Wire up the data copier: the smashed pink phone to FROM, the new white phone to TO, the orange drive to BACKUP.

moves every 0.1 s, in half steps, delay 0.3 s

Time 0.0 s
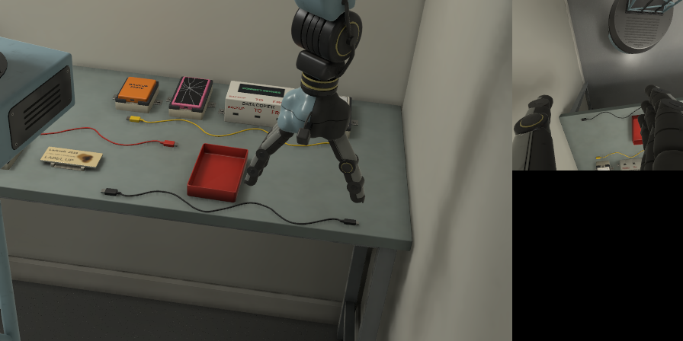C534 R530683514500600500406500533152t500408676i530590678m500590678r470590678e498505487

hold
B505500500
B517500500
B533500500
B546500499
B555500499
B556500499
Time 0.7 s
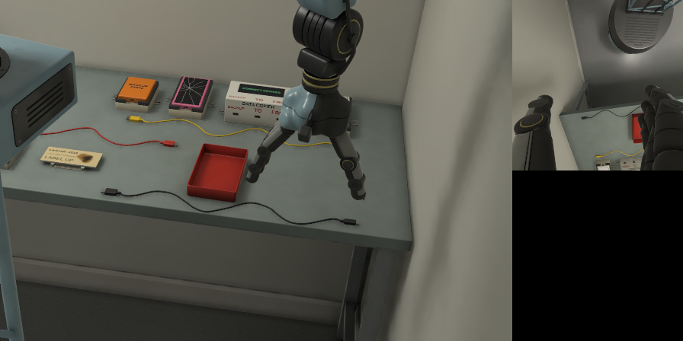C534 R532682517500600500406500533152t500408676i530590678m500590678r470590678e499505489

B551500499
B540500499
B526500500
hold
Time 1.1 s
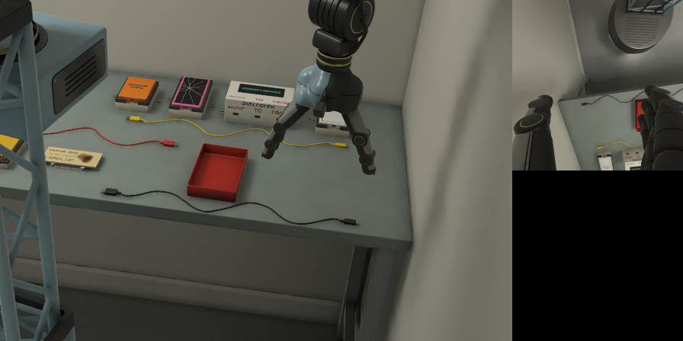C534 R539683538500600500406500534152t500408676i530590678m500590678r470590678e506505509

hold
hold
hold
hold
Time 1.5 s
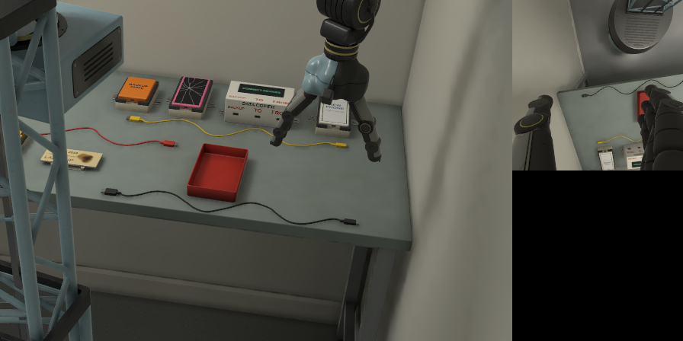C534 R542683547499600499406500534152t500408676i530590678m500590678r470590678e510505520

R500500500i500502499r500502499
Ri500509496r500509496
Ri500517491r500517491
Ri500522488r500522488
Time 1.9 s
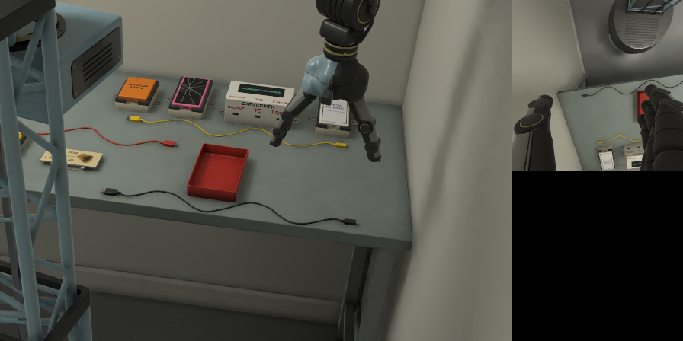C534 R542683547499600500406500534152t500408676i530590678m500590678r470590678e510505520

Ri500519488r500519488
Ri500516489r500516489
Ri500512491r500512491
hold
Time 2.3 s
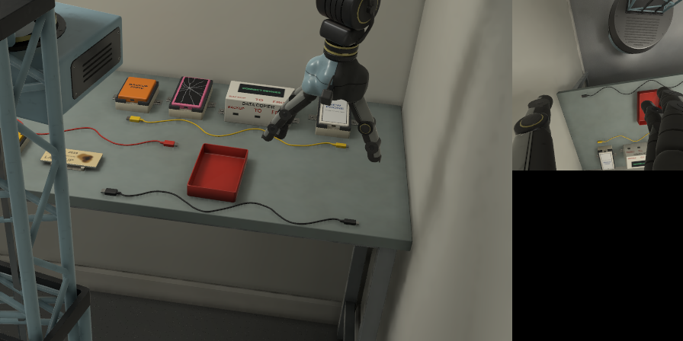C534 R542683546499600500406500534152t500407676i530610668m500590678r470610668e510505520

hold
R489504515t500503500m500498500
R476508534502500499500t500506500m500494500
R462512558504498498500t500509500m500491500
R454514570506496498500t500510500m500490500
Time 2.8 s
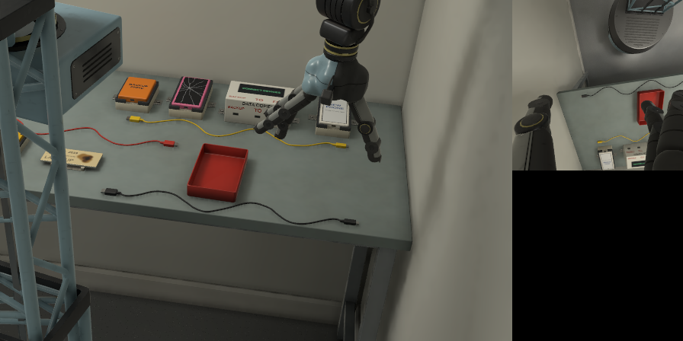C534 R542683546500600500406500534152t500407676i530623658m500590678r470623658e510505520

R449516574507494497500t500510499m500490499
R449518574509494496500t500508499m500490499
R449518574512492497500t500507500m500490500
R449518574512492497500t500506500m500490500
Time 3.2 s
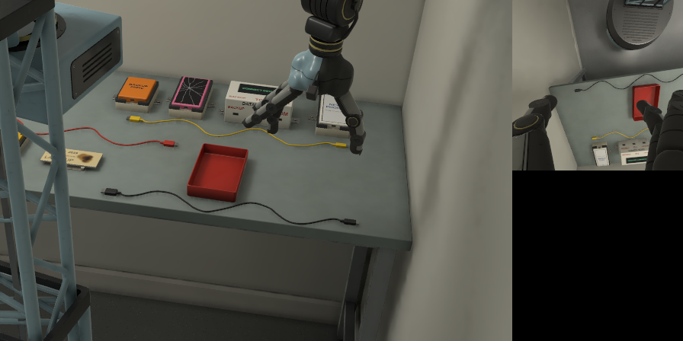C534 R536685556500600502405500533140t500417676i530623659m500580679r470623659e508506528

R451516573510494498500t500507500m500490500
R452516575510494498500t500508500m500489500
R450516576510494498500t500508500m500489500
R449516574512494497500t500508500m500489500
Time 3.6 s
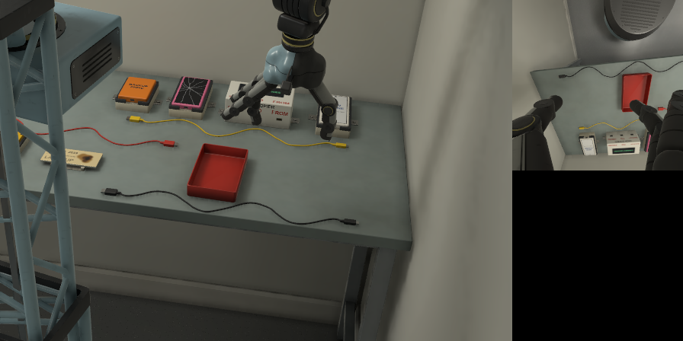C534 R525689572503600509404500528118t500426676i530623659m500567678r470623659e504508539

R451516573512494497500t500508500m500489499
R452518575512492497500t500509500m500489494
R452518575510492498500t500509500m500488489
R451518573510494498500t500509499m500489485
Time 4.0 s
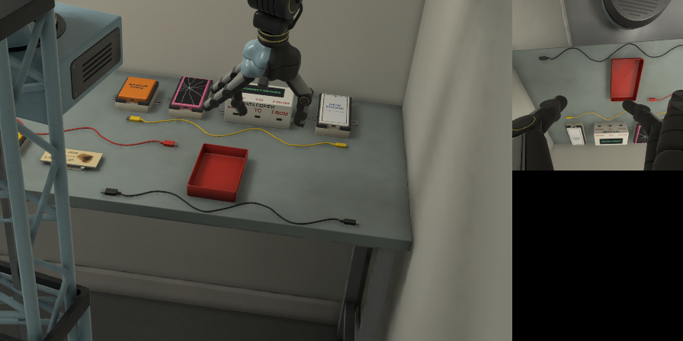C534 R515692587504599516403500524096t500435676i530623659m500554678r470623659e499511550

R451516573510494498500t500509499m500490488
R449516574512494497500t500509496m500491493
R449516574512494497500t500510492m500491498e475524543
R451516573511494500500t500511487m500495500e476524541
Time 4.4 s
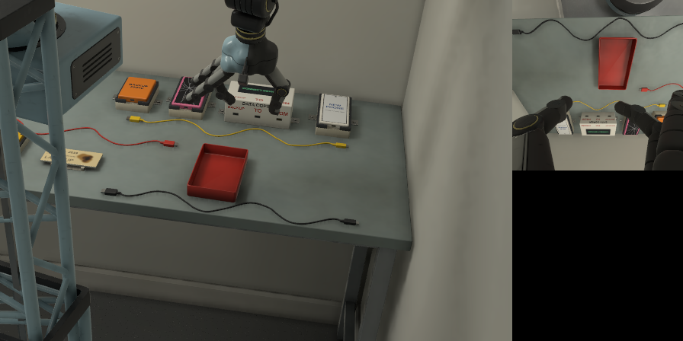C534 R505696603504597523402500519070t500444676i530623659m500537667r470623659e493515562

R454514570509494501500t500510485m500495500e472524540
R456516565508496499500t500510490m500496500e468522542
R466512552t500509495
R476508534502498499500t500507499
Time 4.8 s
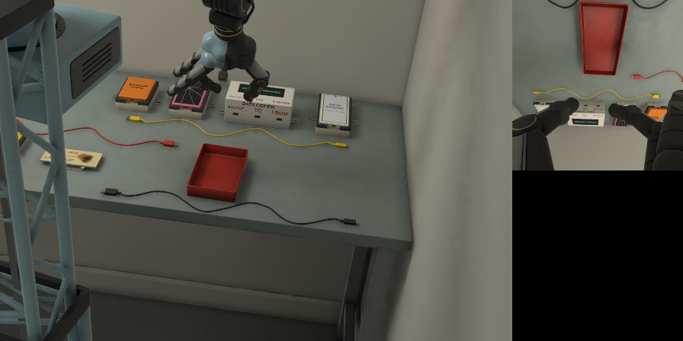C534 R495699618505595530401500515046t500458668i530623659m500527660r470623659e487520572

R487502516t500506500
Rt500506501
Rt500504499i500501499m500495498r500501499
Rt500500501i500502498m500499500r500502498
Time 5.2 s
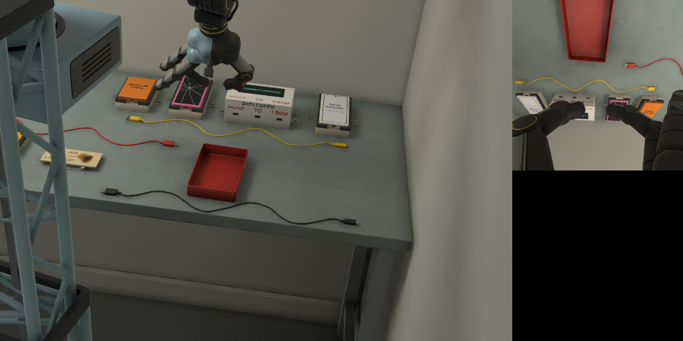C534 R487702629505594533401500513031t500469657i530623659m500523660r470623659e481524579

R500504500t500499500i500502498m500499500r500502498
R492516501500502500500t500501501i500503497m500502501r500503497
R481528502500506500500t500501500
R474534505496522502500
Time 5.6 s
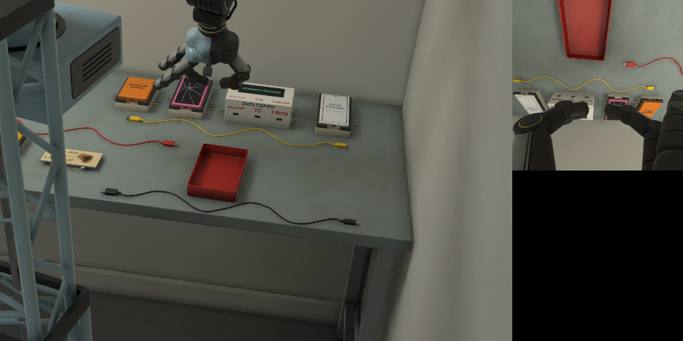C534 R487702630504594534401500513024t500474657i530623659m500521659r470623659e480524579

R474536505491542504500m500501500
R476534504489554505500
R477530503490558507500t500501500
R479528502488558507500
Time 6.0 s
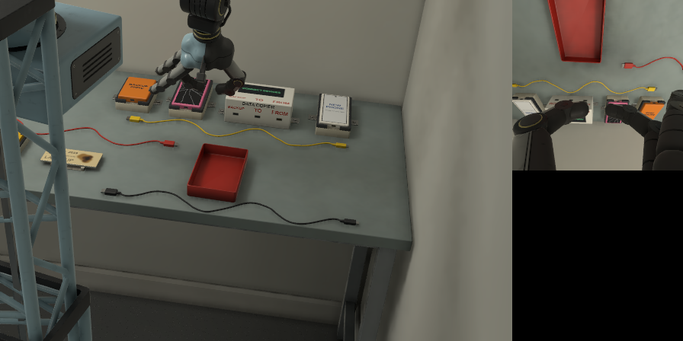C534 R484707630506594533402500519025t500474658i530622659m500522660r470622659e477528584

R481530502489558509500
R480530504491558510500
R479530502493560509500
R481528502494558511500
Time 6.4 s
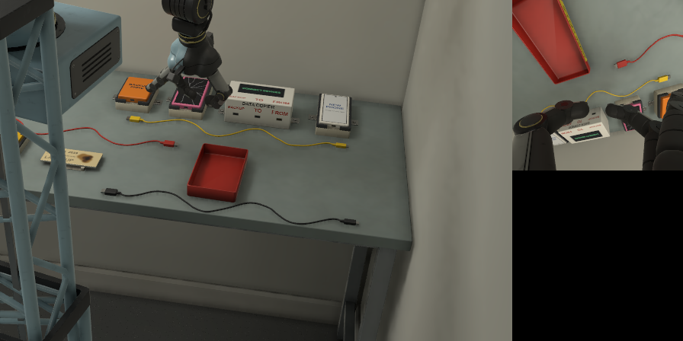C534 R479713631512597521417498556025t500475658i530622659m500523660r470622659e461533595

R480528504494558511500
R479530502495558513500
R478530505497558514500
R481530502499558513500
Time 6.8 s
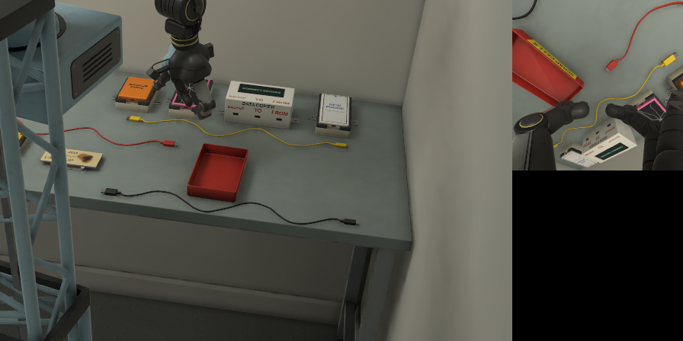C534 R475719631511599511448497586025t500475658i530622659m500523660r470622659e451538601

R479530502501556513500
R473534503502548510500
R467538503501536508500
R469532504502520506500
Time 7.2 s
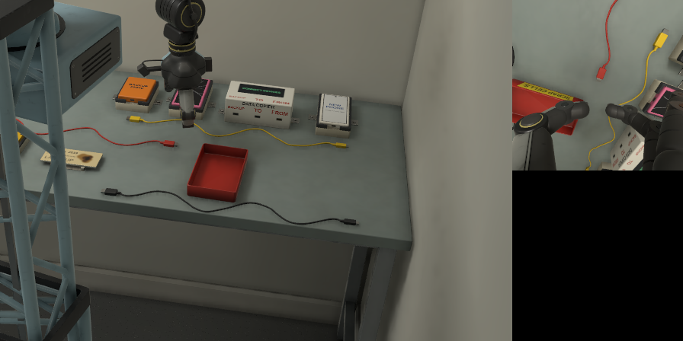C534 R471726632505600505489496599025t500475658i530622659m500523660r470622659e448545604

R473524503
R486510502
hold
R500500500
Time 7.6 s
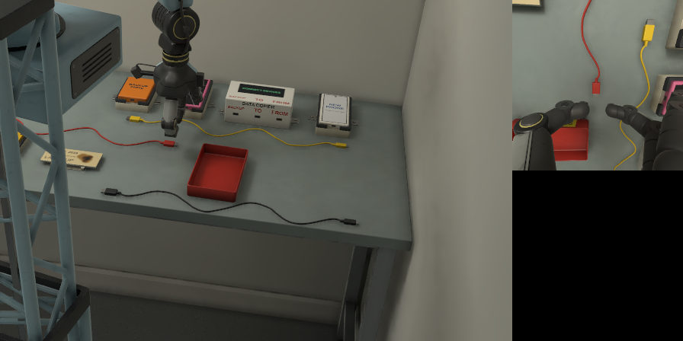C534 R465733632501600505516495599025t500475658i530622659m500523660r470622659e448551606

hold
hold
hold
R491516499499498498500
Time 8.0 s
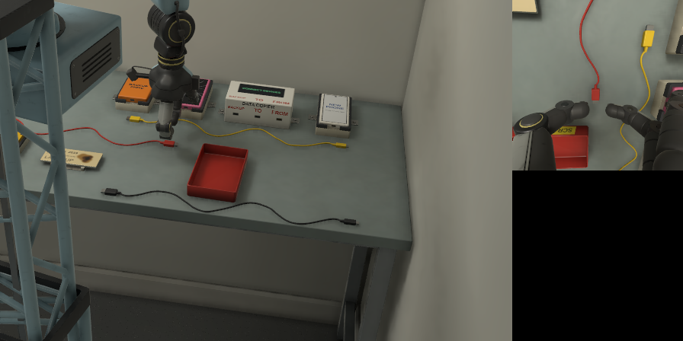C534 R463734633501600505516495599025t500475658i530622659m500523660r470622659e448552606

R482534499497496499500
R480548500497494499500
R487548501
R495538498
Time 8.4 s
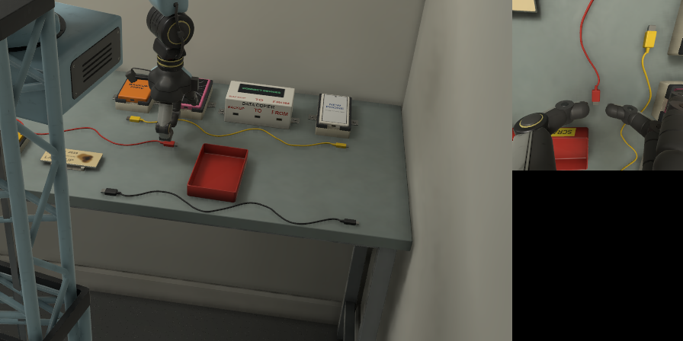C534 R461737632501600505515495599025t500475658i530622659m500523660r470622659e448553607

R499522498
R501508502
hold
hold
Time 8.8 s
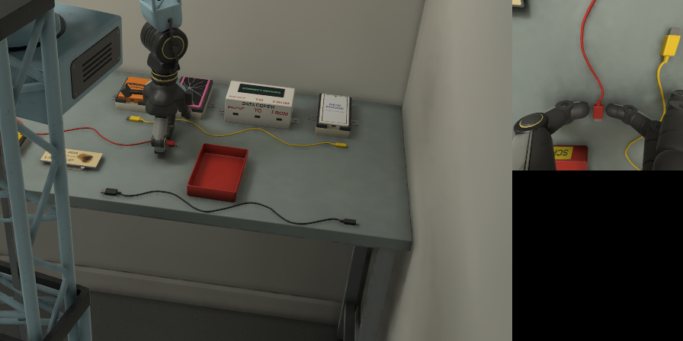C534 R459745632501600504513496599025t500475658i530622659m500523660r470622659e446562609

R500508500t500503501i500502498m500496500r500502498
R500510500t500504501m500495500
Rm500495500
Rm500495500
Rt500502501m500495500
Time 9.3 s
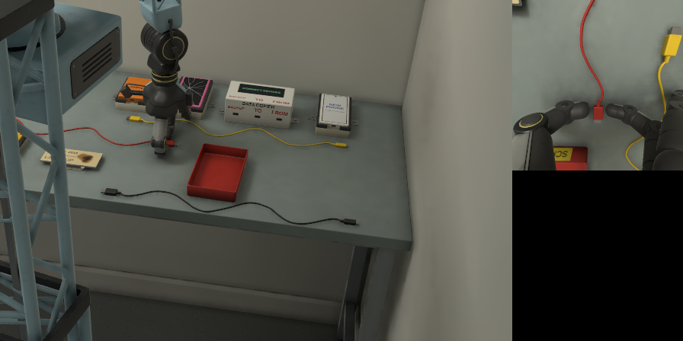C534 R459746632501600504513496599023t500476657i530622659m500522660r470622659e446563609

Rm500495500
Rt500501500m500494497
Rt500509495i500499500m500482489r500499500
Rt500517491i500496503m500472480r500496503
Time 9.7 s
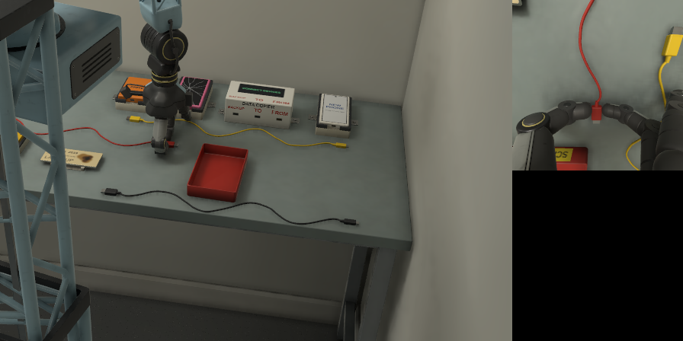C534 R459746632501600504513496599013t500479656i530621660m500516660r470621660e446563609

Rt500520490i500493505m500469478r500493505
Ri500495504m500469478r500492506
R499506498t500520489i500495503m500468477r500492506
R498498496t500521488i500496503m500467476r500493505
R498488496
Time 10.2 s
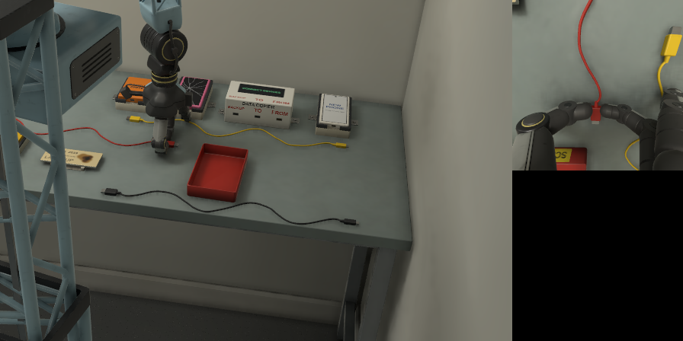C534 R459746633502600505513495599011t500480656i530614666m500514659r470618663e447563609

R498480496t500522487i500494504r500495504e479484502
R499476498i500498501m500466475e475478502
R499484498e481484502
R500494500i500499501r500501499e490496502
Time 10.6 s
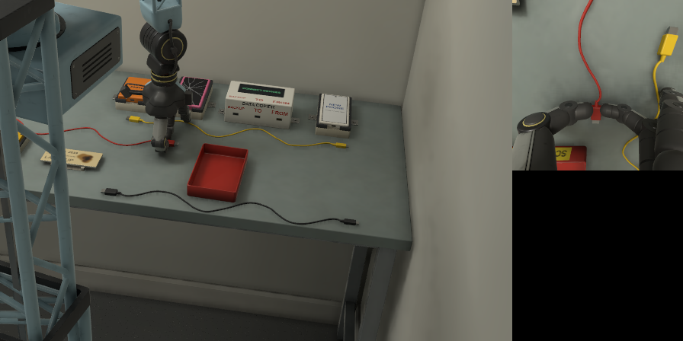C534 R459745633502600506513494599010t500481657i530610669m500514660r470610668e448562608

R502500499498500501500i500496502e498502501
Re498502501
Ri500499500
Ri500497501
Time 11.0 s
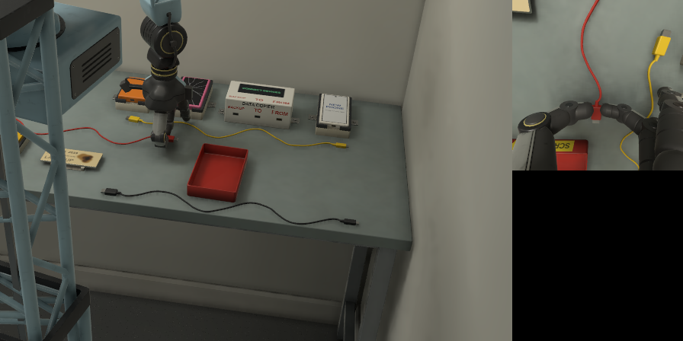C534 R459742632501600504513495599010t500481657i530608670m500514660r470606671e445559608

Ri500508494r500508495
Ri500519486
Ri500519486r500508495
Ri500513490r500509494
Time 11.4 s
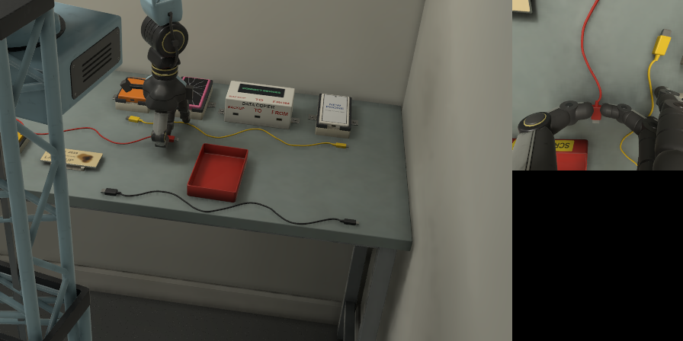C534 R459742633501600504513496599010t500481657i530603673m500514660r470603674e445559609

Ri500507494r500508494
Ri500505497r500509493
Rr500511491
Rr500509492
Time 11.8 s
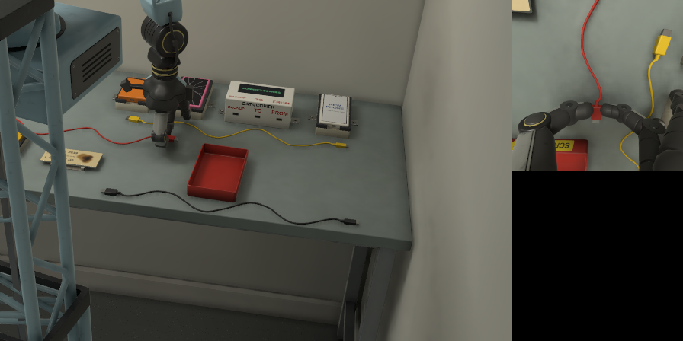C534 R459742632501600504513496599010t500481657i530621659m500514660r470612668e445559609

hold
hold
R502482499
R507464497500498500500
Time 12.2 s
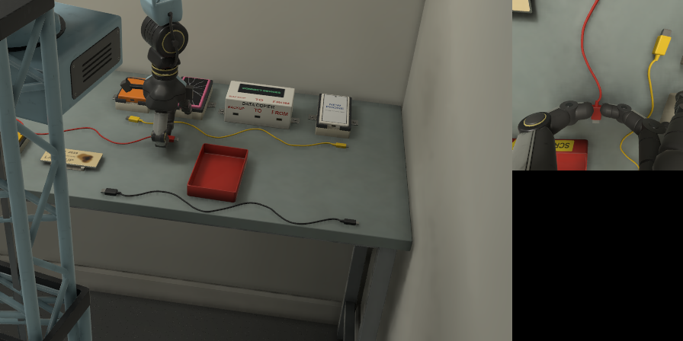C534 R459742632501600504513496599010t500481657i530626655m500514660r470623659e445559609

R530454494500486500500
R553458486500470500500e537460480
R573472482500456500500e558476478
R576488480497446499500e566490476
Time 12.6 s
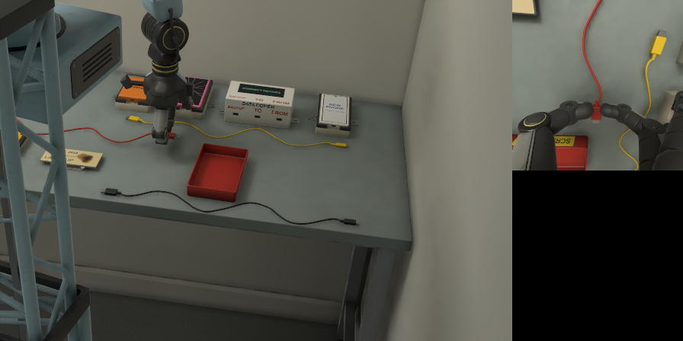C534 R460738632501600504513496599010t500481657i530626656m500514660r470625657e445556608

R578498480497442499500e572502476
R579498481499442498500
R580494488499442498500
R577486502499442498500
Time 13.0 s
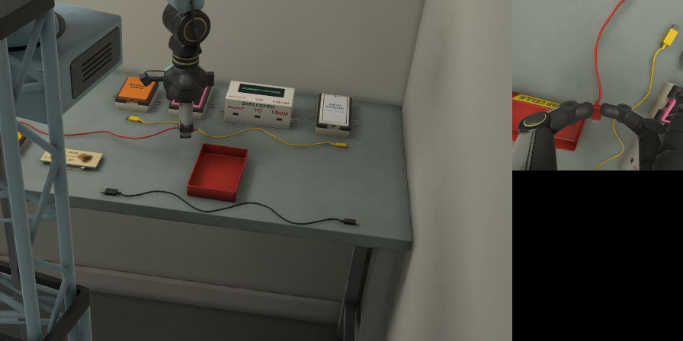C534 R473732629500600504484496599010t500481657i530626656m500514660r470625657e456550603

R563474525499442498500
R547464545499442498500
R533458558499442498500
R525458563499442498500
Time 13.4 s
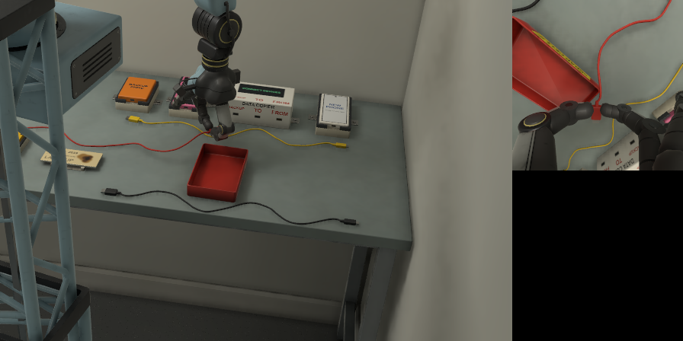C534 R489731627500600503445497583010t500481657i530626656m500514660r470625657e469550598

R521458565501442497500
R520464563501444497500e501496497
R517484556501450497500
R513512547501456497500
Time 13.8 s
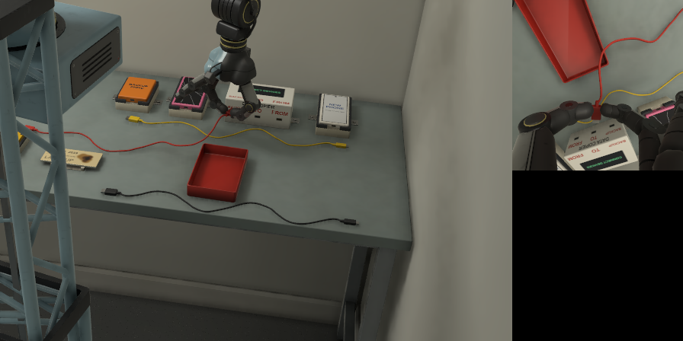C534 R497723638499600502415498553010t500481657i530626656m500514660r470625657e472548596

R507552527501458497500
R501580508502462499500
R496586502502476499500
R498574505502490499500
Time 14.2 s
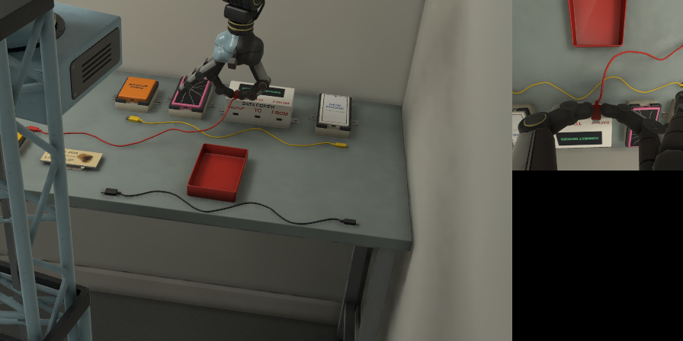C534 R500719649500600503402499518010t500481657i530626656m500514660r470625657e474550596

R498554510
R501536513
R502516510
hold
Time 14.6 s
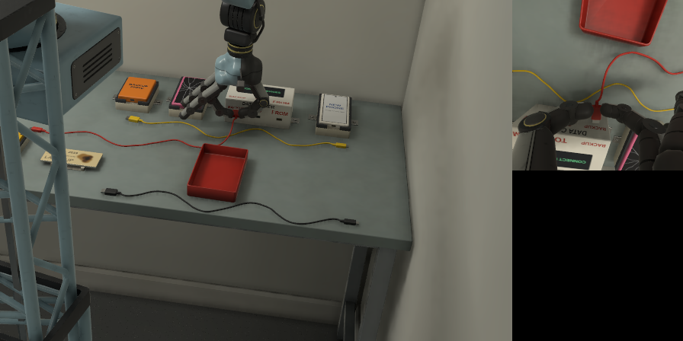C534 R500735651500600503400500499010t500481657i530626656m500514660r470625657e477565597

R500498500500500500500
hold
hold
R500500504499498503500
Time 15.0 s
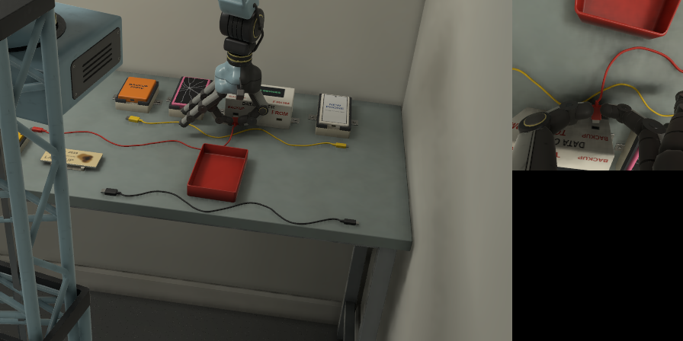C534 R500740653500600503400500499010t500481657i530626656m500514660r470625657e477570598

R500498511500498504500
R503498512
R502500510
R499500509
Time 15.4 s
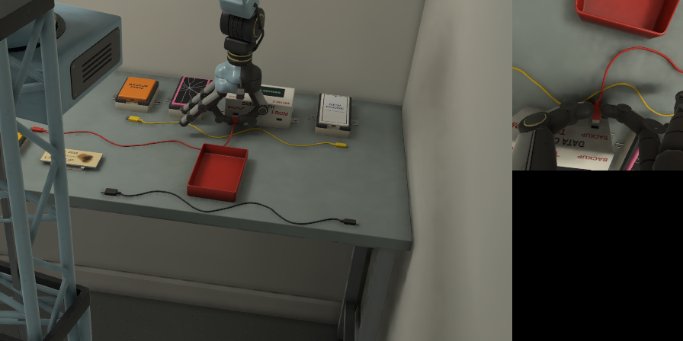C534 R500740653499600503400499498010t500481657i530626656m500514660r470625657e478571598

R498500512
R501500513
R501500513
R503498512
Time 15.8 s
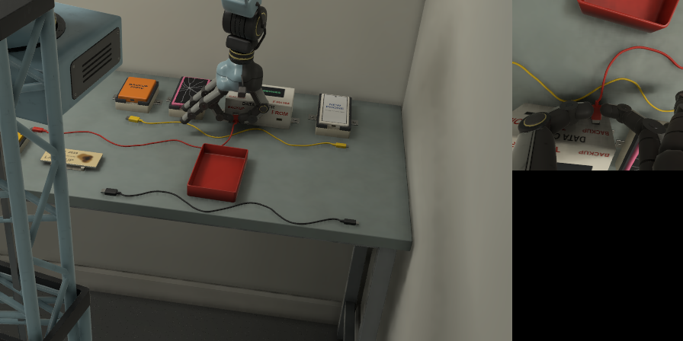C534 R501740656498600503400498498010t500481657i530626656m500514660r470625657e479572597

R502498510
hold
hold
R501500506t500516490m500472482r500501499
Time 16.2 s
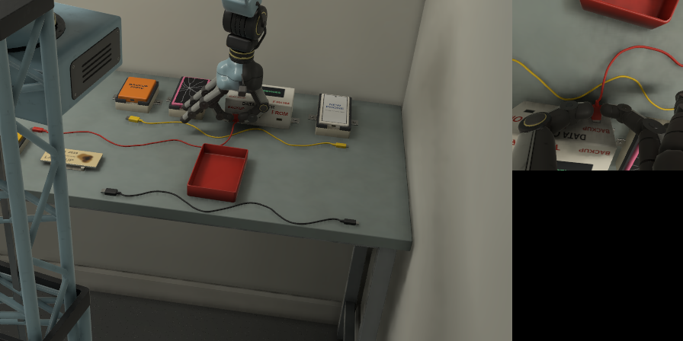C534 R501740657498600503400498498010t500482657i530626656m500514661r470625657e478573598

R502500504t500506497m500489495
R501500502t500499500m500499500r500501500
R500500500m500501500
R499500494498500501500t500499500
R500500489m500500499
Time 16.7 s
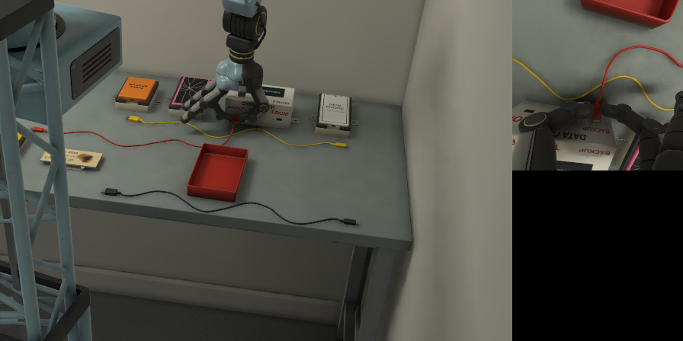C534 R501740657498600503400498498010t500481657i530626656m500514661r470625657e478573598

R500506485496500502500t500497499m500502499
R500510485t500493500m500507499
R500512485498502501500i500499501
R499508487498502501500t500498501m500504500r500499500
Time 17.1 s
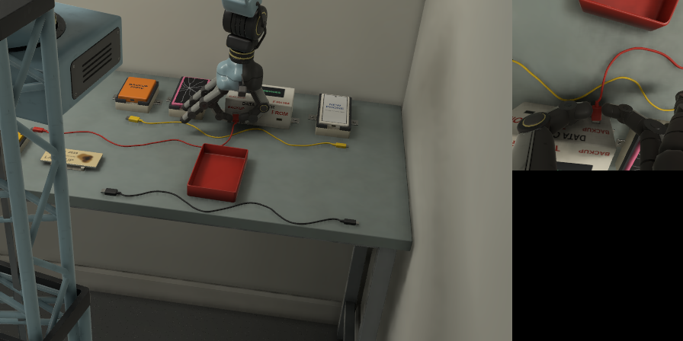C534 R501740656497600502400497498013t500480657i530626656m500516661r470625656e479572597

R499504492t500501501m500501500
Rm500499500
hold
Rt500501500r500501500
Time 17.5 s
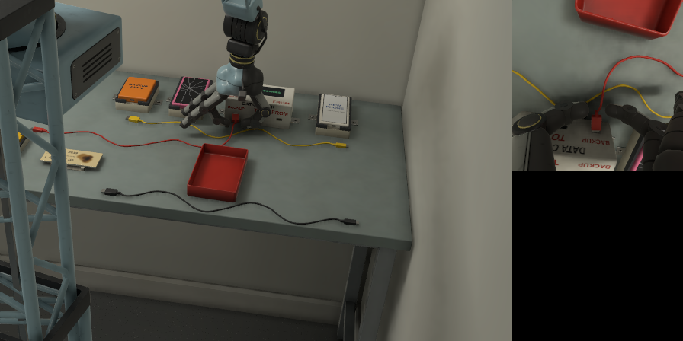C534 R501742653497600500400497499025t500474657i530625656m500522660r470625657e479574597

Rt500502500m500498500
R499496498t500505500m500495500
R497496499m500495500
R498496501t500504500m500495500
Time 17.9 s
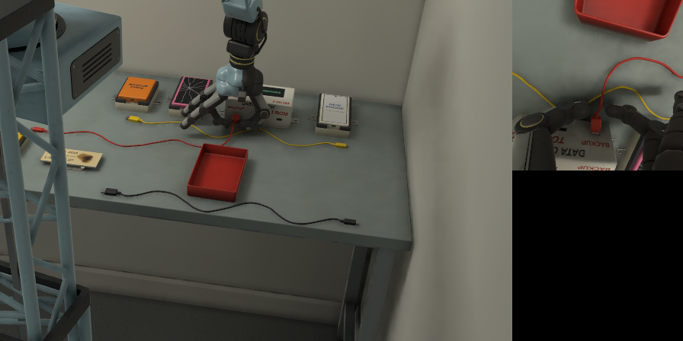C534 R501742652497600500400497499022t500476658i530625656m500522660r470626656e479574597

Rt500504500m500495500
Rm500495500
Rt500504500m500495500
R496498502t500504500m500495500
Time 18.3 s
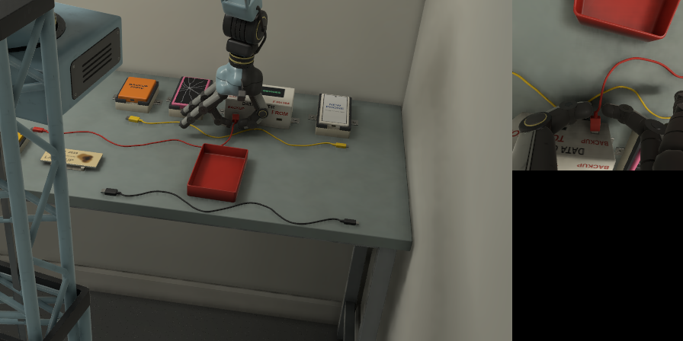C534 R500742652497600500400497499012t500480658i530625656m500516660r470625657e479573597

R494496502t500505500m500494500
R491494504t500499499m500494499
R492496506m500493499
Rt500503498i500499501m500495497
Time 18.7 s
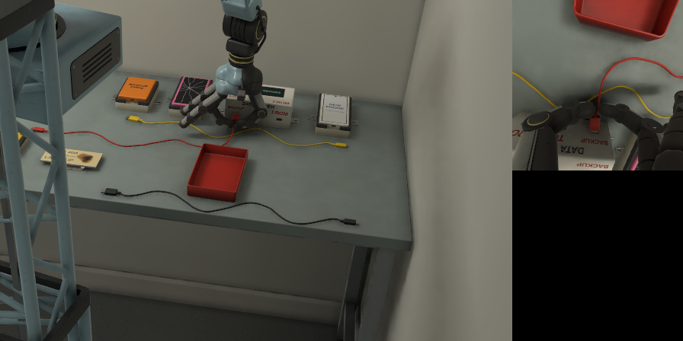C534 R500742652497600500400497499004t500484659i530625656m500511661r470625657e479573597

Rt500508496i500494505m500491494r500497503
Rt500512494i500493506m500487490r500493506
Rt500511494i500492506m500486490r500491508
Ri500492506r500492506
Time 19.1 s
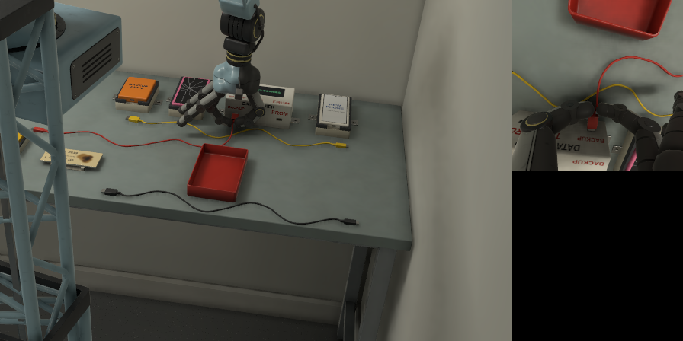C534 R499741653497600500400497499002t500483659i530624657m500508661r470625657e478572598

Ri500492506r500492506
Ri500492505r500493505
Ri500492505
Ri500492505
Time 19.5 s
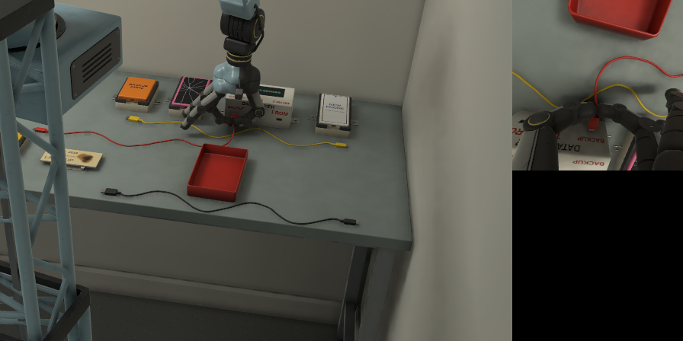C534 R499741653497600500400497499000t500486657i530615665m500507660r470613667e478572598

R499498507i500492505r500501499
R499498513i500492504
R499498518i500492504
R499498522i500494503e490508507
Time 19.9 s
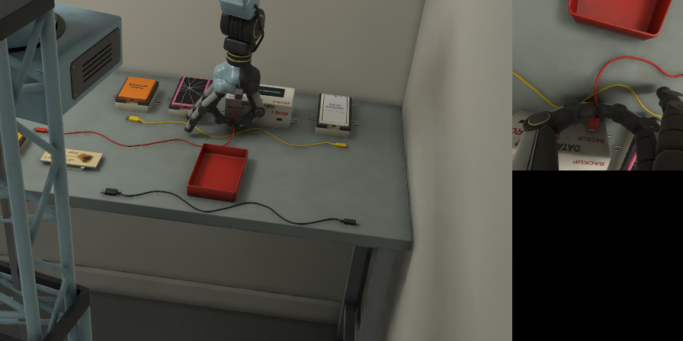C534 R499741653497600500400497499000t500486657i530605671m500507660r470606672e478572598

R499498522e484506509
R497498523e490508507
R498498525e490508507
Re495508504
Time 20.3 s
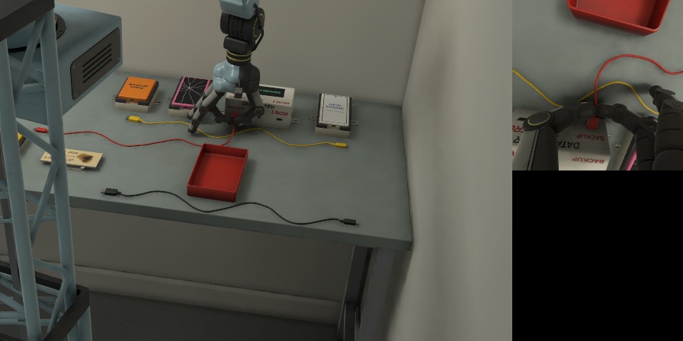C534 R499741654496600500400496499000t500486657i530596676m500507660r470603674e478573598

R497496523
R497496523500498500500
hold
hold
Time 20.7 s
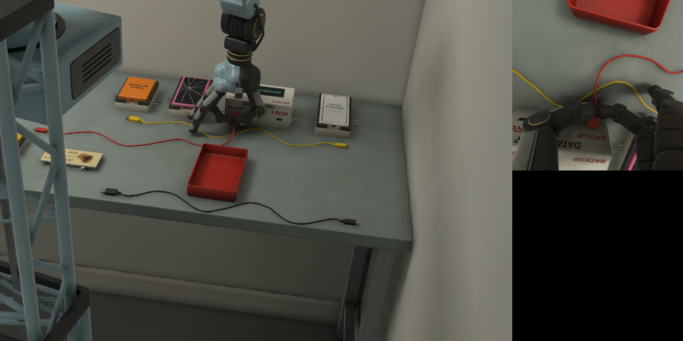C534 R499741654496600500400496500000t500486657i530595676m500507660r470603674e477574598

R499498513
R499500503
R499500498
R498500496
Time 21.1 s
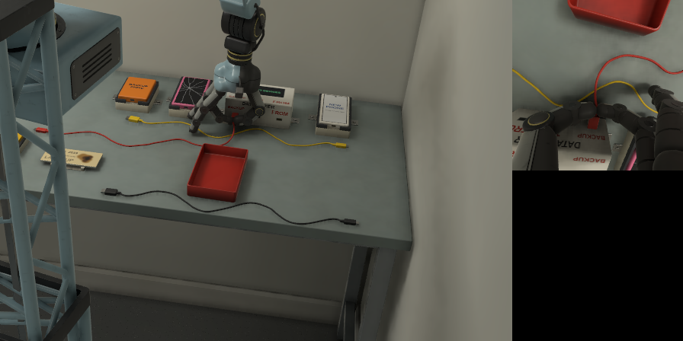C534 R499741654496600500400496500000t500486657i530595676m500507660r470603674e478574598

Rm500487492
R499500498
R501500497
hold
hold
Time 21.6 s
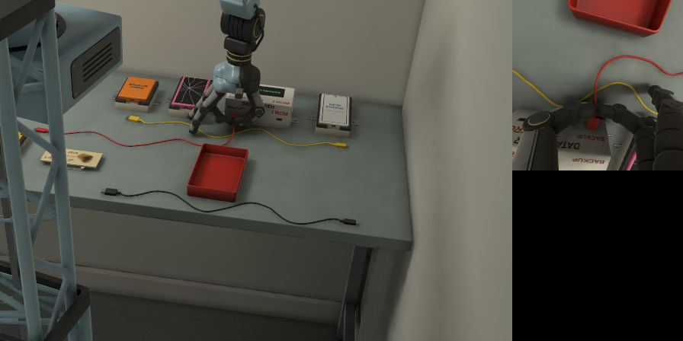C534 R499741654496600500400496499000t500486657i530595676m500507660r470603674e478573598

R499500498t500504497i500507496m500494495r500510494
Rt500495500i500518490m500506499r500517488
R497500499t500489501i500522486m500515501r500515490
Rt500489501m500515501r500515488
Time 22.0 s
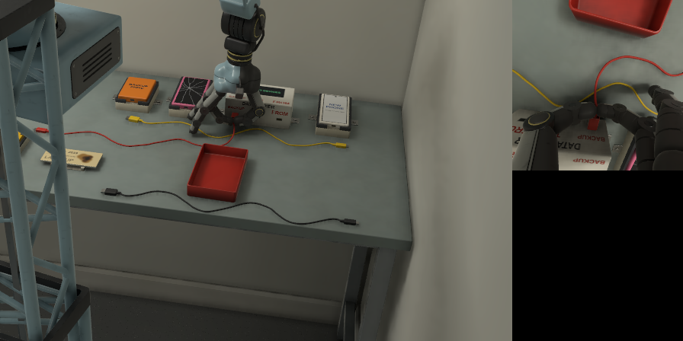C534 R499741653496600500400496499000t500486657i530595676m500507659r470603674e478573598

Rt500491501i500513490m500512501
Rt500496500m500505500
Rt500499500i500506496m500501500
Ri500503498m500499500
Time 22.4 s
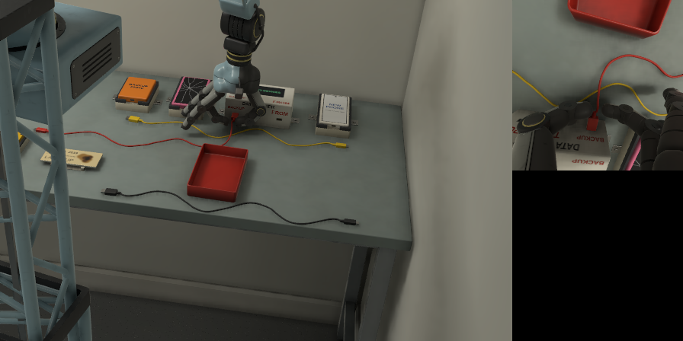C534 R498741653496600500400496499018t500478658i530616664m500519660r470619662e478573598

hold
R499496498
R499482492
R496462486499500498500
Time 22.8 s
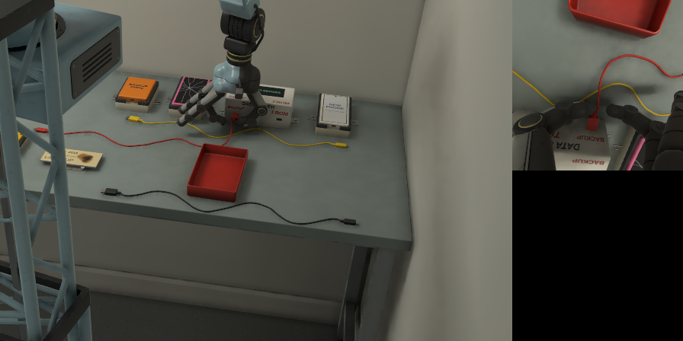C534 R499741653496600500400496499026t500474658i530625657m500523660r470624657e478573598

R480440483495502489500
R460430487491504480500
R434442502487504475500
R421462514485504474500e357470546
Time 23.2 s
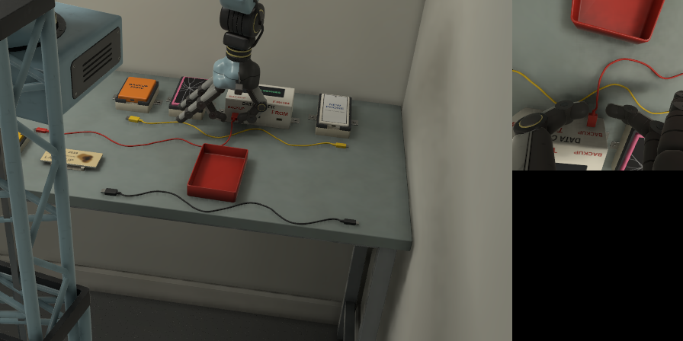C534 R498736651497600500400497499025t500475658i530625657m500523660r470624657e478568598

R412474522485504474500e357492542
R407480527486504471500e358504534
R401482529485502470500e367516529
R405486527487502475500
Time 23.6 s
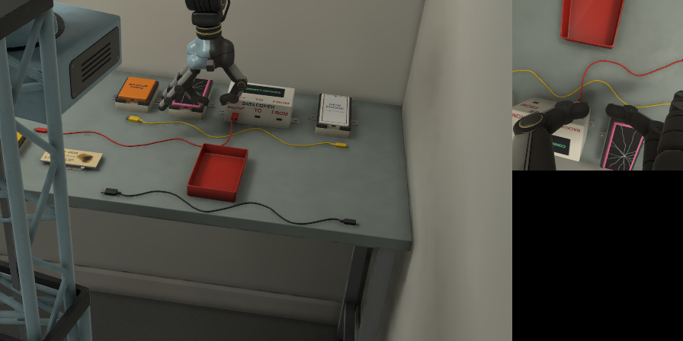C534 R485725652514599491401514502025t500475658i530625657m500523660r470624657e454556605

R421490523491500484500
R444492515494500492500
R459494511
R479498507
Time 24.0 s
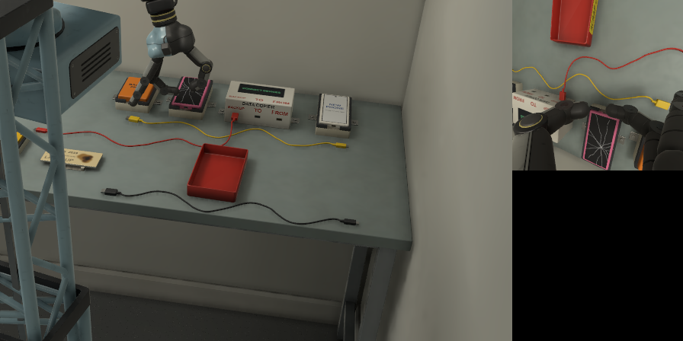C534 R467722657531594483405532501025t500475658i530625657m500523660r470624657e429558611

hold
hold
hold
R508510488
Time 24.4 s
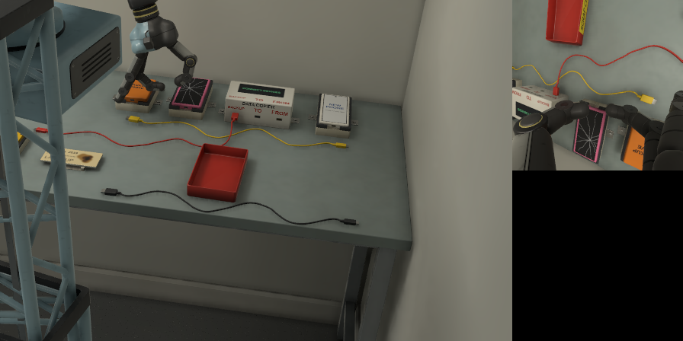C534 R460721659533592481406534501025t500475658i530625657m500523660r470624657e420559612

R520520476
R532532467
R535536465
R525542472
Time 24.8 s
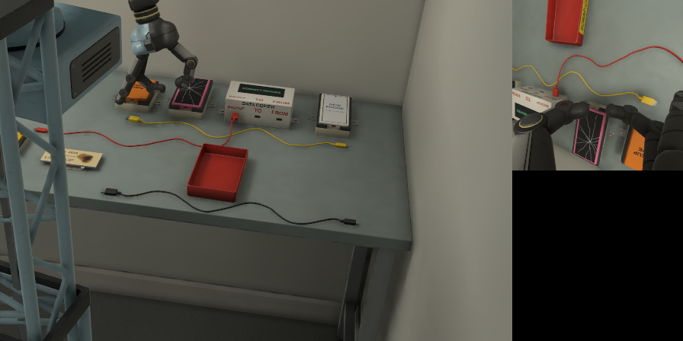C534 R461722657533592481406534501025t500475658i530625657m500523660r470624657e420559612

R512542486
R503534497
R502524499
R500512500r500499501
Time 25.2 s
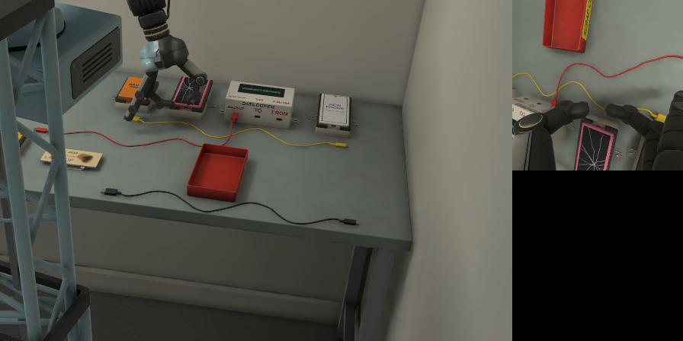C534 R467730651533592481406534501025t500475658i530625657m500523660r470624657e423563612

hold
Rr500499501
hold
hold
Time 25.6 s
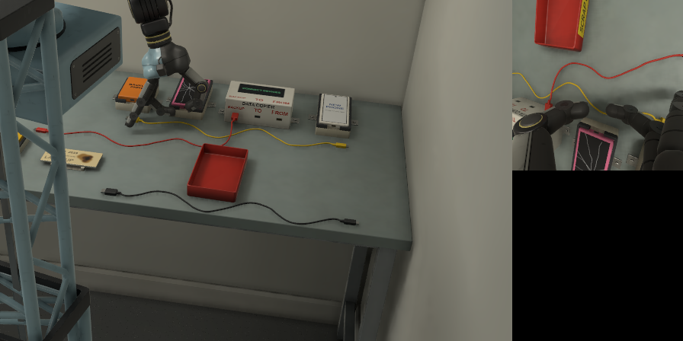C534 R467734651531593482405532501025t500475658i530625657m500523660r470626656e425567613

R497506493
R496504484r500499500
R495504472
R496504465r500498501
R499504457r500496503
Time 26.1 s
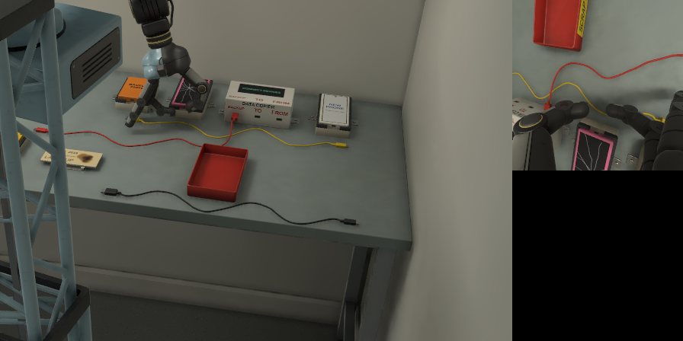C534 R467734651531594482405531501025t500475658i530625657m500523660r470626656e426567613

R500506454r500496503
R499506457r500496502
R498506466r500496502
R500506480r500503495
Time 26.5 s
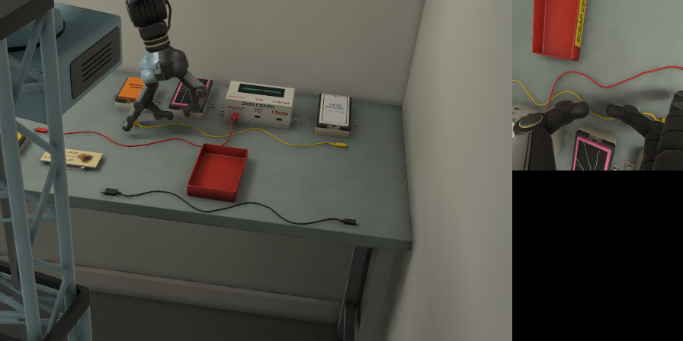C534 R466734645530594482405531502025t500475658i530625657m500523660r470624658e425564612

R502504490r500504494
R502496495r500505493
R501484497r500504493
R500468500r500500498
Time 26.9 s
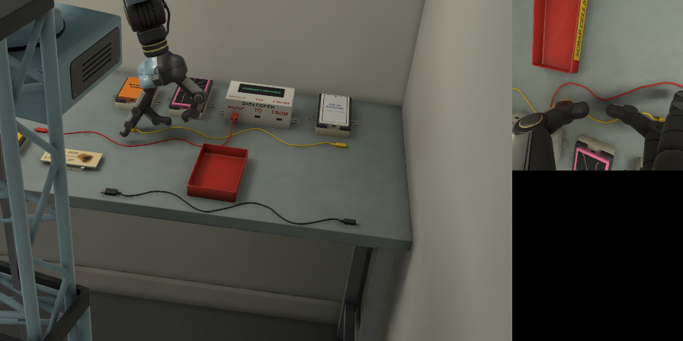C534 R466733639530594483405531502025t500475658i530625657m500523660r470621660e424561612

R498460501r500504496
R500470500r500503497
R500486500500500500500r500503497
Rr500503497
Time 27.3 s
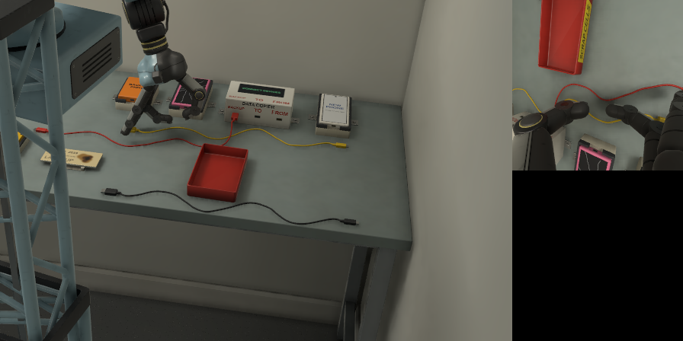C534 R466730638532593481406533501025t500475658i530625657m500523660r470622659e422559612

Rr500503497
R497502499r500503497
R486504504
R471506508500496500500r500503497
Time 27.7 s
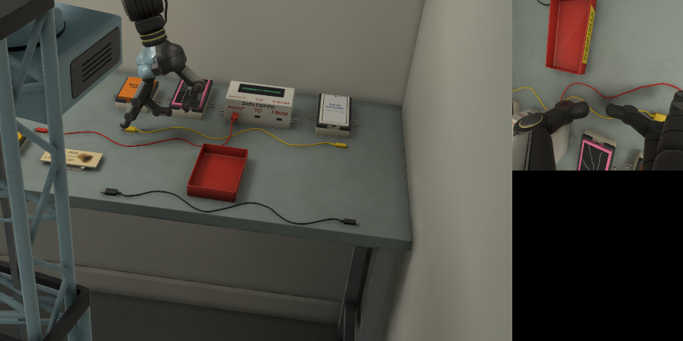C534 R466726638532593482406533501025t500475658i530625657m500523660r470620661e421555611

R465506509502478506500r500503497
R466506508505460511500r500506495
R472504505504450516500r500507494
R475504507504446516500r500507493
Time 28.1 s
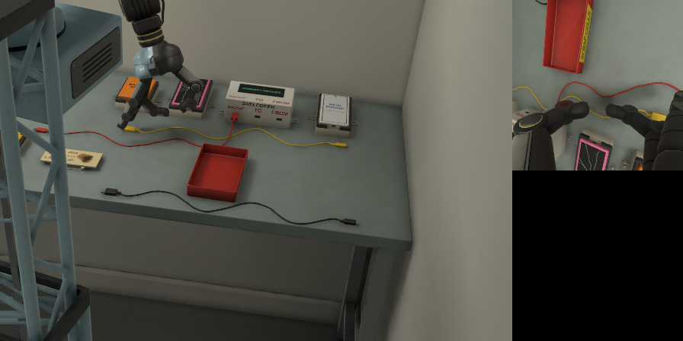C534 R463727639533593482406533500025t500475658i530625657m500523660r470619662e419556611

R475504508503446516500r500503497
R474506505501446517500r500502498
R476504506498446516500
R478504505498446516500r500504496
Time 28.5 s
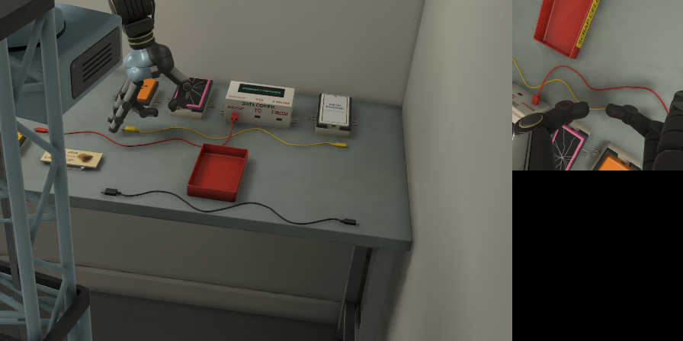C534 R457728641528596494408525470025t500475658i530625657m500523660r470623658e420552610

R475504508496446517500
R475506507494444518500
R478506505494444516500r500503497e599508482
R479504507491446515500r500503497e600516479
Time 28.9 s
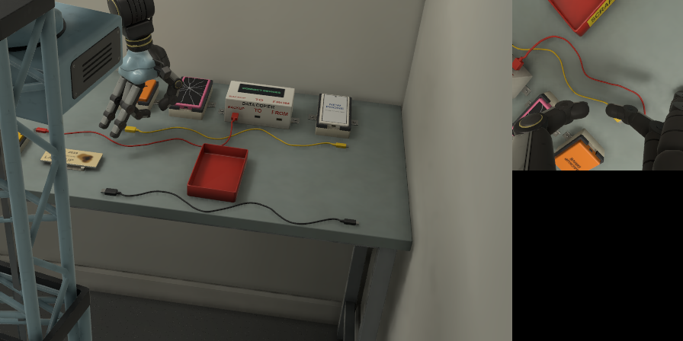C534 R452729642518598502424515436025t500475658i530625657m500523660r470622659e430550609

R475504508490446513500e599524477
R475504508489446511500
R470510506489454511500
R463510509492466508500r500503497
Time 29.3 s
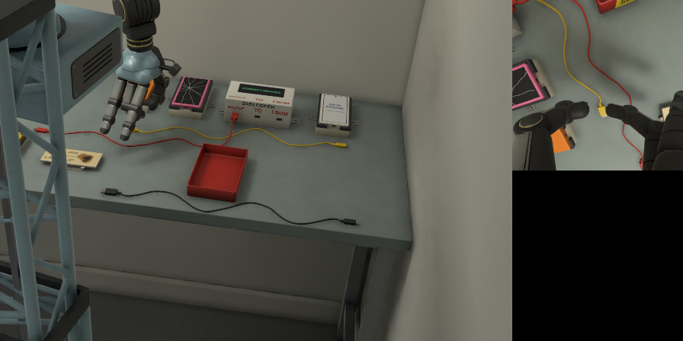C534 R446731644506600502455504411025t500475658i530625657m500523660r470621660e449552606

R461514510495482504500
R466512508
R482508503r500503497
hold
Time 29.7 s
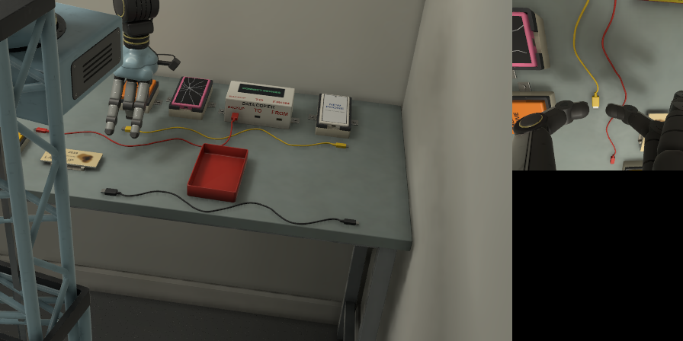C534 R440732645500600495486495401025t500475658i530625657m500523660r470621660e463559603

Rr500503497
Rr500503497
R500502500r500503497
R508518499500498500500r500503497
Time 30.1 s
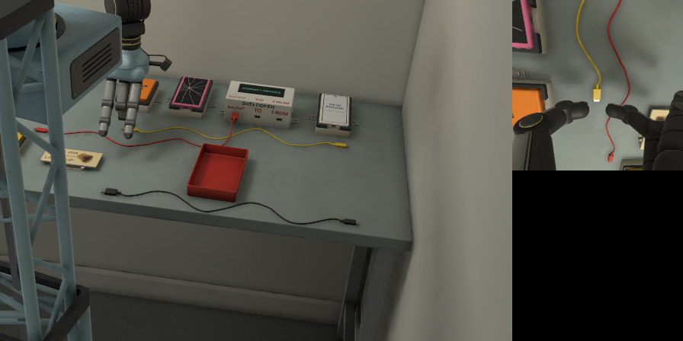C534 R435734646499600494489494401025t500475658i530625657m500523660r470619662e461561604

R516538497502498499500r500503497
R518552497
R512552497r500505496
R507538497r500506495
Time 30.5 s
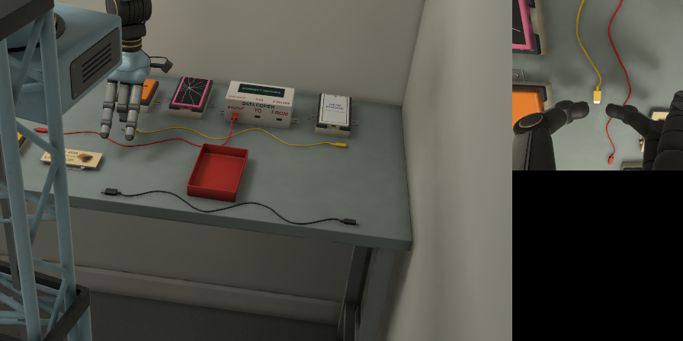C534 R436736646500600494489494401025t500475658i530625657m500523660r470617664e461562604

R504524498r500506495
Rr500505496
R499504498r500505496
Rr500505496
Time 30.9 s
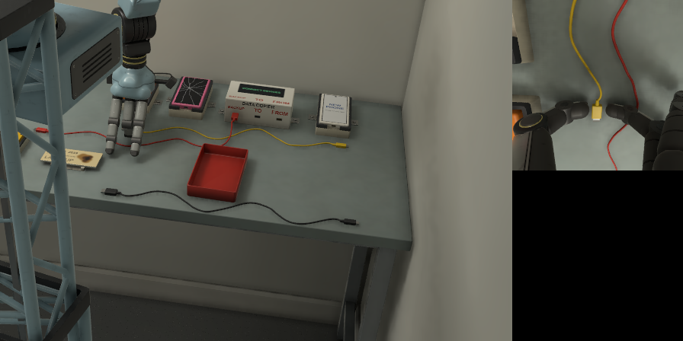C534 R439745646500600495489495401025t500475658i530625657m500523660r470618663e462571605

hold
R499504498t500500501m500498500
R499508498t500504501m500495500
R499510498m500495500
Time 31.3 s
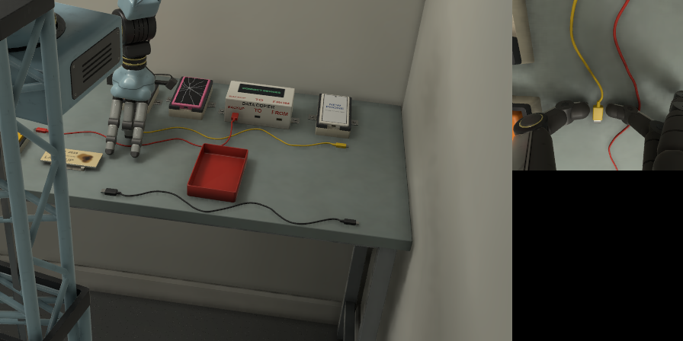C534 R439746646500600496489496401024t500475657i530625657m500523660r470623658e461571605

Rm500495500
Rt500502501m500495500
Rt500502501m500496500
Rt500501500m500495498r500499501
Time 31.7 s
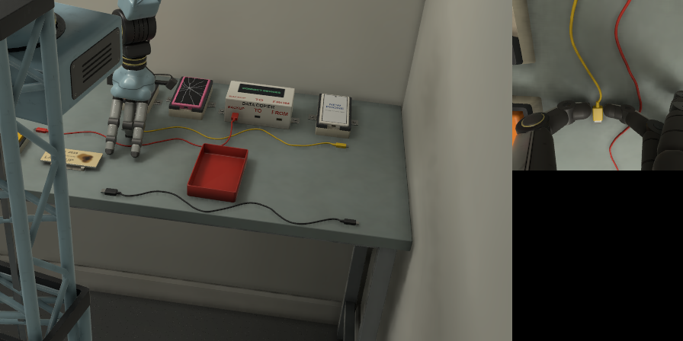C534 R439746646500600496489496401017t500478656i530625657m500519660r470625657e461571606

Rt500509496i500496503m500483490r500495504
Rt500516491i500493506m500472481r500493506
Rt500518490i500490508m500471479r500492506
Rt500520490i500493506m500469479r500492506
Rt500520489i500493505r500492506
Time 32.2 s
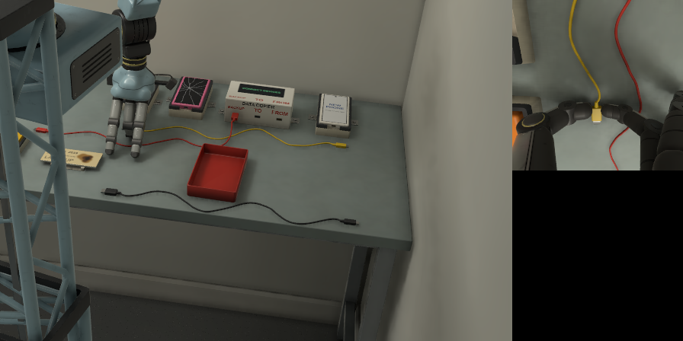C534 R439746646500600496489496401011t500480656i530623658m500514659r470623658e461572606

Rr500492505
R499500498501500502500i500494504m500469478r500492505
R499488498i500492505r500492505
R499480498i500492505m500469477r500492505
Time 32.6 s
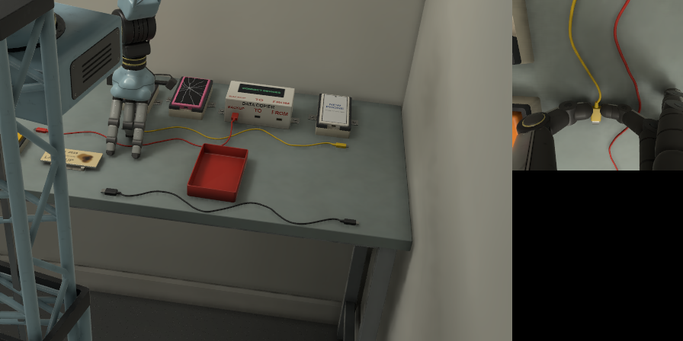C534 R439746646500600495489495401010t500481656i530615665m500514659r470615665e461572605

R499476498i500492505r500492505
R500482500i500493504r500492505
Rr500491504
hold
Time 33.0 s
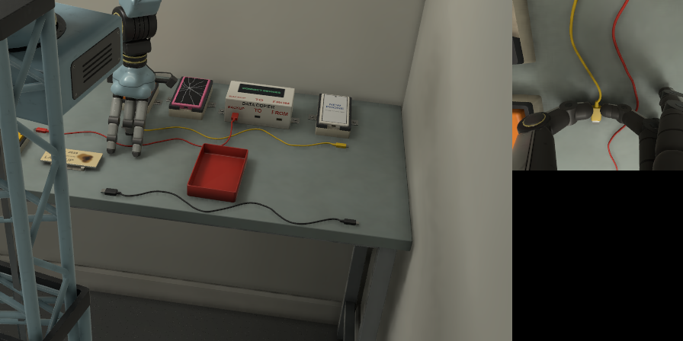C534 R439744646499600495489495401010t500481656i530608670m500514660r470607670e462570605

Ri500497501r500495502
hold
Ri500497501
Ri500496502
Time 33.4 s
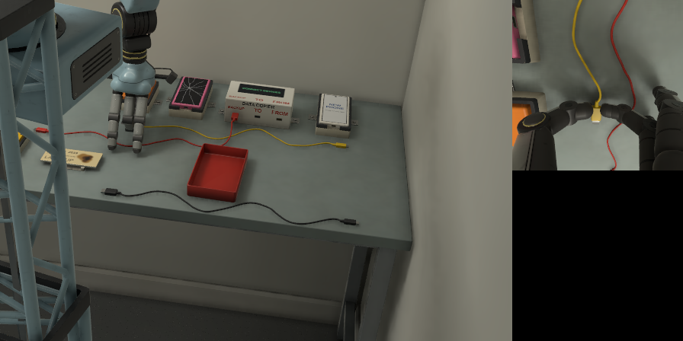C534 R439742646499600496489495401010t500481656i530600674m500514660r470596675e462568605

Ri500511494r500511495
Ri500520488r500520488
Ri500520487r500520488
Ri500519486r500519486
Rr500513490
Rr500509492
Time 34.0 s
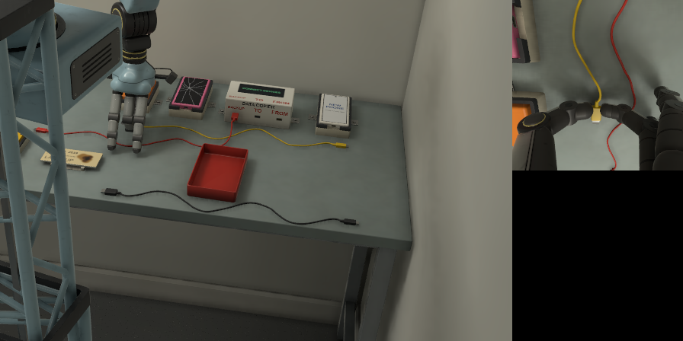C534 R439742646499600496489495401010t500481656i530608670m500514660r470605671e462568605

hold
hold
hold
hold
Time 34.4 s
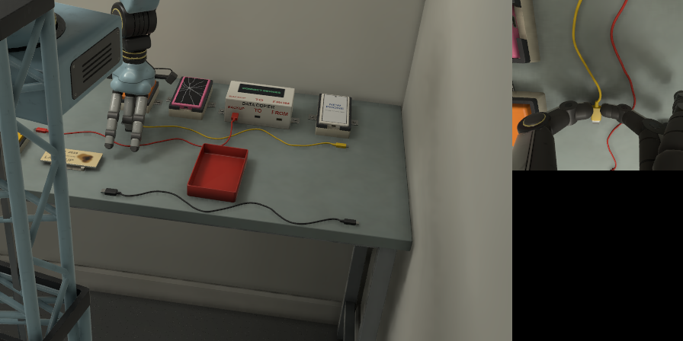C534 R439742646499600496489495401010t500481656i530625656m500514660r470624657e462568605

hold
R503480501
R511460500500502500500
R539444501500514500500
R571442502500528500500
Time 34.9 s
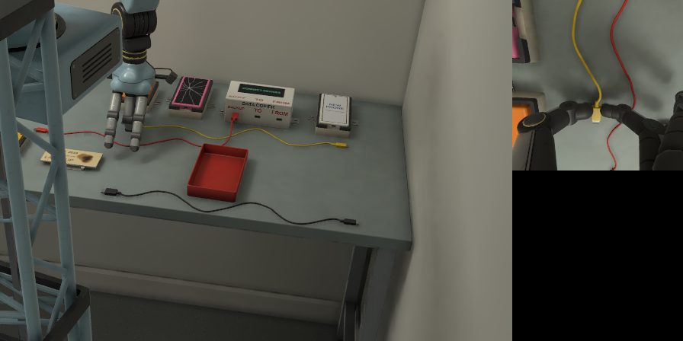C534 R439742646499600495489495401010t500481656i530626656m500514660r470626655e462568605

R602450504500544500500
R617462504498556501500
R623470504498562501500
R623472504499562503500
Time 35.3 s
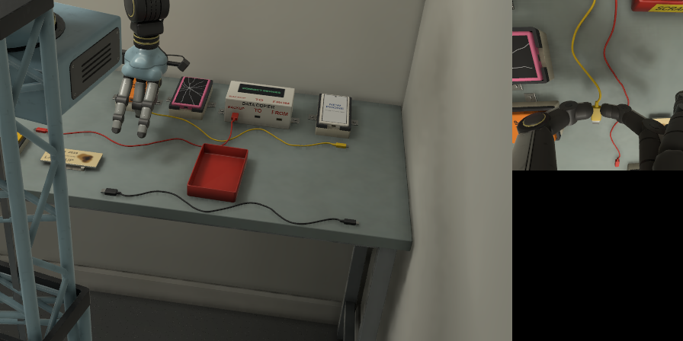C534 R448730646499600496476496403010t500481656i530626656m500514660r470626655e468559601

R623472504501562502500
R623472502500562500500
R622472505500562500500
R620472505500562500500
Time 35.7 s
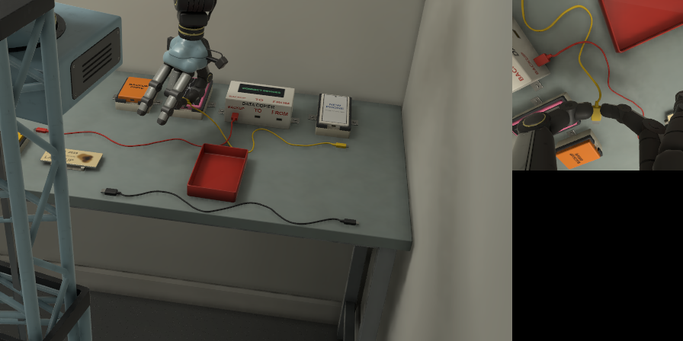C534 R474724647496600496437495422010t500481656i530626656m500514660r470626655e483555592

R619474504500560500500
R612478502500554500500
R592496502502546499500
R567520500501540497500
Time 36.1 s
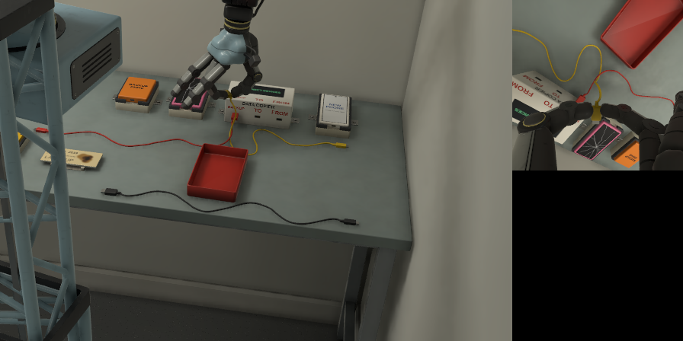C534 R498718648495600498410494458010t500481656i530626656m500514660r470626655e494555584

R533558497499536498500
R506582498500530500500
R489592500500518500500
R487582505
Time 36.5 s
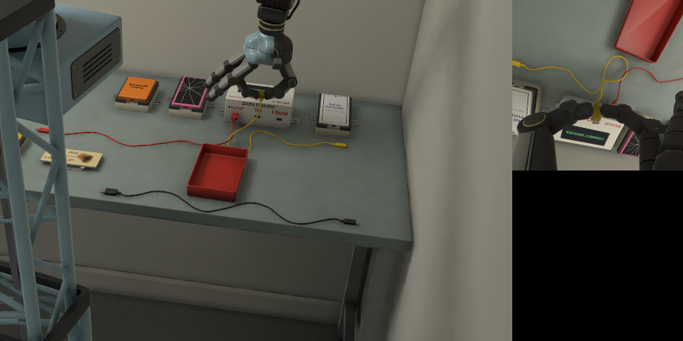C534 R516719649495600500401495489010t500481656i530626656m500514660r470626655e500558579

R489560511
R495538513
R499518509
hold
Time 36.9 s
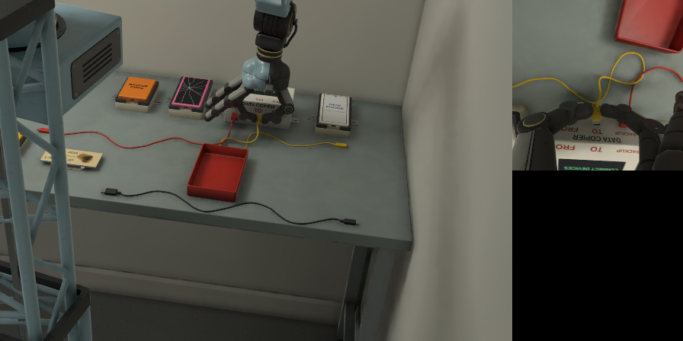C534 R515737649494600500400494501010t500481656i530626656m500514660r470626655e499573583

hold
hold
R499498503
R499496507
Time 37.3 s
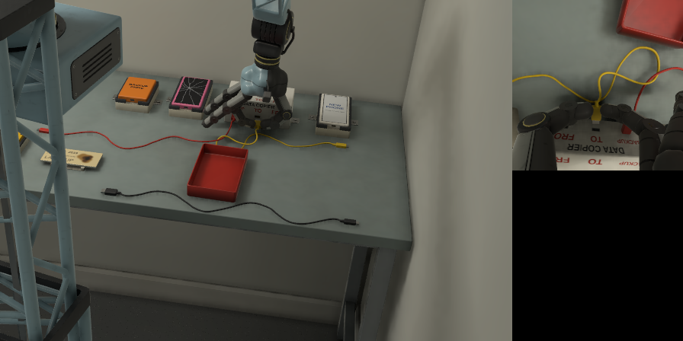C534 R514740651494600500400494500010t500481656i530626656m500514660r470626655e498578584

R497496512
R497496514
R498498512
R502500510
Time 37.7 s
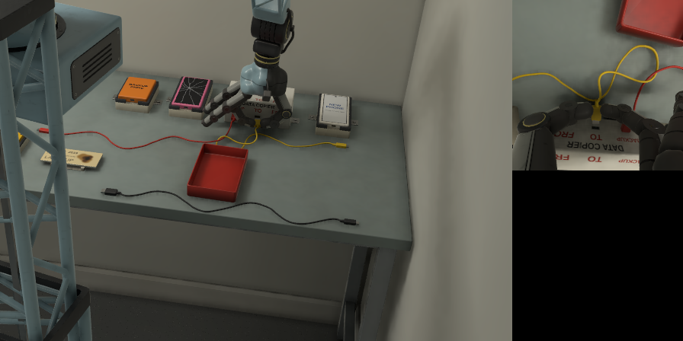C534 R514740651495600500400495500010t500481656i530626656m500514660r470626655e498578584

R502500510
R501500513
R500500515
hold
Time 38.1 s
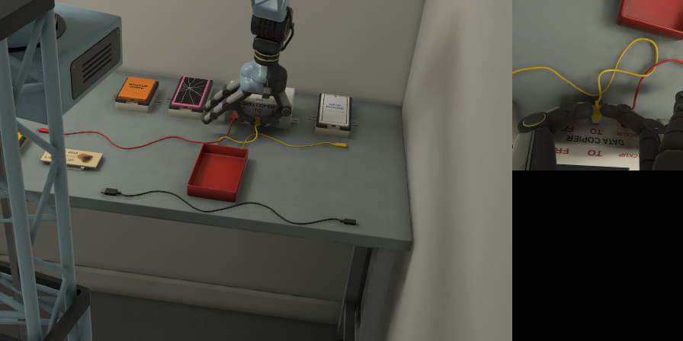C534 R514740654495600500400495500010t500481656i530626656m500514660r470626655e497579585

R500498511
hold
hold
R501498506t500510495m500482490
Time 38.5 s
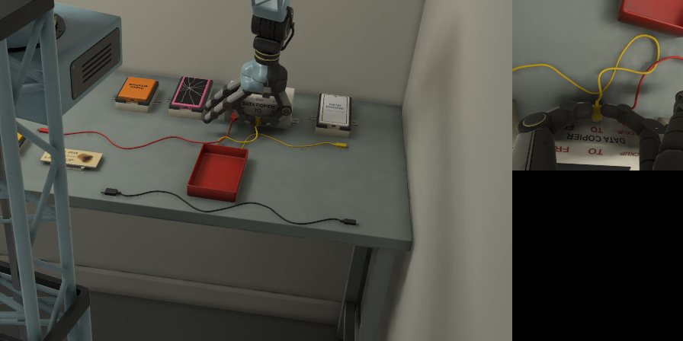C534 R514740655494600500400494500010t500481656i530626656m500514660r470626655e497580585

R500498504t500500499m500499500
R499498503t500499500m500501500
R500500500t500499500
R499502494500500504500t500499500
R499502487501500506500t500498500m500501500
R500506485501500506500t500494500m500505500
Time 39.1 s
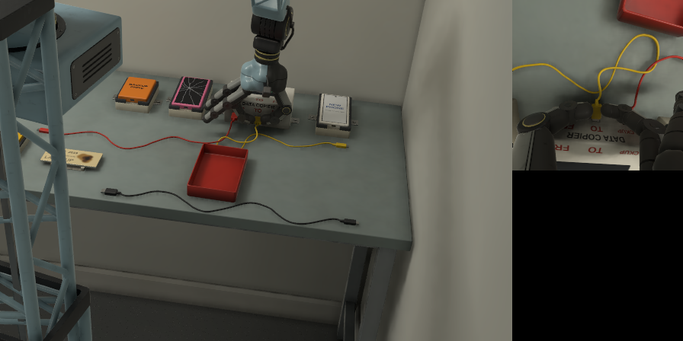C534 R514740655495600501400495500011t500480656i530626656m500515660r470626655e497580585

R500510485499500507500t500494501i500499501m500506500r500499501
R500512485499500509500t500497501
R502508488499500509500t500500501
R502504490r500499501
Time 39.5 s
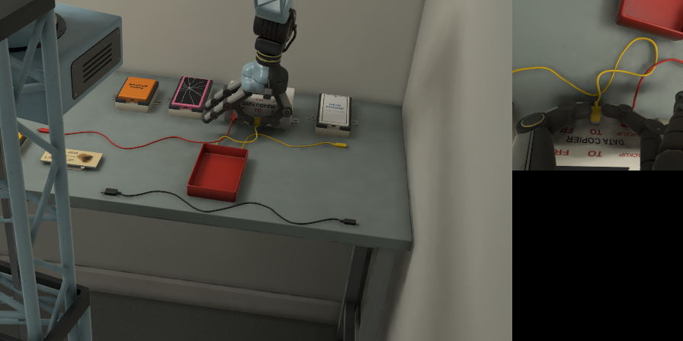C534 R514740653491600501400491500015t500478656i530626656m500517660r470626655e499580583

hold
hold
hold
Rt500502501m500498500
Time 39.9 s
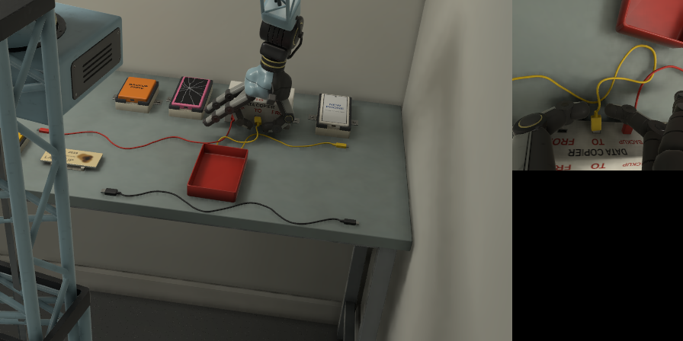C534 R514742651486599500401486500023t500475657i530625657m500521660r470625656e503584580

R500498500t500505501m500495500
R500498500t500505500m500495500
Rt500505500m500495500
Rt500504500m500495500
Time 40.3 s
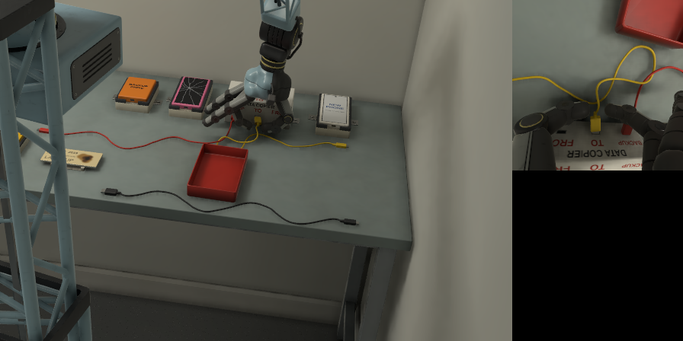C534 R514742651486599500401486500022t500476658i530625657m500521660r470625657e503583580

Rm500495500
R496498502t500504500m500495500
R493496503t500504500m500495500
R489494505t500499500m500495500
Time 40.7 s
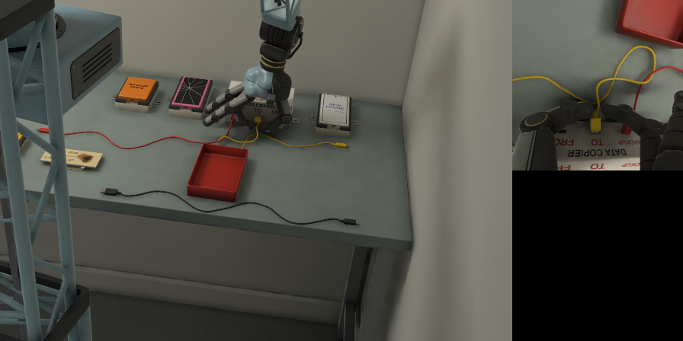C534 R514742651486599500401486500010t500481658i530625657m500515660r470625657e503583580

R490496507m500494499
Rt500499499m500493499
Rm500493499
Rt500505498i500499501m500496497r500499501
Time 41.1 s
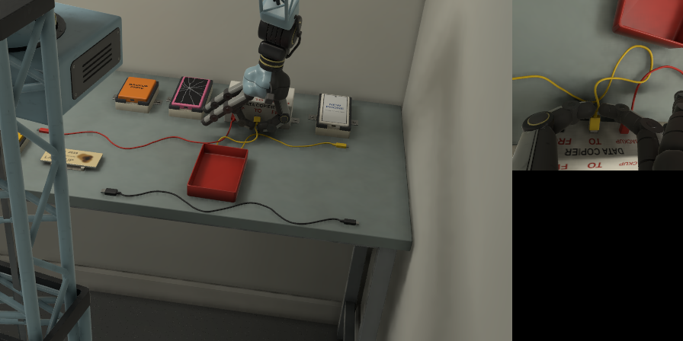C534 R513741651486599500401486501004t500483659i530625657m500511661r470625657e502583581

R500498504t500509496i500494505m500491494r500497503
Rt500512494i500493506m500486490r500494505
R499498509t500511494i500492506m500485490r500492506
R500496515i500492506r500492506
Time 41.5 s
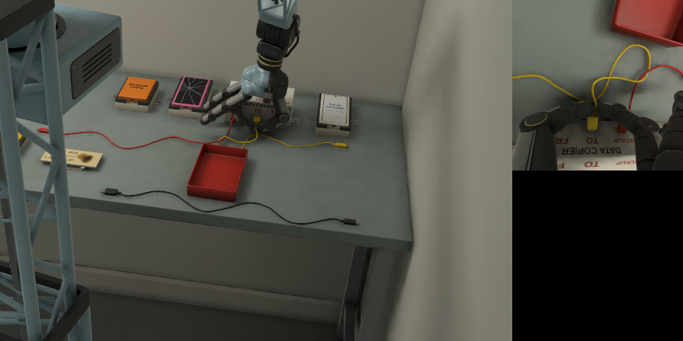C534 R512741651486599500401486501003t500481659i530625657m500507662r470624657e502582581

R500496520i500492506r500492506
R499496524i500492505r500492505
R497498528i500492505r500492505
R497498528i500492505r500492505
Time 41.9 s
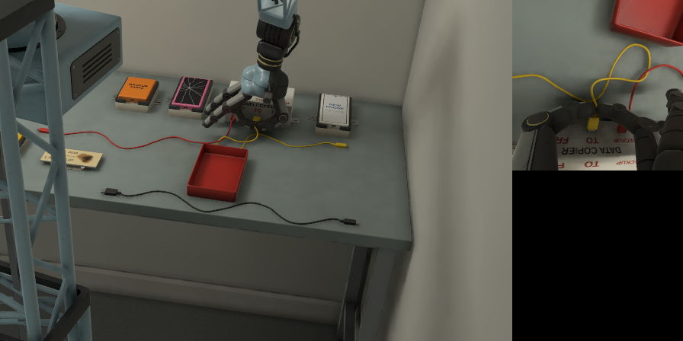C534 R512741651486599500401486501000t500484658i530616664m500506660r470616663e502583581

Rt500510495i500492505r500493504
R497496523i500492505r500493504
Ri500493503r500493504
hold
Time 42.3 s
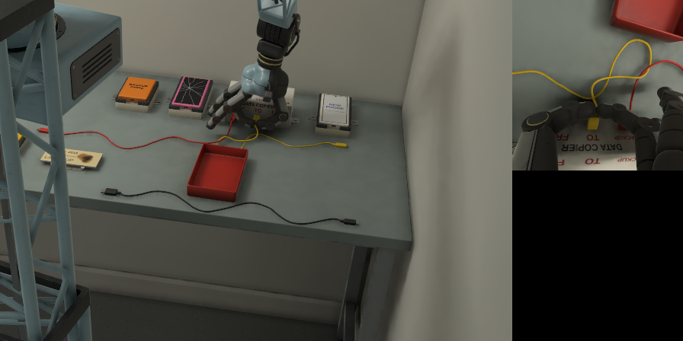C534 R512741653486599500401486501000t500484658i530606671m500507660r470607669e501584582

Ri500497501r500494503
hold
R496496521500498500500
R499498513
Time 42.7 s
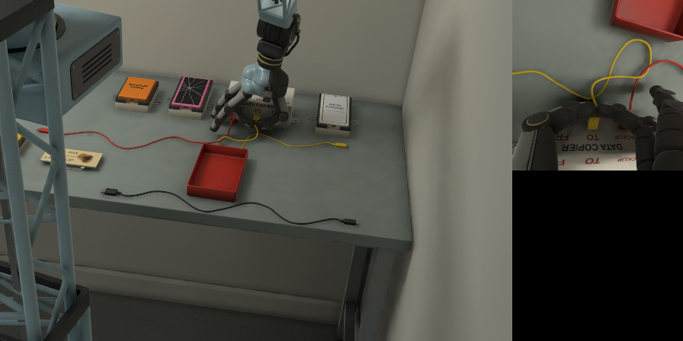C534 R512741653486599500401486501000t500484658i530596675m500506660r470599674e501584582

R500500504
R500500500
R498500496
hold
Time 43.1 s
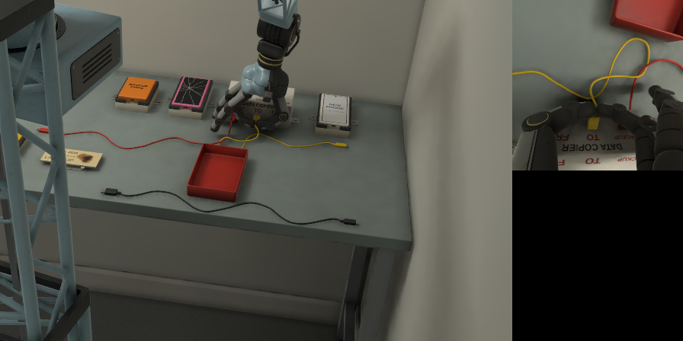C534 R512741653486599500401486502000t500484658i530596676m500506660r470595676e502584581

R499500498
Ri500499500
R499500498500500500500t500508496m500488493
Rt500506497i500498501m500492495r500499501
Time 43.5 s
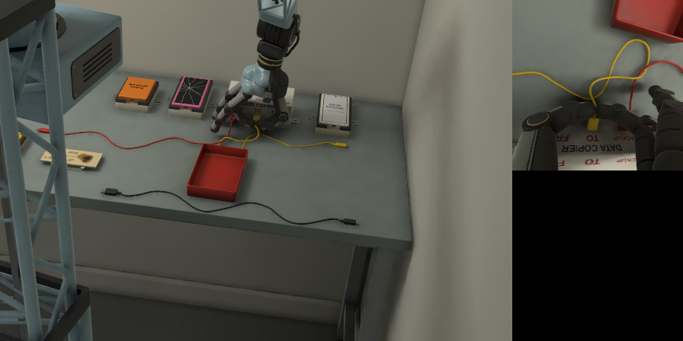C534 R512741652486599500401486501000t500484658i530596676m500506660r470595676e502583581

R499500498t500505498i500499500m500494497
Rt500501499i500507497m500499498r500507497
R497500499t500495500i500517491m500508499r500519490
Rt500491500i500523486m500515500r500528482
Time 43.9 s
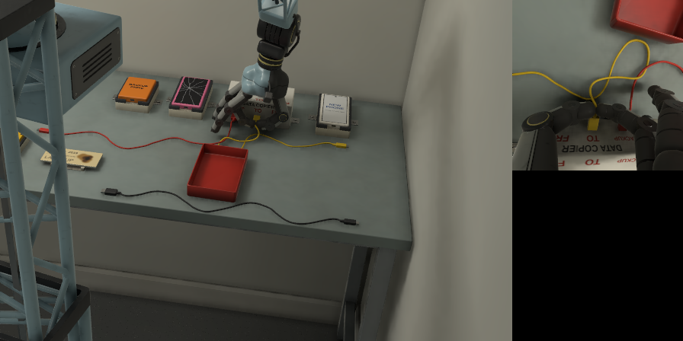C534 R512741652486599500401486501000t500484658i530594676m500507660r470594676e502583581

Rt500491500i500519487m500514500
Ri500513490r500512490
Rt500497500i500508494
Rt500499500m500501500
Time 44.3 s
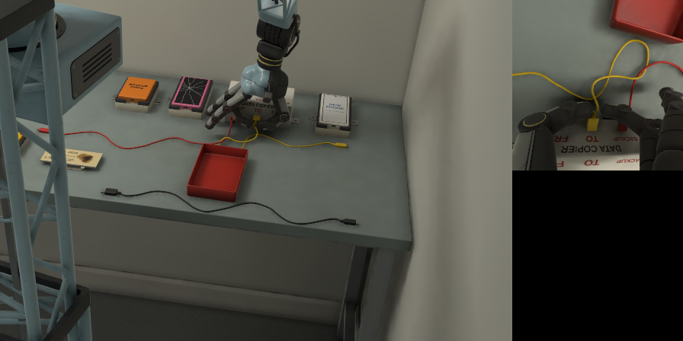C534 R512741652486599500401486501015t500479658i530613666m500517660r470617664e502583581

Ri500503498
hold
R499498498
R497484488
R491466473500498500500
R471452452500486500500
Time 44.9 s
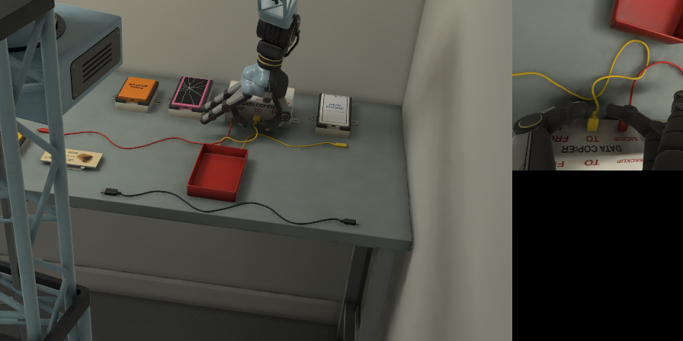C534 R512741652486599500401486501026t500474658i530625657m500523660r470623658e502583581

R444454430499472498500
R420470419499456498500e483412501
R404488413499444498500e471430513
R397498411498440496500e460446524
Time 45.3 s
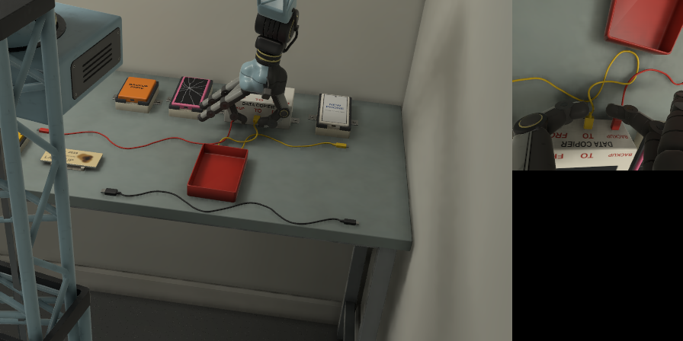C534 R510736647486599500401486497026t500474658i530625657m500523660r470623658e503574579

R398500413500440496500e455450526
R396500414501440497500e441456536
R399502415499440498500
R409500424499446498500
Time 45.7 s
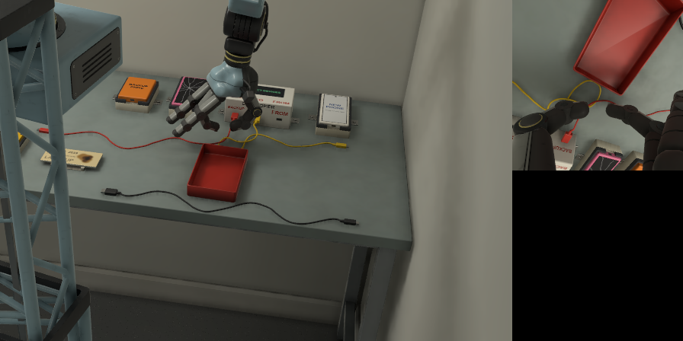C534 R491732629490599496408489462026t500474658i530625657m500523660r470623658e498558581

R419500432499452498500
R428498439502458499500
R435500445502464499500
R440500452500468500500
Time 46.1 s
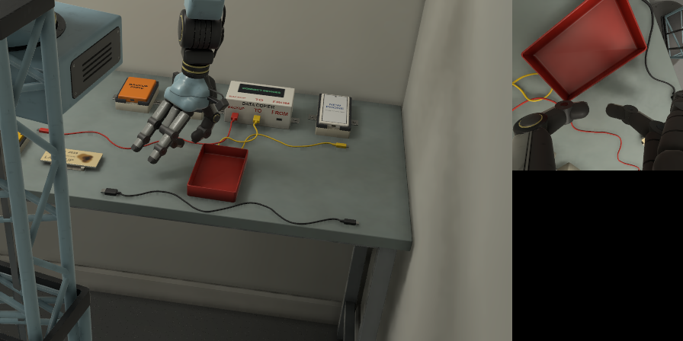C534 R471732612494600494431491428026t500474658i530625657m500523660r470623658e483550590

R444500454499468498500
R445500452499468498500e380502540
R439500448502466499500e372510535
R433500446502464499500e377512528
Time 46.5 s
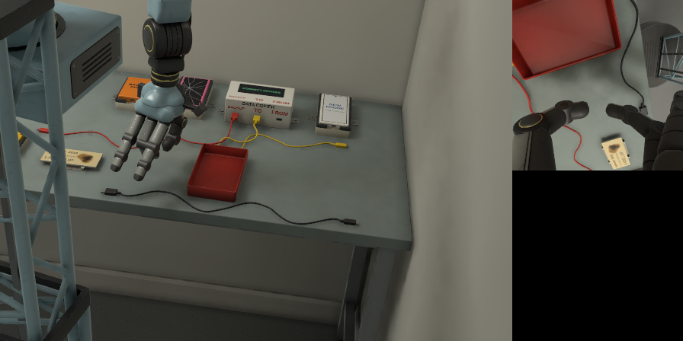C534 R458732600496600494454493412026t500474658i530625657m500523660r470623658e462547600

R433502444502468499500e379516523
R434504443502480499500e386522518
R444508450500490500500e399526513
R458510463e421524508
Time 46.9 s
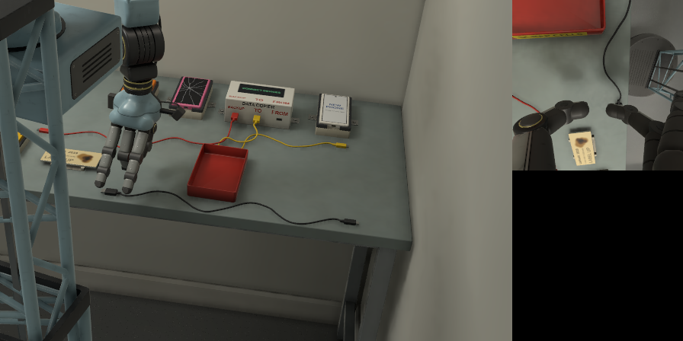C534 R445732590498600495477494403026t500474658i530625657m500523660r470623658e436548608

R476508480
R492504491
hold
hold
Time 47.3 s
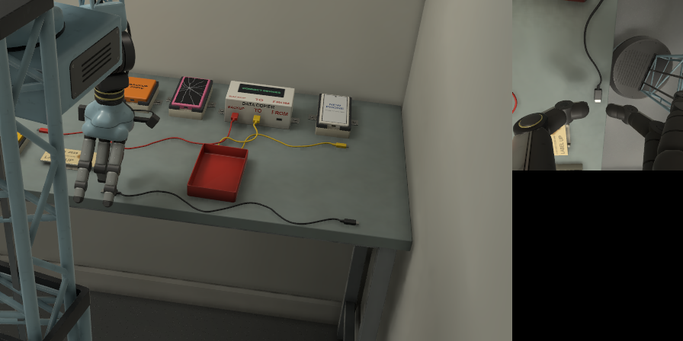C534 R434733580499600495487495401026t500474658i530625657m500523660r470623658e415553610

hold
R507510501
R513522501499498498500
R520536502
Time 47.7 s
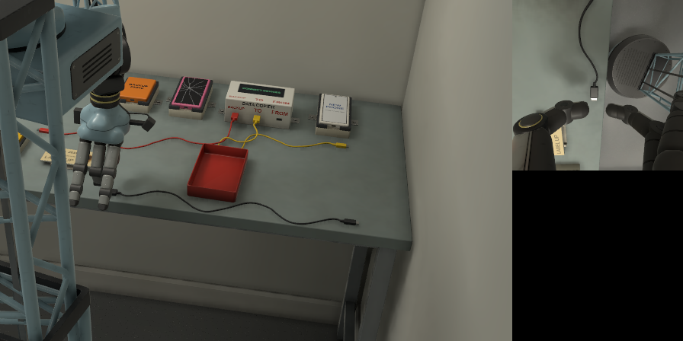C534 R433733579499600495487495401026t500474658i530625657m500523660r470623658e413554611

R519542503500496500500
R513542501
R507534501
R503526501500500500500
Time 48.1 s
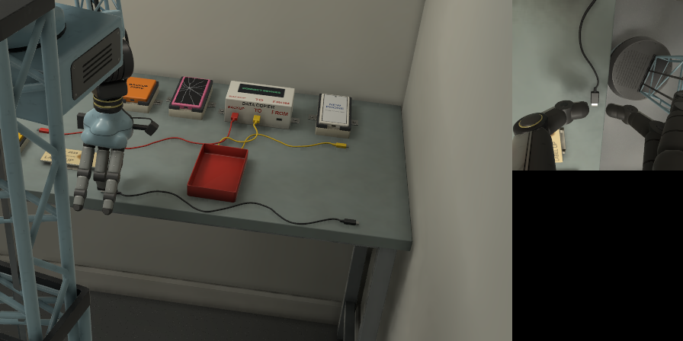C534 R435737579500600495487495401026t500474658i530625657m500523660r470623658e413558612

R500518500
R500510500
hold
hold
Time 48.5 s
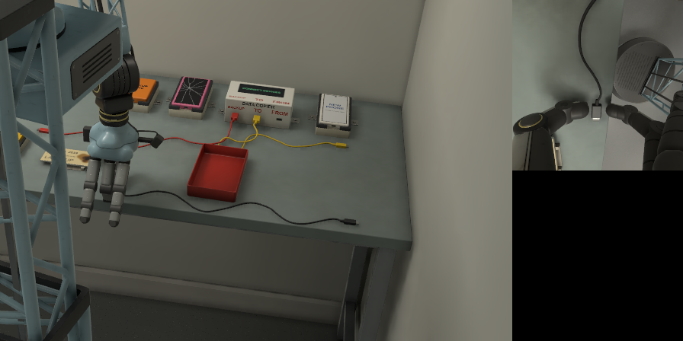C534 R437745579499600494489494401026t500474658i530625657m500523660r470623658e415566613

R499508498t500500502m500498500
R499512498t500503502m500495500
hold
Rm500495501
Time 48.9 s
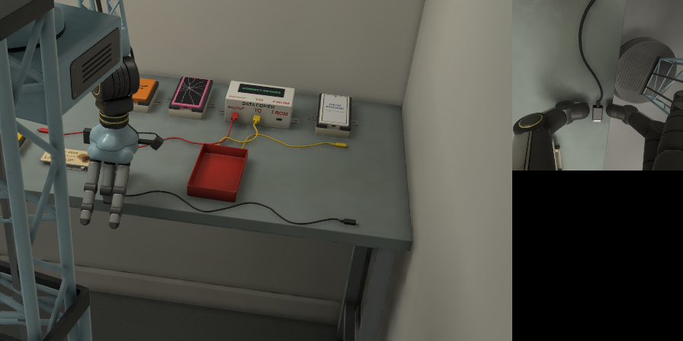C534 R437746580499600495489495401025t500475656i530625657m500523660r470623658e414567613

Rt500502502m500496501
Rm500496501
Rt500502502m500496501
R500512496t500501500m500495497r500501499
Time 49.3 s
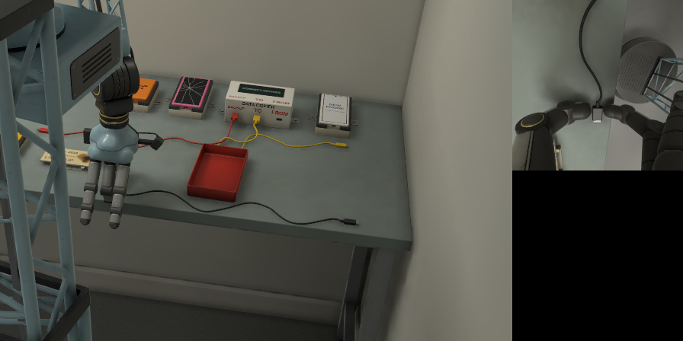C534 R437746580499600496489495401017t500478656i530625657m500518659r470623658e414567613

Rt500509496i500496503m500482490r500498502
Rt500516492i500493506m500472481r500494505
Rt500518491i500493506m500471479r500491507
R499506494t500519491i500492506m500469479r500491507
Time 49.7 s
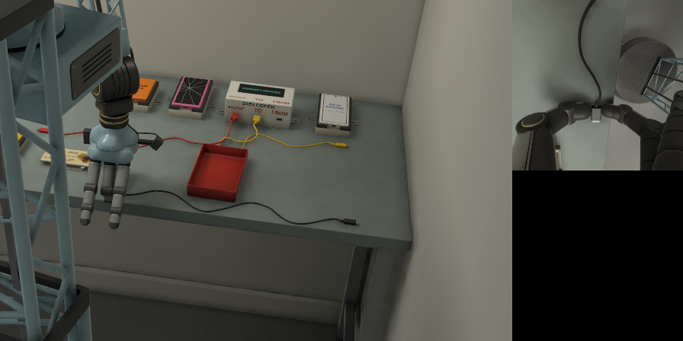C534 R437746580499600495489495401012t500479655i530624657m500515659r470623659e414567613

R499498494i500492506r500494504
R500488496i500492506r500498502
R501480497t500519489i500492505e512478497
R500474500i500492505m500469477r500501499e514470496
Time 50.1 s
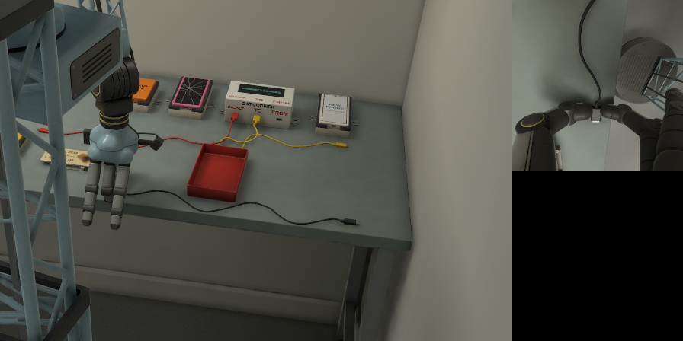C534 R437746580499600495489495401011t500480655i530615665m500514659r470610669e414567613

R500482500r500499501
Ri500494503r500496502
hold
hold
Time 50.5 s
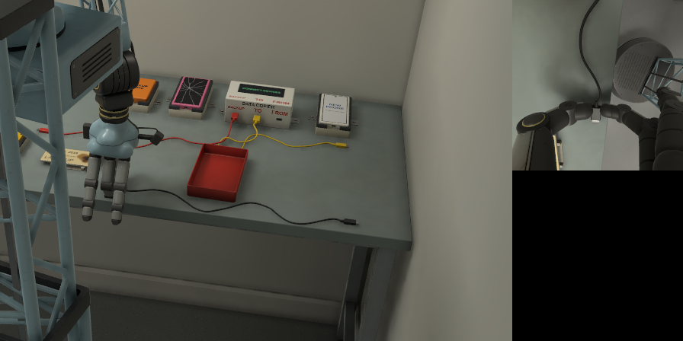C534 R437742579499600495489495401010t500480656i530605671m500514660r470608670e416563613

Ri500509495r500509494
Ri500520487r500519486
Ri500519486r500518486
Ri500516487r500513489
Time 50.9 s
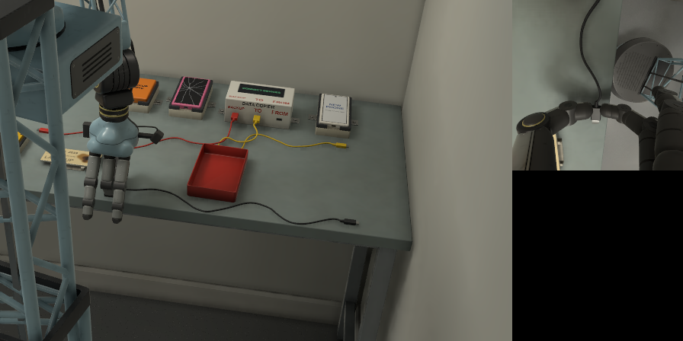C534 R437742579499600494489494401010t500480656i530600674m500514660r470604672e416562612

hold
hold
hold
hold
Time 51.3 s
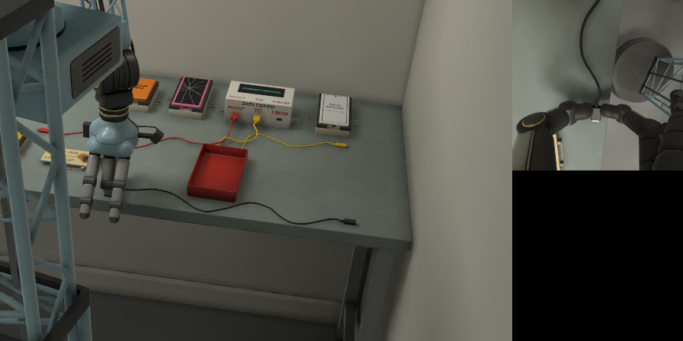C534 R437742579499600494489494401010t500480656i530623658m500514660r470624657e416562612

hold
R502480499
R511462500
R540452502500504500500
R571460504500510500500
R603474506500520500500e612466483
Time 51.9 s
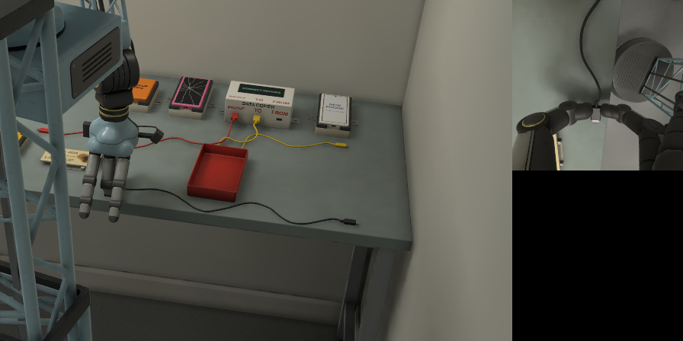C534 R437741579499600494489494401010t500480656i530626656m500514660r470626656e416561612

R622490507500528500500e612486483
R631498505500534500500e607500480
R629500508501536502500e596502481
R629500508501538502500e577510482
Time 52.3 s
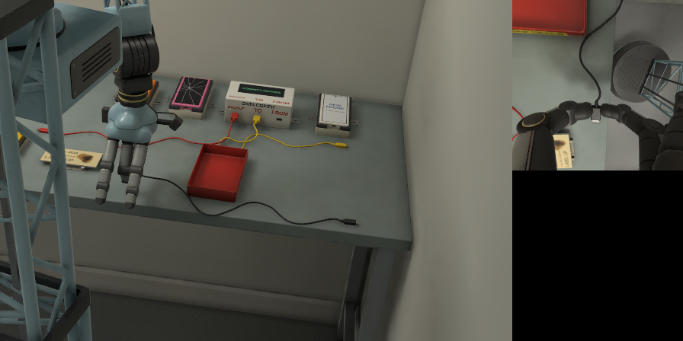C534 R450732580499600495481495402010t500480656i530626656m500514660r470626656e431552609

R627500507500538500500e569512484
R624500506500538500500e580510474
R627498507502538499500e583510471
R631500507502538499500
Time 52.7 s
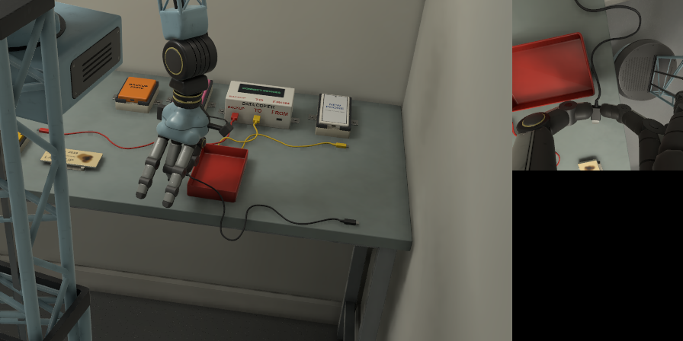C534 R477732582497600495457495410010t500480656i530626656m500514660r470626656e451552605

R628498510502536499500
R614496523500534500500
R596490542502534499500
R566480574501534497500
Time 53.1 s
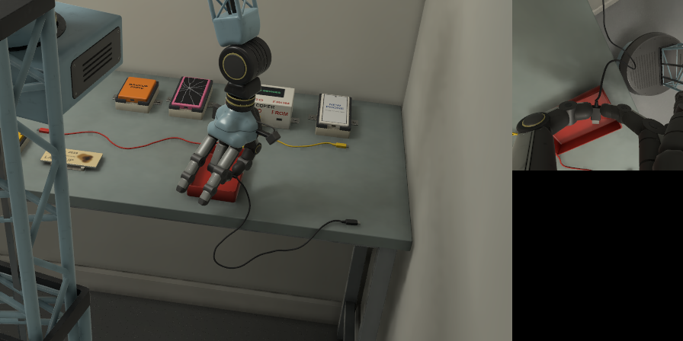C534 R503732583496600497435495425010t500480656i530626656m500514660r470626656e467555600

R536472600501536497500
R514464620501536497500
R508464625502538499500
R506464626502538499500
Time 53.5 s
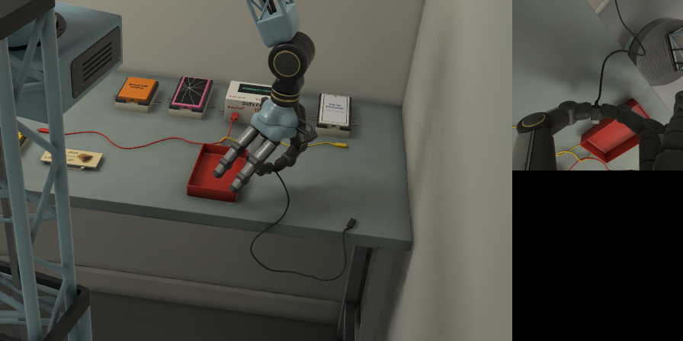C534 R523730591495600498418495443010t500480656i530626656m500514660r470626656e469561601

R505466624502538499500
R504466622502536499500
R505470613502534499500
R507486597502530499500
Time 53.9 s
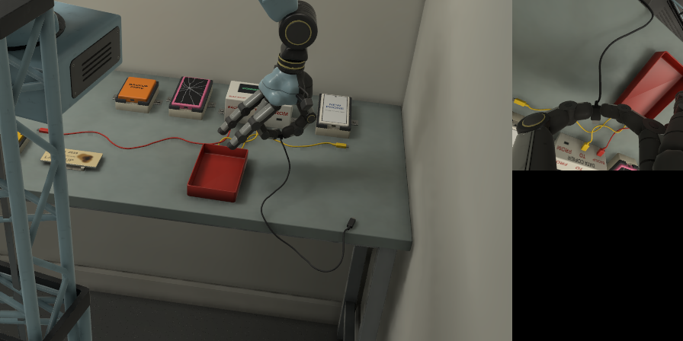C534 R526723617495600500406495467010t500480656i530626656m500514660r470626656e456564606

R505510578502524499500
R503550547502516499500
R502580521502512499500
R503594503
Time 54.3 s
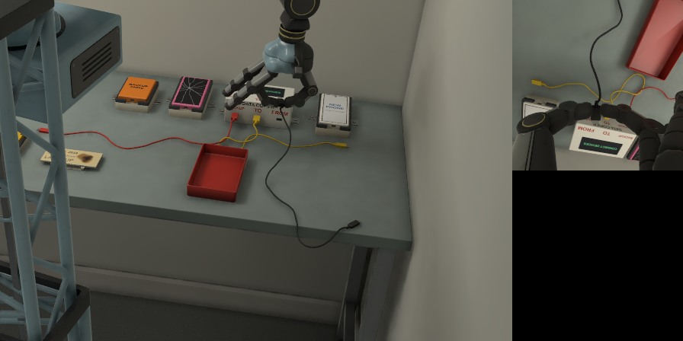C534 R527717640495600501401496491010t500480656i530626656m500514660r470626656e449571609

R503586503
R502564506502500499500
R502542510
R503520507
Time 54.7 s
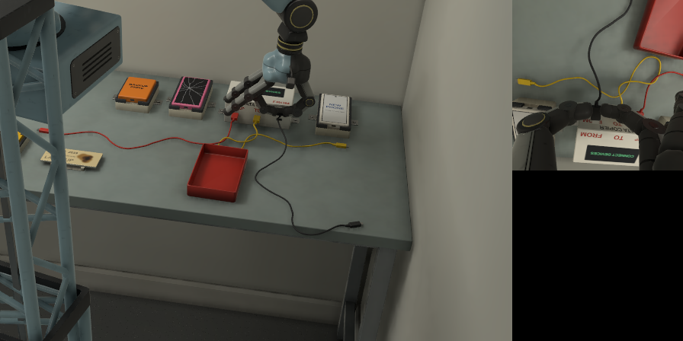C534 R527731647496600501400496500010t500480656i530626656m500514660r470626656e451585609

R502508504
hold
hold
R501496508
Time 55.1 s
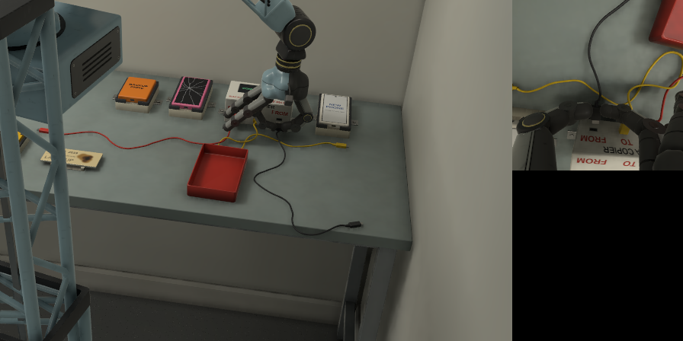C534 R528741649496600502400496500010t500480656i530626656m500514660r470626656e453595608

R502496514
R503496516
R503498512
R502500510
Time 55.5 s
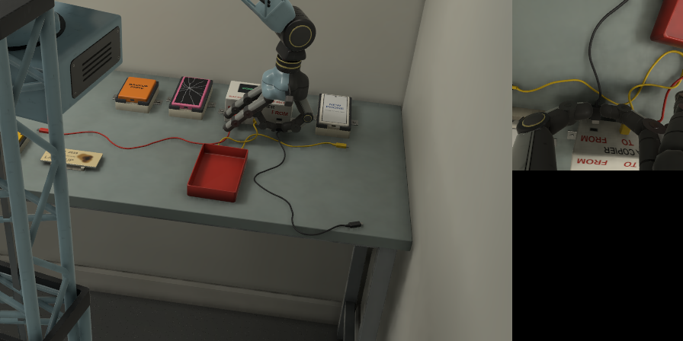C534 R528740649496600502400496500010t500480656i530626656m500514660r470626656e453595608

R500500511
R501500513
R501500513
R501500513
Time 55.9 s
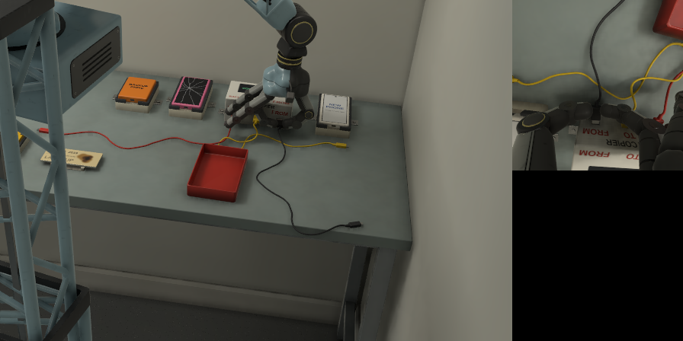C534 R528740652496600502400496500010t500480656i530626656m500514660r470626656e454596608

hold
hold
hold
R500498504t500516490m500472481r500500501
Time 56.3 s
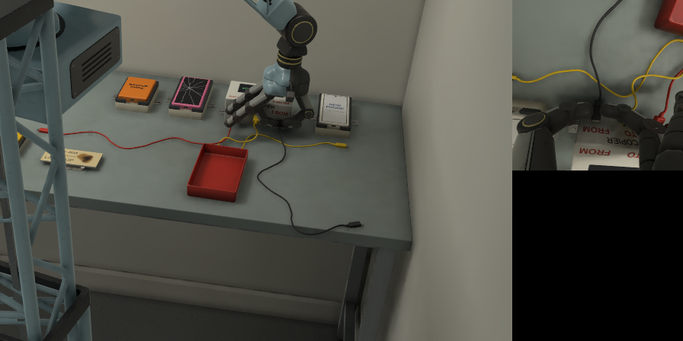C534 R528740653496600502400496500010t500481656i530626656m500514660r470626656e454597608

R501498502t500507496m500487493r500501500
R500500500t500499500m500499500
R499500498499502503500m500501500r500498501
R499500494498502512500t500499500r500495504
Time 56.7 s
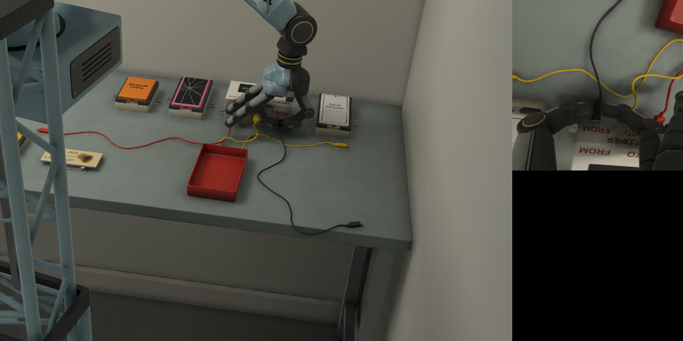C534 R528740653496600502400496500010t500481656i530626656m500514660r470626655e454597608

R500502489499502522500t500499500r500501499
R503506486499502529500t500498500m500502500
R504510483497502529500t500495500m500506499
R503510486497502529500t500496501i500499501m500506500r500503497
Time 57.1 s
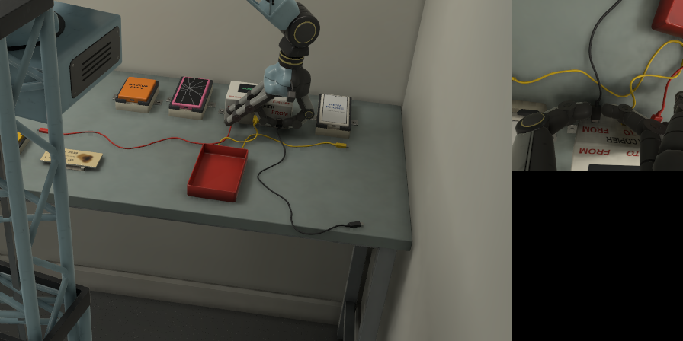C534 R528740653491600502400491500013t500479656i530626656m500516660r470620661e456597607

R501508487499502529500t500498501r500503497
R501504491500502520500t500500501
Rt500501501
R498498501r500503497
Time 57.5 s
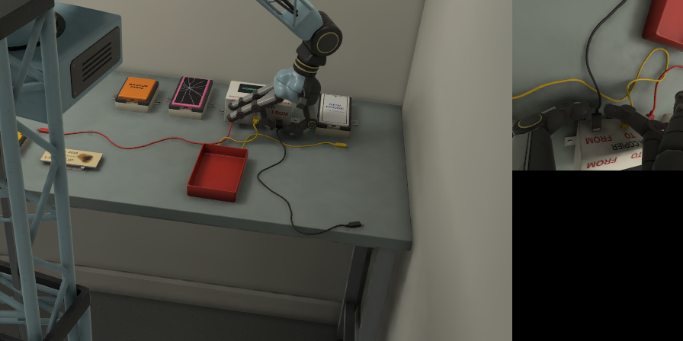C534 R528742650471596500404471502022t500475657i530625656m500521660r470623659e469603601

hold
hold
hold
hold
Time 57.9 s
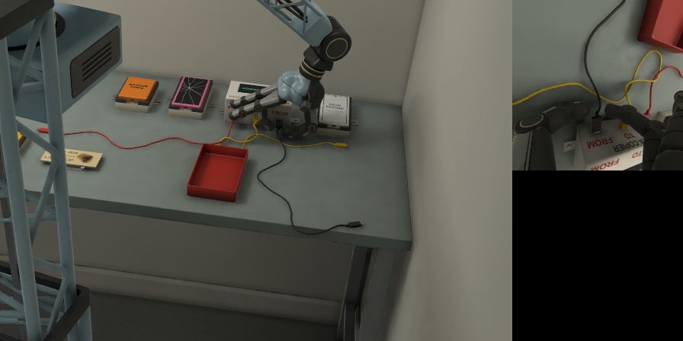C534 R528742649465594500406465502022t500476658i530625657m500521660r470623659e475607597

R500500500
R502500499
hold
hold
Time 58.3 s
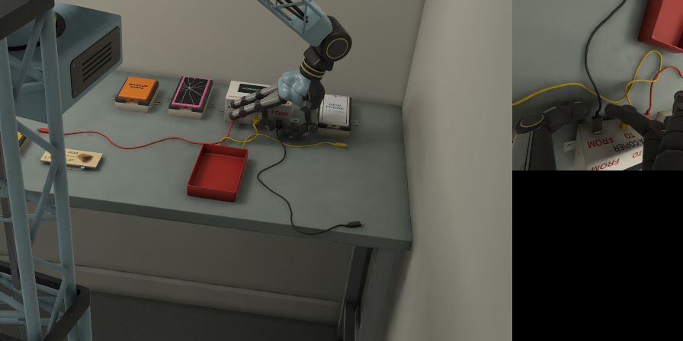C534 R528742649465594501406465502022t500476658i530625657m500521660r470623659e475607597

hold
R498500501t500503500m500497500r500502498
R494502502t500505500m500495500
Rm500495500
Rt500504500m500495500
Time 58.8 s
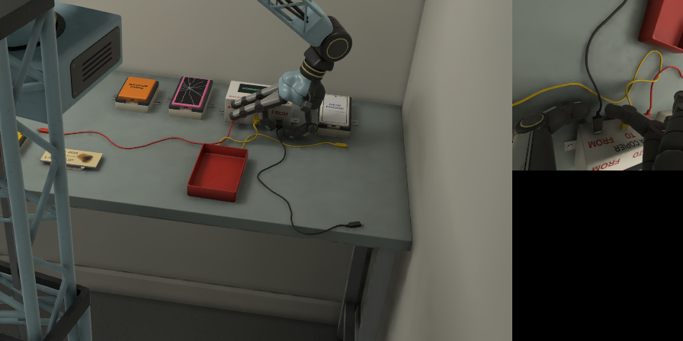C534 R528742649465594501406465502022t500476658i530625657m500521660r470623659e475607597

Rt500503500m500495500
R500498500t500503500m500495500
R498496501t500504500m500495500
R494492502t500504500m500495500
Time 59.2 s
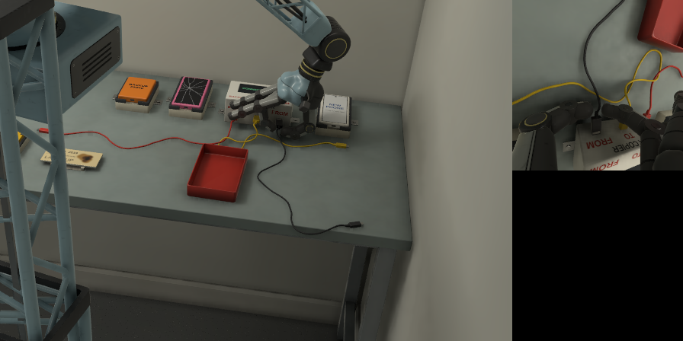C534 R527742649465594501406465502011t500481658i530625657m500515660r470622660e475607597

R493492505t500499500m500495500
R493494505m500494499
Rm500493499
Rm500493499
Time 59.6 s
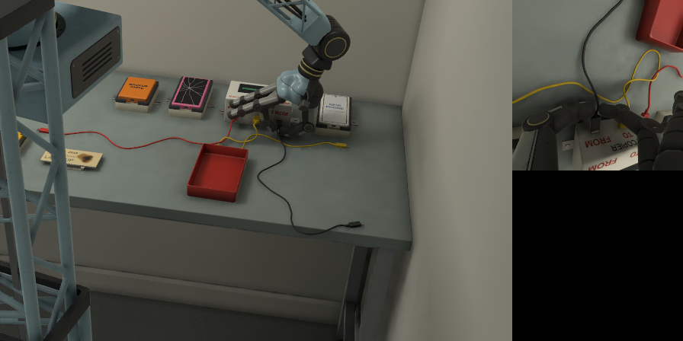C534 R527741649465594501406465502004t500484659i530625657m500511661r470622660e474607598

R500498504t500506498i500498502m500494496r500502498
Rt500510495i500493506m500489492r500498501
Rt500513493i500493506m500485489r500494505
Rt500511494i500492506r500493506
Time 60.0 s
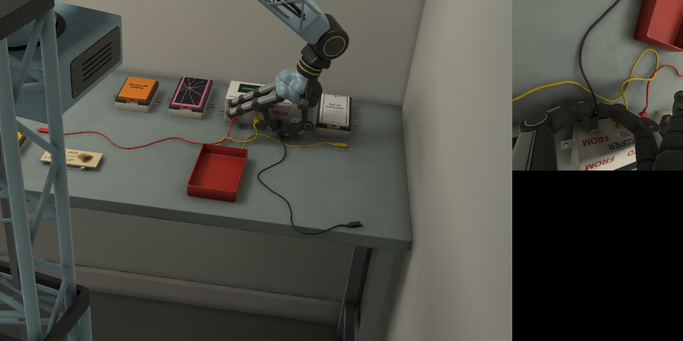C534 R526741650465594501406465503003t500481659i530625657m500507662r470622660e473606598

Ri500492506r500494504
Ri500492506m500486491r500495503
Ri500492505r500495503
R500498511i500492505r500493504
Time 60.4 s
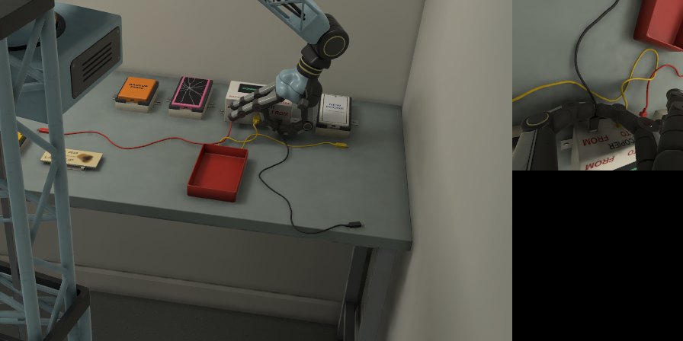C534 R526741650465594501406465503000t500484658i530616664m500506660r470613666e473606598

R500498515i500492505r500492505
R498498520i500492505r500493504
R498496525i500493504r500495503
R498496525
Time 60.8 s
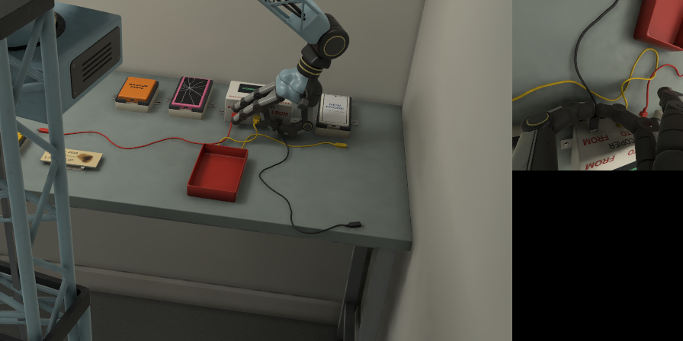C534 R526741650465594500406465503000t500484658i530606670m500506660r470606671e474606598

R499496522
R499496522
hold
hold
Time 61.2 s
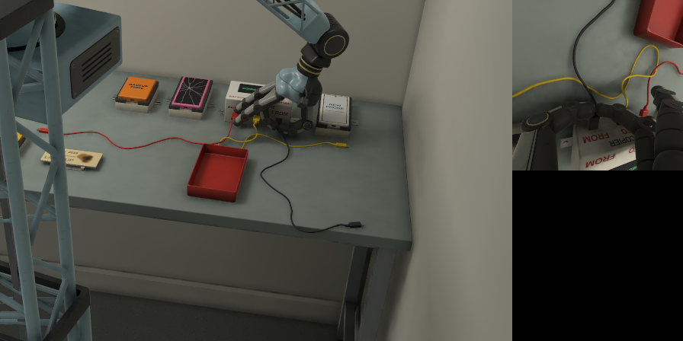C534 R526741651465594500406465503000t500484658i530599675m500507660r470600675e474608597

R498498512
R499498503
R499500498
R498498496
R499498498
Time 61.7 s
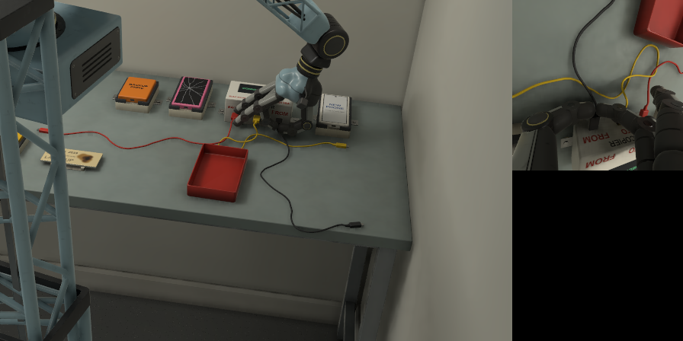C534 R526741651465594501406465503000t500484658i530599675m500507660r470599675e474607598

Ri500498500
R501500497
Ri500498501
Ri500498501
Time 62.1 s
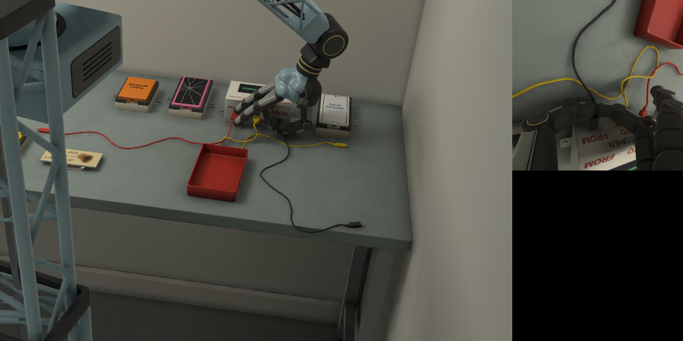C534 R526741651465594501406465503000t500484658i530598675m500506660r470599675e473606598

Rt500505497i500506497m500493494r500506496
Rt500498499i500517490m500505498r500514492
R499500498t500492501i500522486m500514500r500522485
Rt500492501m500514500r500517487
Rt500493501i500512491m500512501
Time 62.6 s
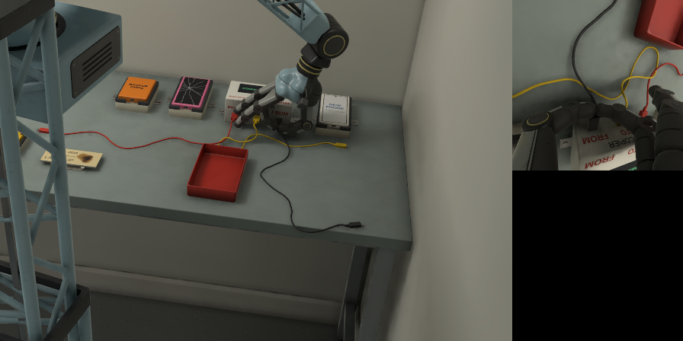C534 R526741651465594501406465502000t500484658i530597675m500507660r470601674e474607598

Rt500497500i500508494m500505500r500505496
Ri500506495m500501500r500505496
Rm500499500r500505496
hold
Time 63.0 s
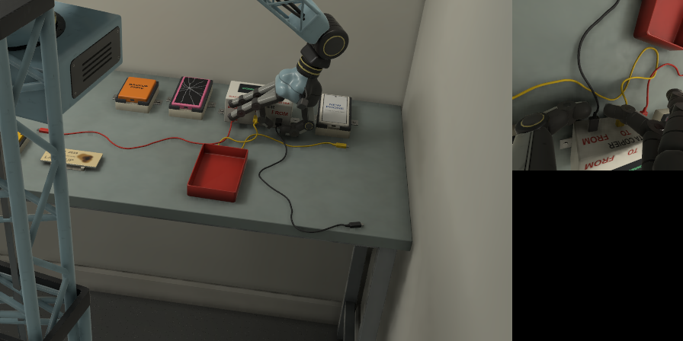C534 R526741650465594501406465502021t500477658i530619662m500521660r470619662e473606598

R499498498
R499484492
R500470478499502498500e493448514
R508456453500512496500e489420520
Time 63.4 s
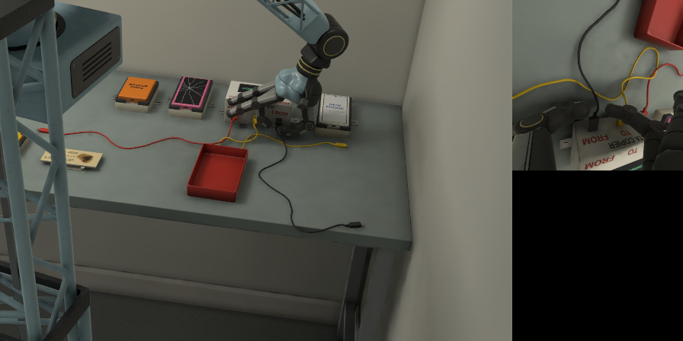C534 R526741650465594501406465502023t500476658i530624657m500522660r470624658e473606598

R518454425499524494500
R533466403499540492500
R544484394496552491500
R551496389493556490500
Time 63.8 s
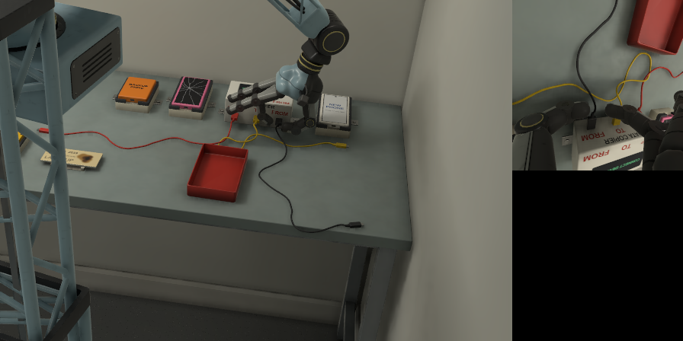C534 R527736646467594502406467505023t500476658i530624657m500522660r470624657e472597601

R551500391493556490500
R550500392493556488500
R551500389491558489500
R551498391490558491500
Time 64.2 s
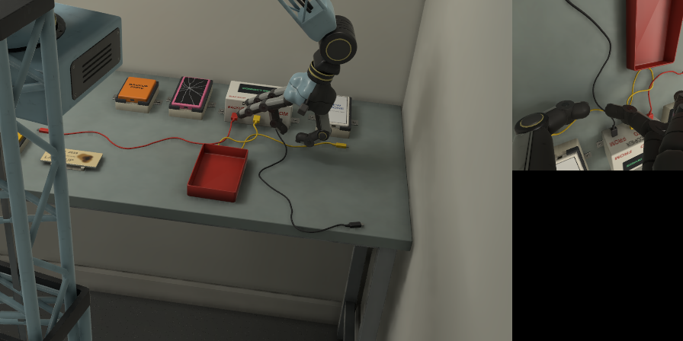C534 R535732625475596510411473537023t500476658i530625657m500522660r470624657e473582601

R551500391490556491500
R550500392488556492500
R550500392488556492500
R548500395489552494500
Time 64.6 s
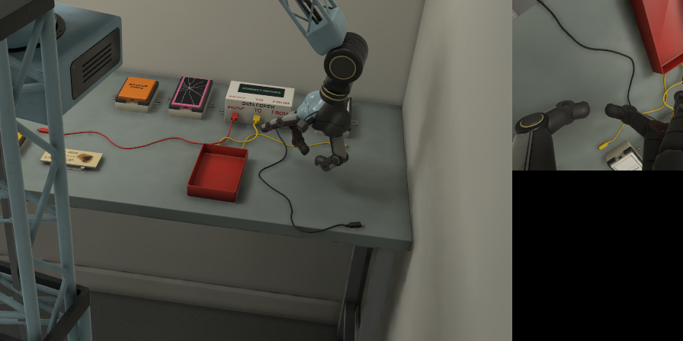C534 R546731603488598513433482572023t500476658i530625657m500522660r470624657e477577599

R546502400490546496500
R541504413492530497500
R533506429496514500500
R525508450498504501500
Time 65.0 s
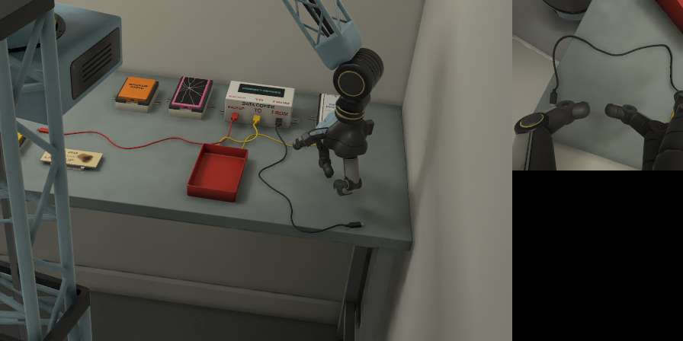C534 R557731580497600509465491593023t500476658i530625657m500522660r470624657e483577595

R516508467
R506506484499500498500
hold
hold
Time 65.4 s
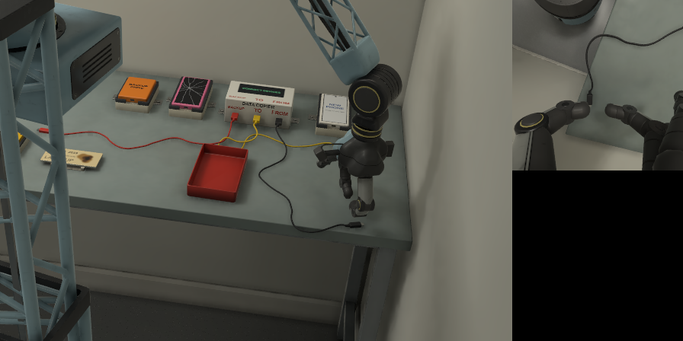C534 R564733565498600505479494598023t500476658i530625657m500522660r470624657e490580590

hold
R502520499
R502540499498498501500
R501554497
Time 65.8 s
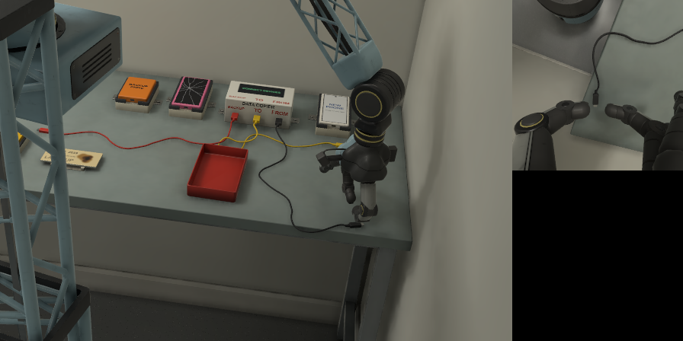C534 R565733563499600505479495598023t500476658i530625657m500522660r470624657e491581590

R502552499
R499540498
R498522501
R498508501
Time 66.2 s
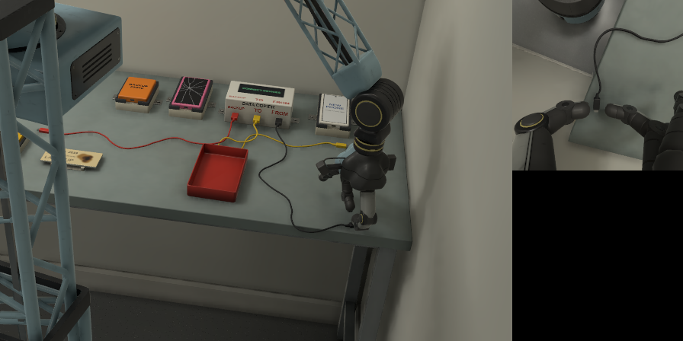C534 R565740563499600504479496598023t500476658i530625657m500522660r470624657e492586589

hold
hold
R499506503t500503501m500497500
R499510503t500504501m500495500
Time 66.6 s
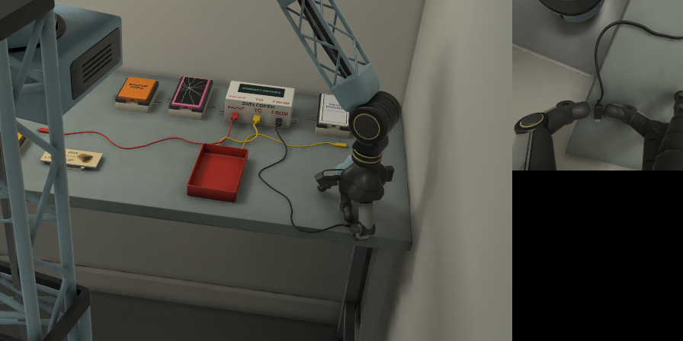C534 R565746562499600504479496598023t500476657i530625657m500522660r470624657e493591588

R499510503m500495500
Rm500495500
Rm500495500
Rt500503501m500496500
Rm500496500
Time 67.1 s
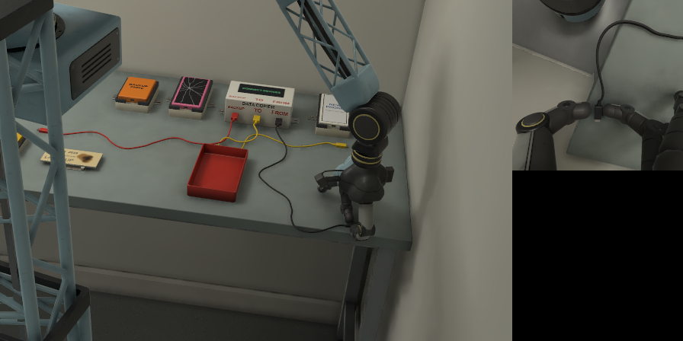C534 R565746562499600504479496598016t500478657i530625657m500518660r470624657e493591588

Rt500503501m500496500
Rt500499501m500499500
Rt500507497i500497503m500488493r500497502
Rt500515492i500494505m500477484r500494505
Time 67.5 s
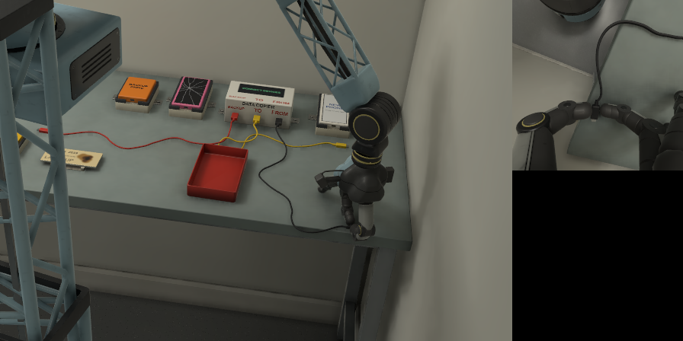C534 R565746562499600503479496598011t500479657i530625657m500513660r470624657e493591588

Rt500520489i500493506m500471477r500493506
R499496503i500492506m500472479r500492506
R497486503t500521489i500492506m500470478r500492506
R499476503i500492506m500469477r500492506
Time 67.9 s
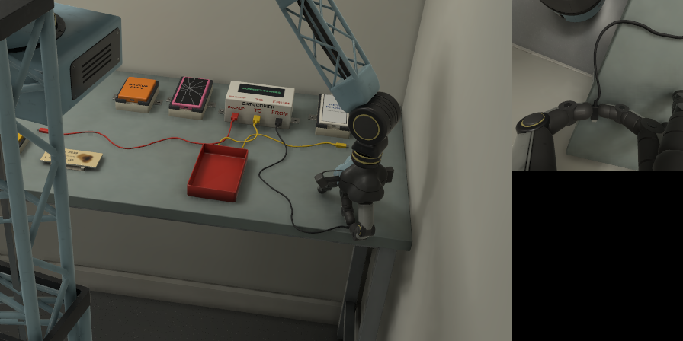C534 R565746562499600504479496598007t500480655i530622659m500510658r470621660e493591588

R500474500i500492505r500492505
R500482500i500492505m500468475r500492505
R500494500i500492505r500492505
Ri500492505r500492505
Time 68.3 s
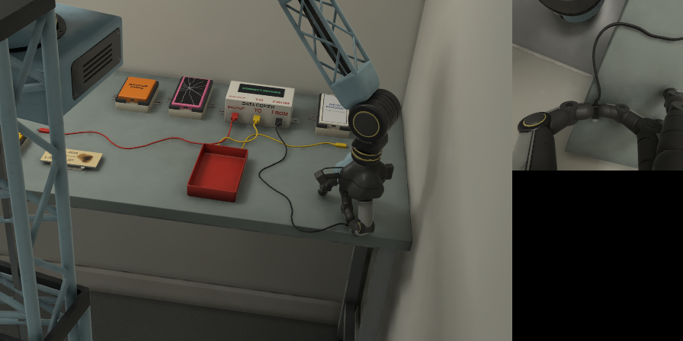C534 R565744563499600504479496598006t500482657i530612666m500511660r470612667e493589589

Ri500491504r500494503
hold
Ri500495502
Ri500516491r500517490
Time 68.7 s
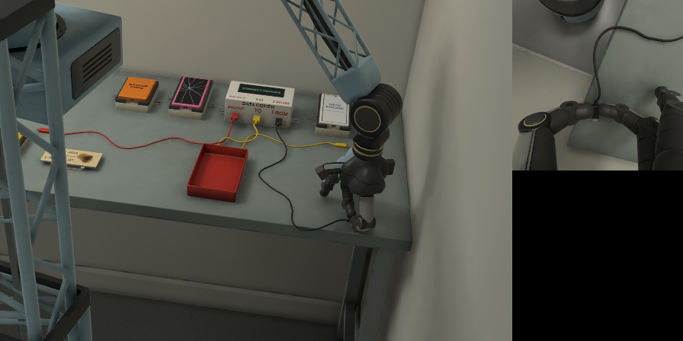C534 R565742563499600504479496598006t500482657i530603673m500511660r470602673e492587589

Ri500520488r500520487
Ri500520487r500519486
Ri500515489r500514488
Ri500511492
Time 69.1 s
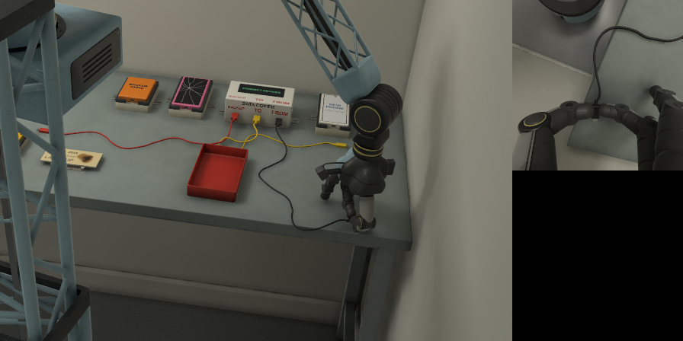C534 R565742563499600504479496598006t500482657i530599674m500511660r470603673e493587589

Ri500507494
hold
hold
hold
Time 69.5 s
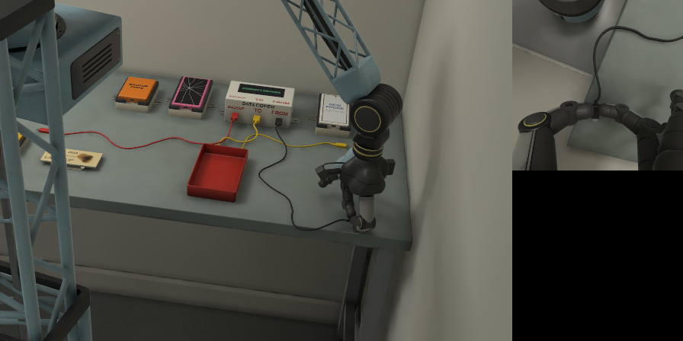C534 R565741563499600504479496598006t500482657i530623658m500511660r470624657e493587589

hold
R499480503
R496462510
R484452535500496500500
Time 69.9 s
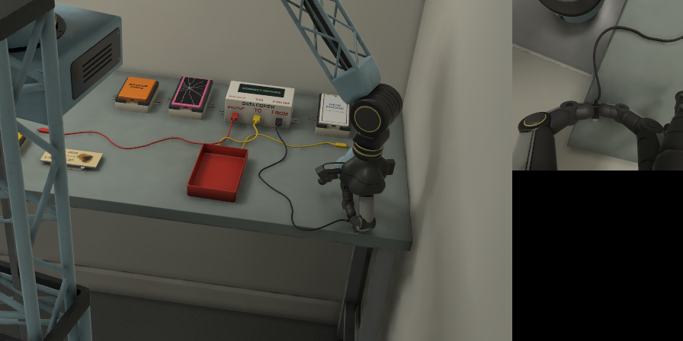C534 R565742563499600504479496598006t500482657i530626656m500511660r470626656e493587589

R470460563500492500500
R457474592499482498500
R449492609499474498500
R446500619500468500500
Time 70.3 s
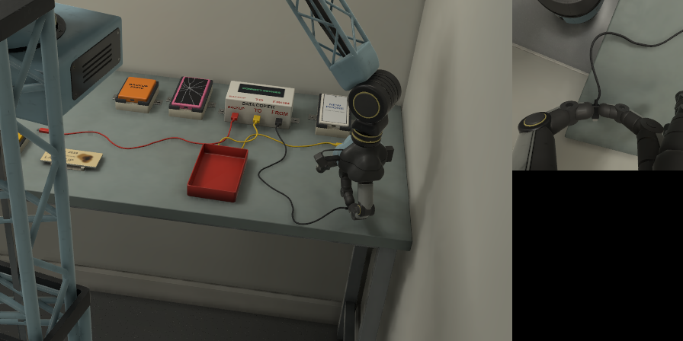C534 R563734567499600505477495597006t500482657i530626656m500511660r470626656e490582591

R449500620500466500500
R448500618500466500500
R446500619502466499500
R446500619502466499500
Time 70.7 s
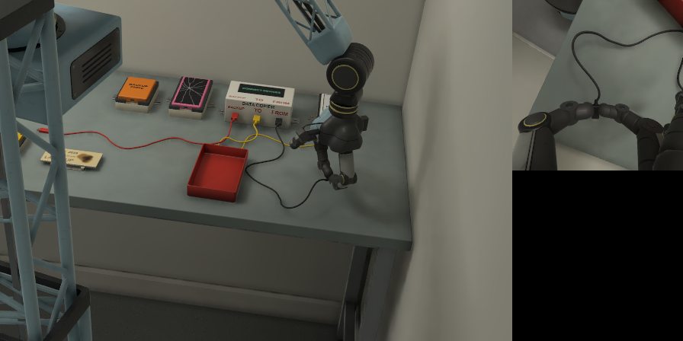C534 R553732590499600504459496591006t500482657i530626656m500511660r470626656e477579599

R445498615502466499500
R433494607502466499500
R417488596502466499500
R402480577502464499500
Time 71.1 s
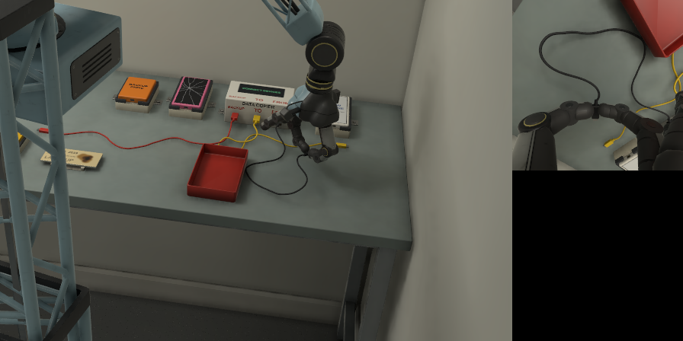C534 R542732614498600504438496578006t500482657i530626656m500511660r470626656e463580605

R391474562502464499500
R385470551502466499500
R382470550502466499500
R384470549502466499500
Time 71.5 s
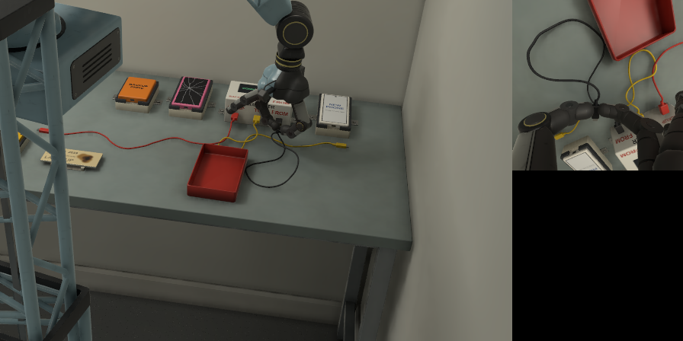C534 R524729633498600504420496560006t500482657i530626656m500511660r470626656e449579610

R383470548500466500500
R383470548500466500500e420462501
R384470549501466502500e425462497
R391472546501468502500e430466495
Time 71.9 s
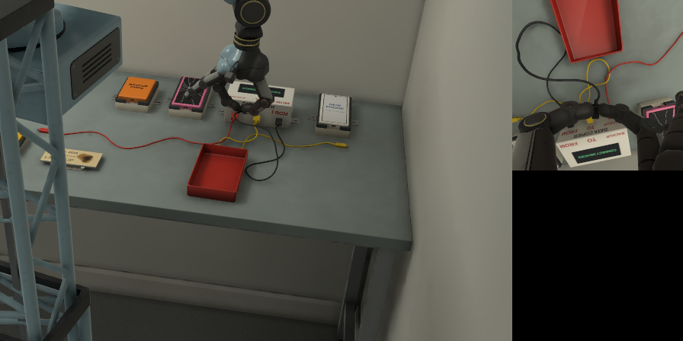C534 R500723643498600505408496539006t500482657i530626656m500511660r470626656e431569613

R399478543500470500500e432476494
R415496534500474500500
R435520526500480500500
R470556511501488502500
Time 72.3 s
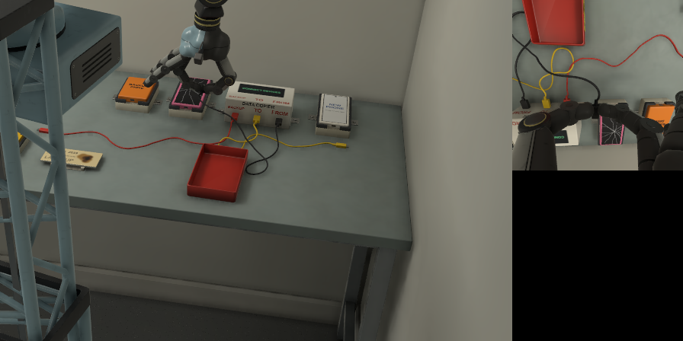C534 R477717653496600505401496516006t500482657i530626656m500511660r470626656e415561612

R494582502501492502500
R512590497501494502500
R513580501
R511560506
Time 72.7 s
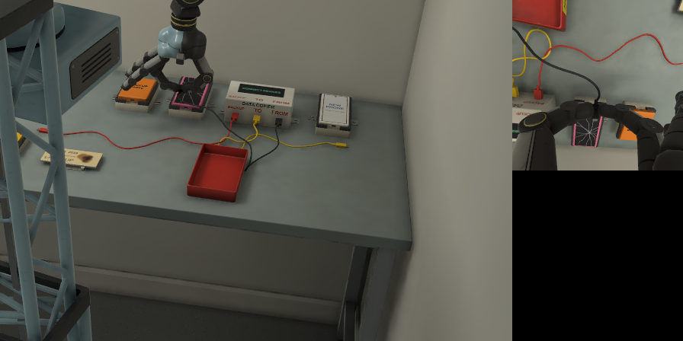C534 R466724657496600504400496503006t500482657i530626656m500511660r470626656e407564612

R507538512
R505518511
hold
hold
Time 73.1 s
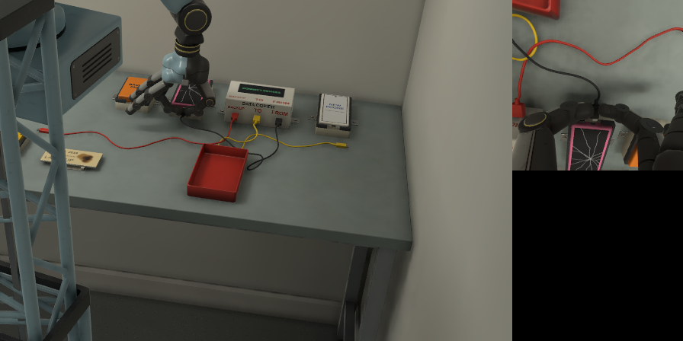C534 R468739658495600504400495501006t500482657i530626656m500511660r470626656e412578614

hold
hold
R501496502
R502494504
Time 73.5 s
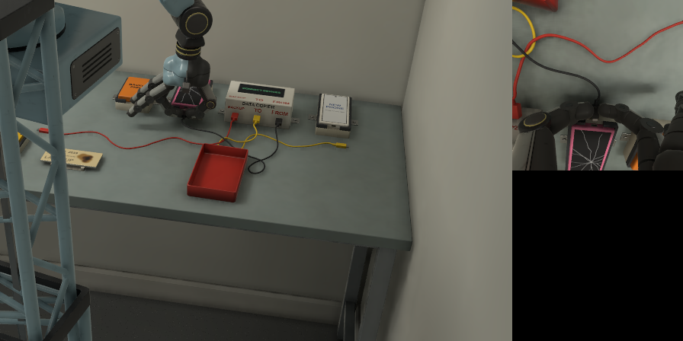C534 R468740659495600505400495501006t500482657i530626656m500511660r470626656e413580614

R502496506499500498500
R501500508
R499500509
R501498508
R503500507
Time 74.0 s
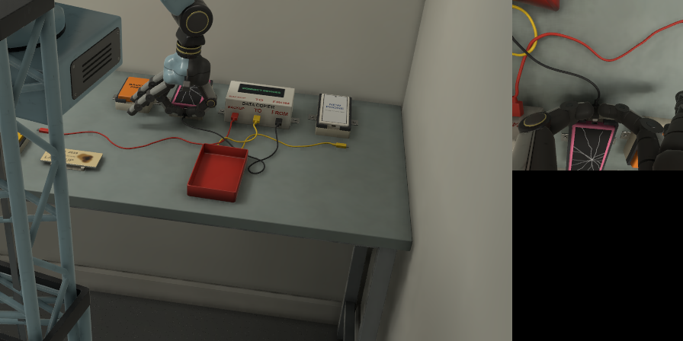C534 R468740659496600505400495501006t500482657i530626656m500511660r470626656e412580614

R501500508
hold
hold
hold
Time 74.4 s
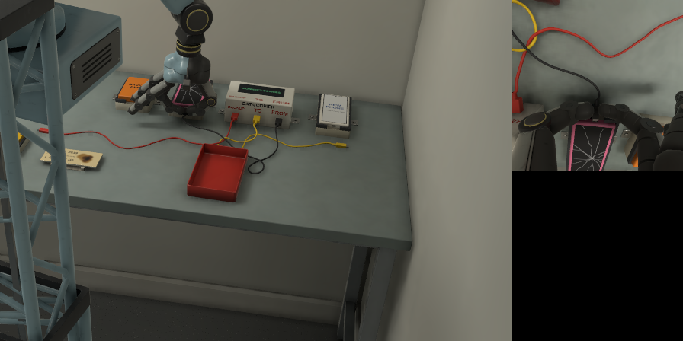C534 R468740661496600504400496501006t500482657i530626656m500511660r470626656e412581614

Rt500510494m500482489
R501500502t500499500m500499500
R500500500m500501500
R501500497t500499500
R501498493498500501500t500499500m500502500
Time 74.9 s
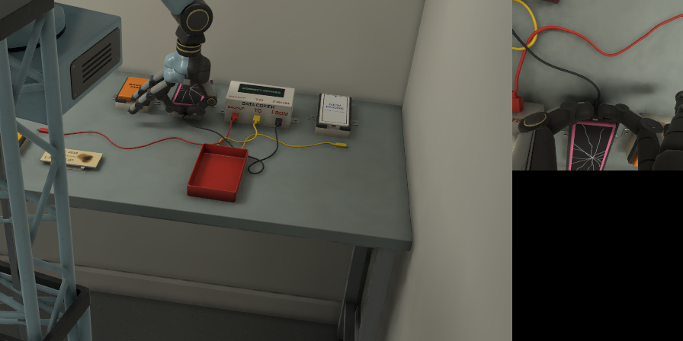C534 R469740661496600504400496501006t500482657i530626656m500511660r470626656e412582614

R502500488496498502500t500498500m500503500
R501506487495498504500t500495501i500499501m500507500r500500501
R500514485495498504500t500496501m500507500r500499501
R503514486496498502500t500498501
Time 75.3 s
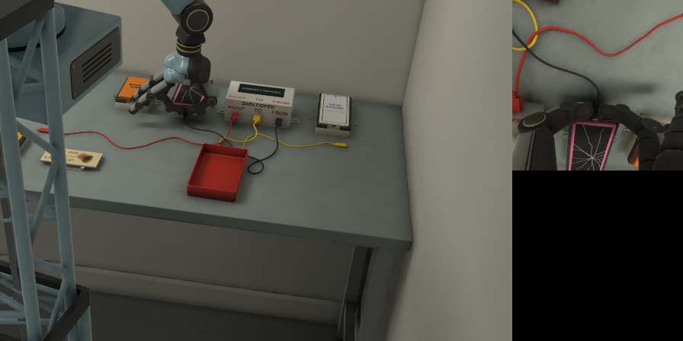C534 R469740661496600504400496501008t500481657i530626656m500512660r470626656e412581614

R501508487496498502500t500501500
R501502491t500501500
hold
hold
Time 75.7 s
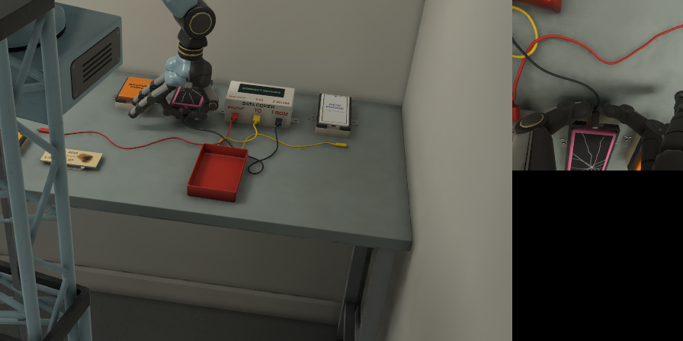C534 R469742658494600501400494499018t500477658i530625656m500519660r470625657e413583614

hold
hold
hold
R499504503t500503500m500497500
R498506505t500505500m500495500
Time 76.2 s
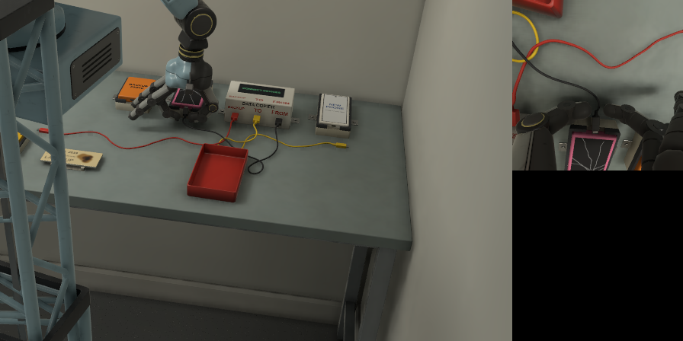C534 R469742657493600500400493499018t500478657i530625656m500519660r470625657e414584614

Rm500495500
Rt500504500m500495500
Rt500503500m500495500
Rt500503500m500495500
R498494501t500499500m500495500
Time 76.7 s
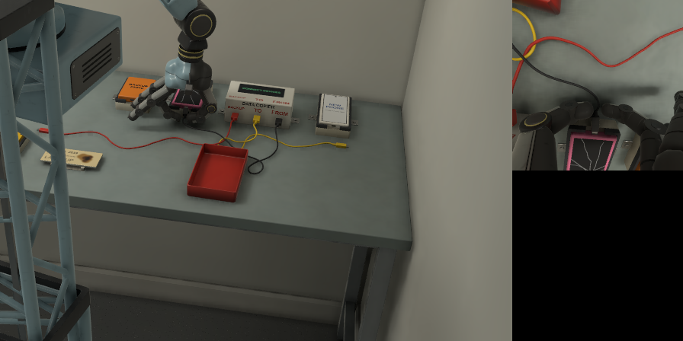C534 R468743658493600500400493499010t500482657i530625656m500515660r470625657e413585614

R494488502m500494500
R493488503m500494499
R493490505m500493499
Rt500504498i500499501m500496497r500499501
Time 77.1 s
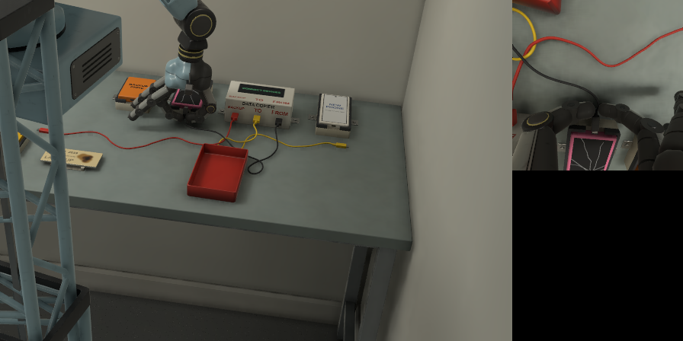C534 R468743658493600500400493499004t500483658i530625656m500511661r470625657e413584614

Rt500508497i500495504m500491494r500495504
Rt500512494i500493506m500486490r500493506
Ri500492506r500492506
R498500505i500492506m500486491r500492506
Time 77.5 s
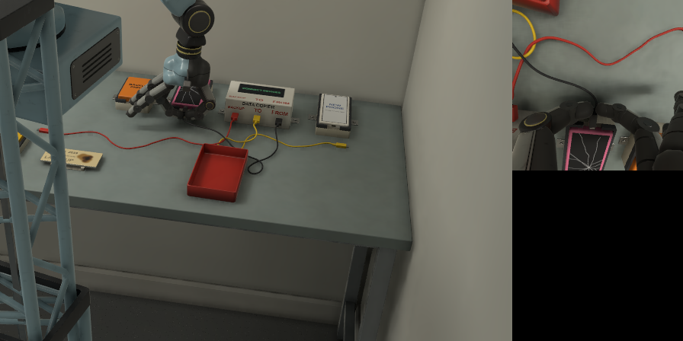C534 R467741658493600500400493499003t500481659i530625657m500507661r470625657e412583614

R497500508i500492506r500492506
R495498513t500510495i500492505r500492505
R495498519i500492505r500492505
R494498522i500492505r500492505
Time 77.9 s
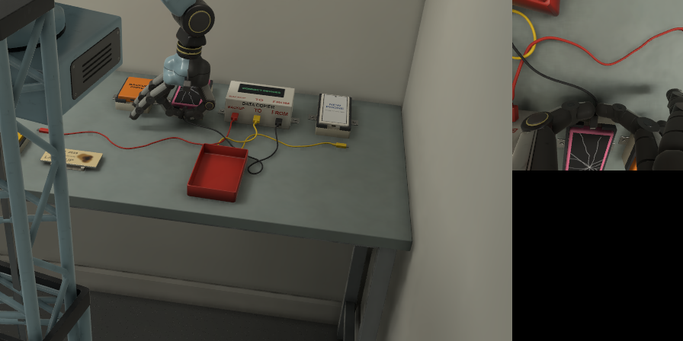C534 R467741658493600500400493499000t500483658i530616664m500506660r470616664e412583614

R492500523i500492504r500492505
R493498525500498500500i500492504r500492504
R494498527i500493504r500492504
hold
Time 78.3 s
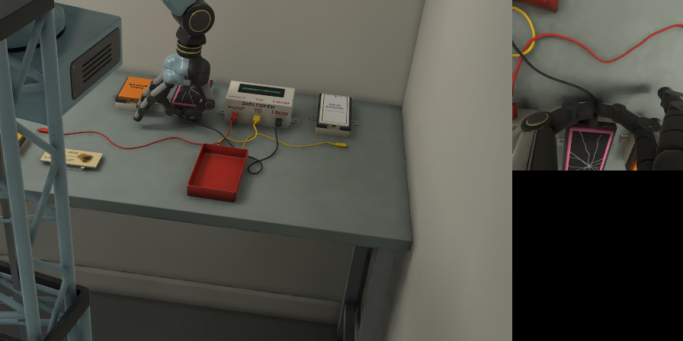C534 R467741659493600500400493500000t500484658i530606670m500507660r470606670e412584614

R493498525i500496503r500496502
hold
hold
R497500514
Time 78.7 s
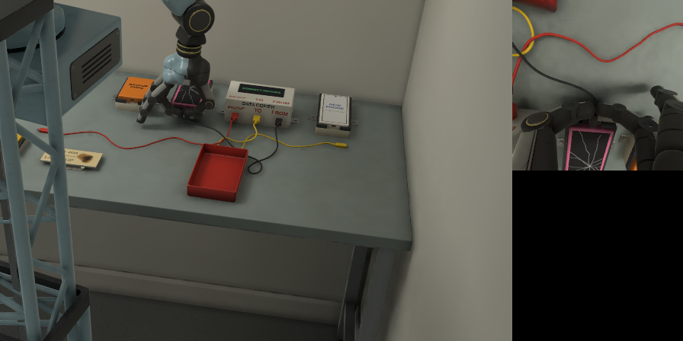C534 R467741659493600500400493500000t500484658i530598675m500507660r470597675e412584614

R502500504
R502500499
R498500496
R498500496
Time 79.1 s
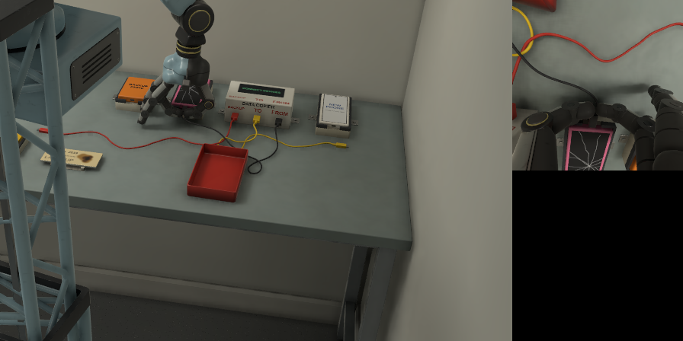C534 R467741659493600500400493500000t500484658i530595677m500507660r470596676e412584614

R501500497
hold
hold
hold
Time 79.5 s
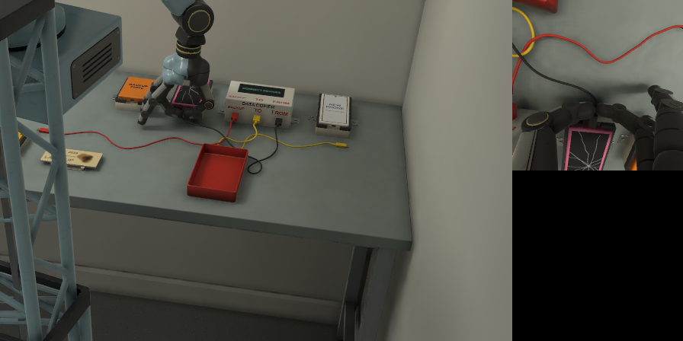C534 R467741659493600500400493499000t500484658i530595677m500507660r470595676e412583614

R497500499
R496500500
R495500498
hold
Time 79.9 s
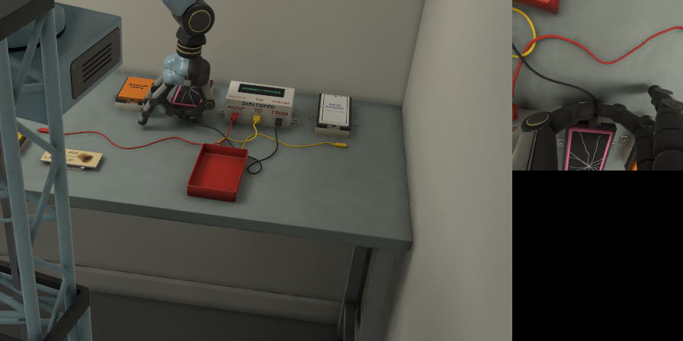C534 R467741658493600500400493499000t500484658i530595677m500507660r470595676e412583614

hold
hold
Ri500500499
Rt500507496i500506497m500490493r500505498
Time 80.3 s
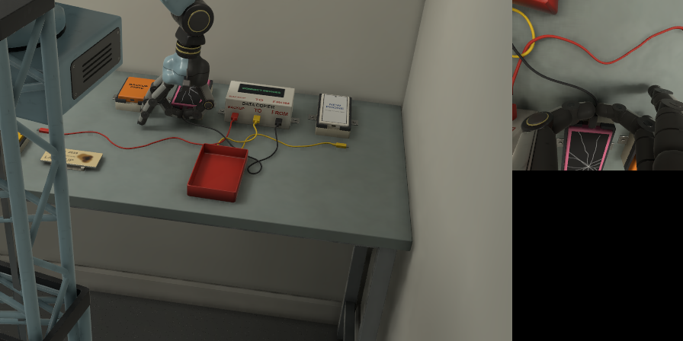C534 R467741658493600500400493499000t500484658i530595677m500506660r470595676e412583614

Rt500500498i500517491m500503497r500518490
Rt500494500i500517490m500513500r500522487
Rt500493500i500516489m500515500r500523484
Rt500492501i500514490m500513501
Rt500496500i500512490m500506500
Ri500507494m500501500
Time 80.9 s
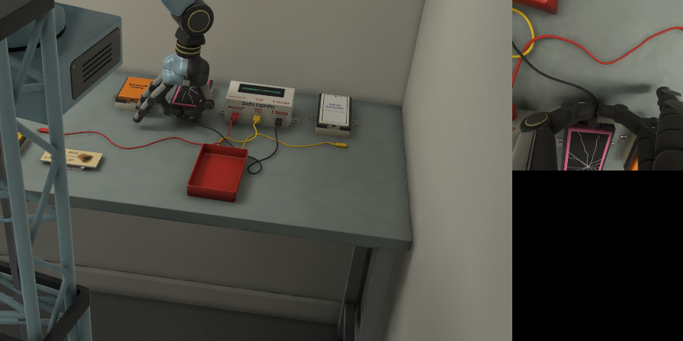C534 R467741658493600500400493499006t500482657i530609669m500511659r470610668e412583614

hold
R500500500
Rt500501500
R501486497
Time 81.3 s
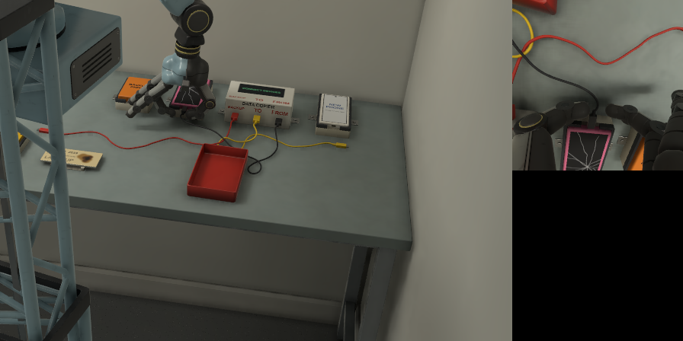C534 R467741658493600500400493499024t500476657i530623658m500523660r470624657e411583614

R499466494
R498436486499504498500
R498412479498508496500e473422494
R513406475498514494500e475420491
R534416472494520492500e479440492
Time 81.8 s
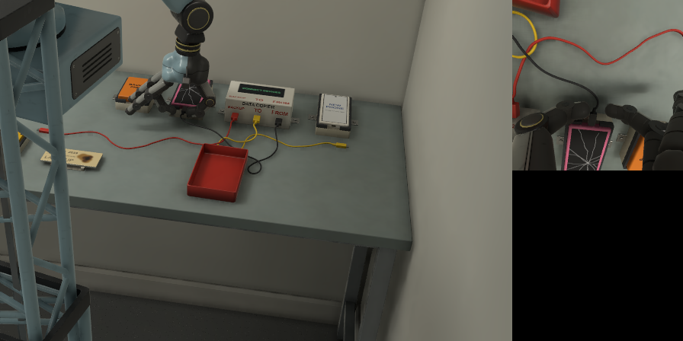C534 R467738658493600500400493499023t500476657i530624657m500522660r470624657e411580614

R568444471492524491500
R597472472491526489500
R616490470491528489500
R620498471491530489500
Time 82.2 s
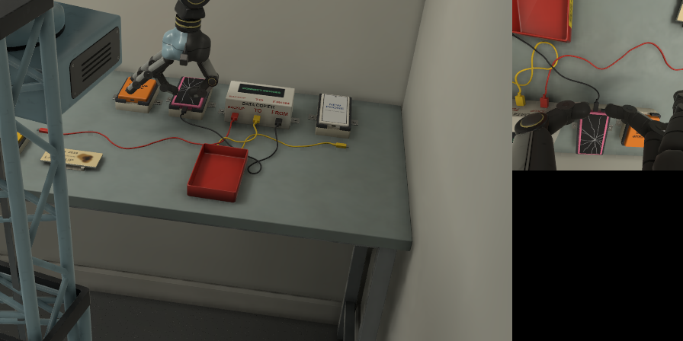C534 R469720653497600499400497508022t500476657i530624657m500522660r470624657e406565612

R622500470491530489500
R623500472491528489500
R621500472491528489500
R620500471489528489500
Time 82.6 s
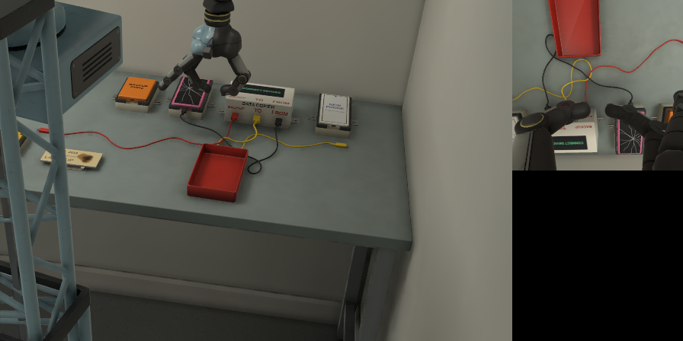C534 R491716647504600493404506528022t500476657i530624657m500522660r470624657e412569613

R621500472489528489500
R623500472487528490500
R623500472488528492500
R622500470488528492500
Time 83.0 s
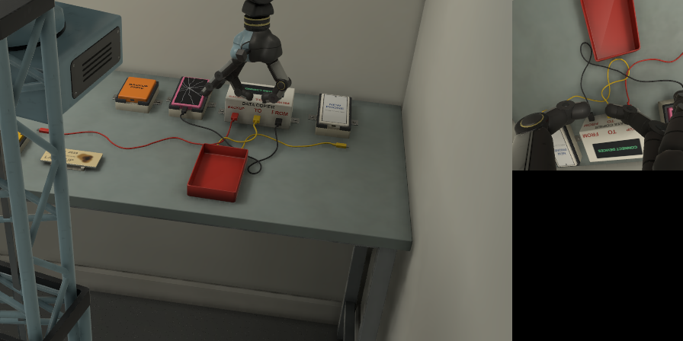C534 R516716641509598484413515546022t500476657i530624657m500522660r470624657e424580614

R622500470488528492500e611552470
R620500471489528494500
R615500473491524495500
R606504474492518497500
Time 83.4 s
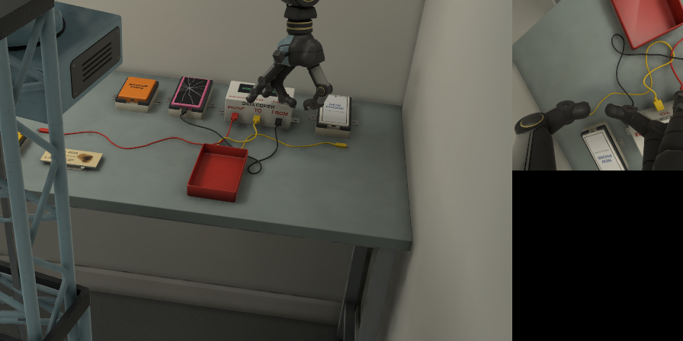C534 R542716635510596473425525561022t500476657i530624657m500522660r470624657e443593611

R593510478494512496500
R581518481497508497500
R561522485
R541522489
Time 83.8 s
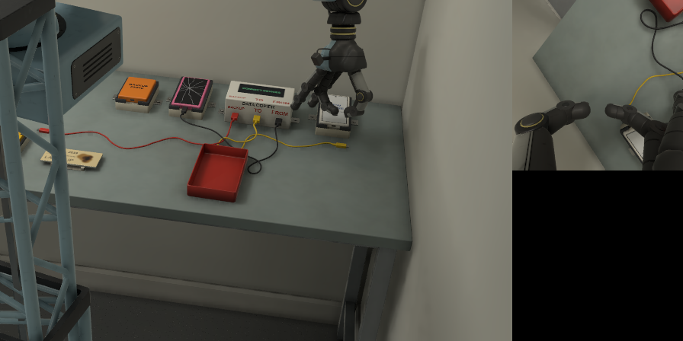C534 R565716629507593464437532571022t500476657i530624657m500522660r470624657e468604601

R522514495
R508508499
hold
hold
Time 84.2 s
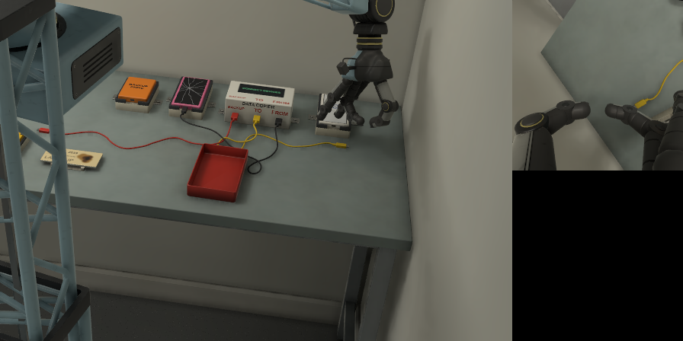C534 R578720626507592462440534572022t500476657i530624657m500522660r470624657e486614588

hold
hold
hold
R503498501
hold
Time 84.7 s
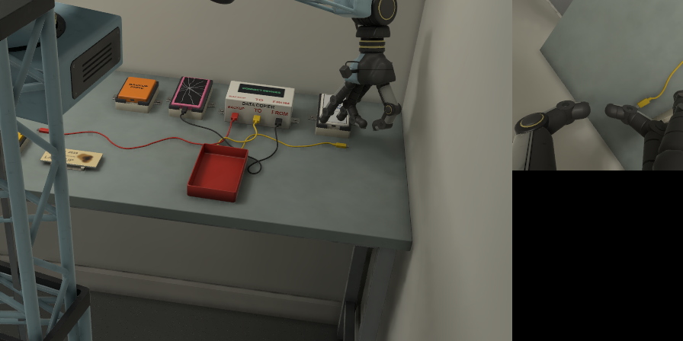C534 R579721625507592462440534572022t500476657i530624657m500522660r470624657e488615587

hold
hold
hold
R501510487
R503522471
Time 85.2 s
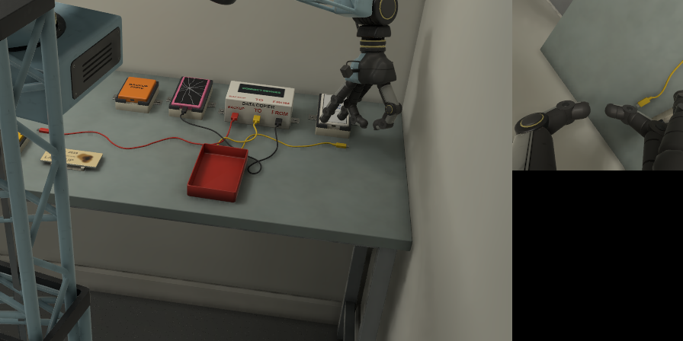C534 R580721625507592462440534572022t500476657i530624657m500522660r470624657e489615586

R503532457
R505536455
R505542465500500500500
R503542481
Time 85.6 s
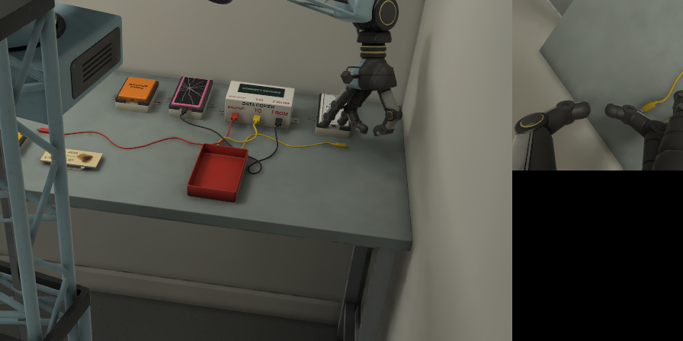C534 R580724622507592463440534573022t500476657i530624657m500522660r470624657e487615587

R501536493
R500522500
R497512499
hold
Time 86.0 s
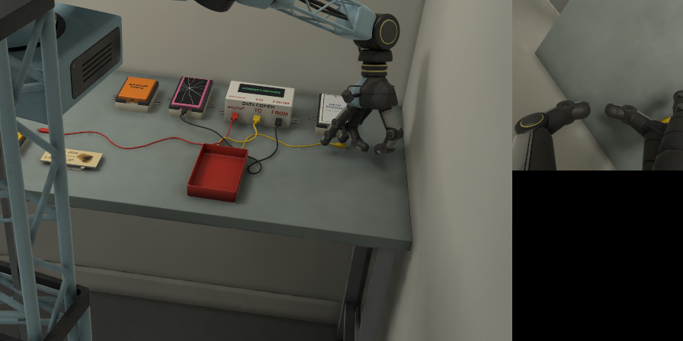C534 R581732616507592462440534573022t500476657i530624657m500522660r470624657e487619586

hold
Rr500499501
hold
R494506492
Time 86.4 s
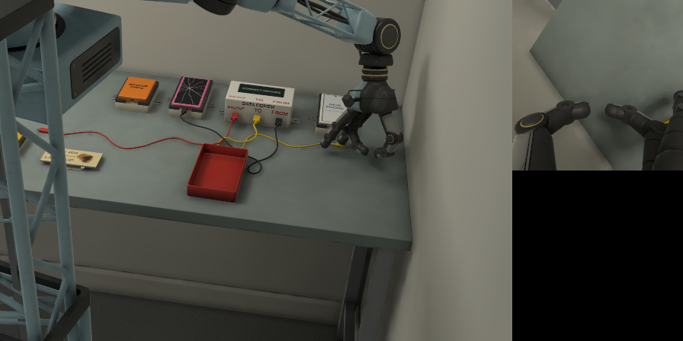C534 R581734616506593464440532573022t500476657i530624657m500522660r470625656e488620585

R490506482
R486506471
R482504462r500498502
R480504452
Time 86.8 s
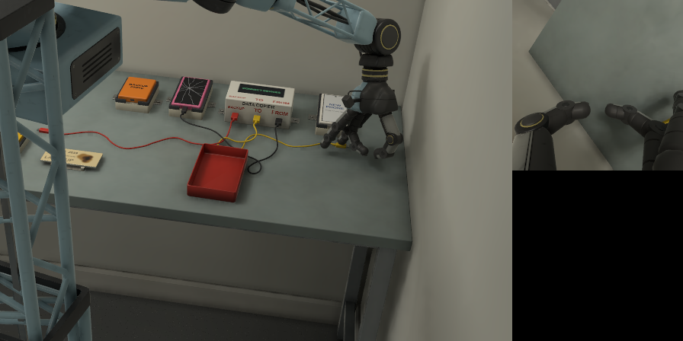C534 R581734615506593465440531574022t500476657i530624657m500522660r470626655e487619586

R476504449r500494505
R475504447r500492507e462482527
R477506447
R477506447r500493506
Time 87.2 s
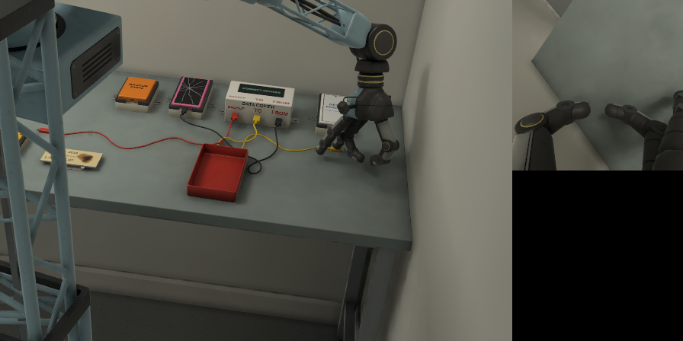C534 R577735607506593465440532574022t500476657i530624657m500522660r470630652e480616592

R478506444
R477506447r500493506
R477506447r500493507
R480508454r500492507
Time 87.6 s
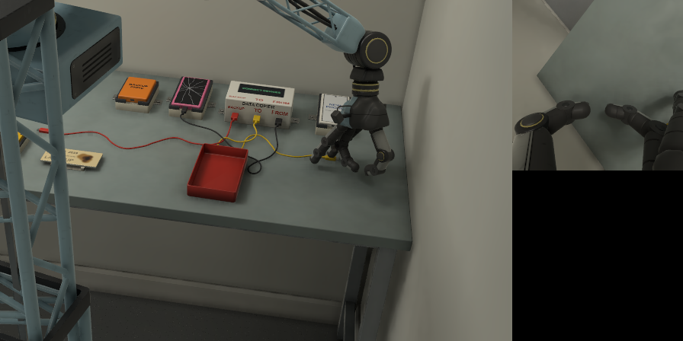C534 R573735597506594465440531574022t500476657i530624657m500522660r470629653e473610597

R485506465
R491506478r500490510
R495504489r500487511
R498492494r500489510
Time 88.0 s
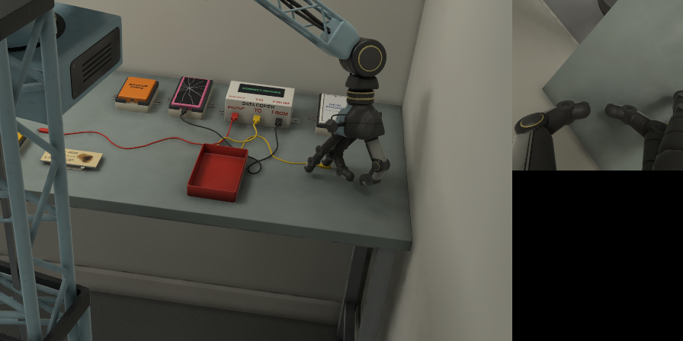C534 R569735588506594466441531574022t500476657i530624657m500522660r470629652e469607600

R496480495r500487511
R498466496
R497458499
R500466500r500505496
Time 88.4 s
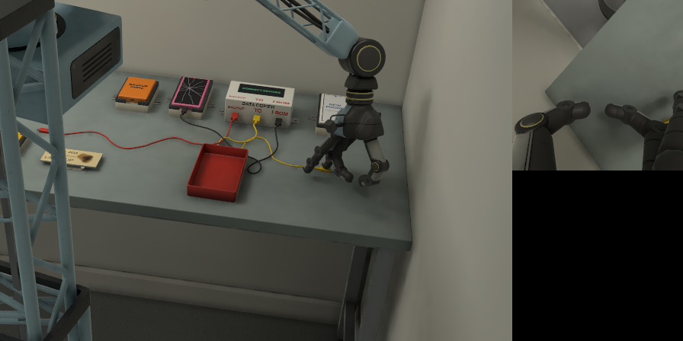C534 R569733587506594465440531574022t500476657i530624657m500522660r470623659e468605601

Rr500508493
Rr500508494
hold
hold
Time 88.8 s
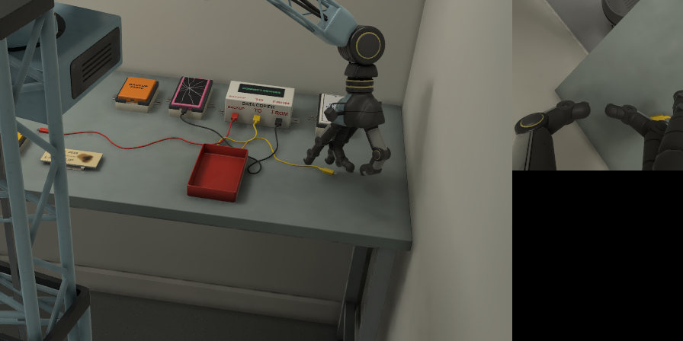C534 R568726586507593463440534573022t500476657i530624657m500522660r470618662e465602603

hold
hold
hold
hold
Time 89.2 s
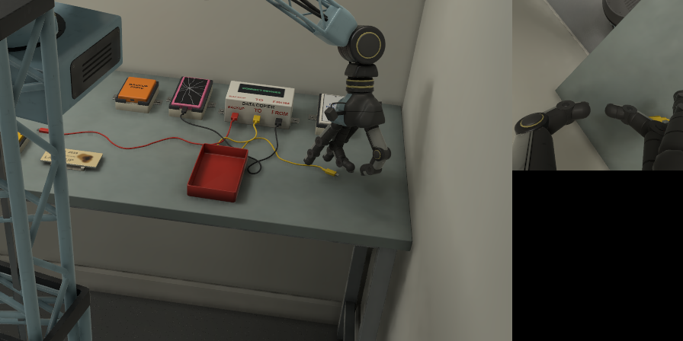C534 R568727586507592462440534572022t500476657i530624657m500522660r470625657e465602603

R492504517501502502500
R486506532503506501500
R483508538509526501500
R485506530515548500500
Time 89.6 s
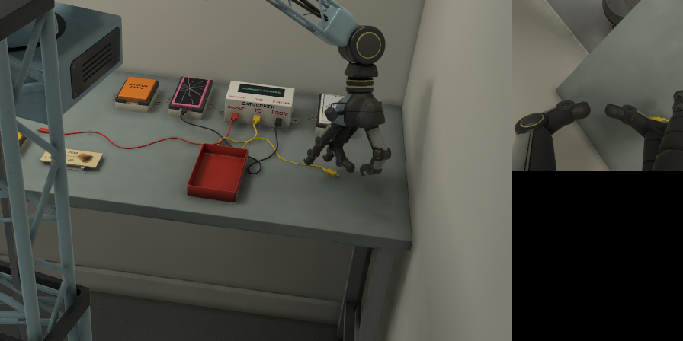C534 R568727586507592462440534573022t500476657i530624657m500522660r470624657e465602603

R489506526520560500500e541478485
R489506526523564499500e540472487
R489504526523564497500
R488504527522562495500
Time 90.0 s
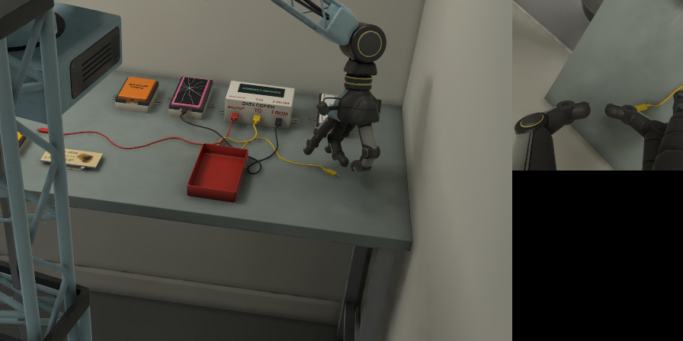C534 R565728594499595469459528587022t500476657i530624657m500522660r470624657e467602602

R487506525521562493500
R487506525519562490500
R488504527519562488500
R486506528516558487500
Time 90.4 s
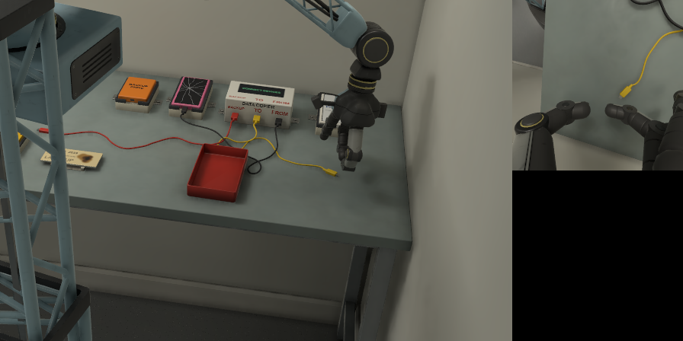C534 R562730600492599486502514599022t500476657i530624657m500522660r470624657e472597600

R486508532513552486500
R481510536510542487500
R481512536506524493500
R486512532
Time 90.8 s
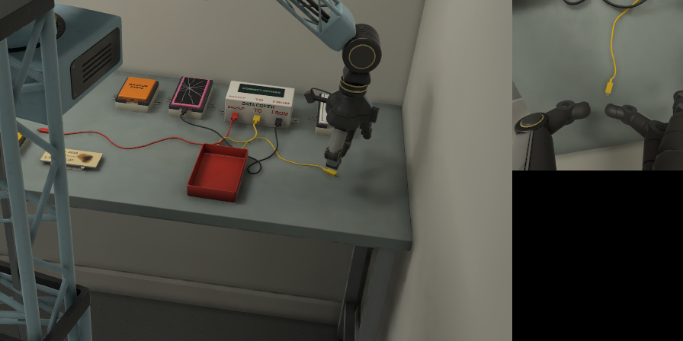C534 R560731606498600501545500589022t500476657i530624657m500522660r470624657e470593602

R494508518
R498504505
R498500501500500500500
hold
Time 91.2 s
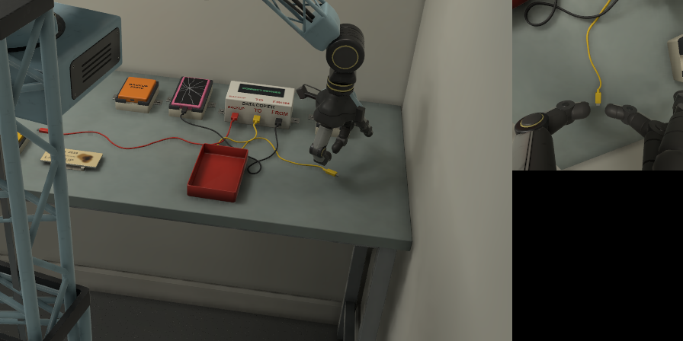C534 R557733613503600504558495581022t500476657i530624657m500522660r470624657e464593605

hold
R502520499500496500500
R503540501500494500500
R503554501500494500500
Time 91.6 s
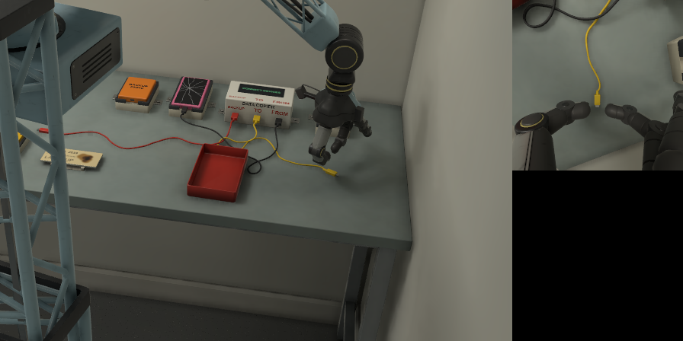C534 R557734613503600504558495581022t500476657i530624657m500522660r470624657e464593605

R501550502
R500536500
R498522501
R501510502
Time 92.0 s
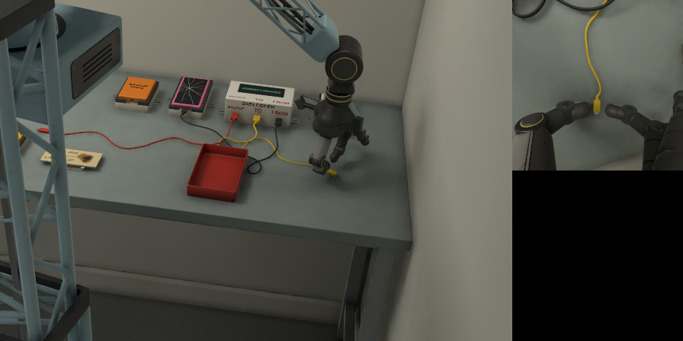C534 R557742613502600504555496583022t500476657i530624657m500522660r470624657e465599603

R500504500
Rt500499501
hold
Rt500500501m500499500
R500506500t500504501m500496500
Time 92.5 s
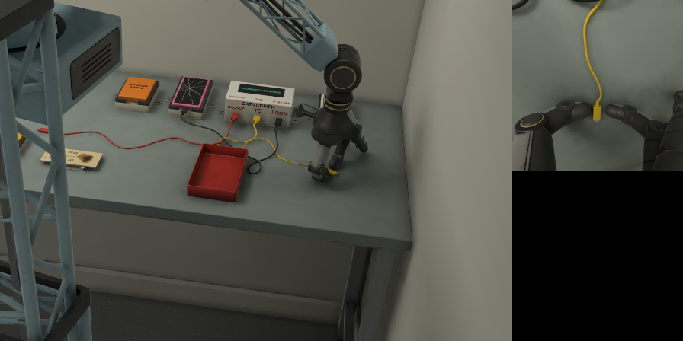C534 R557746613502600504555495583022t500477657i530624657m500522660r470624657e467603602

R500510500
R500510500m500496500
R500510500t500502501m500496500
Rm500496501
Rt500502502m500496501
Rt500502502m500496501
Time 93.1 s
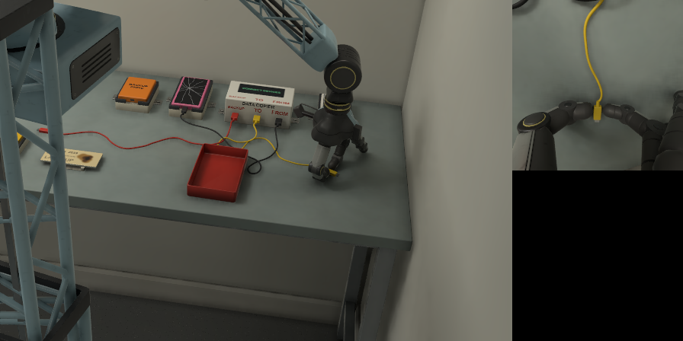C534 R557746613502600504555495583015t500480656i530624657m500518660r470624657e467603602

Rt500501500m500495498
Rt500508495i500495505m500483489r500496503
Rt500516491i500493506m500472480r500493506
Rt500518490i500493506m500470478r500493506
R498506501t500519489i500490508m500469478r500492506
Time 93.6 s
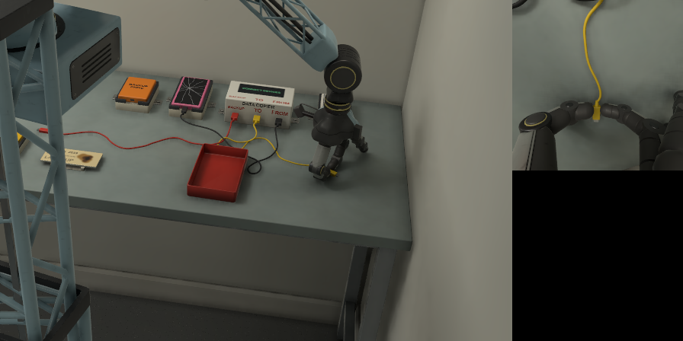C534 R557746613502600504555495583009t500482656i530624657m500514660r470624657e467603602

R498498501t500520489i500494505r500492506
R498488501i500494504r500492506
R499478498m500469476r500492505
R499474498i500496503r500492505
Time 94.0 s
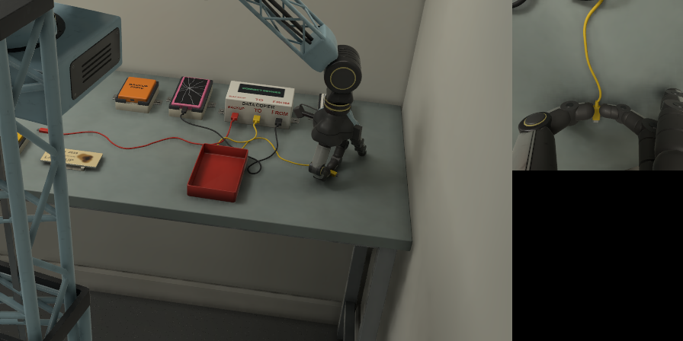C534 R557746613502600504555495583007t500483656i530615665m500512659r470616664e467603602

R500482500i500495503m500468475r500494504
R500494500i500496502r500493504
Ri500499501r500496502
Ri500497501
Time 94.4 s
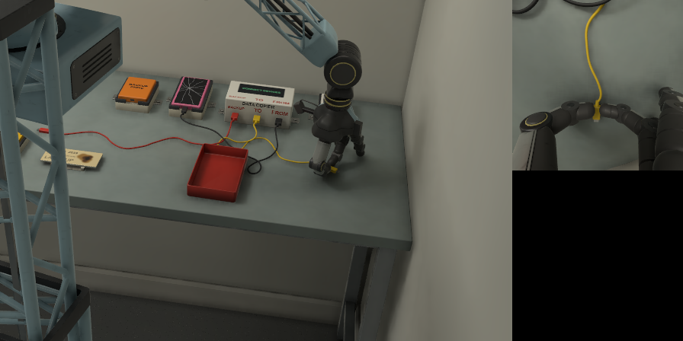C534 R557742613503600505555495583006t500484657i530609669m500513660r470606671e466600603

Rr500498501
hold
Ri500518488r500516490
Ri500520487r500520487
Ri500518486r500518487
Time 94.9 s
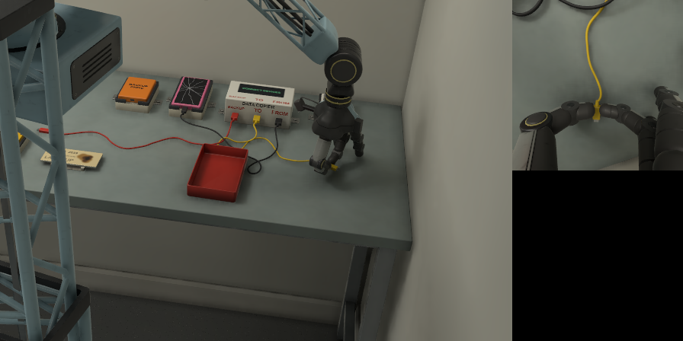C534 R557742613503600504555495583006t500484657i530602673m500513660r470601674e466599603

Ri500510491r500512490
Rr500509492
hold
hold
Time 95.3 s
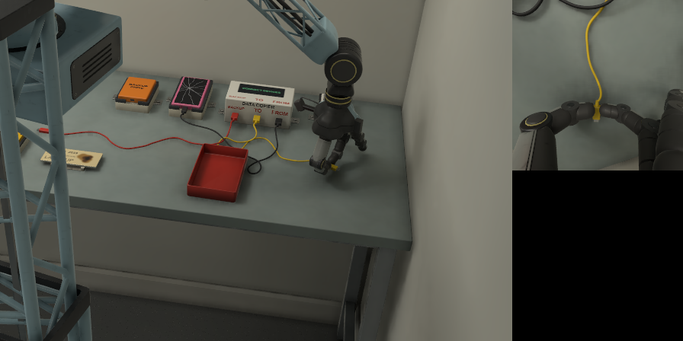C534 R557742613502600504555495583006t500484657i530620661m500513660r470618663e466599603

hold
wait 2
R501480502500498500500
R502462506500494500500
R504450514499478498500
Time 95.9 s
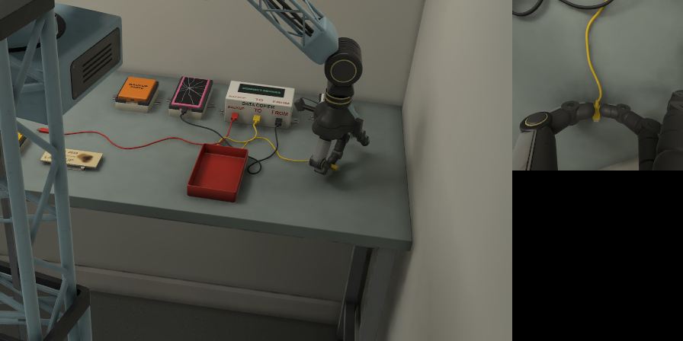C534 R557742613502600504555495583006t500484657i530623658m500513660r470626655e466599603

R507452521497458499500
R509458527498446501500
R513466529500442500500
R512472532500440500500
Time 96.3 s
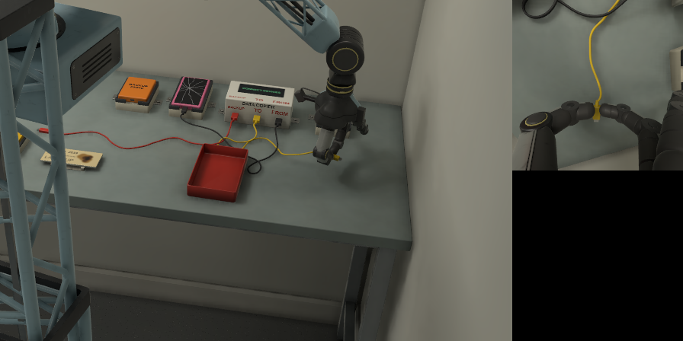C534 R557734615503600504546495589006t500484657i530624658m500513660r470626655e464595604

R512474534499440498500
R511476537499440498500
R511478537499440498500
R513478536500440500500
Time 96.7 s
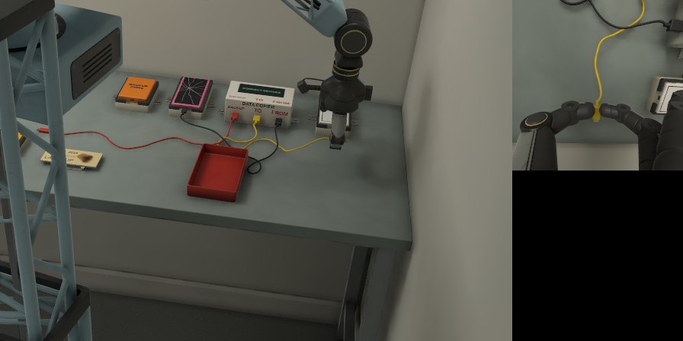C534 R560727621501600504505496600006t500484657i530624658m500513660r470626655e466591604

R513478536500440500500
R513478536502440499500
R513478536502440499500
R513478536501440497500
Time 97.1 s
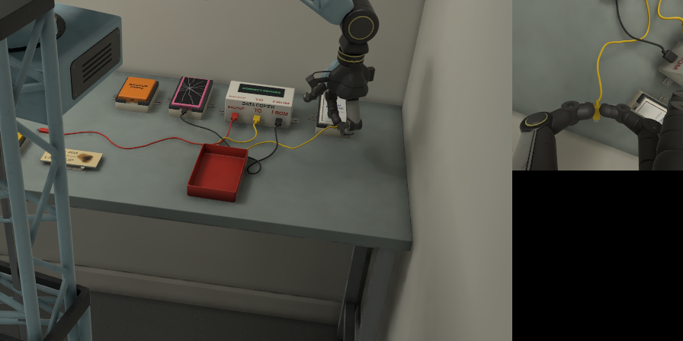C534 R562723629500600504462496592006t500484657i530624658m500513660r470626655e468590603

R511484537501440497500
R509494537502440499500
R507506536502440499500
R503524527502440499500
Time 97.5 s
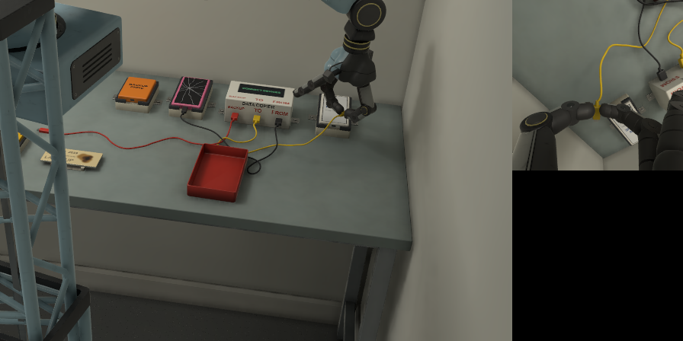C534 R565718636499600504426496567006t500484657i530624658m500513660r470626655e471590602

R496538517502440499500
R493548503502442499500
R491554499502448499500
R489566500500468500500
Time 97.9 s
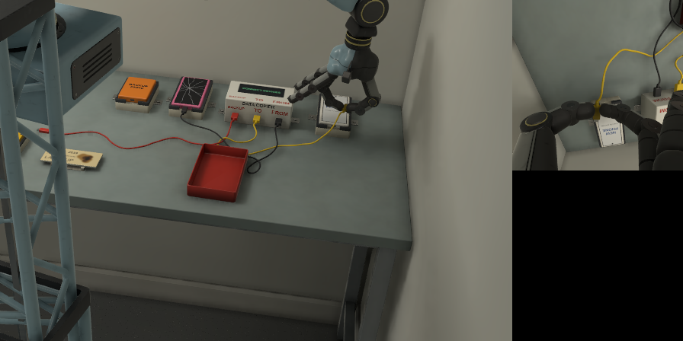C534 R566721643497600504405496530006t500484657i530624658m500513660r470626655e475593599

R490568507500488500500
R493556509500498500500
R497536512
R499516509
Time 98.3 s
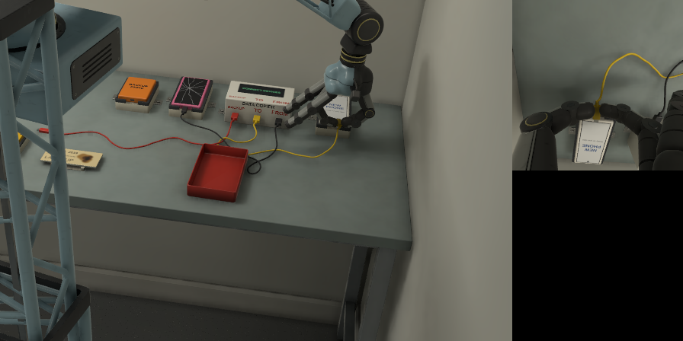C534 R564733643496600503400496499006t500484657i530624658m500513660r470626655e478602596

R500506504
hold
hold
R499498507
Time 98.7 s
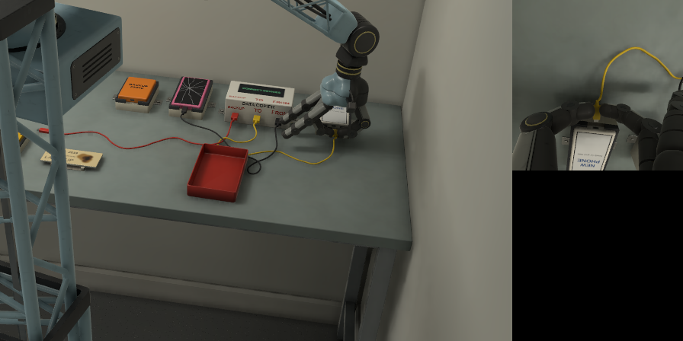C534 R563740645496600503400496499006t500484657i530624658m500513660r470626655e480611593

R497498514
R499500513
R500502511
R501500508
R501498508
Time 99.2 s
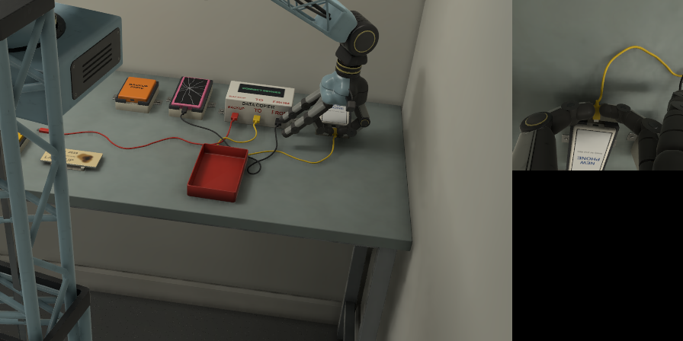C534 R563740647496600503400496499006t500484657i530624658m500513660r470626655e480611593

R501498508
R501500508
R501498506
hold
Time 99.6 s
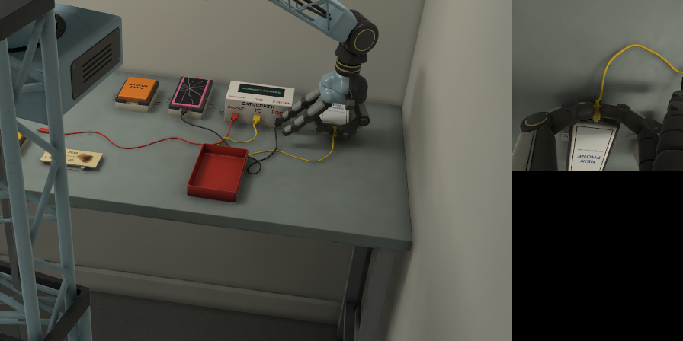C534 R563740649496600503400496499006t500484657i530624658m500513660r470626655e481613592

hold
R501498506
R499498509
hold
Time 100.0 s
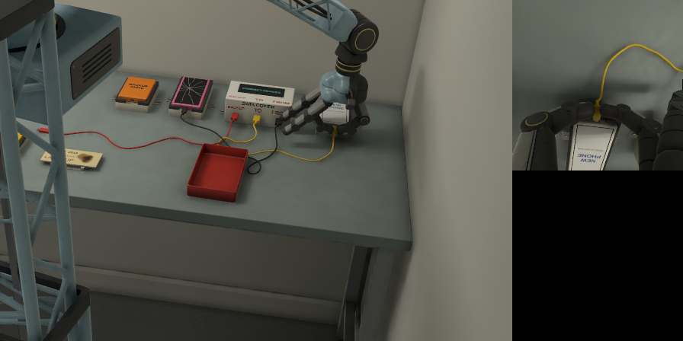C534 R563740649496600503400496499006t500484657i530624658m500513660r470626655e482614591

hold
hold
hold
R500500504t500510494i500501499m500482489
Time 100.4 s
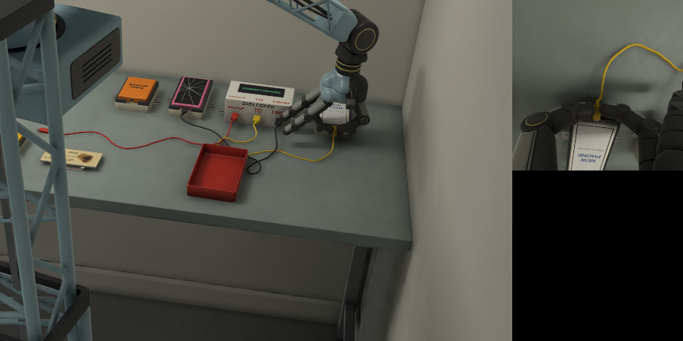C534 R563740650496600503400496499006t500484657i530624658m500513660r470626655e482614591

R501500502t500500499i500501500m500499500
Rt500499500m500500501
R499500498m500501500
R499500492502500506500t500499500
R498500486504502514500t500498500i500499501m500501499
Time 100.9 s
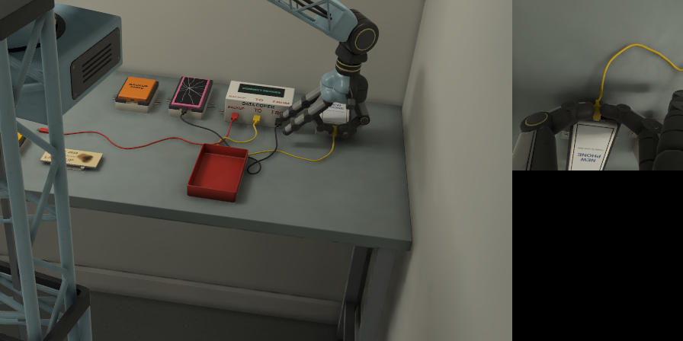C534 R563740650496600503400496499007t500483656i530624658m500514661r470626655e482614591

R502508480503502518500t500494500i500499501m500505499
R503516481505502517500t500494501i500501500m500506500r500499501
R499514487503500512500t500497501m500504500
R498504496502500506500t500500501
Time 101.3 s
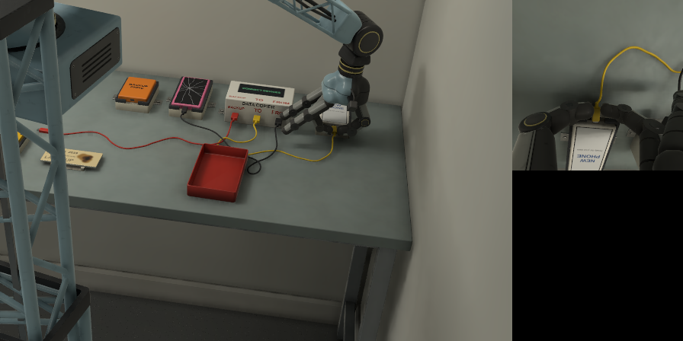C534 R563740648491599505400491500010t500482656i530624658m500515660r470626655e484614590

Rr500499501
hold
Rt500502500m500498500
R497500503t500505500m500495500
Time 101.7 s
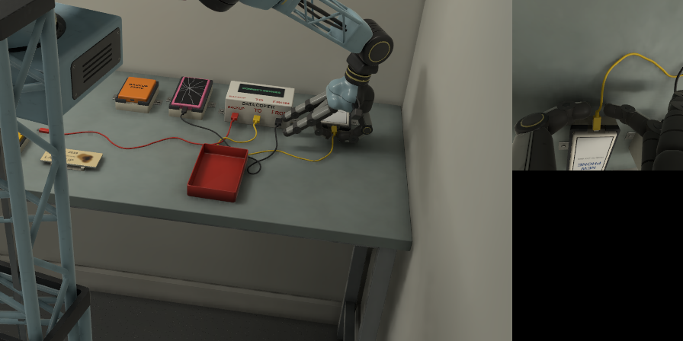C534 R563742646484598507401484500019t500478657i530624658m500520660r470626656e490618584

R493500505m500495500
R495500504t500504500m500495500
Rt500503500m500495500
Rt500503500m500495500
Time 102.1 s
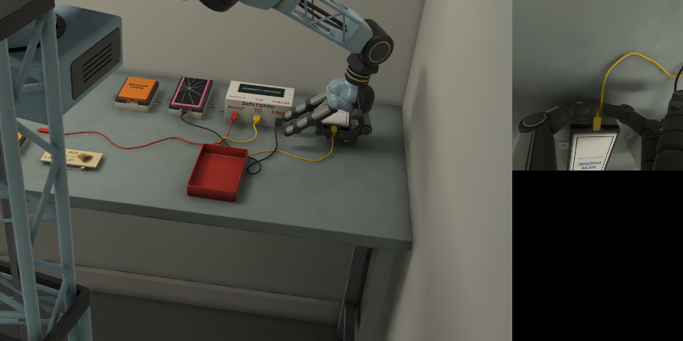C534 R563742646484598507401484500013t500481658i530623658m500517660r470625657e491618584

Rt500499500m500495500
R496494502m500494500
R494490502m500494499
R493488505m500493499
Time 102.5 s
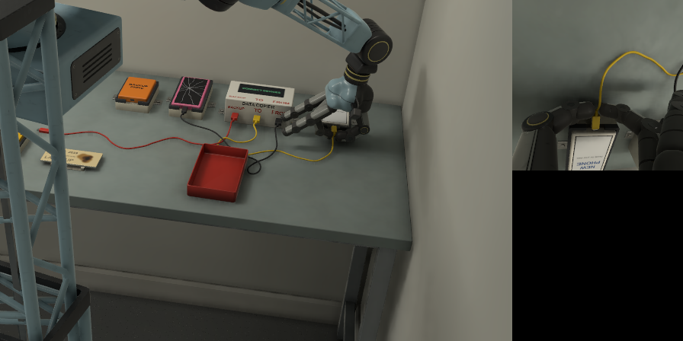C534 R562742647484598507401484500005t500484658i530623658m500512661r470625657e490618584

R495490504t500502499m500498498
Rt500506497i500499500m500493495r500498502
R498498505t500510495i500496504m500488492r500494505
Rt500511495i500493506m500485491r500491508
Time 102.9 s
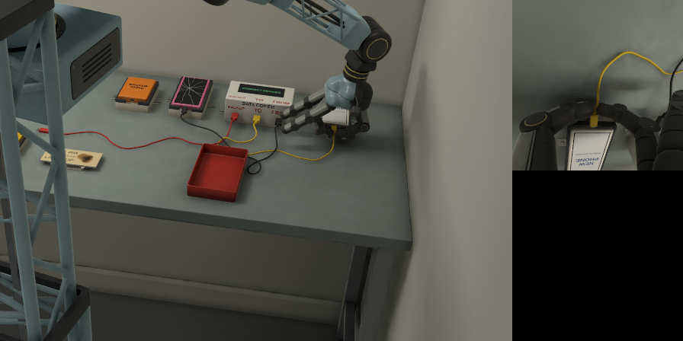C534 R562741647484598507401484500004t500481659i530623658m500507661r470625657e489616586

R497500503t500510495i500492506r500492506
Ri500492506r500492506
R495500504i500494505r500492506
R494500507i500494504r500492505
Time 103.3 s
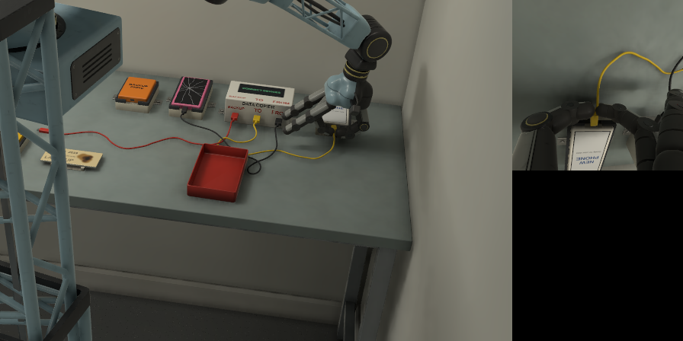C534 R562740647484598507401484500000t500483658i530617663m500506660r470618663e489615586

R493500509i500496502r500492505
R495500513
R494498518r500494504
R493498520
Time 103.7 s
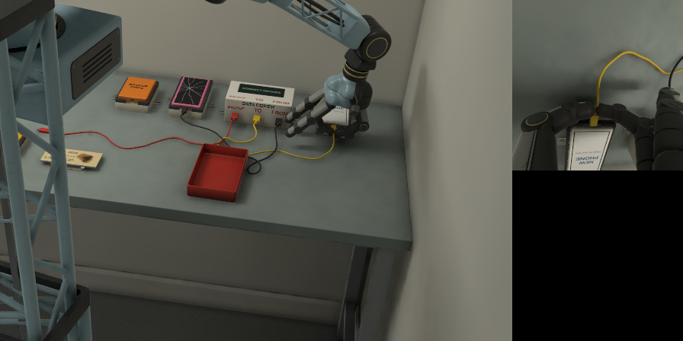C534 R561740647484598507401484500000t500483658i530607671m500506660r470608670e488615587

R492498523
R493498525r500500499
R493496525
Rr500500499
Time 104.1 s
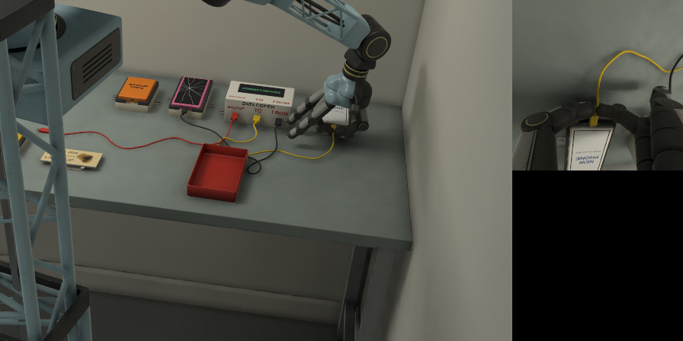C534 R561740648484598507401484501000t500483658i530602674m500507660r470602674e489616586

R491494525r500496502
Rr500494503
hold
R495494524
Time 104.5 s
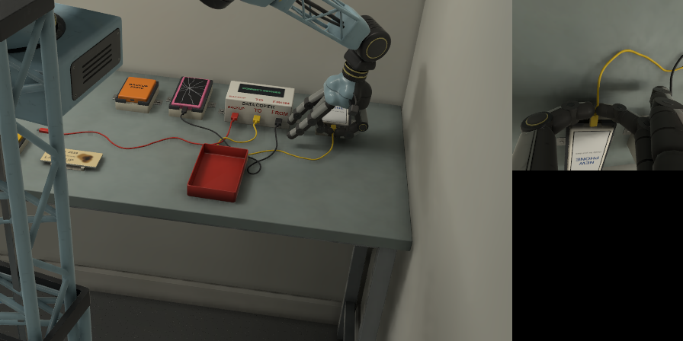C534 R561741648484598507401483501000t500483658i530602674m500507660r470601673e489617585

R496494526
R495494528
R496494532
R495492535
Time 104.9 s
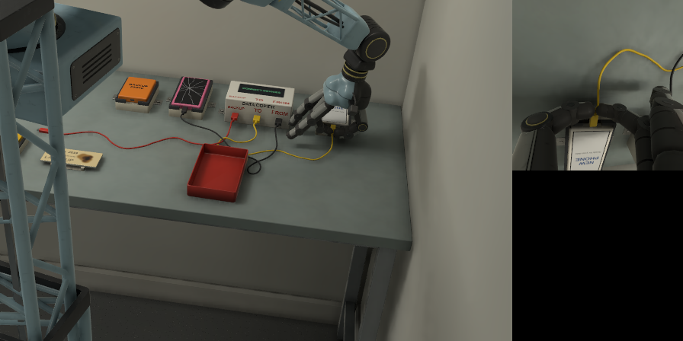C534 R561741648484598507401483501000t500483658i530602674m500507660r470596676e489617586

R494492537
hold
hold
hold
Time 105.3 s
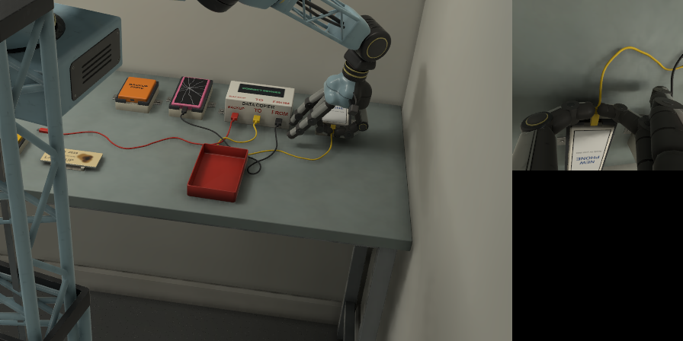C534 R561741649484598507401483502002t500483657i530602674m500509661r470596676e490618584

R493494535
R493494540
R494494542
R493494540
Rm500479487r500499500
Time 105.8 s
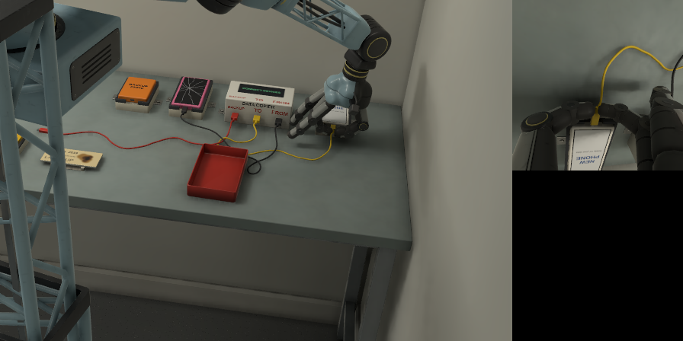C534 R562741649484598507401483501003t500484657i530602674m500510661r470596676e491619583

R490494533
hold
hold
hold
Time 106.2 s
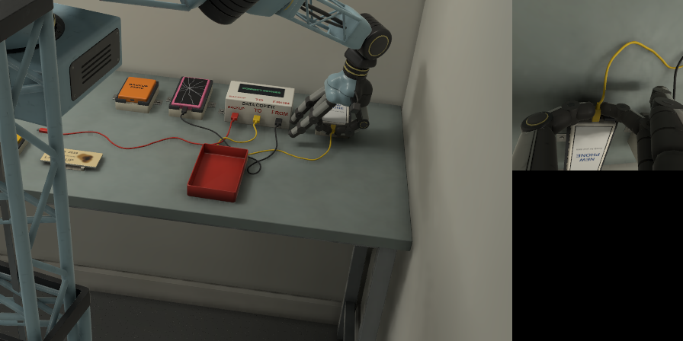C534 R562741650484598507401484499006t500484657i530602674m500513664r470596676e493622580

R490494537e528538458
R486496539e539556438
R502506504500500500500e498498505
R502506504e487478525
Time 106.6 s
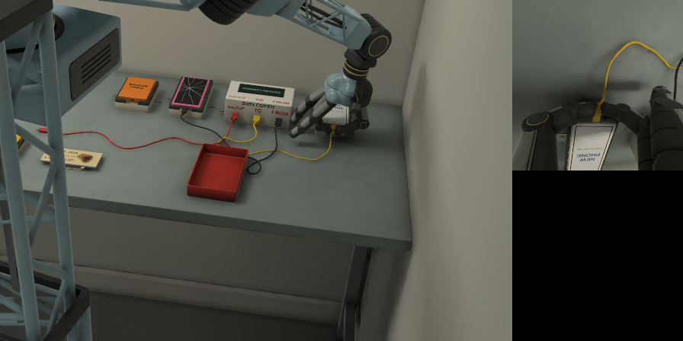C534 R562741650484599507401484499006t500485657i530602674m500514664r470597675e493622580

Re491484519
hold
R498500505
hold
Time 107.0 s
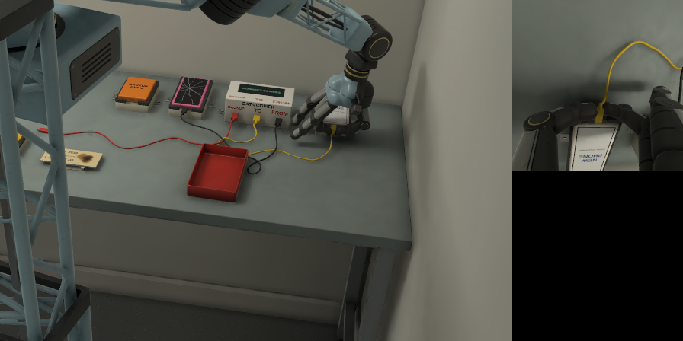C534 R563742651485599508401485500005t500487655i530602674m500516664r470596676e493622580

hold
R496500502
R498502501
R497502499
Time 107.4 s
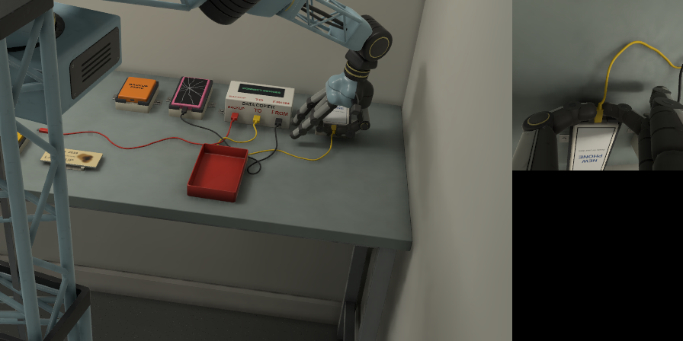C534 R563742651485599507401485500006t500487655i530602674m500515664r470595676e494622580

hold
hold
hold
R498502501t500506498i500506497m500480489
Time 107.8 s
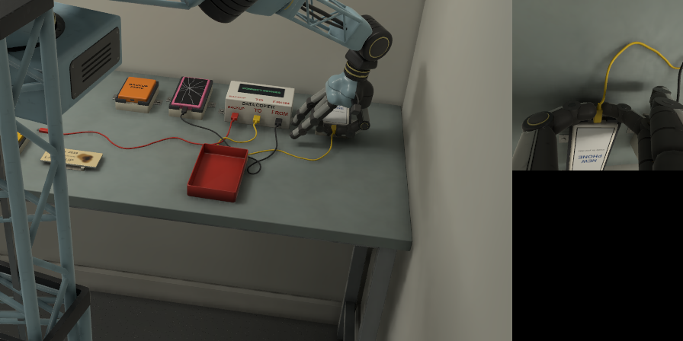C534 R563742650484599507401484500006t500486656i530602674m500515664r470595676e493622581

Rt500503499i500502499m500491496
Rt500500499i500499501m500499500
R497502499t500499500m500500499
R495502493m500500499
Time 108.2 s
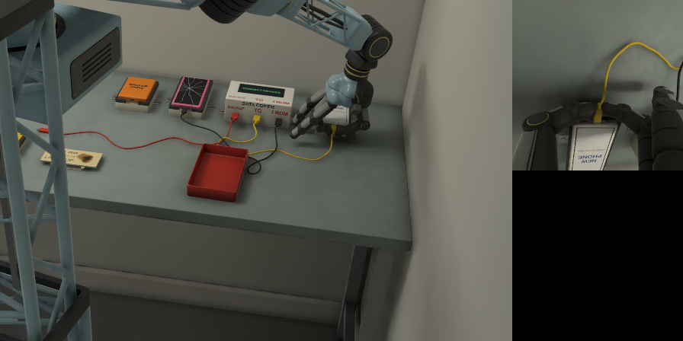C534 R563742650484599507401484499006t500485656i530604673m500515664r470595676e493622580

R493502490t500499500m500500499
R493500483t500497500i500504498m500502499r500505497
R496496480t500493501i500508495m500506498r500511494
R497480482t500489501i500514490m500507497r500519489
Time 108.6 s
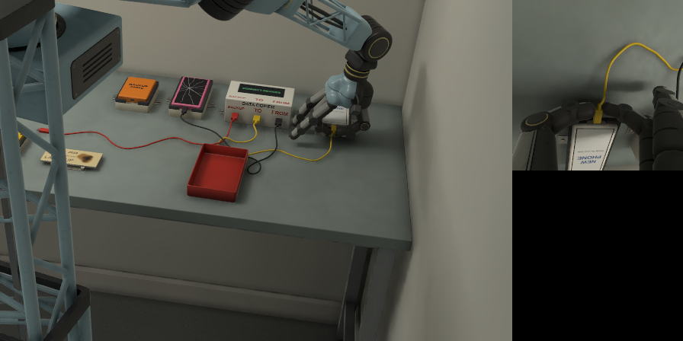C534 R562742650484598507401484499010t500484656i530602674m500517664r470595676e492621581

R496460484t500493502i500510493m500504498r500517490
R480444484497500499500t500497501i500513490r500512492
R465438484t500501501m500499499r500510493e448408552
R446446486496502495500i500508493r500508494e433406557
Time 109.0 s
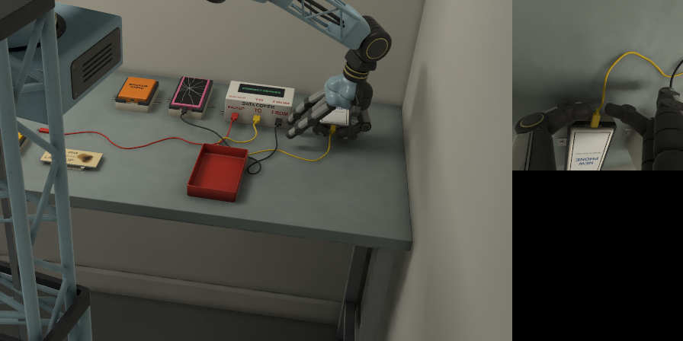C534 R562739646484598507401484499023t500476657i530611668m500522661r470609668e489615587

R423464487495502493500i500505496r500506495
R401482492492502492500r500503497
R383488496491504489500
R370492497490504487500
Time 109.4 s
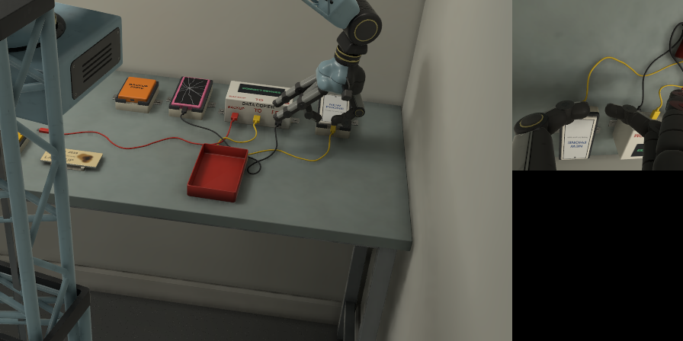C534 R554728643487599506401487500023t500476658i530621660m500522660r470622659e478596597

R363492495490504487500i500501499
R362494493490504487500
R365494495490504487500
R363494495490504487500
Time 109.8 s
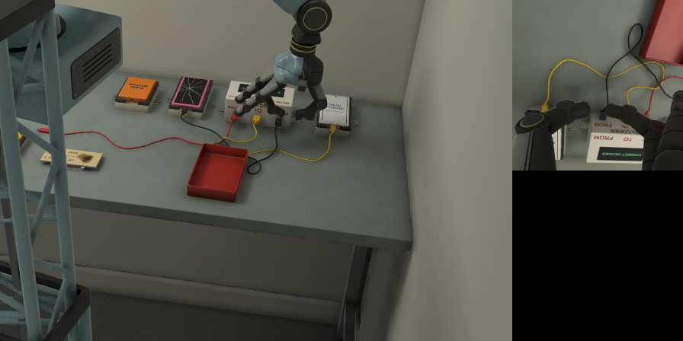C534 R530726641495600502400495503023t500476658i530624657m500522660r470624657e454583609

R361494496490504487500
R361494496490502487500
R364494497490502487500
R365494495490502487500
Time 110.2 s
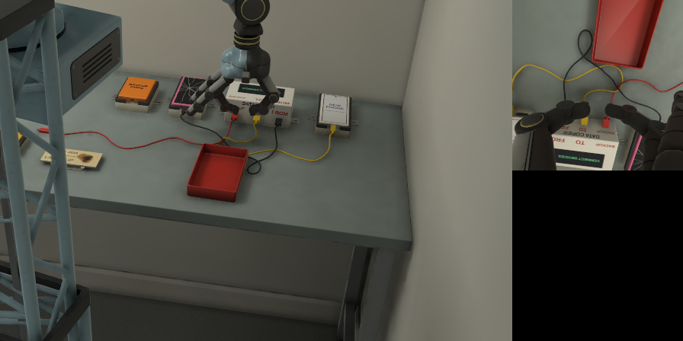C534 R502725640505600496400505506023t500476658i530625657m500522660r470624657e424576614

R367496494490504487500
R367494494490504487500
R365494495490502487500
R365494495490502487500
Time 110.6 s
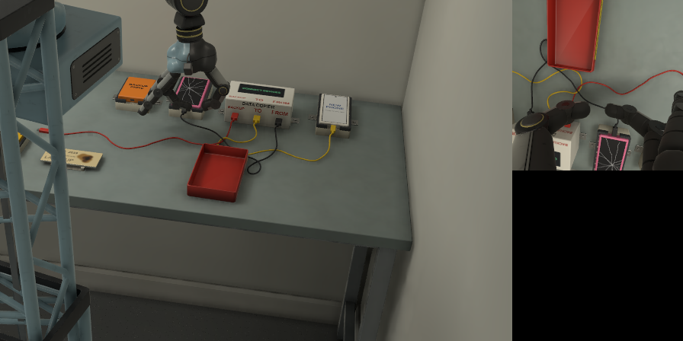C534 R474723639514599490401515507023t500476658i530625657m500522660r470624657e393574611

R367494494490502487500
R367496494491502489500
R368494496492500491500e396522434
R371494494492500491500e408518437
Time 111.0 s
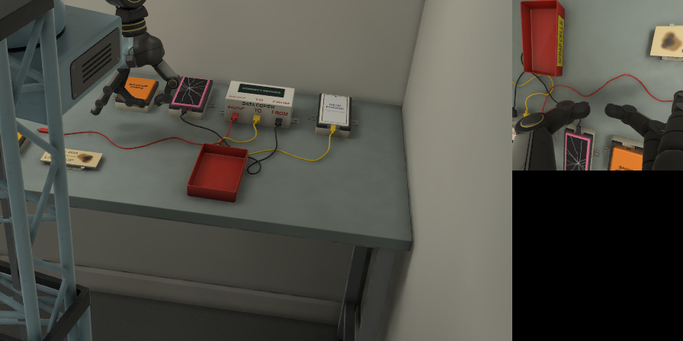C534 R447722638523596484403525508023t500476658i530625657m500522660r470624657e363578602

R387494494
R407496496497502497500
R434498498
R455500497498500501500
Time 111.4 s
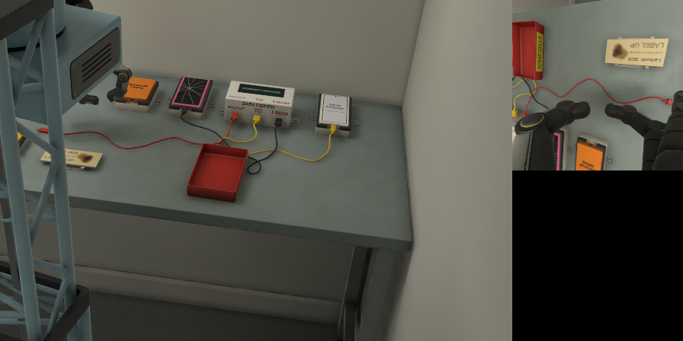C534 R420720636530593479406533507023t500476658i530625657m500522660r470624657e340582587

R478500499
R491498499
hold
hold
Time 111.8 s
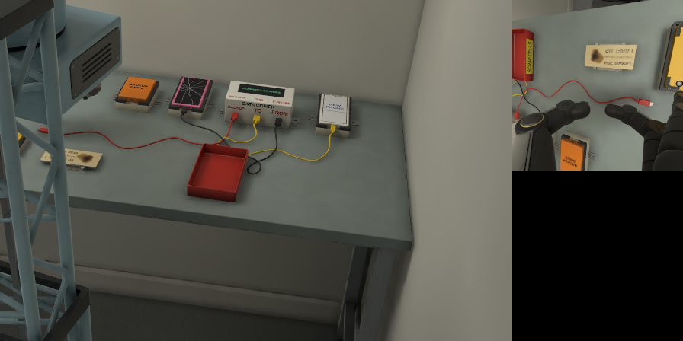C534 R407720636531592478406533507023t500476658i530625657m500522660r470624657e331583580

hold
hold
R513512490
R526526478
R539538468
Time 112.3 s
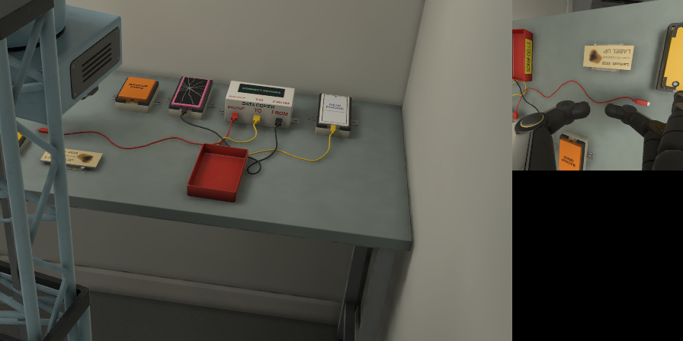C534 R406720636531592477406533507023t500476658i530625657m500522660r470624657e331583580

R540542466502502499500
R528546473
R515544485
R505536496
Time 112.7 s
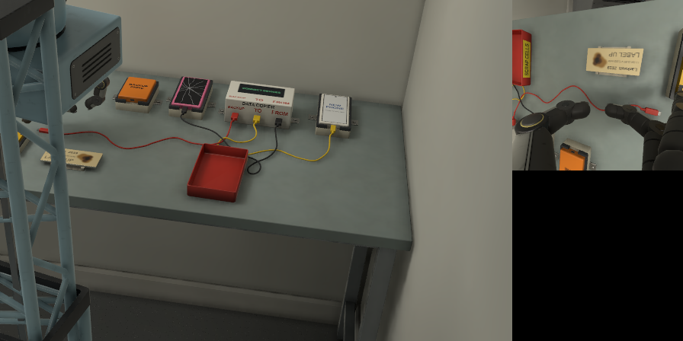C534 R412725631531592477406533507023t500476658i530625657m500522660r470624657e332585581

R501526497
R500512500r500498502
hold
R496508502
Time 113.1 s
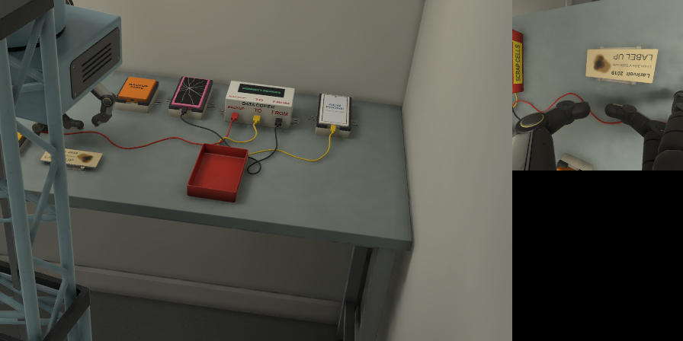C534 R415733628530593478406533508023t500476658i530625657m500522660r470625656e334591583

R496506500
R498506501
R502506506
R508506514
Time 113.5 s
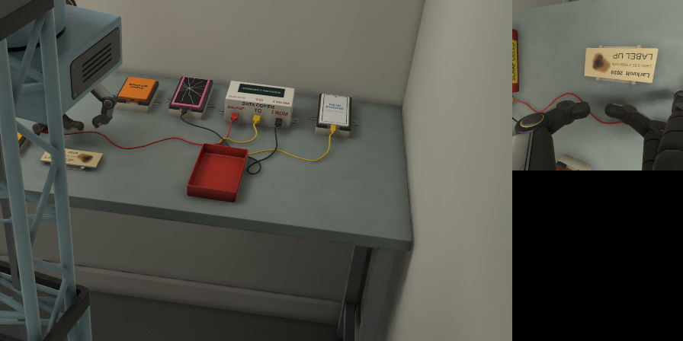C534 R415734628528594479405530508023t500476658i530625657m500522660r470624657e336589584

R515508524r500499501
R522506532
R528506536r500496504
R531506541
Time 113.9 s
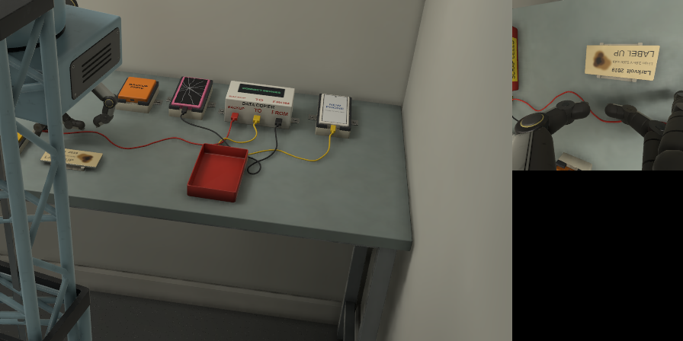C534 R416734630528594479405530508023t500476658i530625657m500522660r470627655e337590585

R531506541r500493507
R531506543
R531506543r500489511
R531506541r500488511
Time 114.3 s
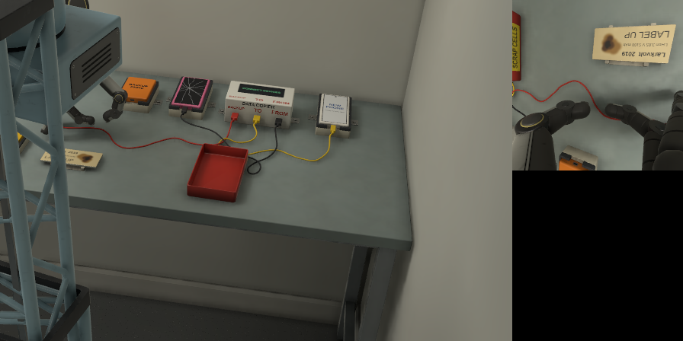C534 R421735638528593479405530507023t500476658i530625657m500522660r470631651e341593588

R528506534r500488511
R521506524r500488511
R514506513r500489510
R506504504r500487511
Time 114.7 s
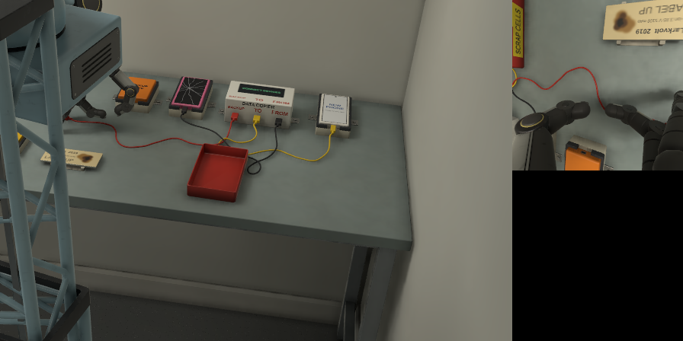C534 R426735646528594479405530507023t500476658i530625657m500522660r470629653e348596593

R503494501r500487511
R502480499r500487511
R502466499
R501458497e483478492
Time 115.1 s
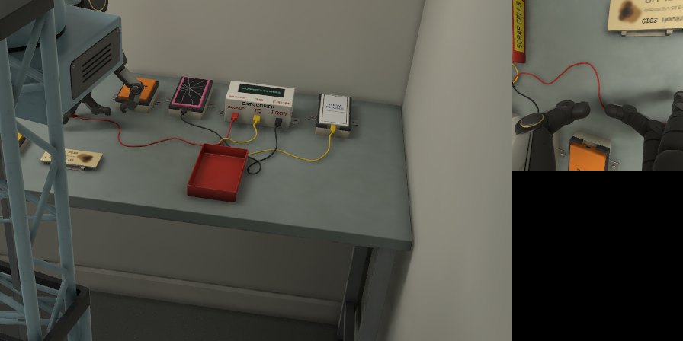C534 R428735649527594479405529508023t500476658i530625657m500522660r470626655e351597595

R499468498r500505496
Rr500508493
Rr500508493
hold
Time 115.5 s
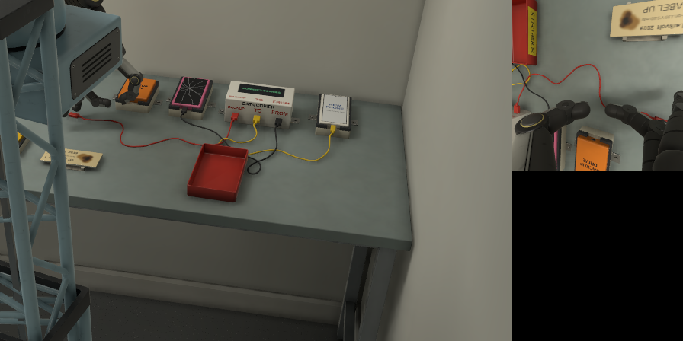C534 R428728648530593478406532508023t500476658i530625657m500522660r470615665e349594593

R498500501
R485502506500498500500
R470506511501494502500
R462506514503476507500
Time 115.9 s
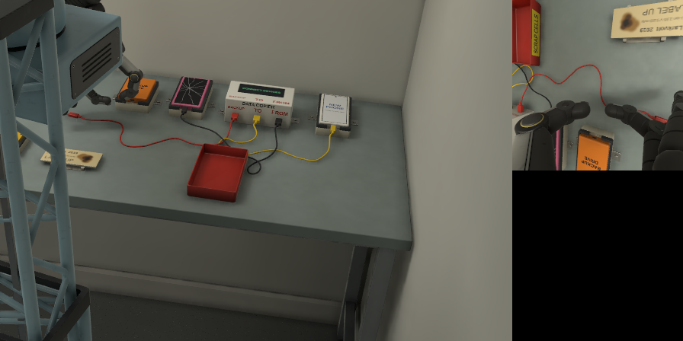C534 R428727648531593478406533508023t500476658i530625657m500522660r470624657e348593593

R466506512505458513500
R472504510507448517500
R475504508508444518500
R474504511506442519500
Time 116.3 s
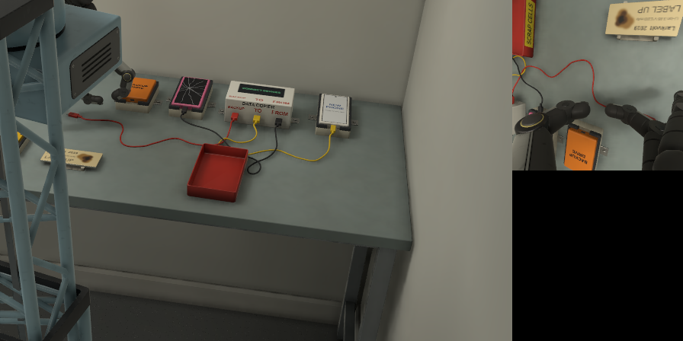C534 R422728651530594482405530498023t500476658i530625657m500522660r470624657e346592592

R472504510502442519500
R473504509500442520500
R473504509498442520500e571440535
R474504511495442519500e572450532
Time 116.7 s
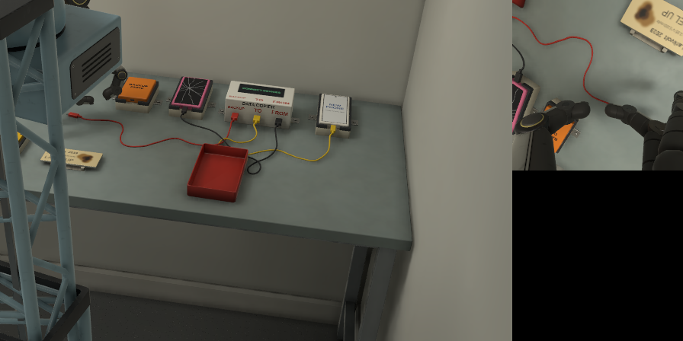C534 R416730653522598497410519461023t500476658i530625657m500522660r470624657e349580594

R472504512494442518500e566466528
R472504512492442517500e560478524
R472504510490444517500e552490521
R471508513489452515500e534504514
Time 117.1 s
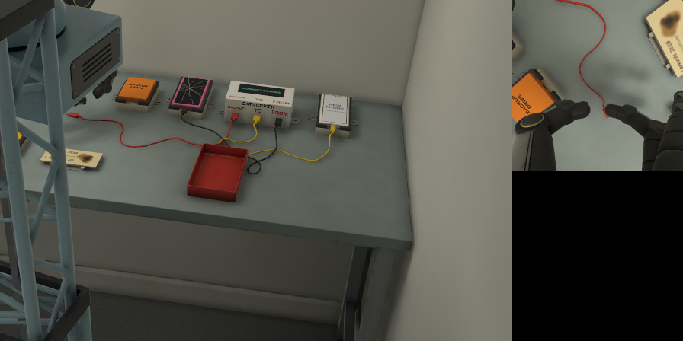C534 R410731655509600501432507427023t500476658i530625657m500522660r470624657e361568600

R465510515491460510500e517514508
R462512514496476506500e499520503
R467512510e491518499
R483508505
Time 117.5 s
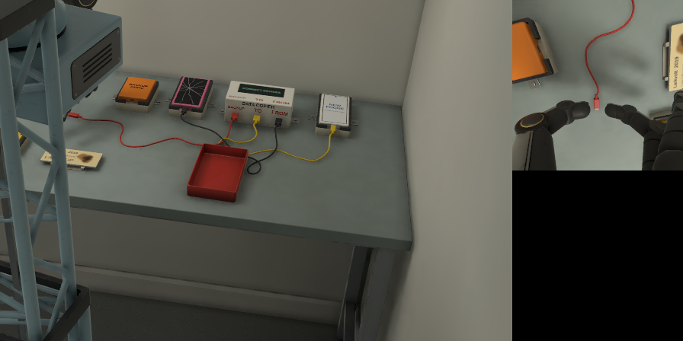C534 R404732658499600495464496407023t500476658i530625657m500522660r470624657e371567604

hold
hold
hold
R497498499
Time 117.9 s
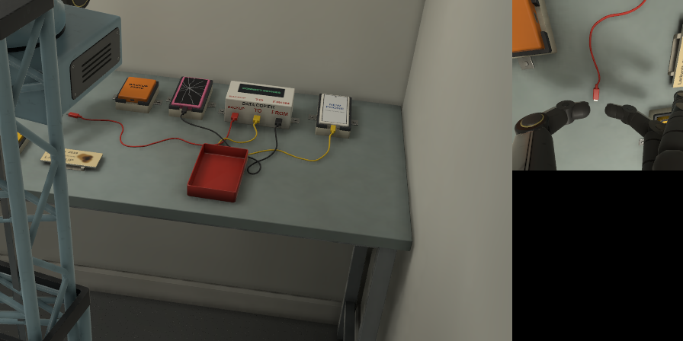C534 R398734660498600494471494405023t500476658i530625657m500522660r470624657e370570604

hold
R504510498
R514528496
R517546495
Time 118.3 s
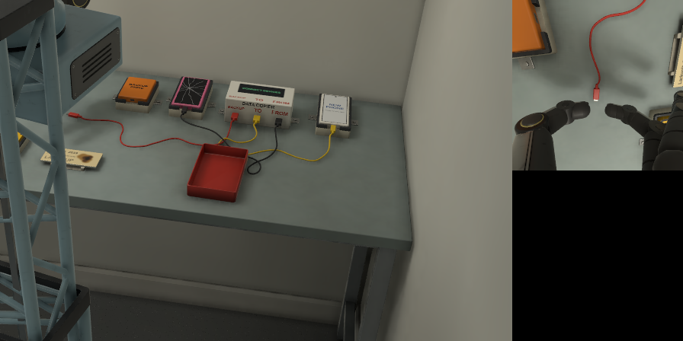C534 R398734660498600494471494405023t500476658i530625657m500522660r470624657e370570604

R515552494
R507544497
R503530497
R500516500502498499500
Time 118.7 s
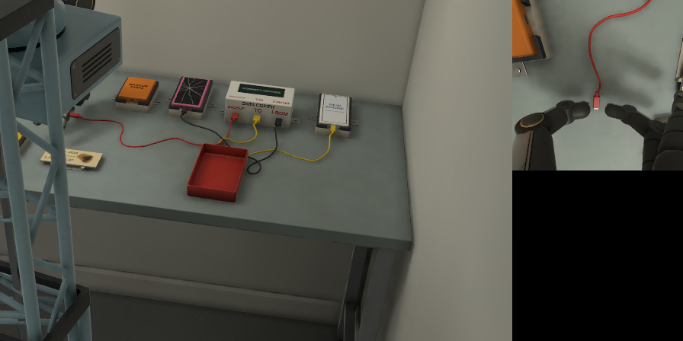C534 R401740659498600494470494405023t500476658i530625657m500522660r470624657e371574605

hold
R501504497500500500500
hold
R499504498
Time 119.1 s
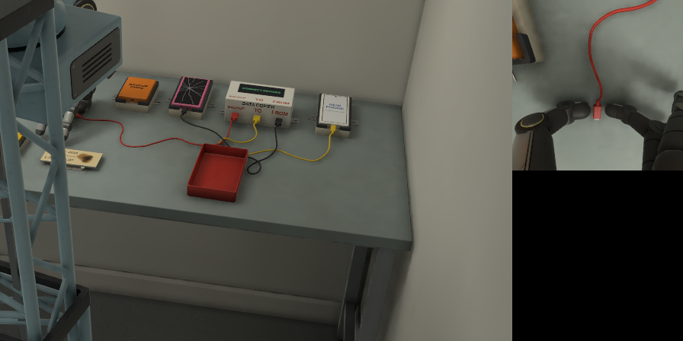C534 R401746659498600495471495404022t500477657i530625657m500522660r470624657e373580606

R499506498t500502501m500496500
R501508497t500504501m500495500
R501510497m500495500
R498510496m500495500
Rt500502501m500495500
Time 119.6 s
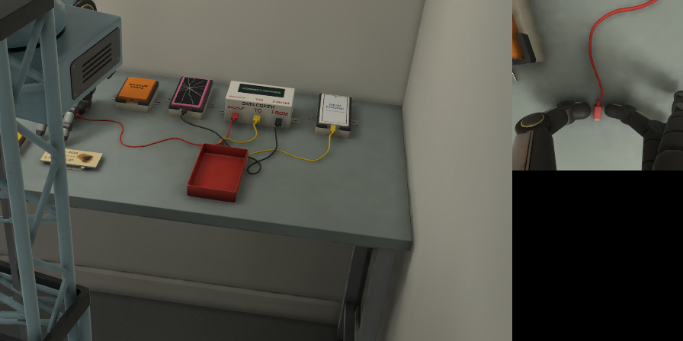C534 R401746659498600495471495404019t500478657i530625657m500520660r470624657e373580606

Rm500495500
Rt500498501m500499500
Rt500505498i500496503m500488494r500497503
Rt500513493i500493506m500477485r500494505
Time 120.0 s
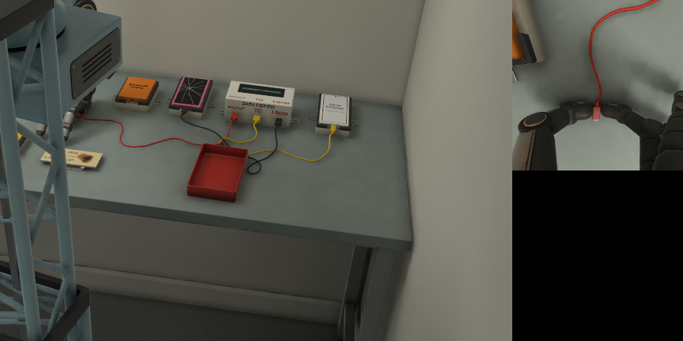C534 R401746659498600495471495404009t500481656i530625657m500514660r470624657e373580606

Rt500519489i500493506m500470477r500493506
Ri500492506m500471479r500492506
Rt500520490i500492506m500469478r500492506
R498502496i500492506r500492506
R498492496t500520489i500492505m500469477r500492505
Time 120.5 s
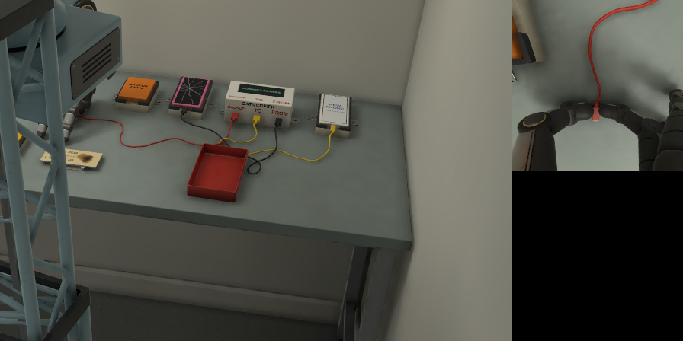C534 R401746659498600495471495404007t500482655i530619662m500512659r470619661e373580606

R500482496i500492505r500492505
R502474499i500492505m500469475r500492505
R502478499i500492505r500492505
Ri500492504r500492505
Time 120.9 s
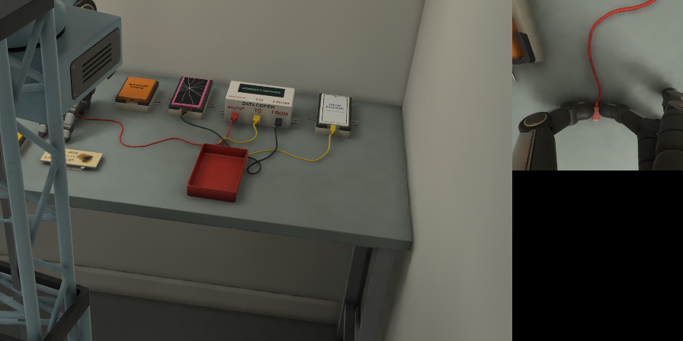C534 R401745659498600495471494404006t500483657i530611668m500512660r470611668e373580606

hold
R500500500
Ri500496502r500499500
R502490499
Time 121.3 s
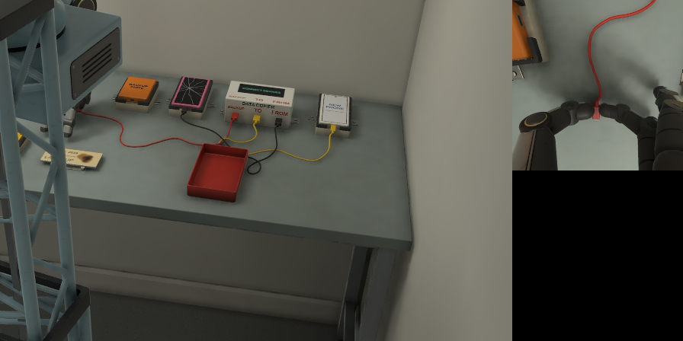C534 R401742659498600495471494404006t500483657i530601674m500512660r470601674e372576606

R503472501
R510456502500512500500r500498501
R520446502500530500500e506456498
R532446504500544500500
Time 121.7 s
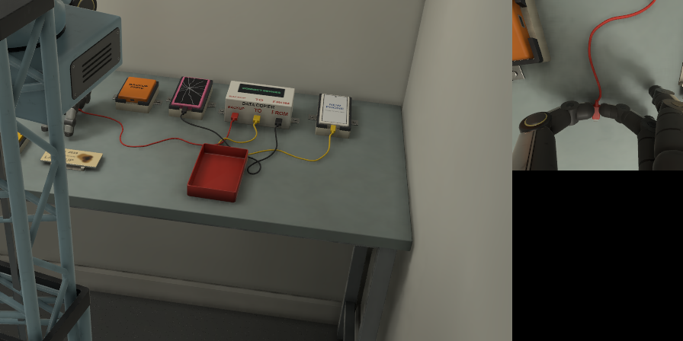C534 R401740659498600495471494404006t500483657i530595676m500512660r470598675e372575606

R537450506503554501500
R541458504503558501500
R548462506502558499500
R551466507502558499500
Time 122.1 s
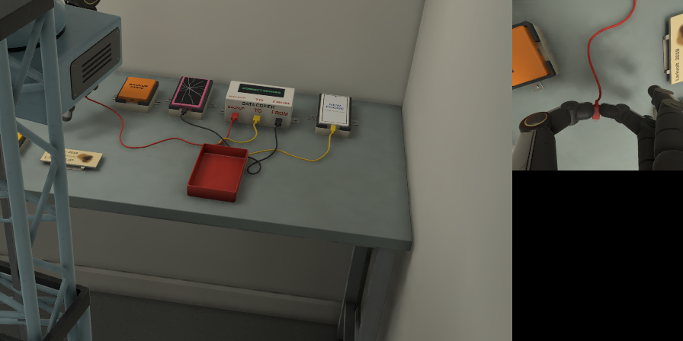C534 R406730659497600496450495414006t500483657i530595676m500512660r470596676e373567605

R551468507502558499500
R551470507502558499500
R553476506502558499500
R551494502502558499500
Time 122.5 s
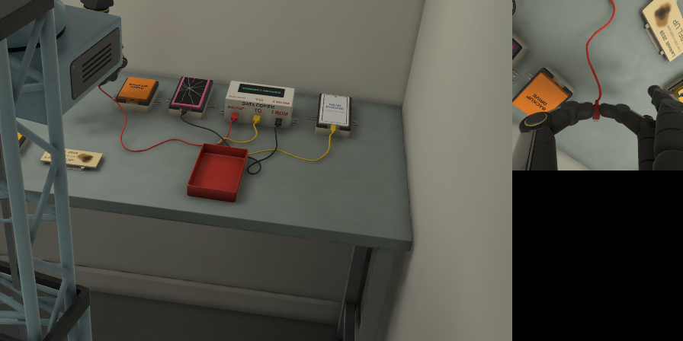C534 R416722661496600500419497442006t500483657i530595676m500512660r470596676e375562605

R548518499501558497500
R537542495501554497500
R525560493501550497500
R517568495502538499500
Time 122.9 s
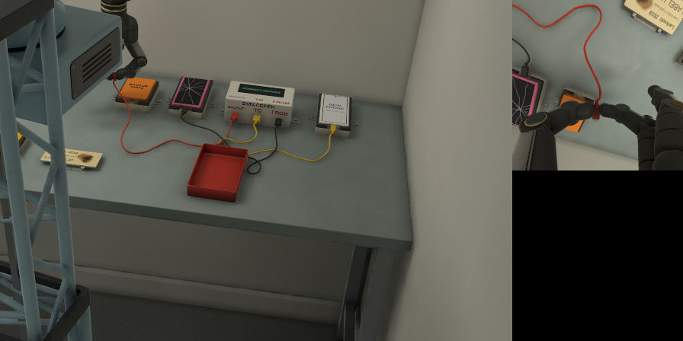C534 R426719662497600502402497481006t500483657i530595676m500512660r470596676e377560605

R514572498502520499500
R513560505
R507544512
R503524512
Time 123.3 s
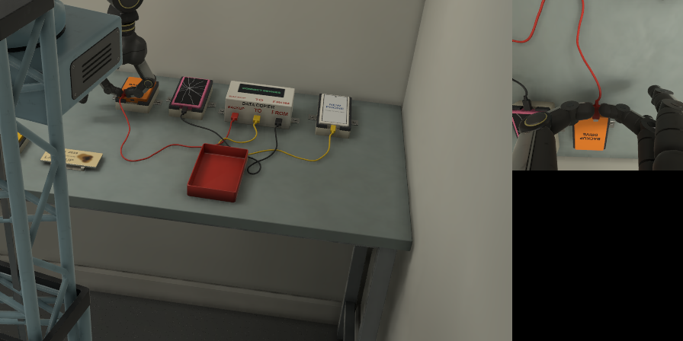C534 R431731661499600503401499512006t500483657i530595676m500512660r470596676e378571607

hold
R498500501
R498498501
hold
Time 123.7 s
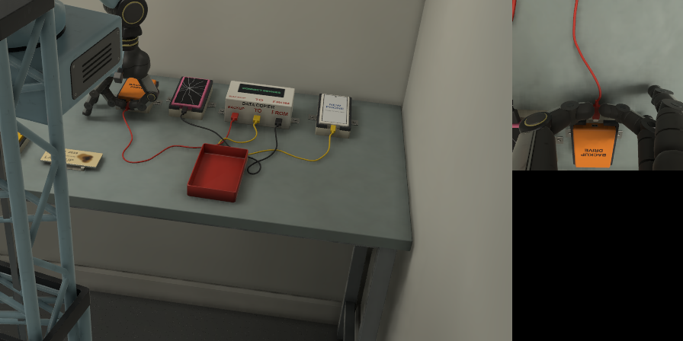C534 R433740663499600503401499513006t500483657i530595677m500512660r470596676e381580609

hold
R503498503
R504498505
R503500507
R501500508
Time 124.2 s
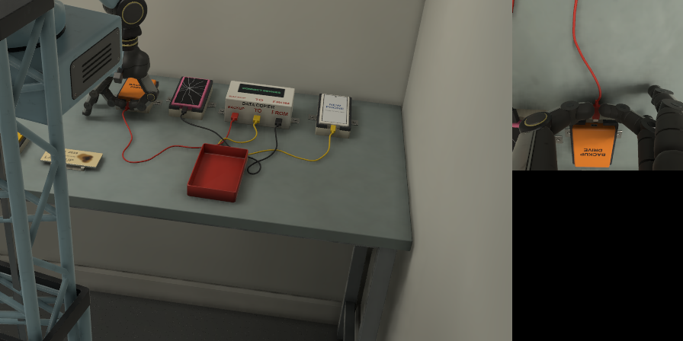C534 R432739663499600504401499513006t500483657i530595677m500512660r470596676e381580609

R501500508
R503500507
R503500507
R501500508
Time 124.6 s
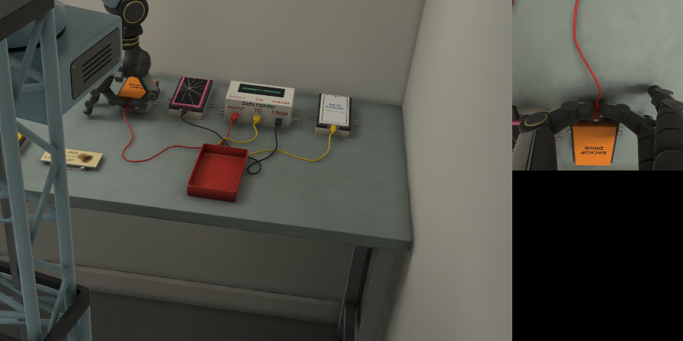C534 R433739664499600504401499513006t500483657i530595677m500512660r470596676e381581609

R501500508
hold
hold
hold
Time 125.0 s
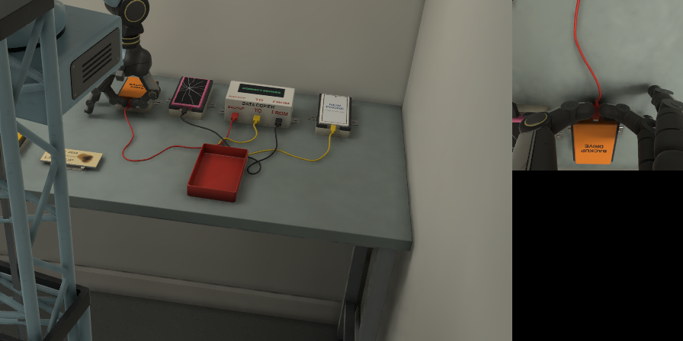C534 R433739665499600504401499513006t500483657i530595676m500512660r470596676e382582609

R499500503t500510494m500482489
Rt500501500m500499500
R501500502t500499500m500501500
R500500500
R499498494498500501500t500498500m500501500
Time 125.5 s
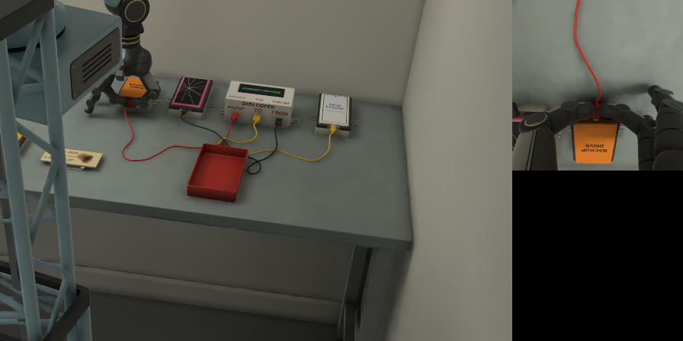C534 R433739666499600504401499513006t500483657i530595676m500512660r470596676e382582609

R500500489496500502500t500498500m500502500
R501506487497500503500t500495500i500507497m500506500r500507497
R503512486497500503500i500517491m500506500r500516491e518502506
R501512487497500503500t500498501i500521487m500505500r500516490
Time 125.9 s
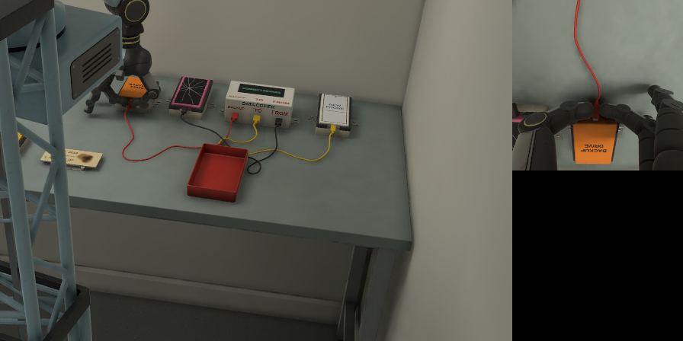C534 R433739665499600503401499513008t500481657i530595676m500513660r470596676e381582609

R500508489497500503500i500518487r500513491
R496506491i500512491r500513490
R498502496498498501500i500508493r500511491
Ri500505496r500508493
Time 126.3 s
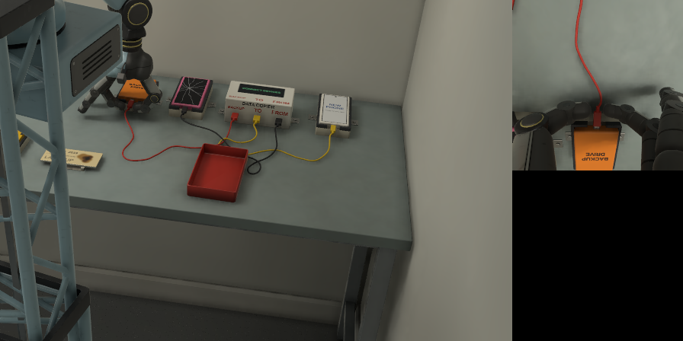C534 R433741663497600501401497513018t500478657i530613667m500519660r470611668e384582610

Ri500502498
Rt500502500m500498500r500502498
R500500500500502500500t500505500m500495500
R498500501m500495500
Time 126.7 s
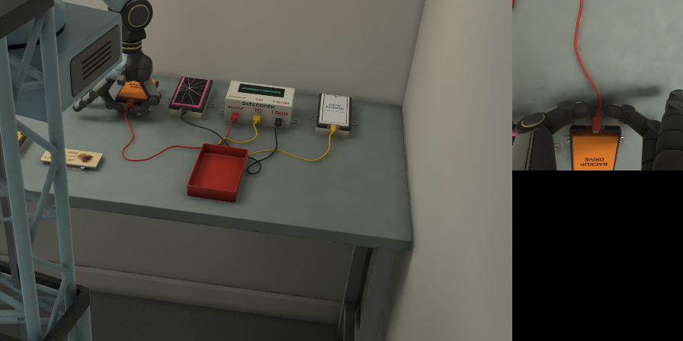C534 R433742662496600500401496512019t500478658i530622660m500520660r470623658e384583610

Rt500504500m500495500
Rt500504500m500495500
Rm500495500
Rt500504500m500495500
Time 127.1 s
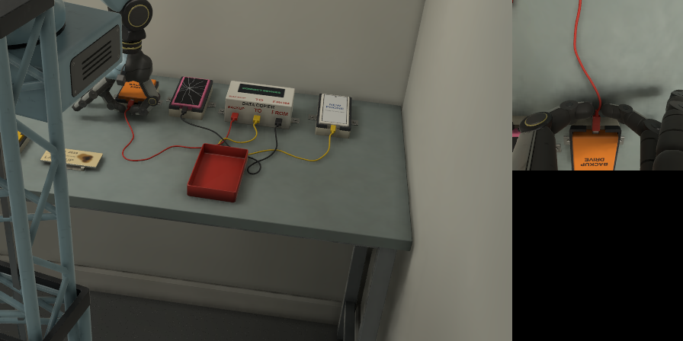C534 R433742662496600500401496513010t500482658i530622660m500515660r470624657e384583610

R501494502t500499500m500494500
R501490502m500494499
R499490503m500493498
R500494504t500502499m500497498
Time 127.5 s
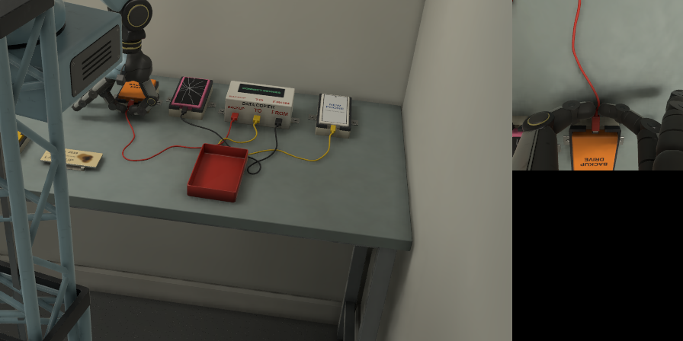C534 R433742662496600500401496513004t500485659i530622660m500511661r470624657e384583610

Rt500506497i500501499m500493495r500498502
Rt500510495i500497502m500488492r500495504
Rt500511494i500493505m500485490r500492506
Ri500492506m500486491r500492506
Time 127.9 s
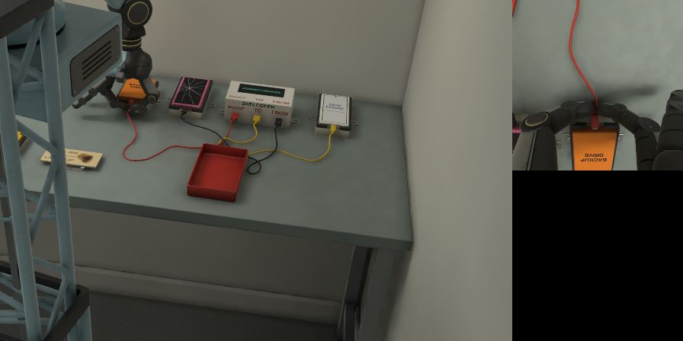C534 R433740662496600500401496513002t500482659i530622660m500508661r470624657e384582610

R499498503i500495503m500486491r500492506
R499496503i500499501r500492505
R500494504i500501499r500492505
R501496508i500502499r500492505
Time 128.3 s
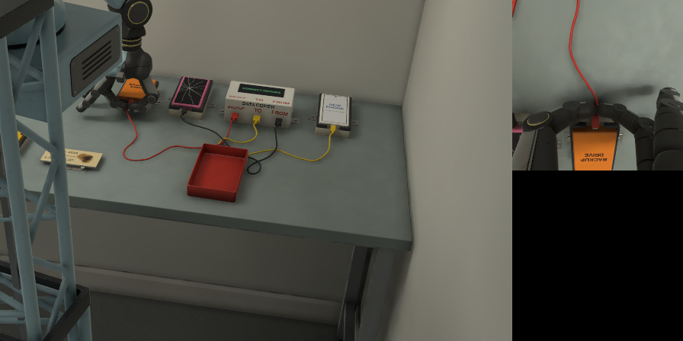C534 R433740662496600500401496513000t500485658i530609669m500507660r470616663e384582610

R502498510
R502498514r500494504
R502498519r500494503
R500500522r500494503
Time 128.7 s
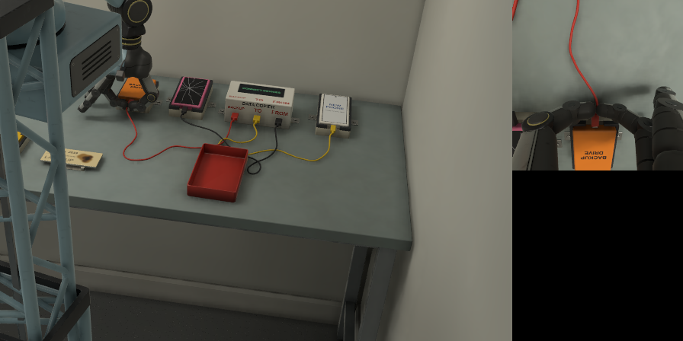C534 R433740663496600500401496513000t500485658i530606672m500507660r470606669e384581610

R500500522r500494503
R500496522
Ri500501499r500496502
R502496521
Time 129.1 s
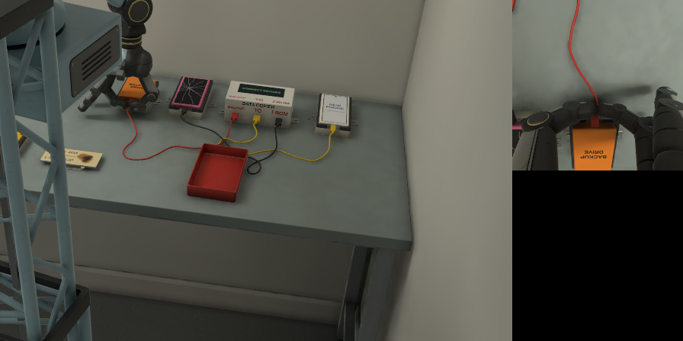C534 R433740664496600500401496513000t500485658i530607671m500507660r470599673e384582610

hold
hold
R501498513
R502498504
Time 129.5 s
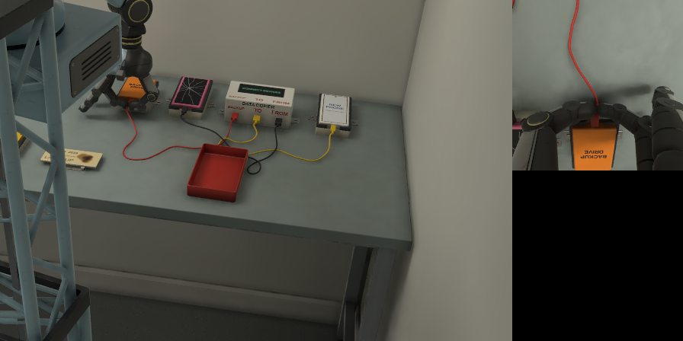C534 R433740664496600500401496514000t500485658i530604673m500507660r470595675e384582610

R501498497
R500498496
R500500496
hold
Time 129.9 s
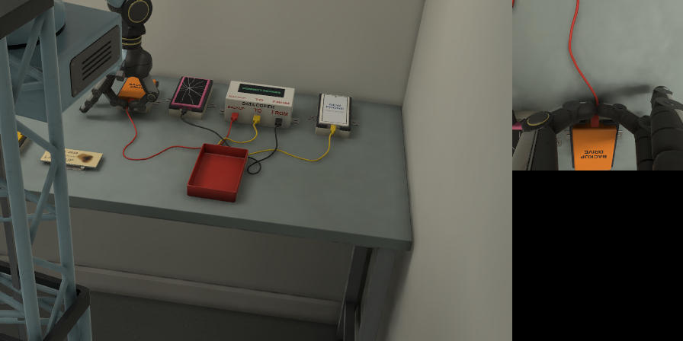C534 R433740663496600500401496514000t500485658i530603674m500507660r470595675e384582610

R499500498
hold
hold
hold
Rt500507496i500504498m500489493r500502499
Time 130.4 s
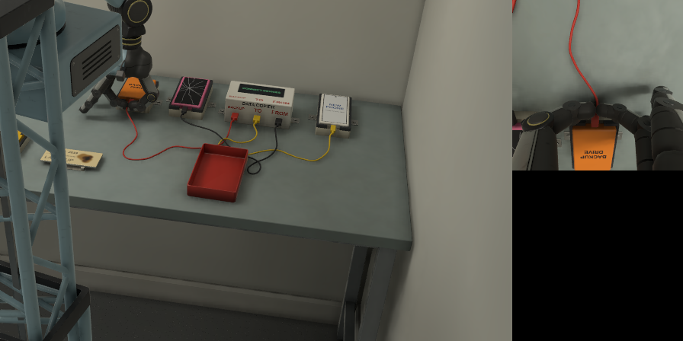C534 R432740663496600500401496513000t500485658i530603674m500507660r470595676e383581610

Rt500497500i500513491m500503497r500514493
Rt500486501i500518486m500518500r500519489
Rt500483500i500513490m500523500r500522486
Rt500485500i500510491m500520501r500517488
Rt500492500i500507494m500510501r500511492
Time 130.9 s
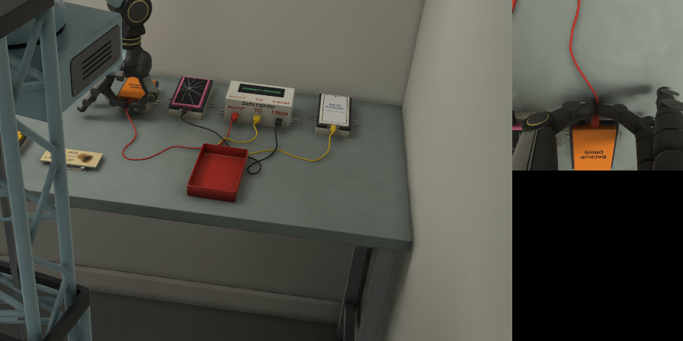C534 R432740663496600500401496513003t500483658i530610669m500509659r470603672e383581610

Rm500503500r500505496
hold
hold
Rr500501499
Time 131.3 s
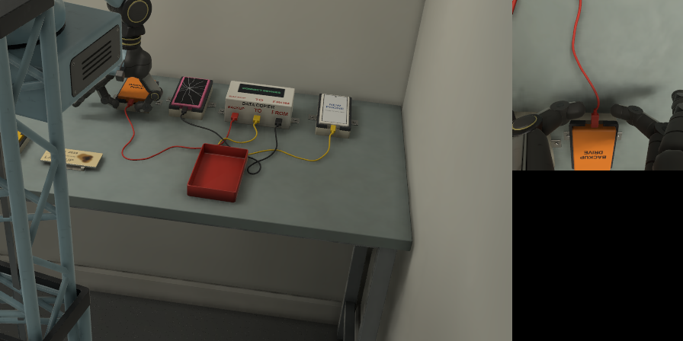C534 R432740663496600500401496513040t500468658i530623658m500531660r470624658e383581610

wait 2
R501492497r500502498
R501476491
R501452482502500499500
R505428472506500498500
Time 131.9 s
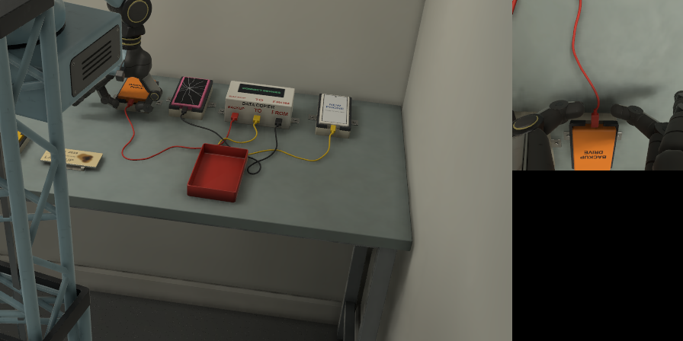C534 R432740663496600500401496513040t500467658i530625656m500531660r470623658e383581610

R524412464512500497500r500503497
R547410458516500496500
R568416456517500495500
R581424457517500495500
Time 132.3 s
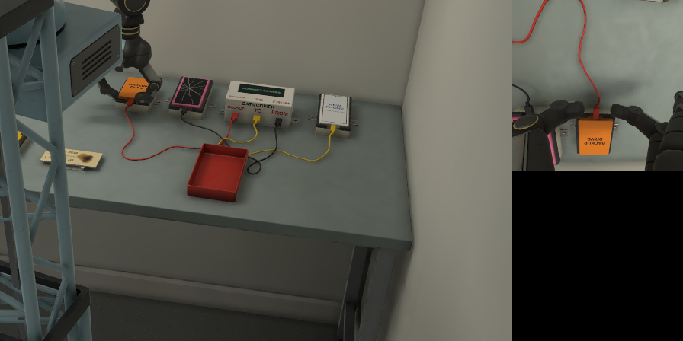C534 R433729659497600503401497513040t500467658i530625656m500531660r470623659e381571609

R582430458518500497500
R580434459516500497500
R573442462514500496500
R561452470511500495500e521466487
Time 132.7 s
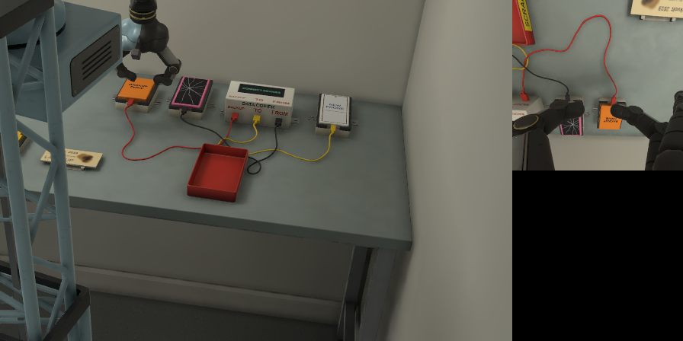C534 R447711650501599516401499512040t500467658i530625656m500531660r470622659e390549607

R546464476507502497500e509478490
R532472484
R522482491502500499500
hold
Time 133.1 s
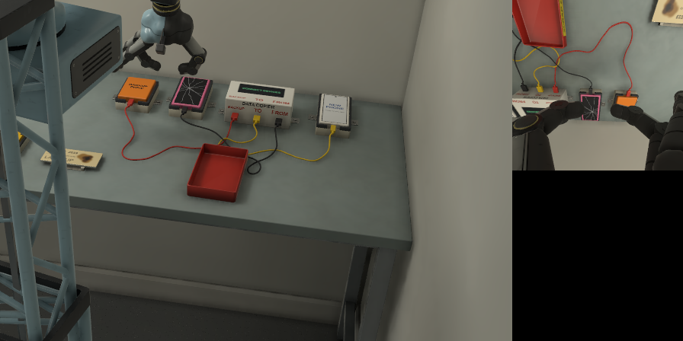C534 R462700643503596526401500512040t500467658i530625656m500531660r470622659e400537604

hold
R498500501
hold
hold
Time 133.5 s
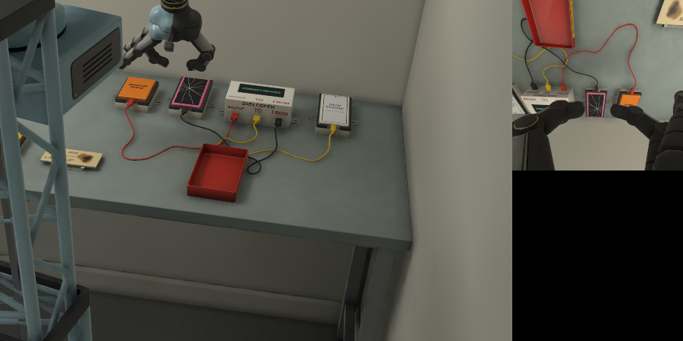C534 R465697642503596527401500513040t500467658i530625656m500531660r470622659e402534603

hold
R498500501
hold
hold
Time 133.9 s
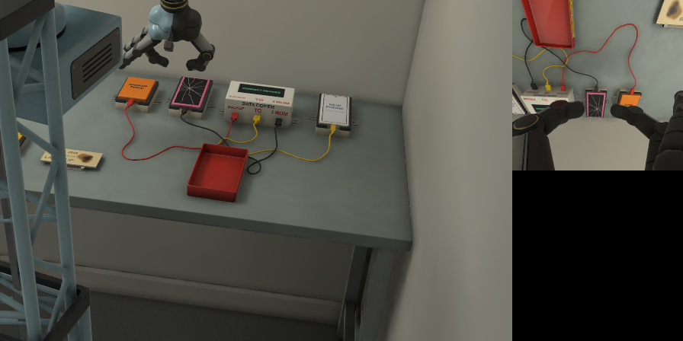C534 R465697642503596527401500513040t500467658i530625656m500531660r470622659e401534603

hold
hold
hold
hold
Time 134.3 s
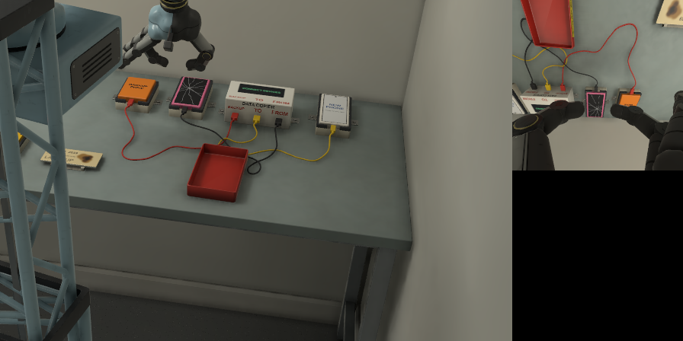C534 R465697642503596527401500513040t500467658i530625656m500531660r470622659e401534603

hold
hold
hold
hold
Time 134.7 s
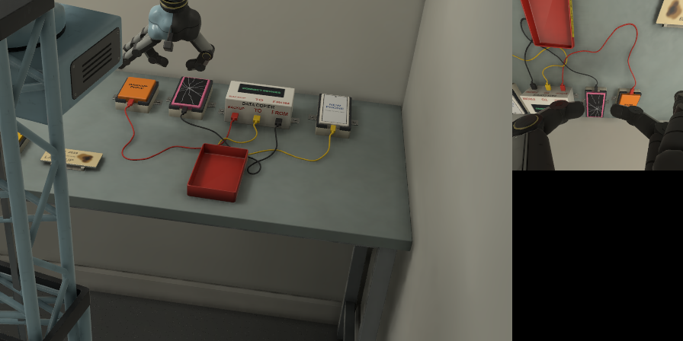C534 R465697642503596527401500513040t500467658i530625656m500531660r470622659e401534603

done
